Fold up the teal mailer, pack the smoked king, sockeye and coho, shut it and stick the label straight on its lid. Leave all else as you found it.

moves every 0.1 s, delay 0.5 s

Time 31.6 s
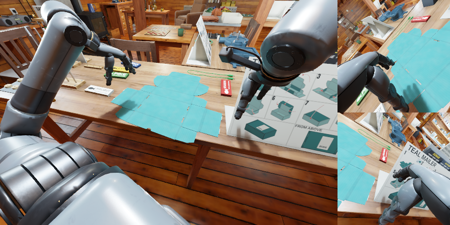C545 R556557322500600500559500581096t517487622i529606624m506607625r482607621e608524244 L451559368500600500442501419096t517513622i529394623m506393625r482393621e394572298 E535545

hold
R500498500 L500498500
R500494500e500494500 L500493500e500494500
R500488500e500487500 L500487500e500487499
R500482499e500481500 L500482499e500481499
R500477499e500478500 L500477499e500478501
R500472500e499476500 L500472500e500475503
R500475500e499478500 L500475500e500477502
R500480500e500481500 L500481500e500481500
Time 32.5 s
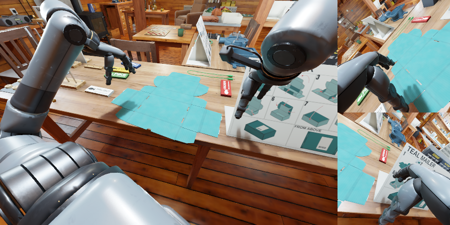C545 R556557322500600500559500581096t517487622i529606624m506607625r482607621e608524244 L451559368500600500442501419096t517513622i529394623m506393625r482393621e394573298 E535545

R500481500e500481500 L500482500e500482500
R500482500e500481500 L501481500e500481500
R500481500e500481500 L500480500e500481500
R500481500e500481500 L500481500e500481500
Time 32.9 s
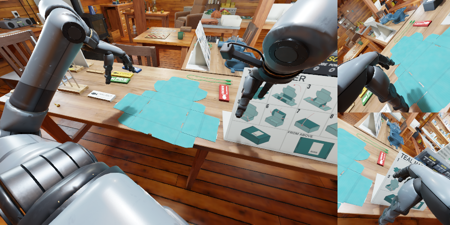C545 R556555322500600500559500581096t517487622i529606624m506607625r482607621e608524244 L451557368500600500442501419096t517513622i529394623m506393625r482393621e394572299 E535545

R500481500e500481500 L500481500e500481500
R500481500e500481500 L500481499e500481500
R500482500e500482500 L500482499e500482499
R500481500e500481500 L500482500e500482499
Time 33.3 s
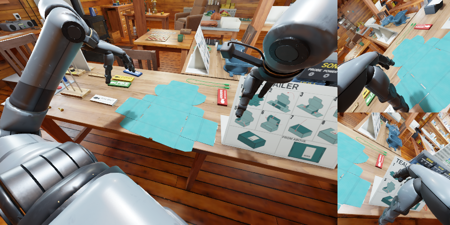C545 R556555322500600500559500581096t517487622i529606624m506607625r482607621e608524244 L451558368500600500442501419096t517513622i529394623m506393625r482393621e394572299 E535545

R500480499e500480500 L500481500e500481500
R500481499e500481500 L500481500e500481500
R500483500e500482500 L500482500e500482500
R500486500e501484500 L500485500e500484498
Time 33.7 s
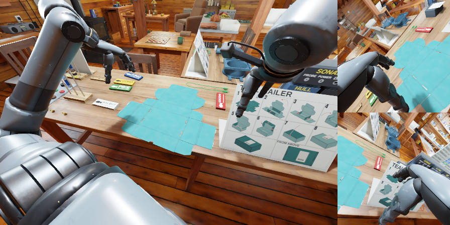C545 R556555322500600500559500581096t517487622i529606624m506607625r482607621e608524244 L451557368500600500442500419096t517513622i529394623m506393625r482393621e394572299 E535545

R500491500e501487500 L500491500e500488497
hold
hold
hold
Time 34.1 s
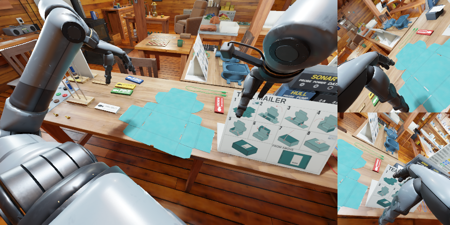C545 R556555322500600500559500581096t517487622i529606624m506607625r482607621e608524244 L451558368500600500442501419096t517513622i529394623m506393625r482393621e394572299 E535545

hold
hold
hold
R498500500500500502500
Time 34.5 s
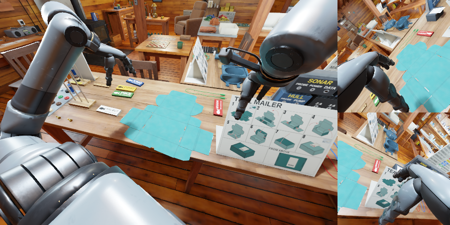C545 R556557322500600500559500581096t517487622i529606623m506607625r482607621e608523244 L451560368500600500442501419096t517513622i529394623m506393625r482393621e394572298 E535545

R495503501500500504500
R490506501500500508500
R485508501501501512500e502507500
R480509501501501516500e503510500
R475509501500502520500e504513500
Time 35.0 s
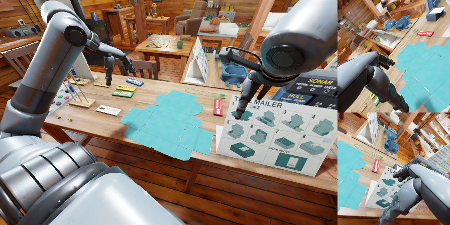C545 R556557322500600500559500581096t517487622i529606623m506607625r482607621e608523244 L451560368500600500442500419096t517513622i529394623m506393625r482393621e394572298 E535545

R470508500499503524500e504514500
R467506500498505529500e504518500
R464503500497506533500e505522499
R463498499496508537500e505526498
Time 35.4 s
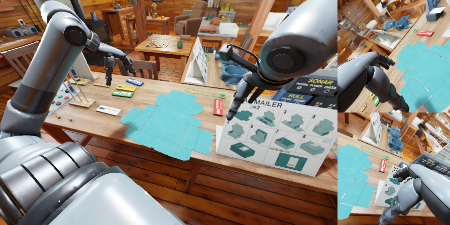C545 R550560322486599501559508580096t517487622i529606623m506607625r482607621e609526245 L451559368500600500442500419096t517513622i529394623m506393625r482393621e394572298 E535545

R463491500494511540500e505526497
R465483501490514544500e505528496
R470476504487516548500e503531496
R478470508484518552500e504534492
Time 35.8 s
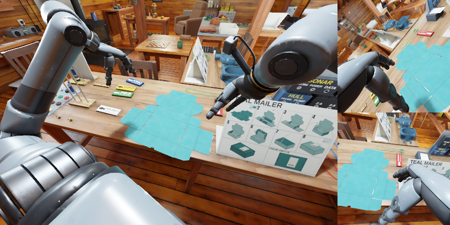C545 R535563323449586501556532576096t517487622i529606623m506607625r482607621e610532245 L451560368500600500442501419096t517513622i529394623m506393625r482393621e394572298 E535545

R489464512481519554500e502534492
R501461516478519555500e502535489
R512460519475519556500e500534489
R520462520474518556500e499529490
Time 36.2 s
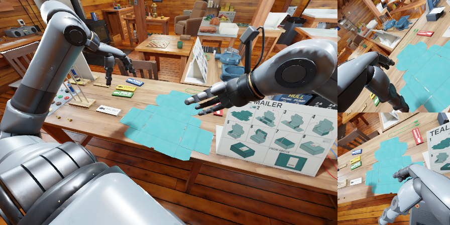C545 R518556323409541508537569562096t517487622i529606623m506607625r482607621e612543244 L451559368500600500442501419096t517513622i529394623m506393625r482393621e394572298 E535545

R527467520475517555500e498528490
R532473521475516554500e497525492
R537480520474515554500
R542491520473514553500
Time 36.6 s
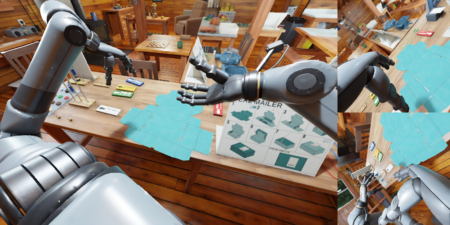C545 R514539330411471535482593533096t517487622i529606623m506607625r482607621e613557241 L451560368500600500442501419096t517513622i529394623m506393625r482393621e393572298 E535545

R545503518473514553500
R545515516473514553500
R541526512473514552500
R535534507473514549500e494515495
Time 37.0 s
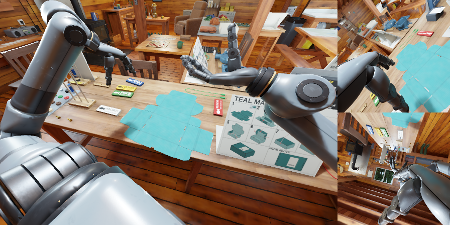C545 R528524341466438570421560515096t517487622i529606623m506607625r482607621e612568238 L451559368500600500442500419096t517513622i529394623m506393625r482393621e394572298 E535545

R529541501473515547500e496511496
R522548494473516545500e495511497
R517553488473517541500e495511497
R514556482472518539500e496510496
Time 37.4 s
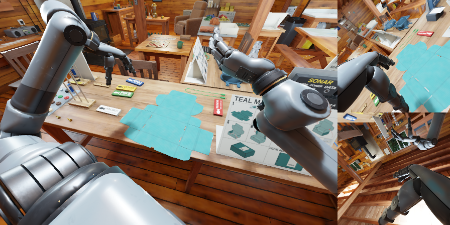C545 R550528349525468592403493524096t517487622i529606623m506607625r482607621e610575235 L451559368500600500442501419096t517513622i529394623m506393625r482393621e394572298 E535545

R519562473470520537500e497512490
R533563465468520532500e500513478
R551555461471516524500e504512464
R560542459477510516500e505510455
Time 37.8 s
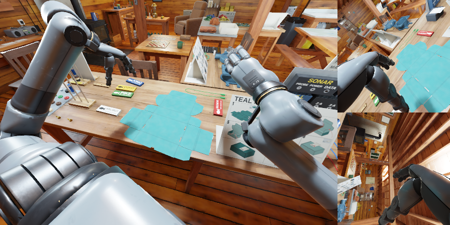C545 R562549348546531583434449556096t517487622i529606623m506607625r482607621e608582233 L451560368500600500442500419096t517513622i529394623m506393625r482393621e394572298 E535545

R560532458482505512500e505506451
R553526457485502510500e504501451
R543521457488500509500e502497454
R535516457490499508500e500494457
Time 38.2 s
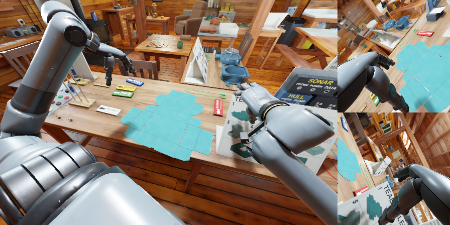C545 R574577334535582545481460589096t517487622i529606623m506607625r482607621e607587227 L451560368501600500442501419096t517513622i529394623m506393625r482393621e394572298 E535545

R529511458491498507500
R523507460492498506500
R517505463493497505500e498488467
R512502467495497504500e498486470 L500500500
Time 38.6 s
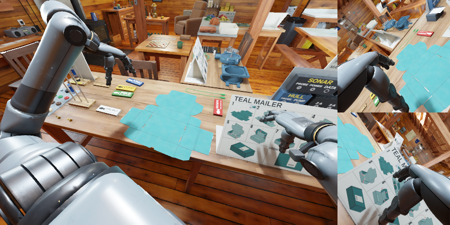C545 R597591314521596520493481598096t517487622i529606623m506607625r482607621e608590206 L451559368500600500442500419096t517513622i529394623m506393625r482393621e393572298 E535545

R508499471496497504500e498485474
R505498474496496503500e497488478
R504498477497496503500e497488482
R502498481497497503500e498488484
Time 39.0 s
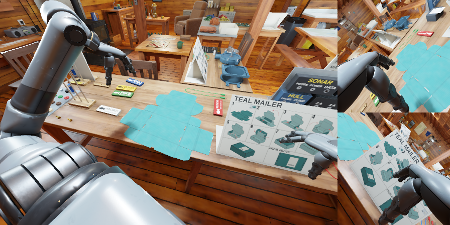C545 R607596295509599508491493599096t517487622i529606623m506607625r482607621e608587188 L451559368500600500442501419096t517513622i529394623m506393625r482393621e393572298 E535545

R501497485498497502500e499489488
R500497488498497501500e499491491
R499497491499498501500e499493493
R499498494499499501500e499496494
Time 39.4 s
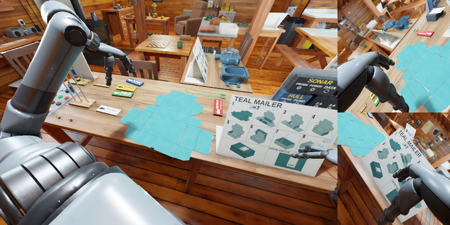C545 R610596283504600503485497599096t517487622i529606623m506607625r482607621e606582176 L451560368500600500442501419096t517513622i529394623m506393625r482393621e394572298 E535545

Re500497498
R500499499
hold
hold
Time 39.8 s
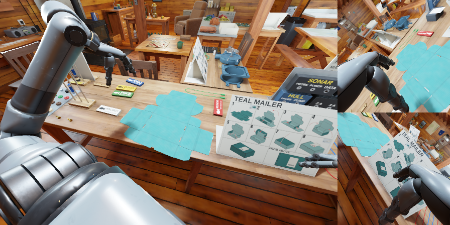C545 R610595276501600501481500598096t517487622i529606623m506607625r482607621e605577170 L451560368500600500442501419096t517513622i529394623m506393625r482393621e394572298 E535545

R500500500
hold
B500500494
B500500482
B500500468
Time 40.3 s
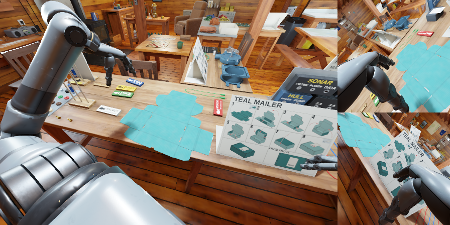C545 R610595275500600500481500598096t517487622i529606623m506607625r482607621e605576168 L451560368500600500442501419096t517513622i529394623m506393625r482393621e394572298 E535545

R501500499 L502499500 B500500456
R502500498 B500500447
L502500500 B500500438
B500500432
B500500427
B500500424
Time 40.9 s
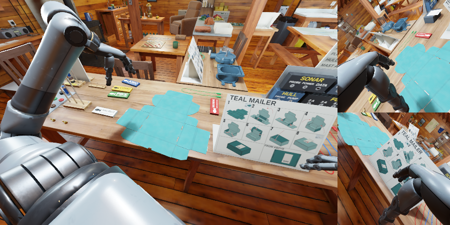C545 R610595275500600500481500598096t517487622i529606623m506607625r482607621e605576168 L451560368501600500442501419096t517513622i529394623m506393625r482393621e394572298 E535545

R500500499 B500500422
B500500424
B500500428
B500500434
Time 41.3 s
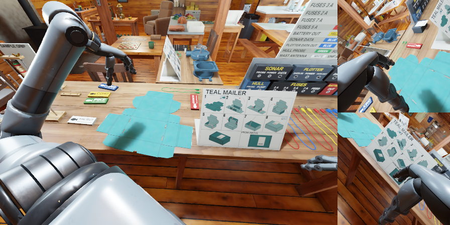C545 R610595275500600500481500598096t517487622i529606623m506607625r482607621e605576168 L451560368500600500442501419096t517513622i529394623m506393625r482393621e394572298 E535545

B500500442
B500500451
R499500501 B500500462
B500500473
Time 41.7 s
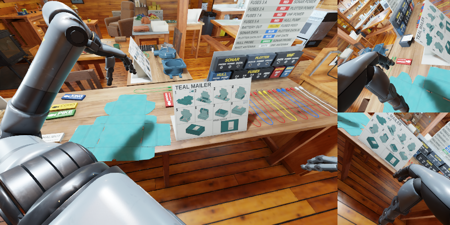C545 R610595274500600500481500598096t517487622i529606623m506607625r482607621e604576168 L451560368500600500442500419096t517513622i529394623m506393625r482393621e393572298 E535545

L498500500 B500500486
R499500501 B497500497
L498500499 B489500503
R499499500 B478500505
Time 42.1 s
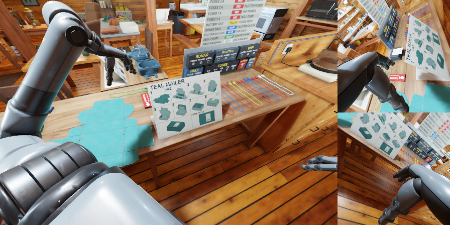C545 R610595274500600500481500598096t517487622i529606623m506607625r482607621e604576168 L451560368500600500442500419096t517513622i529394623m506393625r482393621e393572299 E535545

B466500506
B455500507
L498498497 B447500508
B441499509
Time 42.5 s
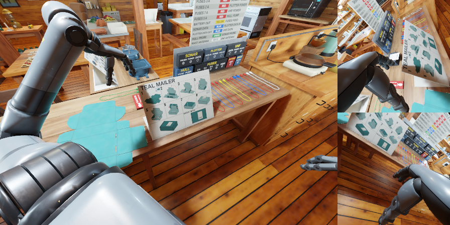C545 R610595275500600500481500598096t517487622i529606623m506607625r482607621e604576168 L451560368500600500442500419096t517513622i529394623m506393625r482393621e393572298 E535545

B437499510
B435499509
B436500507
B439500508
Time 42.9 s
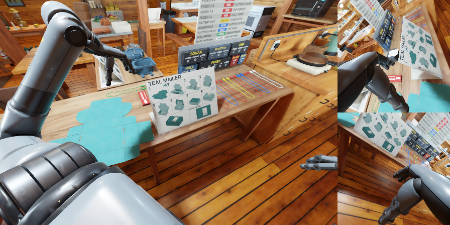C545 R610595275500600500480500598096t517487622i529606623m506607625r482607621e604576168 L450560368500600500442500419096t517513622i529394623m506393625r482393621e393572298 E535545

B444500508
B452499509
B461500506
B472500503
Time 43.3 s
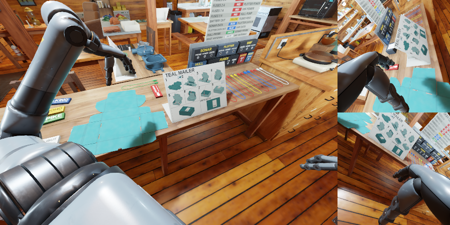C545 R610595275500600500481500598096t517487622i529606623m506607625r482607621e605576168 L451560368500600500442500419096t517513622i529394623m506393625r482393621e394572298 E535545

B484500501
B495500503
B502500507
B506500516
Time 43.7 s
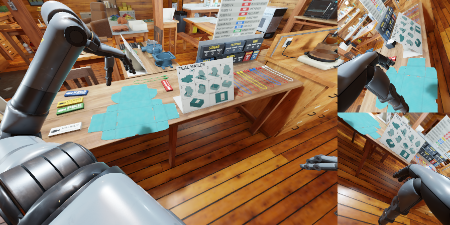C544 R610594275500600500481500598096t517487622i529606623m506607625r482607621e605576169 L451559368501600501442501419096t517513622i529394623m506393625r482393621e394572299 E535545

B508500528
R499499500500499500500 L498500499 B511500538
B513500547
B516501555
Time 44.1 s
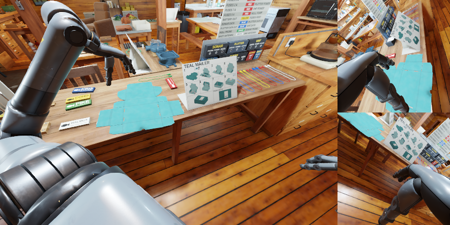C544 R610594275500600500481500598096t517487622i529606623m506607625r482607621e605576169 L451559368501600501442501419096t517513622i529394623m506393625r482393621e394572299 E535545

R500501502 B518501562
L499500501 B519501567
B520501572
B522501577
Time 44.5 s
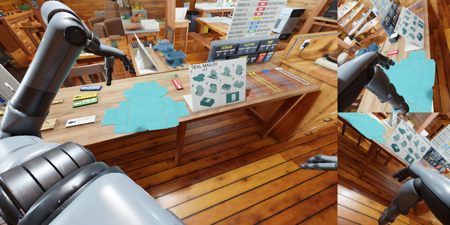C545 R610595275500600500480500598096t517487622i529606623m506607625r482607621e605576169 L450560368500600500442501419096t517513622i529394623m506393625r482393621e394572299 E535545

B523502579
R500500501 B523502581
B523502581
B523502579
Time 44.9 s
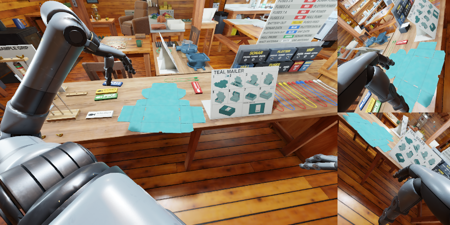C545 R610595275500600500480500598096t517487622i529606623m506607625r482607621e605576169 L450560368500600500442500419096t517513622i529394623m506393625r482393621e393572298 E535545

L499500499 B522502577
B521502573
B519502568
L500500500 B517501561
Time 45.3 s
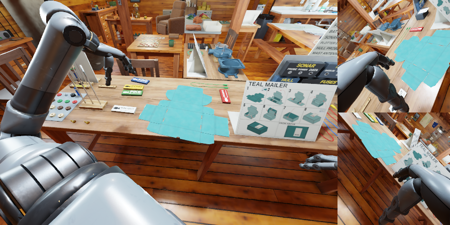C545 R610595275500600500480500598096t517487622i529606623m506607625r482607621e605576169 L450560368500600500442500419096t517513622i529394623m506393625r482393621e393572298 E535545

B516501553
B514501546
R501500499 L501500500 B511501538
B508501529
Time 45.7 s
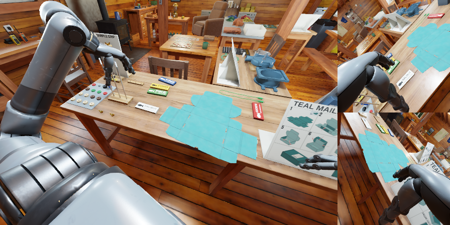C545 R610595275500600500480500598096t517487622i529606623m506607625r482607621e605576169 L450560368500600500442501419096t517513622i529394623m506393625r482393621e393572298 E535545

L500499499 B505501519
B503501509
R500500498 L501499499
hold
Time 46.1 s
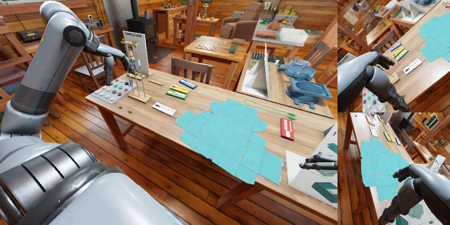C545 R610595275500600500480500598096t517487622i529606623m506607625r482607621e605576169 L450560368500600500442501419096t517513622i529394623m506393625r482393621e394572298 E535545

hold
hold
B500500500
E488504
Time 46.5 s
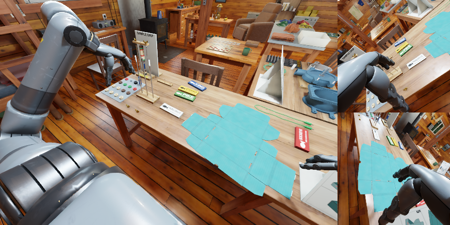C545 R610595275500600500480500598096t517487622i529606623m506607625r482607621e605576169 L450560368500600500442501419096t517513622i529394623m506393625r482393621e394572298 E535545

E461512
E428521
E404528
E397530
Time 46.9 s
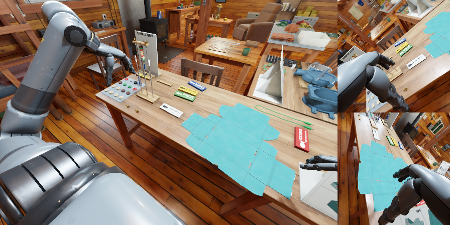C545 R610595275500600500480500598096t517487622i529606623m506607625r482607621e605576168 L451560368500600500442501419096t517513622i529394623m506393625r482393621e394572298 E535545

E412526
E444517
hold
hold
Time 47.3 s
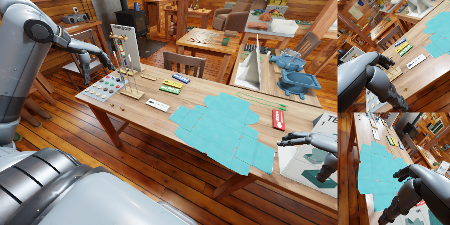C548 R600594296500600500462500592096t517487622i529606623m506607625r482607621e615575190 L426559358500600500458501409096t517513622i529394623m506393625r482393621e383571278 E525548

hold
hold
hold
hold
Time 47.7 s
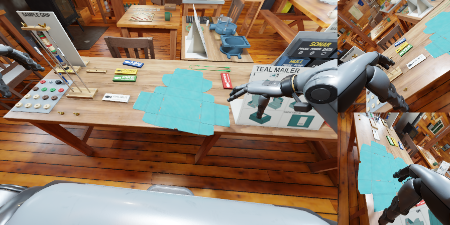C554 R572592329500600500432500574096t517487622i529606623m506607625r482607621e623573234 L388557327500600501492501400096t517513622i529394623m506393625r482393621e375570238 E505554

R498515520498513500500t500502501i500498501m500497500r500497500 L515514515499501500500t500498501i500502501m500503500r500503500
R496529540496527499500t500508502i499492501m500492500r501492500e498500528 L531528530498502500500t500492502i499508501m500508500r501508500
R496535550496531499500t500511501i499489501m500488500r501488500e492509538 L537534537498502501500t500489501i499511501m500512500r501512500
R496536550496531499500t500511501i499488500m500488500r501488500e486518540 L537535537499502501500t500489501i499512500m500512500r501512500
R496536548497532499500t500512500i499489500m500488500r501488500 L537534535499502500500t500488500i499511500m500512500r501512500
R495534547497532499500t500512500i499488500m500488500r501488500 L537533533499502500500t500488500i499512500m500512500r501512500
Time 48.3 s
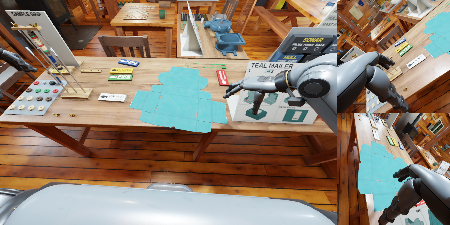C554 R571592330500600500431500572096t517487622i529606623m506607625r482607621e623573237 L386557325500600501493501400096t517513622i529394623m506393625r482393621e375569235 E503555

R495534546497531499500t500512500i499487500m500488500r501488500 L536533534499502500500t500488500i499513500m500512500r501512500
R495533544497530499500t500503500i500499500m500497500r501494500 L535533534t500497500i500501500m500503500r501506500
R497522529499519499500t500508500i500496500m500498500r500495500e481510521 L530530531500501500500t500492500i500504500m500502500r500505500e503479533
R498508510500507499500t499500500m500498500r500499500e491504509 L527527528500502499500t499500500m500502500r500501500e506508536
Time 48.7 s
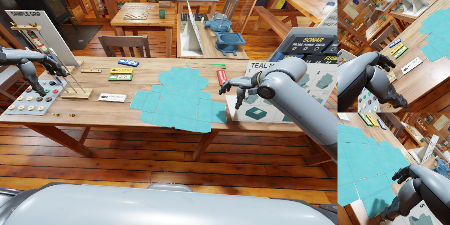C554 R570606348500600493468507594081t517498624i528595625m506596625r483595621e620577252 L401570339499600497491497400081t517502624i528405625m506404625r483405621e373564240 E503555

R500500500t500504500i500495500m500495500r500497500 L530526528500502499500t500497500i500505500m500505500r500503500e511531540
Rt500499500i500499500m500498500 L535529531500502500500t500499500i500501500m500501500
Rt501513498i500493499m500497499 L538532535500502500500t501485498i499507499m500503499
Rt500501500i500499500m500499500 L539534537499503500500t500497500i500501500m500502500
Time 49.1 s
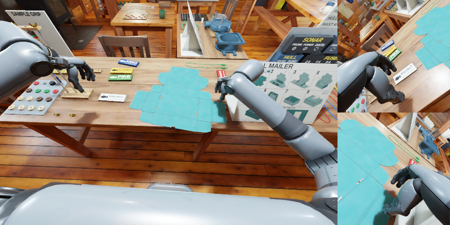C554 R568620368497599488514513598056t517510624i527582625m506583625r484582621e607586270 L417585353499600494488494401056t517490624i527418625m506417625r484418621e372550253 E504555

Rt500504500i500497500m500498500 L539534536499503501500t500492499i500506499m500504499
Rt499496501i500502501 L538533535499502501500t500505501i500498501m500501501
Rt500498500i500501500 L538532535500502500500i500498500
L538533535500502500500
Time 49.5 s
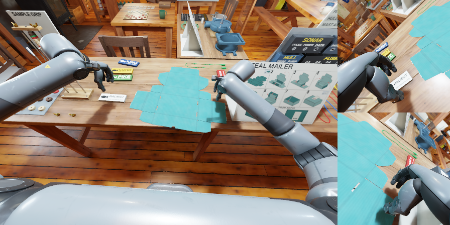C554 R568622371498599488520512597051t517513624i527580625m506580625r485579621e605587273 L429597366499600492486492401051t517488624i527421625m506420625r484420621e377559271 E503555

L532528530500502501500
L518515516
hold
hold
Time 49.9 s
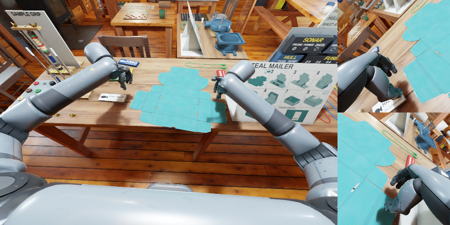C554 R568623371498599488520512597045t517517624i526577625m506579624r485579621e605587273 L445612381498599489482489402040t517480623i526425624m506422624r485421621e391572289 E503555

hold
L500500501
hold
R501501501
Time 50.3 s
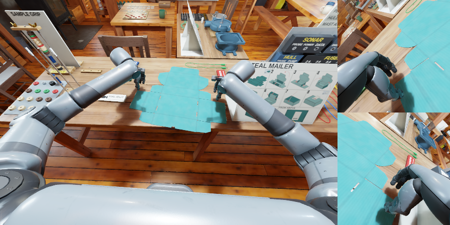C554 R568623371498599488520512597047t517515623i526578625m506578624r485579621e605587272 L458623393497599487480487403046t517484624i526422624m506421625r485421621e404577299 E503555

hold
hold
hold
R502512501 L502512501
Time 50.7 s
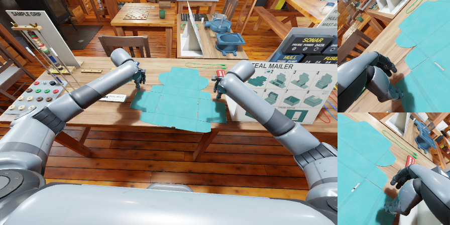C554 R568623371498599488520512597047t517515623i526578625m506578624r485579621e605587273 L458623393497599488480488403046t517484624i526422624m506421625r485421621e405577300 E504555

R504524502 L502524502
R505529502 L503529502
R505527502 L503527502
R503521501 L501521500
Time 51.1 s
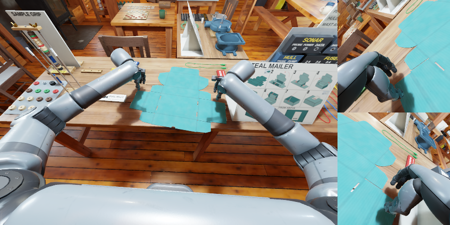C554 R568623371498599488520512597047t517515623i526578625m506578624r485579621e605587273 L458623393497599488480488403046t517484624i526422624m506421625r485421621e405577300 E503555

R501514500 L500514500
R500510500 L500510500
R500510500 L500510499
R500506500 L500507499
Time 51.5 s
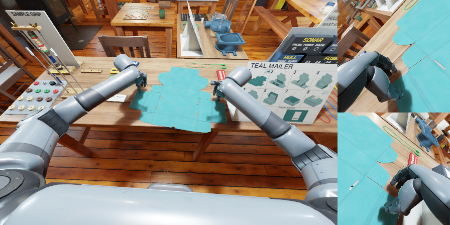C554 R570631372498599488520512597047t517515623i526578625m506578624r485579621e604589272 L459631394497599488480488403046t517484624i526422624m506421625r485421621e407580300 E503555

Lm500499500
Li500499501
Ri500501500
R499503499 L499506498
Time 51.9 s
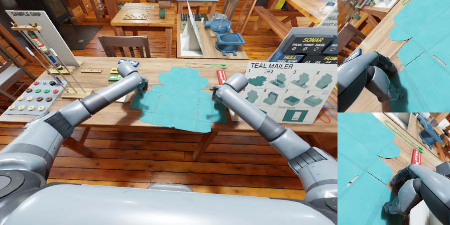C554 R570638372498599488520512597047t517515623i526578625m506578624r485579621e603591271 L459638394497599488480488403046t517484624i526422624m506422625r485421621e409583299 E503555

R495502495 L498505493e494498498
R490502491 L497504487
R488502488499499500500 L494504481498499500500
R488502486499498500500i500500501 L490504476498498500500
R488502485499497500500i500499501m500500501 L488504473498497500500i500503500
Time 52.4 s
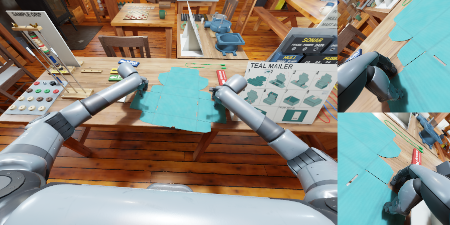C554 R571639373498599489520511597046t517515623i526578624m506578624r485579621e602591271 L459638395498599490480490402046t517484624i526423625m506422625r485421621e409583299 E503555

R488502485499496500500 L486505471498497500500i500503500
R486502484499496500500i500497500 L485505468498496501500i500504500
R485502482499496500500 L483505465497496501500m500501500
R485502481499495500500i500497499m500500499 L483505464497496500500
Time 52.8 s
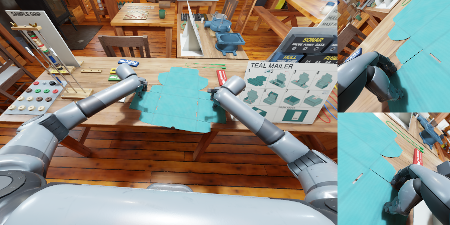C554 R567639369498599489519511597047t517515623i527579624m506578624r485579621e603592269 L458638390498599490481490402048t517484624i527419625m506421625r485421621e404583296 E503555

R485502482499495500500 L483505464498496500500i500504499
R486502483499496500500 L484505466498496501500
R487501484499496500500 L485505468497496501500i500504499
R489501487499496500500e503498496 L487504473497496500500
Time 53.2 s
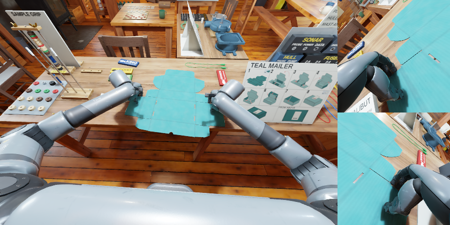C554 R562639363499599489515511598048t517515623i527580625m506579625r485579621e604593265 L453638379499600490486490402048t517484624i527420625m506421625r485421621e395583287 E503555

R491500490 L490503479498497500500i500502500
R497495497 L494498490
R500486503 L497489501498501500500
R490473501500499500500i500501500 L496476511500508499500i500499501
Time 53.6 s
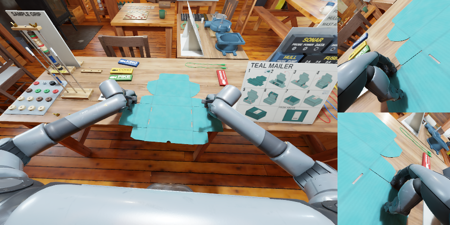C554 R556639356499599489509511599046t517515623i526578624m506578624r485579621e604595262 L446638365500600490491490401046t517484624i526422624m506422625r485421621e386582275 E503555

R475467494501499500500 L493468515503516498500i500498501
R457478485503500500500 L489477518504523496500
R443493479503500500500 L486492521505529494500i500499500
R438502478503500500500 L484500523506531493500
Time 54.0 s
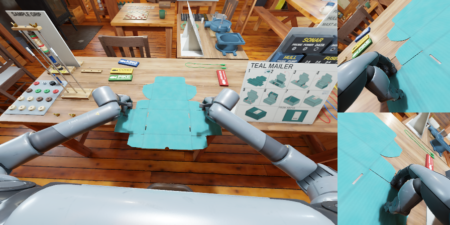C554 R553639352500599488505512599046t517515623i526577624m506579624r485579621e605594260 L442638356500599489495489401045t517484624i526424624m506422625r485421621e382579268 E503555

R437503479503500500500e469516517 L484502524507531493500
R438503478503500500500e466514517 L484503525507531494500
R438503477503500500500e461514516 L485502525507532494500
R437503477503500500500e457512515 L485501524507532494500
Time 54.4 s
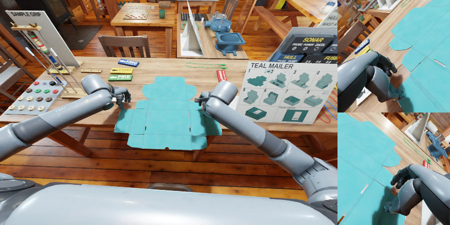C554 R542628349500600491505509599047t517515623i526578624m506579624r485579621e602595265 L439627362501600492473492404046t517484624i526422625m506422625r485421621e379571270 E503555

R442503479503499500500e458510513 L486501523506532494500
R464502487e474505507 L488501522506530495500
R489501496 L489501520506526496500
R501500500500500501500 L492500515504520497500
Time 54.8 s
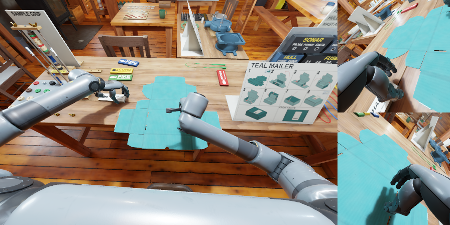C554 R515628340500600496505504600047t517515623i526578624m506579624r485579621e589602271 L433628373508600500432505427046t517484624i526422625m506422625r485421621e380567274 E503555

R502500500 L497500507502510499500
L498500501
hold
hold
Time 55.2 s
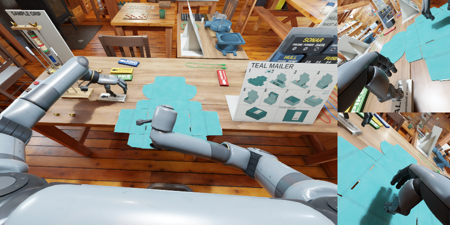C554 R493629332501600500504500600047t517515623i526578624m506579624r485579621e574606277 L428628383519598503408519466046t517484624i526422625m506422625r485421621e392573289 E504555

hold
R501500500 Li500499500
Lt513494500i501490500m500496501
Lt539475494i503472496m500485502r499490501
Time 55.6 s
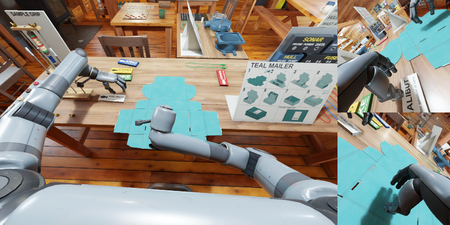C554 R492630332500600500504500600047t517515623i526578624m506579624r485579621e573606276 L425629387522597504404523484046t517484624i526422625m506422625r485421621e400572299 E503555

Lt553453479i505452485m500450495r497472499
Lt541436463i506448474m500435481r496454490
Lt506433455i504463477m500444475r495450480
Lt489454468i502483486r497467483
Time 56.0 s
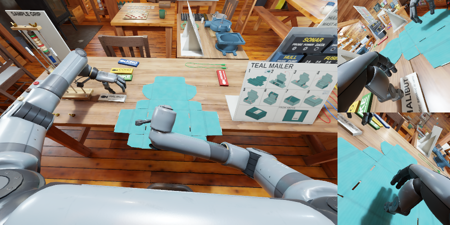C554 R493630332500600500504500600047t517515623i526578624m506579624r485579621e573606276 L425629387522597504404522484046t517484624i526422625m506422625r485421621e400572299 E503555

Lt485477484i501493493m500489490r498484489
Lt493494496r499491491
R500502500 L500501500t495496498r499493493
R499513498 L501505500i500499498
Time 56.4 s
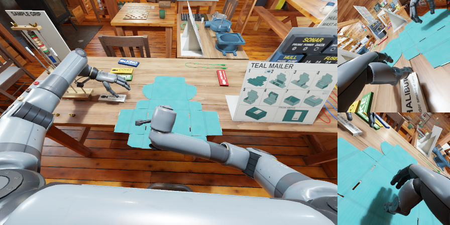C554 R493630332500600500504500600047t517515623i526578624m506579624r485579621e573606277 L425629387522597504404522484051t571444607i531377613m506377623r482395621e400572299 E504555

R498525496500499500500 L501510499i500499498
R498524497 L501513498i500499499
R500517499 L501514499i500501500
R500511500 L502513499i500501501
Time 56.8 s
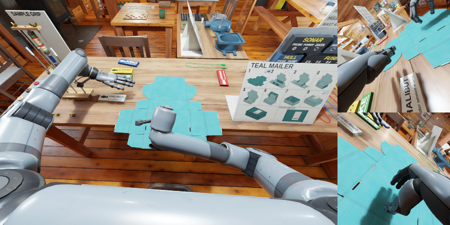C554 R493630332500600500504500600047t517515623i526578624m506579624r485579621e573606277 L425629387522597504404522484030t562399575i533357597m506347602r479361602e400572299 E503555

R500507500 L501513499i500501501
R500507498505500500500 L501513499
R500507497510500499500m500500501 L501514500
R500507497513500499500t500501500e508500496 L501514500
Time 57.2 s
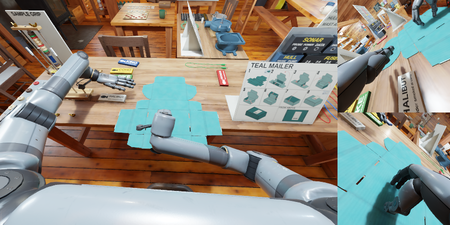C554 R492638331500600500503500600047t517515623i526578624m506579624r485579621e574607274 L425632386522597504404522484029t559397574i533356595m506347602r478355597e401573299 E503555

R500506497513500500500e508500496 L502513500
R500506497513500500500t500502501i500501501e506500495 L508513501
R500506497513500499500m500501502e505501496 L515513503
R500506498508500499500m500502501 L525510505
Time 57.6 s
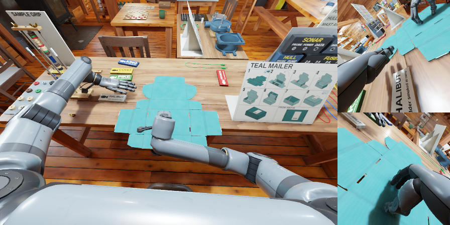C554 R492640332500600504504496600047t517514623i526578624m506578624r485579621e574608273 L426638386522597504404522484028t559397574i533357596m506347602r478355597e403575300 E503555

Ri500499500 L532506506
R501505502500500500500 L530503506
Rt501501500 L526501505
L524500504
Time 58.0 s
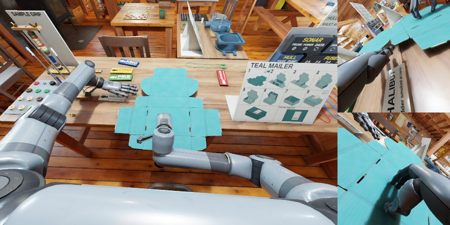C554 R492640331501597524503476597047t516514623i526578625m506578624r485579621e577608272 L428644386522597504404523484028t559397574i533357596m506347602r478355597e406577301 E503555

Rt501501499 L524501503e503501501
Ri500499499m500502501 L523501504e505500502
R501505502499500500500 L523500505e507501502
R501506503494500500500t501502500 L524501504e508502502
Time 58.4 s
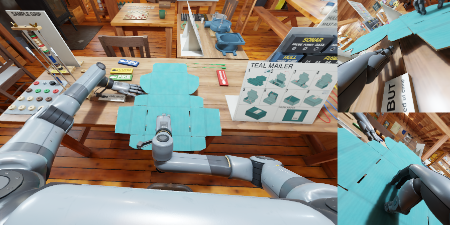C554 R492640330501595531503469595047t516515624i526579625m506578624r485579621e578608271 L440647388522597504404522484028t559397574i533357596m506347602r478355597e410580302 E503555

R501506505489500500500i500501500 L523500504m500499499e508502503
R501508506484500500500 L515498504m500500499e505499503
R501509505481500501500 L506496503500502501500
R500511504481500501500i500501501m500503502 L501495503500503501500m500501500
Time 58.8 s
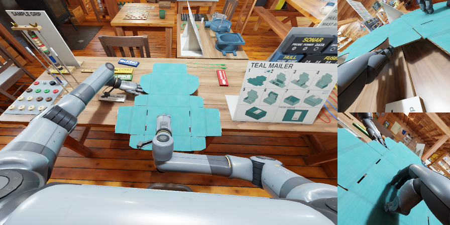C554 R492640330501595531503469595047t516515623i526578625m506578624r485579621e578608271 L450647389522598504404522483028t559397574i533357596m506347602r478355597e412580303 E503555

R500513503483500500500t500499500 L500495503500503501500
R500515501488499500500m500504503 L500494504499503501500
L500493504499503502500
Ri500503501m500505503 L503488498499505503500
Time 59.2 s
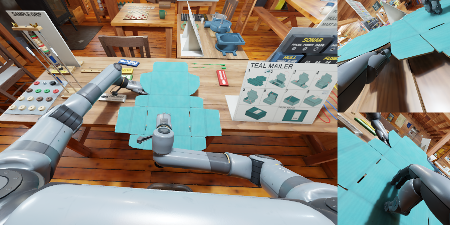C554 R492640332501598519503481598045t517516623i526578624m506578624r485579621e576608273 L459647390522597504404522483028t559397574i533357596m506347601r478355597e415581305 E503555

R500516498495500499500m500506503 L505482491499507503500
Ri500504501m500507503 L507480485499509504500
Ri500505501m500507503 L508481482499510505500t501501500
Rm500507503 L509484479499510504500
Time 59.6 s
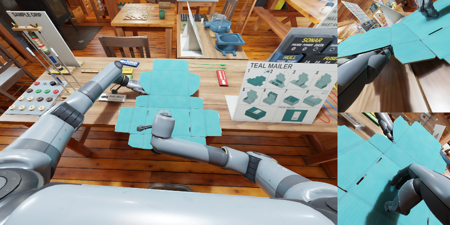C554 R492639333499600501504499600044t517516623i526576624m506576624r485579621e574607275 L459645391521598503403521488028t558397574i533357596m506348601r478355597e416580307 E503555

Ri500505501m500507503 L508487478499510504500
Rm500507503 L505493475499508503500
Rt499499500m500507503 L503498474499505502500t505501500
L501504474499503501500
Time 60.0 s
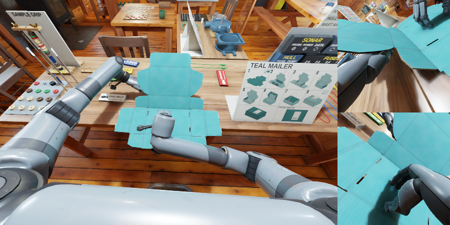C554 R492639333500600501504499600044t517516623i526576624m506577624r485579621e573607275 L461638387516599501401516498027t556396574i533357596m506348601r478355597e413578306 E503555

Rt499498501m500507503 L500508477e483502484
Ri500505501 L499512480t505502500e485502486
Rm500507503 L499513483
Rt499497500i500504500 L499513487t505502500
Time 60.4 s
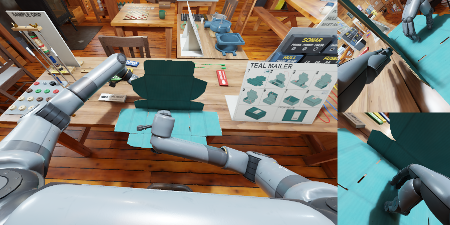C554 R491640333500600500504500600045t517516623i526578625m506578624r485579621e573608275 L464632377509600499401509511027t554396574i533357596m506348601r478355597e406577302 E503555

Rt499496500 L499511491
L500511493
Rt499495500 Lt509503500
L501500507
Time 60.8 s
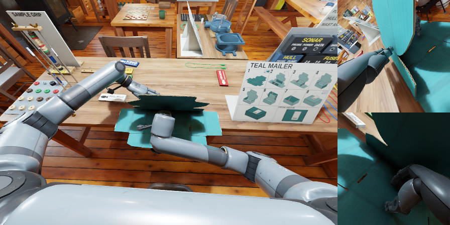C554 R492639333500600500504500600045t517517624i526578625m506578625r485579621e573608275 L464634367508600499401508513027t556396574i533357596m506348601r478355597e399578296 E503555

Rt499495500m500507503 L502491519
Rt499494500i500501499 L501487533
Ri500500499 L499489541502500500500t505502500
L496499543501495498500t503502500
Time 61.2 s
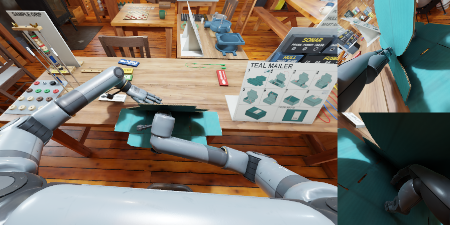C554 R492639333500600500504500600046t517517624i527580625m506578625r485579621e573608275 L464636362510600498401510513026t552395574i533357596m506348601r478355597e397579293 E503555

R502512498497499500500i500498500m500509502 L491510540501490496500t503501500
R508498495506495501500i500497500 L489517532501488495500t502501500
R518483493516490502500t500498500i500500501m500506502 L488518524501489496500t500500499
R528478495523485503500t500505500i500498500m500495499e556482482 L476511515501491497500t496498500
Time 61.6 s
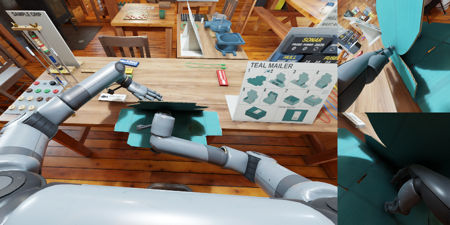C554 R492639333500600500504500600048t517515623i527581625m506578624r485579621e573608275 L464633369509600498401509513029t561398574i533357596m506348601r478355597e401578298 E503555

R535485497524483504500t501513499i500496500m500490498e565473475 L460502507501494498500t494498500
R537492499525482505500t502521497i499491499m500489497e564467467 L450498501501496499500t495498500
R534495500524482505500t500499500i500500501m500499499 L449496498500497500500t497499500
R521498499515487503500i500503500 L451492495500499502500
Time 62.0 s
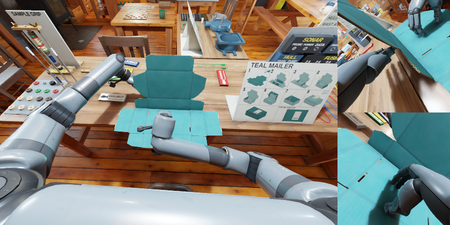C554 R493639331500600503501497600052t517513623i527580624m506583626r485579621e576607273 L462636384515599499401515502031t564399574i533357596m506348601r478355597e412577305 E503555

R508501499 L454487491500502504500
L459481485499503506500e475486487
R500500500 L467477479499502507500
L481483483499502505500
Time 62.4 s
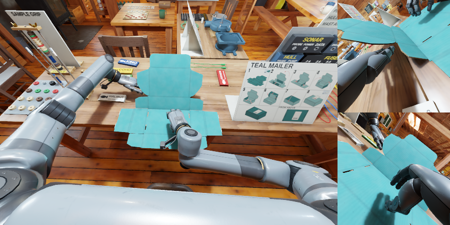C554 R506632331490592537479462590037t517523623i526576624m506576624r485579621e601597262 L446638389518598501402518492029t559397574i533357596m506348601r478355597e410576305 E503555

L494493493
hold
hold
hold
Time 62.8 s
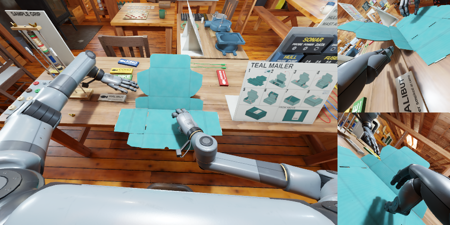C554 R511631331483586547470450581046t517516623i526578624m506578624r485579621e609591256 L426632385513599501401513493028t558397574i533357596m506348601r478355597e402572300 E503555

hold
hold
R499499499
R499499499
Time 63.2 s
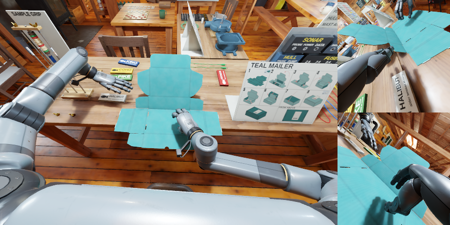C554 R512631331483586547471450581046t517516623i526579624m506578624r485579621e610591256 L421628381508600501400508495028t558397574i533357596m506348601r478355597e396570297 E503555

hold
hold
B497500500
B487500501
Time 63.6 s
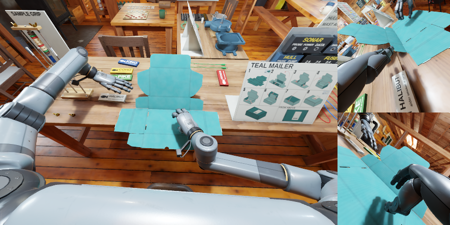C554 R512631331483586547471450581046t517516623i526579624m506578624r485579621e610591256 L421628381509600500400509495028t558397574i533357596m506348601r478355597e396570297 E504555

B472500503
B458500504
B449500505
R500498496 B449500505
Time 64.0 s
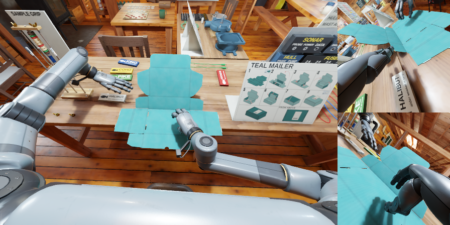C554 R511631331483587547471450581046t517516623i526579624m506578624r485579621e610591256 L421628381509600500400509495028t558397574i533357596m506348601r478355597e396570297 E503555

B456500505
B468500504
B484500502
hold
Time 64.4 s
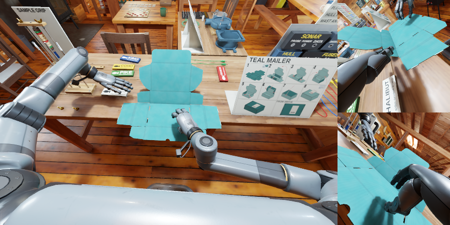C554 R511631331483587547471450582046t517516623i526579624m506578624r485579621e610591258 L421628381509600500400509495028t558397574i533357596m506348601r478355597e397570299 E503555

hold
hold
hold
hold
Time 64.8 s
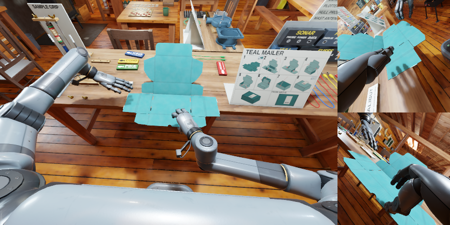C554 R511630331483586548471449581046t517516623i526579624m506578624r485579621e610591257 L421627381509600501400509495028t558397574i533357596m506348601r478355597e396570299 E503555

hold
hold
hold
Lt507505503i500503504m500501502
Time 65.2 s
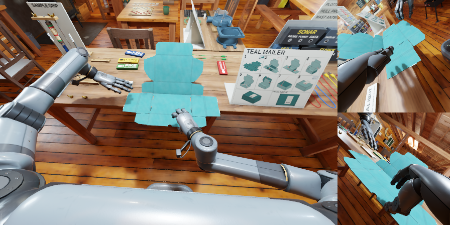C554 R511631331483587547471450581046t517516623i526579624m506578624r485579621e610591255 L421628381509600500400509495028t558397574i533357596m506348601r478355597e396570296 E503555

Lt521526516i499511512m500509509r500504504
Lt518556535i497526522m500521517r502515513
Lt490582545i497529521m500535519r502520517
Lt445593536i498521514m500533514r503525517
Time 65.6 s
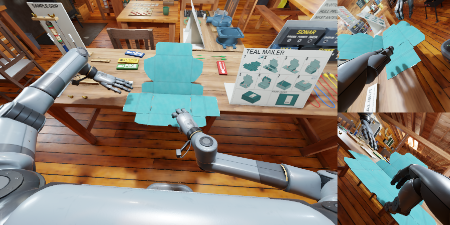C554 R511631331483587547471450581046t517516623i526579624m506578624r485579621e610591255 L421628381509600500400509495028t558397574i533357596m506348601r478355597e396570297 E503555

Lt446566518i498515507m500525507
Lt458538502r502515507
Lt484515496r501511504
L501499500t492506498
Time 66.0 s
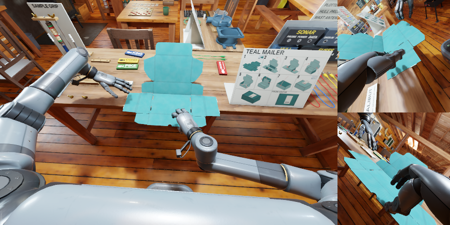C554 R511631331483586547471450581046t517516623i526579624m506578624r485579621e610591256 L421628381509600500400509495046t579430596i531373612m506361614r479364605e396570297 E503555

R501502500 L518497499500501501500t496503499
R503505501500501500500 L541493497500501504500
R505507501500502500500 L555491495500501505500
R506508500500502500500 L559491494500502505500
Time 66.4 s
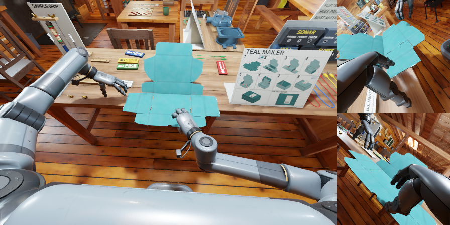C554 R511631331483586547471450581046t517516623i526579624m506578624r485579621e610591256 L421628381509600500400509495096t523509623i529396624m506392624r481387619e396570297 E503555

R504508501 L559495495500502504500e509501509
R502508502500501500500 L558499497500501503500
R501508501 L558504498500500502500
R501509501 L558508499500500501500
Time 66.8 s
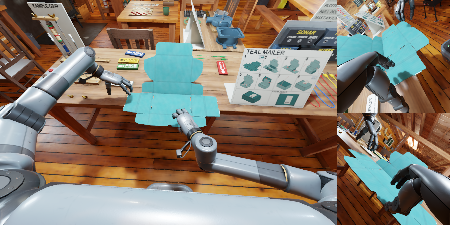C554 R512632331483587547471450582046t517516623i526579624m506578624r485579621e610592255 L433626380505600500400505496096t517513622i529398625m506392624r482393621e396570296 E504555

R501509501 L557511499500500501500
R501509501 L556513499501500501500
R501509501 L553520499501500501500
R500508502 L548528498e530509510
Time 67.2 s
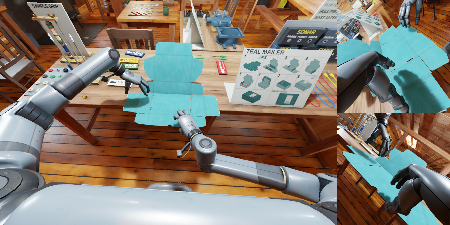C554 R514635332484587548473450582046t517516623i526579624m506578624r485579621e609593254 L458624378499600500400499498096t517513622i529398625m506392624r482393621e400571299 E503555

R500506510 L532529498
R500502521e496499514 L513525499
R501496521 L499518499m500501501
R501490515 L496517499
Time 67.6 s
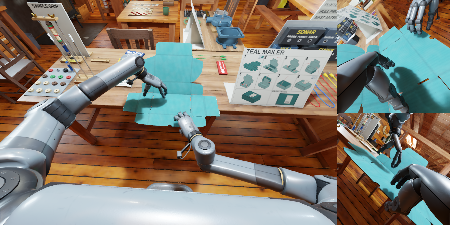C554 R514639332484587548473450582046t517516623i526579624m506578624r485579621e608594253 L483630377497600499400497498096t517513622i529398625m506392624r482393621e411575305 E503555

R501484512 L497516500i500495498m500499502
R502480511
R502477513t500507500 L497515499498501505500i501495498m500499503
R501476517t500509500 Li501494498
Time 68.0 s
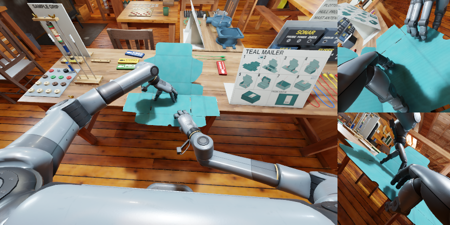C554 R514641339484586548473449582047t517515623i526579624m506578624r485579621e607595257 L495638378499600501400499498096t517513622i529398625m506394623r482393621e421579309 E503555

R501478522498500499500t499510500e502487519
R501481526496500499500t499511500e500485524 Li500497499
R501486530495500498500t499511500e498485526 Li500501500m500499502
R501491533493500498500t500511499
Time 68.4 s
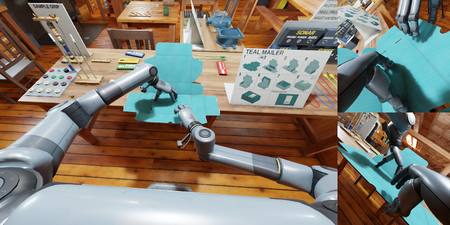C554 R515634342484587548473450582053t517509623i526579624m506578624r485579621e608592260 L495638378501600502400501498096t517513622i529397624m506393623r482393621e421580309 E503555

R501497534492500497500t500511499
R501503533493500497500t500510499 Lm500498502
R501506529494500498500t501510499
R501509526494500498500
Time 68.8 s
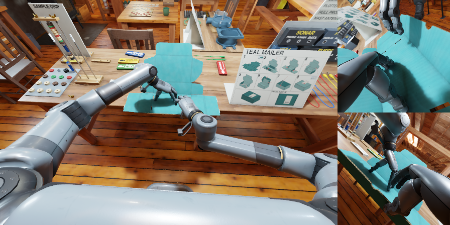C554 R515626350485588544473453584051t517511624i526579624m506578624r485579621e609588267 L495638378502600502400502498096t517513622i529392623m506393624r482393621e421580309 E503555

R502510521496500499500
R502510515498500499500 Lm500498501
R505502500501500500500e504498497
R510491486505500502500t500506500e515497484
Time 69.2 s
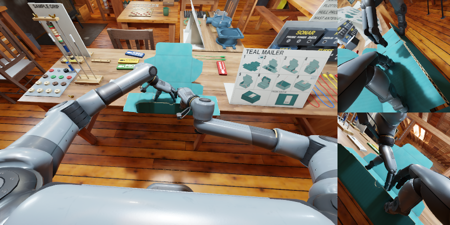C554 R516625362489593534471464589047t516515624i526579624m506578624r485579621e606582278 L495638378502600502400502498096t517513622i529394623m506394625r482393621e421580309 E503555

R516487475508500503500 Lm500498501
R522489469508500502500t498501500
R528490470501502500500t498498500
R533490475491505498500t498497500
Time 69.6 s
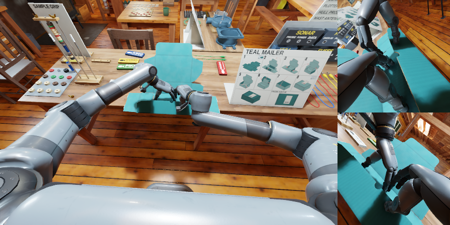C554 R516628368491595530471469590045t517517623i526579624m506578624r485579621e603581283 L495638379502600502400502498096t517513622i529394623m506393625r482393621e421580309 E503555

R537494480486507496500t499496500e522462488
R538502482484507496500t500495500
R535516489486506497500
R530531498489504497500t501497500 Lm500498501
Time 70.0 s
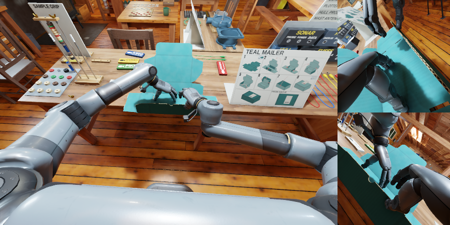C554 R523622356488592538472460587040t517522623i526579624m506578624r485579621e611580272 L495638378502600502400502498096t517513622i529394623m506393625r482393621e421580309 E503555

R521533511493503498500
R511525522
R504512528498500500500
R501500530497500499500
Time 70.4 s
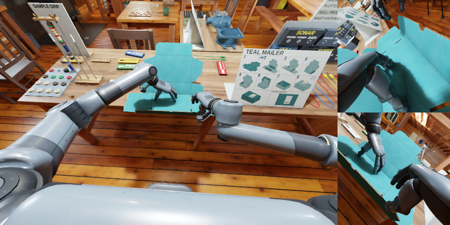C554 R539620346495598522480478595045t516517623i526579624m506578624r485579621e621567265 L495638378502600502400502498096t517513622i529394623m506393625r482393621e421580308 E504555

R497494529497500499500
R493494528497500499500e488497525 Lm500497500
R486496527496498499500
R480497525496495499500
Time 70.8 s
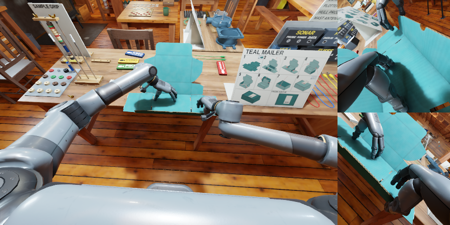C554 R546632350498599513483487598046t517515623i526579624m506578624r485579621e620567264 L495638378502600502400502498096t517513622i529394623m506393625r482393621e421580308 E503555

R474499519495492499500t500502500 Lm500497501
R470501514495490499500t500503500
R469504508495489499500 Lm500497502
R469506502496488499500
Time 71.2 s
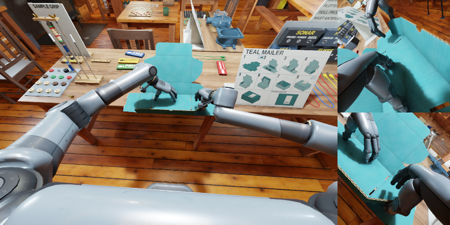C554 R544629362499600509482491598048t517513623i526579624m506578624r485579621e616567274 L495638378502600502400502498096t517513622i529394623m506393624r482393621e421580308 E503555

R471507496496489498500t501502500
R475508492496490498500
R480508489497492499500t502501500
R484508488498495500500e495501504
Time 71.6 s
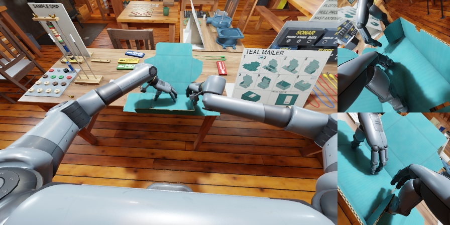C554 R532629368500600501470499595047t516514623i526579624m506578624r485579621e608567285 L495638378502600502400502498096t517513622i529394623m506393624r482393621e421580308 E503555

R488508488498497500500
R492506490499499500500t501500501
R505491498502504501500
R518469509506509503500t501499501 Lm500498502
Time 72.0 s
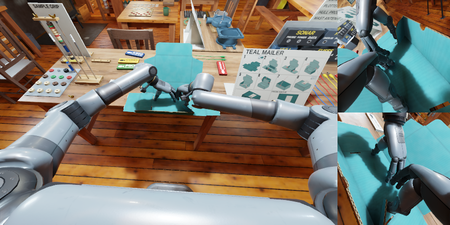C554 R520631366503600495455505589046t516516623i526579624m506578624r485579621e602568292 L495638378502600502400502498096t517513622i529394623m506393624r482393621e421580308 E503555

R530458515506512504500
R535458514504512503500t500499499
R527472510503509501500t499499499e514482491
R511489506
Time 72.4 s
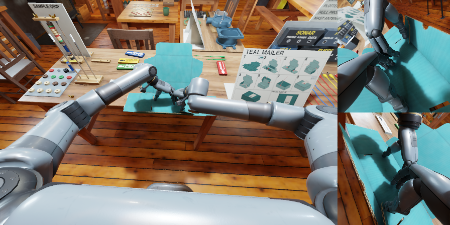C554 R516633360503600494452507588045t517517624i526579624m506578624r485579621e600568293 L495638378502600502400502498096t517513622i529394623m506392624r482393621e421580308 E503555

hold
R500502503499500500500
Lm500497500
hold
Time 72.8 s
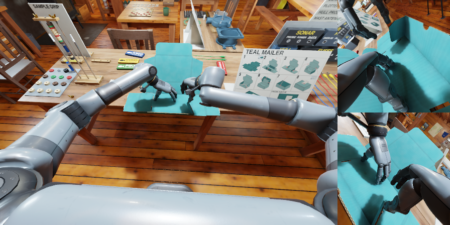C554 R528615365499600503467497595046t518516624i526579624m506578624r485579621e608563288 L495638378502600502400502498096t517513622i529394623m506393625r482393621e421580309 E503555

R503502504t500502500i500499500m500499500r500498500
R521504511498505505500t500507500i499493500m500493500r501493500
R544506521497512512500t500512500i499489500m500489500r501488500
R557507526496516515500t500511500i499488500m500489500r501489500
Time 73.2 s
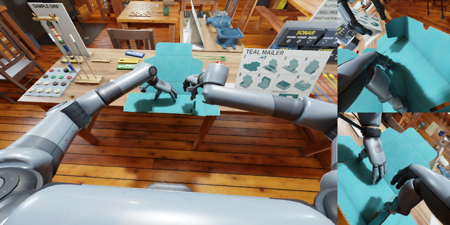C554 R529614365499600503469496595047t517515623i526579624m506578624r485579621e610560287 L495638378502600502400502498096t517513622i529394623m506393625r482393621e421580308 E504555

R560507527496516515500t500505499i500498500m500499500r500496500
R557509528496515515500t500498500i500499500m500500501r500499500 Lm500498502
R554511530496515514500t500502500i500498500m500498500r500499500e505497493
R538520537498511510500t501510498i499492499m500495499e493507509
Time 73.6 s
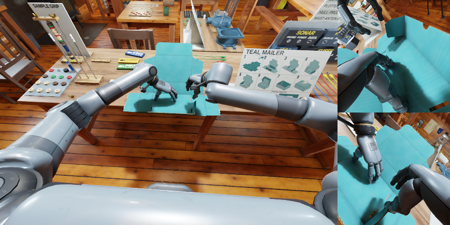C554 R535614368494600502475496597040t517518623i526575625m506575624r485575621e611560285 L495638378502600502400502498096t517513622i529394623m506392624r482393621e421580308 E504555

R519533544499506505500t500499500i500499500m500498499e480517524
R501544539t500500501i500499500
R490549529t500507499i500496499m500497500
R480536517t500498500i500501500m500501500
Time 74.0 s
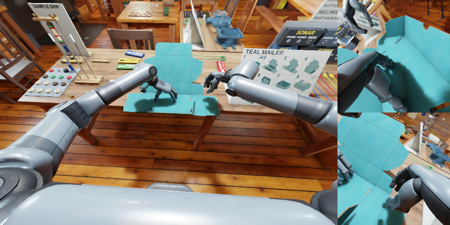C554 R558617378472596501498499600028t517525623i526569625m506570625r486568621e617559277 L495638378502600502400502498096t517513622i529394623m506393624r482393621e421580308 E503555

R473515506t500499500i500501500m500499500 Lm500497501
R477500498m500501501
R486494492500500498500t500499501
R492491486500500497500
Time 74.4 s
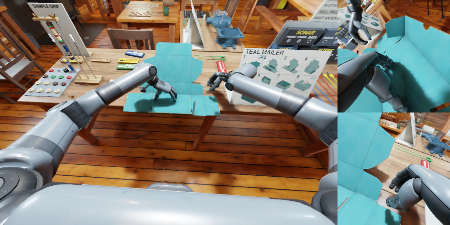C554 R565631393465594502506501600022t517527623i525565624m506566624r486566621e610564284 L495638378502600502400502498096t517513622i529394623m506393625r482393621e421580308 E503555

R494489482499500495500 Lm500497501
R491488480499500493500
R486488481499500493500
R481491484499499492500e502493501
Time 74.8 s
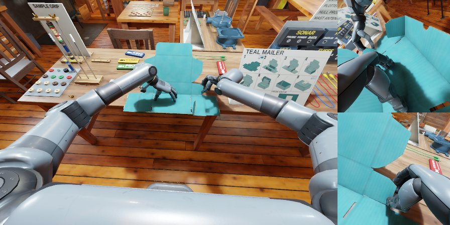C554 R556636395466594502507500600021t517528623i525565624m506566624r486566621e604571289 L495638378502600502400502498096t517513622i529394623m506393625r482393621e421580308 E503555

R477493487499499491500
R473496490499500490500i500499501
R470499494500500490500
R470504499500499490500
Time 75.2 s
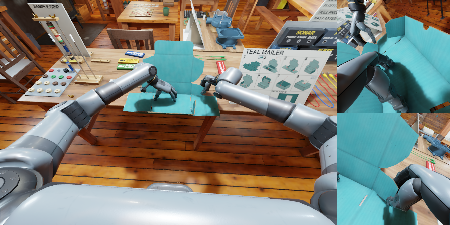C554 R552630386474597502507500600021t517528624i525566624m506566625r486566621e608569285 L495638378502600502400502498096t517513622i529394623m506393625r482393621e421580308 E503555

R470507504499499490500i500498500 Lm500497500
R473509508499500493500
R478510512500500497500i500499499
R484512514i500500499 Lm500497501
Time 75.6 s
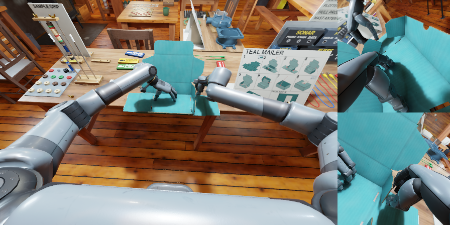C554 R542626380488599502507499600022t517528624i525566625m506566625r486566621e607568287 L495638378502600502400502498096t517513622i529394623m506393625r482393621e421580309 E503555

R487513514501500500500
R491512514i500502500
R494510511
R502493495500499501500e509494497 Lm500498502
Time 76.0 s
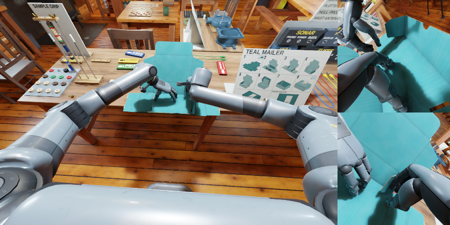C554 R530628382500600502507498600020t517528624i525564625m506566625r486566621e597571295 L495638378502600502400502498096t517513622i529394623m506392624r482393621e421580308 E503555

R511472474501498501500i500502501e531485487
R521457468505493500500e544480477
R526455473510488500500i500501500e547478469
R520469485508490500500 Lm500498502
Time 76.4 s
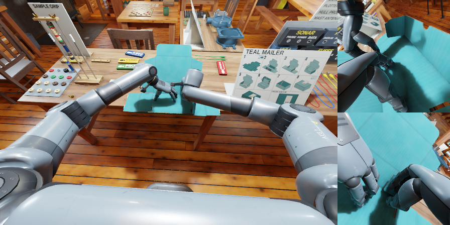C554 R525633387501600503507497600020t517528624i525564624m506566625r486566621e589574299 L495638378502600502400502498096t517513622i529394623m506392624r482393621e421580308 E503555

R508489495i500499500
hold
hold
hold
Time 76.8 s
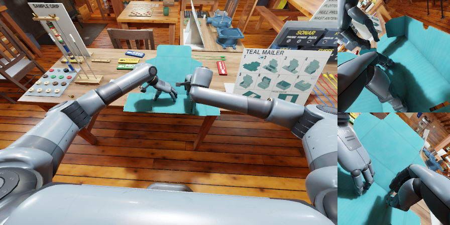C554 R530619377500600509499491600021t517528624i525566625m506566625r486566621e599569294 L495638378502600502400502498096t517513622i529394623m506393624r482393621e421580309 E503555

Lm500497501
R502502503
R503503505
R503504506 Lm500497500
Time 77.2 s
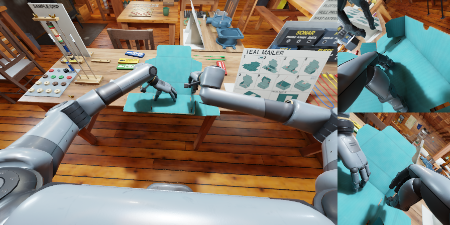C554 R533614374499599514493486599021t517528624i525565625m506566625r486566621e607565288 L495638378502600502400502498096t517513622i529394623m506393625r482393621e421580308 E503555

hold
hold
hold
R516503495502486501500t500498500i500502500m500502500r500501500
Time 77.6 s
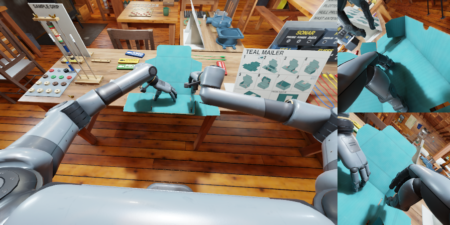C554 R533614374499599514493486599021t517528624i525565625m506566625r486566621e607565288 L495638378502600502400502498096t517513622i529394623m506393625r482393621e421580308 E503555

R530505488504473502500t500493500i501508500m500507500r499507500
R537506485505469503500t500487500i501513500m500513500r499510500
R535506486505470503500t500483500i502517500m500515500r498517500 Lm500499502
R525505490504478502500t500482500i502517500m500516500
R514503496502486502500m500512500r499513500
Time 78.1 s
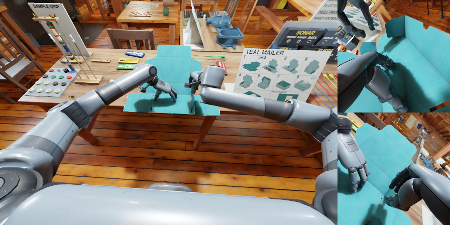C554 R534614375499599514493486599021t517528624i525565625m506566625r486566621e607565288 L495638378502600502400502498096t517513622i529394623m506392624r482393621e421580308 E503555

R510505498501490502500
R511505498501491501500e500477501 Le505500502
R511505498500491501500
R512505499500491501500
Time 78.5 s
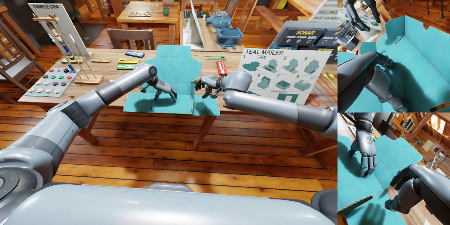C554 R546616368490598517454480586044t517517624i526577625m506577625r485576621e619555273 L495638378502600502400502498096t517513622i529394623m506393624r482393621e420580309 E503555

R512506499501492501500
R512506499501492500500
R510507498500491501500e502507497
R508507497500491502500
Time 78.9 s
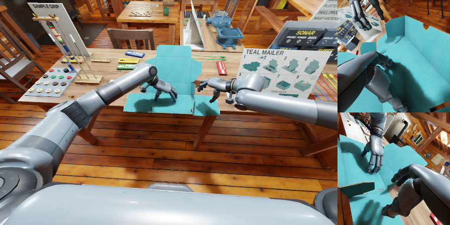C554 R551617365484597518439476576067t517505624i527589625m506589625r484589621e621546270 L495638378502600502400502498096t517513622i529394623m506393624r482393621e421580308 E504555

R508506497501491502500
R509507497500490502500
R510507498500490502500
R515511496501486502500
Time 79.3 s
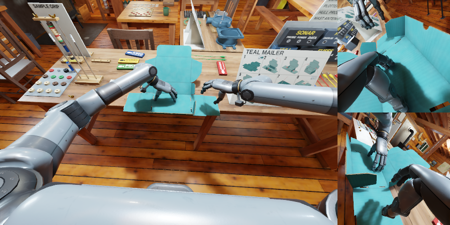C554 R557618363481596518431473567068t517504624i527589625m506589625r484589621e621537272 L495638378502600502400502498096t517513622i529394623m506393624r482393621e421580308 E504555

R523517492502478504500
R528522488503472506500
R530524487503469507500
R523528491502476505500
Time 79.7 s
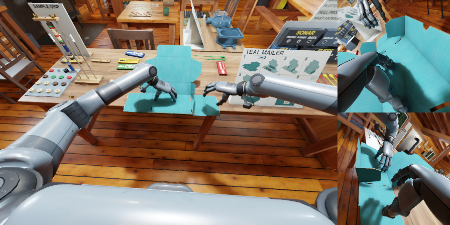C554 R559620361475596516423471556068t517504624i527589625m506589625r484589621e622544269 L495638378502600502400502498096t517513622i529394623m506393625r482393621e421580309 E503555

R510533497500489503500 Lm500497501
R501533501499497500500
R496525502
R489515503e496504505
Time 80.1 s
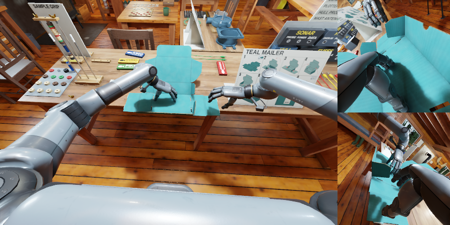C554 R567626356466593511411464529068t517504624i527589625m506589625r484589621e621555270 L495638378502600502400502498096t517513622i529394623m506393625r482393621e421580309 E504555

R479506503e498499504
R478496503
R486487503
R493478504
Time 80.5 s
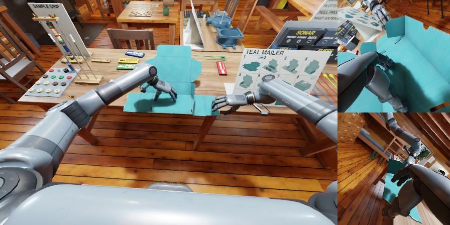C554 R572638353459591504409458508068t517504624i527589625m506589625r484589621e615567275 L495638378502600502400502498096t517513622i529394623m506393625r482393621e421580308 E503555

R493470505t500503500
R489464508
R483460513t499504500e501483507
R477460517t498504500e498484510
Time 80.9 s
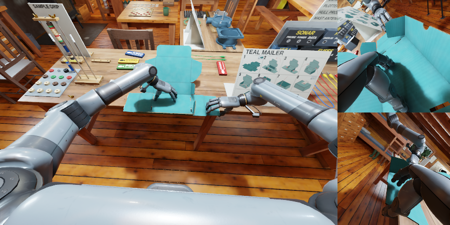C554 R565640353459591504409459508068t517504624i527589625m506589625r484589621e614567277 L495638378502600502400502498096t517513622i529394623m506393625r482393621e421580308 E503555

R470464518e494487515
R465469518e492489516 Lm500496501
R461474518t499503500
R458481518
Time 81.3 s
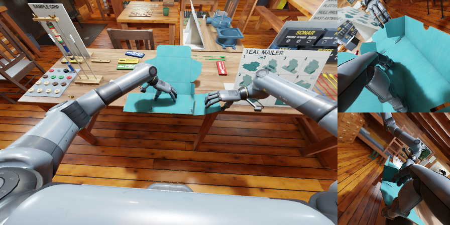C554 R561628355460591504409460509070t518503624i527589625m506589625r484589621e617562275 L495638378502600502400502498096t517513622i529394623m506393625r482393621e421580309 E503555

R456488518
R465494515500500501500t500502500
R484499508
hold
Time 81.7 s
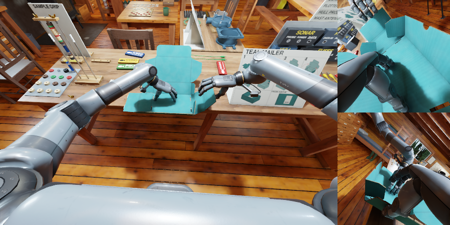C554 R549611361460591504409460509068t517504624i527589625m506589625r484589621e615555281 L495638378502600502400502498096t517513622i529394623m506393625r482393621e421580309 E503555

hold
Rt501501500 Lm500498501
Li500502501m500498501r500501500
R505493504t501500500e502493499 L498513498t500495502i499511502m500506500r501506500
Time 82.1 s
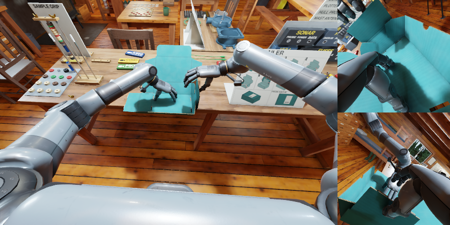C554 R531604368460591504409459508067t516506623i527589625m506589625r484589621e608555289 L495638378502600502400502498096t517513622i529394623m506392625r482393621e421580308 E503555

R512479505e504487498 L498507498t500489502i498517502m500512500r501512500
R516471505499500499500e505483497 L498493497498499505500t500488501r501511500
R515472502499500497500 L497473495498498502500t500488501i499511500m500514501r501511500
R504481499499499494500 L487459495500493499500i499510499m500512500r501511500
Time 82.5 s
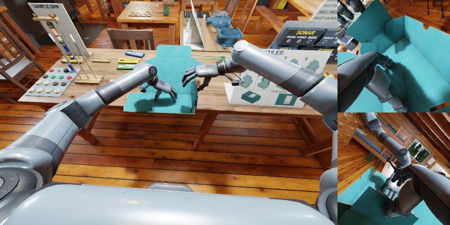C554 R531604368459591504409459508066t516506623i527589625m506589625r484589621e608556290 L495638378502600502400502498096t517513622i529394623m506393625r482393621e421580309 E503555

R489494499500499491500t500499500 L472460494500487498500t500496499i499510500m500512500r501511500
R475514503499501487500 L464468492500481497500t500498498i500504500m500512500r501511500
R467532509498504484500 L463473492501477496500t500493499i500504500m500506500r500504500
R468544511498504483500 L467480490501475497500t500489500m500505500r500505500
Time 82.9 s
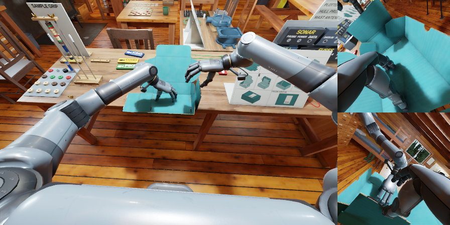C554 R534597368460591504409460509067t517505623i527589625m506589625r484589621e609551288 L494637376500600500400500497084t517505623i528408625m506401624r483403621e419579307 E503555

R474550511499503484500e471504523 L473486489501474497500t500497500m500501500
R482553509499502486500e470507522 L478490488501474497500t500488499i499509499m500506499
R487555508500501488500e472513517 L479492487502474497500t500497500i500501500m500502500
R493556506500501492500e476521513 L485498479503473497500t500492500i500504500m500503500
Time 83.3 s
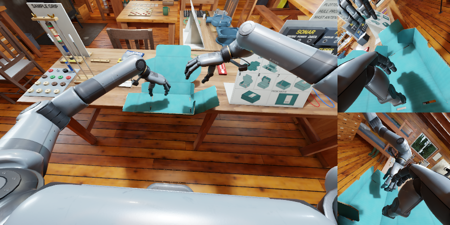C554 R532594369472596502404472509067t517505623i527589625m506589625r484589621e607546291 L485620374503600501402503479063t517497624i527419625m506415625r484416621e405575302 E503555

R497554503e482524507 L495505467504472496500t500501500i500496500m500499500
R500545500 L501514457505472496500e494529457
R501529499501500500500 L502516456505472497500i500497500e502537455
R500517499 L494525467502477498500
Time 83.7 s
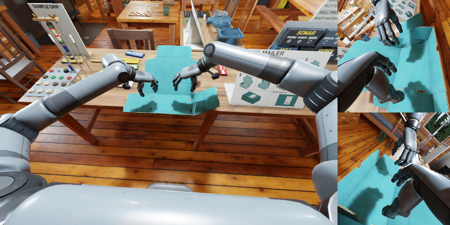C554 R522615374496600499401496514067t517505623i527589625m506589625r484589621e594548301 L473613370506600505418508444051t517488624i526422624m506420625r485421621e391573289 E503555

R501514499 L483539485497486501500
R501515500 L482543506495493502500
R501515500 L490533522
L498517529498500501500
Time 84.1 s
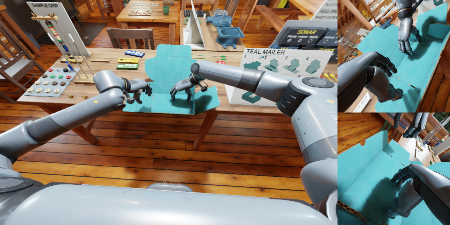C554 R520637375503600499401503515067t517505623i527589625m506589625r484589621e586557305 L469614357508599513448515416045t517484624i526423624m506422624r485421621e384579272 E504555

L502500530497500501500
Rm500502500 L506492528496500502500
Ri500501500m500503501 L510492527496500502500
Rt499501501 L516494525496501501500t500499500
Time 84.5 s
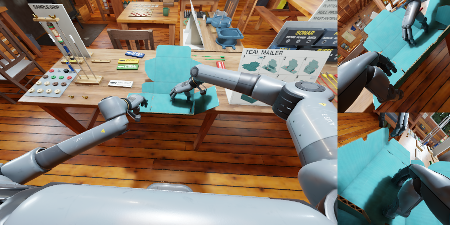C554 R520639377501600501401501515067t517504623i527588625m506588624r484589621e585560306 L463628351505599514470515406047t517485623i526422624m506421624r485421621e386589262 E503555

L522494522496504501500t500497500
Rt499502501m500504501 L528497517496508502500
Rt499502500i500502500 L531500512496510502500t500496500e517495528
L531503506495511502500
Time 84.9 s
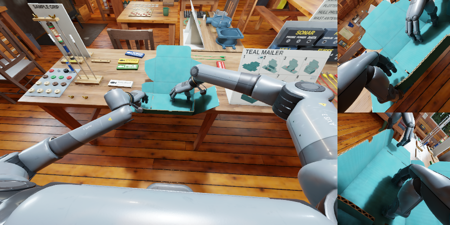C554 R520639376501600500401501514067t517504623i527588625m506587624r484589621e585560306 L463630362503599510470511405048t517486623i526422624m506421624r485421621e390590271 E503555

Rt499500500i500501500m500503501 L531506500495511502500t501497500
Rt500504500i500497500m500500501 L529508494496511502500
Rt500505500m500499500 L525509490496511502500
Rt500504500 L520509488497509502500t502499500
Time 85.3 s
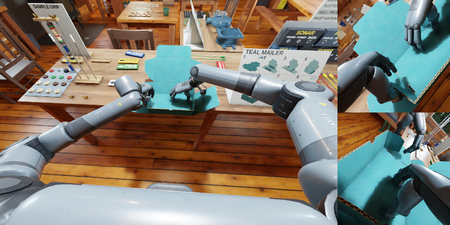C554 R520639376501600500401501515067t517504624i527588625m506587624r484589621e585560306 L473627370502600504464504407049t516487623i526422624m506421624r485421621e398590284 E503555

Rt500504500i500498500 L515509487498505501500
Rt500503500i500499500m500501500 L511509487498502501500t502500500
Rt500502500 L507508489499501500500t501501500
Ri500500501m500501501 L498494499502497498500
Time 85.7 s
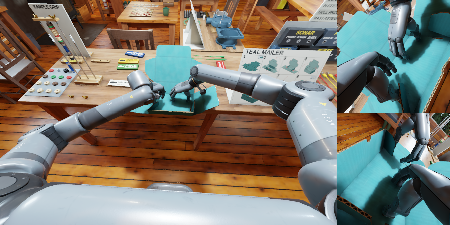C554 R520639376501600500401501514067t517504624i527588625m506587624r484589621e585559306 L486629369498600498448497414046t516484623i526422624m506421624r485421621e405588293 E503555

L486473512505491496500t501502500
L475459520506488496500
Rt500501500 L468457520504488497500t500502500
Rm500501500 L475469515502491498500t499501500
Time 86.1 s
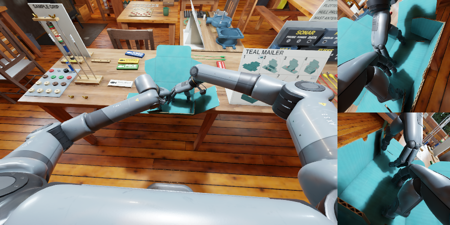C554 R519639376501600500401501514067t517503624i527587624m506587624r484589621e585560306 L493632362496600495441493420045t517483623i526422624m506421624r485421621e408590294 E503555

L489487508
Ri500501500 L498499504500499500500
hold
hold
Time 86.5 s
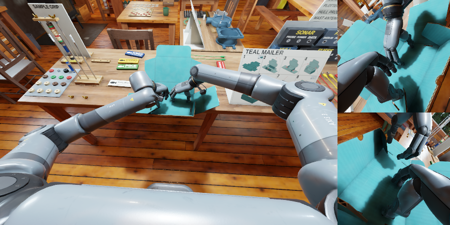C554 R519639376501600500401501514067t517504623i527588625m506587624r484589621e585560306 L488622365500600501449501414046t518484623i526422624m506421624r485421621e403588292 E503555

hold
L500502503
L500503504
L500504505
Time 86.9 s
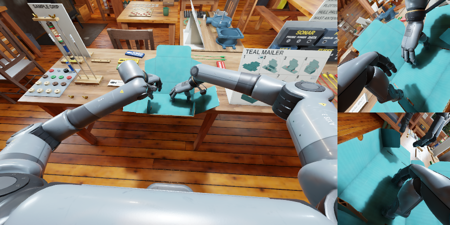C554 R519639376501600500401501514067t517504623i527588625m506587624r484589621e585560306 L481613368502600503457504410047t517485623i526422624m506421624r485421621e400586291 E503555

hold
hold
hold
L477503516498493494500t500495500i500505500m500505500r501506500
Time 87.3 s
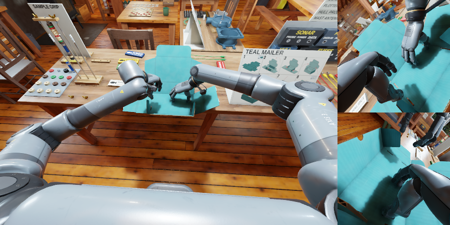C554 R519639376501600500401501514067t517504623i527588625m506587624r484589621e585560306 L481613368502600503457504410047t517485623i526422624m506421624r485421621e400586291 E503555

L454505530495486488500t500489500i499511500m500511500r501512500
L443507534494484486500t500488500i499511500m500511500r501512500e483494485
L443507534495484486500t500498500i500501500m500499500r500504499
L446508536495484486500t501489498i500505499m500502500r500504499
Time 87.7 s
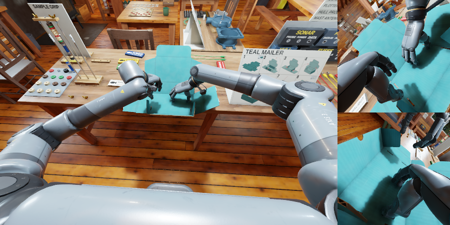C554 R519639376501600500401501514067t517504623i527588625m506587624r484589621e585560306 L481614369502600503457504410047t517485623i526422624m506421624r485421621e401586291 E503555

L452512538495486487500t500499500i500503500m500504500
L471524542497491492500t500498500i500504500m500504500
L491537544499495497500t500503501i500499501
L506547536t501490498i500505499m500502499
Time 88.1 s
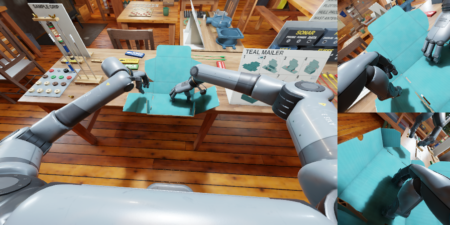C554 R520639376501600500401501514067t517504623i527588624m506587624r484589621e585560306 L463615380518598499475503403027t517475623i525432624m506431624r486432621e396585287 E504555

L515549525t500500501i500501500m500502500
L523532512t500495499i500504499
L528511502t499504501i500498501
L523499494r500499501
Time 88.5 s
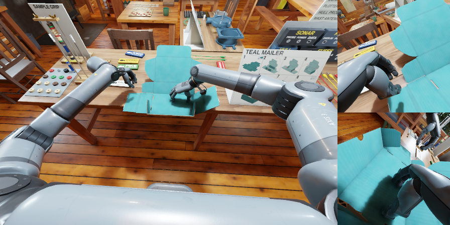C554 R520639376501600500401501514067t517503623i527588624m506587624r484589621e585560306 L447623396534594497492500400022t517472623i525434624m506433624r486434620e397584288 E504555

L516493490500501501500t502504501
L513489484500501503500t506505502
L513488480500500506500t507505502
R503515499 L517488479500500507500t509505502
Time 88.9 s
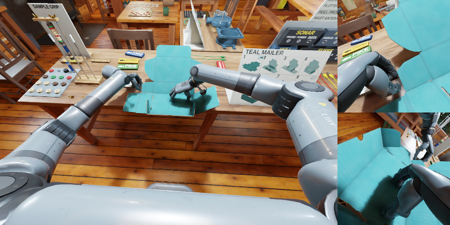C554 R520639376501600500401501514067t517504623i527588624m506587624r484589621e585560306 L454637404535594497493500400017t517469623i525436624m506434624r486435620e409588296 E503555

L521489480500501507500t509504501
L524491482499501508500t509502501
L525492486499500509500t506499500e503498506
R502515499 L527494489499500510500
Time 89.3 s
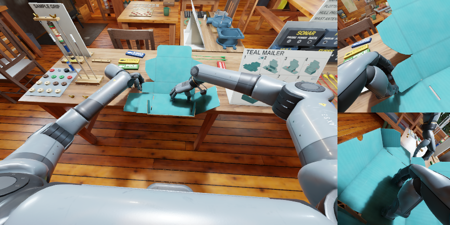C554 R520639376501600500401501514068t517502623i527586624m506587624r484589621e586560306 L458633399530595498493500400020t511470623i525435625m506434624r486434621e407590293 E504555

L528497492499500511500t501499500
L529502496498500511500t497498499
L529506501498500510500t495498499
R502515499 L526509506499501507500i500500499
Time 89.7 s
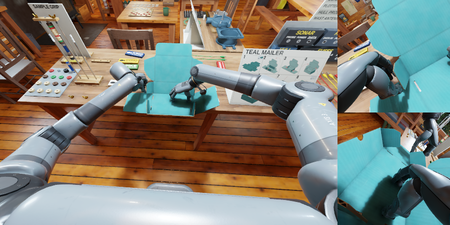C554 R520639376501600500401501514068t517504623i527588624m506588624r484589621e585560306 L465627390519598498493500400024t520475624i525435625m506434624r486434621e405590291 E503555

L522511509499501503500
L517512511498500500500
L514512513
L511513512499500500500
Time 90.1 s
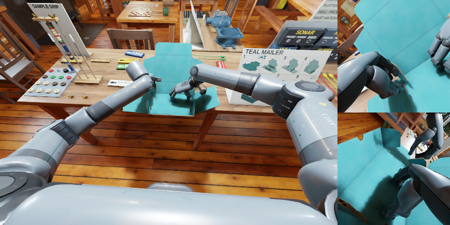C554 R519639376501600500401501514068t517504623i527588624m506588624r484589621e585560306 L476626386504600497494497400022t521473624i525434625m506434624r486434621e411589296 E503555

R503515499 L507509508i500499501
L497490489501501500500
L486470470504503499500
L475458467511508498500e449498472
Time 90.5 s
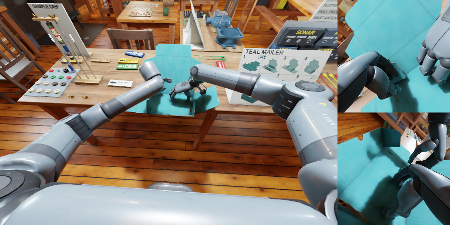C554 R519639376501600500401501514068t517503623i527588624m506588624r484589621e585560306 L485630389500600495494495400021t517472623i525435624m506434624r486434621e420589302 E503555

L472458475515513495500
L480473489507511485500
L490489502495508476500
L495497508490507471500
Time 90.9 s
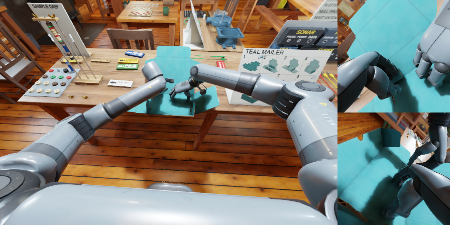C554 R519639376501600500401501514068t517504623i527588624m506588624r484589621e585559305 L486628387499600496492496400021t517472623i525434625m506435624r486434621e422590302 E503555

L495498509489506470500
L495499508489505469500
L495499509489505469500
L496500509489505470500
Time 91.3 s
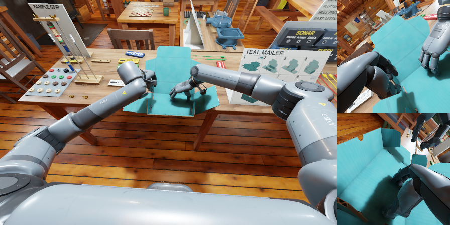C554 R520639377501600500401501514068t517504623i527588624m506588624r484589621e585560306 L477613378516598509479512403021t517472623i525434625m506435624r486434621e403589290 E504555

L497499509489506470500
L498500508489506470500
L498500508489505470500
L499500508489505470500
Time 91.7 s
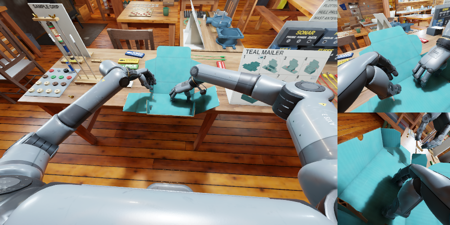C554 R520639376501600500401501514068t517504623i527588624m506588624r484589621e585560306 L477611380557582491474508404021t517472623i525434625m506435624r486434621e398589285 E503555

L500500508490506472500
L500501505494504482500
L500502503
hold
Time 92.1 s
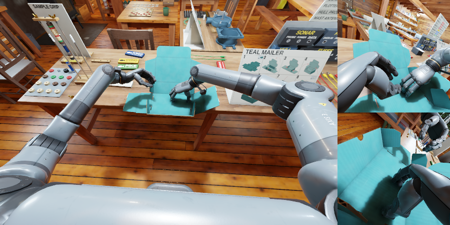C554 R520639376501600500401501514068t517504623i527588624m506588624r484589621e585560306 L476608382585546475469505405021t517472623i525434625m506435624r486434621e403593286 E503555

hold
hold
Lt499507502i501490501m500496501r500499500
Lt499528501i502474499m500484501r499488501
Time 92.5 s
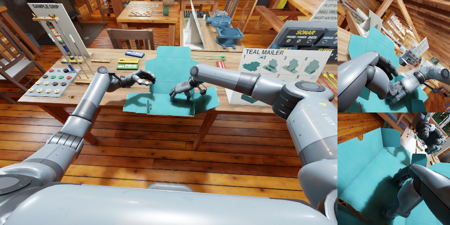C554 R519639376501600500401501514068t517504623i527588624m506588624r484589621e585560306 L476607383593513466465506407021t517472623i525434625m506435624r486434621e413597290 E503555

Lt499546495i505449489m500459496r497469499
Lt501553485i506446481m500445486r495451491
Lt501540484m500452483r495448483
Lt501523486r496464483
Lm500488492r498482489
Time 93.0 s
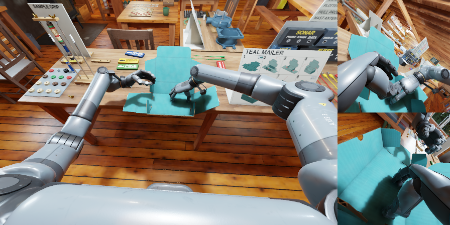C554 R520639376501600500401501514068t517504623i527588624m506588624r484589621e585560306 L476607384593513466465506407023t517473624i525433625m506434624r486434621e413597290 E503555

Lt500504495
Lr500498499
L500503503
L498509507499500500500
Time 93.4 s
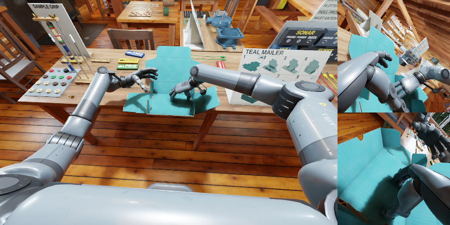C554 R520639376501600500401501514068t517504623i527588624m506588624r484589621e585560306 L476607384593513466465506407096t517528615i531376611m506381615r481388615e413597290 E503555

L497516511498500500500
L497521509495500500500
L499521504493499501500
L500515494496499501500
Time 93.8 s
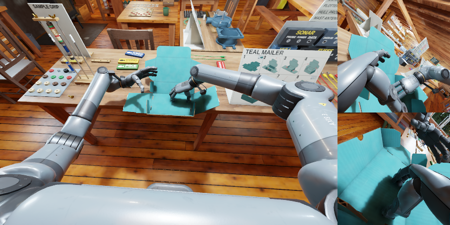C554 R520639376501600500401501514068t517504623i527588624m506588624r484589621e585560306 L476607384593513466465506407096t517536607i532371607m506369607r480370604e413597290 E503555

L500506485501499500500
L500502481504500500500
L501502481505501500500
L501504482504502499500
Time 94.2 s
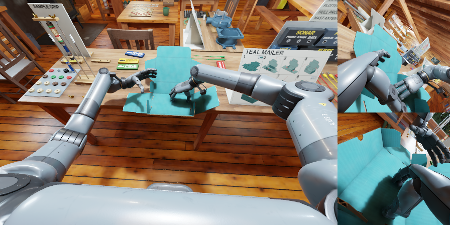C554 R520639376501600500401501514068t517504623i527588624m506588624r484589621e585560306 L475612386593512465465503406096t517536607i532371607m506369607r480369604e416596293 E503555

L500506483503502499500
L500508483501502499500
L501510484500502499500r500502501
L501514487502502500500
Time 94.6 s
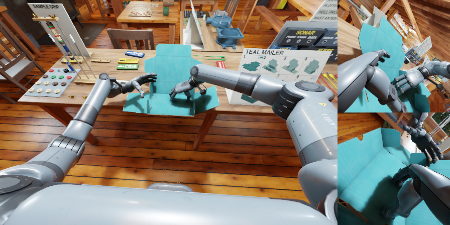C554 R520639376501600500401501514068t517504623i527588624m506588624r484589621e585560306 L475615380593513467466503406096t517536607i532371607m506369607r479369604e414600286 E503555

L501518490505502500500
L501522492508501499500
L502525493511499498500r500501501
L506525495512495498500
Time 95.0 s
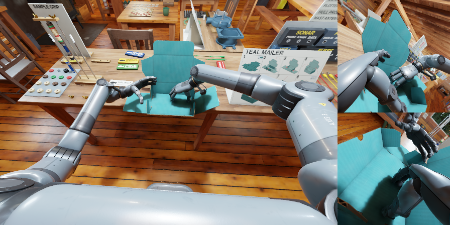C554 R520639376501600500401501514068t517504623i527588624m506588624r484589621e585560306 L475616372593515466464510407096t517536607i532371607m506369607r479368603e411604279 E503555

L509523498510491497500
L510518499504489497500
L510513500498490498500r500503503
L509511501494494498500r500504503
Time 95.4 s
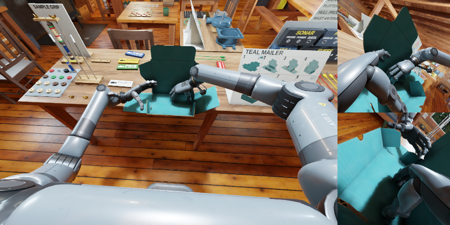C554 R520639377501600500401501515068t517504623i527588624m506588624r484589621e585560306 L475620366592519467463522410096t517536607i532371607m506369607r479369603e413607275 E503555

L508510502494496498500r501505504
hold
Lr501506504
R502515499 L508510503t499496505
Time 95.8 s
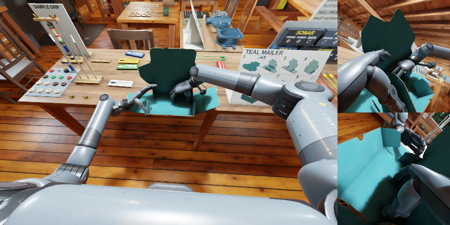C554 R520639377501600501401501515068t517504623i527588624m506588624r484589621e585560306 L477626364596521482475542413096t517537606i532371607m506369607r479367602e419612268 E503555

Lt500493507
R501515499 L507510502
hold
hold
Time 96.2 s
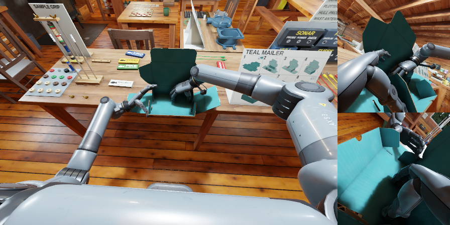C554 R520639377501600501401501515067t516503623i527586624m506588624r484589621e585560306 L478626364597521486478543412096t517537606i532371607m506369607r479367602e419613266 E503555

hold
hold
hold
hold
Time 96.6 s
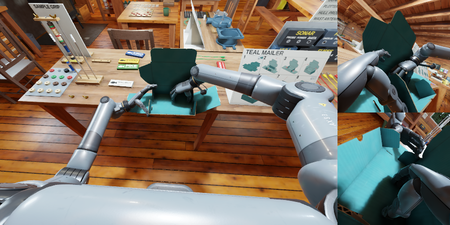C554 R520639377501600501401501515067t516503623i527586624m506588624r484589621e586560306 L478626364597521485477542412096t518536609i532371607m506369607r479369603e419613266 E503555

hold
Rt501508500i500496500m500495500r501491500
Rt501519500i499490500m500492500
Rt502531497i499483499m500489499
Rt503536495i498480498m500488499r500496500
Rt503533493i498478497m500489498
Rt502519495m500492499
Rt499479504i500504501m500505501 Lt499496503
Ri501508502m500507502 Lt500495504
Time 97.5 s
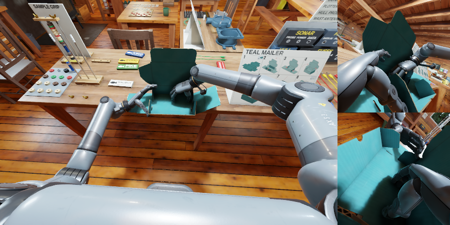C554 R520639377501600501401501515064t516505623i527585624m506585624r484583621e585560306 L478626364597521485478542412096t518535609i532371607m506369607r479369603e419613266 E503555

Ri501511503m500507502
Rt499484502i501510502m500504501
Rt499486502i501510502
Rt499488501i501510501
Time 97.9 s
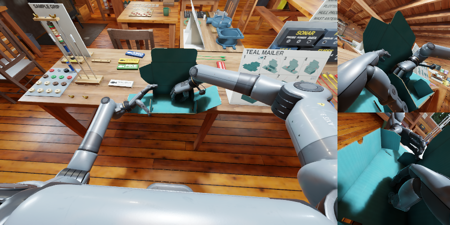C554 R519640377501600500401501515014t519541618i526572623m506571622r485579621e585560306 L479626364597520486479543412096t518533611i532371607m506369607r479369603e420613265 E503555

R500503504499500500500t499489501i501510501m500501501 L501503504499500500500
Rt499490500i501511501
R500504503t499498500m500499500 Lt500498501
Rt499503500i500501500 Lt500497502r500501501
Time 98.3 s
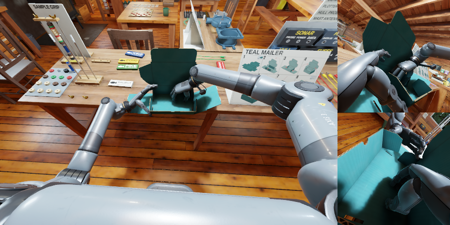C554 R519639377501600500401501515039t518521623i526575624m506578624r485579621e585560307 L479626364597520487479543412096t518530614i532371607m506369607r479369603e420614265 E503555

Rt500505500i500498500 Lt500496503
Rt500505500i500497500 Lt501495503
R501509498500500499500t501505500i500496500 Lr499501501
R501516495500500497500t501505500i500495499 Lr499501501
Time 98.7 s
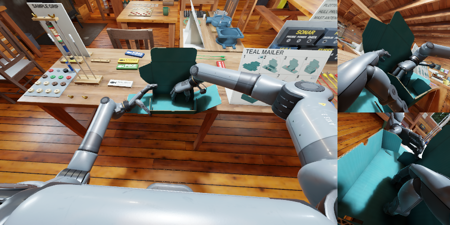C554 R519639376501600499401501515055t518510624i527583625m506579625r485579621e585560305 L479625364597521487479545413096t519529614i532371607m506369607r480371605e420613264 E503555

R502517494t501506499i499494499
hold
Rt501506499i499493500
Ri499492500
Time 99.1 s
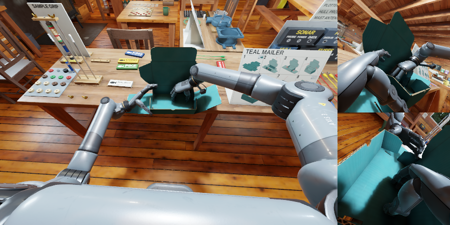C554 R519639377501600500401501515053t516512624i527584625m506579625r485579621e585560305 L479625364597521487479544413096t518523618i532371607m506369607r480371605e420613264 E503555

R503507495t502506500
R503494495i499491500
R502471496499499501500t501502500i499492500m500501500e511482499
R498449496501499506500t500498500i500499500e518476495 L501503501498500500500
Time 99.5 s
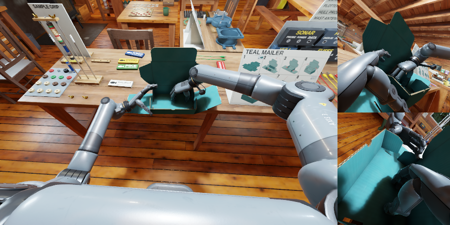C554 R519639377502600501401502516050t516513623i527582624m506578624r485579621e585560306 L479626364597521487479544413096t519525617i532371607m506369607r480370604e420614264 E503555

R507444492502498511500t499497500i500503500e529481485 L500503500t500498501
R522449490502498515500i500505500e535490478 Lt500496502
R540460490501498519500e539501469 Lt500495502
R552471489501498522500e537510465 Lt500495502
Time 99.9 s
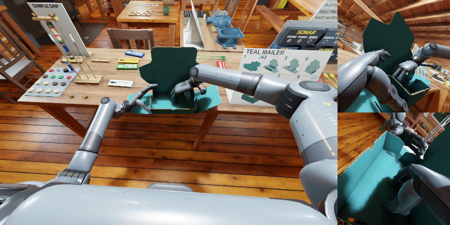C554 R520637374503600500401503515041t518519623i526575624m506578625r485579621e587558304 L479625364597521487479544413096t519525617i532371607m506369607r480370604e420613263 E504555

R559482489502501521500e533512464 Lt500495502
R561491491502504517500e528510464
R561500492502509513500e524511464 L499503501t501496502
R561506493501512510500e520519462
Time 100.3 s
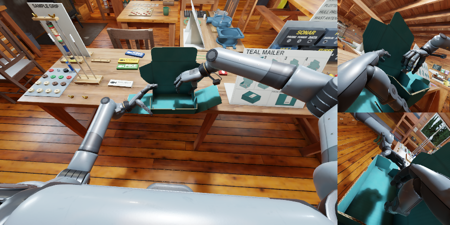C554 R524614371484599503402484513045t517516623i526577624m506579624r485579621e599551298 L479626364597521487479544413096t519523618i532371607m506369607r480370604e420614264 E504555

R563510493501514509500e516526460 Lt500496502
R562511494501514508500e510529463
R543508496501510506500e505520476
R517504498e501509492
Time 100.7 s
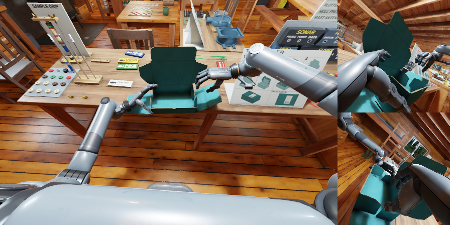C554 R548606366458591508411458515046t517516623i526578624m506579624r485579621e613554282 L479625364597521487479544413096t520520619i532371607m506369607r480370604e419614264 E503555

hold
hold
hold
hold
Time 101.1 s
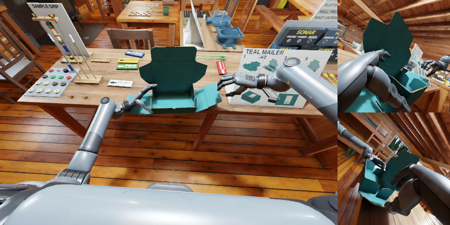C554 R573610363450585520421447530046t517516623i526578624m506579624r485579621e620564266 L479626364597521487479544413096t520518620i532371607m506369607r480370604e419614264 E504555

Lt500497501
R499500499 Lt500495502
hold
Lt500495502
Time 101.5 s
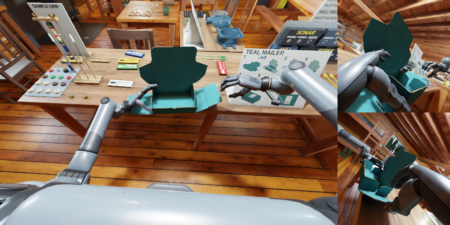C554 R575610362449584520422445531046t517516623i526578624m506579624r485579621e621566263 L479626364597521487479544413096t520518620i532371607m506369607r480370604e420613264 E504555

R500500500 Lt500496501
R501500500 L501503501t500496501
hold
R506508506500501501500
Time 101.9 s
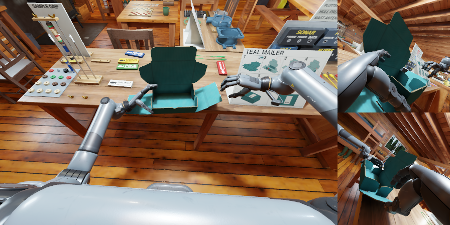C554 R574610362449584520422445531046t517516623i526578624m506579624r485579621e621566263 L479626364597521487479544413096t520516621i532371607m506369607r480370604e420613264 E503555

R518522516502503505500 L499503501
R524535522503504508500
R520543521503503509500e472535525
R502540513503502507500
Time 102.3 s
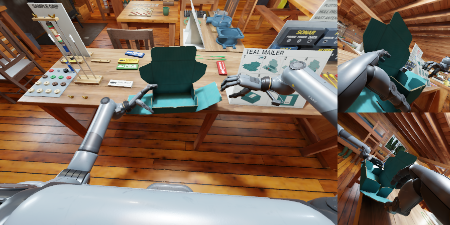C554 R574610362449584521422445531046t517516623i526578624m506579624r485579621e621566262 L479626364597521487479544413096t520514621i532371607m506369607r480370604e420614264 E503555

R475527504502502504500
R462506500501500501500
R465486500500496500500
R469477502500491500500 Lt500498501
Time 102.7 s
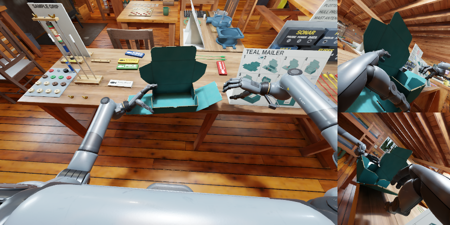C554 R582620368444579525428438532046t517516623i526578624m506579624r485579621e616573267 L479626364597521487479544413096t520513622i532371607m506369607r480370604e420613264 E504555

R466479504500487500500e493491520 Lt500496501
R462485506500485500500 Lt500495502
R460489506500484500500 L500503501
R461493505500485500500 Lt500495502
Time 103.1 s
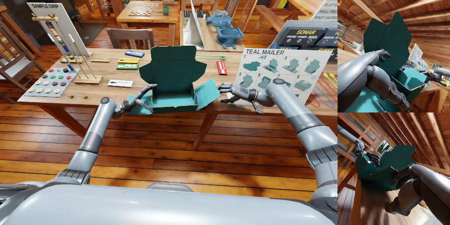C554 R572627370439574527432433530046t517516623i526578624m506579624r485579621e609583271 L479625364597521487479544413096t520512622i532371607m506369607r480370604e420613264 E503555

R464497505500487500500
R467502504500490500500t500499501i500501501
R469506503500491500500i500502501
R472509502500493497500i500505501
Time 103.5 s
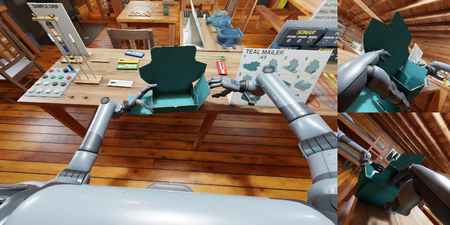C554 R556619372435574515427433517046t517516623i526578624m506579624r485579621e606580278 L479626364597521487479544413096t520510623i532371607m506369607r480370604e419613264 E503555

R477511501500496491500e492495509
R484509500500498480500i500505500e506488503
R488504500501500464500e516475504 Lt500496501
R489504500501500459500i500499500m500500501 Lt500495501
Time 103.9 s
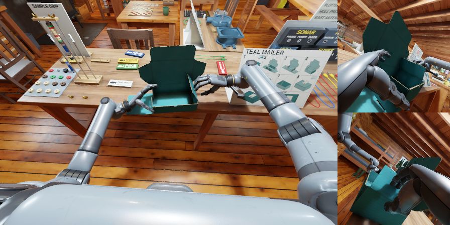C554 R542618373433574503426433503045t517515623i526574624m506579624r485579621e596580289 L479626364597521487479544413096t520509623i532371607m506369607r480369604e419613264 E503555

R491507500501500469500t500502499 Lt500494502
R494515500501500480500t501503499
R497525500501501486500 Lt501494502
R499531501500501490500t501505500m500501501
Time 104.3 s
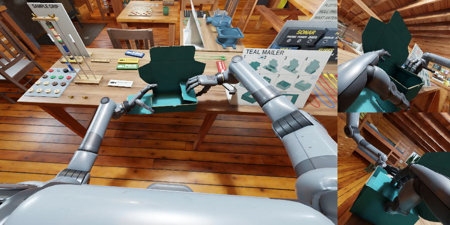C554 R534622374451587498413451498049t516513624i527580625m506579624r485579621e592577294 L478626364597521487479544413096t520509623i532371607m506369607r479369604e419613264 E504555

R503531501500500493500
R505524501500500496500t500505500 L501503501
R506515500t500504500
R506508500
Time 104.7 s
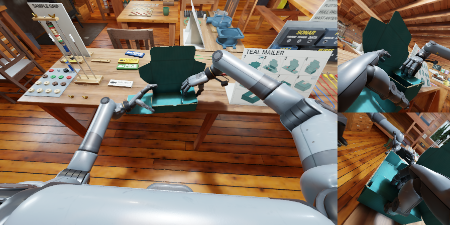C554 R533626374491600500400491498049t517513623i526579625m506578624r485579621e594568297 L479626364597521487479544413096t520507624i532371607m506369607r479369604e420613264 E504555

Rt500501500m500499499
Rt500498500
Rr500499499 Lt500496501
Ri500499500 Lt500495501
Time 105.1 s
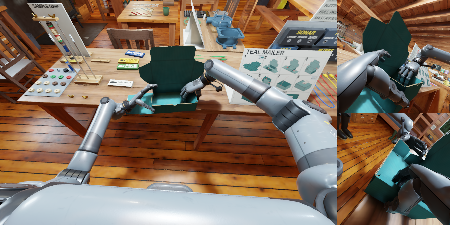C554 R534637374500600499400500498046t517516623i526579625m506580625r485579621e590571298 L479626364597521487479544413096t521506624i532371607m506369607r479369604e420613264 E504555

Lt500494501
Rt500499500r500498500
Rt500503500m500497500r500500501 Lt500494501
R502500501t500505500m500495500
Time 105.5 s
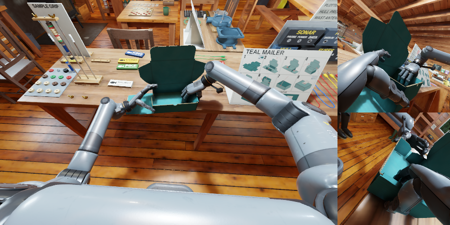C554 R535639374500600499400500498045t517517623i526579625m506578625r485579621e590571298 L479626364597521487479544413096t521505625i532371607m506369607r479369604e420613264 E503555

R503499502 L500501501
R503499502t500501500i500498500m500500499 L500496500t500496501
R503499502t501512498i499491499m500497499r500497499 L500490499t500496501r499501501
R503498501t502524494i499485497m500494498r500496499 L500487495t501494501r500501501
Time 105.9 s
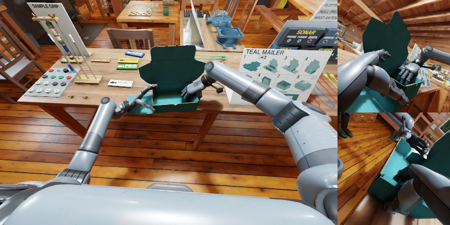C554 R535639374500600500400500498046t517516623i526578625m506578624r484580621e590571298 L479626364597521487479544413096t521502625i532371607m506369607r479369604e420614264 E503555

R502498500t503532491i499481496m500491498r500495499 L498485492t501495501
R501499500t503528492m500491498r500495499 L493479491
Rt502519494i499485496m500491498r500496500 L486472492t500497501
Rt500510497i499486496m500492499r500496500 L476471493t500499500
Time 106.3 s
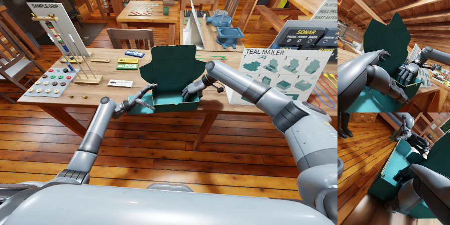C554 R536638374500600499400500498043t517517624i526578625m506577624r484580622e590571298 L479624363597521487479543412096t521499626i532371607m506369607r480371605e419613263 E503555

R500502500t500509497i499486496m500493499r500497500 L466476493
Rt501511496i499485496m500493499r500496500 L459485492
R500502499t501513495m500493499 L459493492
R500502499t501515494i499485495m500493498r500497500 L474497495500500499500
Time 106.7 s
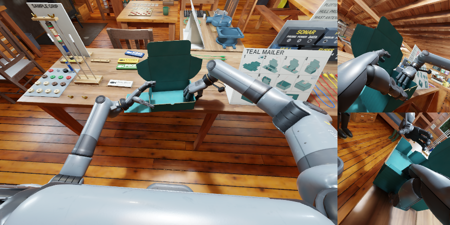C554 R537638374500600499400500498008t519542618i525564622m506568622r485575620e590571298 L477616360597521487479542412096t522493627i532371607m506369607r480371606e416613259 E503555

R500503500t501517494m500493498r500497500
Ri499485494m500492497r500497500
R501501500t502518493r500497500
R501501500500500499500i499484494m500491497r500497500
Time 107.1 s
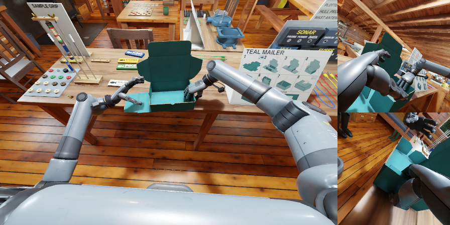C554 R537639374500600499400500498004t518541619i525561623m506563623r485570620e590571298 L461607357597521487479543412096t522492627i532371607m506369607r480371606e409610255 E503555

hold
Rr500497499
R500501500
R501502500e501497500
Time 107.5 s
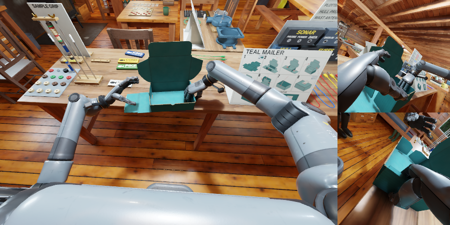C554 R537639374500600500400500498004t517541620i525561623m506562623r486567620e590572298 L457607356597520487479543412096t522492627i532371607m506369607r480371606e407610254 E503555

Rt501518492m500490496r500498500 L501499499
L501498498e496498498
R500502500
R500502500500500500500
L500500500
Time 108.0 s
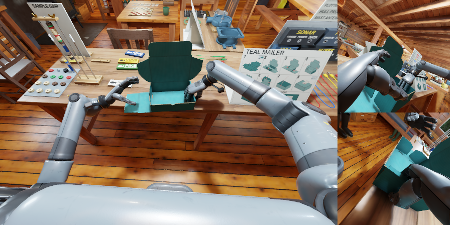C554 R537639374500600500400500498004t517541621i525560624m506562624r486564620e590571298 L457607356597520487479543412096t522492627i532371607m506369607r480371606e407610254 E503555

hold
hold
Lt499503500i500503504m500502502r500501500
Rm500490495r500498499 Lt498509499i499511510m500507507r500504504
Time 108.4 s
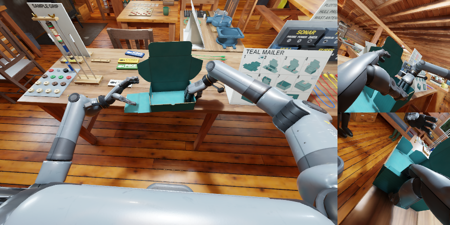C554 R537639374500600500400500498004t517541621i525560623m506561624r486563620e590571298 L458606356597520487479543412096t522492627i532371607m506369607r480371606e406609254 E503555

Lt496516497i498515513m500515513r501509508
Lt496518495i498516511m500518513r502517513
Li498515508m500513509r501514510
Lm500511506
Rt501517493m500489495r500498500 Lt499503499r501507504
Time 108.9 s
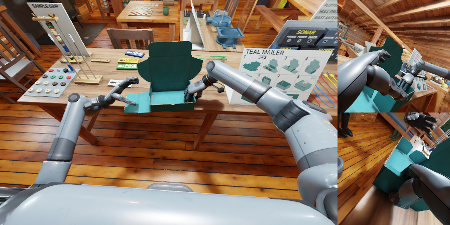C554 R537639374500600500400500498004t517541621i525560623m506561624r486563620e590571298 L458606356597520487479543412096t522493627i532372608m506370608r480372606e406609254 E503555

hold
hold
L495503502507504507500t499490502i499509502m500504500r501506500
L490506503515509514500t500484502i499515502m500510500r501510500
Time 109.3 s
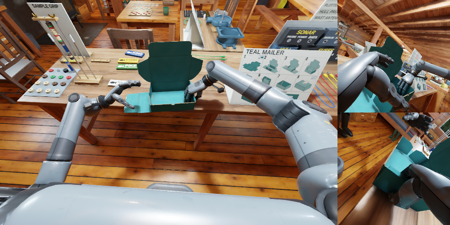C554 R537639374500600500400500498003t517540621i525560623m506561623r486563620e590571298 L458606356597520487479543412096t518511622i529390622m506388622r481387618e406609254 E503555

Ri499486495m500489494r500497499 L488508504518511517500t500483501i498516501m500512500r501511500
R502502500 L489508504518511517500t500487500i499512500m500512500r501512500
L489507503518510517500t500489500i499511500m500512500r501512500
L489508502518510517500t500494500i499511500m500512500r501511500
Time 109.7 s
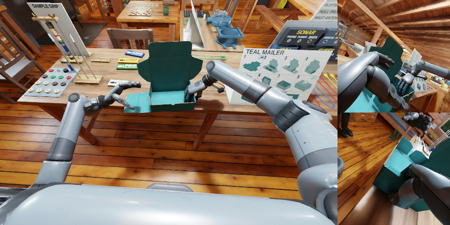C554 R537639374500600500400500498004t517540621i525560623m506561623r486563620e590571298 L457607355597522487478544413096t517513622i529394623m506393625r482393621e406609254 E503555

L489508502518511517500t500493500i500505500m500512500r501512500
L489507502518511517500i500504500m500505500r500505500
L489508502518510517500i500502500m500505500r500505500
L490509501518510517500i500503500m500501500r500503500
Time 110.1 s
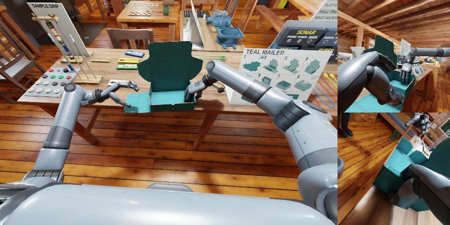C554 R537639374500600500400500498004t517540621i525560624m506561623r486562620e591571298 L452611357585549482453556432069t517494623i527412625m506406624r483406621e404605263 E503555

L490510501518511517500t500490499i499507499m500504499
Rt501517493m500488493 L491513501517510516500t500499500i500501500m500501500
L492524501514508513500t500492499i500504499m500504499
L495535500510506510500t500504500i500497500m500501500
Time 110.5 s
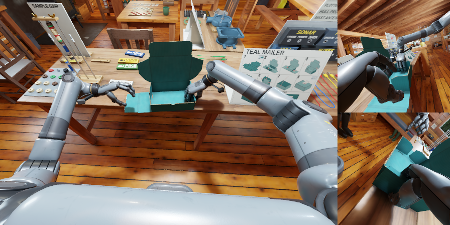C554 R537639374500600500400500498004t517540621i525559624m506561623r486562620e590571298 L447615358567573487430557457051t517487624i527420625m506418625r484418621e401601269 E503555

L498538500505503505500m500501500
R500502500 L499534500502501502500m500499501
L500527500
L503519500
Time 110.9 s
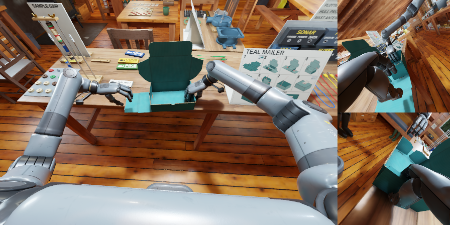C554 R537639374500600500400500498004t517540621i525559624m506560623r486562620e590571298 L442621359547589500413546483043t517482623i526424625m506421624r485421621e398598271 E503555

L513512501
L520502502
L516491501
Ri500489496 L510482501t500497501
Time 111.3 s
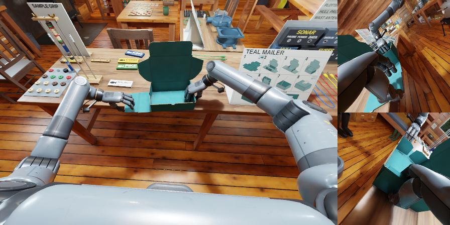C554 R537639374500600500400500498003t517540621i525559624m506560622r486562620e590571298 L440637359540591505409541489046t517485623i526422624m506421624r485421621e400600271 E503555

L508472503t500494501e494494503
L510465505t500491501
L515461510t500491500
L521459514t500493500
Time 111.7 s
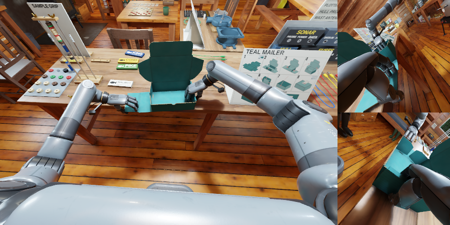C554 R538639375501600500400501498004t516538622i525558623m506559622r486561620e590570298 L446640359540592505409540489051t517489623i526422624m506421625r485421621e402601271 E504555

L527461516
L531465517
Rt502522492i500489496m500489495r500499500 L537470517
L541476518t500499500
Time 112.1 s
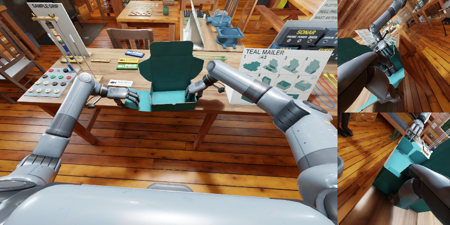C554 R538639375501600500400501498004t516538622i524558623m506559622r486561620e590570298 L449627361540592505409540489048t517486624i526422624m506421625r485421621e400599272 E503555

L543484518t500500499
Rt502524490 L540488517
L516482512
L488474505t499499500
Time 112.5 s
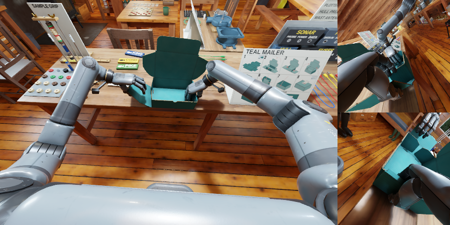C554 R538639375500600500400500498004t516537622i524557623m506558621r486560619e591570298 L461611367540591504409541489044t517482624i526422624m506421625r485421621e403596281 E503555

L464480498501498497500
L450491493501496495500
L446506491501493494500
L447517491501489494500
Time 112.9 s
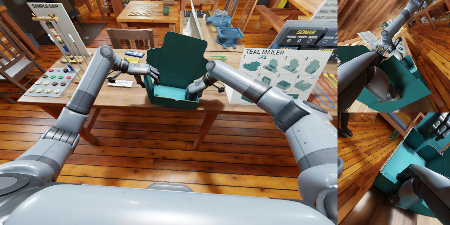C554 R537639375500600500400500498004t516536623i524557623m506557621r486559619e590570298 L478604374540591504409541489047t517485623i526422624m506421625r485421621e411593292 E504555

L449523491501487494500
L449525492501487494500t501501500
L454530493502490493500
R501502500 L460537495503493492500
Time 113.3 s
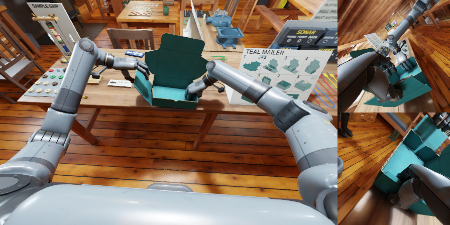C554 R537639375500600500400500498004t516537623i524557623m506557621r486559619e591570298 L462597373544589507412545486046t516484624i526422624m506421625r485421621e406591290 E503555

Rt502521491i500489496r500498500 L471544497503497490500
L485548499503499490500
L513537501503500493500
L535521503
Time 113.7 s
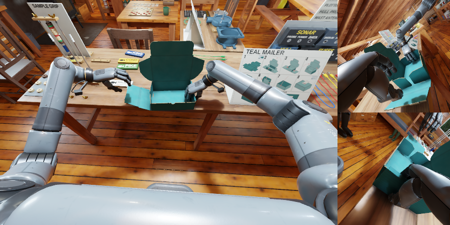C554 R537639375500600500400500498003t516538622i524558624m506558622r486560620e590571298 L440607370550585518421553471046t517484624i526422624m506421625r485421621e399597274 E503555

Rr500497499 L529508503500500500500
L511501501
R500502500 L500500500
hold
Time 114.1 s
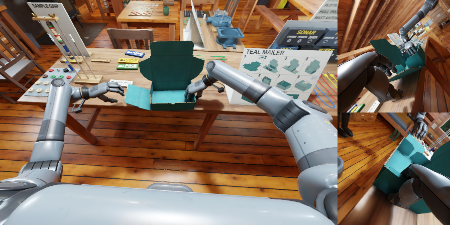C554 R538639375501600500400501498003t516538622i525558624m506558622r486559620e591570298 L430625369561575525431566470047t517485624i526422624m506421625r485421621e403602268 E503555

hold
L500500500
L493498504500501500500
L481493513500504500500
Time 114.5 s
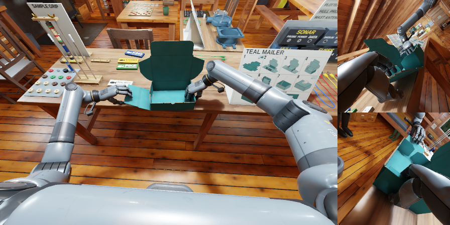C554 R537639375500600500400500498003t516538622i525558624m506558622r486559620e590570298 L439628370562574525431567471047t517485624i526422624m506421625r485421621e407606268 E503555

L474495515500504501500
Rt503521491 L475504508499502503500
R500502499 L484513501498501505500
L496515499498500506500
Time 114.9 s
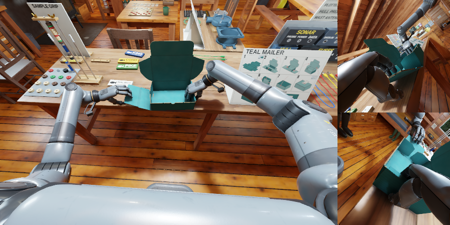C554 R537639375500600500400500498003t516538622i525558624m506558622r486559620e590570298 L439629370562575525431567471047t517485624i526422624m506421625r485421621e407606268 E503555

L508512500498500505500
L519506501
L526501501500500499500
L526496501502500496500e505506495
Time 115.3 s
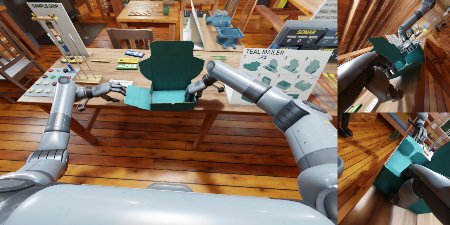C554 R537639375501600500400501498003t516538622i525558624m506558622r486559620e590570298 L429629374561576522428565474047t517485624i526422624m506421625r485421621e405600277 E503555

L520495501502500496500e504504496
L509497500
hold
hold
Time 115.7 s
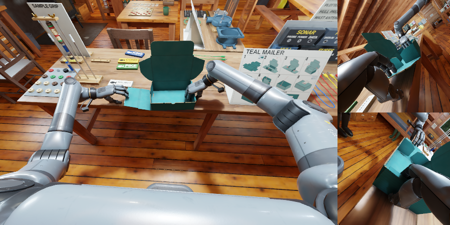C554 R538639375501600500400501498003t516538622i524558624m506558622r486559620e590570298 L434633374557580520425560473047t517485624i526422624m506422625r485421621e406601277 E504555

hold
L484496501500504500500t500495500i500504500m500505500r500505500
L467492502500507500500
L461493502500505501500i500504500m500505500r500505500
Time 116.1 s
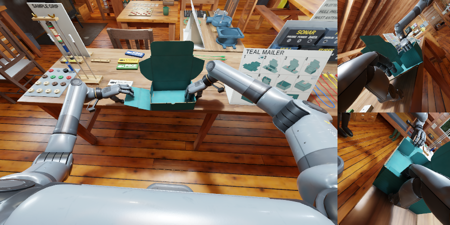C554 R537639375501600500400501498003t516538622i524558624m506558622r486559620e590570298 L440631374560577522428564474047t517485624i526422624m506421625r485421621e407603275 E503555

L466500500499502501500t500496500i500504500m500504500r500505500
L480510500499500502500t500498500i500501500m500501500
L494517501499500503500t501488498i500506499m500504499
L504516501t499500500i500499500m500501500
L509509501t500491498i500505499m500504499
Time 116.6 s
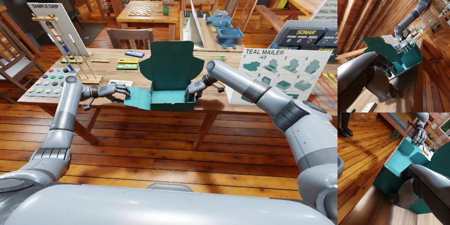C554 R537639375500600500400500498003t516538622i524558624m506558622r486559620e590570298 L433630374561577519426564478041t517482624i526425624m506425625r485424621e405599279 E503555

Rt504521492i500489496m500490495r500496498 L515504500t499504501i500499501m500500501
L521500500500500500500
L522497501501500497500m500499500
L519493501502500495500m500499500
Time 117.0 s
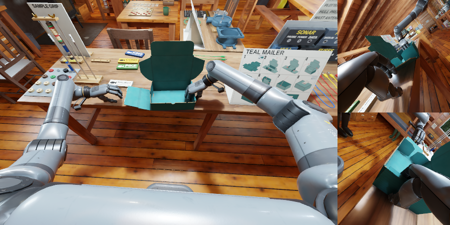C554 R538639375501600500400501498003t516538622i524558624m506558622r486559620e590570298 L424633374560578517425562478033t517477623i526428624m506428625r485429621e404595284 E503555

L517488501501500495500
L516485501501500497500m500499500
L515484500
L513485500
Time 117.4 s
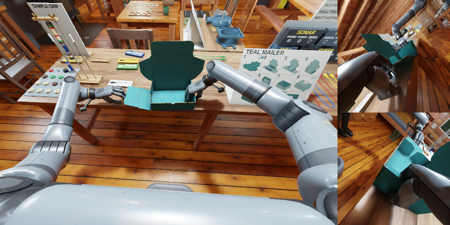C554 R537639375501600500400501498004t516538622i524558624m506558622r486558619e590570298 L431636374559579517424562478029t517475623i526430625m506430625r485429621e406598282 E503555

L507491500
L502498500
hold
hold
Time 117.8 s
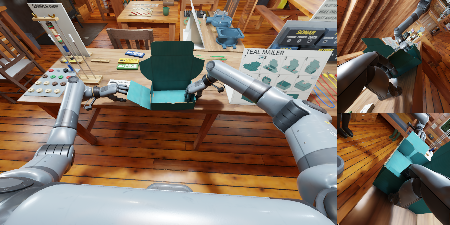C554 R537639375501600500400501498004t516538623i524558624m506558622r486558619e590570298 L438631375564575518428566479032t516477624i526429625m506429625r485429621e408600281 E503555

L508491500500499500500t500502500i500498500m500497500r500497500
L518483500t500508500i501493500m500491500r499492500
L528482501500504500500m500490500e502499504
L535484504500510500500m500491500
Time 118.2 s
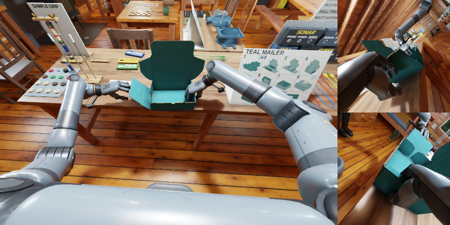C554 R537639375501600500400501498004t516538623i524558624m506558622r486558619e590570298 L441627375564575518428567479032t516477624i526429625m506429625r485429621e408601279 E503555

L538487506500513500500
L539491506500513500500
L537496504500509500500
L535499503500505500500
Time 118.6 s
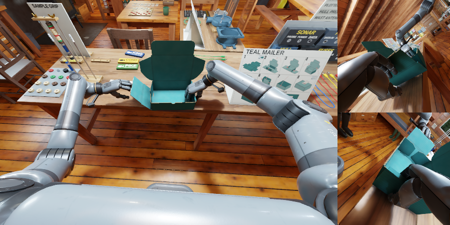C554 R538639375501600500400501498004t517538623i524558624m506558622r486558619e590570298 L445623375564575519428567479036t516479624i526427625m506426625r485426621e409602278 E504555

L532504502m500501500
Rt503522490 L530508501500501501500
L525511500500500506500i500495501m500501500
L519510501499500514500i500495500m500502500
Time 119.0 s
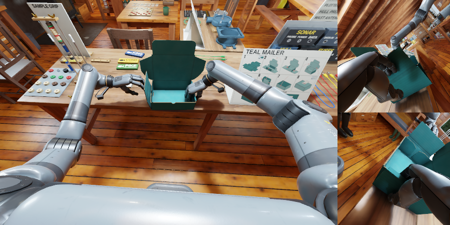C554 R537639374501600500400501498004t517538623i524558624m506558622r486558619e590570298 L461618376566574508426567491048t516485624i526422625m506418624r485421621e413599287 E503555

L513506501498500529500m500502500
R499502500 L511504501498500541500t501497500i500498500m500502500
L508506501498499537500t501495500i500502500m500500501r500505500
L505510501499499525500t501492499i500505500m500501500
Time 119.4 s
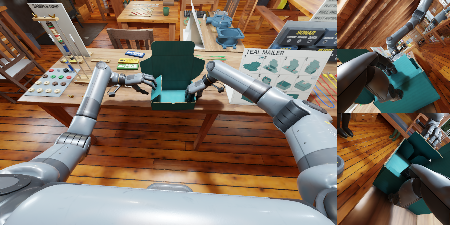C554 R538639375501600500400501498004t517537623i524557624m506557622r486558619e591570298 L475619377567574504426567495047t516485624i526425624m506419624r485421621e420599291 E504555

L501522501499499516500t501491499
L500532502499500512500t501490499i500505500r500502500
L498535501499500509500t501490499i500504499m500500501r500502500
L497527501499500506500t501492499
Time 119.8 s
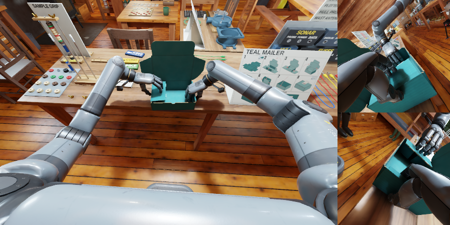C554 R538639375501600500400501498003t517537622i524557624m506557622r486558619e591571298 L480622377533594501406533494051t516488624i527420625m506421624r485421621e419595295 E504555

L495519500t500495500i500501500
L495511500t500499500i500499500
L496506500t500499500i500500501m500501500
hold
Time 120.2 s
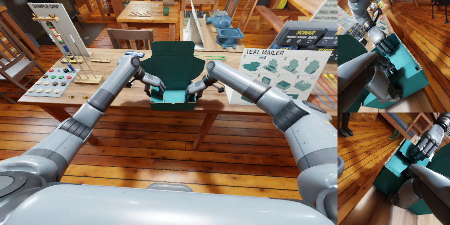C554 R538639375501600500400501498003t516537622i524557624m506557622r486558619e590571299 L481629378505600500400505494045t517485623i526425625m506422624r485426621e420592299 E504555

Lt500504501i500496501m500498501r499494500
Lr499493500
Li500495500r499493500
Lt500495500i500505500m500504500r500499500
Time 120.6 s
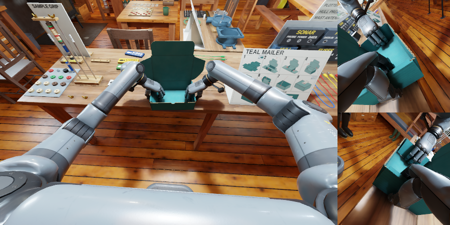C554 R538639374501600500400501498003t517537622i524557624m506557622r486558619e590570298 L479637377500600499400500494040t517481623i526426624m506423624r485427621e421593299 E503555

L498500501t500493500m500501500r500500499
L497499501i500501500r500501500
L495499501t500495499
L495499501t500495499
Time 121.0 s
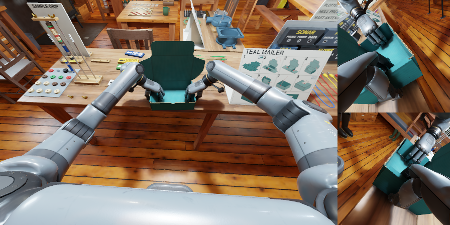C554 R537639374501600500400501498003t517537622i524557624m506557622r486558619e590571298 L478638377500600500400500494044t517483624i526423625m506422625r485422621e421593298 E503555

L495499501
L496498501t500498500
Lt500498500
hold
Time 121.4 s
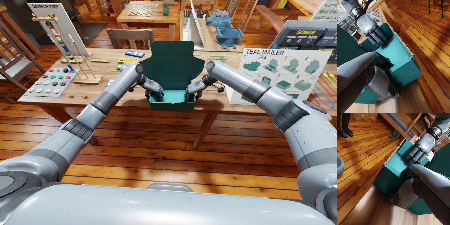C554 R537639374500600500400500498003t517538622i524558624m506557622r486558619e590571298 L478638377500600499400500493040t517479624i526424625m506422625r484420621e421593298 E503555

L499501501
L500502501t500499500
L500502500t500499500
L500502500
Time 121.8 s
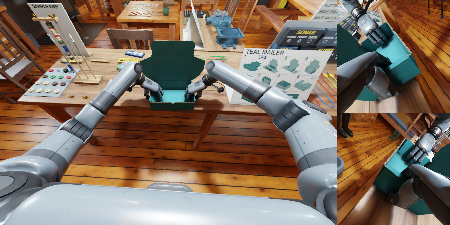C554 R537639374500600500400500498003t517538622i524558624m506557622r486558619e590571298 L476637378500600499400500494037t517474623i526421625m506420625r484420621e420592298 E503555

L500503500t500497499i500504499m500503499r500501500
L500503500t501486496i499511498m500507498r500503499
Lt503475491i499517497m500510498r500504499
Lt503473490i499517497m500510498r500505499
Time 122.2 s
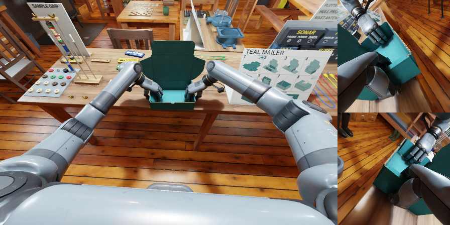C554 R537639374500600500400500498003t517538622i524558624m506557622r486558619e590571298 L476637378500600499400500494036t517473623i526422625m506420625r484420621e420592298 E503555

R501502500 Lt503474490i499515497m500508499r500504500
Lt503476490i499512497m500506499r500503500
Lt504476490m500505499r500503500
Lt504476490i499512497m500506499r500503500
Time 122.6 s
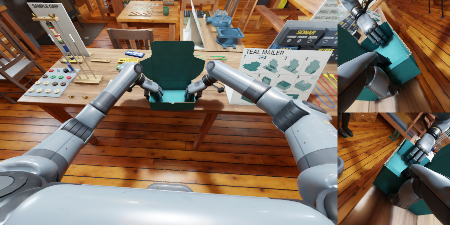C554 R537639375500600500400500498003t517538622i524558624m506557622r486558619e590571298 L476638378500600500400500494032t517471623i526424625m506422624r485421621e420592298 E503555

Lt504476490r500503500
Lt504476490i499512497m500505499r500503500
R497502500 L504500500m500505499r500503500
R490502501500501501500 L497500503500501500500t504477489m500505498r500503500
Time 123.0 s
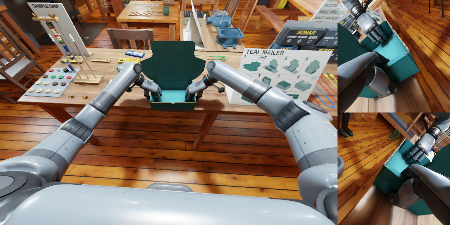C554 R538639375501600500400501498003t517537622i524558624m506557622r486558619e591570298 L476638378500600499400500493015t516463621i525433623m506431623r485426620e420592298 E504555

R482501503500502501500 L489500507500502500500t504476489i499511497m500505498r500503500
R475501505500502501500 L484499510500503500500m500505498r500503500
R474501505500502500500 L482499511500503500500r500503500
R475500504500502500500 L483499511500503499500m500506498r500503500
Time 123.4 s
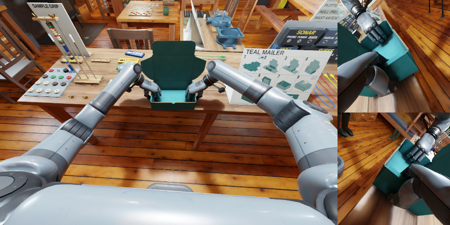C554 R538639375501600500400501498003t517537622i524557624m506557622r486557619e591570298 L475638378500600499400500493007t517460621i525437623m506435623r485430620e420592298 E503555

R475500504500502501500 L484498510501503500500i499511496r500503500
R476500504500503501500 L484498510501503500500
R475499504500503501500 L483498510500503500500
R476499504500502501500 L483497510500503500500r500503499
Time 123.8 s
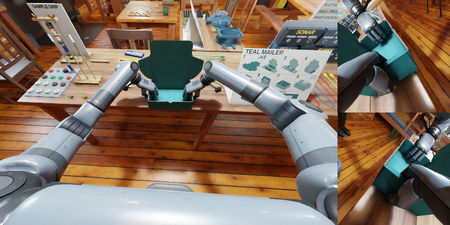C554 R533639376501600500400501501004t517536622i524557624m506556621r487557619e588571300 L470638381499600499400499495004t516458621i525439623m506436623r486433620e419590300 E503555

R477499504500502501500 L484497510500503500500
R484498502 L491498507
R492498501
R497499500
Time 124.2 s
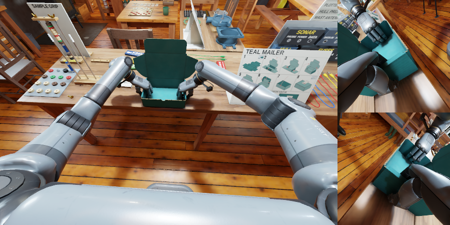C554 R524639378501600499400501505004t517536622i524557624m506556621r487557619e583571302 L462638385500600500400500499004t516458621i525439623m506437623r486435621e420587303 E503555

hold
Rt502519493i500492496m500494497 Lt503481492i500508497m500504498
Rt501507498i500497499m500498499r500499500 Lt501493497i500503499m500502499r500501500
Rt500499500i500501500m500501500r500501500 Lt500501500i500499500m500499500r500499500
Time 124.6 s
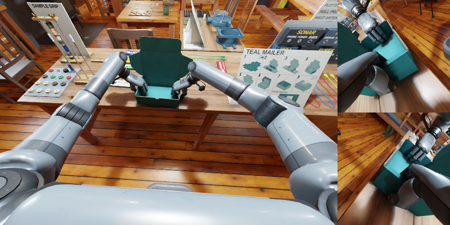C554 R517639379501600499400501508004t517536622i524557624m506556621r487557619e578572304 L455638389500600499400500503004t516458621i525439623m506437623r486435621e422582306 E503555

Rt500499500i500501500m500501500 Lt500501500
R497499499t500499500i500502500m500502500r500503500 Lt500501500i500498500m500498500r500498500
Rt500499500i500502500m500502500r500503500 Lt500501499i500498500m500497500r500497500
Rt500496499i501506500m500506500r499506501 Lt500505500i501494501m500494501r499494500
Rt500489500i501513501m500515502r499511501 Lt501516501i501490501m500490501r499491500
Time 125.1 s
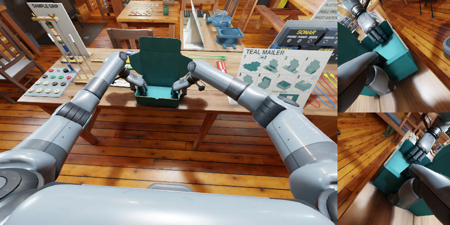C554 R517639380501600499400501508005t517536623i524557624m506557622r487557619e578572304 L455638389499600499400499503005t516459621i525439623m506437623r486435621e421582307 E503555

Rt501487500i502516500m500518502r499512502 L500499500t501519501m500492501r499494500
R500500500i501514500 Lt501513502i500495501m500496501r500498500
Rt500496500i501509499m500504501r500505501 Lt500505501m500500501
Rt500500501i500500501m500497500r500503500
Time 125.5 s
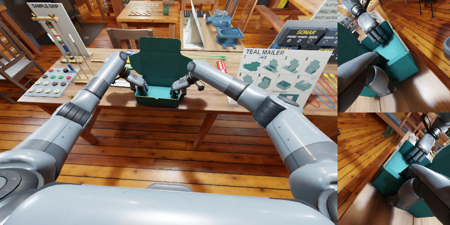C554 R516639379500600499400500508012t516531623i525560624m506559622r486559619e578572304 L455638389500600500400500503012t516463622i525436623m506434623r486433621e422582307 E503555

Ri500496501m500496501r500502500 Lt500499500m500501500
R500497500t500501500e502495501 L500496500
R500491500t500501500i500496500 L500491500
R500473500m500499500r500499500 L501475499
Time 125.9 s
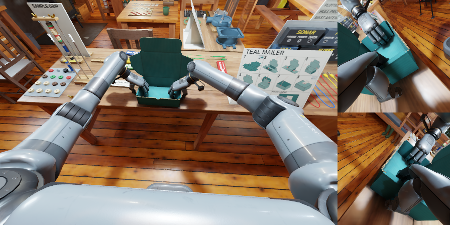C554 R516639380500600499400500507041t517519623i526577624m506577624r485572621e578572304 L455638389500600500400500503038t517480623i526427625m506426624r485426621e422582307 E503555

R501457500 L500460499
R510456502501500501500i500498499 L492457499500501498500
R523466504500499502500t500502499i500498499 L480465499500501497500
R537481508500499504500t500501500 L465481501499502496500
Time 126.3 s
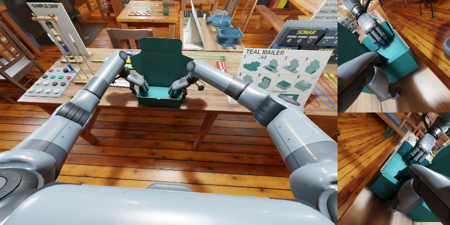C554 R516638379500600499400500508039t517519624i526575625m506574625r485574621e578571304 L455636389500600500400500503036t517480624i526427625m506427625r485427621e421582307 E503555

R545495510500499505500i500501500e514497494 L456495502499502495500
R532502507500500504500e509498496 L469500501499502496500
R512500503 L489500500
R501500500 L499500499500500500500
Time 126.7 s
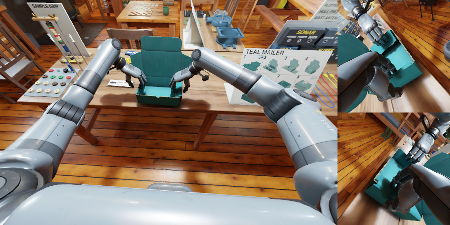C554 R519622380499600500400499508037t517520624i526573625m506573625r485573621e583565304 L453621389501600500400501504036t517480624i526427625m506427625r485427621e418579307 E503555

hold
hold
R500500500
L500500500
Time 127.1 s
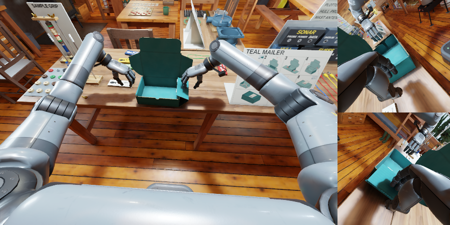C554 R533619383493600501400493507036t517520624i526573624m506573625r485573621e589563302 L439618389507600499400507507036t517480624i526427625m506427625r485427621e414574307 E503555

hold
R500499499
hold
hold
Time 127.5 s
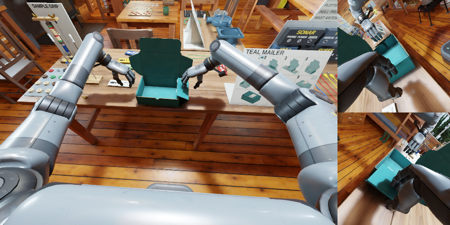C554 R533619383493600501400493507036t517520624i526573624m506573625r485573621e589563302 L439618389507600499400507506036t517480624i526427625m506427625r485427621e414574307 E503555

hold
R511488495501508508500t500495500i500505501m500505500r500505500 L523491504500498503500t500495500i499506500m500505500r500504500
R522480490502515514500 L547484507500497507500
R532496489501516511500i500504500 L561482506501497508500t500495500i499506500m500505500r500504500e517498509
R532521491500513504500r500502500 L562486504501497506500t500495500m500504500r500504500e519497510
R517540496499508499500 L558498502501498503500t501494499i500505499m500502500r500504500
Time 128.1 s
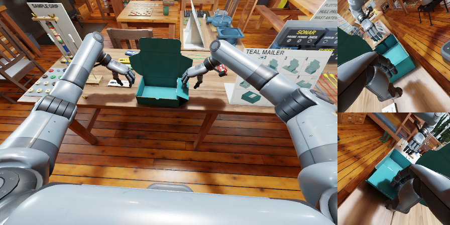C554 R533619383493600501400493507036t517520624i526573624m506573625r485573621e589563302 L439618389507600499400507506036t517480624i526427625m506427625r485427621e414574307 E503555

R501545500499502497500 L553510499t500499500i500501500m500502500r500501500
R495530501 L540526497t500497499i500502499r500501500
R498510500500500499500 L528539497t500501500i500498500
L515550497i500499500r500501500
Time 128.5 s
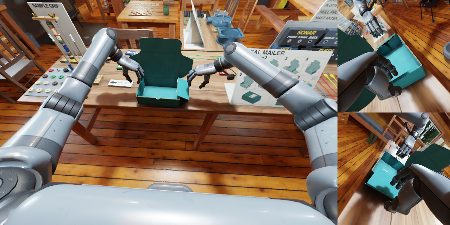C554 R540615380481598505405480523045t517516624i526578625m506578625r485578621e601565292 L455613391499600499400499503027t517475624i525433625m506431625r485430621e419574310 E504555

L505553498
L499539500
L498521501
L499510500
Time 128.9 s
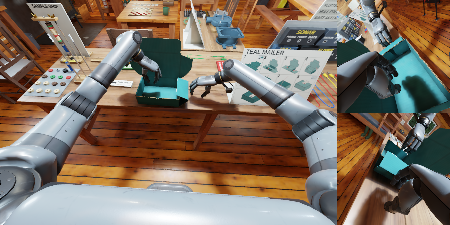C554 R544631379483598505406482529046t517516624i526578625m506578625r485578621e601571289 L478617391496600500400496501020t517471623i525436625m506434625r486433621e428576311 E504555

L499507499
R501500500 L499507500
hold
Li500497501
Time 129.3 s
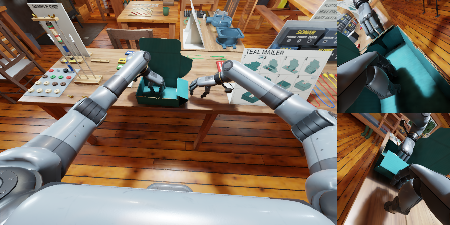C554 R544631379484599505406483529046t517516624i526578625m506578625r485578621e601571290 L481637390497600499400497501021t517472623i525435625m506434625r486434621e434581310 E503555

R499501502 L497507500i500496501
Li500495501
R498501501500499503500
R490502503504496516500 Li500495502m500499501
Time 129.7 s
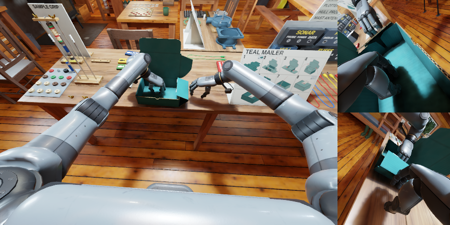C554 R544631379484599505406483529046t517516624i526578625m506578625r485578621e601571290 L482639391497600500400497501019t517472623i525437624m506435624r486434621e435581311 E503555

R481504505507493529500 Li500494502
R479502505506492528500
R480497505504493520500m500501500 L498507500
R480495505503494515500 Li501493502
R481496505502495513500
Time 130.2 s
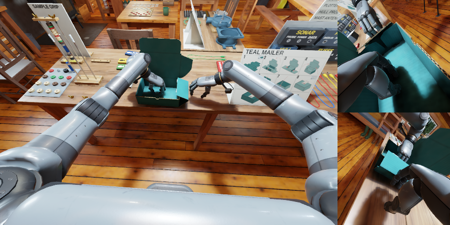C554 R544631379482598505406481529046t517516624i526578625m506578625r485578621e601572290 L482639391498600500400498501020t517472623i525437624m506435624r486434621e435581311 E503555

R485493503501497510500 Li501492502
R488487502501499506500i500501500m500501500e499498503
R487483502 Lm500499500
R484483503500500501500 Li501492502
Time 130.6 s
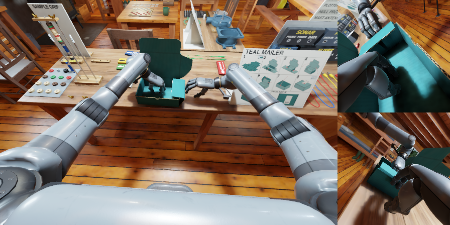C554 R534630381447584510417446516046t517516624i526578625m506578625r485578621e591582292 L482639391498600500400498501020t517472623i525437624m506435625r486434621e434581311 E503555

R480490503 Li501491502
R478496503499500499500
R480502503499500494500 Li501491502m500501500
R484506503498500487500
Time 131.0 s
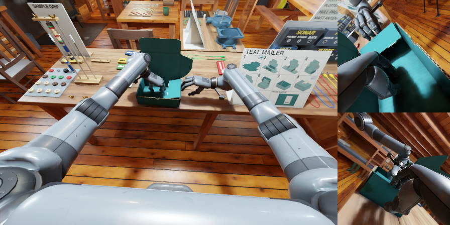C554 R527626382434575509426434510046t517516624i526577624m506578625r485578621e585582295 L482638391498600500400498501020t517472623i525436624m506434625r486434621e435581311 E504555

R486504502496500472500 Li501490502
R487502502495499459500e502459519
R490505502496500464500t500501499e494462520
R494510502498500476500
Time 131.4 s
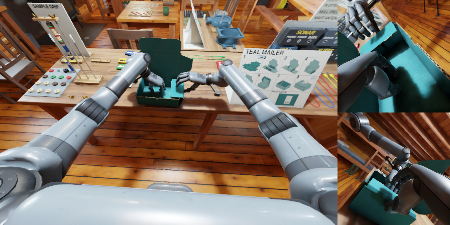C554 R519620383434575509426434510047t517515624i526578624m506579625r485578621e584582296 L482638391498600500400498501021t517472623i525436624m506434625r486434621e435581311 E503555

R498520502498500485500t500502499 Li501490502
R500528502499500489500
R502530502499500492500m500499500
R504526501499500495500
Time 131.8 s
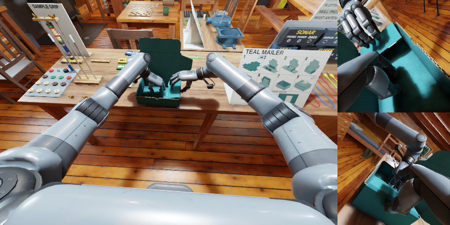C554 R514623383468595503406468512048t517514624i526578624m506579625r485578621e584572302 L482638391497600500400497501020t517472623i525436624m506435625r486434621e434581311 E503555

R505518501500500497500t500501501
R505511501t500500501
R504505501
hold
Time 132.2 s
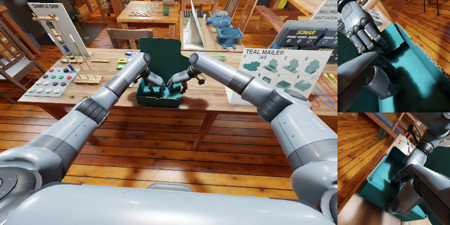C554 R514630383495600500401495513047t517515623i526578624m506579625r485578621e578567306 L482638391498600500400498501021t517472623i525435625m506435625r486434621e435581311 E503555

hold
hold
hold
R500501502 Li501490502
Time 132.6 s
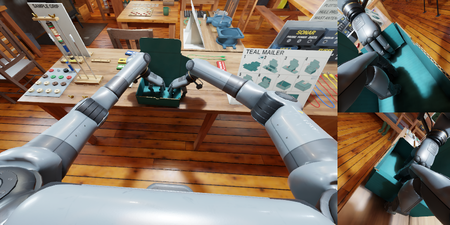C554 R516638383500600500401500513046t517516624i526578624m506579625r485579621e576569306 L482638391498600500400498501021t517472623i525435625m506435625r486434621e435581311 E503555

R500502503
Rr500500501
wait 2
R502500501t500505500i500495500m500495500
R503500502r500500499 Li501489501
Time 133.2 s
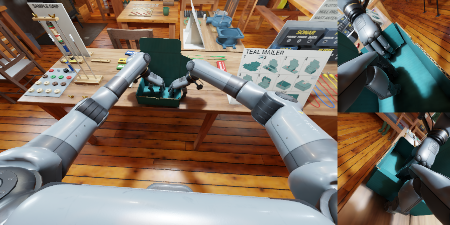C554 R516638383500600500401500513047t517515624i526578624m506579625r485579621e576570306 L482638391498600500400498501021t517472623i525435625m506435625r486434621e435581311 E503555

R504500502t500505500i500501500m500499500
R504499502t500504500i500502500
R504499502t500504500 Li501491502
R504500502t500504500m500500499
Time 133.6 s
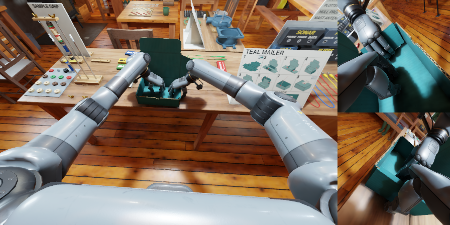C554 R516639384500600500401500513047t517515624i526578624m506579625r485579622e575570306 L482638391498600500400498501021t517472623i525435625m506435625r486434621e435581311 E503555

R503500501t500504500
Rt500504500
R500502501t500504500 Li501492502
R500503501t500504500m500499500
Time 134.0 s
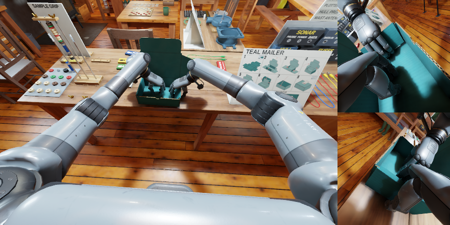C554 R517638384500600500401500513041t517521624i526578625m506578625r485579621e576569306 L482638391498600500400498501021t517472623i525433624m506435625r486434621e435581311 E503555

R500504501t500503500m500500501
R501504501t500503500m500500501
R501504501t500504500 Li501492502
Rm500499499
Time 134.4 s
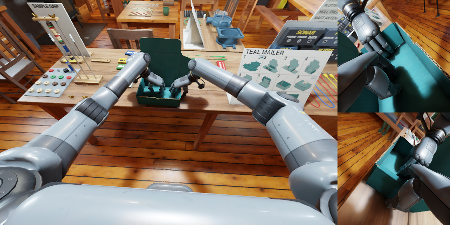C554 R518638384500600500401500513037t517525624i526579625m506579624r485579621e577569306 L482638391498600500400498501021t517472623i525434624m506435625r486434621e435581311 E503555

R500503501t500504500
Rt500504500
Rt500504499i500497500m500498500
Rt502516494i499490499m500494499r500498500
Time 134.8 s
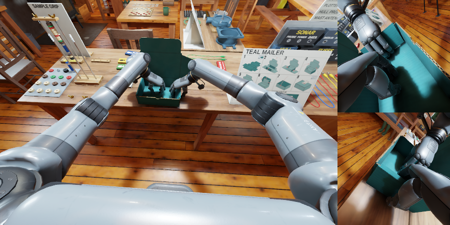C554 R518639384500600500401500513033t517529624i526579625m506579625r485579621e576570306 L482638391498600500400498501021t517472623i525434624m506435625r486434621e435581311 E503555

Rt503526488i499483497m500491498r500496500
R499502502t504529486i499482496m500490497r500496500
R496502502t504528487i499484497m500492499r500496500
Rt503526488i499490498r500496500
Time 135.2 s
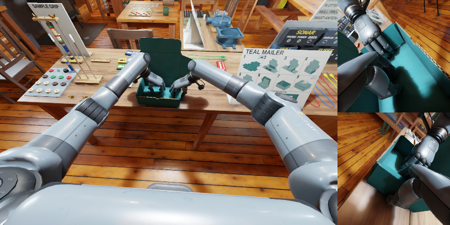C554 R518639384500600500401500513030t517532624i526579625m506579624r485579621e576570306 L482638391498600500400498501021t517472623i525434625m506435625r486434621e435581311 E503555

R493500501m500497500r500496499
Rt503523490i500494499m500497500r500496499
Rt503523489i500493498m500497499r500496500 Li501489503
Ri499492498r500497500 Li501488503
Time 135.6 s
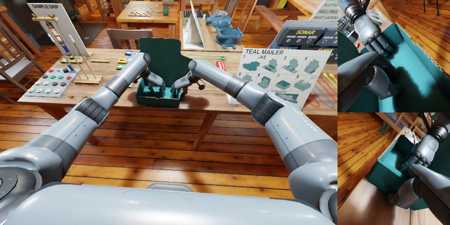C554 R519639384500600500401500514011t517541621i525566622m506570622r485576621e576570306 L481638391497600500400497501020t517472623i525436624m506435625r486434621e434581311 E503555

Rt503523489i499491498m500496499 Li501487503m500499500
Rr500497500 L499505499i501486502
L500493499
L500478498i501486502
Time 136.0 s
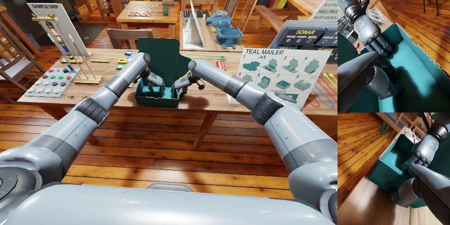C554 R518639384500600500401500514005t517544621i525564623m506566623r485571620e576570306 L481638391497600500400497501019t517472623i525437624m506435625r486434621e434581311 E503555

Rt504523489i499489497m500494498r500497500 L499462495i500500499
L499454489i499508498
R500501499 L500452486i499510498
Ri499488496m500493497r500496499 L500455487e484492499
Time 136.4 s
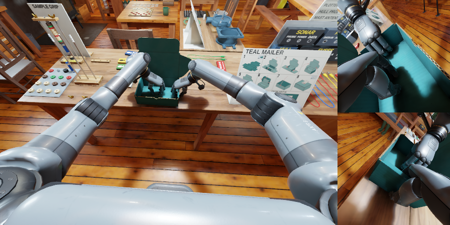C554 R518639384500600500401500514004t517545621i525564623m506566623r486568620e575570306 L481638391497600500400497501022t517472623i525433626m506434625r486434621e434581311 E503555

L500472492
L500491497
Li500501500
hold
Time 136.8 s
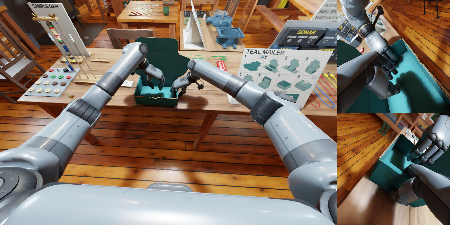C554 R517639384500600500401500513004t517546621i525565623m506567623r486568621e575570306 L481621387497600501400497501024t517472623i526429625m506434625r486434621e429581310 E503555

hold
Lt514496501i501490501m500495502r500499501
L500500500t539477492i504463497m500479506r499487503
Lt550458478i506439485m500446500r497464501
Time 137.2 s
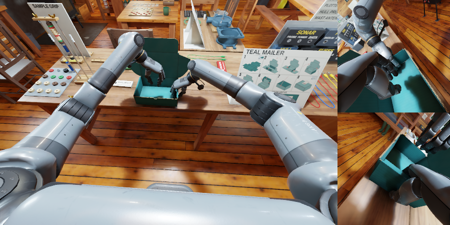C554 R517639384500600500401500513004t517545622i525565623m506566623r486567621e575570306 L481611384497600500400497501022t517472623i525434625m506434625r486434621e424579309 E503555

Lt538444462i506440477m500425480r494438487
Lt505442456i505458475r494437475
Lt488460469
R500501500 L499500500t490484488i501495495m500490491r499489493
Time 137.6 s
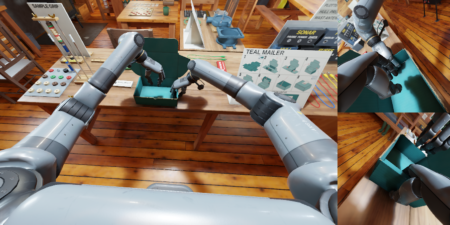C554 R517639384500600500401500513004t517546622i525565623m506566623r486567621e575570306 L481611384497600500400497501024t524471624i526430625m506432626r486433621e424579309 E503555

Lt494498501i500504504m500503502r500501501
Rt504522489i499488497m500492497r500495499 Lt496508510i498514513m500549519r503527517
Lt489514515i498518515m500596499r507577508
Lt480519515i498522515m500597460r508597470
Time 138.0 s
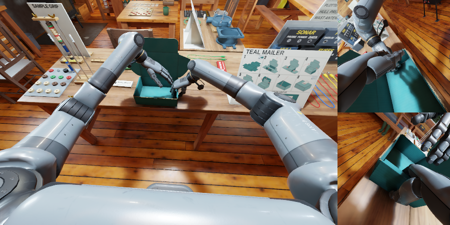C554 R517639384500600500401500513004t517546621i525565623m506566623r486567621e575570306 L481611384497600500400497501032t571409582i533364603m506357611r479368608e424579309 E503555

R500501500 Lt480515510i498515509m500561443r506574445
Lt485508503i499510505m500518459r501528447
Lt492506502i499506502
Lm500500493r500499492
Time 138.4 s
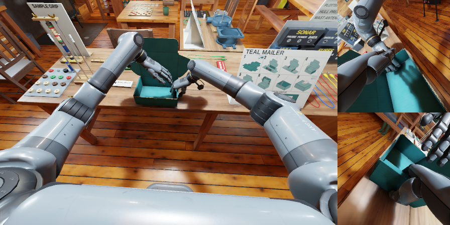C554 R517639384500600500401500513004t517545622i525565623m506566623r486567621e575570306 L481611384497600500400497501013t559403582i532369608m506379622r480375613e424579309 E503555

L504500497500498500500t498502500i500502501m500499495r500500497
Rt504521490r500495498 L521499484500486501500t499501501
L537501471500475502500
L539511468500474502500t500501500
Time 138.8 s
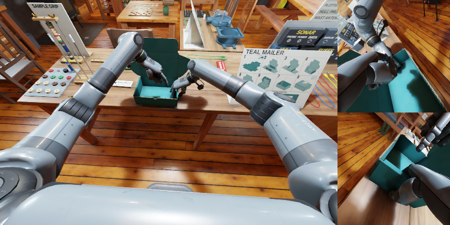C554 R517639384500600500401500513004t517545622i525565624m506566623r486567621e575570306 L481611384497600500400497501000t538419593i530387619m506461570r487463565e424579309 E503555

L531520474500479501500
L518516485500488500500
L506506495500496500500
L500501500
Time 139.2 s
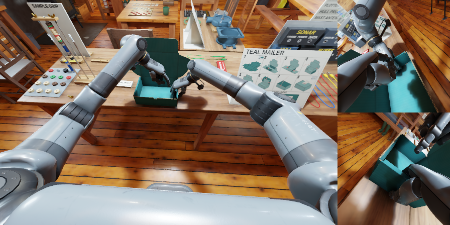C554 R517639384500600500401500513004t517545622i525564623m506566623r486567621e575570305 L487611380495600499401495487000t535422594i530390621m506460565r487463560e423582307 E503555

hold
Rt503522490i500489497m500492497
hold
L498502501
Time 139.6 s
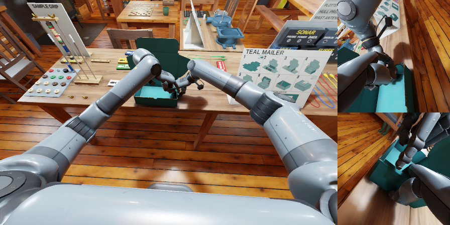C554 R517639384500600500401500513004t517545622i525564624m506566623r486566620e575570306 L497617371494600498408493462000t535423594i530390621m506460565r487463560e423592300 E503555

L495505501
L495505501
hold
L500501500
Rt503521490i500489497m500491496 L500501500
hold
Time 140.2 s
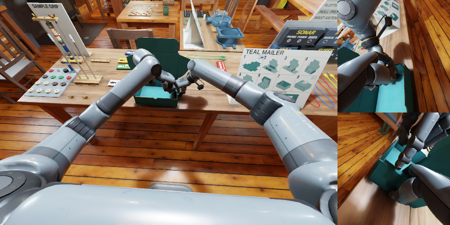C554 R517639384500600500401500513004t517545622i525565624m506566623r486566620e575570306 L497617371494600497408493462000t535423594i530390621m506460565r487463560e423592300 E503555

Rt502516493i500492498m500493496r500496499
Rt502512495i500495499m500494497r500497499
Rt502510496i501497499
Rt501509496i501498499m500495498
Rt501508497i501498500m500496499r500498499
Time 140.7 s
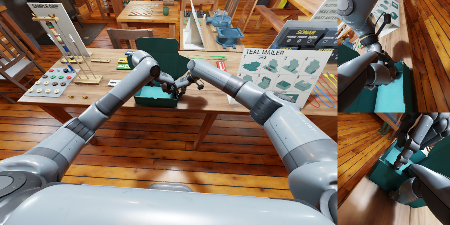C554 R517639384500600500401500513004t517545622i525564624m506566623r486566620e575570306 L496619371494600497408493462000t535423594i530390621m506460565r487463560e422592299 E503555

Rt501507497i501498500m500497499
Ri501499500r500499499
Rt501506498i501499500m500497499r500499500 L500502501
Ri501499500 L499505501
Ri501499500r499500500 L499507500
Ri501499500m500498499r500499500 L498508500
Ri501499500 L498509500
Ri501499500 L498510500i500502501
Ri501499500 L498511501i500503501
Ri501499500 L498512501i499505502
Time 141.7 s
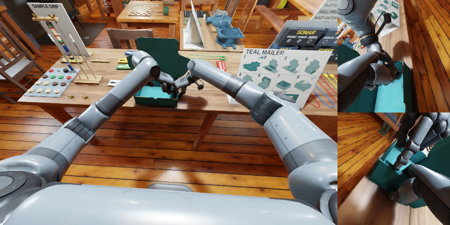C554 R517639384500600500401500513005t517544622i525565624m506566623r486567620e575570306 L496619371494600498408494462000t535423594i530390621m506460565r487463560e422592299 E503555

L497513500
L496514500
hold
L496509501
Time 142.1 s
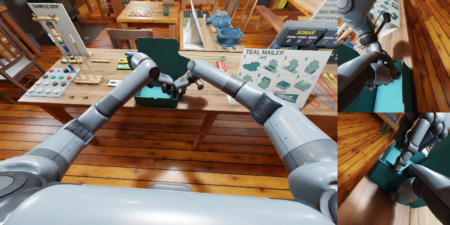C554 R517639384500600500401500513006t517544622i525566624m506567623r486567621e575570306 L496620371496600498407495462000t535423594i530386619m506460565r487463560e422593298 E503555

Rt500504499i500497500m500496499 Li499511505
Li499512505
Li499513505
Rt500505498i500496499 Li499514505
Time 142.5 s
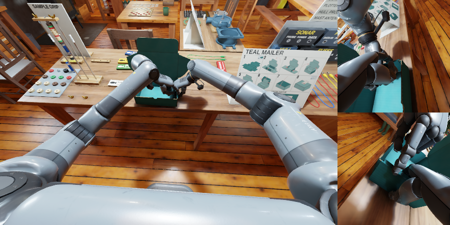C554 R517639384500600500401500513006t517544622i525566624m506567623r486568621e575570306 L496622371497600499407497462000t535423594i530381617m506460565r487463560e421594298 E503555

Ri500495499 Li498515505
Ri500495499 L497500501
Ri500495499r500498499 L499493500i499514505
Rt500504499i500495499 L499487500i499514505
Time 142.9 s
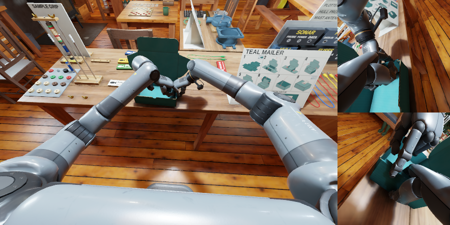C554 R517639384500600500401500513006t517545622i525567624m506567623r486568621e575570306 L495624371495600498407495463000t535423594i530383617m506460565r487463560e421594298 E503555

Ri500495499r500499500 L497484501i499515505
R505502501i500495499r500501501 L495489501i499512504
Ri500494499 L496499501i499509502
Ri500494499r500499500 L498504501i500499500
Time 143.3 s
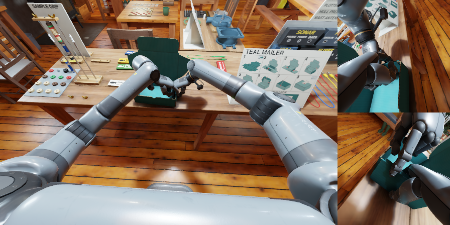C554 R516639384500600500401500513005t517546622i525568625m506567623r486567621e575570306 L496623371495600498407494463000t535423594i530387619m506460565r487463560e422594298 E503555

Ri500494499 Li501488496
Ri500494499m500496499 Li501486496
R502502500t500505498i500495499 L500500500i501491497
Rt500507498i500496499 Li501495498
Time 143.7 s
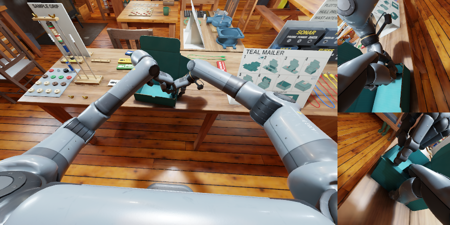C554 R517639384500600500401500513005t517545623i525568625m506567623r486566620e575570306 L495618371494600498408493462000t535423594i528402624m506460565r487463560e421592299 E503555

Li500495498
L500502500
R500502500 L501504500
L501506500
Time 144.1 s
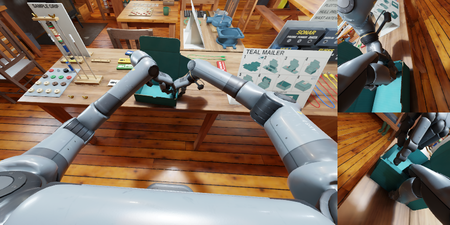C554 R517639384500600500401500513005t517544623i525566624m506566623r486566621e575570306 L494619371494600497408493462000t535423594i529396622m506460565r487463560e421592299 E503555

L500507500i500497499
L499508501i500497499
Rt501509497i500496499m500496499 L499510501
L499511501
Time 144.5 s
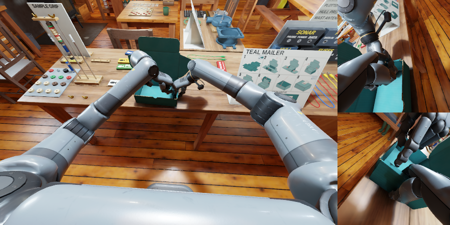C554 R517639384500600500401500513005t516544623i525566624m506566623r486566621e576570306 L494619371494600497408493462000t535423594i529392621m506460565r487463560e421592299 E503555

L499512502
L498512502i500501501
L498513502
L498513503
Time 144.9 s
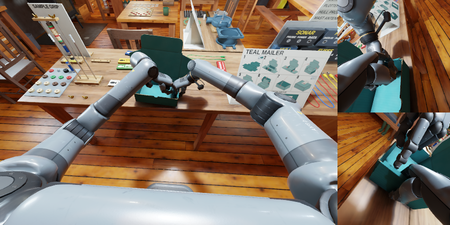C554 R517639384500600500401500513006t516543623i525565624m506565623r486566621e576570306 L494620371495600498407495462000t535423594i530389620m506460565r487463560e421593299 E503555

Li499506503
Rt503511496i500498500m500498499 Li499508504
Li499510504
Li499511505
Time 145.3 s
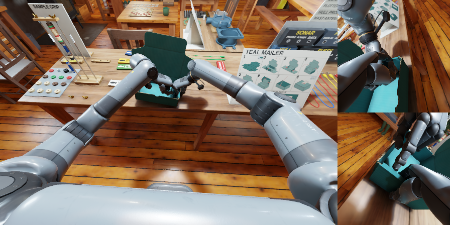C554 R517639384500600500401500513006t516543624i525565624m506565623r486566620e575570306 L494621371497600499407497463000t535423594i530384618m506460565r487463560e421594298 E503555

Li499512505
Li499512505
L498510501i499513505
L497508501i499514505
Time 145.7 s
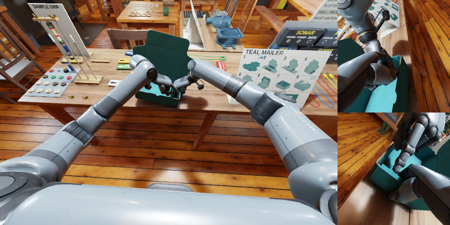C554 R517639384500600500401500513006t515542624i525564624m506564623r486566620e575570306 L494622372498600499407498463000t535423594i531381617m506460565r487463560e420594298 E503555

L497507501i499514505
L497506500i499514505
L497504499i499513504
L498502499
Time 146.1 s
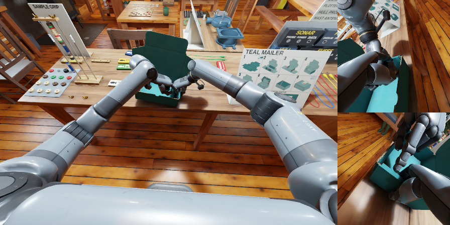C554 R517639384500600500401500513006t516542624i525564624m506565623r486566620e575570306 L494621372498600499407498463000t535423594i530383618m506460565r487463560e420594298 E503555

L499499499i499508502
R500502501 L498492501i501494498
L497490500i501491498
L497488501i501491498
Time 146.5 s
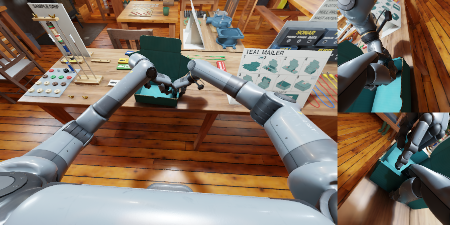C554 R517639384500600500401500513005t516544623i525565624m506565623r486566620e575570306 L493620372498600499408498462000t535423594i530389620m506460565r487463560e420594297 E503555

L498490501
Li500499499
hold
hold
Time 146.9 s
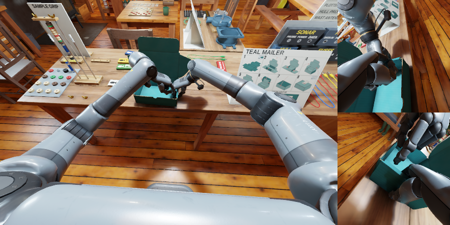C554 R517639384500600500401500513005t516544623i525565624m506565623r486566620e575570306 L492619371494600498408494462000t535423594i529399623m506460565r487463560e420592298 E503555

Rt501504499i500498500m500498500
Rt500501500i500500501m500499500
Rt500499500i500501500m500501500r500501500
Rt500499500i500502500m500502500r500502500
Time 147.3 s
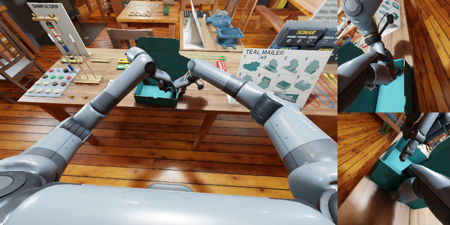C554 R517639384500600500401500513005t516544623i525565624m506565623r486566620e575570306 L491615371494600497408493462000t535423594i530390621m506460565r487463560e419591299 E503555

Rt500498500i500503500m500503500r500503500
Rt500497500i500504500m500503500r500504500
Rt501485499i501512500m500509500r499509500
Rt501480500i502518500m500512501r499511500
Ri502519500m500509501r499508500
Ri501515500m500503500r500502500
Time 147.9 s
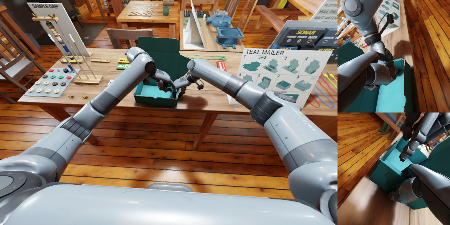C554 R517639384500600500401500513008t516542624i525565624m506566624r486567621e575570306 L491616371494600497408493462000t535423594i529390620m506460565r487463560e419591299 E503555

Ri501509500r500498500 L499500500
Ri500498500m500501501r500496500
Rt500499500i499492501m500502501r500496500
Ri499490500
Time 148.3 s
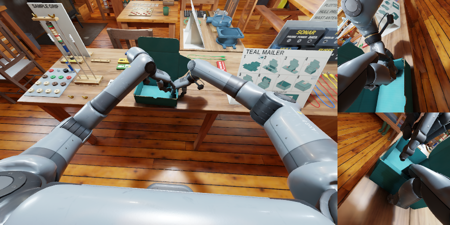C554 R517639384500600500401500513027t517531623i526573624m506575624r485575621e575570306 L491616371494600497408493462000t535423594i529390620m506460565r487463560e419591299 E503555

Ri499491500m500503501
Ri499492500
Ri499494500
R501502500 L501500501
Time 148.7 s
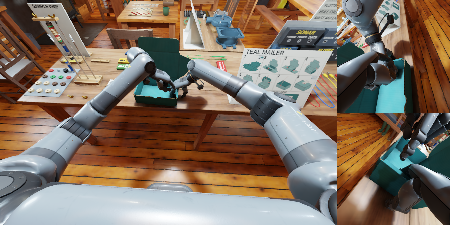C554 R517639384500600500401500513045t517521624i527588624m506577624r485576621e575570306 L491616371494600497408493462000t535423594i529390620m506460565r487463560e419591299 E503555

hold
hold
hold
hold
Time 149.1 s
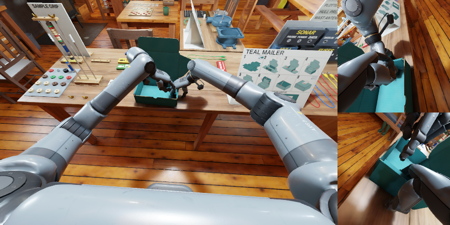C554 R517639384500600500401500513041t517520624i526578625m506578624r485574621e575570306 L491616371494600497408493462000t535423594i529390620m506460565r487463560e419591299 E503555

Ri500498500
Ri500499500
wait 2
L499500500
hold
Ri500499500
Ri500500499
Ri500501500
hold
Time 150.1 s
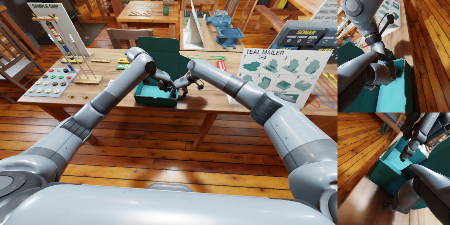C554 R517639384500600500401500513040t517520624i526576625m506578625r485574621e575570306 L491615371494600497408493462000t535423594i529390620m506460565r487463560e420591299 E503555

Ri500500501
Ri500499500
hold
R500502500
hold
hold
Rm500500501
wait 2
Ri500499500
Ri500498500m500501500
Ri500497500
Ri500498500
hold
Ri500498500
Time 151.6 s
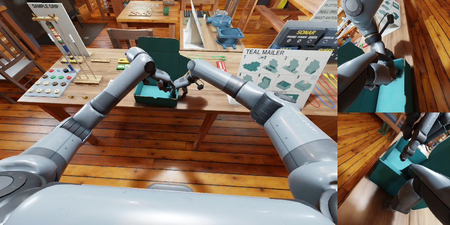C554 R517639384500600500401500513040t517520624i526575625m506578625r485574621e575570306 L491615371494600497408493462000t535423594i529390620m506460565r487463560e419591299 E503555

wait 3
R502502500i500497500 L488488506500506499500
L474478513500512497500
R501502500 L459485519500517495500
R500501500 L451498523500521494500
R500498500 L446505525500522494500
R501491501 L446505524500521494500
R500473501m500498500e509485502 L446505520500515495500
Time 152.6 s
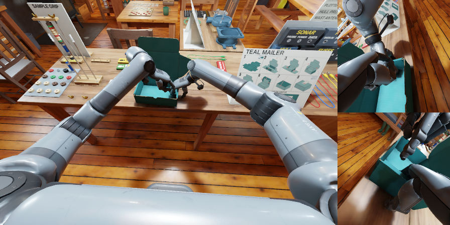C554 R517639384500600500401500513039t517520624i526574625m506578625r485574621e575570306 L489614372494600498406494465000t535423594i529390620m506460565r487463560e419590300 E503555

R500458500i500501500m500497500e514479502 L446504516500509498500
R507455498500499501500m500496500e517481499 L444504512
R518462497500499503500m500496500e521486496 L448504510
R533479496500498505500i500501500 L468503506
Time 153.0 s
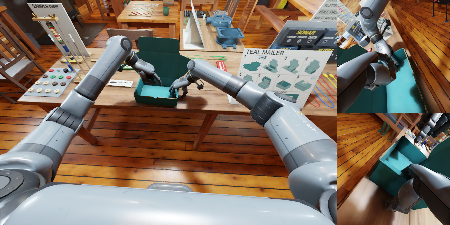C554 R517639384500600500401500513038t517520624i526572625m506579625r485574621e576570305 L470611382502600499400502494000t535423594i530390620m506460565r487463560e415582303 E504555

R542494495500497505500 L490501502
R531501496500498504500 L501500501
R512500498
hold
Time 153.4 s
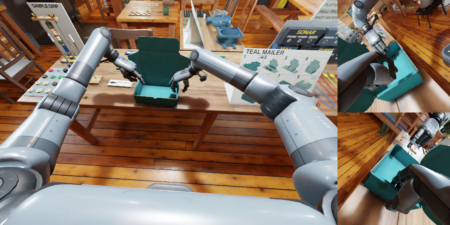C554 R518624384500600500401500513037t517520624i526572625m506576625r485574621e581563306 L447613389507600499401507510000t535423594i530390620m506460565r487463560e415572309 E503555

R497500501 L498501499
hold
hold
hold
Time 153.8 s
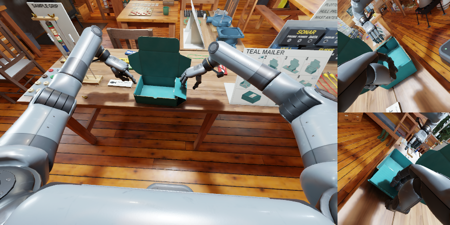C554 R531619382493600501401493510036t517520624i526573625m506574625r485574621e591562301 L438614391507600499401507510000t535423594i530390620m506460565r487463560e415569310 E504555

L500500500
R500499499
R501499498
hold
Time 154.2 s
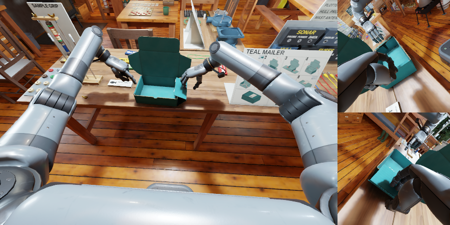C554 R532619382493600501401493510036t517520624i526573625m506574625r485574621e591562301 L439614391507600499401507510000t535423594i530390620m506460565r487463560e415569310 E504555

hold
hold
hold
Lt500501502
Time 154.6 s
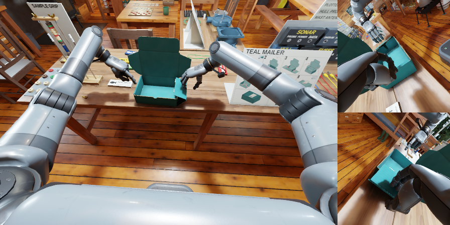C554 R532618382493600501401493510036t517520624i526573625m506574625r485574621e591562301 L438614391506600499401507510000t535423594i530390620m506460565r487463560e415569310 E503555

Lt499515515i500501501m500502511r500502505
Lt494541529i500503503m500489540r501501527
Lt489569529i500504503m500458557r499479554
Lt485574515m500435547r496443556
Lt487554502i500502501m500442523r495436536
Lt491530495m500468503
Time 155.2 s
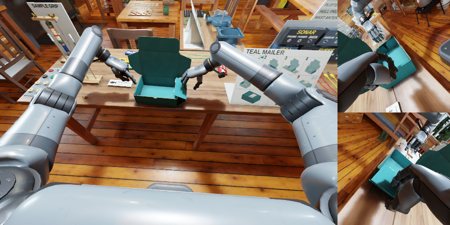C554 R532618381493600501401493510036t517520624i526573625m506574625r485574621e591562301 L438614391506600499401507510000t535423594i530390620m506460565r487463560e415569310 E503555

Lm500488499r498479499
Lr499488498
Lt499498501m500500499r499494499
R506492498501505505500t500495500i500505500m500505500r500505500 L515497503500499502500t500489502i499506502m500507500r500505499
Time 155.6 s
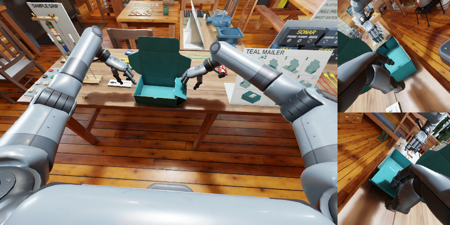C554 R532618381493600501401493510036t517520624i526573625m506574625r485574621e591562301 L438614391506600499401507510056t526483627i529393623m506427621r487447612e415569310 E503555

R516481495502512512500 L538493507501497505500i499511501m500512500r501511500
R526489492502515512500 L556491507501496507500t500488501i499511501m500513500r501511500
R529511491501514506500e527503476 L562492504501497507500t500492500i499511500m500512500r501511500
R520533495499509500500 L559499501501498504500i499510500m500512500r501511500
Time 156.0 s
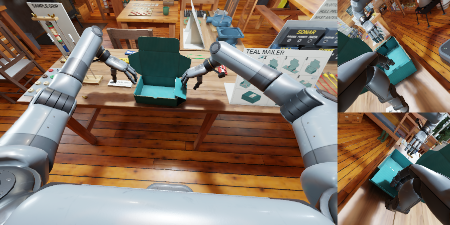C554 R532618381493600501401493510036t517520624i526573625m506574625r485574621e591562301 L438614391506600499401507510096t517512622i529394623m506394625r483399622e415569310 E503555

R505545499499503497500 L555507498i499511500m500512500r501511500
R496536501 L544521496t500498498i499510500m500512500r501512500
R497517501 L532536496t500492499i499510499m500512500r501512500
L519547497t500489500i499511500m500512500r501512500
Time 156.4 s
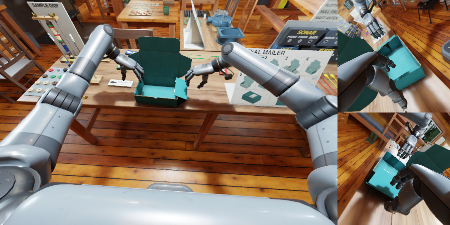C554 R537614380482598505405481523045t517516624i526578625m506578625r485578621e602563293 L452612393500600499400500506081t517502624i528404625m506405624r483406621e420570312 E504555

L507553498t500489500i499512500m500512500r501511500
L500545499t500489500i499512500m500505500r500506500
L499527500501500500500t500489500i499506500m500504500r500505500
L499512501t500489500i500504500m500502500
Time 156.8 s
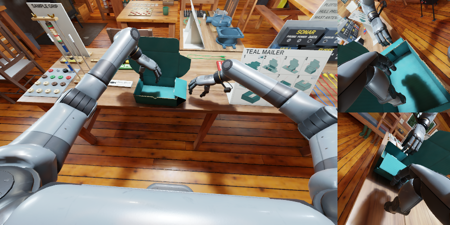C554 R542629378483598505406483531046t517516624i526578625m506578625r485578621e602568290 L476615392497600500400497504062t517496624i527416625m506419624r484419621e429574313 E504555

L500507500t500498500i500502500
R501500500499500500500 L500507500t501489497i499509498m500505499
Lt502479493i499513496m500507497
R499501502 L496507500t502478493i499512496
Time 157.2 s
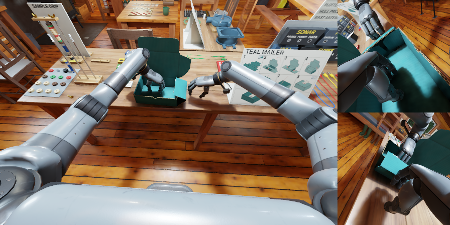C554 R542630378484598506406483531046t517516624i526578625m506578625r485578621e602569290 L480636391497600499400497504036t517484624i526430625m506433625r486432621e435579312 E503555

Lt501488496i500506498m500503499
R499499500 Lt498512505i501488504m500494503
Li501486505m500492504
R498501501501499503500 Li501484505m500491504
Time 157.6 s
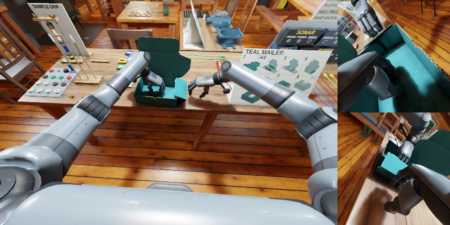C554 R542630378484598505406483531046t517516624i526578625m506578625r485578621e602569291 L481638392497600500400497504023t517475623i525436624m506435624r486435621e437579313 E503555

R491505503505496518500 Li501484504m500492503
R486507504508494530500 L502506500t500502500i501484503m500492502
R485503505507494527500 Li501484503m500493502
R483498505505494520500 Li501484502
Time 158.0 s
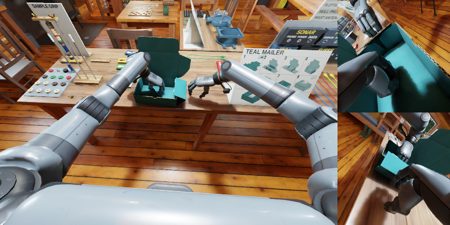C554 R542630378484599505406483531046t517516624i526578625m506578625r485578621e602569290 L481639392497600501400497504000t518459619i524445621m506441622r486434621e436580312 E503555

R481497506503494515500
R482496505502494513500 L501507499i501485502
R486491504501497509500i500501500 Lm500496502
R489487503501499505500e498498503 Lm500497502
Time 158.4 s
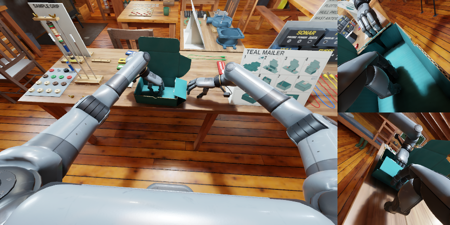C554 R538631379461591510412460524046t517516624i526578625m506578625r485579621e599577289 L480638392497600501400497504018t517471624i525439624m506435624r486435621e437579312 E504555

R487484502500500503500i500502500e503496501
R483484503
R479490504 Li501488503
R477496504500500498500 L501507499
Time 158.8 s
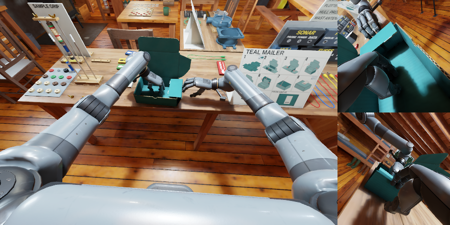C554 R529628381438578511423437513046t517516624i526577625m506578625r485579621e588583293 L481638392497600501400497504022t517472623i525434624m506433625r486435621e437579312 E504555

R480502503499500494500
R484505503498500486500i500499500 L500508499i501489502m500498501
R486505502495499470500
R488503502493499459500e498453523
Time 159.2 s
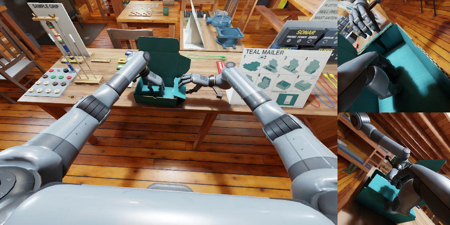C554 R522622382434574511427433512047t517515624i526579625m506578625r485579621e588582294 L480638392497600501400497504021t517472623i525434624m506434625r486435621e436579312 E503555

R491505502495500465500e491460521 Lm500499500
R495511502497501477500e487478514
R498521502498500485500 Li501490501
R499528503499500490500t500502500 Lm500501500
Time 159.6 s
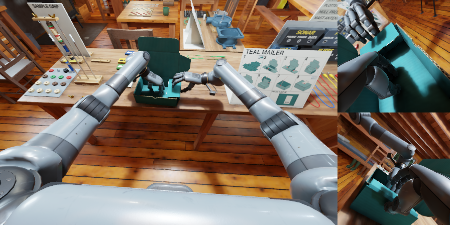C554 R514622383443581509420442513047t517515624i526579625m506578625r485579621e586580297 L480638392497600500400497504022t517472623i525434625m506433626r486435621e436579312 E504555

R502530502499500493500t500501500 Lm500502499
R505526501499500495500
R506517500 Li501491501
R505509501500500499500
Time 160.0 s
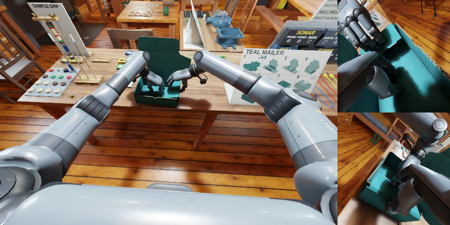C554 R513625383488599501402487516048t517514624i526578625m506578625r485579621e583565305 L481638392498600500400498504022t517472623i525433625m506432626r486435621e437579312 E504555

R503504501
Li501492502
L500507499
Ri500501500
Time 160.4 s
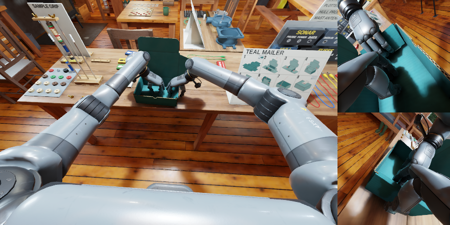C554 R513636383499600499401499516046t517515624i526578625m506579625r485579621e576567307 L481638392498600500400498504022t517472623i525433625m506434625r486435621e437579312 E503555

hold
hold
R500502502i500499500m500499499 Li501492502
hold
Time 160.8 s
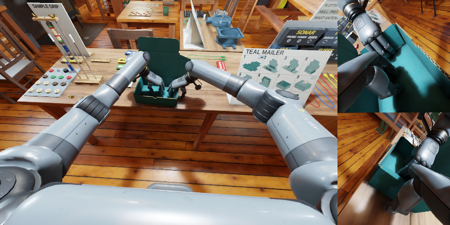C554 R515638383500600500401500516046t517515624i526578625m506579625r485579621e576568307 L481638392497600500400497504021t517472623i525434624m506434625r486435621e436579312 E503555

hold
Li501492502
R501499502t500505500i500495500m500500501r500496500
R502498502m500501501
R502497502t500505500i500501500r500495500 Li501492502
R501497502t500504500i500502500r500496500
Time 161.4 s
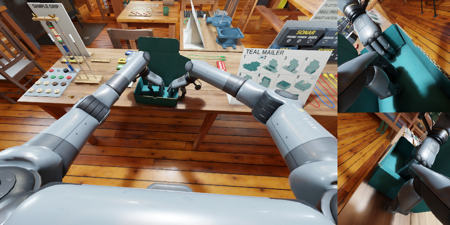C554 R515639383500600500401500516046t517515624i526578625m506578624r485579621e576568307 L481638392497600500400497504021t517472623i525434625m506434625r486435621e436579312 E503555

R501497502t500504500r500501500
R502497502t500504500r500501500 Li501492502
Rt500504500 L500508499
Rt500504500
Rt500504500r500499500 Li501492501
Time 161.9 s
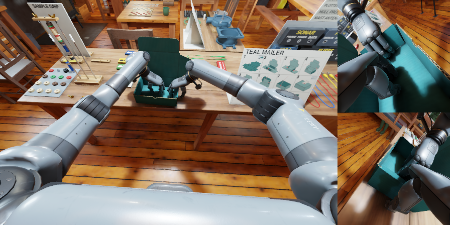C554 R515638384500600500401500516041t517520624i526576625m506579625r485575621e576567307 L481638392498600500400498504021t517472623i525434625m506434625r486435621e436579312 E503555

Rt500504500r500499500 L499508499
Rt500503500r500499500
Rt500503500r500499500
Rt500503500
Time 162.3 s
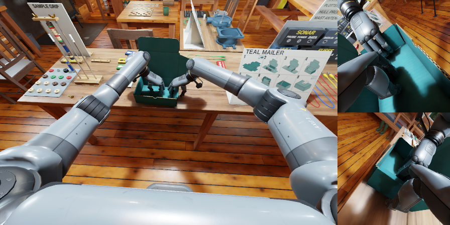C554 R515636384500600500401500516038t517524624i526578625m506579625r485577621e577567307 L481638392498600500400498504021t517472623i525435625m506434625r486435621e436579312 E503555

Rt500503500
Rt500503500
Rt500503500
Rt500503500
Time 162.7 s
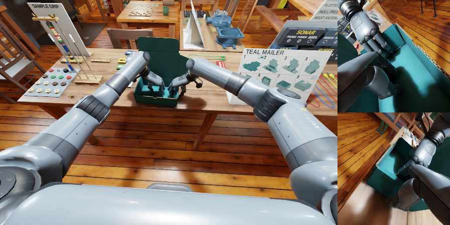C554 R515636384500600500401500516033t517529624i526578625m506579625r485577621e577567307 L481638392498600500400498504021t517472623i525435625m506434625r486435621e436579312 E503555

Rt500503500
R500502501t500503500
R500504501t500503500
R500505501t500499500m500499500r500499500
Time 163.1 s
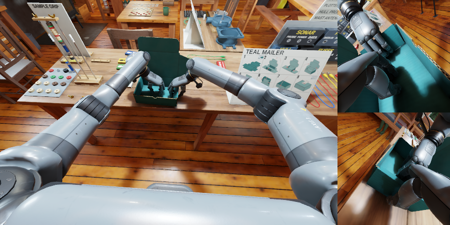C554 R515636384500600500401500516030t517532624i526578625m506579625r485577621e577567307 L481638392498600500400498504021t517472623i525434625m506434625r486435621e436579312 E503555

R500505501t501510496i499493499m500496499r500498500
R500505501t502522490i499486497m500492498r500497500
R500506501t504530485i499482496m500490497r500495499
R498505501t503526487m500493498r500495499
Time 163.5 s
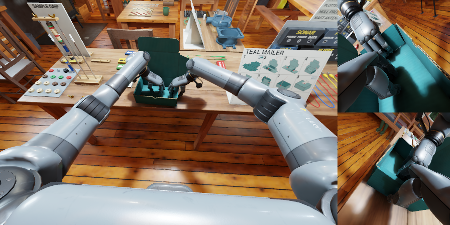C554 R515636384500600500401500516027t517535624i526578625m506579625r485577621e577567307 L481638392497600500400497504021t517472623i525434625m506434625r486435621e436579312 E503555

R495504501t503521490m500496499r500496499
Ri499492498m500498500r500497500
Rm500498500r500497500
Rt503519491i499491498m500497500 Li501489502
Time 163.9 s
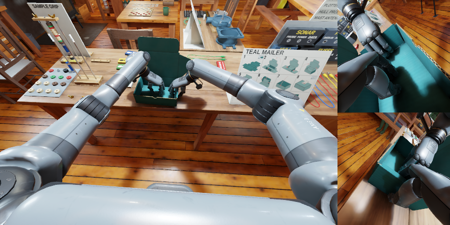C554 R516638384501600500401501516014t517541621i526570623m506574624r485575621e576568307 L481638392497600500400497504021t517472623i525435625m506434625r486435621e436579312 E504555

Ri499490498r500497500
Rt502515494i500493499r500498500 Li501488502
Rt501505498i500498500m500500499r500499500
R495502501t500500499i500501500m500501500r500501500 Li501487502
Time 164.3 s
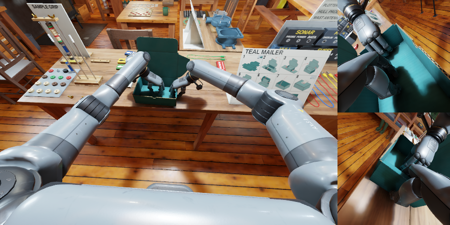C554 R516639384500600500401501517005t517547620i525566623m506569622r485570620e576568307 L480638392497600500400497504020t517472623i525437624m506434624r486435621e436579313 E503555

Rt500499500i500502500m500502500r500502500
R496502501t500500499i500503499m500503500r500504500
Rt500501499i500503500m500504500r500504500
Rt500495499i501507500m500507500r499506500 L501507500i501488502
R499502501t501482501i501511501m500508501r499506500 L502507500
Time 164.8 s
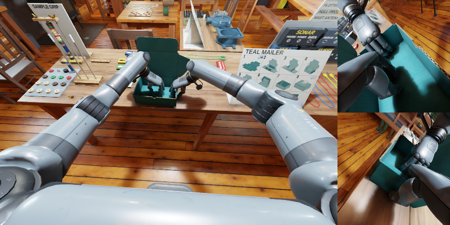C554 R516639384500600500401500516006t517545621i525566623m506568622r485569620e575568307 L480638392497600501400497504020t517472623i525436624m506434624r486435621e436579313 E503555

R500501501t501477502i501512502m500507502r500503500
Ri501509501 Li501488503
R502501501t500492501i500501501m500502501
Ri500496500m500500501
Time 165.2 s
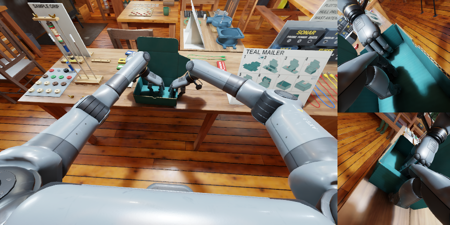C554 R516639384500600500401500516015t516540621i526570623m506572622r485573621e575568307 L480638392497600500400497504021t517472623i525435624m506434624r486435621e436579312 E503555

Ri499494500m500498500r500498501
Ri499494500m500497500 Li501487502
Rm500496500 Li501486502
Ri500497500r500498500
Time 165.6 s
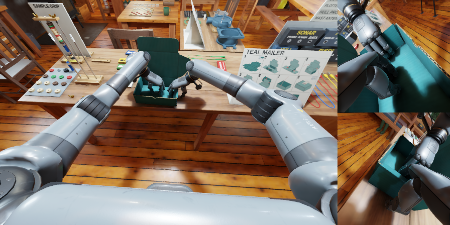C554 R515639384500600500401500516046t517518623i527583625m506580624r485578621e576568307 L481638392497600500400497504021t517472623i525435624m506434624r486435621e437579313 E503555

R500502501
Li501486502
Rm500499500r500499499
Rm500498500r500500499 L501507499i501485502
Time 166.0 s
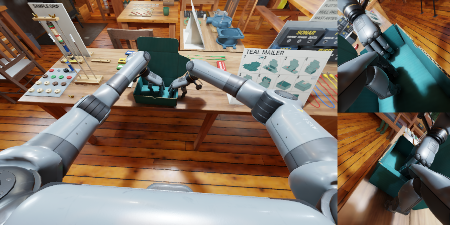C554 R516639384500600500401500516042t517518623i526577625m506578625r485577622e576568307 L481638392497600500400497504020t517472623i525436625m506434624r486435621e437579313 E503555

R499502502 L500507499
Rm500499499r500501500
Rr500500501
Rr500499500
hold
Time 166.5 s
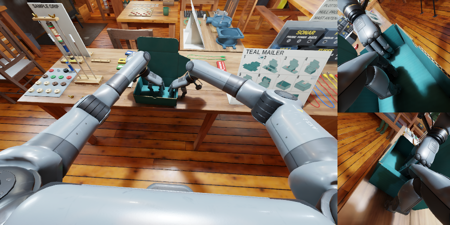C554 R515639384500600500401500516040t517518623i526575625m506576625r485576621e576568307 L481638392497600500400497504020t517472623i525435625m506434624r486435621e437579313 E503555

R500500501t500504500i500495500m500500501r500495500 Li501488502
R500497501
R500495501t500504500i499495500r500495500
R499494501t500503501i500501500r500501500e502493502 Li501489502
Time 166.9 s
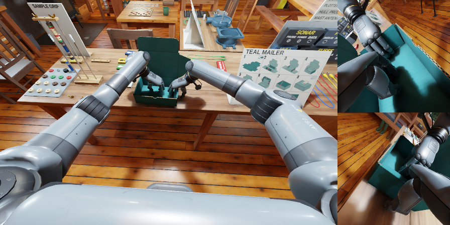C554 R515639384500600500401500516040t517519623i526575625m506575624r485576621e575568307 L480638392497600500400497504021t517472623i525433625m506434624r486435621e436579312 E503555

R499496501t500503501
R500498502t500504500
R501501501t500505500
Rt500506500 Li501490502
L501500499
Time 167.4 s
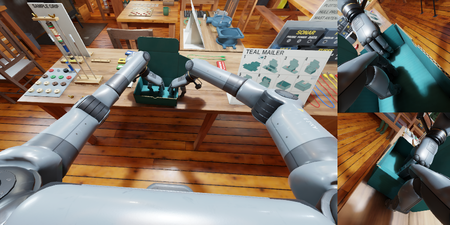C554 R515637384500600500401500516034t517522623i526571625m506575625r485571621e576568307 L480638392497600500400497504021t517472623i525433625m506434624r486435621e436579312 E503555

Rt500505500 L501486499
Rt499505500 L499466500i500495500
Rt499505500 L495447501i499507498
Rt500505498i500495499m500497499r500498500 L482446501i499510498
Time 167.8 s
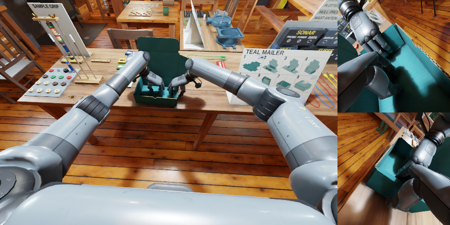C554 R514636384500600500401500516031t517527624i526574625m506575625r485574621e576566307 L480638392497600500400497504021t517472623i525433625m506434624r486435621e436579312 E503555

Rt502517493i499488497m500493498r500497499 L462459504
Rt504527488i499482495m500490497r500495499 L446476506499500499500i500505499
Rt504526487i499483495r500495499 L438491505498501498500
Rt502517492i499487496m500494498 L436503502498504495500i500501500
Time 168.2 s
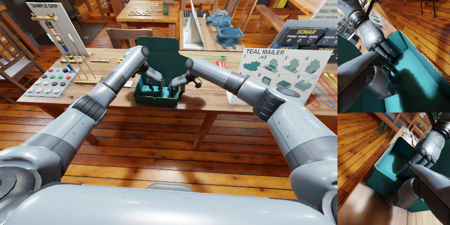C554 R514637384500600499401500516026t517532624i526574625m506575625r485574621e576566306 L480628391497600500400497504026t517472623i526424627m506434624r486435621e433579311 E503555

Rt502515493i499486496r500497500 L436512498499507492500
Ri499485496m500495499r500497500 L450512496499506493500
Rt503516493m500494499 L477507497
Ri499485495r500497499 L496501499500501500500
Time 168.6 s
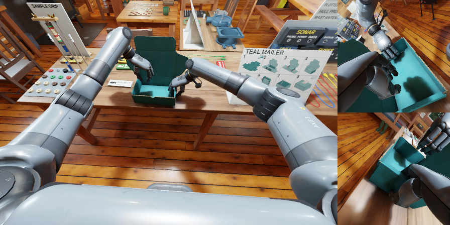C554 R514637384500600499401500516005t518545619i525565623m506568623r485571620e576566307 L462613393497600500400497505021t517472623i525434625m506434624r486435621e425573312 E503555

L502500500
R501500500t503518492i499484495m500494498r500497499 L502500500
hold
Lt504499501i500496501m500499500
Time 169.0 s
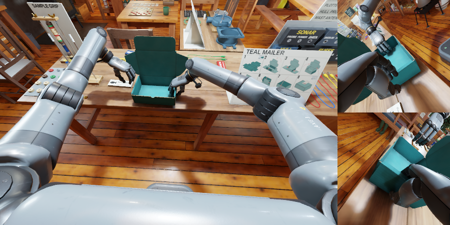C554 R515637384500600499401500516004t517545620i525565623m506567623r486568621e576566307 L439617393507600499401508512021t517472623i525435625m506434624r486435621e421567313 E503555

Lt527488498i502475501m500487504r499494501
Rt503519491m500493497 Lt546468486i505450492m500462505r498481503
L499500499t548451469i506439480m500435493r496451497
Lt524442457i506447472m500428475r493431478
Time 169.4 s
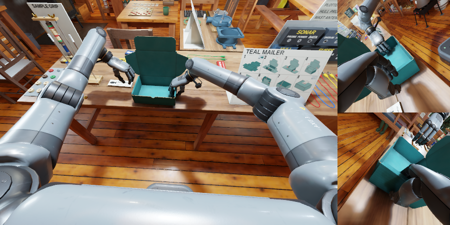C554 R515637384500600499401500516004t517545620i525564624m506566623r486567620e576566307 L440617393507600499401507513021t517472623i525435625m506434624r486435621e421566314 E503555

Lt496451461i503471480r495446477
Lt486470477i502487488r497471481
Li501495494m500493493r499490491
Lt495496498m500497496r499494494
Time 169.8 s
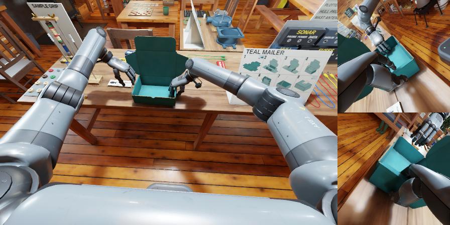C554 R515637384500600499401500516004t517544621i525564624m506566623r486567620e576566307 L440617393507600499401507513033t552455618i528401624m506411630r485423624e421567314 E503555

L498505497500497500500t498498499
L494516493500492500500t499499500e480519483
Rt503518492r500497499 L490524490500488500500
R499499499 L489526488500487500500
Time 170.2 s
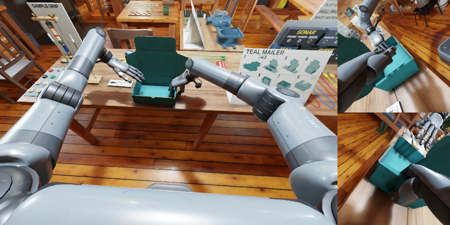C554 R515637384500600499401500516004t517544621i525564624m506566623r486567620e576566307 L439617393507600499401507513028t561399575i533360599m506350605r479361602e421567313 E503555

L492524491501490499500t501500500
L497522495501495499500
L500520499t499500500
L501520501t497499500
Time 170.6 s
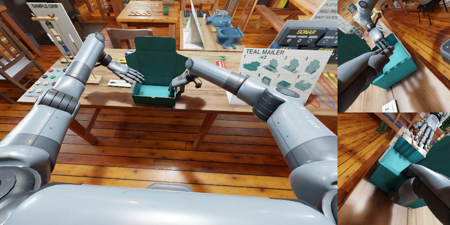C554 R514637384500600499401500516004t517544621i525564624m506566623r486567620e575566307 L437622391506600499400506504028t559397574i533358596m506347601r478356597e417571310 E503555

R501500500i499484494m500492497 L500520500
L499526499t494498501
R500503502 L498529499t496499501
R500505503
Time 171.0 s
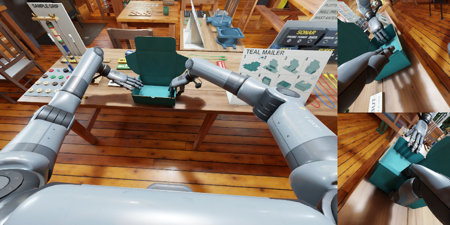C554 R514637384500600499401500516004t517544621i525564624m506565623r486567620e576566307 L435632388507600500401507492029t560398574i533358596m506347601r478356597e411580303 E504555

R500507503 Lt495500502
R499501503 L499502504500500501500t494499503
hold
Lt495499502r500503505
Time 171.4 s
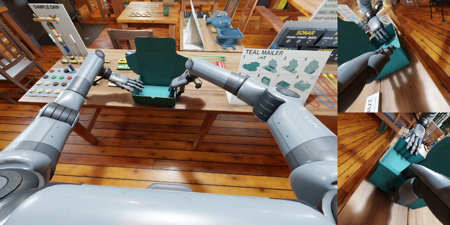C554 R515636384500600500401500516004t517544621i525564624m506565623r486566620e576567308 L436635389513599500401512493028t561397572i533358596m506347601r478354594e414579306 E503555

L498503500t498500500r500503504
L497504499t499500500r500504505
R499501501t504518492m500492496 Lt499500500
R500504501 L498505501t498499500
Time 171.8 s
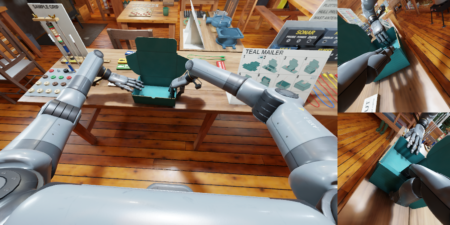C554 R515637384500600500401500516004t517544621i525564624m506565623r486566620e575567307 L436635389517598497402517493028t558397574i533358596m506347601r478354595e415578307 E503555

R500505501 Lr500503503
R500506501
L497500500500499503500t499500500
R500505501 L496490500501500506500r500503503
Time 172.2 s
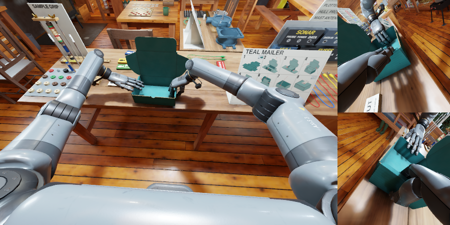C554 R514637384500600500401500516004t517544621i525564624m506565623r486566620e575567307 L436634389516599499401515493028t557397574i533358596m506347601r478355596e415578306 E503555

Rt503517493 L496480500501500507500t501500500
R500505500 L498475500502500506500r500501501
L512474500501501507500r500498498
L536471499500504507500
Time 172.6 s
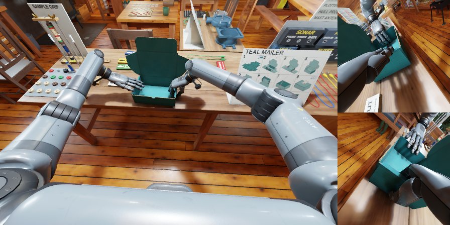C554 R514638384500600500401500516004t517544621i525563624m506565623r486566620e575567307 L436634389515599499401515493028t557396574i533358596m506347601r478356597e415578306 E503555

R501505500 L553468499500506507500t501500500r500498498
Rt503519492i499486496 L557468499499506507500
L544475499499504505500t501500500
L521488500500502502500t497499500
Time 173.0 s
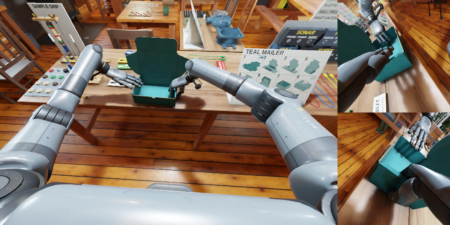C554 R514638384500600500401500516004t517543622i525563623m506564622r486566620e575567307 L435626389505600502400505493028t558397574i533358596m506347601r478358600e410579303 E503555

Lt497499500
Rt503519492i499485495m500492497r500498499 Lt501500500
Lt501500500
hold
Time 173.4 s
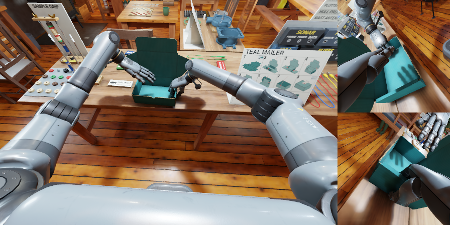C554 R514638384500600500401500516004t517543622i525563624m506564622r486565620e575567307 L456612388495600501400495502029t560397574i533358596m506347601r478356597e414577306 E504555

hold
L499501502
hold
hold
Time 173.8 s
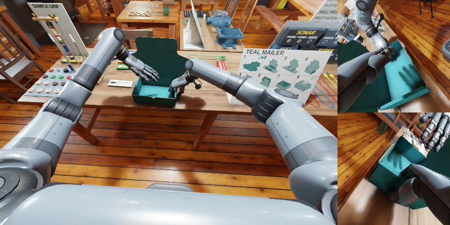C554 R515638384500600500401500516004t517543622i525562624m506564622r486565619e575567307 L459610387494600501400494502028t558397574i533358596m506347601r478356597e416576308 E504555

hold
Lt501501501i500501502m500501502
Lt500505506i499507508m500519515r501509509
Lt497512513i498519517m500575522r505554524
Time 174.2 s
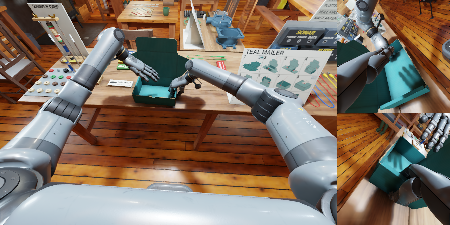C554 R514638384500600500401500516004t517543622i525562624m506564623r486565619e575567307 L459611388494600501400494502028t558397574i533358596m506347601r478356597e416576308 E503555

Lt488518517i497524519m500608487r509597501
Lt479519514i497525517m500590451r508594459
Lt481514509m500544445r504557443
Lt487506501
Lt497505502r500501486
Rm500491496 Lt498503501i500501500m500499494r500500494
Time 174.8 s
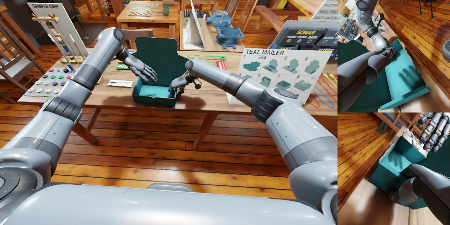C554 R514638384500600500401500516004t517543622i525562624m506564623r486565619e575567307 L459610388494600501400494502017t558401580i532364604m506371619r480369609e416576308 E503555

L514500495499495502500t499503502r500499495
L538499484499487505500e499511493
L555497476499481508500m500500499r500499498
L560496474498479509500
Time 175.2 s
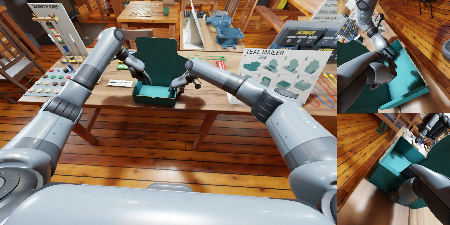C554 R514638384500600500401500516004t517543622i525562624m506564623r486565619e575567307 L459611388494600501400494502000t537419593i530389620m506460571r487464567e416576308 E503555

L555506477498481507500
L546521482499486505500
L531524488499491503500
L514513495
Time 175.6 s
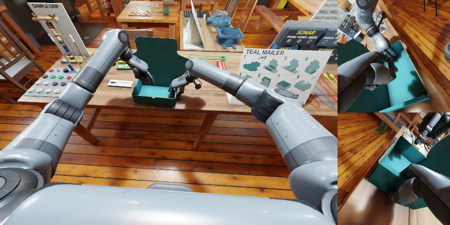C554 R515638384500600499401500516004t517543622i525562624m506564622r486565619e575567307 L466610384490600500401490493000t535422594i530390621m506459565r487463560e416579306 E504555

L502504500500499500500
hold
hold
hold
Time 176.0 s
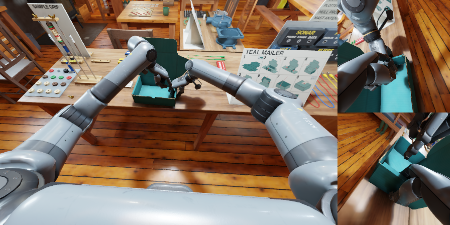C554 R514638384500600500401500516003t517543622i525562624m506564622r486565619e575567307 L488613374480598493408479468000t535422595i530390621m506459565r487463559e422584306 E503555

L501503501
L501506501
L500508501
L499510501
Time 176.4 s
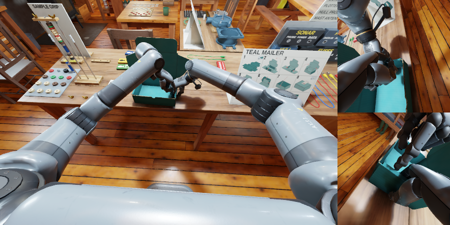C554 R514638384500600500401500516004t517543622i525562624m506564622r486565619e575567307 L492616372479597492409477464000t535422595i530390620m506459565r487463559e424586305 E503555

L498512501
R501505501 L497514501
L497515501
L497516502
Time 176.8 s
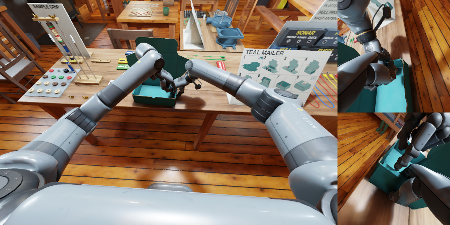C554 R515638384500600500401500516004t517543622i525562624m506564622r486565619e575567307 L492617373480598492409478464000t535422595i529390621m506459565r487463559e424586305 E503555

L497516502i500503501
hold
Rt504521491i499485494m500490495r499499500
hold
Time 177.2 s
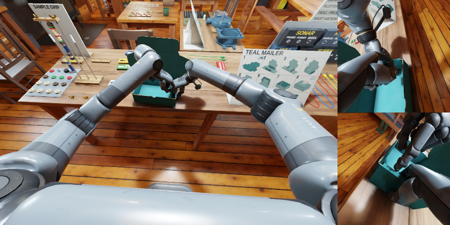C554 R515638385500600500401500516004t517543622i525562624m506564622r486565619e575568308 L492618373483598493408481465000t535422595i530388620m506459565r487463559e424587305 E503555

hold
L498508502i499505502
L498503502
R501503501 L498498502i499506503
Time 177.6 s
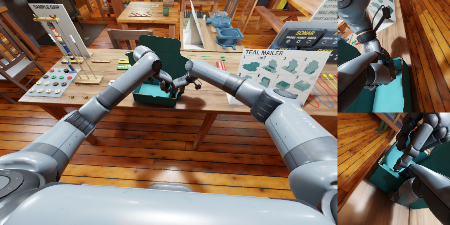C554 R515638385500600500401500516004t517543622i525562624m506564622r486565619e575568308 L492618373484599494408483465000t535422595i530387619m506459565r487463559e423588304 E503555

R501500501 L498494501i499505502
L496487501
R501500500 L494482501i500499499
R500500499 L495487500i500497499
Li500496499
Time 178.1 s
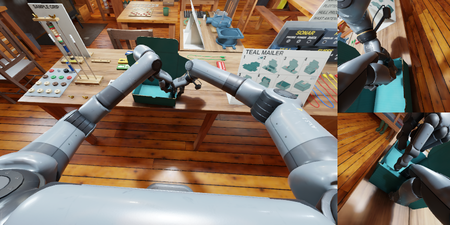C554 R514638384500600500401500516003t517543622i525562624m506563622r486565619e575567307 L492617373483598493408481465000t535422595i530389620m506459565r487463559e423587304 E503555

hold
hold
hold
hold
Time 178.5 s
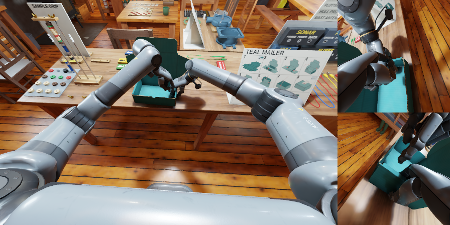C554 R515638384500600499401500516004t517543622i525562624m506563622r486565619e575567306 L490613372479597492409478464000t535422595i529394622m506459565r487463559e423585305 E503555

R500499500 L500500499
R500499499
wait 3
R499499500t502511496i500492498m500495498
R498498500t500501500i500499500m500499500r500499500
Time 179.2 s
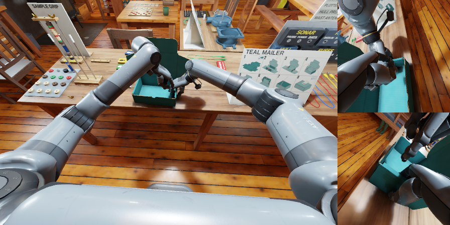C554 R515638384500600499401501516004t517543622i525562624m506563622r486565619e575567306 L489611372479597492409477464000t535422595i530390621m506459565r487463559e423584305 E503555

R497497500t500499500i500501500m500501500r500501500
R497497500t500499500i500502500m500502500r500502500
R497498500t500498500i500502500m500502500r500503500
R497498500i500502500m500503500r500504500
Rt500486500i501509500m500510501r499510501
Rt500476499i502516499m500514501r499513501
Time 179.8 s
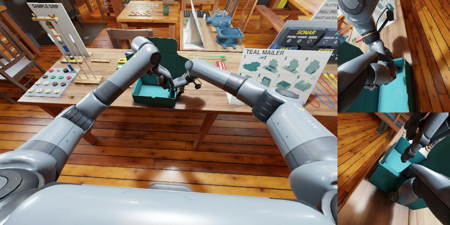C554 R514638384500600499401501516005t517542623i525563624m506564623r486565619e576567306 L489611372479597491409477464000t535422595i530390621m506459565r487463559e422584305 E503555

Rt501473498i502518499m500516501r499513501
Rt500482499i501515499m500510501r499507501
Rt500496500i500503500m500506500r500501500
Rt500503501i500495501m500503501
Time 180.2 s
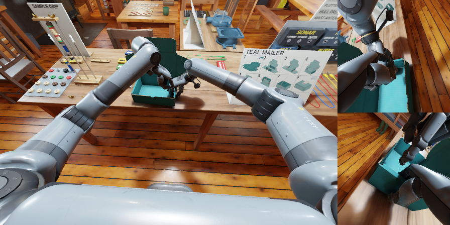C554 R513637384500600499401500516012t517538623i525566625m506567623r486568619e575567307 L489611372479597491409477464000t535422595i530390621m506459565r487463559e422584305 E503555

Rt500505501i499491501m500501500r500498500
Rm500498501
Ri500495500m500496500
Rm500495500r500498500
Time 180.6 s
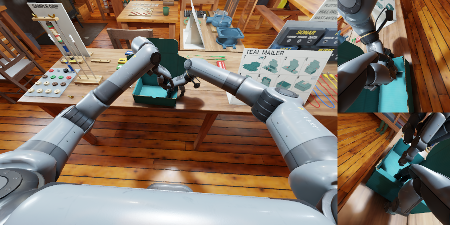C554 R513636384500600500401500516055t517513622i527584624m506583624r484582621e575567307 L489611372479597492409477464000t535422595i530390621m506459565r487463559e422584305 E503555

Ri500497500m500495500r500497500
Rt500502500i500499500m500497500
R502502501t500504500i500501500m500495500r500495500
R503503501m500495500r500495500
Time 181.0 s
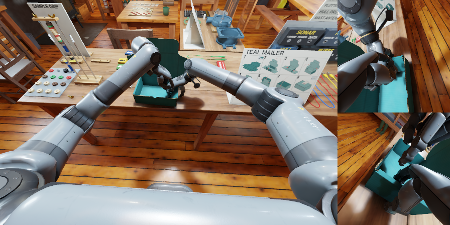C554 R513637384500600499401500516050t517516623i526579625m506585625r484580621e575567307 L489611372479597491409477464000t535422595i530390621m506459565r487463559e423584305 E503555

R503503501t500504500m500495500r500495500
R503503501500499500500t500504500m500495500r500501500
R503503501m500500499
R503503500t500503500m500501500
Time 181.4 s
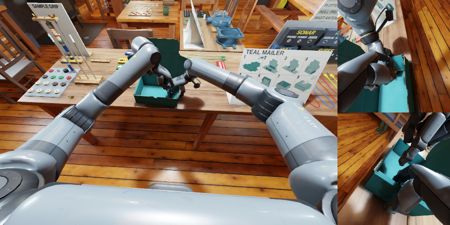C554 R513637384500600499401500516045t517516624i526577625m506579625r485578621e575567307 L489611372479597491409477464000t535422595i530390621m506459565r487463559e422584305 E503555

R502502500t500503500
Rt500504500
hold
Rt499500500i500499500
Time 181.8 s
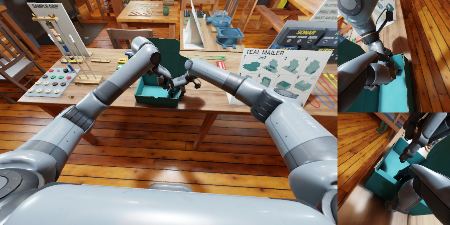C554 R514638384500600499401500516039t517521624i526578625m506574625r485574621e574567307 L489611372479597492409477464000t535422595i530390621m506459565r487463559e422584305 E503555

Rt500504499i500497500m500497499r500499500
Rt501509498i500494499m500496499
Rt501512497i499493499m500495499r500498500
hold
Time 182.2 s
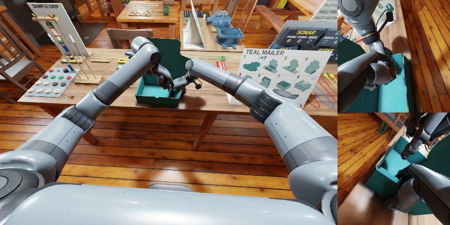C554 R515639384500600499401500515036t517524624i526578625m506576625r485576621e574568307 L489611372479597492409477464000t535422595i530390621m506459565r487463559e422584305 E503555

Rt500508498i500495499m500495499r500498500
Ri500495499m500495499
Rm500495499r500498500
Ri500496500
Rt500504500r500498500
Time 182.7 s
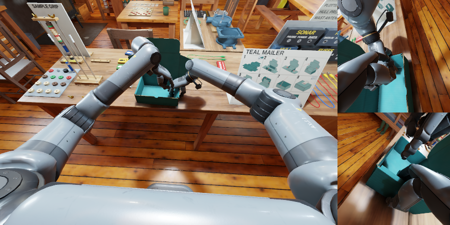C554 R515639384500600499401500515027t518530623i526573624m506574624r485575621e574568307 L489611372479597491409477464000t535422595i530390621m506459565r487463559e422584305 E503555

Rm500497500
Ri500497500
Rt500505499i500496500m500496500r500498500
Ri500496499m500496499 L502501499
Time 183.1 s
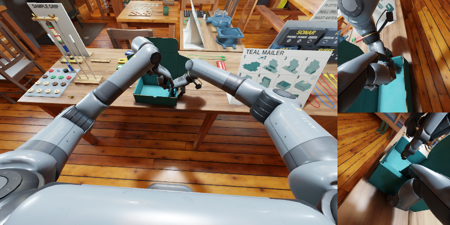C554 R515639384500600499401500515017t517535621i526569623m506569624r485573621e574568307 L489611372479597491409477464000t535422595i530390621m506459565r487463559e422584305 E503555

Rt500505499i500496499m500496499 L507506499
Rt500505499r500499500 L512510498
Rr500499500 L510510499
Ri500497500m500497500 L505508499
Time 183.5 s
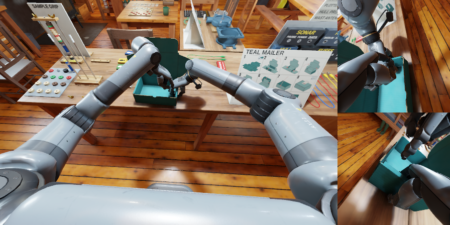C554 R515639384500600499401500515014t517537622i525567624m506567624r485572621e574568307 L489611372479597491409477464000t535422595i530390621m506459565r487463559e422584305 E503555

Rr500499500 L501505499
Rr500499500
Rt500505499i500496499m500496499
Rr500499500
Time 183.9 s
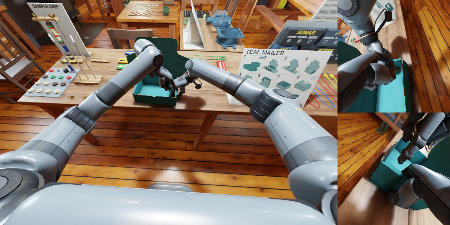C554 R515639384500600499401500515007t517540621i525563623m506564623r485570621e574568307 L492614372479597491409477464000t535422595i530390621m506459565r487463559e424585305 E503555

Rr500499500 L500501500
Rt501506498i500496499m500496499 L499503500
Rr500499500 L499505500i500501500
Rr500499500 L498507500
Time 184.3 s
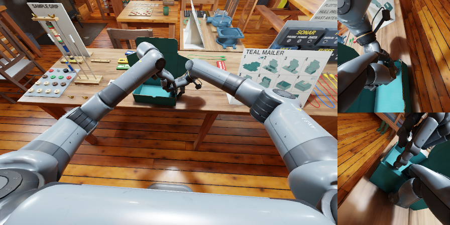C554 R515639384500600499401500515006t517540622i525563624m506563624r485569621e574568307 L493616372479597491409478464000t535422595i530389621m506459565r487463559e425586305 E504555

Rt501507498i500496499m500495498 L497508500i500502500
Rr500499500 L497510500
Rr500499500 L497511501i500503501
Ri500495499 L496513501
Rr500499500 L496514501
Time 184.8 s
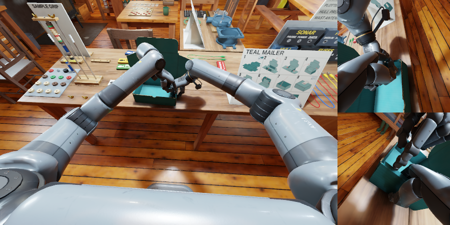C554 R515639384500600499401500515006t517540622i525562624m506562624r486567621e574568307 L493617372480598492409478464000t535422595i530389620m506459565r487463559e425586305 E503555

Rr500499500
Rt502508497m500495498 L497513501
Rr500499500
Li500504502
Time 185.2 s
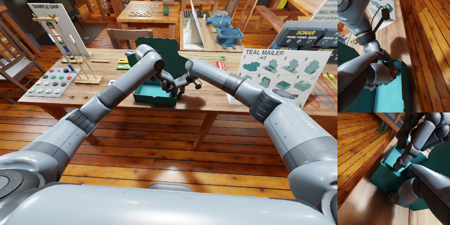C554 R515639385500600500401500515006t516540622i525562624m506562624r486566621e574568307 L493618372482598493409480465000t535422595i530388619m506459565r487463559e424587304 E503555

Rr500499500 Li500505502
hold
Li499506503
Rt502506499i500496499m500496499
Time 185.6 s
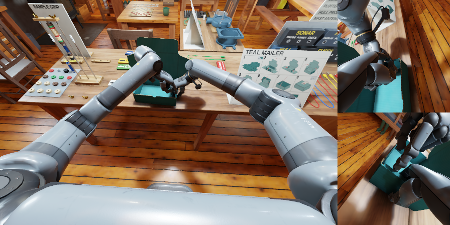C554 R515639385500600500401500515005t516540623i525561624m506562624r486565621e574568307 L493618373484598494408482465000t535422595i530388619m506459565r487463559e424588304 E503555

Rt501502500i500499500m500499500
Rt500499500i500501500m500501500r500501500 Li499507503
Rr500502500
Rt500498500i500502500m500502500r500503500
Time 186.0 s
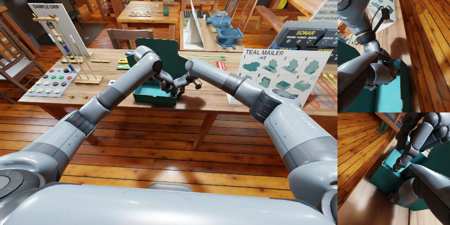C554 R515639385500600500401500515005t516540622i525562624m506562624r486564621e574568307 L493618373484598494408483465000t535422595i530388619m506459565r487463559e423588304 E503555

R500502502500500500500t500498500i500503500m500503500r500503500
R500502502t500492500i501506500m500506500r499506500 Li499507502
Rt500485500i501511500m500510499r499511500
Rt501485501i501509501m500507500r499508500 Li499507502
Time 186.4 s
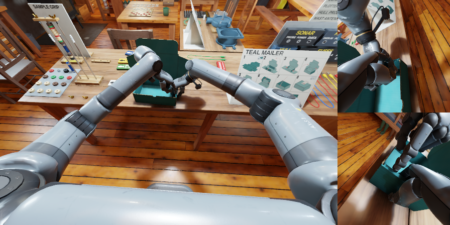C554 R515638385500600500401500515007t516539623i525562624m506563625r486564621e574568308 L493618373484599494408483465000t535422595i530388620m506459565r487463559e423588304 E503555

Ri500504500r500503500 L496513500
Rr500498500 Li499507502
Rt500498500
Li499508503
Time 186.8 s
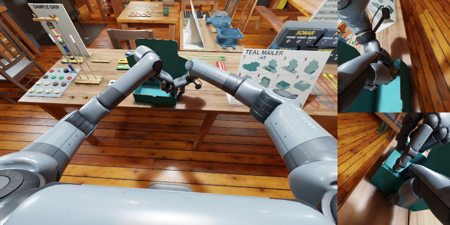C554 R515638385500600500401500515013t516536623i525566624m506566625r486568621e574568308 L493618373484599494408483465000t535422595i530389621m506459565r487463559e423588304 E503555

Rt500499500 L497512501i499509503
hold
Li499509503
hold
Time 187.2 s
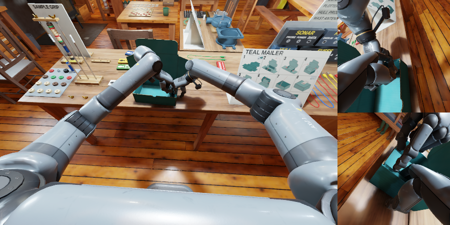C554 R515638385500600500401500515035t517522624i526573625m506573625r485575621e574568307 L493618373484599494408483464000t535422595i530389620m506459565r487463559e423588304 E503555

Li499509503
hold
Li499510504
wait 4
Li499509503
hold
R500503504
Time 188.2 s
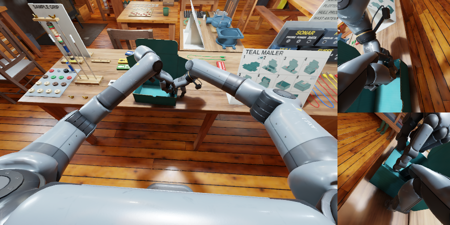C554 R515638385500600500401500515036t517521624i526573624m506573625r485573621e574568308 L493618373484598494408483465000t535422595i530389621m506459565r487463559e423588304 E503555

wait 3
L498506500
R500502502 L498500500
L499496500i499509502
L498492500
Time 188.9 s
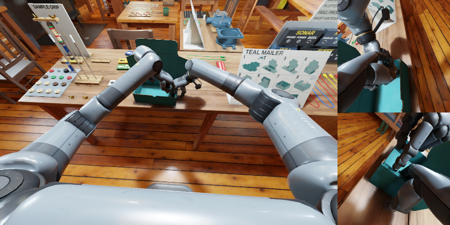C554 R515639385500600500401500515036t517521624i526573624m506573625r485573621e573568308 L493618373484598494408483465000t535422595i530389621m506459565r487463559e423588304 E503555

L497488500i500502500
L497486500i501494498
L498491500i501493498
Li501493498
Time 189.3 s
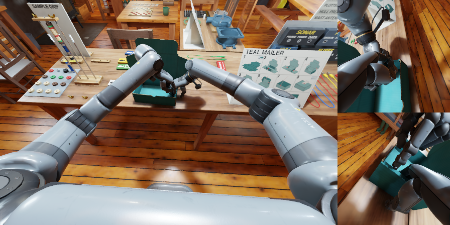C554 R515639385500600500401500515036t517521624i526573624m506573625r485573621e573568307 L493617372482598492409480464000t535422595i529393622m506459565r487463559e423587304 E503555

hold
hold
L481488506500504498500
R500499500 L462479513501509495500
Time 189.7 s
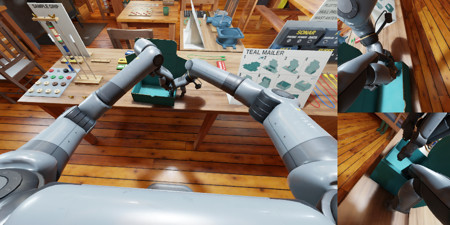C554 R515639385500600500401500515036t517521624i526573624m506573625r485573621e574568307 L492612372479597492409478464000t535422595i529395622m506459565r487463559e424585305 E503555

R498493500 L450488518502513491500
R496484500 L446504520502515487500
R497471500 L445511521502516485500
R499460500e512480502 L446512521502515486500
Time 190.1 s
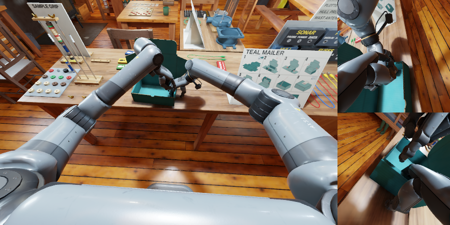C554 R515639385500600500401500515036t517521624i526573624m506573625r485573621e573568307 L491612372479597492409478465000t535422595i530390621m506459565r487463559e424585306 E504555

R501454500e512478502 L445511519501510490500
R501456499e510478502 L445509517501506495500
R504466498 L444509516
R510476497 L448508513500501500500
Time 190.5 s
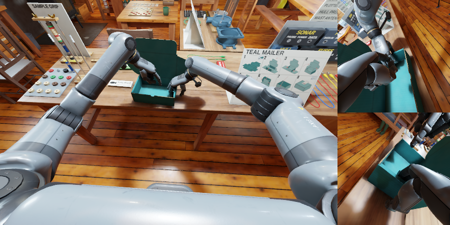C554 R514634385500600500401500515036t517521624i526573624m506573625r485573621e575566307 L470609381494600498402493484000t535422595i530390621m506459565r487463559e415582304 E503555

R520486494 L468505508
R527493492
R531496491
R529496492
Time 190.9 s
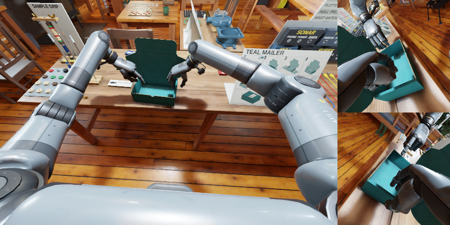C554 R514615385500600500401500516036t517521624i526573624m506573625r485573621e580557308 L446613389507600500400507497000t535422595i530390621m506459565r487463559e412577305 E503555

R517497495
hold
R499500500500499500500 L498501500
hold
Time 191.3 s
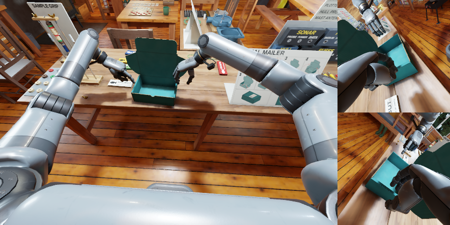C554 R523610382500600500401500516036t517521624i526573624m506573625r485573621e587554305 L435615392507600500400507498000t535422595i530390621m506459565r487463559e413571308 E504555

hold
hold
hold
R500500499 L501500500
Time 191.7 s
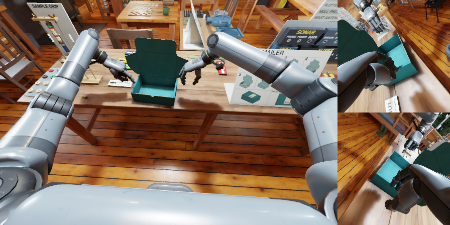C554 R529609380500600500401500515036t517521624i526573624m506573625r485573621e593554301 L435615392507600500400507498000t535422595i530390621m506459565r487463559e413571308 E503555

R500499498
hold
hold
hold
Lt500503503m500500501
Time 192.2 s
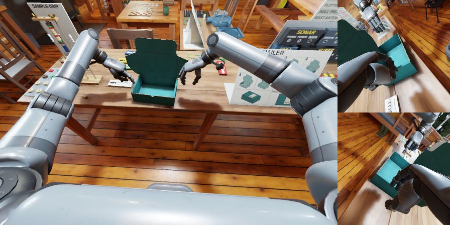C554 R529609380500600500401500515036t517521624i526573624m506573625r485573621e593554301 L435615392507600500400507498000t535422595i530390621m506459565r487463559e413571308 E503555

Lt498518516i500501501m500501514r500502506
Lt493548530i500503502m500487543r501500530
Lt486573527i499506503m500453557r499475557
Lt485569514i500504502m500441545r496438556
Lt487551499m500450520r494431533
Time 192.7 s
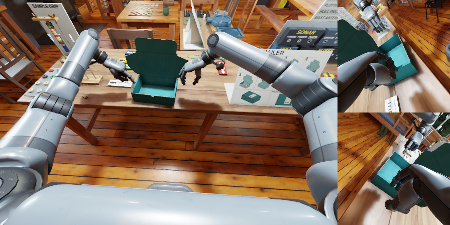C554 R529608380500600500401500515036t517521624i526573624m506573625r485573621e593554301 L435615392507600500400507498000t535422595i530390621m506459565r487463559e413571308 E503555

Lt493526495m500475502
Li500499500m500485499r498480498
Lr499493498
hold
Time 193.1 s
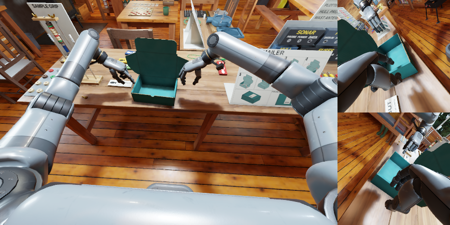C554 R529608380500600500401500515036t517521624i526573624m506573625r485573621e593554301 L435615392507600500400507498024t530462623i529392622m506450605r488464588e413571308 E503555

hold
hold
hold
hold
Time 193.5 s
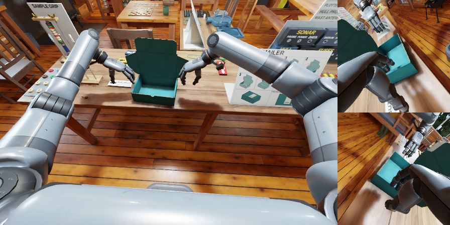C554 R529608380500600500401500515036t517521624i526573624m506573625r485573621e593554301 L435615392507600500400507498096t517512622i529394623m506399625r482396622e413571308 E503555

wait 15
R510479490500505500500e518488489 L505478489500495500500
R519459480500509500500e534476477 L510456478500491501500
R522449474500511500500 L513446470500490501500
R522451473500511500500 L514445469500489501500
R522453476500511500500 L512447473499489501500
R522454478499510500500 L512449475499490500500
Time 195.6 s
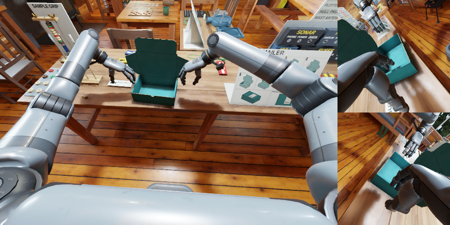C554 R529608380500600500401500515036t517521624i526573624m506573625r485573621e593554301 L435615392507600500400507498096t517513622i529393623m506393624r482393621e413571308 E503555

R522453478499510500500e519472470 L512449475499490500500
R522452476499511500500 L512447473499489501500
R522451475499511500500 L511446472499489501500
R522452475499510500500 L512447473499490501500
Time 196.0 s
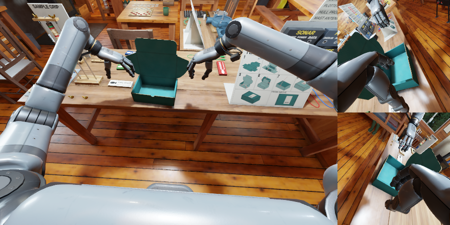C554 R537589371500600501405500530036t517521624i526573624m506573625r485573621e607544291 L440594382504600501402505483096t517513622i529393623m506393624r482393621e401575299 E503555

R522453477499510500500 L512448475499490501500e491474501
R522453478499511500500 L511448475499489501500e487466498
R521452477500511500500 L511448474499489501500e488461498
R520455477500510500500 L510452475500490500500e490460497
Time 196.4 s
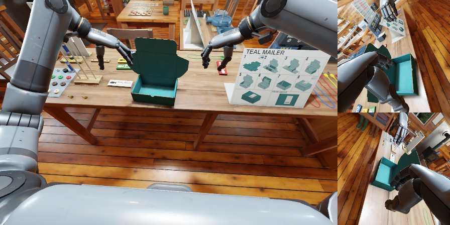C554 R547569360500600501411500545036t517521624i526573624m506573625r485573621e616532277 L445571370503600501406503467096t517513622i529393623m506393624r482393621e395572294 E503555

R512472485499506500500 L506470484500494500500e494474497
R504491496 L502490495
R500500503
hold
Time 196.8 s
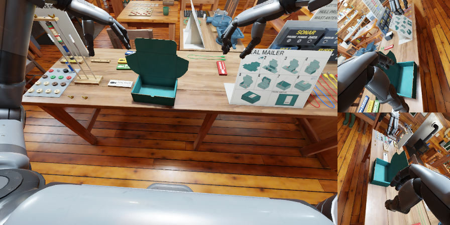C554 R556549349500600500419500559036t517521624i526573624m506573625r485573621e620524263 L449549358500600500412500453096t517513622i529393623m506393624r482393621e391561295 E503555

hold
hold
L500498497
R500499499
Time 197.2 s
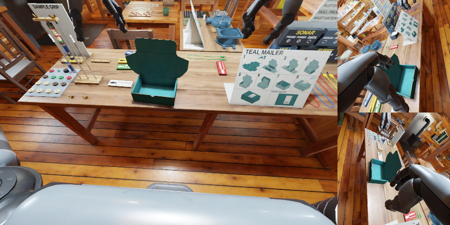C554 R561536343500600500426500567036t517521624i526573624m506573625r485573621e621520258 L452535351499600500417500445096t517513622i529393623m506393624r482393621e388549295 E503555

L500500500
R500500500 L500500500
hold
hold
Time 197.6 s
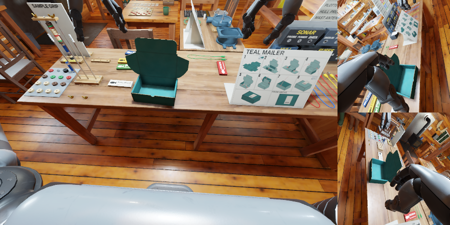C554 R561536343500600500425500567036t517521624i526573624m506573625r485573621e621520257 L452535351500600500417500445096t517513622i529393623m506393624r482393621e388549294 E504555

B500500502
B501500506
B503500514
B505500524
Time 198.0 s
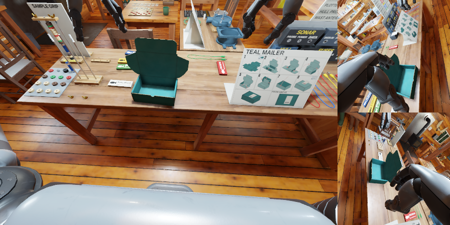C554 R561536343500600500425500567036t517521624i526573624m506573625r485573621e621520257 L452535351500600500417500445096t517513622i529393623m506393624r482393621e388549294 E503555

B507500532
R498500501 L498500501 B509500539
L498500500 B511500546
B512501553
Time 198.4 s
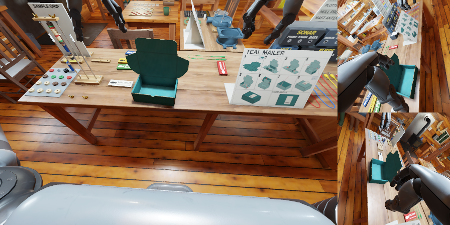C554 R562536343500600500425500567036t517521624i526573624m506573625r485573621e621520257 L452535351500600500417500445096t517513622i529393623m506393624r482393621e388549294 E503555

B513501559
R498500500 B514501564
B516501569
L499500500 B517501574
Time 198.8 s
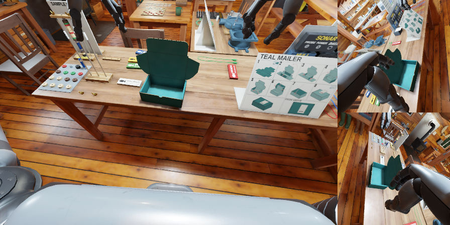C554 R561536343500600500425500567036t517521624i526573624m506573625r485573621e621520257 L452535351500600500417500445096t517513622i529393623m506393624r482393621e388549294 E503555

R499500501 B518501577
B518501580
L499500499 B518502582
B518502584
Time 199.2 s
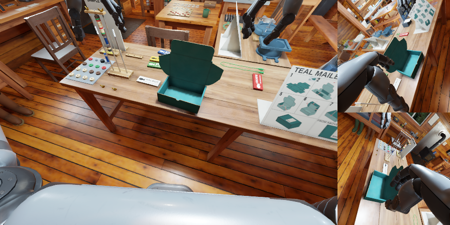C554 R561536343500600500425500567036t517521624i526573624m506573625r485573621e621520257 L452535351500600500417500445096t517513622i529393623m506393624r482393621e388549294 E503555

R499499499 B519502583
L499500500 B519502581
B519502581
B518502578
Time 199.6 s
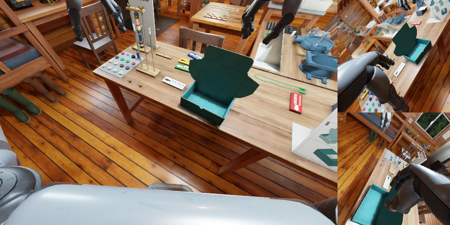C554 R561536343500600500425500567036t517521624i526573624m506573625r485573621e621520257 L452535351500600500417500445096t517513622i529393623m506393624r482393621e388549293 E503555

B517502575
B516502571
B515501566
B514501561
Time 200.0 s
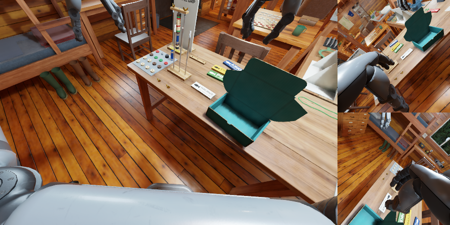C554 R561536343500600500425500567036t517521624i526573624m506573625r485573621e621520257 L452535350500600500417500445096t517513622i529393623m506393624r482393621e388549293 E503555

R501500499 B513501555
B511501550
B509501543
L501499499 B508501536
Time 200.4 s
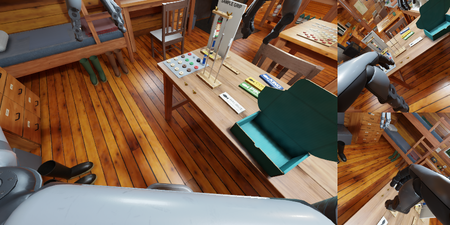C554 R561536343500600500425500567036t517521624i526573624m506573625r485573621e621520257 L452535351500600500417500445096t517513622i529393623m506393624r482393621e388549293 E503555

R501499498 B507501528
B504501520
R502500500 L502500500 B502501511
R502500499
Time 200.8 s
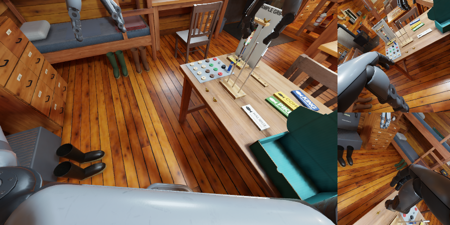C554 R561536343500600500425500567036t517521624i526573624m506573625r485573621e621520257 L452535351500600500417500445096t517513622i529393623m506393624r482393621e388549293 E503555

B501501497
B501501491
R500500500 B502501485
B503501479
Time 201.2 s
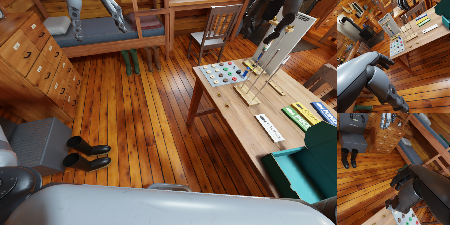C554 R561536343500600500425500567036t517521624i526573624m506573625r485573621e621520257 L452535351500600500417500445096t517513622i529393623m506393624r482393621e388549293 E504555

R501500500 L501500500 B504501473
B504501467
B505501462
R501500499 L501500500 B506500458
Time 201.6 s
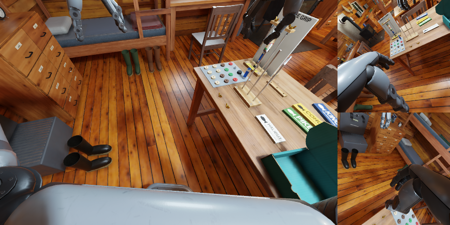C554 R562536343500600500425500566036t517521624i526573624m506573625r485573621e621520257 L452535351500600500417500445096t517513622i529393623m506393624r482393621e388549294 E504555

B506500453
L501500501 B507500447
B508500443
B509500438
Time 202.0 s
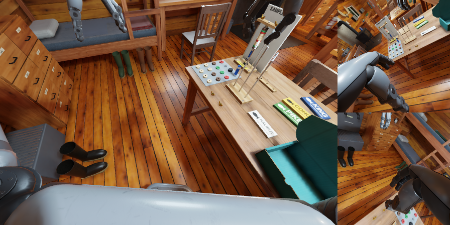C554 R562536343500600500425500567036t517521624i526573624m506573625r485573621e621520257 L452535351500600500417500445096t517513622i529393623m506393624r482393621e388549294 E504555

R501500500 B509500433
B510500429
R501500499 B510500425
R501500499 B511500422
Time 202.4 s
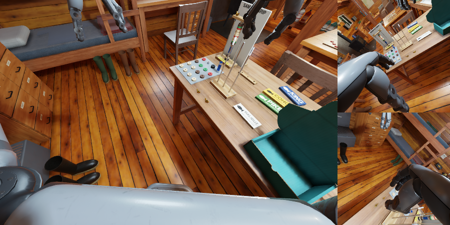C554 R562536343500600500425500567036t517521624i526573624m506573625r485573621e621520257 L453535351500600500417500445096t517513622i529393623m506393624r482393621e388549294 E504555

B511500419
L501500500 B512500416
L501500500500501500500 B512500413
B512500411
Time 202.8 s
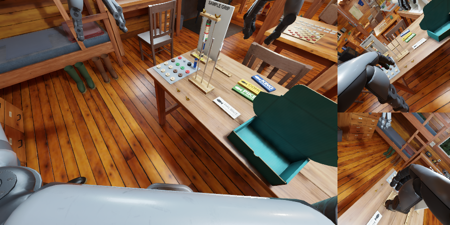C554 R562536343500600500425500567036t517521624i526573624m506573625r485573621e621520256 L453535351500600500417500445096t517513622i529393623m506393624r482393621e388549294 E504555

B512499410
R501499499 B513499409
B513499408
B513499407
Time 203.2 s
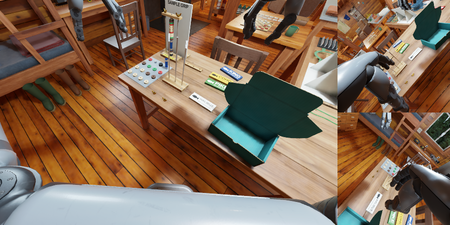C554 R562536343500600500425500567036t517521624i526573624m506573625r485573621e621520256 L453535351500600500417500445096t517513622i529393623m506393624r482393621e388549294 E504555

B513499408
B513499409
B513499410
B512499411
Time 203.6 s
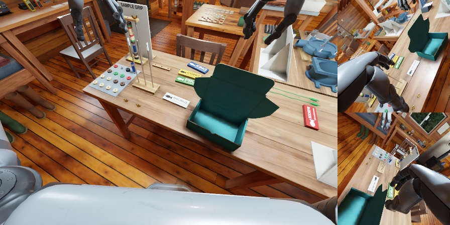C554 R562536343500600500425500567036t517521624i526573624m506573625r485573621e621520256 L453535351500600500416500446096t517513622i529393623m506393624r482393621e388549294 E503555

B512499413
B512499414
B512499418
B511499420
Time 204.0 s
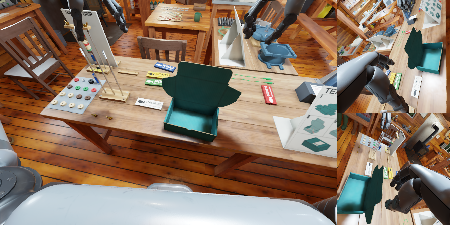C554 R562536343500600500425500567036t517521624i526573624m506573625r485573621e621520256 L453535351500600500416500446096t517513622i529393623m506393624r482393621e389549294 E503555

B511500424
B510500427
B510500431
B509500434
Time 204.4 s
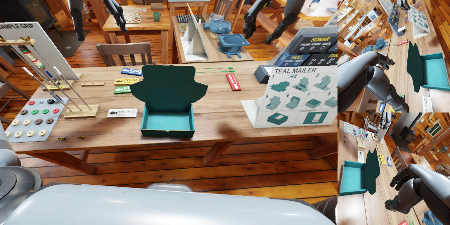C554 R562536343500600500425500567036t517521624i526573624m506573625r485573621e621520256 L453535351500600500416500446096t517513622i529393623m506393624r482393621e388549294 E503555

R499500500 B509500438
L499500499 B508500443
B507500449
B507500454
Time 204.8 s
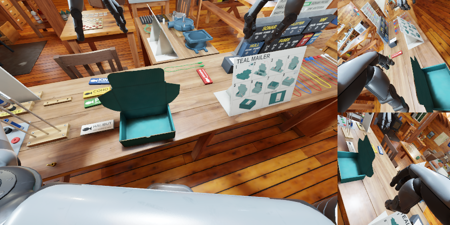C554 R562536343500600500425500567036t517521624i526573624m506573625r485573621e621520256 L453535351500600500416500446096t517513622i529393623m506393624r482393621e388549294 E503555

L499499499 B506500459
B505500464
L499500500500499500500 B505500469
B504500476
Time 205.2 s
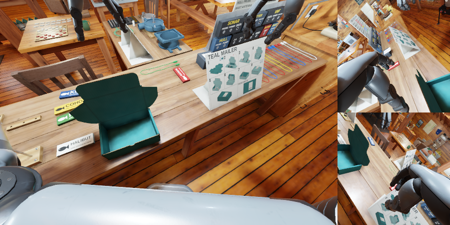C554 R562536343500600500425500567036t517521624i526573624m506573625r485573621e621520256 L453535351500600500416500446096t517513622i529393623m506393624r482393621e388549294 E503555

R499500500 B503500481
B502500488
R498500500 L499499499 B501500493
hold
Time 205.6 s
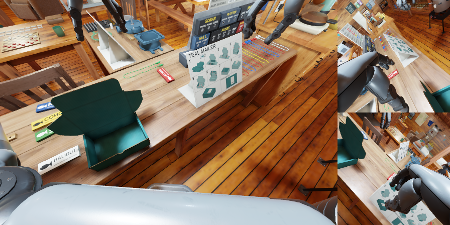C554 R562536343500600500425500567036t517521624i526573624m506573625r485573621e621520256 L453535351500600500416500446096t517513622i529393623m506393624r482393621e388549294 E503555

hold
hold
hold
hold
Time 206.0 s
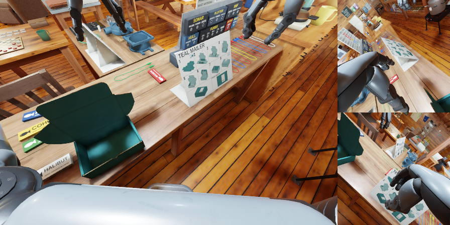C554 R562536343500600500425500567036t517521624i526573624m506573625r485573621e621520256 L452535351500600500417500445096t517513622i529393623m506393624r482393621e388549294 E503555

hold
hold
hold
E512496
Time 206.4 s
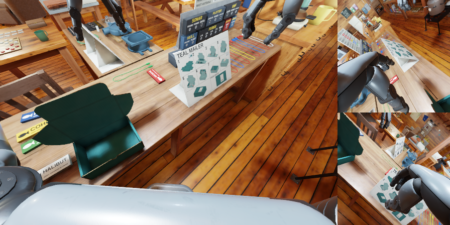C554 R562536343500600500425500567036t517521624i526573624m506573625r485573621e621520257 L452535351500600500417500445096t517513622i529393623m506393624r482393621e388549294 E503555

E536488
E570477
E602467
E626459
E639454
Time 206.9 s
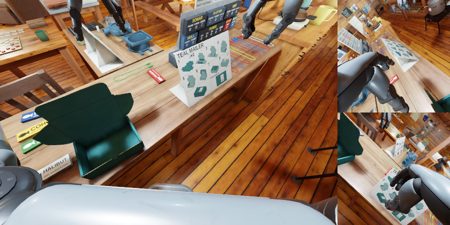C554 R562536343500600500425500567036t517521624i526573624m506573625r485573621e621520257 L452535351500600500417500445096t517513622i529393623m506393624r482393621e388549294 E503555

E639454
R500500499 E626458
E602467
E568478
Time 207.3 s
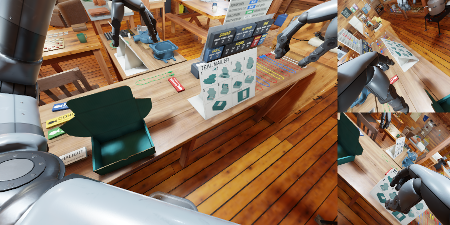C550 R586537323500600500444500583036t517521624i526573624m506573625r485573621e623522225 L482536357500600500406500467096t517513622i529393623m506393624r482393621e406550317 E517550

hold
hold
hold
hold
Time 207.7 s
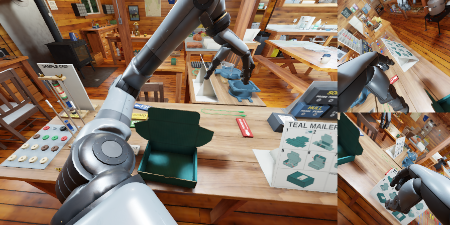C538 R621541257500600500499500600036t517521624i526573624m506573625r485573621e597525155 L553540343500600500403500525096t517513622i529393623m506393624r482393621e468554352 E551539

hold
hold
hold
hold
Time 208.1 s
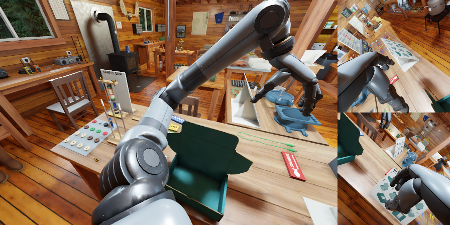C534 R623542227500600500522500598036t517521624i526573624m506573625r485573621e577527133 L578541326500600500411500546096t517513622i529393623m506393624r482393621e497555355 E565535

R500500501
hold
hold
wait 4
R500500499
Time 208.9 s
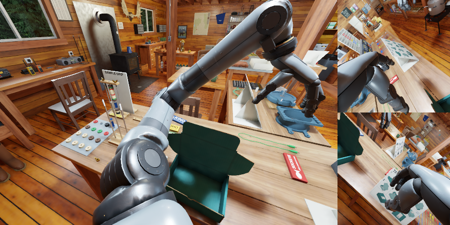C534 R623542226500600500523500597036t517521624i526573624m506573625r485573621e576527133 L578541326500600500412500547096t517513622i529393623m506393624r482393621e497555355 E565535

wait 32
L490514519500494500500t500489502i499510502m500506500r501506500
L479527538500487500500m500512500r501512500
R498499502 L473532547500484500500t500490501i499508501m500512500r501512500
L473532548500484500500t500495500i500504500m500505500r501506500e458524496
L475533545500485500500t500499500i500499500r500502500
L477533544500485500500t500494501i500504500m500502500r500501500
R502501498 L478533544501485501500t499500500i500502500m500502500
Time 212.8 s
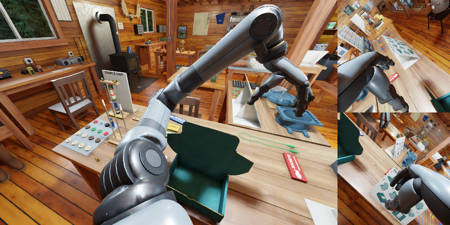C534 R623542226499600500523500597036t517521624i526573624m506573625r485573621e576527133 L575545332500600500409500541094t517508623i529398625m506396624r482396621e493557356 E565535

L477532545501485501500
L476532546500485501500t500502499
L475533545500485501500t500501500
L476533545501484500500
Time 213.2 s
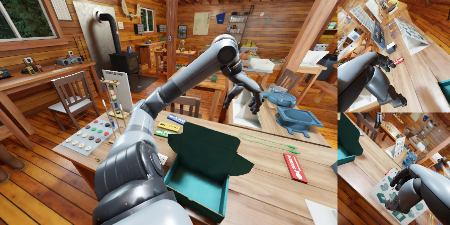C534 R623542226500600500523500597036t517521624i526573624m506573625r485573621e576527133 L564560352501600499402501518081t517501624i528403625m506404624r483405621e475567354 E565535

R500500500 L476533545501484500500
L475533546500484500500
L476533546500485500500
L477533546501485501500
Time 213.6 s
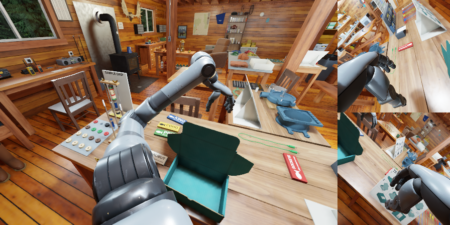C534 R624542226500600500523500597036t517521624i526573624m506573625r485573621e576527133 L554574372500600499400500495078t517500623i528406625m506406624r483406621e463577350 E565535

L477533545501484501500
L477533545500484500500
R500500499 L477534545500485500500
L477533546501485500500
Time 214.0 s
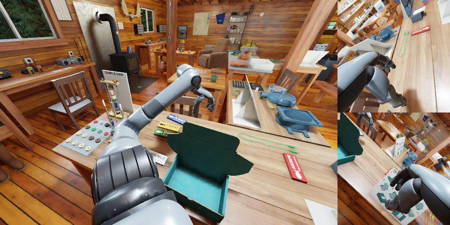C534 R624543226500600500523500597036t517521624i526573624m506573625r485573621e576527133 L543588392500600499404500471078t517500624i528406625m506406624r483406621e456583345 E565535

L476533546501484500500
L477533545501484500500
L477533545501484500500
L477532545501485500500
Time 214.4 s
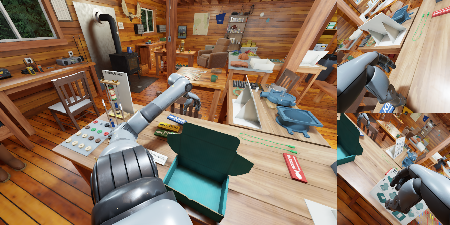C534 R624543226500600500523500597036t517521624i526573624m506573625r485573621e576527133 L532602412500600499413500450078t517500624i528406625m506406624r483406621e454586342 E565535

L479530543501486500500
L488519527501491500500
L497506509
hold
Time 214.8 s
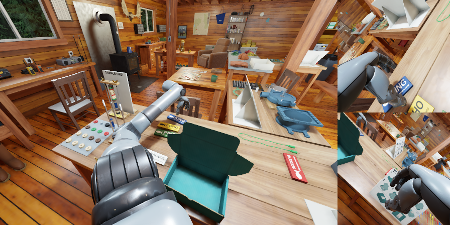C534 R623542226500600500523500597036t517521624i526573624m506573625r485573621e576527133 L522616432500600499427500431078t517500624i528406625m506406624r483406621e457587343 E565535

hold
hold
hold
L501501501
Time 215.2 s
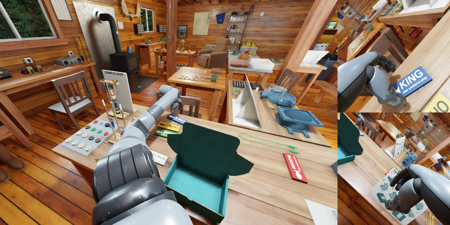C534 R623543226500600500523500597036t517521624i526573624m506573625r485573621e576527132 L514627446500600499440499420078t517500624i528406625m506406624r483406621e465586346 E565535

L502501501
R500500500 L502501501500499500500
hold
R500500500 L501500500
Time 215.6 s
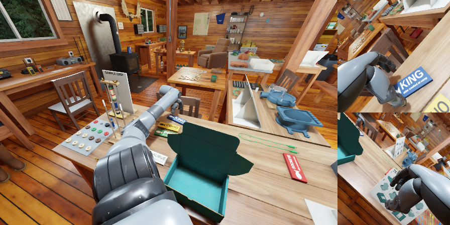C534 R624543226500600500523500597036t517521624i526573624m506573625r485573621e576527133 L514626446500600500440500420078t517500624i528406625m506406624r483406621e465586346 E565535

hold
hold
L501509499
L502522499
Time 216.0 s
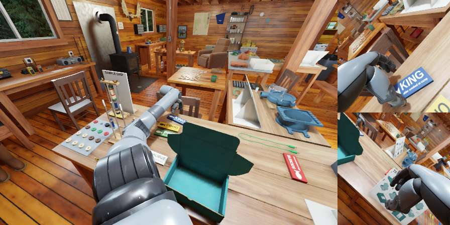C534 R624543226500600500523500597036t517521624i526573624m506573625r485573621e576527133 L515627447500600500440500420078t517500624i528406625m506406624r483406621e466586346 E565535

L502530500
L502532500501500500500
L502530500
L501527499
L500517500
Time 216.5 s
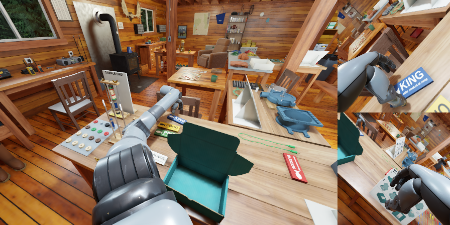C534 R624543226500600500523500597036t517521624i526573624m506573625r485573621e576527133 L515628446500600500440500420078t517500624i528406625m506406624r483406621e466587346 E565535

hold
hold
hold
Lm500501501r500502500
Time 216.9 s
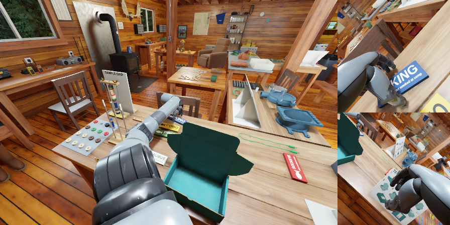C534 R624543226500600500523500597036t517521624i526573624m506573625r485573621e576527133 L516642446500600500440500420078t517500624i528406625m506406624r483406621e470590344 E565535

Lt500495500i499506500m500507501r501507500
Lt500489500i499511500m500512500r501513500
Li499511500r501513500
L499502500t500490500i499511500m500512500r501512500
L499502500t500490500i499511500m500511500r500505500
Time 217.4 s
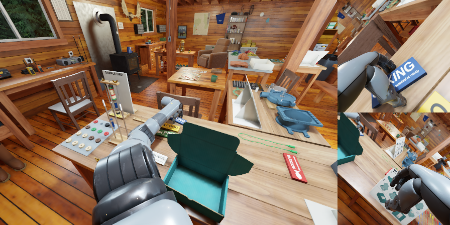C534 R624543226500600500523500597036t517521624i526573624m506573625r485573621e576527133 L516646446500600501440501420078t517500624i528406625m506406624r483406621e471591344 E565535

Lt500490500i499510500m500505500r500498500
Lt500502500i500501500m500499500
Lt501495499i500502499m500502499r500501500
Lt501487499i500507499m500505499r500502500
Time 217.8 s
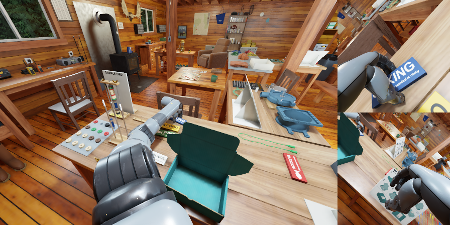C534 R624543226500600500523500597036t517521624i526573624m506573625r485573621e576527133 L516646447500600501440501420059t517492624i527416625m506417624r484419621e471591344 E565535

Lt502478497i499511498m500507498r500503500
Lr500503500
Lt501478497i499513498m500509498
Li499513498
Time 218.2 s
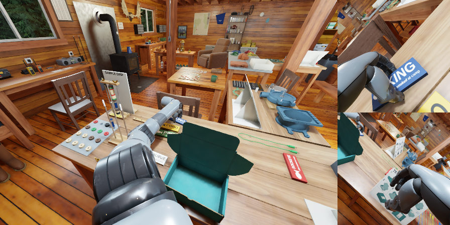C534 R624543226500600500523500597036t517521624i526573624m506573625r485573621e576527133 L516646447501600501441501420054t516491624i526421625m506421625r484419621e471591344 E565535

L500502500r500503500
hold
L500497500
L500490500
L500475500
L500461499500501500500
L508457485500505500500
L517461467500511500500
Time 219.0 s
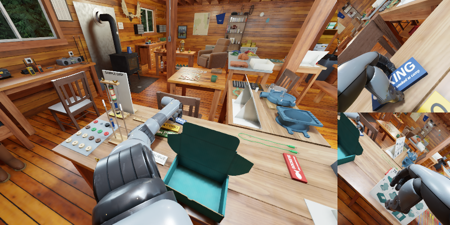C534 R624543226500600500523500597036t517521624i526573624m506573625r485573621e576527133 L516646447500600501441501420051t517489624i526422624m506422624r485422621e471591344 E565535

R500500499 L522466456499515500500
L524466454499516500500
L524466454499516500500
L524466454499516500500
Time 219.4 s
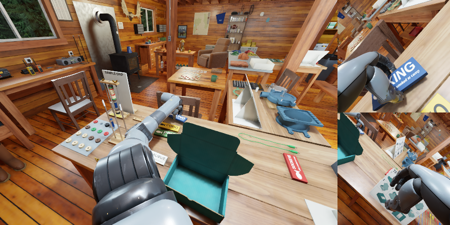C534 R624543226500600500523500597036t517521624i526573624m506573625r485573621e576527132 L516636446500600501440501420051t517489624i526422624m506422624r485422621e468589345 E565535

L524466454499516500500
L524465454499516500500
R500500500 L523465454498515500500
L523464455499515500500e501491507
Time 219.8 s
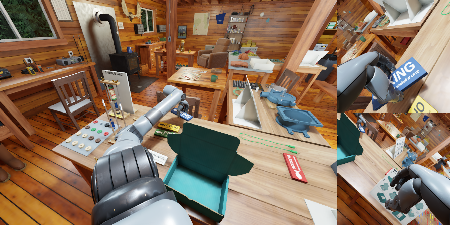C534 R624542226500600500523500597036t517521624i526573624m506573625r485573621e576527133 L525620430500600501426501433051t516489624i526422624m506422624r485422621e458590342 E565535

L524464455499516500500e503489508
L524465454499516500500
L524464454499516500500
L525465454499516500500
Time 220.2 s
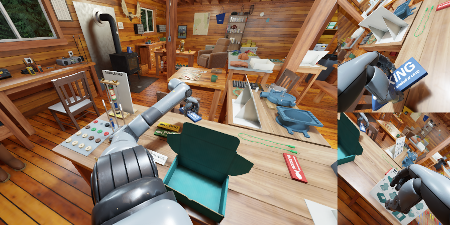C534 R624543226500600500523500597036t517521624i526573624m506573625r485573621e576527133 L535605410500600502412501452051t516489624i526422624m506422624r485422621e454589341 E565535

L525464454499516500500
L525464455499516500500
L524464455499516499500
L524464454499515499500
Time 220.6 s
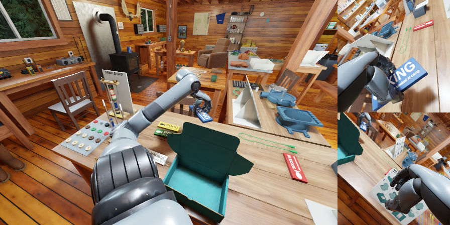C534 R624542226500600500523500597036t517521624i526573624m506573625r485573621e576527133 L545590390500600501403500474051t516489624i526422624m506422624r485422621e456585343 E565535

L524464454499515500500
L524464455499516500500
L525464455499516499500
L525464454499516499500
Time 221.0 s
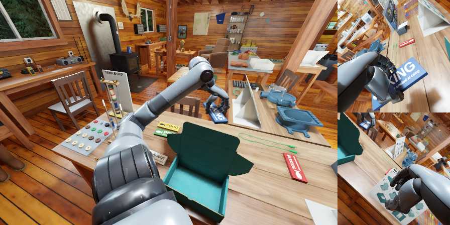C534 R624542226500600500523500597036t517521624i526573624m506573625r485573621e576527133 L555575370499600501400499498051t516489624i526422624m506422624r485422621e463578349 E565535

L524463454499515499500
L524464455499515499500
L518474467500511499500
L508488486500505499500
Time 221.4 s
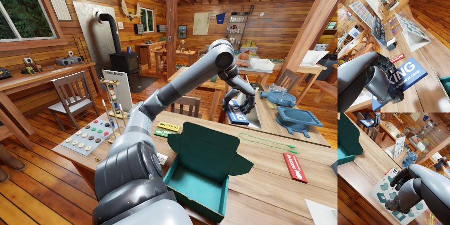C534 R624542226500600500523500597036t517521624i526573624m506573625r485573621e576527133 L565560350499600501402499521051t516489624i526422624m506422624r485422621e475568354 E565535

L500497498
hold
hold
hold
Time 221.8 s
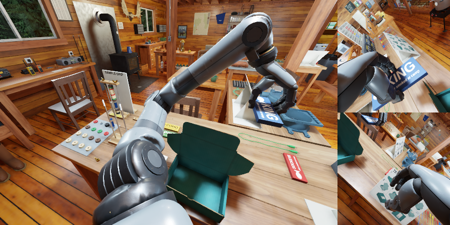C534 R624542226500600500523500597036t517521624i526573624m506573625r485573621e576527133 L576545330499600501410499543051t516489624i526422624m506422624r485422621e492558356 E565535

hold
R500500499 L502499498
hold
hold
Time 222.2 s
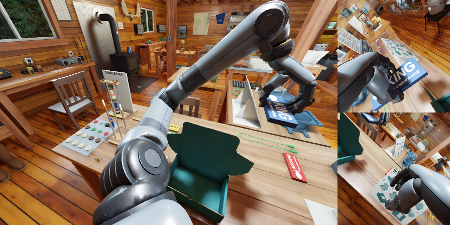C534 R624542226500600500523500597036t517521624i526573624m506573625r485573621e576527133 L577542327500600501412500547051t516489624i526422624m506422624r485422621e496556355 E565535

L499499500
hold
R500500500
B500500505
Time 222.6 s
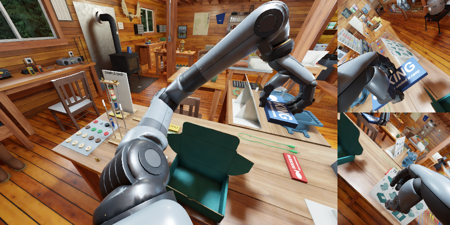C534 R624542226500600500523500597036t517521624i526573624m506573625r485573621e576527133 L578542326500600501412500547051t516489624i526422624m506422624r485422621e496556355 E565535

B501500515
B501500526
R500500502 L499500502 B501500536
Lt502478497m500508499r500504499 B501500544
R499499502 B502500552
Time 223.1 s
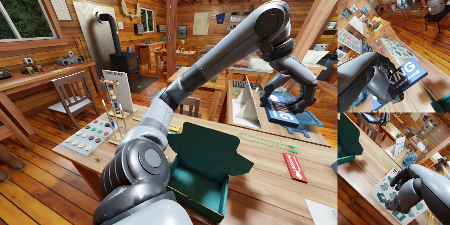C534 R623542226500600500523500597036t517521624i526573624m506573625r485573621e576527133 L578542326500600501412500547051t516489624i526422624m506422624r485422621e496556355 E565535

B502500558
L499500500 B502500564
B502500570
L498499501500499500500 B503500575
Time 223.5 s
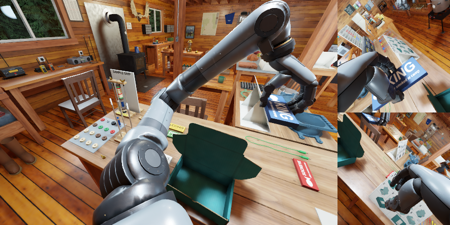C534 R624542226500600500523500597036t517521624i526573624m506573625r485573621e576527133 L577542326500600501412500547051t516489624i526422624m506422624r485422621e496556355 E565535

R499500501 B503500578
R499500501 B503500580
B502500582
B502500582
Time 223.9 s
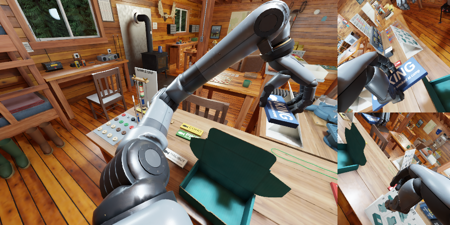C534 R624542227500600500523500597036t517521624i526573624m506573625r485573621e576527133 L577542326500600501412500547051t517489624i526422624m506422625r485423621e496556355 E565535

B503500581
B503500578
B503500575
B502500570
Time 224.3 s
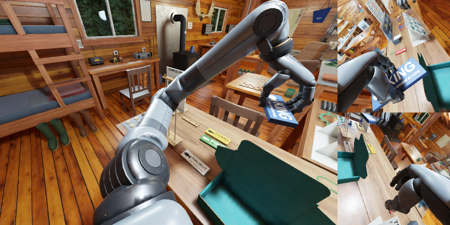C534 R624542227500600500523500597036t517521624i526573624m506573625r485573621e577527133 L577542327500600500411500546051t517489624i526422624m506422625r485423621e496556355 E565535

L500499499 B502500564
B502500558
B502500550
B502500543
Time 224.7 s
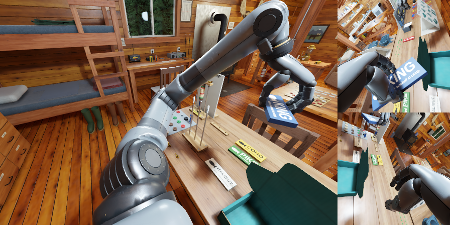C534 R623542227500600500523500597036t517521624i526573624m506573625r485573621e577527133 L577542327500600500411500546051t517489624i526422624m506422625r485423621e496556355 E565535

R500500498 L501500499 B501500533
B501500524
L500499498500501500500 B501500515
R500500498
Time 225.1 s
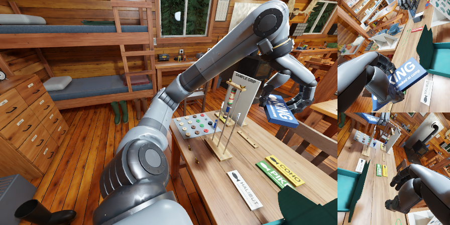C534 R623542227500600500523500597036t517521624i526573624m506573625r485573621e577527133 L577542327500600500411500546051t517489624i526422624m506422625r485423621e496556355 E565535

hold
hold
L500499499
hold
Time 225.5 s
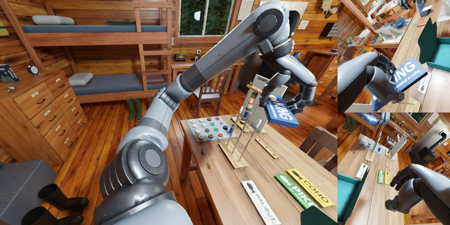C534 R623542227500600500523500597036t517521624i526573624m506573625r485573621e576527133 L577542326500600500411500546051t517489624i526422624m506422625r485423621e496556355 E565535

hold
E498500
E488500
E469501
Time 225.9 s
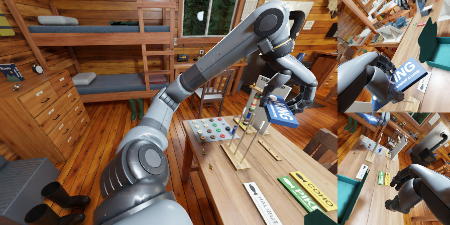C534 R623542226500600500523500597036t517521624i526573624m506573625r485573621e576527133 L577542326500600500412500547051t517489624i526422624m506422625r485423621e496556355 E565535

E443501
E416502
Lt500478497i500512499 E390502
E367502
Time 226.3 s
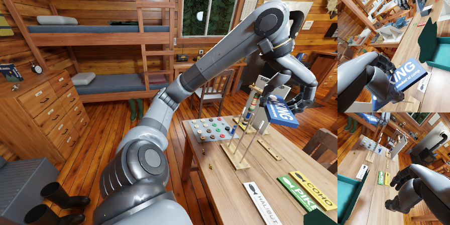C534 R623542227500600500522500598036t517521624i526573624m506573625r485573621e577527133 L577542327500600500412500547051t517489624i526422624m506422625r485423621e496556355 E565535

E349503
E336503
E329503
E328503
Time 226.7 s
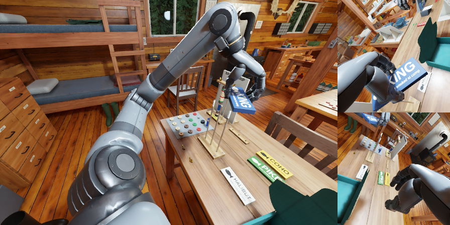C534 R620542259500600500497500600036t517521624i526573624m506573625r485573621e599527156 L550542343500600500403500522051t517489624i526422624m506422625r485423621e464556350 E550535

E332503
E342503
E357503
E377503
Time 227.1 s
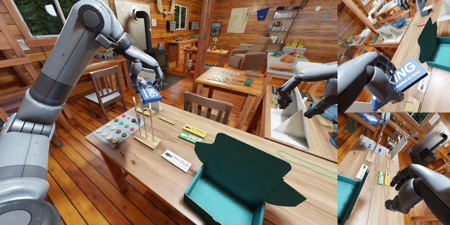C535 R577542327500600500436500577036t517521624i526573624m506573625r485573621e623526233 L470541351500600500409500458051t516489624i526422625m506422625r485423621e398555304 E512536

E401502
E428501
E457501
hold
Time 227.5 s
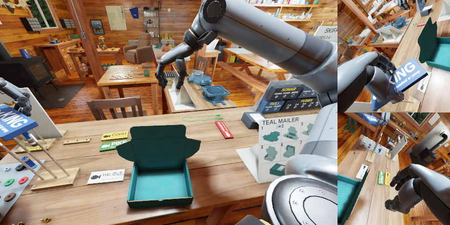C536 R493542355500600500401500515036t517521624i526573624m506573625r485573621e590526315 L397541302500600500460500409051t516489624i526422625m506422625r485423621e374555219 E471536

hold
hold
hold
hold
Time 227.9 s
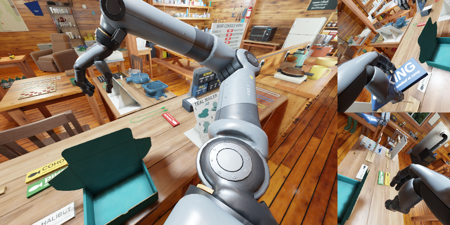C536 R442542342500600500404500474036t517521624i526573624m506573625r485573621e547526345 L376541254500600500501500400051t516489624i526422625m506422625r485423621e389555169 E447537

hold
R509515517500514500500t500498500i500502500m500502500r500502500
R518530534500528500500t500492500i501508500m500508500r499507500
R523535540500533500500t500487500i501513500m500513500r499513500 Lt502478497i500512498r500503499
R523534541500533500500t500483500i502517500m500517500r499515500
R521534540500533500500t500485500i501514500m500514500r499514500
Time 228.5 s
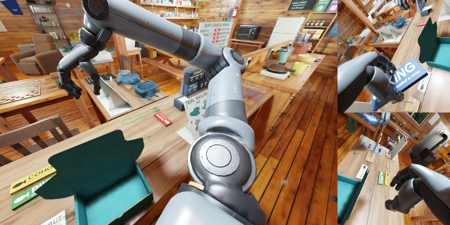C536 R437542339500600500405500469036t517521624i526573624m506573625r485573621e542526347 L375541248500600500505500400051t516489624i526422625m506422625r485423621e392555164 E444537

R520535540500533500500r499509500
R520536540500534500500
R521536540500534500500
R522535540500533501500
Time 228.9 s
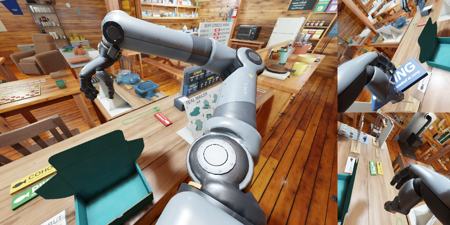C536 R444552350501600500400501502049t517514624i527580625m506580625r484580621e553525341 L375541248500600500505500400051t516489624i526422625m506422625r485423621e392555164 E444537

R522535541501533500500
R521535541501534500500
R520536541500534500500
R520536541500534500500
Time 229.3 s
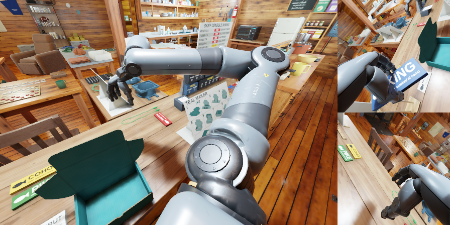C536 R453567368501600499414501550077t517500624i528593625m506593625r483593621e562523335 L375541248500600500505500400051t516489624i526422625m506422625r485423620e393555164 E444537

R521537541500534500500
R521536541500534500500
R522536541500534500500
R521536540501533500500
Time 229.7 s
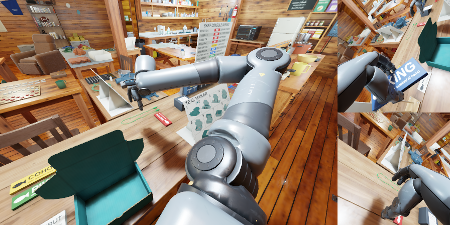C536 R463582385500600499449501586078t517499624i528593625m506594625r483594621e562524336 L375541248500600500505500400051t516489624i526422625m506422625r485423620e392555164 E444537

R521537541501534499500e475526516
R521537541500534499500
R520535541500534500500
R521537540500534500500
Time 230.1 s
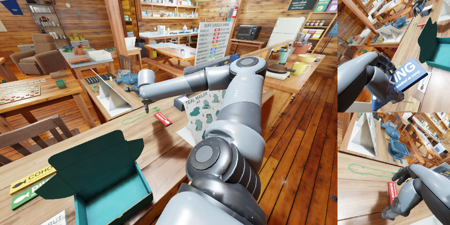C536 R473598403500600499497501600078t517499624i528593625m506594625r483594621e556531342 L375541248500600500505500400051t516489624i526422625m506422625r485423620e392555164 E444537

R520534537500532499500
R512521522500520499500
R504507507
hold
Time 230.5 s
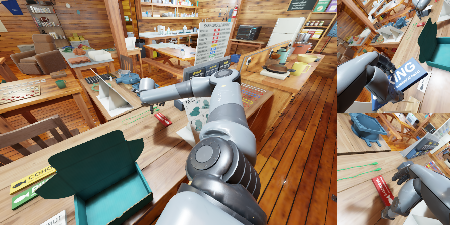C536 R482613420500600500545501589078t517499624i528593625m506594625r483594621e545543349 L375541248500600500505500400051t516489624i526422625m506422625r485423620e392555164 E444537

R500499499501500500500
R500502499
R500515498500501500500
R501527495500502500500
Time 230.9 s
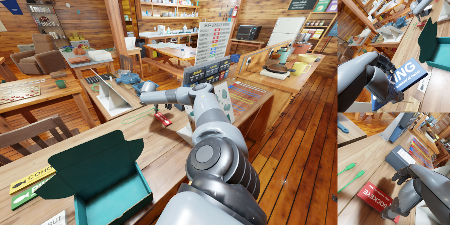C536 R490626434500600499578501563078t517499624i528593625m506594625r483594621e531556352 L375541248500600500505500400051t516489624i526422625m506422625r485423620e393555163 E444537

R501532493500502500500
R501531494500502500500
R500529496
R501525499e492510499
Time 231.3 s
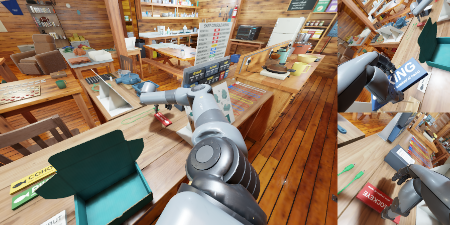C536 R490626435500600500578500562078t517499624i528593625m506594625r483594621e530556353 L375541248500600500505500400051t516489624i526422625m506422625r485423620e392555164 E444537

R500515500
hold
hold
hold
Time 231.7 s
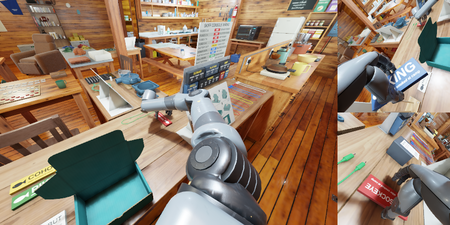C536 R491639432500600500580500560078t517499624i528593625m506594625r483594621e528562352 L375541248500600500505500400051t516489624i526422625m506422625r485423620e392555164 E444537

Rt500502500i500496501m500497501r500497500
Rt500507500i499491500m500491501r501491500 Lt502478497i500511498m500509498r499502500
Rt500511500i499488500m500487501r501488500
Rt500511500i499490500r501488500
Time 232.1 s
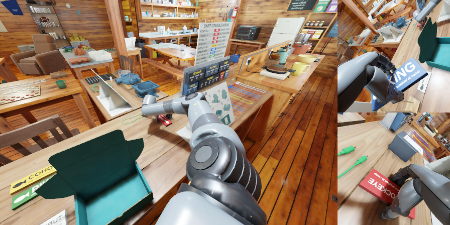C536 R491644433501600501580499559078t517499624i528593625m506595624r483594621e526564353 L375541248500600500505500400051t516489624i526422625m506422625r485423620e392555164 E444537

Rt500510500i499489500m500488500r501488500
Rt500509500i500495500m500488500r500495500
Rt500497500i500501500m500488500r500501500
R498505499t500501500i500498500m500501500r500499500
R498505499t501510499i499492499m500503500r500498500
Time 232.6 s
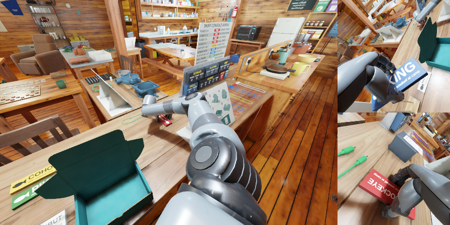C536 R491644433501600501580498559067t517505624i527585625m506592625r484586621e526564353 L375541248500600500505500400051t517489624i526422625m506422625r485422621e392555164 E444537

Rt501520498i499488498m500502500 L500500501
Rt501521497i499486498m500499500r500497500
R500505499t501522497i499484498m500495500
Ri499483498r500496499
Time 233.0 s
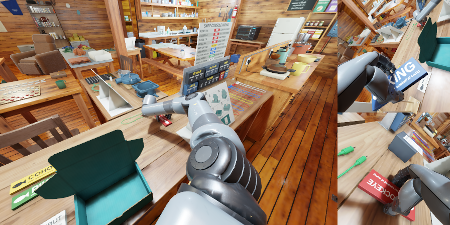C536 R491644433501600501580499559053t517510624i527580625m506580625r484580621e526564353 L375541248500600500505500400051t517489624i526422625m506422625r485422621e392555164 E444537

hold
R499505499
R499504499
R499498499
R499489499
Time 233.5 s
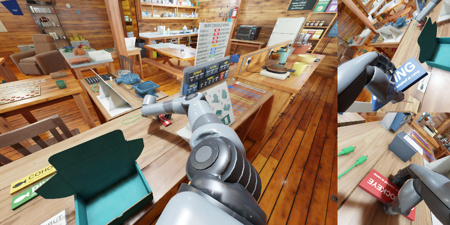C536 R491644433501600501581499559052t517513624i527580625m506582624r484580621e526564353 L375541248500600500505500400051t517489624i526422625m506422625r485422621e392555164 E444537

R500472501 L500499501
R499459498500498500500
R494458486500486500500
R487463474500473501500
R485466468500467501500
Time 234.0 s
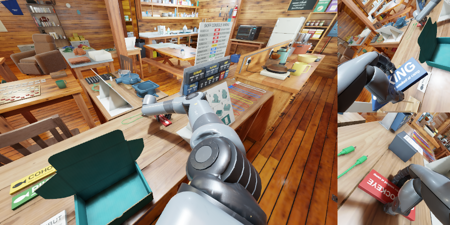C536 R491644432500600500580499560051t516512624i526579625m506580625r484580621e527564352 L375541248500600500505500400051t517489624i526422625m506422625r485422621e392555164 E444537

R485468467500466500500
R485468467500466500500
R485468467500466500500
R484467467500465500500
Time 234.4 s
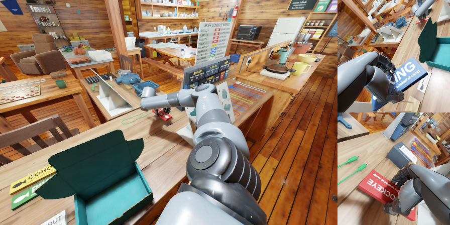C536 R489628428500600500571500570051t516512624i526579625m506580625r484580621e534556352 L375541248500600500505500400051t517489624i526422625m506422625r485422621e392555164 E444537

R485468467500466500500
R485468467500466500500
R485468468499466500500
R484468468499466500500
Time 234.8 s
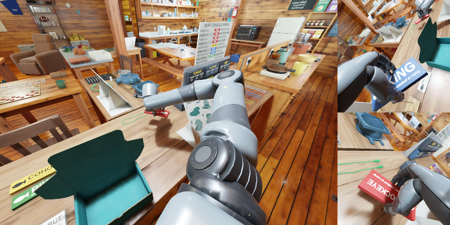C536 R482615414500600501528499596051t516512624i526579625m506580625r484580621e550541347 L375541248500600500505500400051t517489624i526422625m506422625r485422621e392555164 E444537

R484467468500466500500
R485467468500466501500e512489485
R485467468500466501500
R484467468500466500500
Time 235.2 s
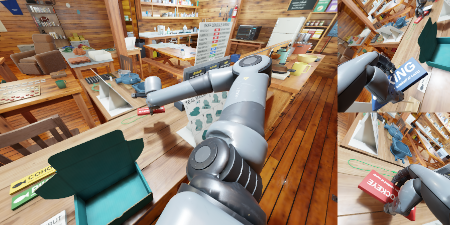C536 R475601400500600501477499597051t516512624i526579625m506580625r484580621e559529339 L375541248500600500505500400051t517489624i526422625m506422625r485422621e392555164 E444537

R484467468500466500500
R484467468500466500500
R484468469500466500500t503522496m500497499
R484468468500466500500
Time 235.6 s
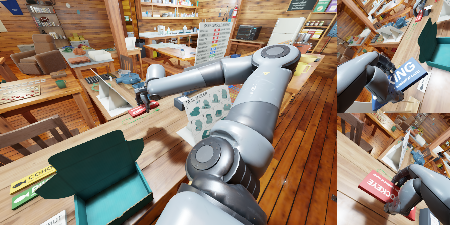C536 R468587386500600500433500574051t516512624i526579625m506580625r484580621e565521332 L375541248500600500505500400051t517489624i526422625m506422625r485422621e392555164 E444537

R485469470499468500500
R491480481499479500500
hold
R499498499 Lt502477497i500511499r499502500
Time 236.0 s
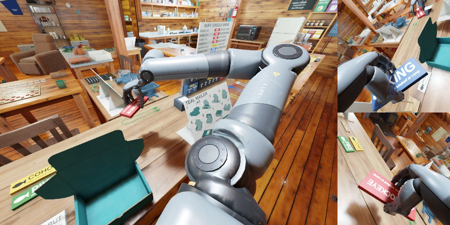C536 R461574372500600501405500532051t516512624i526579625m506580625r484580621e567521330 L375541248500600500505500400051t517489624i526422625m506422625r485422621e392555164 E444537

hold
Li500511499r499503500
Li500512499r499503499 B498500493
Li500512499r499503499 B496500480
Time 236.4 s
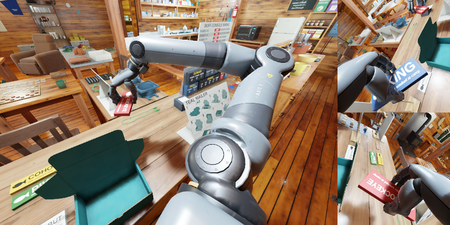C536 R456564362500600501400500495051t517512623i526579625m506580624r484579621e563523334 L375541248500600500505500400051t517489624i526422625m506422625r485422621e393555164 E444537

R502499500 Li500512498r499503499 B493500464
R504499501 L503499501t502478497i500512498r499502500 B490500451
L503499502i500511498r499502500 B487501440
R503499501 B486501432
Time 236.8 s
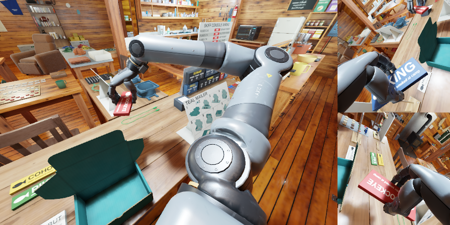C536 R456564362500600500400500495051t517512623i526579625m506580624r484579621e562523335 L375541248500600500505500400051t517489624i526422625m506422625r485422621e392555164 E444537

L501499500i500511498r499502500 B485501428
Lt501477497i500511499r499502500 B484501427
R500500499 Li500511499r499502500 B484501426
L501499499i500511499r499502500 B485501429
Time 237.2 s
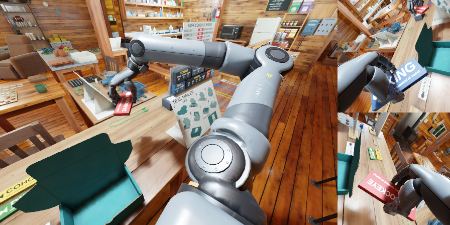C536 R456564362500600500400500495051t517512623i526579625m506580624r484579621e560523336 L375541248500600500505500400051t517489624i526422625m506422625r485423620e393555161 E444537

Li500512498r499503500 B487501435
Li500512498r499503499 B489501445
Li500512498r499503499 B491501457
R498499499 L498500498i500511498r499503499 B493500471
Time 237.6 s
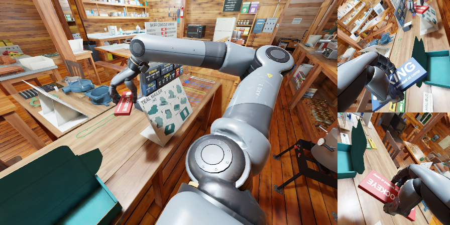C536 R457564363500600500400500495051t517512623i526579625m506580624r484579621e559523336 L375541249500600500505500400051t517489624i526422625m506422625r485422621e393555161 E444537

R498499498 Li500511498r499502500 B496500485
R497499498 L499500497i500511499r499502500 B494500501
Li500511499r499502500 B484500520
Li500511499r499502500 B469499539
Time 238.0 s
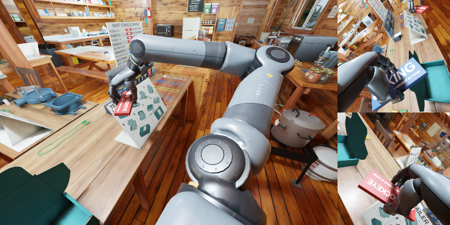C536 R456564363500600500400500495051t517512623i526579625m506580624r484579621e560523335 L375541249500600500505500400051t517489624i526422625m506422625r485423621e392555162 E444537

R503497495 L504497495i500512498r499502500 B457498552
L506496492i500511498r499502500 B454498554
Li500511498r499503500 B460498546
Li500511499r499503500 B474499530
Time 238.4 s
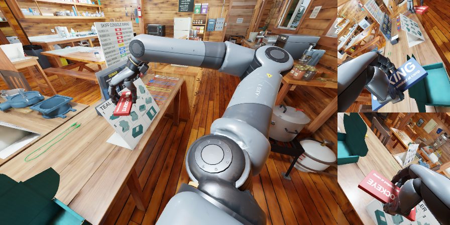C536 R456564362500600500400500495051t517512623i526579625m506580624r484579621e563523334 L376541248500600500505500400051t517489624i526422625m506422625r485422621e392555164 E444537

L496502508i500511499r499503499
R496504508 L495503509i500511499r499503499
Li500511498r499503499
Li500511498r499502500
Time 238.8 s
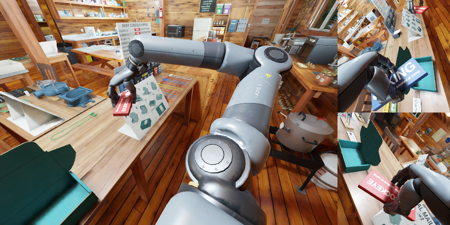C536 R456563362500600500400500495051t517512623i526579625m506580624r484579621e562523337 L375541248499600500505500400051t517489624i526422625m506422625r485422621e389555169 E444537

Li500511498r499502500
Li500511499r499502500
Li500511499r499502500
Li500511499r499502500
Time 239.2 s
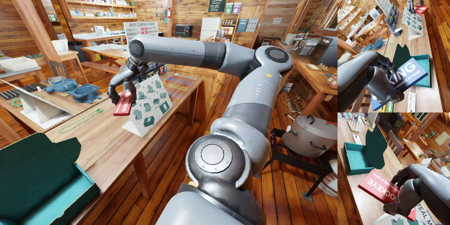C536 R456564362500600500400500495051t517512623i526579625m506580624r484579621e563523334 L376541248500600500505500400051t517489624i526422625m506422625r485423620e393555162 E444537

Rt501522497r500497500 Li500511498r499502500
Li500511498r499503500
Li500511498r499503499 E504501
Li500511499r499503499 E522505
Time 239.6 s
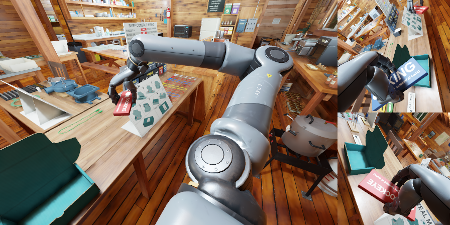C536 R456563362500600500400500495051t517512623i526579625m506580624r484579621e562523335 L375541248499600500505500400051t517489624i526422625m506422625r485422621e392555164 E444537

Li500511499r499503499 E551513
Li500511499r499502500 E585523
Li500511498r499502500 E614531
Li500511498r499502500 E633536
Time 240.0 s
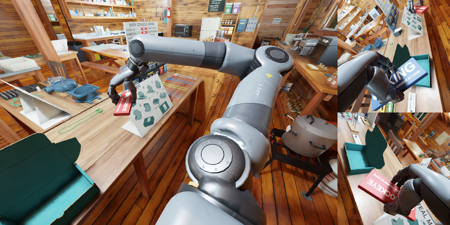C536 R456564362500600500400500495051t516512623i526579625m506580624r484580621e563523335 L375541248500600500505500400051t517489624i526422625m506422625r485422621e392555164 E444537

Li500511498r499502500 E639537
Li500511499r499502500 E631535
Li500511499r499502500 E609529
Li500511499r499502500 E577521
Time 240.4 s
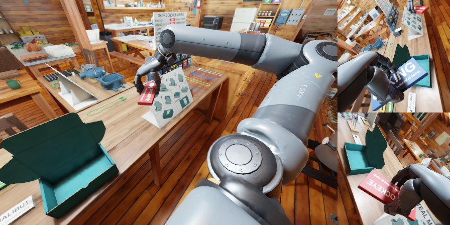C540 R489563369500600500402500519051t516512623i526579625m506580624r484580621e585522317 L383540278500600500481500402051t517489624i526422625m506422625r485422621e380554191 E458541

Li500511498r499502500
Li500511498r499503500
Li500511498r499503499
Rt503522497 Li501511499r499503499
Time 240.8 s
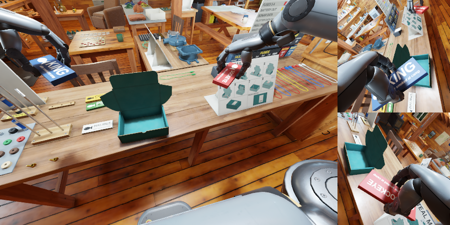C549 R566560354500600500428500570051t516512623i526579625m506580624r484580621e619519258 L428537336500600500430500428051t517489624i526422625m506422625r485422621e378551266 E491550

Li501511499r499503499
Li501511499r499502500
Li501511498r499502500
R496510501500502500500 L506511501500496500500i501511498r499502500
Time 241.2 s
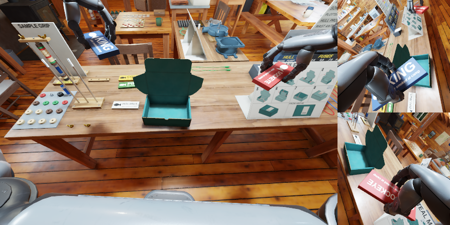C552 R589559339500600500444500583051t516512623i526579625m506580624r484580621e621518234 L450536349500600500417500444051t517489624i526422625m506422625r485422621e386550290 E503553

R487533503500506500500 L518534504500488500500i501511498r499502500
R481552505500509500500 L527552507500482500500i501511499r499502500
R479558506500510500500 L530558508501480500500i501511499r499502500
R478558506500510500500 L531559507501480500500i501511499r499502500
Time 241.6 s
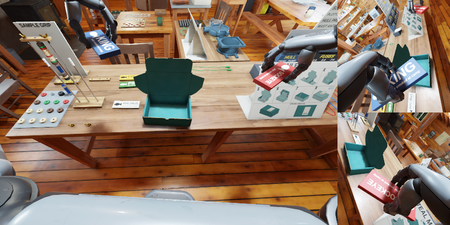C552 R590559339500600500444500583051t517512623i526579625m506580624r484580621e621518234 L450536349500600500417500444051t517489624i526422625m506422625r485422621e387550291 E503553

R477557505501510501500 L531558506501480500500i501511498r499502500
R477557505501510501500 L531558507501480499500i501511498r499503500
R477557505501510501500 L532558507501480499500i501511498r499503499
R480547504501508501500 L532558507501481500500i501511499r499503499
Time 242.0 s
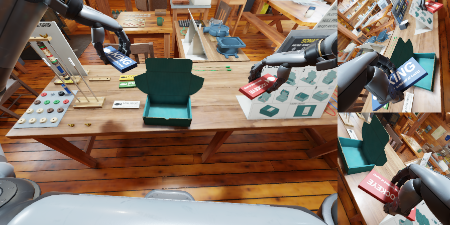C552 R584575341501600500453501588051t517512623i526579625m506580624r484580621e622519235 L459552351499600500430499429051t517489624i526422625m506422625r485422621e386555289 E503553

R489524501 L531558507501481500500i501511499r499503499
R497506499 L531552506501482500500i501511499r499502500
L531540505502486500500i501511499r499502500
L531533506502490500500i501511498r499502500
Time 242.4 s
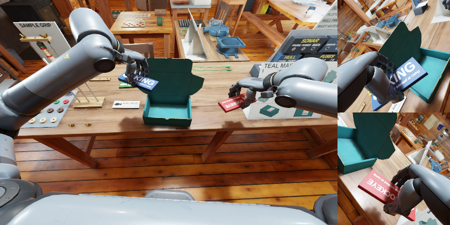C552 R575600344500600499467501594051t517512623i526579625m506580624r484580621e624526243 L472578355500600499454499411051t517489624i526422625m506422625r485422621e388564290 E503553

L530531507501491500500i501511498r499502500
L526533506500493500500i501511498r499502500
L519537504501495500500i501511499r499502500
L512541503i501511499r499502500e512513498
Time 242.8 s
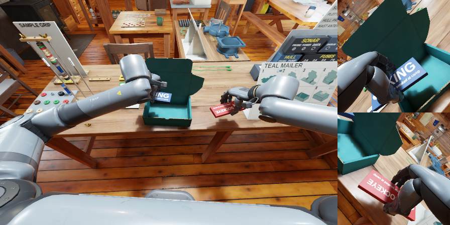C552 R571609344500600500471500596051t517512623i526579625m506580624r484580621e625533249 L485601357500600499480499402051t517489624i526422625m506422625r485422621e399576295 E503553

L507542502i501511499r499502500e507511495
L504538502i501511498r499503499e505511494
L501531501i501511498r499503499e503509494
L500522500i501511498r499502499e501507495
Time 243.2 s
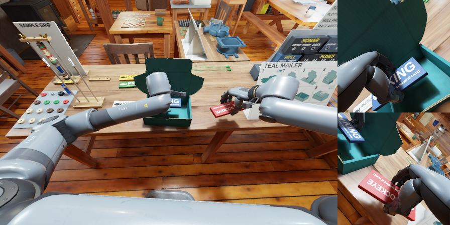C552 R571609344500600500471500596051t517512623i526579625m506580624r484580621e625533249 L497616360500600500492500400051t517489624i526422625m506422625r485422621e412584300 E503553

L499514499i501511499r499502500e500504497
L499508499i501511499r499502500
Li501511499r499502500
L500501500i501511499r499502500
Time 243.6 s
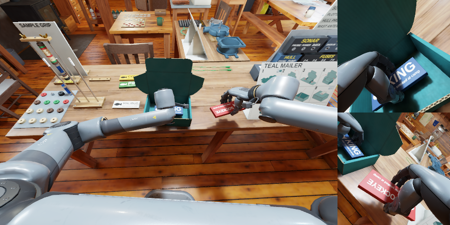C552 R571609344500600500471500596051t517512623i526579625m506580624r484580621e625533249 L501633361500600500494500400051t517489624i526422625m506422625r485423621e417589298 E503553

L500500500i501511498r499502500
Li501511498r499502500
Li501511498m500509497r499502500
Li501511499r499502500
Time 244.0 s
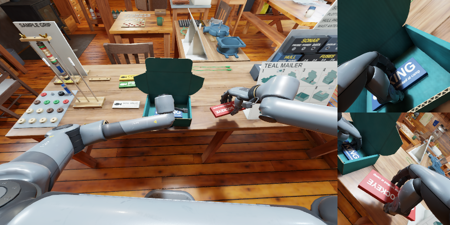C552 R571609344500600500471500596051t517512623i526579625m506580624r484580621e625533249 L501638361500600500494500400051t517489624i526422625m506422625r485422621e417591297 E503553

R500500501 L499499499i501511499r499502500
Li501511499r499502500
L499500499i501511499r499503500
Li501511499r499503499
Li501511499r499503499
Lt502482498i501509499m500507498r499502500
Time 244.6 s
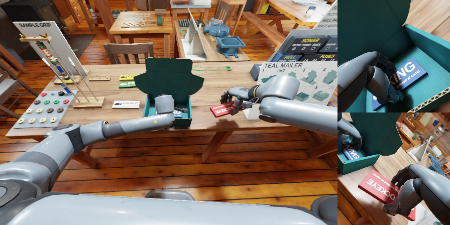C552 R571609344500600500471500596051t517512623i526579625m506580624r484580621e625533249 L501639361500600500494500400051t516489624i526422625m506422624r485422621e417591297 E503553

R501500500 Lt501493500i500503500m500503500r500501500
Lt500501500i500499500m500499500r500499500
Lm500499500
Lt500501500i500498500m500498500r500498500
Lt500502500i500498500m500498500r500497500
Lt500504500i501494500m500494500r499493500
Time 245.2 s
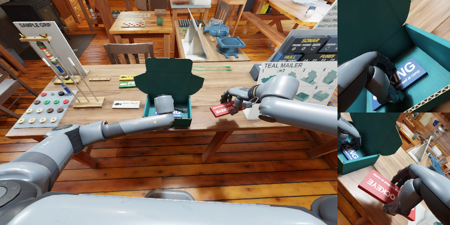C552 R571609345500600500471500596051t517512623i526579625m506580624r484580621e625533249 L500639361500600500494500400051t517489624i526422625m506422624r485422621e416591297 E503553

Lt500509500i501489500m500489500r499488500
Lt500507500m500490500
Lt500503500
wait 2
L500499500
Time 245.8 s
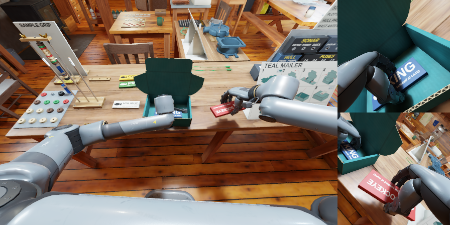C552 R571609345500600500471500596051t517512623i526579625m506580624r484580621e625533249 L500638361500600500494500400058t517493624i527418625m506419625r484419621e416591297 E503553

L500494500
L500486500
L499475499
R497499500500501500500 L500465497
R477500503500504500500 L500460496
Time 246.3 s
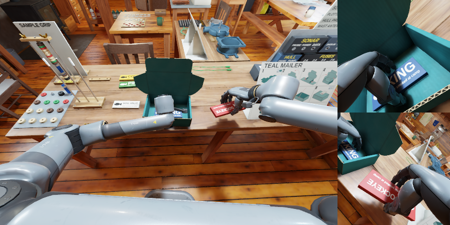C552 R571609345500600500471500596051t517512623i526579625m506580624r484580621e625533249 L500638361500600500494500400073t517498624i528409625m506409625r483409621e416591297 E503553

R455501508500507500500e497526534 L497460496e496486508
R443502511500509500500e492534545 L476470496499501500500
R440502512500509500500e485538549 L451480496499503500500
R440502510500509500500e477538551 L438485495499503500500
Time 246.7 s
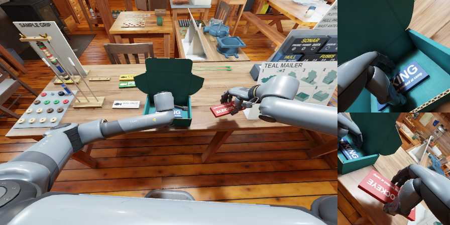C552 R571609345500600500471500596051t517512623i526579625m506580624r484580621e625533249 L500632361500600501494501400073t517498624i528409625m506409625r483409621e416590297 E503553

R441500509500509500500e470532551 L436486495
R442501509500509500500e462528551 L436488498499499500500
R443502510500509500500e458525547 L437491501499497500500
R446503511500507500500e455520541 L438494505500495500500
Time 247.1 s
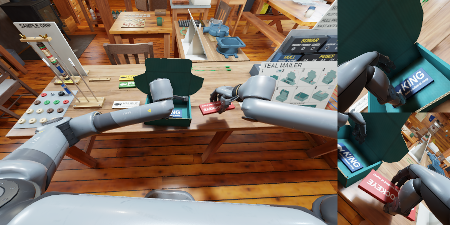C552 R555610348500600500480500598051t517512623i526579625m506580624r484580621e623543261 L496617359500600501493501400073t517498624i528409625m506409625r483409621e411585299 E503553

R449505511500506500500e455516534 L438497510500493500500
R452510510500505500500e456513528 L441500520500492500500
R456518510500503500500e457513522 L448503532500493500500
R470531509501502501500e469516511 L463506546500495501500
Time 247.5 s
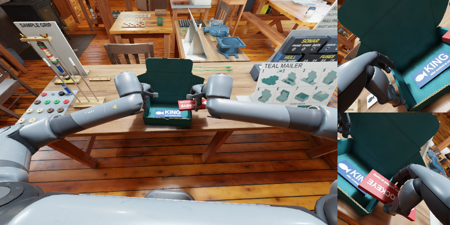C552 R530611353500600500494500600051t517512623i526579625m506580624r484580621e611558284 L469611358500600500491500400073t517498624i528409625m506409625r483409621e390576285 E503553

R484542506501501501500 L478509557500497501500
R496539503 L491511562
R501529501 L496511563
R501519500 L496510563
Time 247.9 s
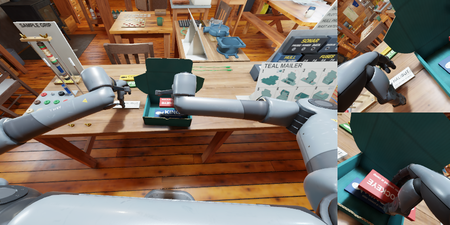C552 R508614358501600500504500600051t517512623i526579625m506580624r484580621e592565300 L443609363500600501500501400073t517498624i528409625m506409625r483409621e379566273 E503553

R500512499 L495509560
R500505499 L498506539
R501502500 L501502514
hold
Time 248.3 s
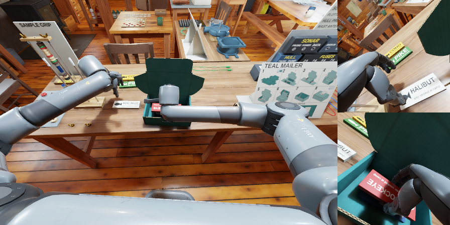C552 R499629361501600500506500600051t517512623i526579625m506580624r484580621e581573302 L431613386501600499505499400073t517498624i528409625m506409625r483409621e386569283 E503553

hold
hold
hold
L501500501
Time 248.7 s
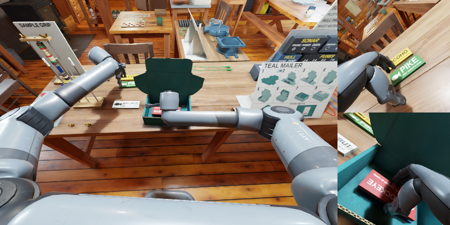C552 R499635361500600500506500600051t517512623i526579625m506580624r484580621e581575301 L429617409501600499505499400073t517498624i528409625m506409625r483409621e401571299 E503553

L501500501
R500500500
hold
hold
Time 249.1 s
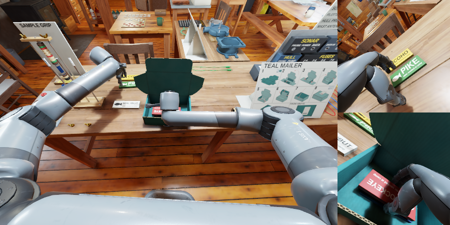C552 R499635361500600501506499600051t517512623i526579625m506580624r484580621e581575301 L429617410500600500505500400073t517498624i528409625m506409625r483409621e401572299 E503553

R500499500
Rt502512499i499491499m500499500r500498500
Rt500501500i500499500m500499500r500499500
Rt500499500i500501500m500501500r500501500
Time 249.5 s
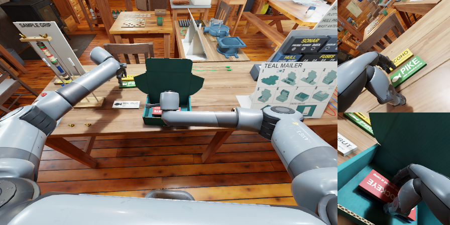C552 R499635361500600501506499600051t517512623i526579625m506580624r484580621e581575301 L429617410500600500505500400073t517498624i528409625m506409625r483409621e401572300 E503553

Rt500499500i500502500m500502500r500502500
Rt500499500i500502500m500503500r500503500
Rt500498500i500503500m500503500r500503500
Rt500494500i501509500m500508500r499508500
Rt500490500i501513500m500512500r499512500
Rm500510500
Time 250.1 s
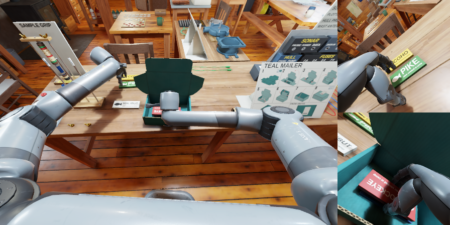C552 R499635361500600500506500600053t517510624i527580625m506580624r484580621e581575301 L429617410500600500505500400073t517498624i528409625m506409625r483409621e401572300 E503553

hold
hold
hold
hold
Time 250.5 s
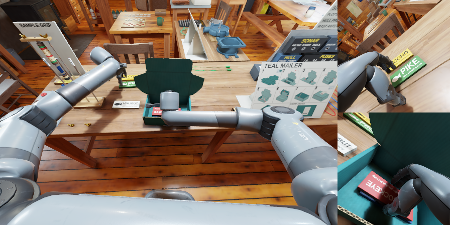C552 R499635361500600501506499600060t517508624i527584625m506584624r484584621e581575301 L429617410500600500505500400073t517498624i528409625m506409625r483409621e401572300 E503553

hold
R500497499
R500491499
R501483499e503490503
R500475498
R499470497
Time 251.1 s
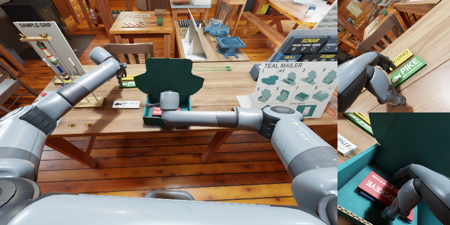C552 R499635361500600501506499600079t517499624i528594625m506594624r483594621e581575301 L429617410500600500505500400073t517498624i528409625m506409625r483409621e401572300 E503553

R500469496 L500500500
R511472495500499500500
R533481493500496500500e534485488
R551488491500493499500
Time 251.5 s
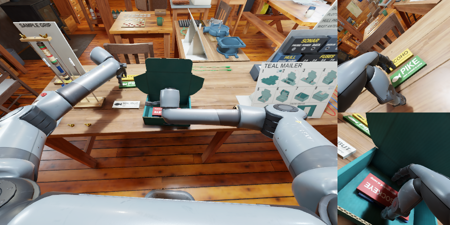C552 R499630361500600501506499600079t517499624i528594625m506594624r483594621e581574302 L429618410500600500505500400073t517498624i528409625m506409625r483409621e402572300 E503553

R556489490500492500500
R557490490499493500500 L502499500
R555492490500493500500e544475460 L500500500
R554493490500492500500
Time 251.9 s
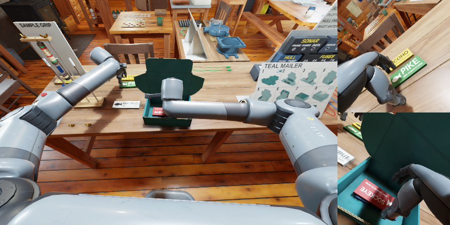C552 R502617359500600501505499600079t517499624i528594625m506594624r483594621e585569302 L429618410500600500505500400073t517498624i528409625m506409625r483409621e402572300 E503553

R555494490500492499500
R557496489500492499500
R556497489500492500500
R556497489499492500500
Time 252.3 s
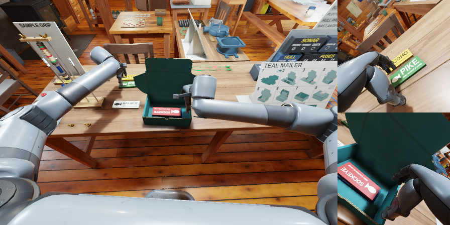C552 R526613354500600500494500600079t517499624i528594625m506594624r483594621e606561289 L429617410500600500505500400073t517498624i528409625m506409625r483409621e401572300 E503553

R556497490499493500500
R545497492500494500500
R523498496
hold
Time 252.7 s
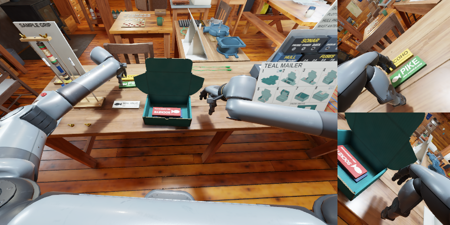C552 R550610349500600501481499598079t517499624i528594625m506594624r483594621e621549268 L429617410500600500505500400073t517498624i528409625m506409625r483409621e402572300 E503553

hold
hold
hold
hold
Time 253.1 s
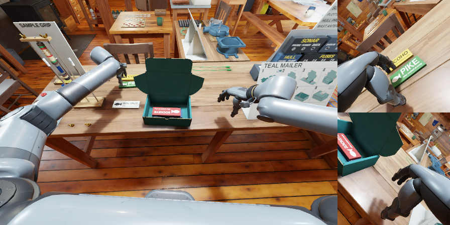C552 R571609345500600501472499596079t517499624i528594625m506594624r483594621e625534250 L429617410500600500505500400073t517498624i528409625m506409625r483409621e402572300 E503553

R500500499
hold
R500500499
hold
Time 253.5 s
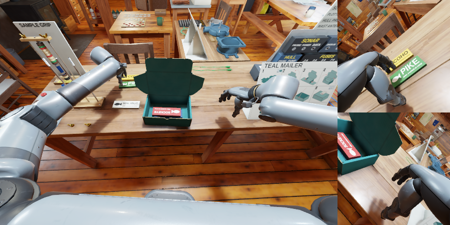C552 R571609345500600500472500596079t517499624i528594625m506594624r483594621e625533249 L429617410500600500505500400073t517498624i528409625m506409625r483409621e402572300 E503553

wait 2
B508500500
B522500500
B537500502
B547501507
B552501508
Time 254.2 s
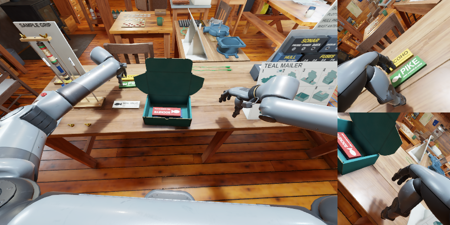C552 R571609345500600500472500596079t517499624i528594625m506594624r483594621e625533249 L429617410500600500505500400073t517498624i528409625m506409625r483409621e402572300 E503553

B548501507
B538501505
B523501504
hold
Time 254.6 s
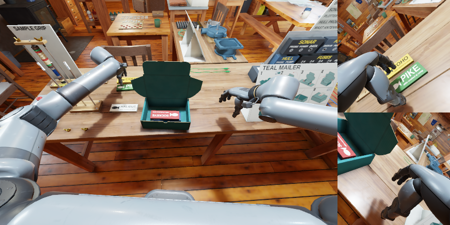C552 R571608345500600501472499596079t517499624i528594625m506594624r483594621e625533251 L429616411500600501505501400073t517498624i528409625m506409625r483409621e402572302 E503553

hold
hold
hold
hold
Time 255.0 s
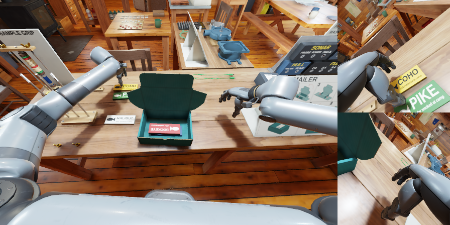C552 R571610344500600500472500596079t517499624i528594625m506594624r483594621e625533248 L429618409500600500505499400073t517498624i528409625m506409625r483409621e402571298 E503553

L500501501
hold
hold
hold
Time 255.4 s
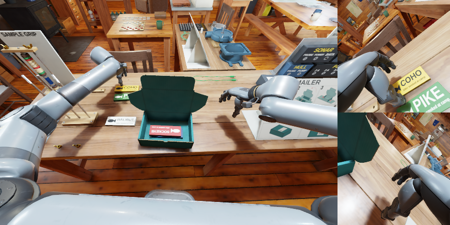C552 R571609345500600500472500596079t517499624i528594625m506594624r483594621e626533250 L429617410500600500505500400073t517498624i528409625m506409625r483409621e402572301 E503553

hold
L500516506t500497500i500502500m500502500r500502500 B500500500
L499531512500501500500i500500499m500501500
L499537514t500490500i500504500m500503500r500502500
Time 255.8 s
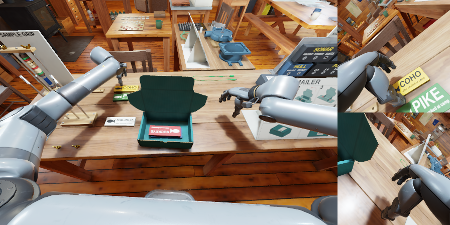C552 R571609344500600500472500596079t517499624i528594625m506594624r483594621e625533249 L429617410500600500505500400073t517498624i528409625m506409625r483409621e401572299 E503553

L498535514500501501500t500499500i500502500m500501500
L499529508t500494500i500504500m500503500
L500520503t500504500i500500499m500500499
L500516500501500500500i500499500m500500499
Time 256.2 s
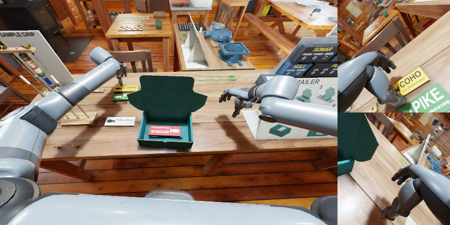C552 R571609345500600500472500596079t517499624i528594625m506594624r483594621e625533249 L429620411500600500505500400073t517498624i528409625m506409625r483409621e403572300 E503553

L500513499m500499500
L499508500
L500502501
hold
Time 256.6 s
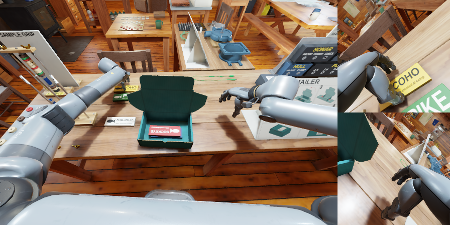C552 R571609344500600500472500596079t517499624i528594625m506594624r483594621e625533249 L428635416500600499503499400064t517492624i527412625m506411625r484411621e411576304 E503553

hold
hold
hold
hold
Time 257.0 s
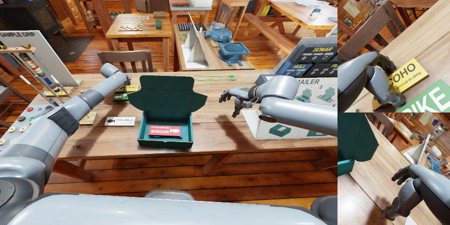C552 R571609345500600500472500596079t517499624i528594625m506594624r483594621e625533249 L428640416500600500503500400068t517495624i527411625m506411624r484411621e414578304 E503553

L499499499
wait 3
Lt500496500i500505500m500506500r501506500
Lt500490500i499510500m500511500r501512500
Lt500489500i499511500m500512500r501512500
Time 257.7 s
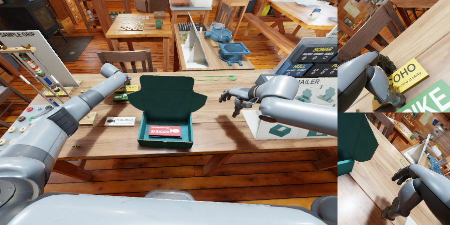C552 R571609345500600500472500596079t517499624i528594625m506594624r483594621e625533249 L428640416500600500503500400068t517496624i527411625m506411625r484411621e413578304 E503553

Lt500503500i499511500m500511500r501511500
Lt500498500i500501500m500500499r500501500
Lt501487499i500502499m500500499r500501500
Lt501475497i500504499m500499499r500501500
Li500507499m500503500r500503500
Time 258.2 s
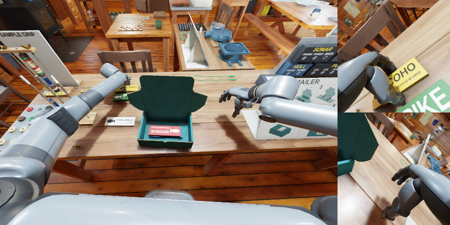C552 R571609345500600500472500596079t517499624i528594625m506594624r483594621e625533249 L428640416500600500503500400056t517491624i527418625m506418625r484418621e413578304 E503553

Lt501478496i499513498m500508499r500505499
L500500500t500479497m500509499
hold
hold
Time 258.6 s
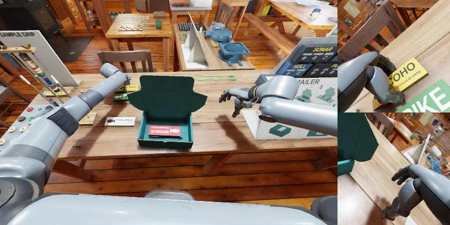C552 R571609345500600500472500596079t517499624i528594625m506594624r483594621e625533249 L428640416500600500503500400053t517489624i527420625m506420624r485421621e413578304 E503553

L500493500
L500485500
L500472500
L499464498
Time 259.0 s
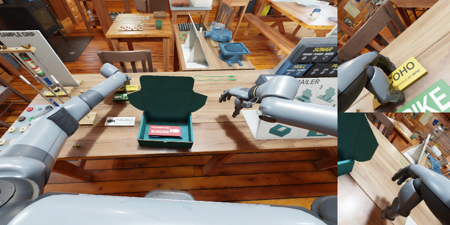C552 R571609345500600500472500596079t517499624i528594625m506594624r483594621e625533249 L428640416500600500503500400051t517488624i527421624m506421624r485422621e413578304 E503553

L494464493e481486495
L490470487
L487473485
L487475486
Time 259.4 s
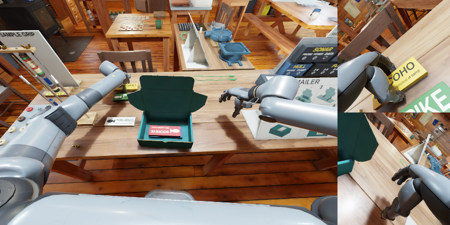C552 R571609345500600500472500596079t517499624i528594625m506594624r483594621e625533249 L428636416500600500503500400051t517488624i526421624m506421624r485422621e412577304 E503553

L492485491
L498495497
hold
hold
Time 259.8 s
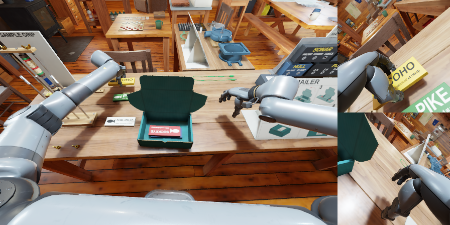C552 R571609345500600500472500596079t517499624i528594625m506594624r483594621e625533249 L425621412500600500503501400051t517488624i526421624m506421624r485422621e404573301 E503553

B499500500
B491500500
B476500500
B461500500
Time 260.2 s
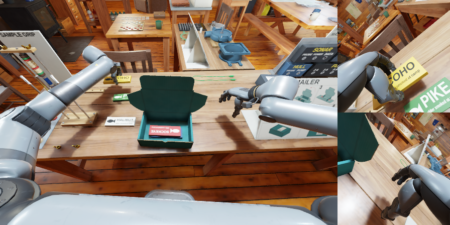C552 R571609345500600500472500596079t517499624i528594625m506594624r483594621e625533249 L422616409500600500503500400051t517488624i526421624m506421624r485422621e399570298 E503553

B452500500
B448500500
B450500500
B460500500
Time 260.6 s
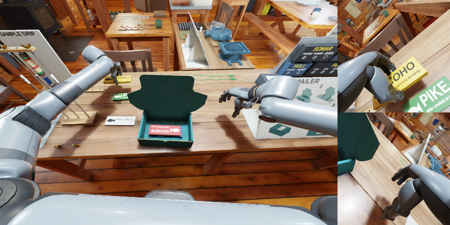C552 R571610344500600500472500596079t517499624i528594625m506594624r483594621e625533249 L422617409500600500503500400051t517488624i526421624m506421624r485422621e399570298 E503553

B475500500
hold
hold
hold
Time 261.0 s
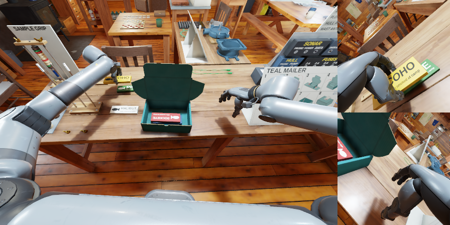C552 R571609345500600501472499596079t517499624i528594625m506594624r483594621e626534253 L422615410500600501503501400051t517488624i526421624m506421624r485422621e399570302 E503553

L500500500
hold
hold
hold
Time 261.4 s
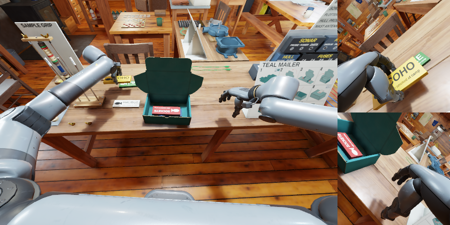C552 R571609345500600501472499596079t517499624i528594625m506594624r483594621e625533250 L422615410500600501503501400051t517488624i526421624m506421624r485422621e399571299 E503553

hold
L502499476
L505497450
L505496439
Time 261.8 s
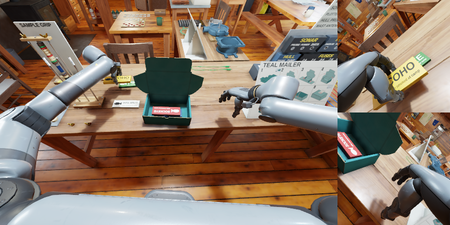C552 R571609345500600500472500596079t517499624i528594625m506594624r483594621e625533249 L422616410500600500503500400051t517488624i526421624m506421624r485422621e399570298 E503553

L505495440
L507497442499500499500
L510497445e476482462
L520496448e483483471
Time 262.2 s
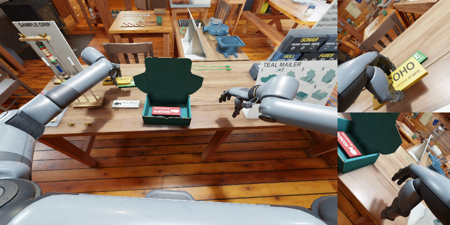C552 R571610344500600500472500596079t517499624i528594625m506594624r483594621e625533248 L423616402499600500503500400051t517488624i526421624m506421624r485422621e396571294 E503553

L531495454499502500500e491493481
L544496468499503499500e502507500
L553497483498503499500e512518518
L558496494499503500500e520522531
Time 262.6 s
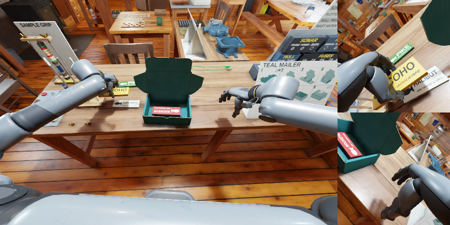C552 R571609345500600500472500596079t517499624i528594625m506594624r483594621e625533249 L426614377499600501503501400051t517488624i526421624m506421624r485422621e382569276 E503553

L559496498499503500500
L559497499499503500500
L558498500500503500500
L558501501
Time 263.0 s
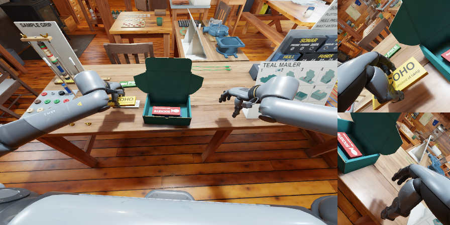C552 R571609345500600500472500596079t517499624i528594625m506594624r483594621e625533250 L441612361500600501501501400051t517488624i526421624m506421624r485422621e377566269 E503553

L557504503e540513533
L557507505500501500500e542510530
L554513506e542510524
L543527505e534512514
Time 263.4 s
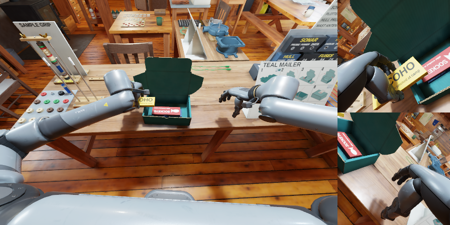C552 R571609345500600500472500596079t517499624i528594625m506594624r483594621e625533249 L466611359500600499496499400051t517488624i526421624m506421624r485422621e388576282 E503553

L529539505501500499500e523514504
L514536503
L503527500
L498518499
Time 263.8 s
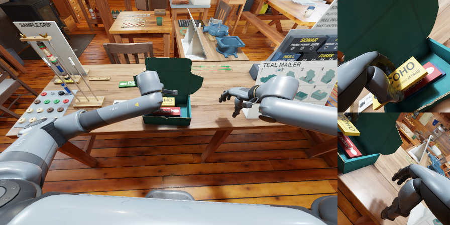C552 R571609345500600500472500596079t517499624i528594625m506594624r483594621e625533249 L491613361500600499495499400051t517488624i526421624m506421624r485422621e406582297 E503553

L499511500
L500505500
hold
hold
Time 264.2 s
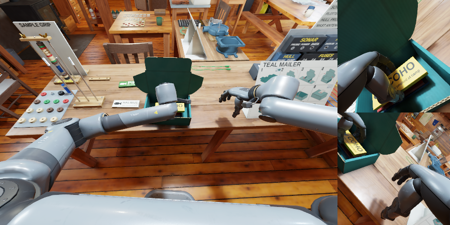C552 R571609345500600500472500596079t517499624i528594625m506594624r483594621e625533249 L502627362500600499495499400051t517488624i526421624m506421624r485422621e418587300 E503553

L499500500t500478497i500511499
hold
hold
R477487505502505500500 Lt500489499i500505499m500504499r500502500
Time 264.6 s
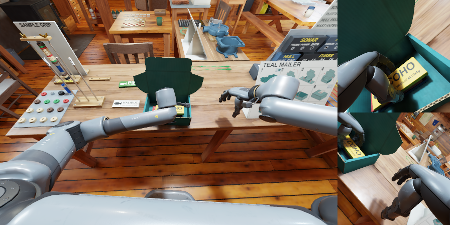C552 R571609345500600500472500596079t517499624i528594625m506594624r483594621e625533249 L502632362500600500495500400051t517488624i526421624m506421624r485422621e418589299 E503553

R454475511505510501500 Lt501500500i500500499m500501500r500501500
R445469514506512501500 Lt500501500i500499500m500499500r500499500
R445469514506513501500 L499499500t500501500i500498500m500498500r500498500
R446469513506512501500e482524551 L500494500t500501500i500498500m500497500r500497500
R447468512506510501500e476517552 L500485499t500502500i500497500m500497500r500497500
R448465511506507500500 L500470497t500507500i501492500m500491500r499491500
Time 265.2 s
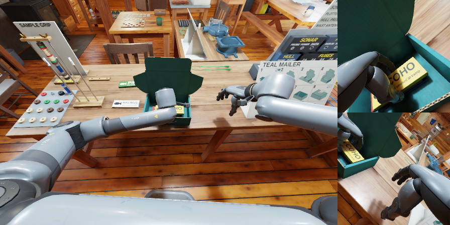C552 R565605346499600502477498597079t517499624i528594625m506594624r483594621e625535251 L501632362500600500495500400051t516489624i526421625m506421624r485422621e418589299 E503553

R449463509505504500500 L495461495500501500500t500510500i501488501m500488500r499487500
R450462508505503500500 L474467494500505500500t500508500i501490500
R454464507504502500500 L456480494499508500500m500494500e456485484
R470477504 L465491496499506500500
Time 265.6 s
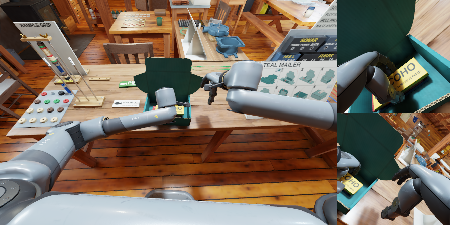C552 R541593353499599512495488599079t517499624i528594625m506594624r483594621e621546270 L502630362500600500495500400056t517491624i527419624m506419625r484419621e418589299 E503553

R489492501501500500500
L501500500500500501500
hold
hold
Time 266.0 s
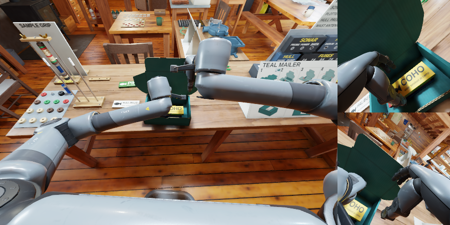C552 R519576358500598519502481598079t517499624i528594625m506594624r483594621e606549291 L494616360500600500490500400077t517500624i528407625m506407625r483407621e412585299 E503553

hold
R497500500 L497500499
R498500500 L498500500
L499500500
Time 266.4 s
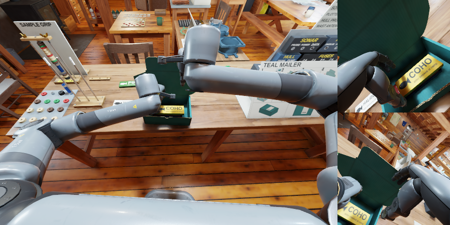C552 R515572359501598521502479598079t517499624i528594625m506594624r483594621e599547297 L488615360500600500486500401078t516501624i528406624m506406625r483406621e404582296 E503553

hold
hold
R496497501t500501500i500501499m500499500r500499500 L496499499i500502500r500501500
R479484505502501500500t500506500i500496499m500493500r501494500e481491514 L475494498500504499500t500495500i499507500m500506500r501507500
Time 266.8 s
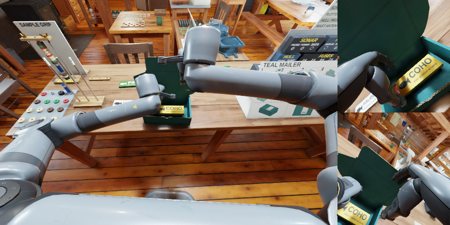C552 R515572359501598521502479598079t517499624i528594625m506594624r483594621e600547297 L488615360500600500487500401078t517501624i528406624m506406625r483406621e405582296 E503553

R461470511504502501500t500512500i499490500m500488500r501488500e463485525 L451489499499507496500t500489500i499513500m500512500r501512500
R452470521503501503500t500512500i499487500m500488500r501488500e458486525 L437486503499504490500t500489500i499513500m500512500r501512500
R453477533502500507500t500511500i499488500m500494500r501494500 L435485508499500484500t500489500i499506500m500510500r500505500
R462487545502498510500t500504500i500497500m500499500r500496500 L441485514498495478500t500497500i500504500r500505500
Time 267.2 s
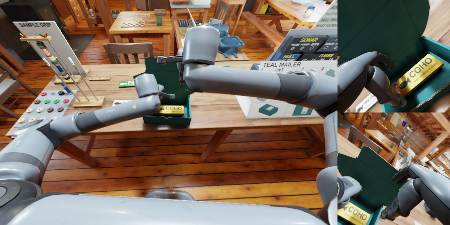C552 R514572359501598521502479598079t517499624i528594625m506594624r483594621e599547298 L488615360500600500487500401078t517501624i528406624m506406625r483406621e404582295 E503553

R473494548502497512500t500499500i500499500m500498500 L448485520497491474500t500497500
R487499532501498509500t500498500i500499500m500499500r500497500 L455487526497489472500t500497500
R496500512t500507500i500494500m500498500 L462489531497489470500e497504487
Rt500502500i500498500m500498500 L477490538498491469500t500496500i500503500m500502500
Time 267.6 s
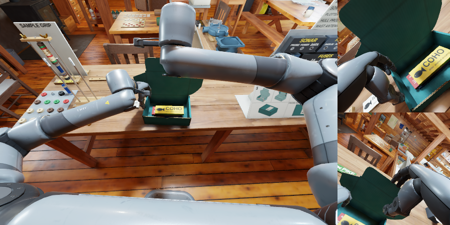C552 R498562367498597524504476597057t517510624i527584625m506583624r484582621e587543306 L468610360510599499481501402057t517491624i527419624m506417625r484418621e389575284 E503553

Rt500505500i500498500 L492491546499493469500t500499500i500500501m500501500
Rt500499500i500501500m500498500 L507493553499495471500i500499500
L516496553500496474500i500499500
Rt500499500 L515498533500498484500
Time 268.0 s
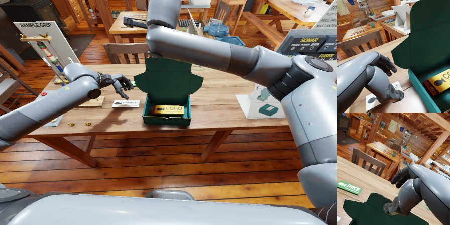C552 R487559382485596525505475597053t517511624i527580625m506581624r484580621e574543311 L447604370548588499494502400049t517487624i526421624m506421625r485421621e377567267 E503553

L507499510
hold
hold
hold
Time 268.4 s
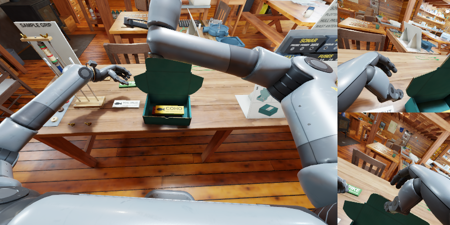C552 R487559383484595526505475597046t517516624i526578625m506579624r485579621e575544311 L446599391582558503504500400047t517485624i526422625m506422625r485421621e385577275 E503553

L501501501
R501500502 L502501501
R502500501 L503500501
R502500500
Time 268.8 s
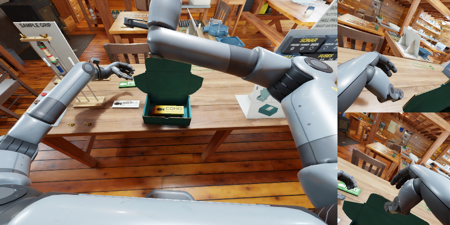C552 R487559383484595526505474597047t517515624i526578625m506579624r485579621e575544311 L448598396587550504505500400047t517485624i526422625m506422625r485421621e391582282 E503553

hold
L501500500
hold
R500501500t500502500i500498500m500498500r500498500
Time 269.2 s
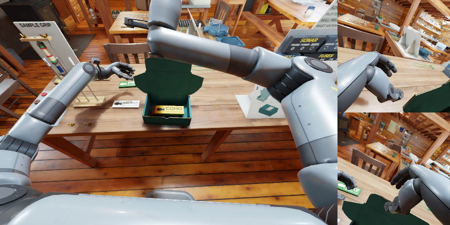C552 R488559383484595526505475597047t517515624i526578625m506579624r485579621e575544311 L448599396586550504505500400047t517485624i526422625m506422625r485421621e391582281 E503553

R500511499t500505500i500495500m500495500r500495500 L502500500
R500523499e503509499 L505501502501500500500
R499529500t500505500i500495500m500495500r500495500e504511498 L506502503502500500500
R500529501t500504500i500495500m500495500r500495500 L506503503
R500518500t500504500i500495500m500495500r500495500 L506503503501500500500
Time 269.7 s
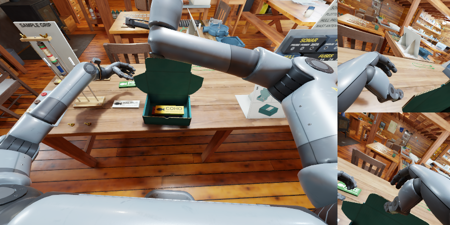C552 R488560383484595526505475597047t517515624i526578625m506579624r485579621e575544311 L449599397586550504505500400047t517485624i526422625m506422625r485421621e391582282 E503553

R500506499t500504500i500495500m500495500r500495500 L505502502
Rt500505500i500495500m500495500r500495500 L505502501501500500500
Rt500505500i500495500m500495500r500495500 L506502501
Rt500505500i500495500m500495500r500495500 L506502502501500500500
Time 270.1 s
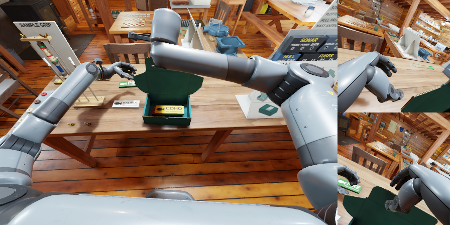C552 R488569383484595526505475597036t517520624i526573625m506573624r485573621e576547310 L451599398586550505505502400047t517485624i526422625m506422625r485421621e392582283 E503553

Rt500505500i500495500m500495500r500495500 L506503501
Rt500505500i500495500m500495500r500495500 L506503500
Rt500505500i499495500m500495500r500495500 L506503500
Rt500505500i499494500m500495500r500495500 L506502500
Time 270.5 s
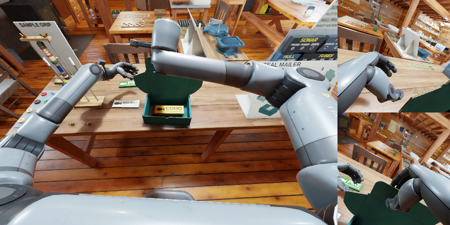C552 R488572383484595526505475597025t517525624i525567625m506567624r486567621e577550310 L453600399586550506505503400047t517485624i526422625m506422625r485421621e393583284 E503553

Rt500505500i499494500m500495500r500495500 L506502499
Rt500505500i499494500m500495500r500495500 L506502499
Rt500506500i499494500m500495500r500494500 L506503499
Rt500506500m500495500 L504502500
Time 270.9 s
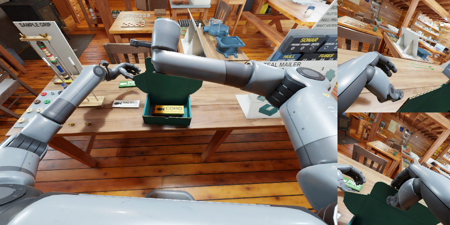C552 R488572383484595526505475597014t517531624i525561625m506561624r486561621e577550310 L456601399587550506505503400047t517485624i526422625m506422625r485421621e395584284 E503553

Rt500505498i500495498m500499499r501494500
R500504500t502517493i499489495m500497497
R500507500t504528486i499483491m500494495r500495498
R500507500t505532484i499482491m500492496r501493497
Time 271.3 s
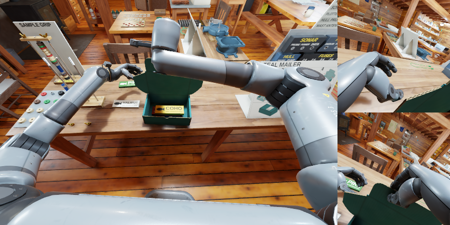C552 R488572383484595526505475597002t517536624i524555625m506555625r487555621e577549310 L458602399587550506505503400047t517485624i526422625m506422625r485421621e395585284 E503553

R500506500500501500500i498481491
R500505501t504529486
Rr501492496
hold
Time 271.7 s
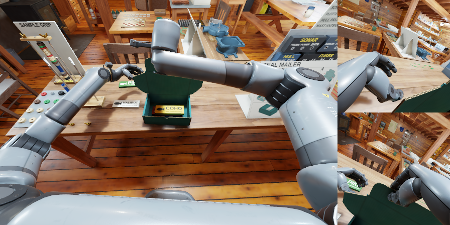C552 R488573383484595526505474597000t517538623i524553625m506553624r487552622e577550310 L459603399587550506505503400047t517485624i526422625m506422625r485421621e396585285 E503553

hold
hold
L499500500
hold
hold
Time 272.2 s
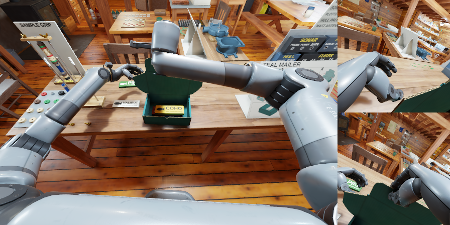C552 R488573383484595527505474596000t517540623i524553625m506553624r487552622e577550310 L459603399586550506505503400047t517485624i526422625m506422625r485421621e396585285 E503553

hold
L498501489500504500500
L497501477500508500500
L501501474500509500500
L508502476500509500500
L514502479499509500500
L518502483499508500500
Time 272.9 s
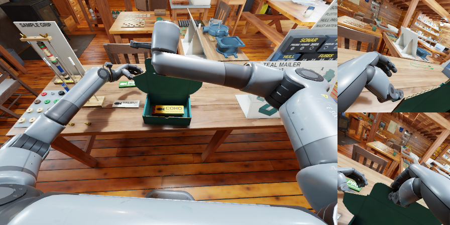C552 R488573383484595527505474596000t517540623i524553625m506553624r487552622e577550310 L459603399586550506505503400047t517485624i526422625m506422625r485421621e396585285 E503553

L521501487500506500500t500507500e500499500
L522501491t500508500
L521500494t501507500
L519501497500498500500t501505500
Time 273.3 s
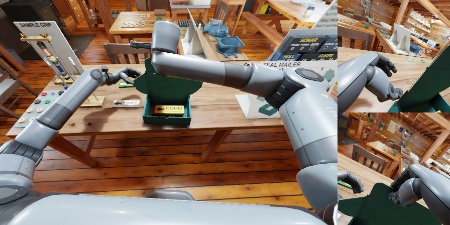C552 R488573383484595527505474596000t517540623i524553625m506553624r487552622e577550310 L460603388586550496493504400043t517481624i526422625m506422625r485421621e392586280 E503553

L517501500500496500500
L515500501500494499500t502501500
L510500502t502499501
Rt505528486m500493497r501491495
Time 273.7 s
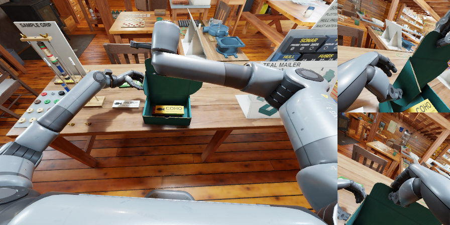C552 R488573383484595527505474596000t517540623i524553625m506553624r487552622e577550310 L467603382586550489485504401046t516484623i526422625m506422625r485421621e392586279 E503553

Lt502497501
hold
Lt501496500
L501500501500499500500t500500499i500504500m500505500r500504500
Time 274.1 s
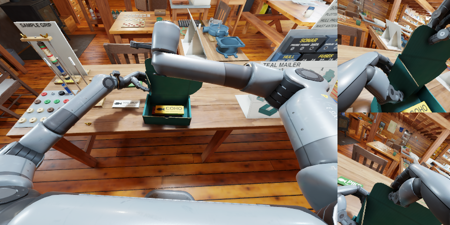C552 R488573383484595527505474596000t517540623i524553625m506553624r487552622e577550310 L474603381586550493490504401051t516489623i526422625m506422625r485421621e393587279 E503553

L504501501500497500500i500505500r500505500
L508501502500496500500m500505500
L509500502i500505500m500505500r500505500
L509500502i500505500m500505500r500505500
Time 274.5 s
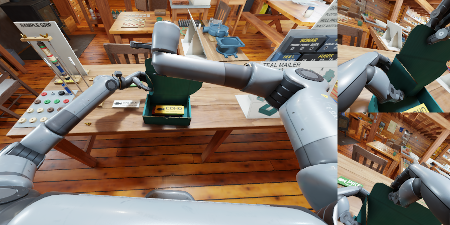C552 R488573383484595527505474596000t517540623i524553625m506553624r487552622e577550310 L476603381586550494491504401050t517488624i526422625m506422625r485421621e393587279 E503553

L507500502i500505500m500505500r500505500
L507501503i500505500m500505500r500505500
L506501503i500505500m500505500r500505500
L505500503i500505500m500505500r500505500
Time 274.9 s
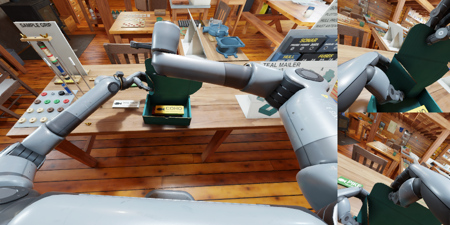C552 R488573383484595527505474596000t517540623i524553625m506553624r487552622e577550310 L477603382587550497494504400046t517488623i526426625m506427625r485426621e393588279 E503553

L504500503i500505500m500505500r500505500
L504501503i500505500m500505500r500505500
L502502503i500505500m500506500r500505500
L500502502i499505500m500506500r500505500
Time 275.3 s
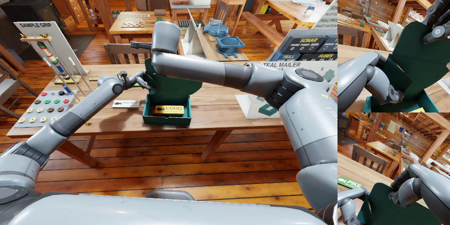C552 R488573383484595527505474596000t517540623i524553625m506553624r487552622e577550310 L480603382587550497494504400040t516489623i525432625m506432625r485431621e395589280 E503553

Li499506500m500506500r500505500
Li499506500m500506500r500505500
Li499506499m500500499r500505500
Lt500485500i500505498m500504498r501507500
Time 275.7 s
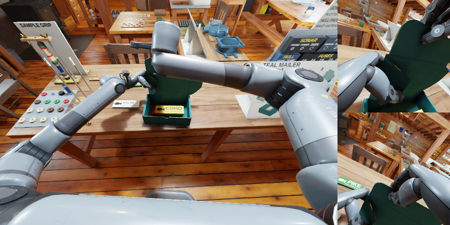C552 R488573383484595527505474596000t517540623i524553625m506553624r487552622e577550310 L482603383587550497494504400035t517489623i525438625m506439625r486437621e396589281 E503553

Lt501472496i499510495m500506496r500506499
Lt503462491i499516492m500510495r500505498
Lt503472492i499517492m500510495r501508496
Rt505526488i499482491m500494497r501492496 Lt502480493i499517493m500511496
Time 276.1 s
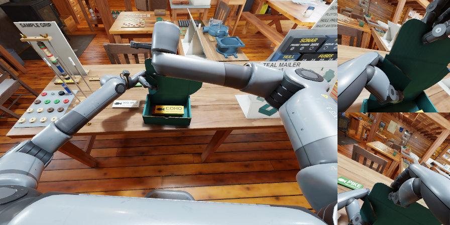C552 R488573383484595527505474596000t517540623i524553625m506553624r487552621e577550310 L482603384587550497495504400030t517489623i524443625m506444626r487443621e396589282 E503553

Rt502513496i499491497m500497499r500496498 Lt501491498i499509497m500506498r500503499
Rt500499500i500501500m500499500r500501500 Lt500501500i500499500m500499500r500499501
Rm500501500 L500501499t500501500i500498500m500498500r500498500
Rt500499500i500502500m500502500r500502500 Lt500502500i500497500m500497500r500498500
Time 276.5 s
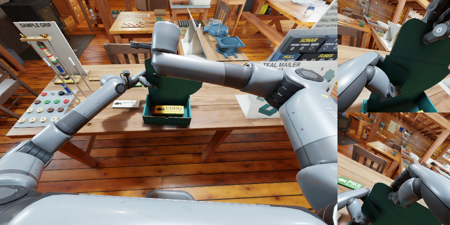C552 R488573383484595527505474596000t517539623i524553625m506553624r487552621e577550310 L482604384587550497495504400006t517469621i524447623m506447624r487447621e396589282 E503553

Rt500499500i500502500m500503500r500502500 Lt500502500i500498500m500497500r500497500
Rt500497500i500503500m500504500r500503500 Lt500503500i500497499m500496499r500496500
Rt500490500i501511499m500509500r499507499 Lt500511501i502483500m500487499r499487500
Rt500485500i501515500m500512500r499512499 Lt500520501i502475499m500483500r498477500
Rt500482500i502516500m500516500r499515500 Lt500522501i502480501r498480500
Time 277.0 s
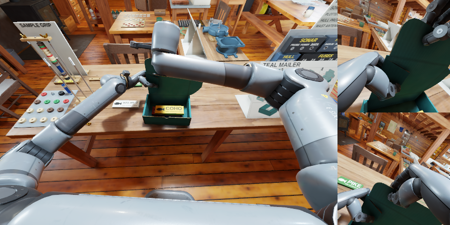C552 R488574383484595526505474596000t517537623i524554625m506553624r487553622e577550310 L482604384587550497495504400008t517470622i524446624m506446624r487447622e397589282 E503553

Rt500486500i501515500m500514500r498517500 Lt500519500i501491501m500488501
Ri501509500m500511500r499513500 Lt500512499i500499501
hold
Lt500501500m500498500
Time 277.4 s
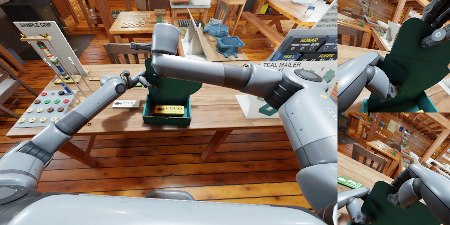C552 R488574383484595526506474596008t517534623i524558625m506558624r487556621e577551310 L482604383587550497495504400018t517475622i525441624m506441624r486441621e397589281 E503553

Lt500497501
Lt500494501
Lt500492501
Lt500492500
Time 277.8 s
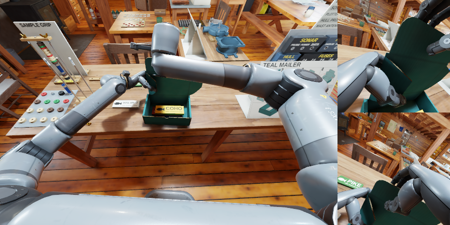C552 R488574383484595526506474596043t517516623i526577625m506575624r485575621e577551310 L482604383587550497495504400061t517500623i526421625m506424624r485421621e397589281 E503553

Lt500492500
Lt500493500
Lt500494500
Lt500495500
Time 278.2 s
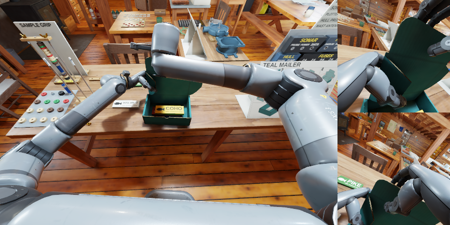C552 R488574383484595526506474596047t517515623i526578625m506578624r485578621e577551310 L482604383587550497495504400062t517500623i526422625m506422624r485421621e397589281 E503553

Lt500495500
hold
hold
Lt499497501
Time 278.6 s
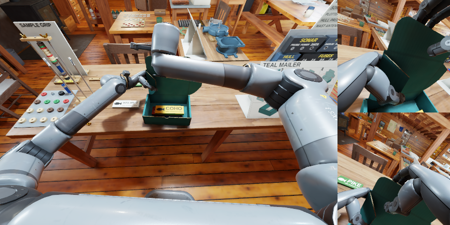C552 R488574383484595526506474596047t517515623i526578625m506578624r485578621e576551310 L482604383587550497495504400055t517493623i526422625m506422624r485421621e396589281 E503553

hold
R500498500
R500495500 Lt499498500
R500494500 L495500498
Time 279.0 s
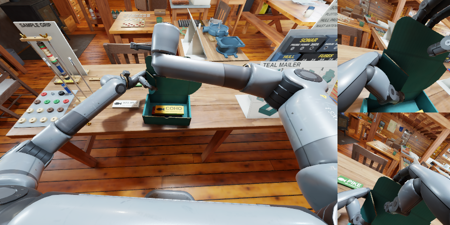C552 R488574383484595526506474596047t517515623i526579625m506578624r485578621e576551310 L482604383587550497495504400053t518491623i526422625m506422624r485421621e396589281 E503553

L488499495
R503485499500500501500 L484499493t499499499
R508463497500500502500 L485500493
R525460495499499505500e523484493 L486500495t500501499
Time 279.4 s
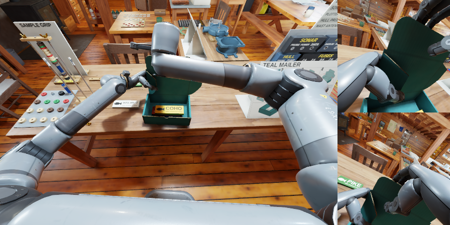C552 R488574383484595526506474596047t517515623i526579625m506578624r485578621e576551310 L482604383587550497495504400052t517490624i526422625m506422624r485421621e396589281 E503553

R547477496499499508500 L486499497e492493495
R561492497499500510500 L476491500500500502500t501497500i500501500
R565498498498500511500 L460477502500499504500t501492500i500503500m500502500r501506500
R564502498498499512500 L458461501502499510500t501488500i500506500m500503500r500500499
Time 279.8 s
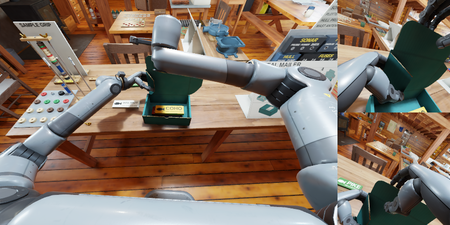C552 R489568383483595526506474596047t517515623i526579625m506578624r485578621e577549310 L477604381587550497495504400051t516489624i526422625m506422624r485421621e394588278 E503553

R561505498498499513500 L469445500506498518500t501488499i500506499r500499500
R561512500497500515500e541505452 L489436499507497523500t500502500i500497500m500498500
R561520503497500517500e534503453 L510436498508496526500
R560527506497499518500 L531443498508496526500
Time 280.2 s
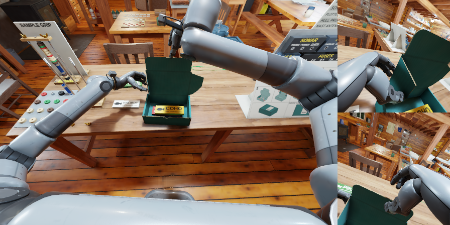C552 R508559381471592525509476597047t517515623i526579625m506578624r485578621e592547302 L467601381586552498495504400050t516488623i526422625m506422624r485421621e389585275 E503553

R557532508497499519500 L546452497507496524500
R547538511497500520500 L556463498506497521500
R534548516497500520500 L562474499506497518500
R522554521497500520500 L565485500505498515500
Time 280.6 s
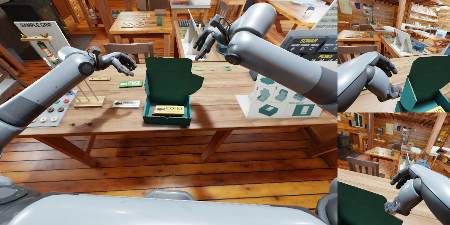C552 R535563380452585522512482598047t517515623i526579625m506578624r485578621e613551283 L457578381568573506497511401040t517480623i526425625m506423624r485421621e382570275 E503553

R514558523497500519500 L566495501504499512500e551489543
R507544517498500514500 L566502502503499509500e553490536
R502520506 L566503501503499508500e557489531
R500503500 L549501499503499506500e544492520
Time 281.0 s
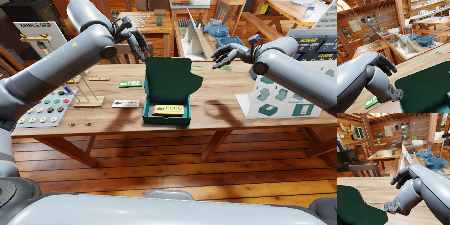C552 R556577383429568518515490598047t517515623i526579625m506578624r485578621e621554268 L477559380539590517497520402047t517485623i526421625m506421625r485421621e389559292 E503553

L521500498502500503500e520496508
hold
R497499500500500500500
hold
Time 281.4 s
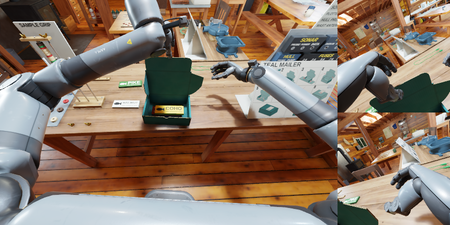C552 R560597390414549515516497599047t517515623i526579625m506578624r485578621e616569270 L505558380523595522495524403047t517485623i526421625m506421625r485421621e411554311 E503553

hold
hold
R501499499
R500498499 L500499499
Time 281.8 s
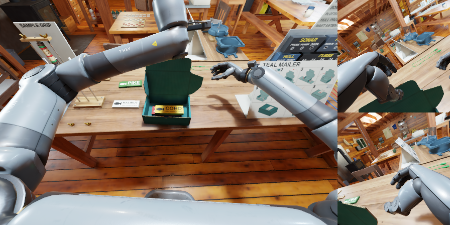C552 R560597391415550516516496599047t517515623i526579625m506578624r485578621e616570271 L514558380518595524494526404047t517485623i526421625m506421625r485421621e423551317 E503553

R500498499
hold
hold
hold
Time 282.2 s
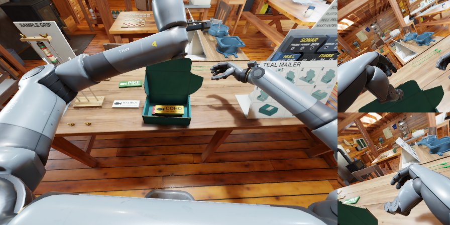C552 R560597391415549516516497599047t517515623i526579625m506578624r485578621e615570271 L514558380519595524494526404047t517485623i526421625m506421625r485421621e422551316 E503553

R496502500 L499513500t500497500i500502500m500502500r500503500
R492503501 L498525502t500495500i500505500m500505500r500505500
R490504502499500500500 L498530503r500505500
R490504503 L498528502500501500500t500496500i499505500m500505500r501506500
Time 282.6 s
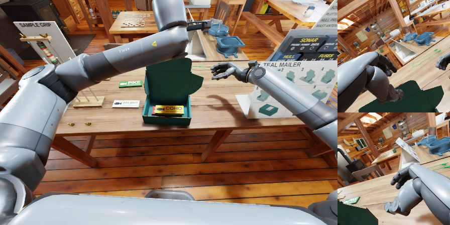C552 R561596390415550516516497599047t517515623i526579625m506578624r485578621e616570271 L514558380519595524494526404047t517485623i526421625m506421625r485421621e423551316 E503553

R490504502 L499518501t500497500i499506500m500505500r501506500
R491504501499501500500 Lt500497500m500505500r501506500
R491503501 Lt500497500i499506500m500505500r501506500
R491503501 Lt500497500i499506500m500505500r501506500
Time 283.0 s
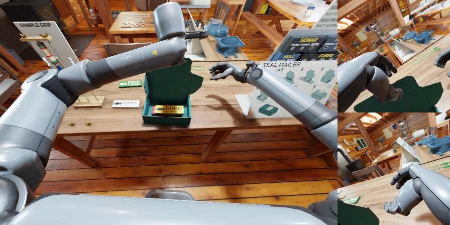C552 R558597391415550516516497599047t517515623i526579625m506578624r485578621e616570271 L514565381519595524494526404042t517482623i526424625m506424625r485424621e422554316 E503553

R490504502e498498505 Lt500497500i499506500m500505500r501506500
R490505502499500500500 L500500500t500497500i499506500m500505500r501506499
R492504502 Lt500496500i499506500m500505500r501506499
R491503501 Lt500496500i499506499m500505500r501506500
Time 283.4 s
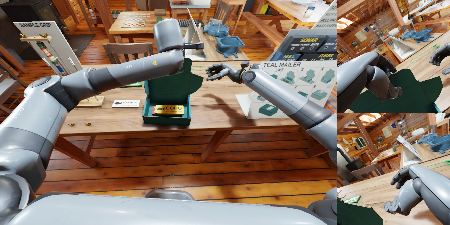C552 R554599391415550515517498599047t517515623i526579625m506578624r485578621e614570273 L513571381519595524494526404032t517478623i526431625m506430625r485431621e421558315 E503553

R491504500 Lt500496500i499507499m500505500
R490504500 Lt500496500i499506500m500505500r500505500
R491504501 Lt500496500m500505500r501506500
R491504500 Lt500496500i500505500m500505500
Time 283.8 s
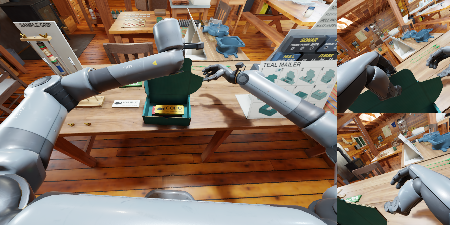C552 R550601392415550515517499599047t517515623i526579625m506578624r485578621e614570275 L514571381519595524494526404022t517475623i525438625m506436625r486439621e421558315 E503553

R495503500 Lt500496500m500505500
Lt500496501m500505500
L500503499t500495500
L500507499t500495500
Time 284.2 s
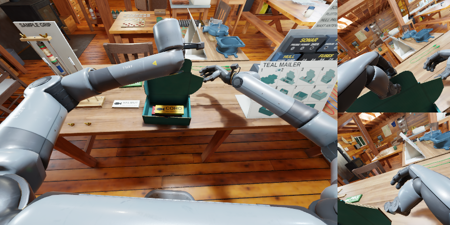C552 R546603393415550515517499599047t517515623i526579625m506578624r485578621e612571276 L514571381519595524494526404011t517471623i524444625m506442625r487445621e421558315 E503553

L500506500t500493498i500505498m500502499r500504500
Lt502482493i499512495m500505497r500505498
Lt503472487i499518492m500509495r500506497
Lt504470486i498519491m500509495r501507497
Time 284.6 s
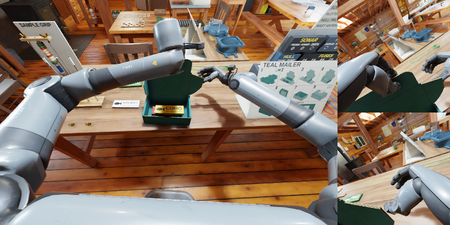C552 R545604393415550515517499599047t517515623i526579625m506578624r485578621e611572277 L514571381519595524494526404002t517467624i524448625m506448625r487449621e421558315 E503553

Lt504470486i498520491m500509495r500506497
hold
R499500500
hold
R499500501
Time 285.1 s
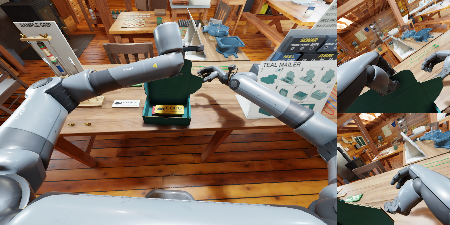C552 R545604393415550515517499599047t517515623i526579625m506578624r485578621e611572277 L514573381519595524493526404000t517463623i524449625m506449624r487450621e421559314 E503553

hold
hold
hold
L500504500
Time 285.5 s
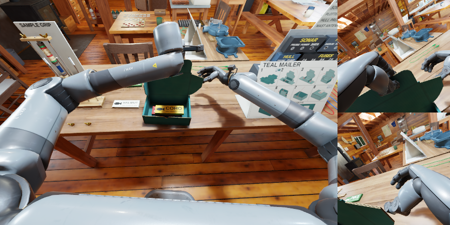C552 R544604393415550515517499599047t517515623i526579625m506578624r485578621e611572277 L514573381519595524493526404000t517463623i524450625m506450624r487450621e421559315 E503553

L500506500e498500499
L500507500e497499499
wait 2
R500501501
R500501499
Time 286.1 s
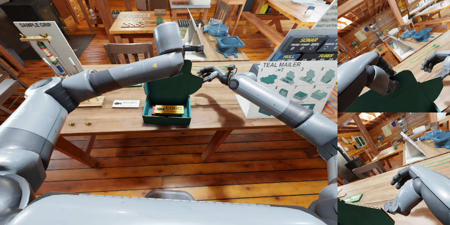C552 R544604393415550515517499599047t517515623i526579625m506578624r485578621e611572278 L514573381519595524493526404000t517463623i524450625m506450624r487450621e421559314 E503553

R501501489500496500500
R501501479500493500500
R496500475500491500500
R489501476499490500500
R484501481499491500500
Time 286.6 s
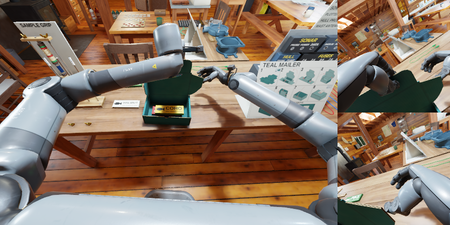C552 R544604393415550515517499599047t517515623i526579625m506578624r485578621e611572278 L514573381519595525493526404000t517463623i524450625m506450624r487450621e420559315 E503553

R480501486500493500500t501496501
R478500490500495500500t501495501
R478500493500497500500t501495501
R479500497t501494501
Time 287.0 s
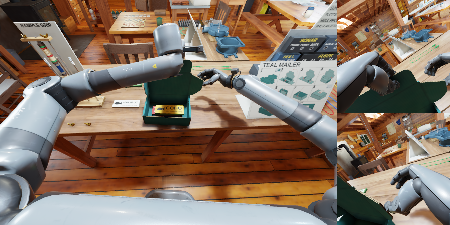C552 R544604385414550508508499600045t516517623i526579625m506578624r485578621e614571274 L514573381519595525493526404000t517463623i524450625m506450624r487450621e420559315 E503553

R480501499499502500500 Lt505470486m500508496
R482501502499504500500t501496500
R484500503500506501500e497501504
R490500503t501500500
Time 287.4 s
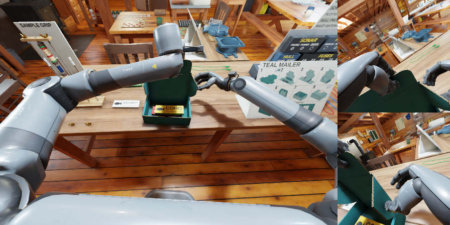C552 R536604378413550498498499600044t516518623i526579625m506578624r485578621e614573273 L514573381519595524493526404000t517463623i524450625m506450624r487450621e420559315 E503553

hold
Rt502502500
hold
Rt501500500i500497500m500498501r500497500
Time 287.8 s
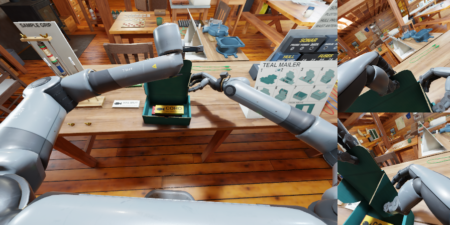C552 R528604377414551500499500600049t516513624i526579625m506578624r485578621e613572275 L514573381519595525493526404000t517463623i524450625m506450624r487450621e420559315 E503553

R496501502500502500500i499495500m500495501r500495500
R493501502500504500500i499494500m500495500
R492500503i499494500m500494500r500495500
R492501503i499494500m500494500r500495500
R493501504i499494500m500495500r500495500
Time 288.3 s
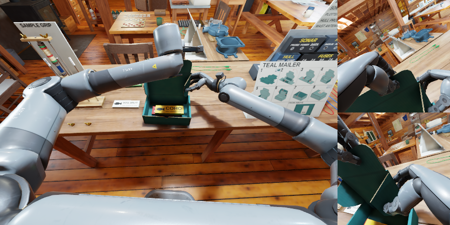C552 R525604378413550503503499600050t516512624i526579625m506578624r485578621e612573275 L514573381519595525493526404000t517463623i524450625m506450624r487450621e420559315 E503553

R494501504i499494500m500494500r500495500
R495501504i499494500m500494500r500495500
R495501503i499494500m500494500r500495500
R495501504i499493500m500494500r500495500
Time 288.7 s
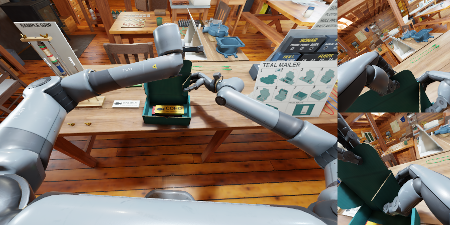C552 R523604378414550506506499600045t516511624i526573625m506573625r485573621e611577275 L514573381519595525493526404000t517463623i524450625m506450624r487450621e420559315 E503553

R496501504i499493500m500494500r500495500
R498502504i499493500m500494500r500495500
Ri499493499m500494499r500495500 L500506501502500500500
Ri500499499m500494499r500495500 L500504498512500499500
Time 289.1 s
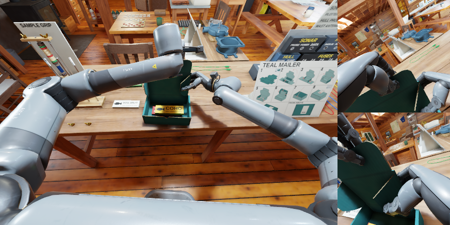C552 R521604380414550506506499600038t516511624i525565625m506566625r486567621e609578276 L514573381519595525493526404000t517463623i524450625m506450624r487450621e420559315 E503553

Rt500507500i500496499m500499500r501494500 L499502494523500499500
Rt501519498i499491497m500497498r501491500 L499503489530500498500t506470486i498520490m500507497
Rt502531494i499484494m500494496r501492499 L500505485532500498500
Rt503535490i498479490m500490494r501493497 L500507482529500498500e490521488
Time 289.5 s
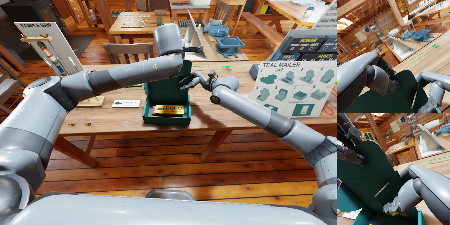C552 R519604381414550506506499600032t517510624i524558626m506559625r486561621e608579278 L514573381519595525493526404000t517463623i524450625m506450624r487450621e420559315 E503553

Rt502525492m500491495r501491496 L500511481527501498500e492518489
Rt502520493i498479491m500489496 L500517481525501498500e494520488
Rm500489497r500494497 L500523481524501498500e498521489
Rt502522492i498480491r501493497 L500528485522500499500e502519491
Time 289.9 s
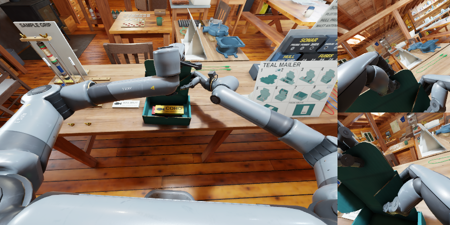C552 R519604381414550506506499600026t517514624i524556625m506557625r487556622e607579277 L513573379521584551494553415000t517464623i524449625m506450624r487450621e416565311 E503553

R500501501 L501530492518500499500
Rt503524492 L501528498514501499500
L501525501510501499500
L502522503508501499500
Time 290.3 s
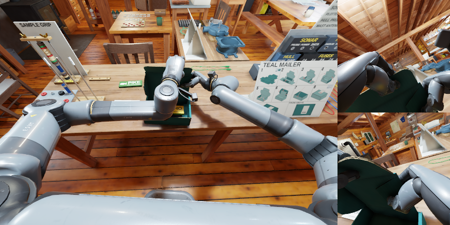C552 R519604381414550506506499600004t517530621i524549623m506551622r487551621e607579278 L513575372523557579496582442000t517463623i524449625m506450625r487450621e412573306 E503553

L502523504507501500500
L502523506505501500500t504470486i498519491m500510495r500505498
Rr501493496 L502523508502501500500
hold
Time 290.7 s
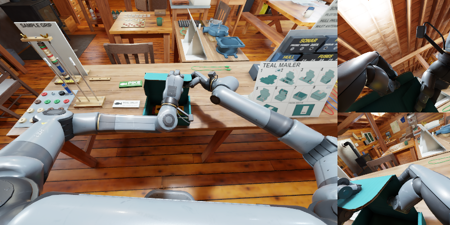C552 R519604381414550506506499600003t516529622i524547624m506549623r487550620e607579278 L512584367523531592498595469000t517463623i524450625m506449625r487449621e413580303 E503553

L502515507
R499502499499500500500
hold
L502512505
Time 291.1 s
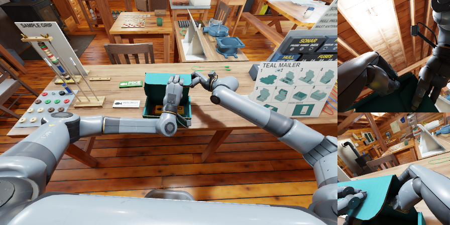C552 R520604381414550506506498600003t516529622i524548624m506549624r487550621e608579278 L513588368523515596499599484000t517463623i524448625m506446625r487447622e417583304 E503553

Rt502517496i499485493m500493497r500495498 L502511505t503478491i499517493m500512495r501507497
Rt501506499i500495498m500498499r500498499 L502505504490501501500t501492497i500506498m500504498r500502499
Rt500499500i500501500m500501500r500501500 L502497503487501501500t500501500i500499500m500499500r500499500
Ri500501500r500501500 L502491501486501501500t500501500i500499500m500499500r500499500e491492501
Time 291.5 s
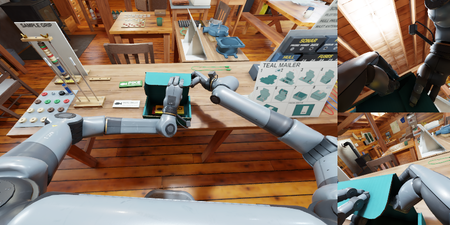C552 R520604382414550507507498600003t517529622i524548624m506549624r487550620e608579278 L513589368523512597500599488001t517462623i524446626m506443627r487445623e418583304 E503553

R500502498t500498499i500501499m500501499r500502499 L501487500487501500500t500502500i500499500m500498500r500498500
R505501496t500497500i500502500m500502500r500502499 L499484500488500500500t500502500i500498500m500497500r500497500
R511500494t500495500i501509501m500508500r500505500e509490494 L496484501488500501500t500506500i501493500m500493499r499493499
R514499493t500490500i502518499m500516500r499516500 L494484501488500501500t500511501i501491498m500490499r499492499
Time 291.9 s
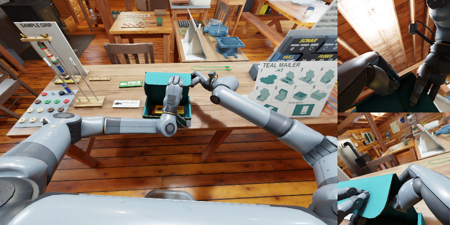C552 R520604381414550507507498600004t517529623i524550625m506550624r487551621e607579278 L512589368523518596499598482002t517463623i524445626m506443627r487444623e417583303 E503553

R514499493t500486501i502522499m500522499r498522499 L494482498488500501500t500516500i502480496m500489498r499490499
R514500495t500487501i501515499m500515500r498521499 L493474487487498502500t500519501i502483498m500487499r499488499
R516500498t500490500i501507500m500507500r499509500 L492467479486496503500t500520500i502481499m500486499r499485500e496488504
R527499500502497497500t500499500r500500501e512477497 L495469487482494505500t500520500i501485501m500484500r498481500e505484512
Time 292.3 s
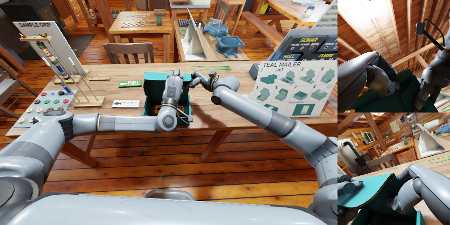C552 R521604380414550506506499600012t517525622i524553625m506554625r487554620e608579277 L512583367523535591498594465007t516465623i524442627m506441626r486441623e413580303 E503553

R540498503504494493500t500504500r500496501e512477495 L498473502478494507500t500513500i501488501m500485500r498483500e515482517
R540498507506490489500t500506500e505489498 L501476513475494507500t500506500e522481520
R530503510509484483500t500506500 L501480521473494507500e527478521
R519506512512479479500t500506500 L499489531470495507500t500499500
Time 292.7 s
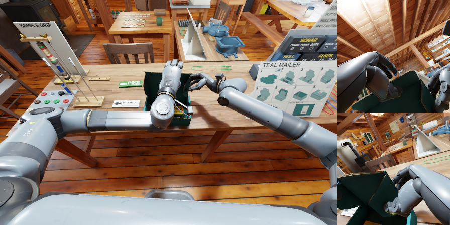C552 R527604377414550506507499600046t517511623i526574624m506574624r485577620e613575273 L509574364521552583496585447041t516483624i526423624m506427625r485429621e409576302 E503553

R513508514513478478500t500506500 L497502543469497505500
R511509514514478477500 L496513552469498503500
R511509513514478477500 L495518556469499502500
R509507510510483483500 L496514543476500501500
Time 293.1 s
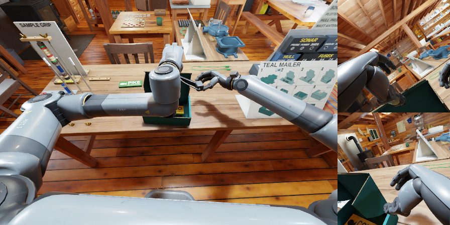C552 R542604379420560500495492600044t517513623i526574624m506574624r485574621e616567272 L508564365509578561494562422072t516498624i528410625m506410625r484410621e413568309 E503553

R505504505505492492500 L498506520489500500500
hold
hold
hold
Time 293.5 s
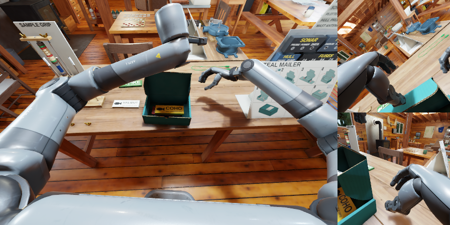C552 R550608384446583492458481589038t517519623i526574624m506574624r485574621e611569280 L507566382501598519494519402071t516497624i528409625m506410625r484410621e426560316 E503553

R500500500
L500502502
L500502502
L499501501
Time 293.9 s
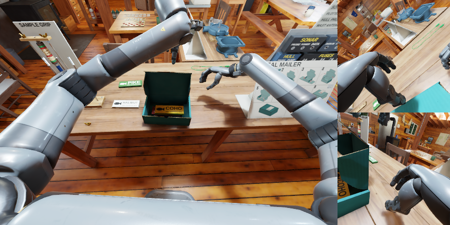C552 R552609386456589492446481582037t517520623i526574624m506574624r485574621e607569285 L506569389500600502493502400071t516497624i528409625m506410625r484410621e433556318 E503553

L499501500
hold
hold
Rt500499500i500501500r500499500 L500501498
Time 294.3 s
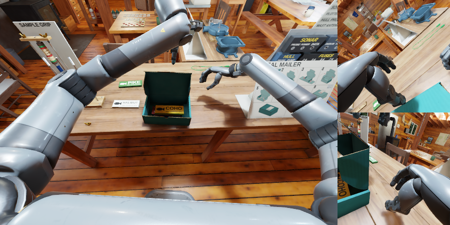C552 R552609386456590492446481582037t517520623i526574624m506574624r485574621e607568284 L506569390500600503493503400071t516497624i528409625m506410625r484410621e433556318 E503553

Rt500504500i500496500m500496500r500495500 L501509487499500500500e492505497
R497501501501499498500 L501518474498500500500e487511495
R484508505505493492500m500496500r500495500 L499525464497500500500
R471515509509486485500t500503500i500497500m500496500r500495500 L497527460496500500500
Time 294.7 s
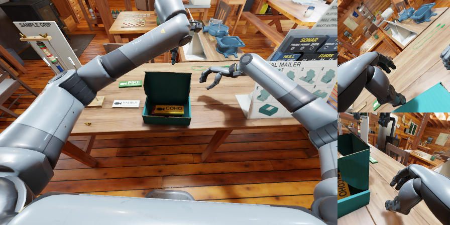C552 R552609386456590492446481582037t517520623i526574624m506574624r485574621e607568285 L506570390500600503493503400071t516497624i528409625m506410625r484410621e433556318 E503553

R465519512510482481500t500503500i500497500m500496500r500495500 L497525463495500500500t501500500
R462520512511482481500t500503500i500497500m500496500r500495500 L497522468495500500500
R458521508510485484500t500503500i500497500m500496500r500495500e472499521 L498522471495500501500
R453522504508488488500t500503500i500497500m500496500r500495500 L499524472495500501500
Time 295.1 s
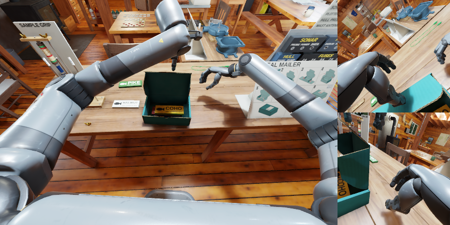C552 R551610386459591492444481581031t517523623i526571624m506570624r485569621e607568285 L506575383500600502493502400071t516497624i528409625m506410625r484410621e430559317 E503553

R450522499505493493500t500503500i500497500m500496500r500495500 L499526474496500500500
R452520494t500504500i500497500m500496500r500494500 L498528476496500500500
R466512487t500504500i500497500m500496500r500494500 L498530479496500501500
R484505481t500504500i500497500m500496500r501494500 L499530482496500501500i500501500e493511492
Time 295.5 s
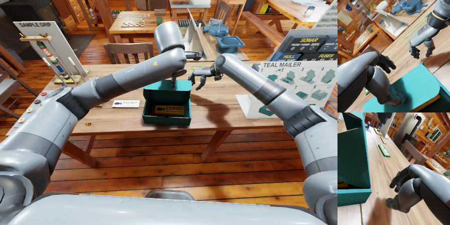C552 R537619391485599499421489561025t517526623i525567624m506566624r486564621e596569295 L505585367500600495493495400070t517496624i528409625m506410625r484410621e424567313 E503553

R496501486t500504500i500497500m500496500r500495500 L501520488
R500501494t500504500i500496500m500496500 L501507495498500500500m500501500
Rt501504500m500495500 Li500501500
Rt501504500i500496500m500495500 Lt499498500
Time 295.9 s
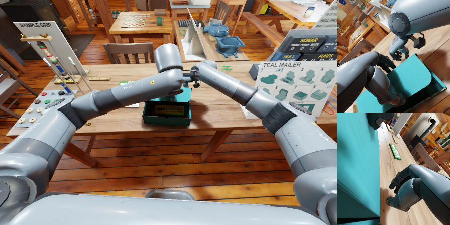C552 R517628391494600503415493553017t517529623i525564624m506561624r487557621e584572301 L504597356500599489493489401073t517498624i528409625m506409625r484410621e421574309 E503553

Rt501504500i500496500m500495500 Li500501500
Rt500504500i500496500 L500501500501500500500t500495500i500503500m500502500r500502500
Rt500504500i500496500 L500505500508500500500t501493500i500504500r501506500
Rt500504500i500496500 L500509500515501499500t501493500i500505500m500503500
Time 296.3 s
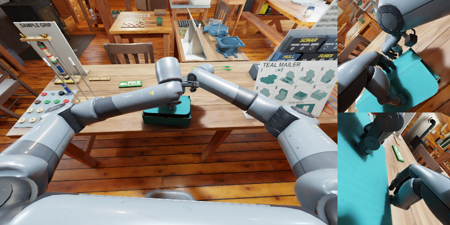C552 R514629386494600504416493553008t516534623i525560624m506557624r487552621e586573300 L504603352499599486494486401073t517498624i528409625m506409625r484410621e419577307 E503553

Rt500501500i500499500 L500510501519501498500t501492500i500504500m500503500r500506500
Rt501510497i500495498m500497499 L500509503519500498500t501492500i500504500m500503500r500504500
R500500501t503521491i499488495m500494497 L500507505517500499500t500492500i500504500m500503500r500504500
Rt505530485i499483492m500491495 L500505507515500499500t500492500i500504500m500503500r500503500
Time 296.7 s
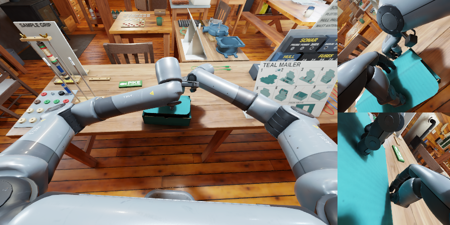C552 R514629386494600503416493553000t517539623i524556624m506551624r487552621e586573300 L504603352499599488494488401071t517497623i527411625m506410624r484410621e419577307 E503553

Rt504522489i499487494m500493496 L501504507514500499500
Rt503513495i499493497m500496498 L500503507513500499500i500501500
Rt502504498i500497499m500498499 L500503506511500499500m500501500
Rt501497500i500501500m500501500 L500502505
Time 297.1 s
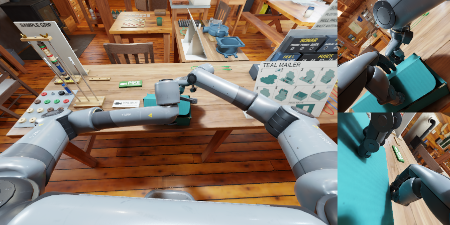C552 R514629387494600504416493553000t516542623i524553624m506551625r487552621e586573300 L504607354501599514493514401062t517493623i527416625m506413624r484417621e415580304 E503553

Ri500501500
hold
Rm500499500
R500500500 L500500500500500500500
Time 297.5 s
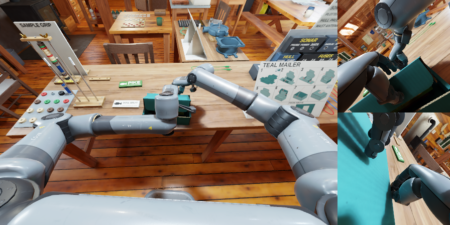C552 R514629387494600504416493553000t516545622i524553624m506551624r487552621e586573300 L504607356502594533494533406057t516490623i527419625m506415624r484420621e413582302 E503553

R500500500i500499500 Lt501493500i500504500m500504500r500504500
Rt500499500
Lr500504500
Ri500499500 Lr500501500
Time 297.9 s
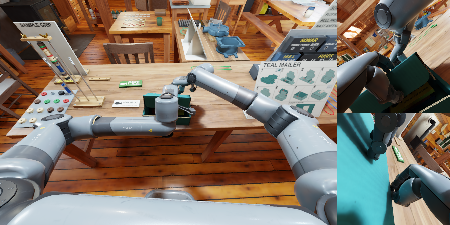C552 R514629387494600504416493553000t516543622i524555624m506552624r487552621e586573300 L505608357503593536494536407055t516489623i527419625m506416624r484420621e413582301 E503553

L500500500501500500500
L500501500503500500500r500501499
Ri500499500 L500501500504500500500
Ri500498499
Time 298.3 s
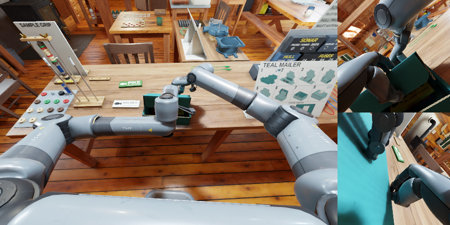C552 R514628387494600503415493553000t516542622i524554624m506551625r487552621e586573300 L505608357503594535493535407051t516487623i527420625m506419625r485422621e413582301 E503553

Rt500500501 L500501501t500496500
hold
Rm500499500
Rt500501500 L500503499503500500500t500498500i500501500
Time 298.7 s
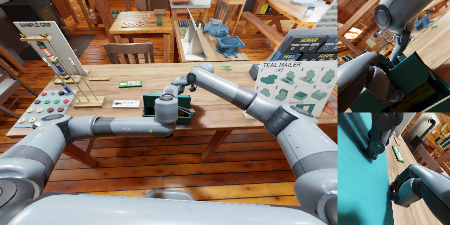C552 R514628387494600503416493553000t516542622i524554625m506551625r487552621e586573300 L505608357503592538493538408050t517486623i527420625m506419625r485422621e413583301 E503553

L499512494510500500500t500499500m500499500r500500501
Rm500499499 L499520489516500499500t500501500i500499500
L499523488518500498500
L499521489t500499500i500501500r500501500
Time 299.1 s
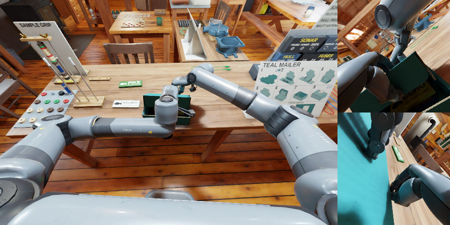C552 R514628387494600504416493553000t516542622i524553624m506551625r487552621e586573300 L505608357503592539493539408049t516486623i527420625m506420625r485423621e412583301 E503553

L499515491487500501500t500495500i500503500m500501500e499501499
L499509492468500502500t500493500r500501499e502494506
L499507494464500503500t500494500i500506500m500504500r500501499e505493509
L500508496469500503500r500501500e508495509
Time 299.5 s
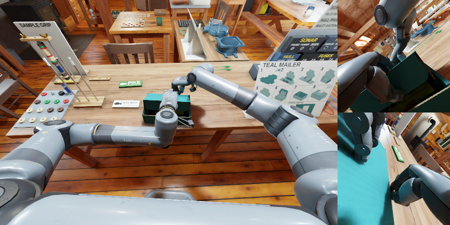C552 R514628387494600503416493553000t516542623i524553624m506551625r487552621e586573300 L504613354503584554494554416052t516487623i527419625m506419625r485422621e411586298 E503553

L500509498476500502500t501497499e509497507
L500507500483500501500r500498500e507498505
L500508500t500505500i500498500m500499500r500497500e504500502
L500509499i500497500
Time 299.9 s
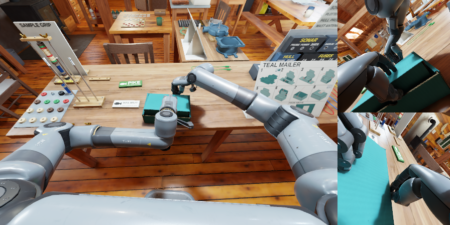C552 R514629387494600503416493553000t516542623i524553624m506551624r487552621e586573300 L504618350502595532494533406048t516483623i527419625m506417625r485423621e411587297 E503553

Li500496500
L500500501499500500500m500499500
hold
hold
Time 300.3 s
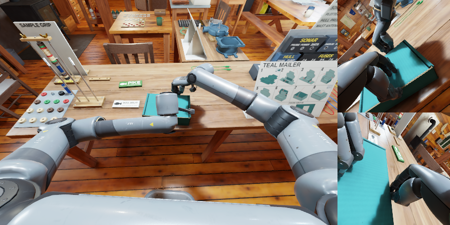C552 R514629387494600503416493553000t516542623i524553624m506551624r487552621e586573300 L504621349500600502493502400041t517480623i526423625m506422625r485422621e414586300 E503553

Li500499500
hold
L500502500
L500507499499500501500
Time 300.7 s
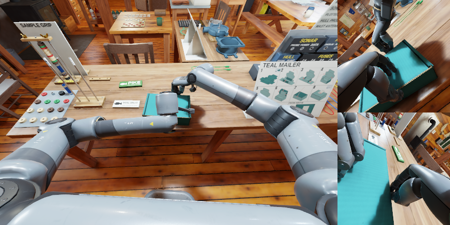C552 R514629387494600503416493553000t516542623i524553624m506551624r487552621e586573300 L504621349501600502493502400049t516486623i527420624m506420624r484420621e414586300 E503553

L500509498
Li500500501
hold
hold
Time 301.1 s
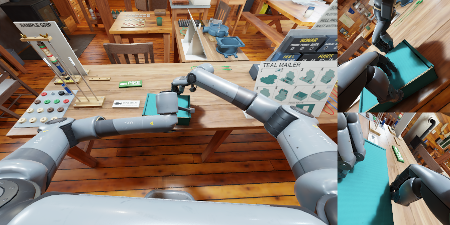C552 R514629387494600504416493553000t516542623i524553624m506551624r487552621e586573300 L504621349501600502493502400049t516486623i527420624m506420624r484420621e414586300 E503553

R501491506 L500497499497500501500i500501501
R502481511 L500484497
R505476509 L500467491i500502500
R509474502 L499459483e501489508
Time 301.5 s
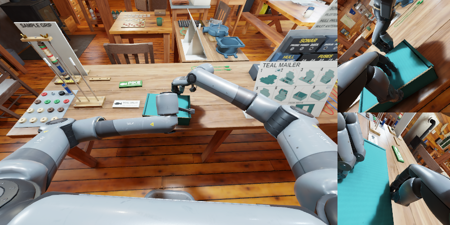C552 R514628387494600504416493553000t516542623i524553624m506551624r487552621e586573300 L504621349500600503493503400050t516486623i527419624m506420624r484420621e415586300 E503553

R512473498 L499472486
R511476498 L500490495
R506485500
L500500501
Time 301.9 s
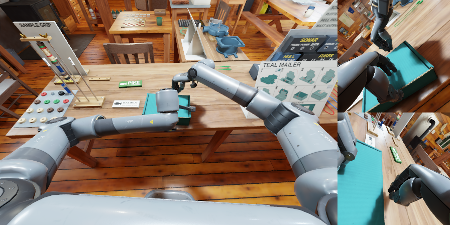C552 R514623389494600503416493553000t516542623i524553624m506551624r487552621e585571301 L504617347500600501493501400049t516486623i527420625m506420624r484420621e415585300 E503553

hold
R500500500
hold
hold
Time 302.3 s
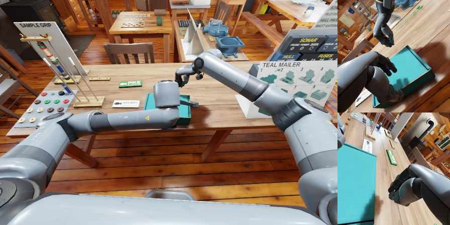C552 R519612389494600504416493553000t516542623i524553624m506551624r487552621e589567301 L503607343500600500493500400049t516486623i526421625m506420624r484420621e415583303 E503553

L500499500
L500499499
hold
L500499499
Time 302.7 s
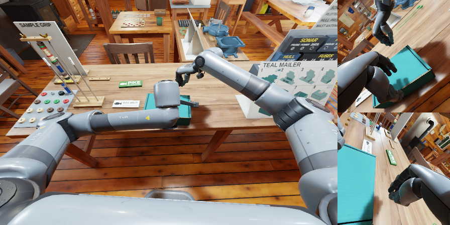C552 R519612389494600504416493553000t516542623i524553624m506551624r487552621e589567301 L503607343500600500493500400049t516486623i526421625m506420624r484420621e415582302 E503553

hold
hold
R519488484500503500500t500499500i500499500m500500499r500501500 L486481502500507500500t500504500i500495499m500496500r500496500
R539475468499507499500t500492501i501506501m500507501r499508500 L471461504500514500500t500507500i501493499m500494500r499493500
R547469460499508499500t500483501i501512501m500514501r499513500e551482463 L465452503499517500500i501494500m500494500
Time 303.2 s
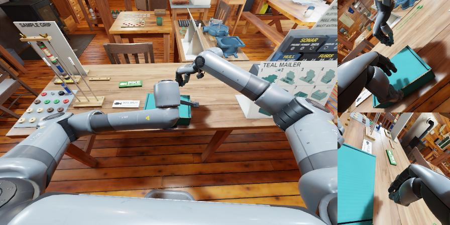C552 R519612389494600503416493553000t516542623i524553624m506551624r487552621e589567301 L503607343500600500493500400049t516486623i526421625m506420624r484420621e415582302 E503553

R546470460499508499500t500479500i501515500m500517500r498517500e546479460 L465452502499517500500
R546471462499508499500t500484500i501515500m500512499r499511500e542476456 L464453504500517500500r500499500
R546472462498508499500m500510500r499509500e536472455 L464454506500517500500
R546471462498508499500t500497500r499506500e530467453 L465454505499516500500
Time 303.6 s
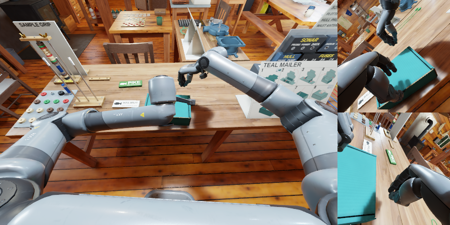C552 R525609384494600503417493556000t516542623i524554624m506551624r487552621e593566297 L499601343500600500486500401052t516487623i527419625m506418624r484418621e413581301 E503553

R546471461498508499500t501500500e525461448 L465453504499516500500e484483488
R546471461498508499500t501500500m500502500 L465453504499517501500
R546471461498508499500 L465454504499517501500
R546471462498508499500 L465453505499516500500
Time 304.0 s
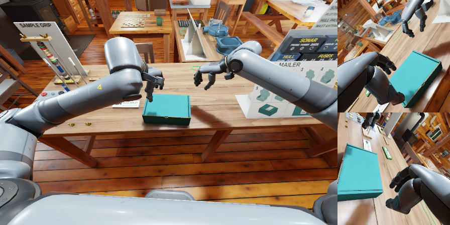C552 R544596368496600504425494566031t516522623i526570625m506568624r486568621e613558281 L484581345500600501460501408062t516493623i527414625m506414624r484413621e397570296 E503553

R545472462498508499500 L465454505499516500500
R545471462498508499500e471435444 L464454505500517500500
R545470462498508498500 L467457504500516500500e502478507
R546470462498508498500 L480473503499510501500e499482502
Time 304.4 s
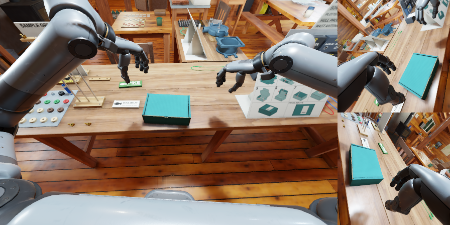C552 R564584351497600503434496575036t517520623i526573625m506573625r485573621e624541258 L468560347499600501438500421063t516493623i527414625m506414624r484413621e388563290 E503553

R544472465498508499500e481490458 L494490501e500491501
R528482478e493503475
R511495492
hold
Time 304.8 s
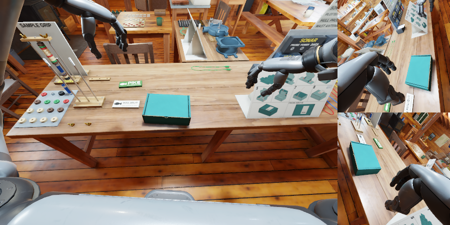C552 R584571334499600502444498583037t517520623i526573625m506573625r485574621e618512232 L453540349500600501421501439063t516493623i527414625m506414624r484413621e387555291 E503553

hold
R499499500
hold
R501499498
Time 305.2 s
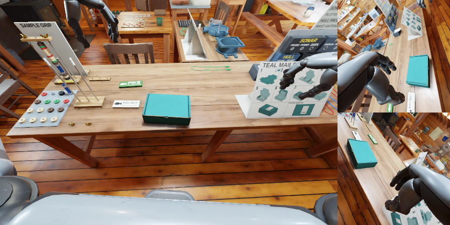C552 R597562322500600501451499587037t517520623i526573625m506573625r485574621e609505215 L450535350499600500417500444063t516493623i527414625m506414624r484413621e387551292 E503553

R501499499 L500500499
hold
hold
hold
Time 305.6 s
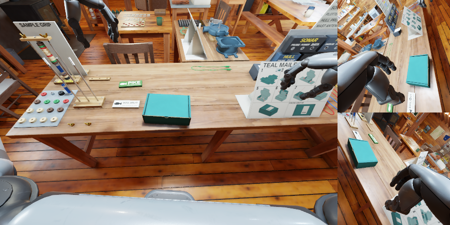C552 R598562322500600500451500587037t517520623i526573625m506573625r485574621e609505215 L450536350499600500417499444063t516493623i527414625m506414624r484413621e388550292 E503553

hold
B500500498
B498500492
B495500482
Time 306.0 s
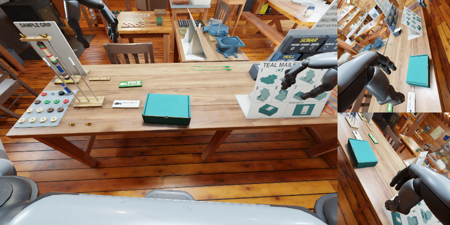C552 R598562322500600500451500587037t517520623i526573625m506573625r485574621e609505214 L450536349499600500417499444063t516493623i527414625m506414624r484413621e387551292 E503553

B493500471
R502499497500501500500 L502499498 B491500462
L502499499 B489500454
B487501447
R500500499 B486501440
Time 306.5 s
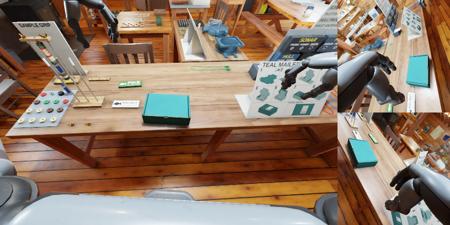C552 R598562322500600500451500587037t517520623i526573625m506573625r485574621e609505214 L450536349499600500417499444063t516493623i527414625m506414624r484413621e387551291 E503553

B484501435
L501499500 B482501430
B481501425
B481502421
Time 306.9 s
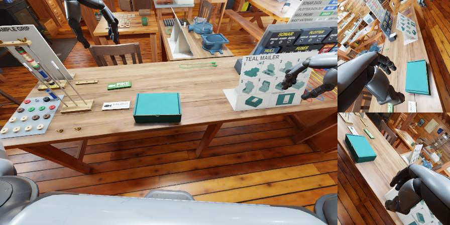C552 R598562322500600500452500588037t517520623i526573625m506573625r485574621e608505214 L450536349499600500417499444063t516493623i527414625m506414624r484413621e387551292 E503553

R500500499 L500500499 B481502419
B480502419
B480502420
R500499499 B480502421
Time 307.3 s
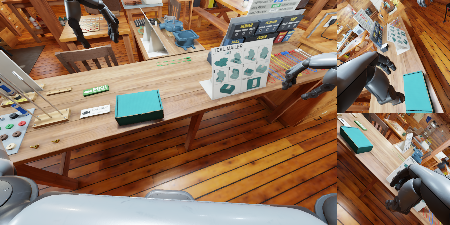C552 R598562322500600500452500588037t517520623i526573625m506573625r485574621e608505214 L450536350499600500417499444063t516493623i527414625m506414624r484413621e388550292 E503553

B481502423
B482502426
B483501431
B484501436
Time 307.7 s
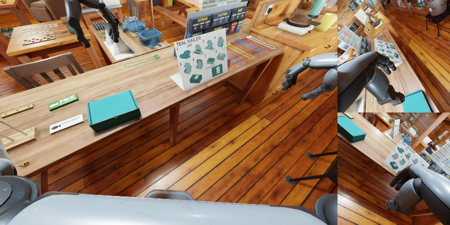C552 R598562321500600500452500588037t517520623i526573625m506573625r485574621e608505214 L450536350499600500417499444063t516493623i527414625m506414624r484413621e387550292 E503553

B485501442
R498499500 B487501448
B489501456
R499500501 L499500500 B491501464
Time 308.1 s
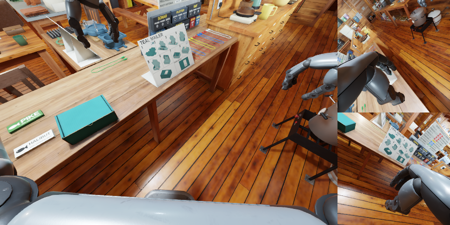C552 R598562321500600500452500588037t517520623i526573625m506573625r485574621e608505214 L450536350499600500417499444063t516493623i527414625m506414624r484413621e387550292 E503553

B494501473
B496501483
R498500502 L498501501 B498501492
B502501497
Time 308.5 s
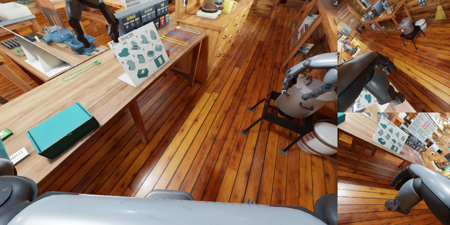C552 R598562321500600500452500588037t517520623i526573625m506573625r485574621e608505214 L450536350499600500417499444063t516493623i527414625m506414624r484413621e387550292 E503553

B509501497
B518500493
B527500489
B535500485
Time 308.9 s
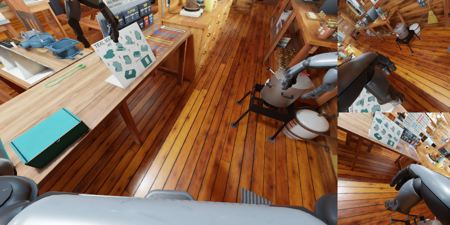C552 R598562322500600500452500588037t517520623i526573625m506573625r485574621e608505214 L450535350499600500417499444063t516493623i527414625m506414624r484413621e387550292 E503553

B542500483
B548499480
R501500501 B554499478
B560498477
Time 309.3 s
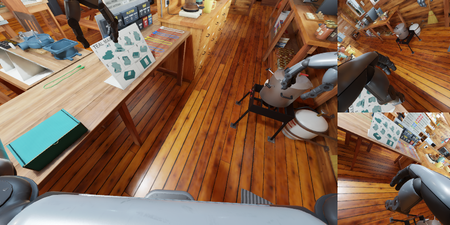C552 R598561322500600500452500588037t517520623i526573625m506573625r485574621e609505215 L450535350499600500417500444063t516493623i527414625m506414624r484413621e388551293 E503553

B564498477
B567498477
B569498478
R500500499 B570498478
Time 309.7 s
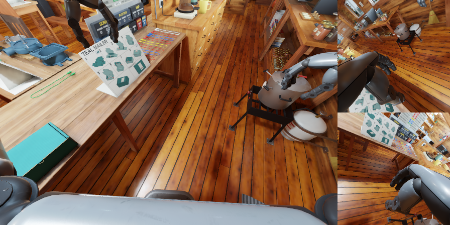C552 R598562322500600500452500588037t517520623i526573625m506573625r485574621e609505215 L450536350499600500417500444063t516493623i527414625m506414624r484413621e387551292 E503553

B570498478
B570498479
B567498480
B564498481
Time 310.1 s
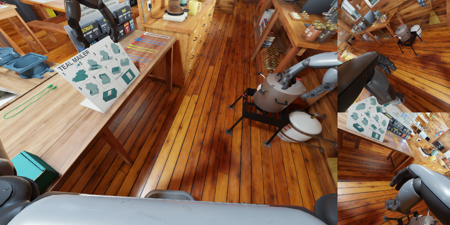C552 R598562322500600500452500588037t517520623i526573625m506573625r485574621e609505214 L450536350499600500417499444063t516493623i527414625m506414624r484413621e387551292 E503553

R500500500 B560498483
B555498485
L500499498 B549499488
B542499490
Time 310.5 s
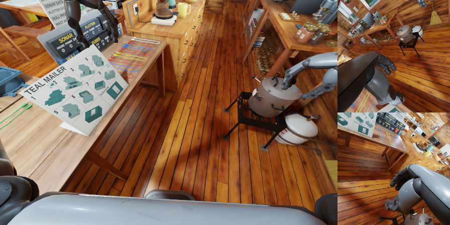C552 R598562322500600500452500588037t517520623i526573625m506573625r485574621e609505214 L450536350499600500417499444063t516493623i527414625m506414624r484413621e387550292 E503553

B535499491
B527499492
R500499497 B519499496
B511499499
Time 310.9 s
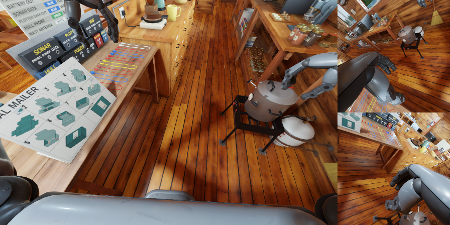C552 R598562322500600500452500588037t517520623i526573625m506573625r485574621e609505214 L450536349499600500417499444063t516493623i527414625m506414624r484413621e387550291 E503553

B504499502
B501499507
B502499515
B505499525
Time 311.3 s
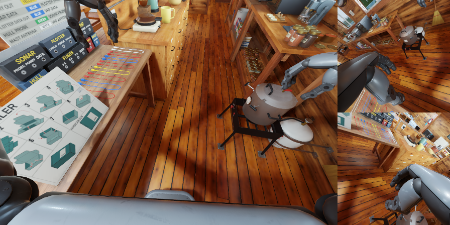C552 R598562322500600500452500588037t517520623i526573625m506573625r485574621e609505214 L450536349499600500417499444063t516493623i527414625m506414624r484413621e387550291 E503553

R499500502500499500500 L499501502 B507500535
R498500503 B508500543
B510500550
B512500557
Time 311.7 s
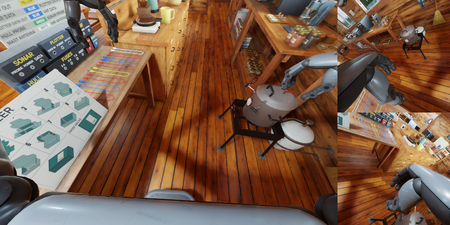C552 R598562322500600500452500588037t517520623i526573625m506573625r485574621e609505214 L450536349499600500417499444063t516493623i527414625m506414624r484413621e387550292 E503553

L499500499 B513500565
L499500500 B514500571
R499500501 B515501576
R499500501 B516501581
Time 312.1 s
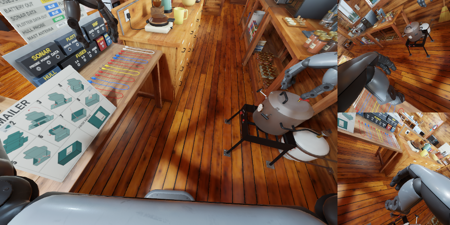C552 R597562322500600500451500587037t517520623i526573625m506573625r485574621e608505214 L450536349499600500417499444063t516493623i527414625m506414624r484413621e387550291 E503553

B516501584
R499500500 B516501585
L499500499 B517501586
B518501587
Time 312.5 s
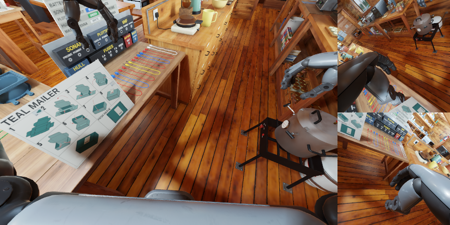C552 R597562322500600500451500587037t517520623i526573625m506573625r485574621e608505215 L449536349499600500417499444063t516493623i527414625m506414624r484413621e387551291 E503553

B517501587
B516501585
R499499499 B516501581
B516501576
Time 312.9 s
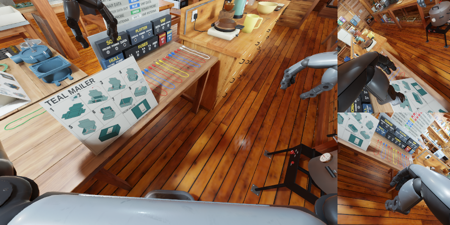C552 R597562322500600500451500587037t517520623i526573625m506573625r485574621e609505215 L449536349499600500417499444063t516493623i527414625m506414624r484413621e387550291 E503553

B514501571
B513501566
B512501559
B511501551
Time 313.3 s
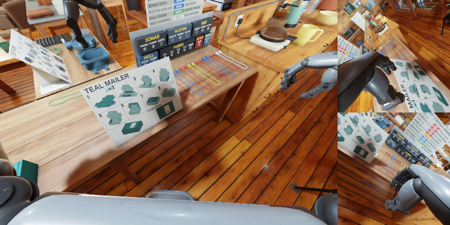C552 R597562322500600500451500587037t517520623i526573625m506573625r485574621e609505214 L449536349499600500417499444063t516493623i527414625m506414624r484413621e387551291 E503553

R501500499 L501500500 B509501542
B507500534
B505500525
R501499498 L501499499 B504500516
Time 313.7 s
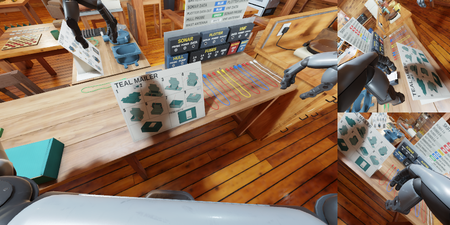C552 R597562322500600500451500587037t517520623i526573625m506573625r485574621e609505215 L449536349499600500417499444063t516493623i527414625m506414624r484413621e387551291 E503553

R501499498 L502499499 B502500506
hold
hold
hold
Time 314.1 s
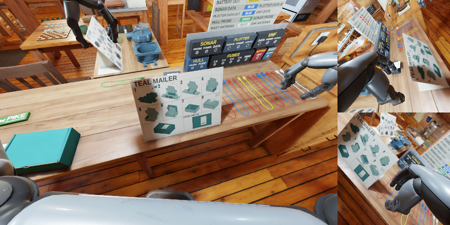C552 R598562322500600500451500587037t517520623i526573625m506573625r485574621e609505214 L450536349499600500417499444063t516493623i527414625m506414624r484413621e387551291 E503553

hold
hold
L521510509494488496500
L543519518488477492500
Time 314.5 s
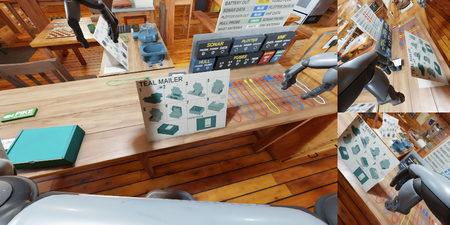C552 R598562322500600500451500587037t517520623i526573625m506573625r485574621e609505214 L450536349499600500417499444063t516493623i527414625m506414624r484413621e387551292 E503553

L553523522485473491500
L553524523485472491500
L552524521486472491500
L551524520487472491500
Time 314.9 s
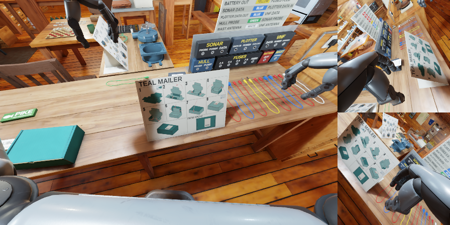C552 R598562322500600500451500587037t517520623i526573625m506573625r485574621e609505214 L450536349499600500417499444063t516493623i527414625m506414624r484413621e387550292 E503553

L550524520487472490500
L551524520486472490500
R500500501 L552524520486471490500
L552524519486471490500
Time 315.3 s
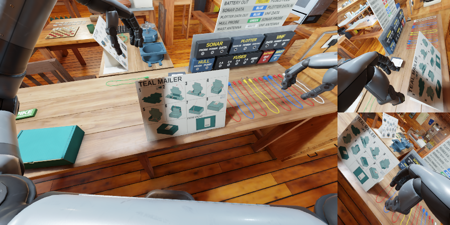C552 R598562322500600500451500587037t517520623i526573625m506573625r485574621e608505214 L471545357515597481443492418063t516493623i527414625m506414624r484413621e395552300 E503553

L552524519486472491500
R500500499 L548523517487474491500
L531515510493483494500
hold
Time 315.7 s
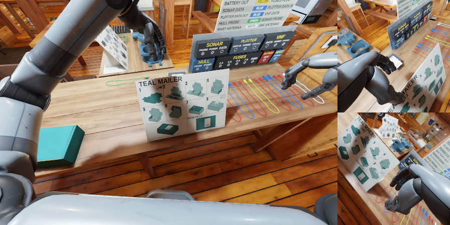C552 R598562322500600500451500587037t517520623i526573625m506573625r485574621e609505214 L493555366537588470478477405063t516493623i527414625m506414624r484413621e408555309 E503553

hold
hold
hold
hold
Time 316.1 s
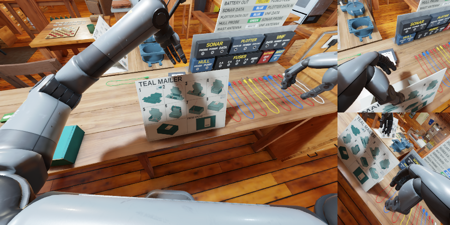C552 R598562322500600500451500587037t517520623i526573625m506573625r485574621e609505214 L516564374560575472512457411063t516493623i527414625m506414624r484413621e424559316 E503553

L502500501
L501500501
L500500501
hold
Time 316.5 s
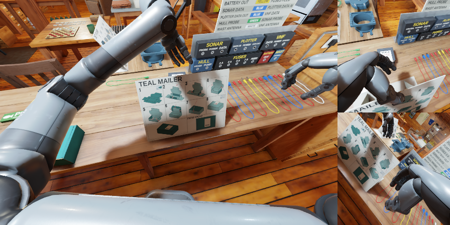C552 R598562322500600500451500587037t517520623i526573625m506573625r485574621e609505215 L519566374563573474516455412063t516493623i527414625m506414624r484413621e426560316 E503553

hold
hold
L502516490t500493500i500505500m500506500r501506500
L504530481t500488500i499510500m500511500r501511500
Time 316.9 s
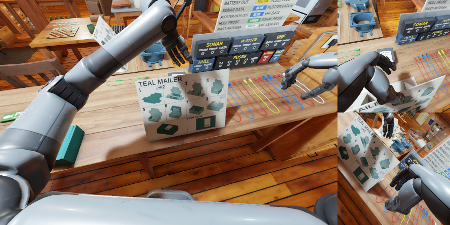C552 R598562322500600500451500587037t517520623i526573625m506573625r485574621e609505214 L519566375563573474516455412063t516493623i527414625m506414624r484413621e426559316 E503553

L503531480t501495500i500501500m500501500r501506500
L502523485t501486498i500507499m500503499r500505500
L502521487499500500500t500499500i500504500m500503500r500503500e494509495
L503519488t500497500m500505500
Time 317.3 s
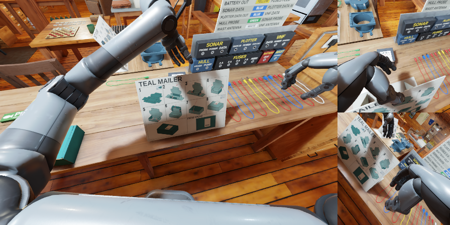C552 R598562322500600500451500587037t517520623i526573625m506573625r485574621e609505214 L519566375563573474516455412062t516493623i527414625m506414624r484414621e426559316 E503553

L501512493m500504501
Lt501492499i500505499m500501500r500501500
L500500500t501482497i499510498m500504499
Lt500501501i500500499m500501500
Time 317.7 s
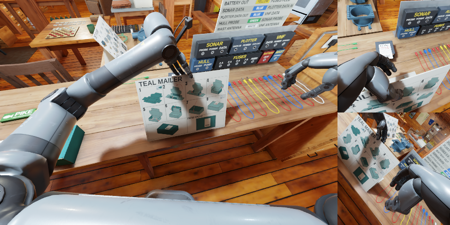C552 R598562322500600500451500587037t517520623i526573625m506573625r485574621e609505215 L521579367563573474516455412044t517481623i526421625m506420624r485422621e423567313 E503553

Li500497500
Lt499511502i501494501
L499499500
hold
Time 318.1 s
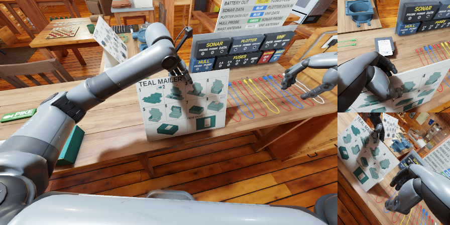C552 R598562322500600500451500587037t517520623i526573625m506573625r485574621e609505215 L521583364563573474517455412036t517478623i526427624m506424625r485425621e421570311 E503553

L499500500
hold
hold
hold
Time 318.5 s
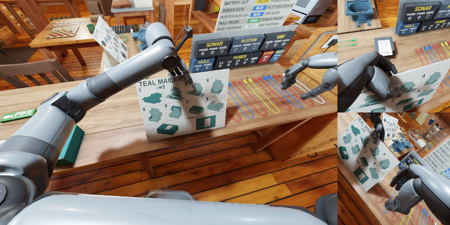C552 R598562322500600500451500587037t517520623i526573625m506573625r485574621e609505214 L521583364563573474516455412038t517480624i526426624m506425625r485425621e421570311 E503553

Lt500493500i500504500m500505500r500505500
hold
Lt500493500i500504500m500505500r500505500
Lt500494500i500504500m500505500r500505500
Li500504500m500505500r500505500
Lt500496500i500504500m500505500r500505500
Lt500495500i500504500m500505500r500505500
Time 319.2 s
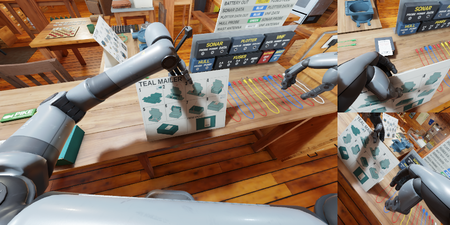C552 R598562322500600500451500587037t517520623i526573625m506573625r485574621e609505215 L521583365563573474516455412038t517480624i526426624m506426625r485426621e421570311 E503553

Lt500495500i500504500m500505500r500505500
Lt500495500i500504500m500505500r500505500
Lt500495500i500504500m500505500r500505500
Lt500499500i500504500m500505500r500505500
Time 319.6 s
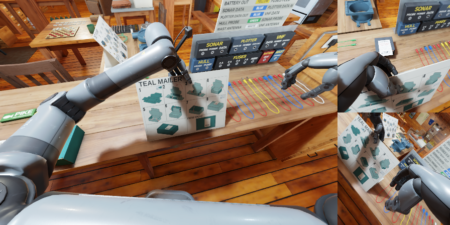C552 R598562322500600500451500587037t517520623i526573625m506573625r485574621e609505214 L521583365563573474516455412023t517472624i525431624m506433625r486432621e421570311 E503553

Li500504500m500505500r500505500
R500500500 Li500505500m500506500r500506500
Li500505500m500506500r500506500
Li500505500
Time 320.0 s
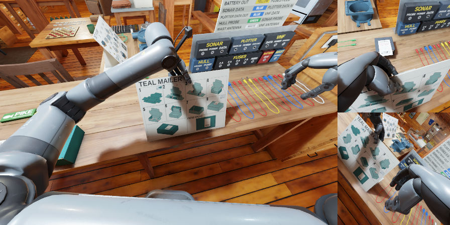C552 R598562322500600500451500587037t517520623i526573625m506573625r485574621e609505215 L521583365563573474516455412013t517467624i525436624m506439625r486438621e421570311 E503553

Li500505500
Li500505500
Lt501486496i500505498m500504498r500504500
Lt503475490i499510494m500507496
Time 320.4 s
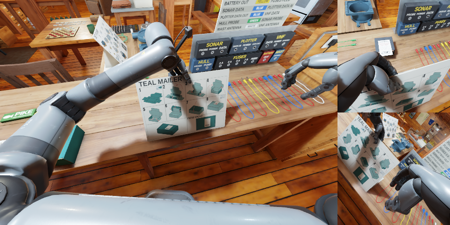C552 R598562322500600500451500587037t517520623i526573625m506573625r485574621e609505215 L521583364563573474516455412007t517466624i525441625m506445625r487444621e421570311 E503553

Lt504466484i499514492m500510494
Lt504469485r501507497
L498500500t504470486m500511494r501508496
L494500499
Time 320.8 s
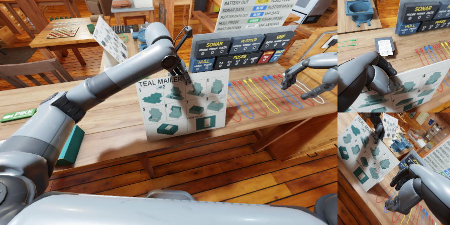C552 R598562322500600500451500587037t517520623i526573625m506573625r485574621e609505214 L521583365563573474516455412003t517467624i524447625m506449625r487449621e421570311 E503553

L489500498
L484500497
L478500496
L473500494
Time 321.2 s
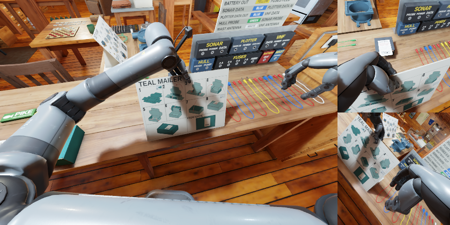C552 R598562322500600500451500587037t517520623i526573625m506573625r485574621e609505214 L521583364563573474516455412000t516462623i524448623m506449625r487450622e421570311 E503553

L468500494
L463500493
L459500492
L457500492
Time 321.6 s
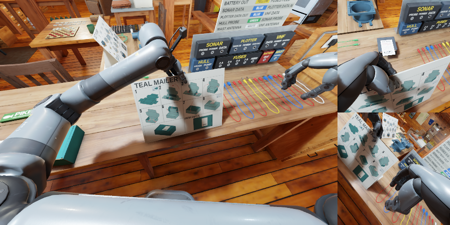C552 R598562322500600500451500587037t517520623i526573625m506573625r485574621e609505214 L515583364563573474516455412000t516462623i524448623m506449624r487451622e417570310 E503553

L455500492499501500500
L454500491
L453500491499500500500
L454500491
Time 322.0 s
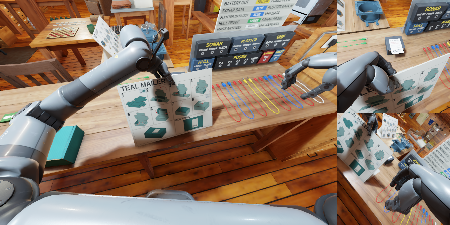C552 R598562322500600500451500587037t517520623i526573625m506573625r485574621e609505214 L501583361563573475517455412000t516462623i524448623m506450624r487452621e407572303 E503553

L456499492
L458500493
L462500493
L466500493
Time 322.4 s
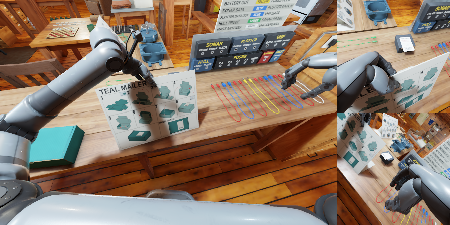C552 R598562322500600500451500587037t517520623i526573625m506573625r485574621e609505214 L481583357563573474516455412000t517462623i524448623m506450624r487452621e393571292 E503553

L471500494
L476500496
L482500497
L488500498
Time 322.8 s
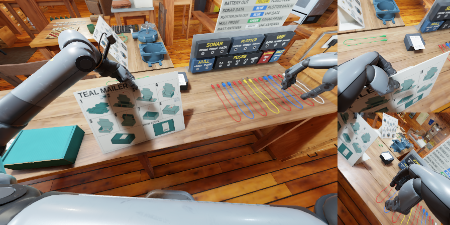C552 R598562322500600500451500587037t517520623i526573625m506573625r485574621e609505214 L462583354564573475516455412000t517462623i524448623m506450624r487452621e383569278 E503553

L493500499
hold
hold
hold
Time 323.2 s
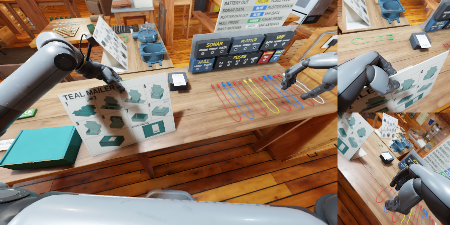C552 R598562322500600500451500587037t517520623i526573625m506573625r485574621e609505215 L450583352563573475516455412000t517462623i524448623m506450624r487452621e378566269 E503553

R483510515503501502500e510508509
R466521530507502503500
R459525537508502504500
R459525537508502504500
R460525535509502504500
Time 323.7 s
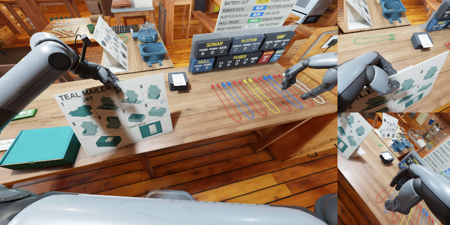C552 R598562322500600500451500587037t517520623i526573625m506573625r485574621e609505214 L448583351563573474516455412000t517462623i524448623m506450624r487452621e377566267 E503553

R461524534509502505500
R461522532509502505500
R463521531509502505500 L501500500
R463522533509502505500
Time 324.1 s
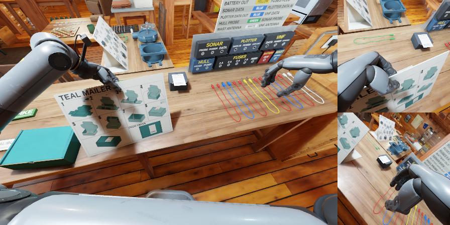C552 R587569333497600507453492588037t517520623i526573625m506573625r485574621e614509222 L448583351563573474516455412000t517462623i524448623m506450624r487452621e377566267 E503553

R461524535509502504500
R460525537509503504500
R460525537509503505500
R460525536509503505500
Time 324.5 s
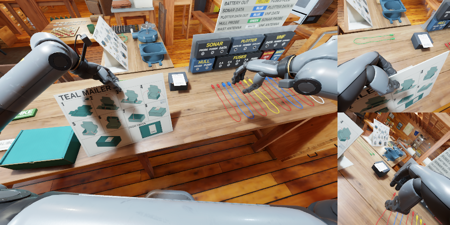C552 R570579348492598518457480588037t517520623i526573625m506573625r485574621e622521239 L448583351563573474516455412000t517463623i524448623m506450624r487452621e377566267 E503553

R460526536510503504500
R459526537510503504500
R459526536509502504500
R458526536509502504500 L499500500
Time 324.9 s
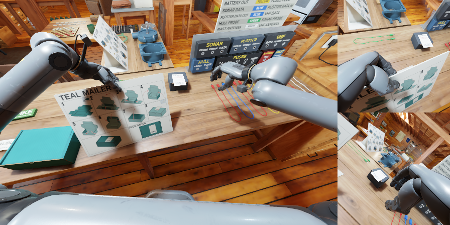C552 R553589364487594530461467586037t517520623i526573625m506573625r485574621e625551257 L448583351563573474516455412000t517462623i524448623m506450624r487452621e377566267 E503553

R459526537509503504500 Lt505470486i499513494r500506497
R469520527506502503500
R485509511503501501500
hold
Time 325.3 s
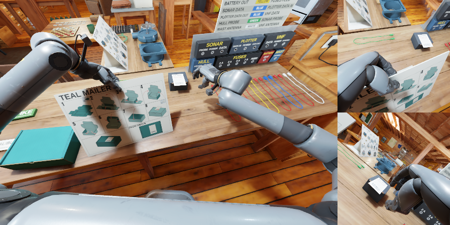C552 R536600380483589543466454582037t517520623i526573625m506573625r485574621e611578272 L448583351563573474516455412000t517462623i524448623m506450624r487452621e377566267 E503553

R502500499 L501499499
hold
Re495506497
R500500500e486515492
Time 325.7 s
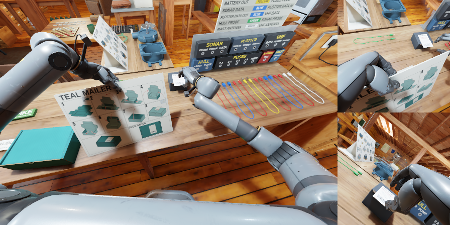C552 R520610395480583552471444578037t517520623i526573625m506573625r485574621e591595281 L448583351563573474516455412000t517463623i524448623m506450624r487452621e377566267 E503553

Re478521489
R501500500e474522488
R501500500e472521489
R501501500e470519489
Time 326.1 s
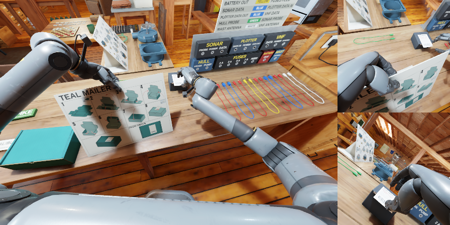C552 R519611396480582553471443577037t517520623i526573625m506573625r485574621e589596281 L448583351563573474516455412000t517462623i524448623m506450624r487452621e377566267 E503553

R501501500e467517489
R502505499504501501500e470515485
R503516497514503504500e479517473
R504527496524503506500e472520464
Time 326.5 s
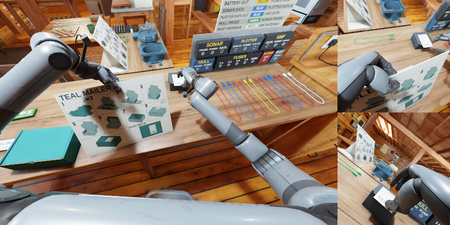C552 R519611396480582553471443577037t517520623i526573625m506573625r485574621e581603277 L448583351563573474516455412000t517462623i524448623m506450624r487452621e377566267 E503553

R502533496528502507500 Lt504471486r501507496
R500532501526501507500
R498524517521500505500e474495513
R498513528515500503500e493488532
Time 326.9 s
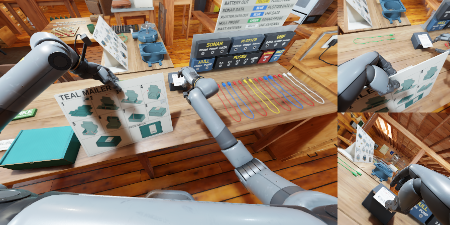C552 R519611396479581555472441575037t517520623i526573625m506573625r485574621e568611272 L448583351563573474516455412000t517462623i524448623m506450624r487452621e377566267 E503553

R500505520507500502500 L500500501
hold
R501499499
R501498499
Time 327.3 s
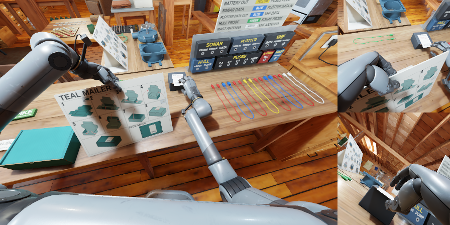C552 R520622396474553581480415550037t517520623i526573625m506573625r485574621e553617260 L448583351563573474516455412000t517462623i524448623m506450624r487453621e377566267 E503553

Rt500504500i500495500m500496500r500496500 L501500500
Rt500505500i499494500m500495500r500494500
Ri499494500m500495500
Rt500504500i499494500m500495500r501494500
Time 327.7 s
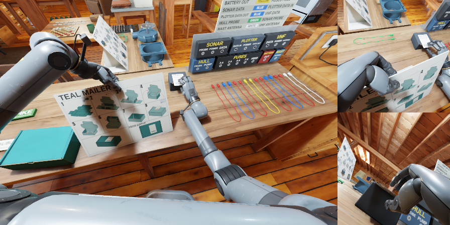C552 R520626404472541587483409537037t517520623i526573625m506573625r485574621e551613269 L448583351563573474516455412000t517462623i524448623m506450624r487453621e377566267 E503553

Rt500503501i499494500m500495500r501494500
Rt500503501i499494500m500495500r501494500
Rt500504500i499493500m500495500r501494500
Rt500506500i499493500m500495500r501494500
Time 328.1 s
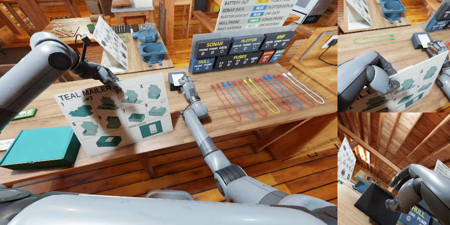C552 R520625404472541587483409538031t517523623i526570625m506571625r485571621e551613269 L448583351563573474516455412000t517462623i524448623m506450624r487453621e377566267 E503553

Rt500507500i499493500m500494500r501494500
Ri499493500m500494500r501494500
Rt500506500m500494500r501494500
Rt500506500i500498499m500494500
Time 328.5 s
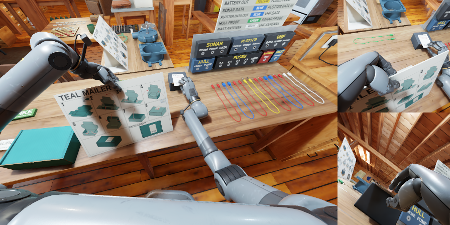C552 R520625404472541587483409538020t517527624i525562625m506565625r486563621e551613269 L448583351563573474516455412000t517462623i524448623m506450624r487453621e377566267 E503553

Rt500506500i500499499m500495500r500497499
Ri500498499m500499500r500498499
R499502500t500507498i499493498m500499499r500495500
Rt501511496i499490497m500498498
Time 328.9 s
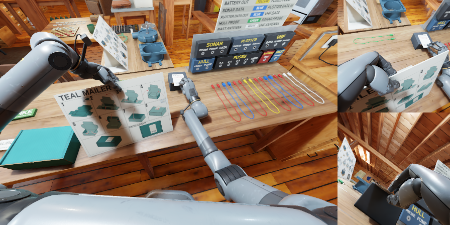C552 R520625404472541587483409538007t517533624i524555626m506558625r487556621e551613269 L448583351563573474516455412000t517462623i524448623m506450624r487453621e377566267 E503553

Rt502515494i499489496m500496498
R500500499r500497498 L499500500
R501497497t502513495r500496498
R502490492m500498499 Lt503471487i499512495m500511494
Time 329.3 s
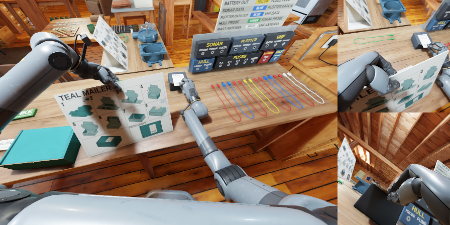C552 R520625404472541587483409538000t517537625i524553626m506553625r487552621e551613269 L448583351563573474516455412000t517462623i524448623m506450624r487453621e377566267 E503553

R503474483r500497499
R504461478 L500499499
R503463485t502509497
R501471492t502508497i499492497
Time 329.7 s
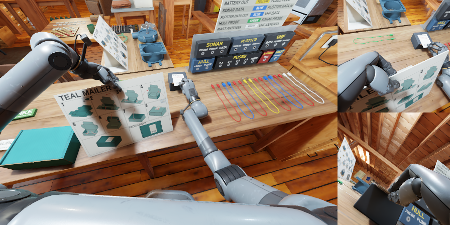C552 R520624404472541587483409537000t517538624i524552626m506552624r487549622e551613269 L448583351563573474516455412000t517462623i524448623m506450624r487453621e377566267 E503553

R501475495t502507498i499493498
R506473492499501500500t502506498 L501500500
R522469484496502500500t502507498
R537466477492504500500i500495498
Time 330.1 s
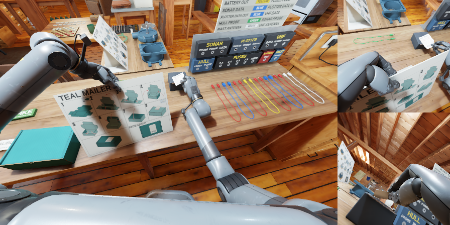C552 R521614398472541587483409538000t517541623i524550625m506553624r487546620e553616262 L448583351563573474516455412000t517462623i524448624m506450624r487453621e377566267 E503553

R544465473490504500500
R544464473490504500500
R542465473490504499500t503510497
R542465473490504499500t503512496i500495498m500497498
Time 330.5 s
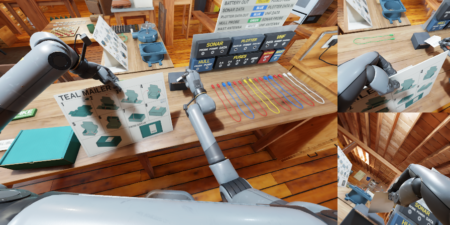C552 R522602395473542587483409539000t516539623i524549625m506553624r487546620e555617259 L448583351563573474516455412000t517463623i524448624m506450624r487453620e377566267 E503553

R542465474491504500500t503513495
R541465474491503500500 L499500499
R541465474490503500500
R542465474490504499500e536476497
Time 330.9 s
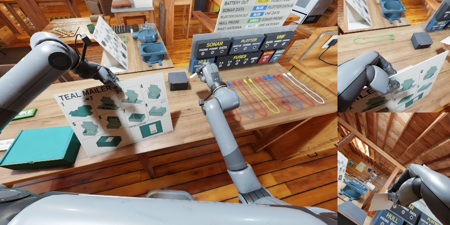C552 R539588384478554581486416552000t516539623i524548624m506552624r487546620e571617253 L448583351563573474516455412000t517463623i524448624m506450624r487453620e377566267 E503553

R543465473490504499500
R542466473490504500500
R542466473490504500500
R542465474490504499500
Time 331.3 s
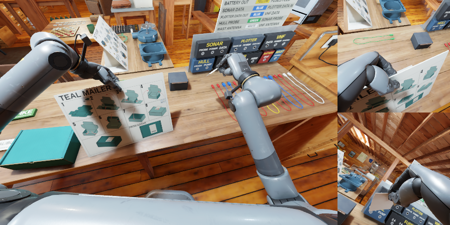C552 R558573371483565574489424564000t516539623i524549624m506552624r487546620e590610249 L448583351563573474516455412000t517463623i524448624m506450624r487453620e377566267 E503553

R542465474489504499500
R537470477491504500500
R520482487495502500500
R506495496t504512496 L500500500
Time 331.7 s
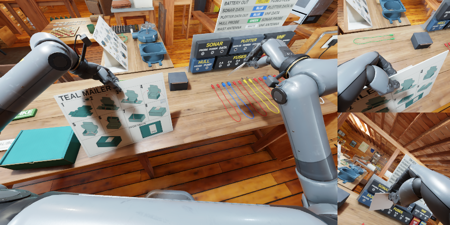C552 R576559359487576564493435575000t516539623i524548624m506552624r487546620e605599247 L448583351563573474516455412000t517463623i524448624m506450624r487453620e377566267 E503553

Rt504510497i500496499m500498499
Rt504509497i500497499
hold
hold
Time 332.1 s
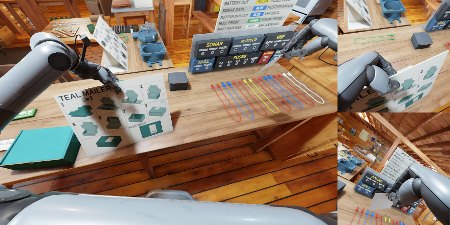C552 R594544348491584553497446584000t516539623i524548624m506552624r487546620e615588247 L448583351563573474516455412000t517463623i524448624m506450624r487453620e377566267 E503553

R500501502 Lm500512493r500506497
hold
R500501502
hold
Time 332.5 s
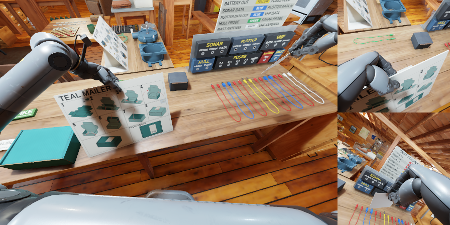C552 R596543347491585552498448585000t516539623i524549624m506552624r487546620e615586247 L448583351563573474516455412000t517463623i524448624m506450624r487453620e377566267 E503553

R500500500
hold
L501500501
L504500501
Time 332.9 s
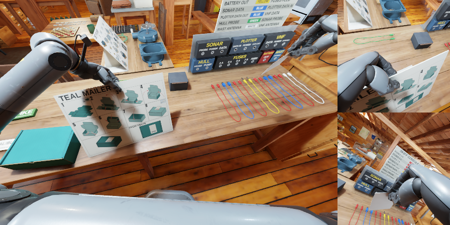C552 R596544347491585552498448585000t517539623i524549624m506552624r487546620e615586248 L448583351563573474516455412000t517463623i524448624m506450624r487453620e377566267 E503553

L509500502
L515500502
L521500503
L527500505500499500500
L532500506
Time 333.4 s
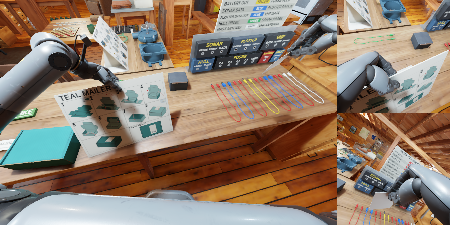C552 R596544347491585552498448585000t517539623i524549624m506552624r487546620e615586248 L448583351563573474516455412000t517463623i524448624m506450624r487453621e377566267 E503553

L536500506
L540500507500499501500
L543500508
L545500508500498500500
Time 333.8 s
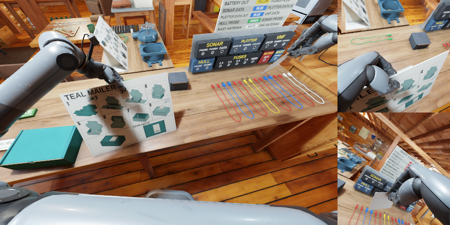C552 R596544347491585552498448585000t517539623i524549624m506552624r487546620e616586248 L454583352563573474516455412000t517463623i524448624m506450624r487453621e379567271 E503553

L547500508
L547500508e528501531
L546500509500499500500
L544500508
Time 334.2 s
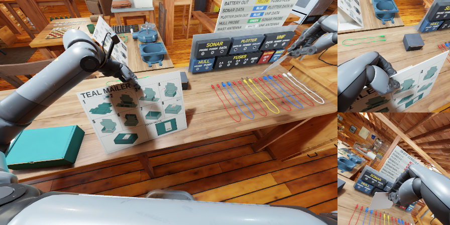C552 R596544347491585552498448585000t517539623i524549624m506552624r487546620e616586248 L469583355563573475517455412000t517463623i524448624m506450624r487453621e385569282 E503553

L542500507500498500500
L539500507
R500500500 L535500506
L530500505501499501500
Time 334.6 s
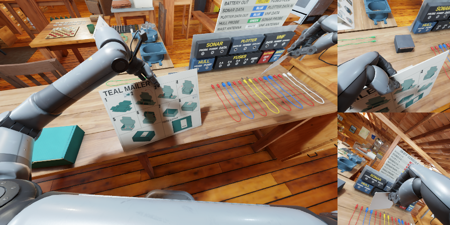C552 R596544347491585552498448585000t517539623i524549624m506552624r487546620e616586248 L489583359564573475518455413000t517463623i524448624m506450624r487453621e396571296 E503553

L524500505
L518500503
L512500502
L507500501
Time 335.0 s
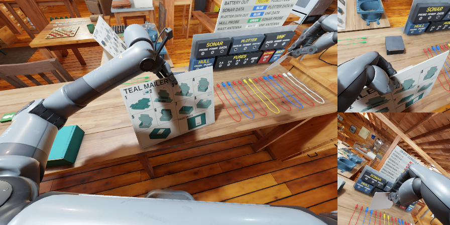C552 R596543347491585552498448585000t517539623i524549624m506552624r487546620e615586248 L508583362564573476520454413000t517463623i524448624m506450624r487453621e410571306 E503553

L503500501
L501500500
hold
hold
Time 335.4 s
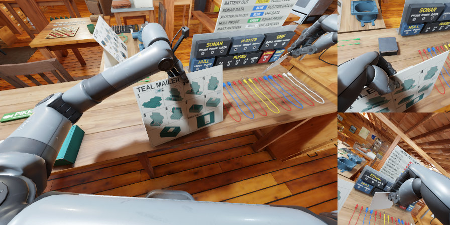C552 R596543347491585552498448585000t517539623i524549624m506552624r487546620e615586248 L519583364564573477521455413000t517463623i524448624m506450624r487453621e419570311 E503553

L500500500500503500500
L500500500500506500500
L500500500499508500500
L500500500499510500500
L499500500500510500500
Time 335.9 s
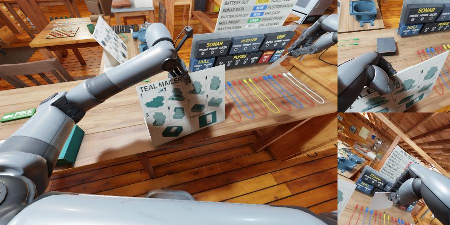C552 R596543347491585552498448585000t517539623i524549624m506552624r487546620e616586248 L521582364564573477521455413000t517463623i524448624m506450624r487453621e421570311 E503553

L499500500500509501500
hold
L499500500t502470486m500511493r500501499
hold
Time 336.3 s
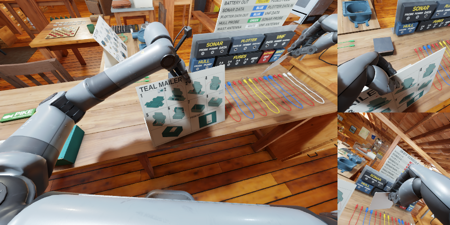C552 R596543347491585552498448585000t517539623i524549624m506552624r487546620e615586248 L521582364562573471512455412000t517463623i524448624m506451624r488454620e421570311 E503553

hold
L492500499500502500500
L485500498500504500500e487496496
L479500496499504500500i499513494r500499500e483498493
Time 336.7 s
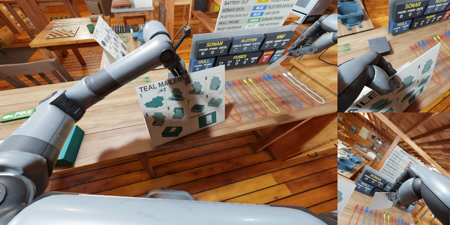C552 R596543347491585552498448585000t517539623i524549624m506552624r487546620e615586248 L520582364559573465504455411000t518463623i524447624m506452624r488456619e421569312 E503553

L477500495
R499500500 L484500497
L493500499
R501500500 L507500501
L517500503
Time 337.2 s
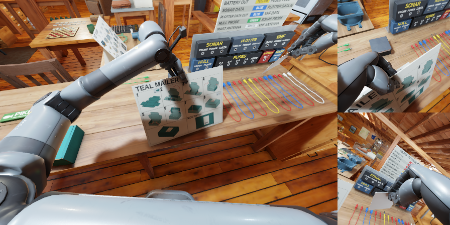C552 R596544347491585552498448585000t517539623i524549624m506552624r487546620e615586248 L516583364558573464501455411000t518463623i524447624m506452624r488456619e418569311 E503553

L521500504500500500500
L520500504500499500500
L515500502
L510500501500499500500
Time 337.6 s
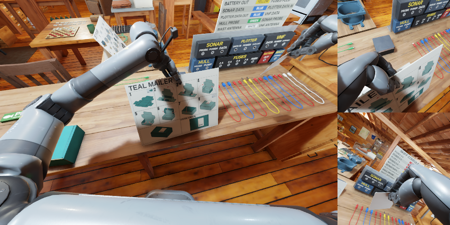C552 R596544348491585552498448585000t517539623i524549624m506552624r487546620e615587248 L511583363558573463500455411000t517463623i524447624m506452624r488455619e413569308 E503553

hold
L501500500501499500500
hold
Lt502470486r500500501
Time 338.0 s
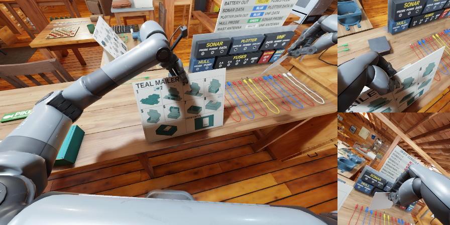C552 R596544347491585552498448585000t517539623i524549624m506552624r487546620e615586248 L519583364558573463500454411000t517463623i524448624m506451624r488454619e419569311 E503553

Lt501477491i499510496m500509495r500500501
Lt500492498i500503499m500503499r500500499
Lt500501500i500499500m500499500r500500499
Lt500501500i500499500r500499499
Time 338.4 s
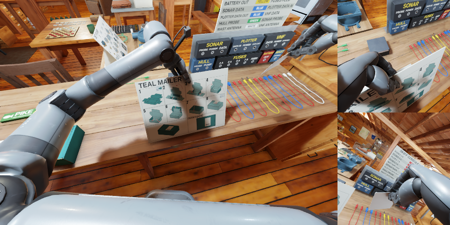C552 R596544347491585552498448585000t517539623i524549624m506552624r487546620e615586248 L521583364558573464501455411000t517463623i524448624m506451624r488454619e421568312 E503553

Lt500501500i500498500m500498500r500498500
Lt500501500i500498500m500498500r500497500
Lt500505499i501494500m500491500r499492501
R499500500 Lt500511499i501488500m500488499r499484501
Lt500515499i502483500m500484500r498480502
Lt500517500i502481500m500484500r498478501
Lt500511501i501487501m500485501
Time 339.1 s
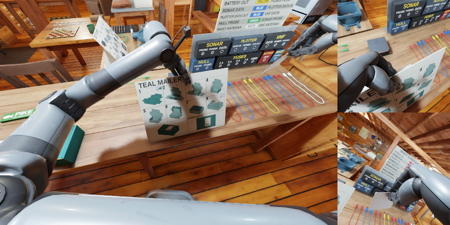C552 R596544347491585552498448585000t517539623i524549624m506552624r487546620e615586248 L521583364558573464502455411002t517466624i524446624m506449624r487452619e421568312 E503553

Lm500489501r499490500
hold
Lm500497500
hold
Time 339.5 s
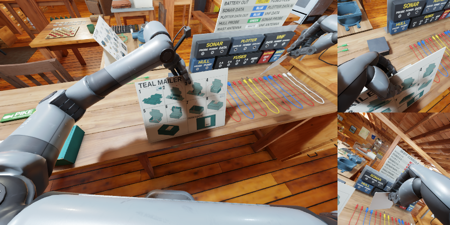C552 R595544347491585552498448585000t517539623i524549624m506552624r487546620e615586248 L521583364558573464502455411027t517477623i525432624m506435624r486435621e421568312 E503553

hold
hold
hold
hold
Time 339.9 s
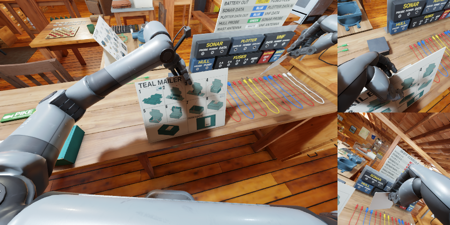C552 R595544347491585552498448585000t517539623i524549624m506552624r487546620e615586248 L521583364558573464502455411047t517485624i526422625m506422625r485422621e421568312 E503553

hold
L500498501
L500488507
L499477514
R501500500 L498472517
L499472517
L499472517
L495472515501501501500
L477473502506510503500
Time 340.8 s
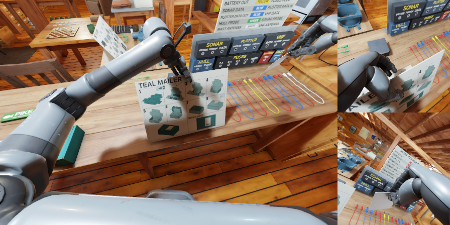C552 R596544347491585552498448585000t517539623i524549624m506552624r487546620e615586248 L521579366558573464501455411047t517485624i526422625m506422625r485422621e422567313 E503553

L458474488512519506500
L448475480515523507500e460490487
R497498499 L446475478515524508500
L447475479515525508500
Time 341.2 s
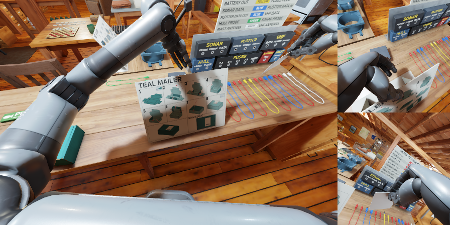C552 R596544347491585552498448585000t517539623i524549624m506552624r487546620e615587247 L520567374558573464501455411047t517485624i526422625m506422625r485422621e426560316 E503553

L450476480515525508500
R502501500 L450476480515525508500
L449476479514525508500
L448476478514525508500
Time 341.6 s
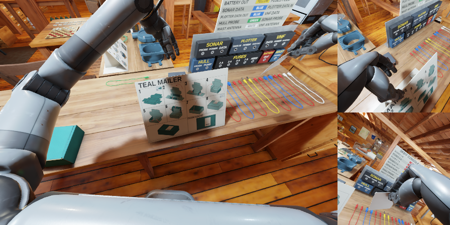C552 R596543348491585552498448585000t517539623i524549624m506552624r487546620e616586248 L502556369541584465479471406047t517485624i526422625m506422625r485422621e417554314 E503553

L447476478515524508500
L447476478515524508500
L452478479513523508500
L470486487508515505500
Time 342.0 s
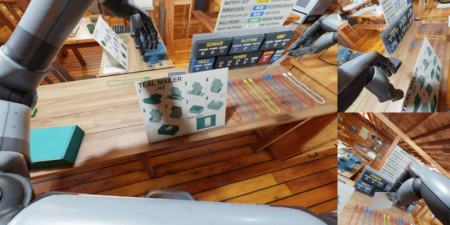C552 R596544347491585552498448585000t517539623i524549624m506552624r487546620e615586248 L479546361520595476448489415047t517485624i526422625m506422625r485422621e401551305 E503553

hold
L499500501
hold
hold
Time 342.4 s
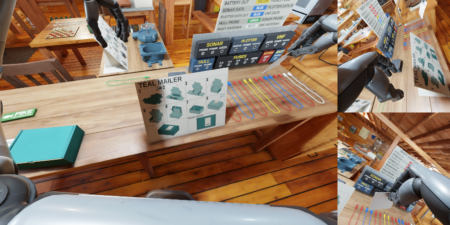C552 R596543347491585552498448585000t517539623i524549624m506552624r487546620e616586248 L456536352503600496422500437047t517485624i526422625m506422625r485422621e390548295 E503553

R499499499 B500500496
B500500487
B500500476
R502500500 L502501500 B500500466
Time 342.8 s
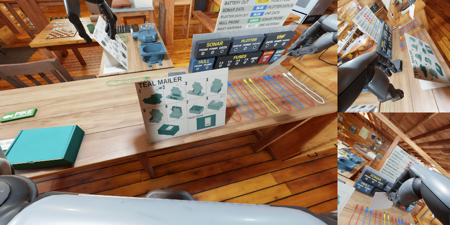C552 R596544347491585552498448585000t517539623i524549624m506552624r487546620e615586248 L450533350500600500417500444047t517485624i526422625m506422625r485422621e387548292 E503553

R503500499 L503500500 B500500457
B500500450
B500500443
B500500437
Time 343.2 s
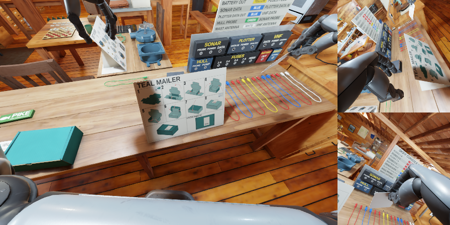C552 R596543347492585552498448585000t517539623i524549624m506552624r487546620e616586249 L451533350500600500417500444047t517485624i526422625m506422625r485422621e387548291 E503553

R500500499500501500500 B500500430
R501500499 L501500500 B500500426
B500500422
B500500419
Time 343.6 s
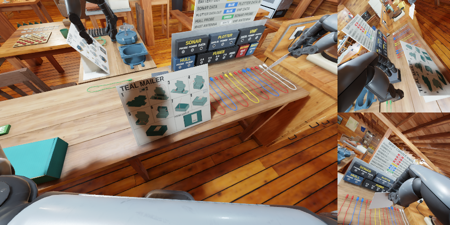C552 R596543347491585552498448585000t517539623i524549624m506552624r487546620e615586250 L451533350500600500417500444047t517485624i526422625m506422625r485422621e386548290 E503553

B500500418
B500500418
B500500419
B500500421
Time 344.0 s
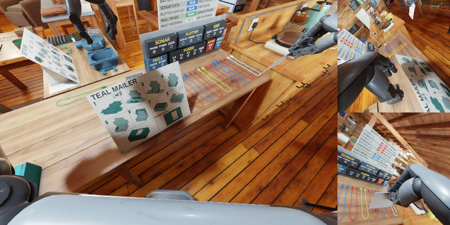C552 R596543347492585552498448585000t517539623i524549624m506552624r487546620e615586251 L451534350500600500417500444047t517485624i526422625m506422625r485422621e385548289 E503553

B500500425
B500500429
B500500434
B500500441
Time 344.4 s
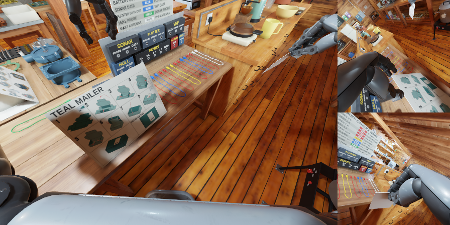C552 R596543347492585552498448585000t517539623i524549624m506552624r487546620e615586251 L451534350500600500417500444047t517485624i526422625m506422625r485422621e385548288 E503553

B500500449
R499500500 B500500457
B500500465
B500500474
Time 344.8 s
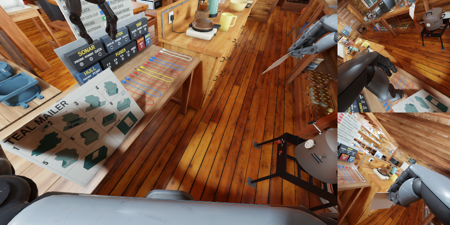C552 R596543347492585552498448585000t517539623i524549624m506552624r487546620e615586250 L451534350500600500417500444047t517485624i526422625m506422625r485422621e386548289 E503553

R499500501 L498500499 B500500484
R498500501 B500500493
B496500499
B490500502
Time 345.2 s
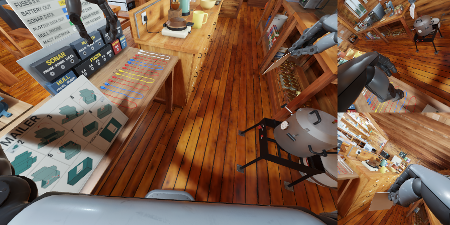C552 R596543347492585552498448585000t517539623i524549624m506552624r487546620e615586249 L451533350500600500417500444047t517485624i526422625m506422625r485422621e386548291 E503553

B482500503
B474500503
B466500503
B460500503
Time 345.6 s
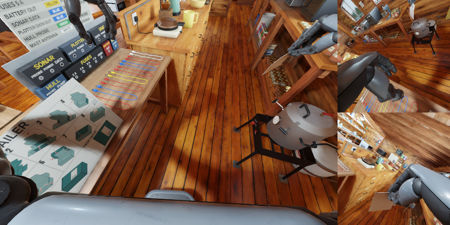C552 R596544347492585552498448585000t517539623i524549624m506552624r487546620e615586248 L451534350500600500417500444047t517485624i526422625m506422625r485422621e387548292 E503553

B453500504
R500499499500499500500 B447500505
B442500505
B438499506
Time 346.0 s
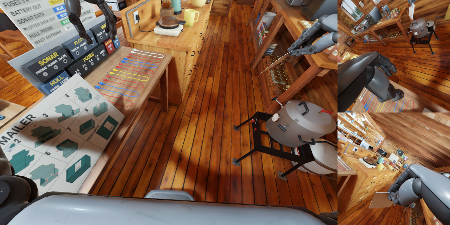C552 R596544347492585552498448585000t517539623i524549624m506552624r487546620e616586249 L451534350500600500417500444047t517485624i526422625m506422625r485422621e387548293 E503553

B435499506
B432499505
B430500503
B429500505
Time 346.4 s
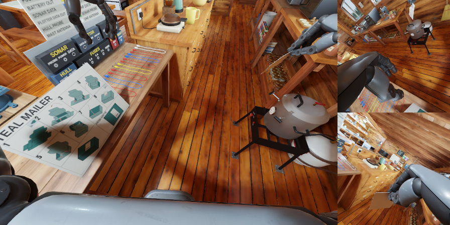C552 R596544347491585552498448585000t517539623i524549624m506552624r487546620e616586250 L451534350500600500417500444047t517485624i526422625m506422625r485422621e388548295 E503553

B429500506
B429499507
B431499506
B434500505
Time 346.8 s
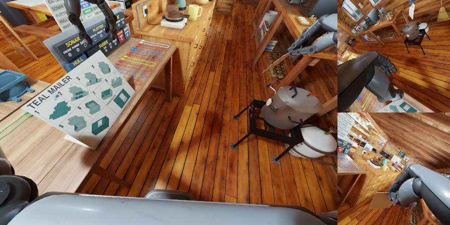C552 R596543347491585552498448585000t517539623i524549624m506552624r487546620e616586251 L451534350500600500417500444047t517485624i526422625m506422625r485422621e388548295 E503553

B438500503
B442500504
B447500505
B453500504
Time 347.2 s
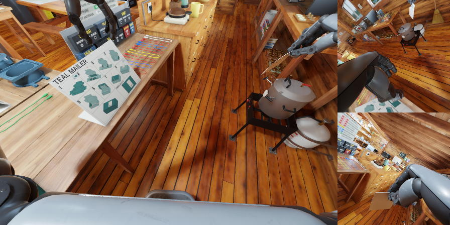C552 R596543347491585552498448585000t517539623i524549624m506552624r487546620e616586251 L451533350500600500417500444047t517485624i526422625m506422625r485422621e388548296 E503553

B459500504
B466500503
B473500503
B481500502
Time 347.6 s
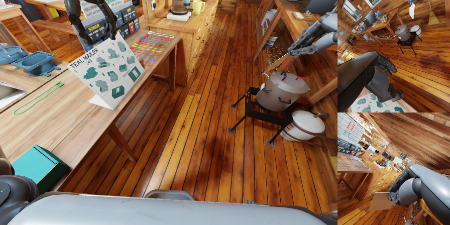C552 R596543347491585552498448585000t517539623i524549624m506552624r487546620e616586251 L451533350500600500417500444047t517485624i526422625m506422625r485422621e387548295 E503553

B489500501
B496500501
B500500505
B501500513
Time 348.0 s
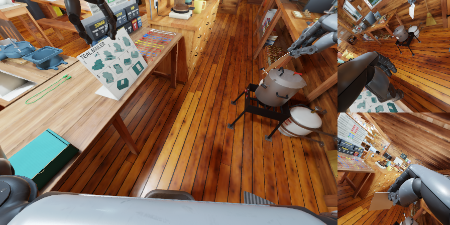C552 R596543347491585552498448585000t517539623i524549624m506552624r487546620e616586250 L451533350500600500417500444047t517485624i526422625m506422625r485422621e387548294 E503553

B502500523
R498499499 L498499499 B502500533
L497500499 B502500541
R498500501 B502500548
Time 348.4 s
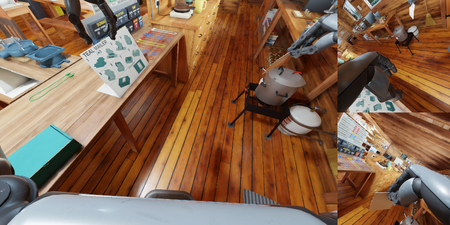C552 R596543347491585552498448585000t517539623i524549624m506552624r487546620e616586248 L451533350500600500417500444047t517485624i526422625m506422625r485422621e387548292 E503553

B503500554
B503500560
B503500566
R499499500 B504500572
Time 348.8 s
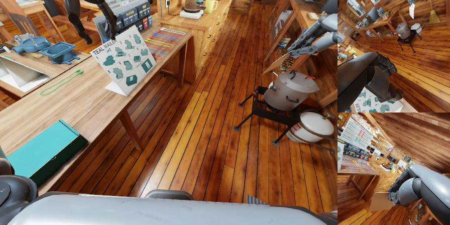C552 R596543347491585552498448585000t517539623i524549624m506552624r487546620e616586246 L450533350500600500417500444047t517485624i526422625m506422625r485422621e388548294 E503553

L498499499 B504500576
B504500579
R499500500 B504500581
L500500499 B504500583
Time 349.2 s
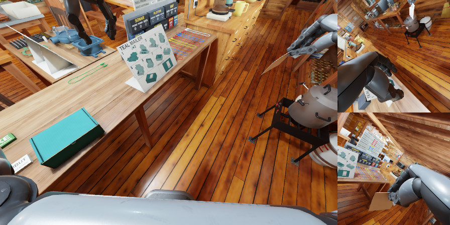C552 R595544348491585552498448585000t517539623i524549624m506552624r487546620e616586245 L450534350500600500417500444047t517485624i526422625m506422625r485422621e389548294 E503553

B504500584
B504500583
B505500581
B504500578
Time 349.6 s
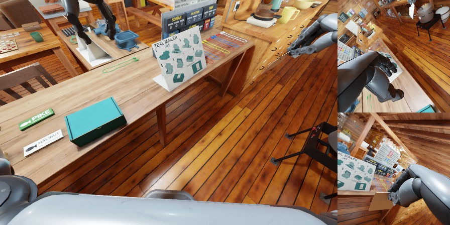C552 R595543348491585552498448585000t517539623i524549624m506552624r487546620e616586244 L450533350500600500417500444047t517485624i526422625m506422625r485422621e389548294 E503553

B504500575
B504500570
B504500566
B503500560
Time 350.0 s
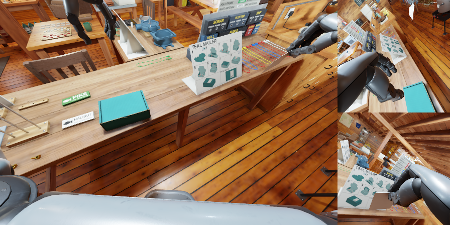C552 R595543348491585552498448585000t517539623i524549624m506552624r487546620e616586244 L450534350500600500417500444047t517485624i526422625m506422625r485422621e389548294 E503553

R501500499 L501500500 B502500553
B502500545
B502500537
B502500529
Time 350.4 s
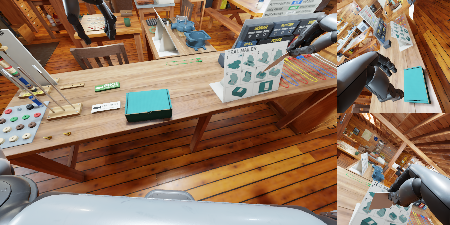C552 R595543348491585552498448585000t517539623i524549624m506552624r487546620e616586245 L450534350500600500417500444047t517485624i526422625m506422625r485422621e389548294 E503553

R501500500 B501500520
L501500501 B501500512
R502500498 L502499500
hold
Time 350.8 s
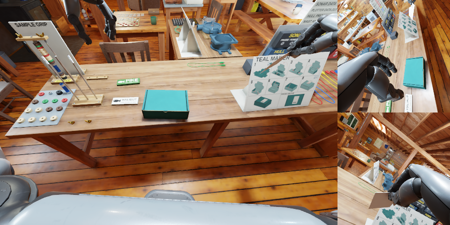C552 R595543348492585552498448585000t517539623i524549624m506552624r487546620e616586246 L450534350500600500417500444047t517485624i526422625m506422625r485422621e388548293 E503553

R501500500
hold
hold
R478516502504500500500 L510522511500506500500t500498500i500502500m500501500r500501500
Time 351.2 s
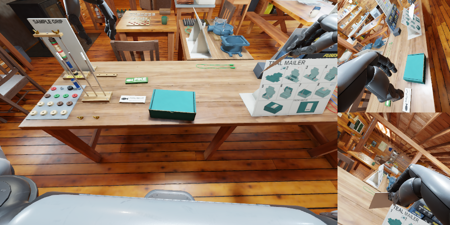C552 R595543348492585552498448585000t517539623i524549624m506552624r487546620e616586248 L450534350500600500417500444047t517485624i526422625m506422625r485422621e387548292 E503553

R460529503507500499500 L520540521500510500500t500494500i499505500m500505500r500505500
R466525503506500499500t505511497 L517535519500509500500i499505500
R482513501504499500500t505512496 L508519510500505500500t500494500i499506500m500505500r500505500
R490508499t504511497 L505510504500503500500t500494500i499506500m500505500r500505500
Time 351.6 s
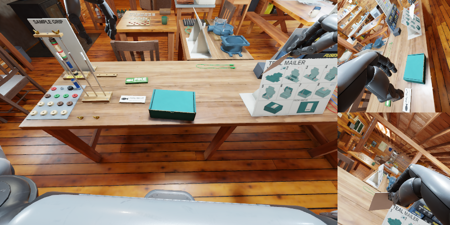C552 R596543347491585552498448585000t517539623i524549624m506552624r487546620e616586248 L450533350500600500417500444047t517485624i526422625m506422625r485422621e387548292 E503553

R491506498502500500500e499502494 L505508503501502500500t500495499i499506499m500505500r500505500
R497504500503502500500e519477476 L505509504501502500500t500495499i499506499m500505500r500505500
R495504501e541438457 L505510505500502500500t500495500i499506500m500505500r500505500
R487507501501498500500e538426461 L505509505500502500500i500504500m500505500r500505500
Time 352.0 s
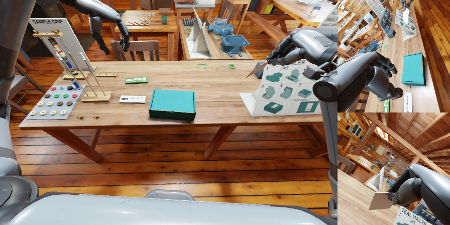C552 R583552349492581558497442581000t517539623i524549625m506552624r487546620e611593243 L457546356500600500411500454038t517481624i526427625m506426624r485426621e390553294 E503553

R484508500502497500500t504511496i500494498e521445477 L505508504500503500500t500497500i500504500m500505500r500505500
R487508501t504512495m500497499e510466489 L503509504500503500500t500495500i500505500m500505500r500505500
R489508502501499500500e505479497 L503510505500502500500t500495500m500505500r500505500
R485511502502499500500i500493498e504487499 L506515508500503500500t500495500i500504500m500505500r500505500
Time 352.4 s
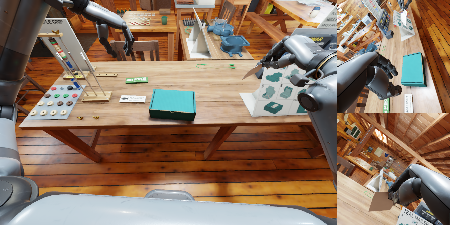C552 R581554349493579561498439579000t517540623i524550625m506553624r487546620e613591238 L459550359500600500410500457026t517475623i525434624m506432625r486432621e392556296 E503553

R471521502506500500500e502497509 L515529515500507500500t500495500i500504500m500505500r500505500
R459532502508500499500e496521520 L522542523500511500500t500498500i500501500m500501500
R452537504509499499500e487546527 L525550527500513500500t500491497i500505498m500502499
R449538505510499500500t502511496i499491497e477559527 L525552528500514500500t500498500i500501500m500501500
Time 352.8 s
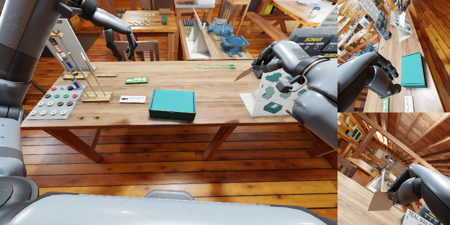C552 R575558349492578562496437578000t518540623i524550625m506552624r487546620e624567227 L461554361500600500408500460015t517470624i525439625m506438625r486438621e393557297 E503553

R448537504510499500500 L525551527501513500500t500494498i500503499m500502499
R448537503509498500500 L525549526501513500500t501491497i500505499m500503499
R448537503509498500500e459551511 L524549525501513500500t501486495i499508497m500504498
R449538503509499499500e458542509 L524550527501513500500t500501500i500499500m500499500
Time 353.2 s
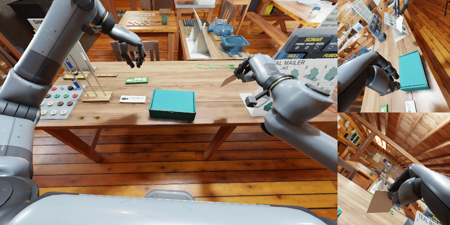C552 R562568351493572569495431572000t518541622i524551625m506552624r487546620e625567231 L468568368500600499404500472006t517465624i524443625m506442625r487443621e398562301 E503553

R450538504509499499500e460534508 L524550528501513500500t500503501i500499500m500499501
R451539505509499499500e463526510 L522545525501512500500t500506503i500498501
R458542509508499500500e470518514 L514526514501507500500t500504502
R468540511506498500500 Lt500503501
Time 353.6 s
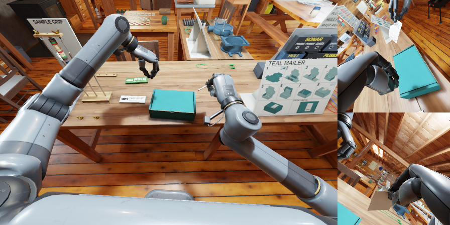C552 R539584353492561579494421561000t518541623i524551625m506552624r487546620e612593241 L479590380500600499400500492000t517458622i524446624m506444624r487443621e411568308 E503553

R483525507
R495508502 L499499500501500500500
R501500500
hold
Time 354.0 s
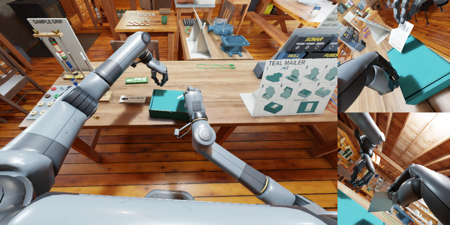C552 R517601355493549587493413549000t518541623i524551625m506551624r487546620e594609245 L489611390500600498400500510000t517461623i524444624m506444624r487443621e430568314 E503553

hold
hold
hold
R501499499t502510496
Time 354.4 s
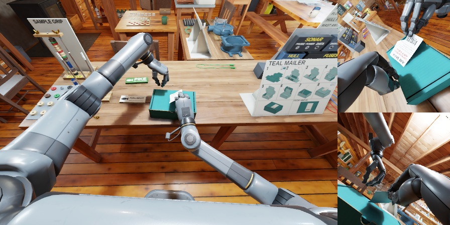C552 R511609357491546588492411545000t518541623i524551625m506552624r487546620e588611250 L489611391500600500401500511002t517463623i524444625m506444624r487443621e433567315 E503553

hold
hold
hold
R500494502501502503500
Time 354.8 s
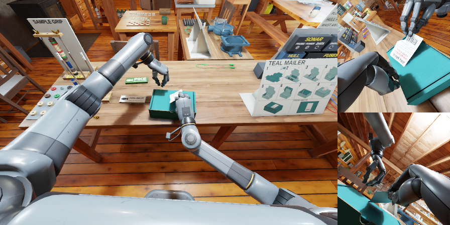C552 R511609357491546588492411545000t518541623i524551625m506552624r487546620e588611250 L489611391500600500401500510002t517463623i524444625m506444624r487443621e433567315 E503553

R501488503501504507500
R501486503501506512500t501506498i500494498m500500499
R500486502501507515500
R500487501501507516500
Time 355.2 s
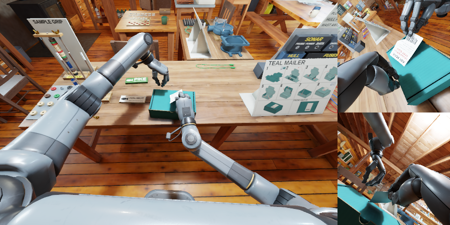C552 R511609357491546588492411545000t518541622i524551625m506551624r487546620e588611250 L489611391500600500401500510002t517463623i524444625m506444624r487443621e433567315 E503553

R500488500502507514500m500499500
R500493500501505508500
hold
hold
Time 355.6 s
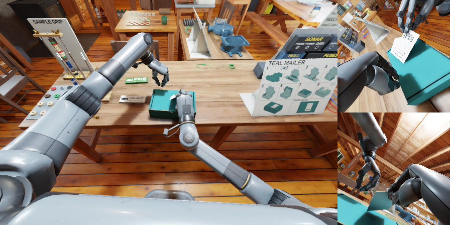C552 R512604359491544590507411544000t517540623i524550625m506552624r487546620e585613250 L489611391500600500401500510002t517463623i524444625m506444624r487443621e433567315 E503553

R501505501502503506500
R501509502503506511500
R500511503503507512500
R500511503502508512500
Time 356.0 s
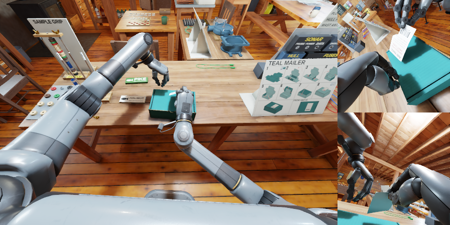C552 R511600359492541591524412542000t517540623i524550625m506552624r487546620e578616249 L489611391500600500401500510002t517463623i524444625m506444624r487443621e433567315 E503553

R500511503502508513500
R501512502502507512500
R500514500502504507500
R500517497
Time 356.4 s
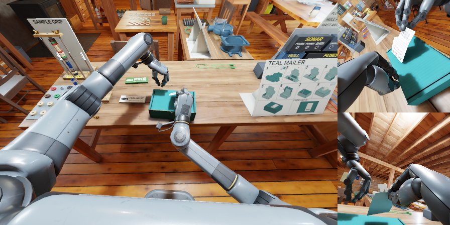C552 R512602359493537593536414537000t517540623i524550625m506552624r487546620e575617249 L489611391500600500401500510002t517463623i524444625m506444624r487443621e433567315 E503553

R500518496
R500517496499500500500
R499510497
hold
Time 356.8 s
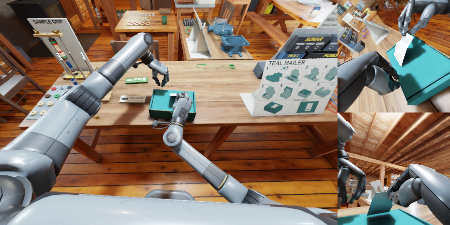C552 R512607361497533594554421529000t517540623i524550625m506552624r487546620e567618250 L489611391500600500401500510002t517463623i524444625m506444624r487443621e433567315 E503553

R500500500
hold
L503500499
L517503495
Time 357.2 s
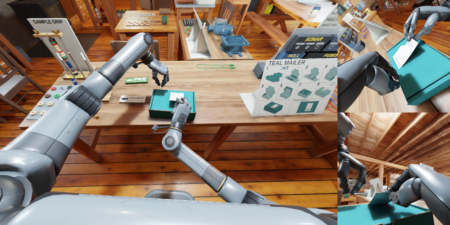C552 R512615359497533594555422529000t517540623i524550625m506552624r487546620e567619249 L489611391500600500401500510002t517463623i524444625m506444624r487443621e433567315 E503553

L533506490
L541507488
L541508488
L534513488
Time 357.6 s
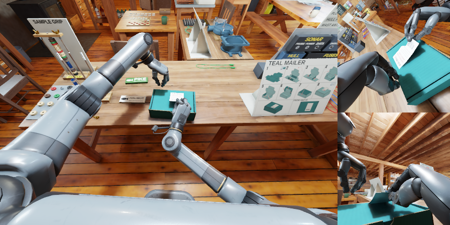C552 R512615359497533594555422529000t517540623i524550625m506552624r487546620e567619249 L489611391500600500401500510002t517463623i524444625m506444624r487443621e433567315 E503553

L526519487
L514520492
L504518497
L499512500i500499500
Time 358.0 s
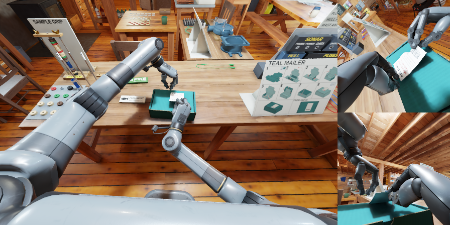C552 R512615359497533594555422529000t517540623i524550625m506552624r487546620e566619249 L503614387500600500401500510002t517463623i524444625m506444624r487443621e437570315 E503553

Rt501508498i500493498
Rt501510497i499493497
Rt502511496i499492497m500498499 Li500498500
Rt501508497i500494498m500498499 Li500498501
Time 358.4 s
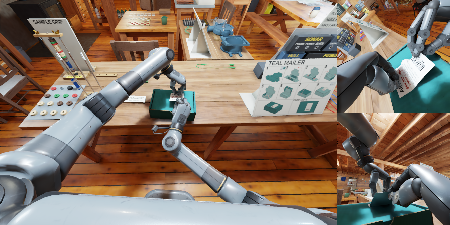C552 R512615359497533594555422529000t517540623i524550625m506552624r487546620e567619249 L513620383500600500401500510002t517463623i524445624m506444624r487443621e442574314 E503553

Rt501502499i500498499m500499499 Lm500499501
R501499501t500499500i500501500m500501500
R501498501t500498500i500502500r500502500 Lt499499501
R502498502499500501500t501499500i501506502m500503501r500503500 Li500497501
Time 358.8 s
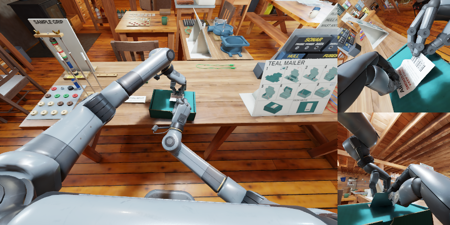C552 R512615359497533594555422529000t517540623i524550625m506552624r487546620e567619250 L513620383500600500401500510002t517463623i524444624m506444624r487443621e443574315 E503553

R502499503492500501500t501499500i500505501m500503500r500504500
R503500503485500501500t501496499i501511501m500506500r499508500e494502492 Lt499500500
R502501503481500502500t500492500i501512500m500508500r499515501e497501497
R501503504480500502500t500491500i501513501r499512501e496500502 Lm500499500
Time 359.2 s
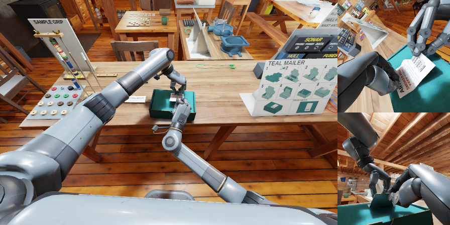C552 R512615359497533594555421529000t516538623i524549624m506552624r487546620e567619250 L513620383500600500401500510002t517463623i524445624m506444624r487443621e443574315 E503553

R500503504481500502500t500492500i501505499e497499508
R499504504481500502500t500494500e500497515
R499504504480499502500t501495500r500501500e503496520
R500504504480500502500e502495523 L499512501
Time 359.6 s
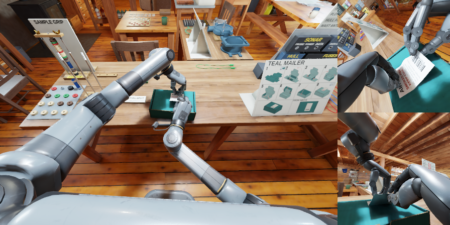C552 R513615360496546589556428540006t517534623i524555625m506557624r487552620e566619248 L513620383500600500401500510002t517462624i524444625m506444625r487443621e443574315 E503553

R499505504480500502500t501498501e498495522 Lt500501499i500497500
R499505503481500502500t501500501e498494521 L498512501
R499503498488500501500e500496512 Li500497501
R499501492t501501500
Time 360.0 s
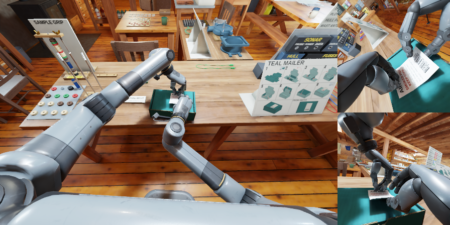C552 R513617360494570572558444559019t516527623i525563624m506562624r486563621e565619252 L513621383500600500401500510002t516463624i524444625m506443625r487443621e443574315 E503553

R499501488t500500501 Lt501497499i500499500
R500501488t499501500i500501500 Lt502491498i500502499m500501500
R500501494t500507499i500498500m500499500 Lt502486496i500505498m500503499
Rt499504499i500500501m500501500 Lt502486496i500506498
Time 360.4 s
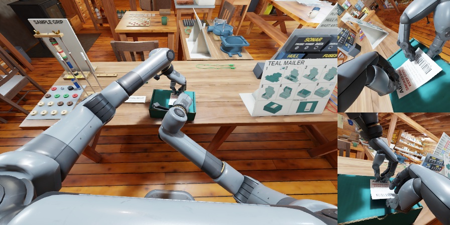C552 R513619360492586550559464572021t517525623i525563624m506562624r486563621e565616261 L513621383500600500401500510004t516464623i524444624m506444624r487443621e442574315 E503553

Rt500505499i500499500m500499500 Lt502488496
Rt499500500i500501500m500501500 L500510501t501492498m500501500
R501501501 Lt501494498i500502499
Lt501496499i500501500
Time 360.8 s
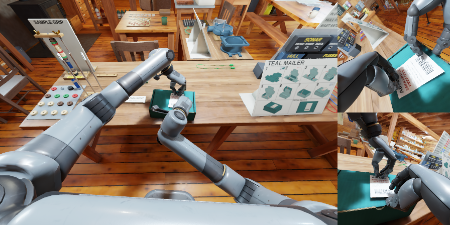C552 R512619354492587549559465572019t517527624i525563624m506562624r486563621e566617259 L513621383501600500401501510002t516462623i524444624m506444624r487443621e442574315 E503553

Lt501497499
Lt501498499m500499500
R501502503 Lt501499500i500500501m500499501
R501503504 Lt501500501i500499501
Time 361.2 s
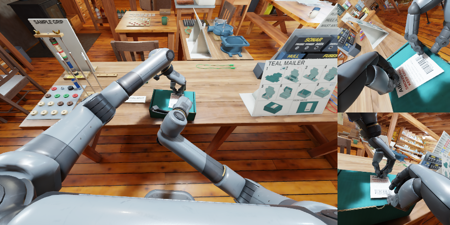C552 R512619354492587549559465572015t517531623i525562625m506562624r486563621e566617259 L513621383500600500401500510000t517457622i524447623m506447623r487443621e443574315 E503553

Lm500499501
hold
Lt500501500
Li500498501m500498501
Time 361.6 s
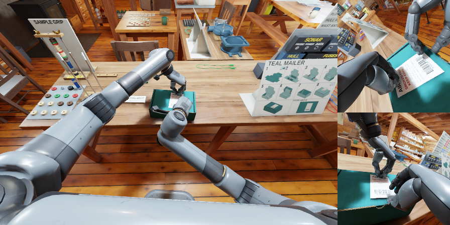C552 R512619354492587549559465572016t516531623i525563625m506563624r486563621e566617258 L513621383500600500401500510000t517458622i524447623m506447623r487443621e443574315 E503553

R506496498499498499500t500494500i500505500m500505500r500505500 Lt500503501
R518484488497492496500t500489500i501511500m500511500r499510500
R530476483495485493500t501484500i501516500m500514500r499512500e536494489 Li500497501
R534479489493479490500t500486500i501514500m500514500r499511500e546488493 Lt500503501
R534484497492475488500r499510500 L499508501
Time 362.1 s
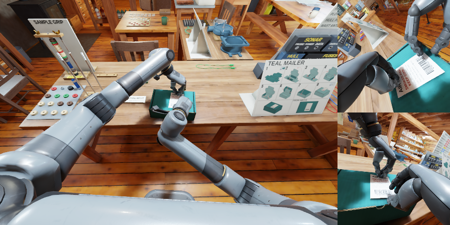C552 R513619355492587549559465572016t516531623i525563625m506563624r486563621e566617259 L513621383500600500401500510000t517458622i524447624m506446624r487443621e443574315 E503553

R533487501492473487500t500496500 L499500501
R535487502492473487500i500501500 L499494498t500503501
R541486503492474488500 L498491490
R548485504493477491500 L498493483t500502500i500499500m500499500e480506495
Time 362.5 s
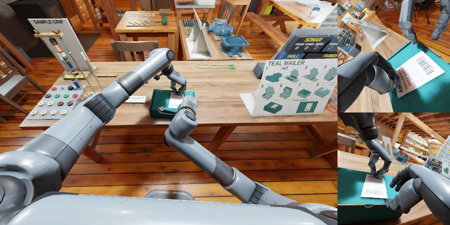C552 R519613350492589544548465580034t517521623i526573625m506572624r485572621e575616255 L513621383501600500401501510000t517458622i524447624m506446624r487443621e443574315 E503553

R553487507495482495500 L498501480t500501500
R557490510496486498500 L499508484
R559492512496487499500 L499513492
R549493511497490500500 L500512499
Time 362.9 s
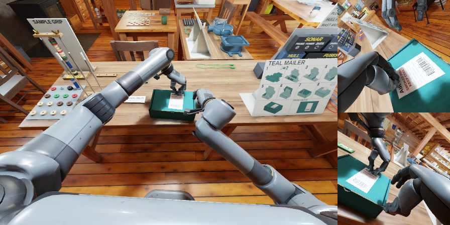C552 R534607347494595530507471595052t517513623i527581625m506581624r484581621e594607253 L513620382500600499401500510000t517461623i524445624m506445624r487443621e442574313 E503553

R526496506499495500500
R508500502 L500505500
L500500500i500499501
L500494498i500498501
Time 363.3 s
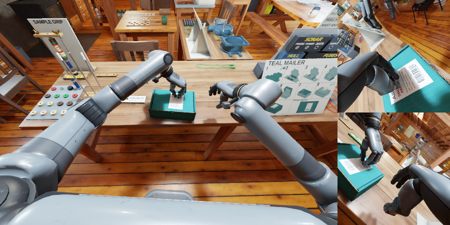C552 R557601350496598520476480595052t517513623i527581625m506581624r484581621e611593248 L512619375500600500401500510002t517462623i524444624m506444624r487443621e434578312 E503553

L499491491m500499501
L498493484i500500499
L498502482
L499508486i500501500
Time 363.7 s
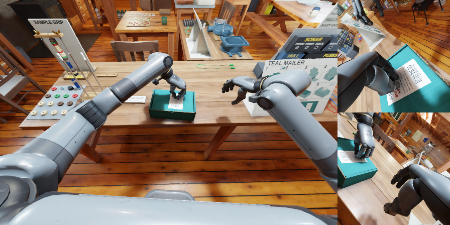C552 R570599353494598517467482593052t517513623i527581625m506581624r484581621e616586245 L512620375500600500401500510002t517463623i524445624m506444624r487443621e434578312 E503553

L499512493
L500511498m500501499
R500500500
L498505500i500499500m500499500
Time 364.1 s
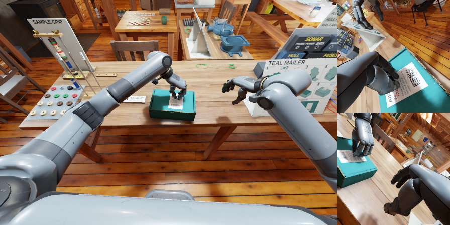C552 R570599353494598517467482593052t517513623i527581625m506581624r484581621e616586245 L511618371500600500401500510003t517463623i524443625m506443625r487443621e431579310 E503553

L498499500
R499500501 L498494497
L499491491i500499500
L499494485
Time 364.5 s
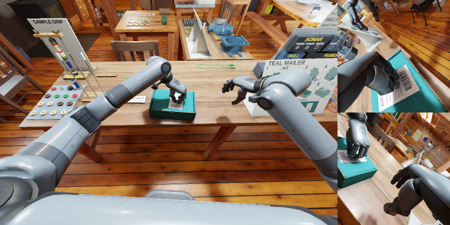C552 R570599353495598517468482593052t517513623i527581625m506581624r484581621e616586245 L511621367501600500401500510002t517463623i524445625m506444624r487443621e429582308 E503553

L499501483
L499508486
L499512493i500501500
L500511498
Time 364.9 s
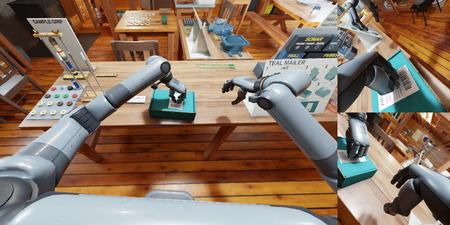C552 R570599353495598517468483593052t517513623i527581625m506581624r484581621e616586245 L511619366500600500401500510003t517462623i524444625m506444624r487443621e428582307 E503553

L500507500
L500504500
L500497500
L494487504i500499500
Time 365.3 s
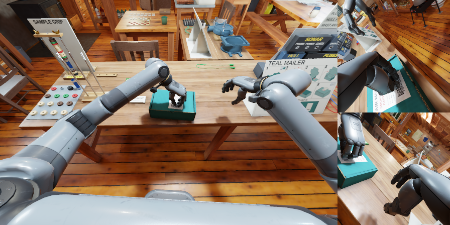C552 R570599353495598517468482593052t517513623i527581625m506581624r484581621e616586245 L510619360500600500401500510003t517463623i524443625m506443624r487443621e424584305 E503553

L479476512
R500499499 L472476514
L482487509
L495496503
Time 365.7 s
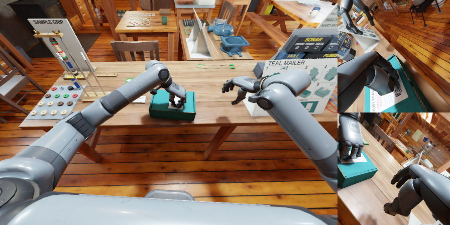C552 R570599353495598517468482593052t517513623i527581625m506581624r484581621e616587245 L511621360500600500401500510003t516463623i524444624m506444624r487443621e424585305 E503553

hold
hold
L500500500
hold
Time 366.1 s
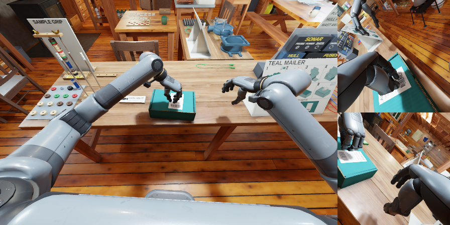C552 R570599353495598517468482593052t517513623i527581625m506581624r484581621e616586245 L503613364500600500401500510003t517463623i524443624m506444624r487443621e421581306 E503553

R499499499
R499499498
R499499498
hold
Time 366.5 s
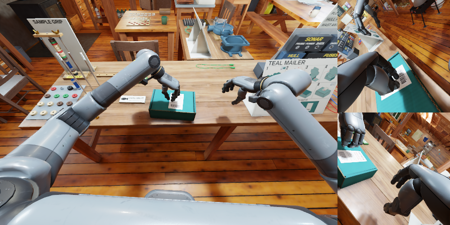C552 R570599353495598517468482593052t517513623i527581625m506581624r484581621e616586245 L502612364500600500401500510003t517463623i524443624m506444624r487443621e420581306 E503553

hold
L496498499t500501500i500499500m500499500r500499500
L475489496500497500500t500507500i501493500m500493500r499493500
L452480493500494500500t500513500i501488500m500488500r499488500
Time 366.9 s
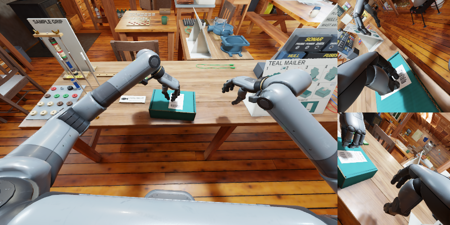C552 R570599352495598517468483593052t517513623i527581625m506581624r484581621e616586245 L502612364500600500401500510003t517463623i524443624m506444624r487443621e420581306 E503553

L439481493500488499500t500517500i502484500m500484500r499485500
L435485494499482499500t500519500i502482500m500483500r498483500
L436488495499479500500t500514500i501486500m500486500r499486500
L438488496499479500500
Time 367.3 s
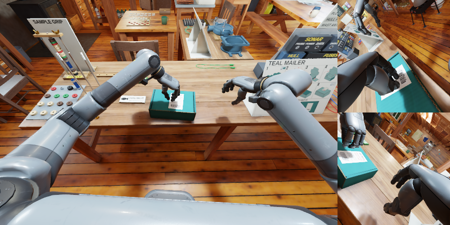C552 R570599352495598517468483593052t517513623i527581625m506581624r484581621e616586245 L501612364500600500401500510003t517463623i524443624m506443624r487443621e420581306 E503553

L438488495499479500500
L441488495500481500500
L463493497500488501500
L488498499
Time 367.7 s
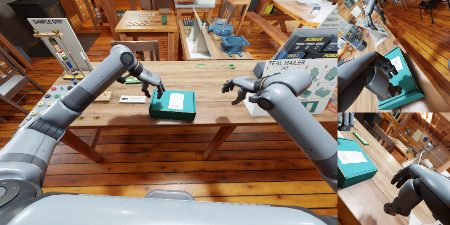C552 R570599352495598517468482593052t517513623i527581625m506581624r484581621e616586245 L478604362501600500400501493035t517479623i526427624m506427624r485428621e402580295 E503553

hold
hold
hold
hold
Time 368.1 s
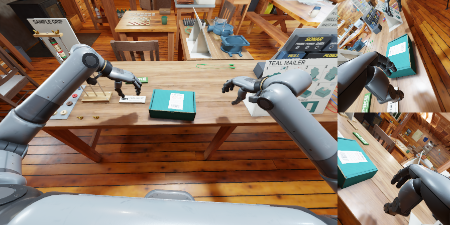C552 R570599352494598517468482593052t517513623i527581625m506581624r484581621e616586245 L451599360501600501407501462052t516487623i527419624m506419624r484419621e386576279 E503553

hold
L499500499
hold
hold
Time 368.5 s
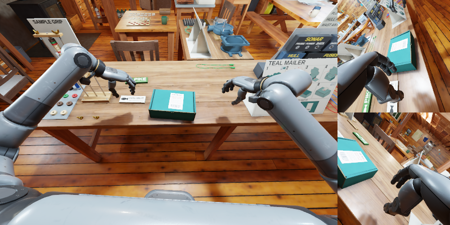C552 R570599352494598517468483593052t517513623i527581625m506581624r484581621e615586244 L447598360500600500409500459052t516487623i527419624m506419624r484419621e385575277 E503553

hold
hold
hold
L501500500
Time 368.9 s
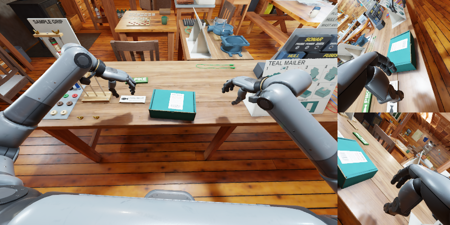C552 R570599352495598517468483593052t517513623i527581625m506581624r484581621e616586245 L447598360500600500409500459052t516487623i527419624m506419624r484419621e385575277 E503553

hold
hold
L500500500
hold
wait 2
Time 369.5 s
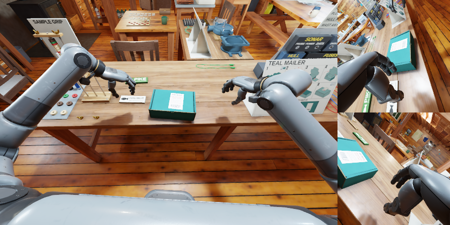C552 R570599352495598517468483593052t517513623i527581625m506581624r484581621e616586245 L447598360500600500409500459052t516487623i527419624m506419624r484419621e385575277 E503553

hold
hold
hold
hold
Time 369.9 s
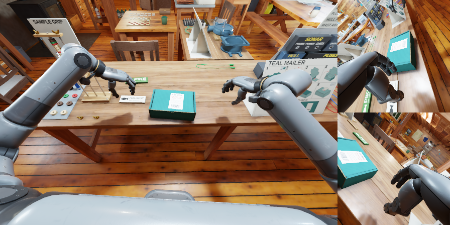C552 R570599352495598517468483593052t517513623i527581625m506581624r484581621e616586245 L447598360500600500409500459052t516487623i527419624m506419624r484419621e385575277 E503553

hold
hold
hold
hold
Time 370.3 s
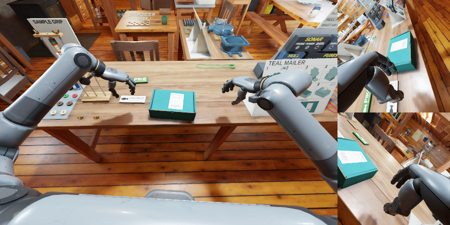C552 R570599352495598517468482593052t517513623i527581625m506581624r484581621e616586245 L447598360500600500409500459052t516487623i527419624m506419624r484419621e385575277 E503553

done
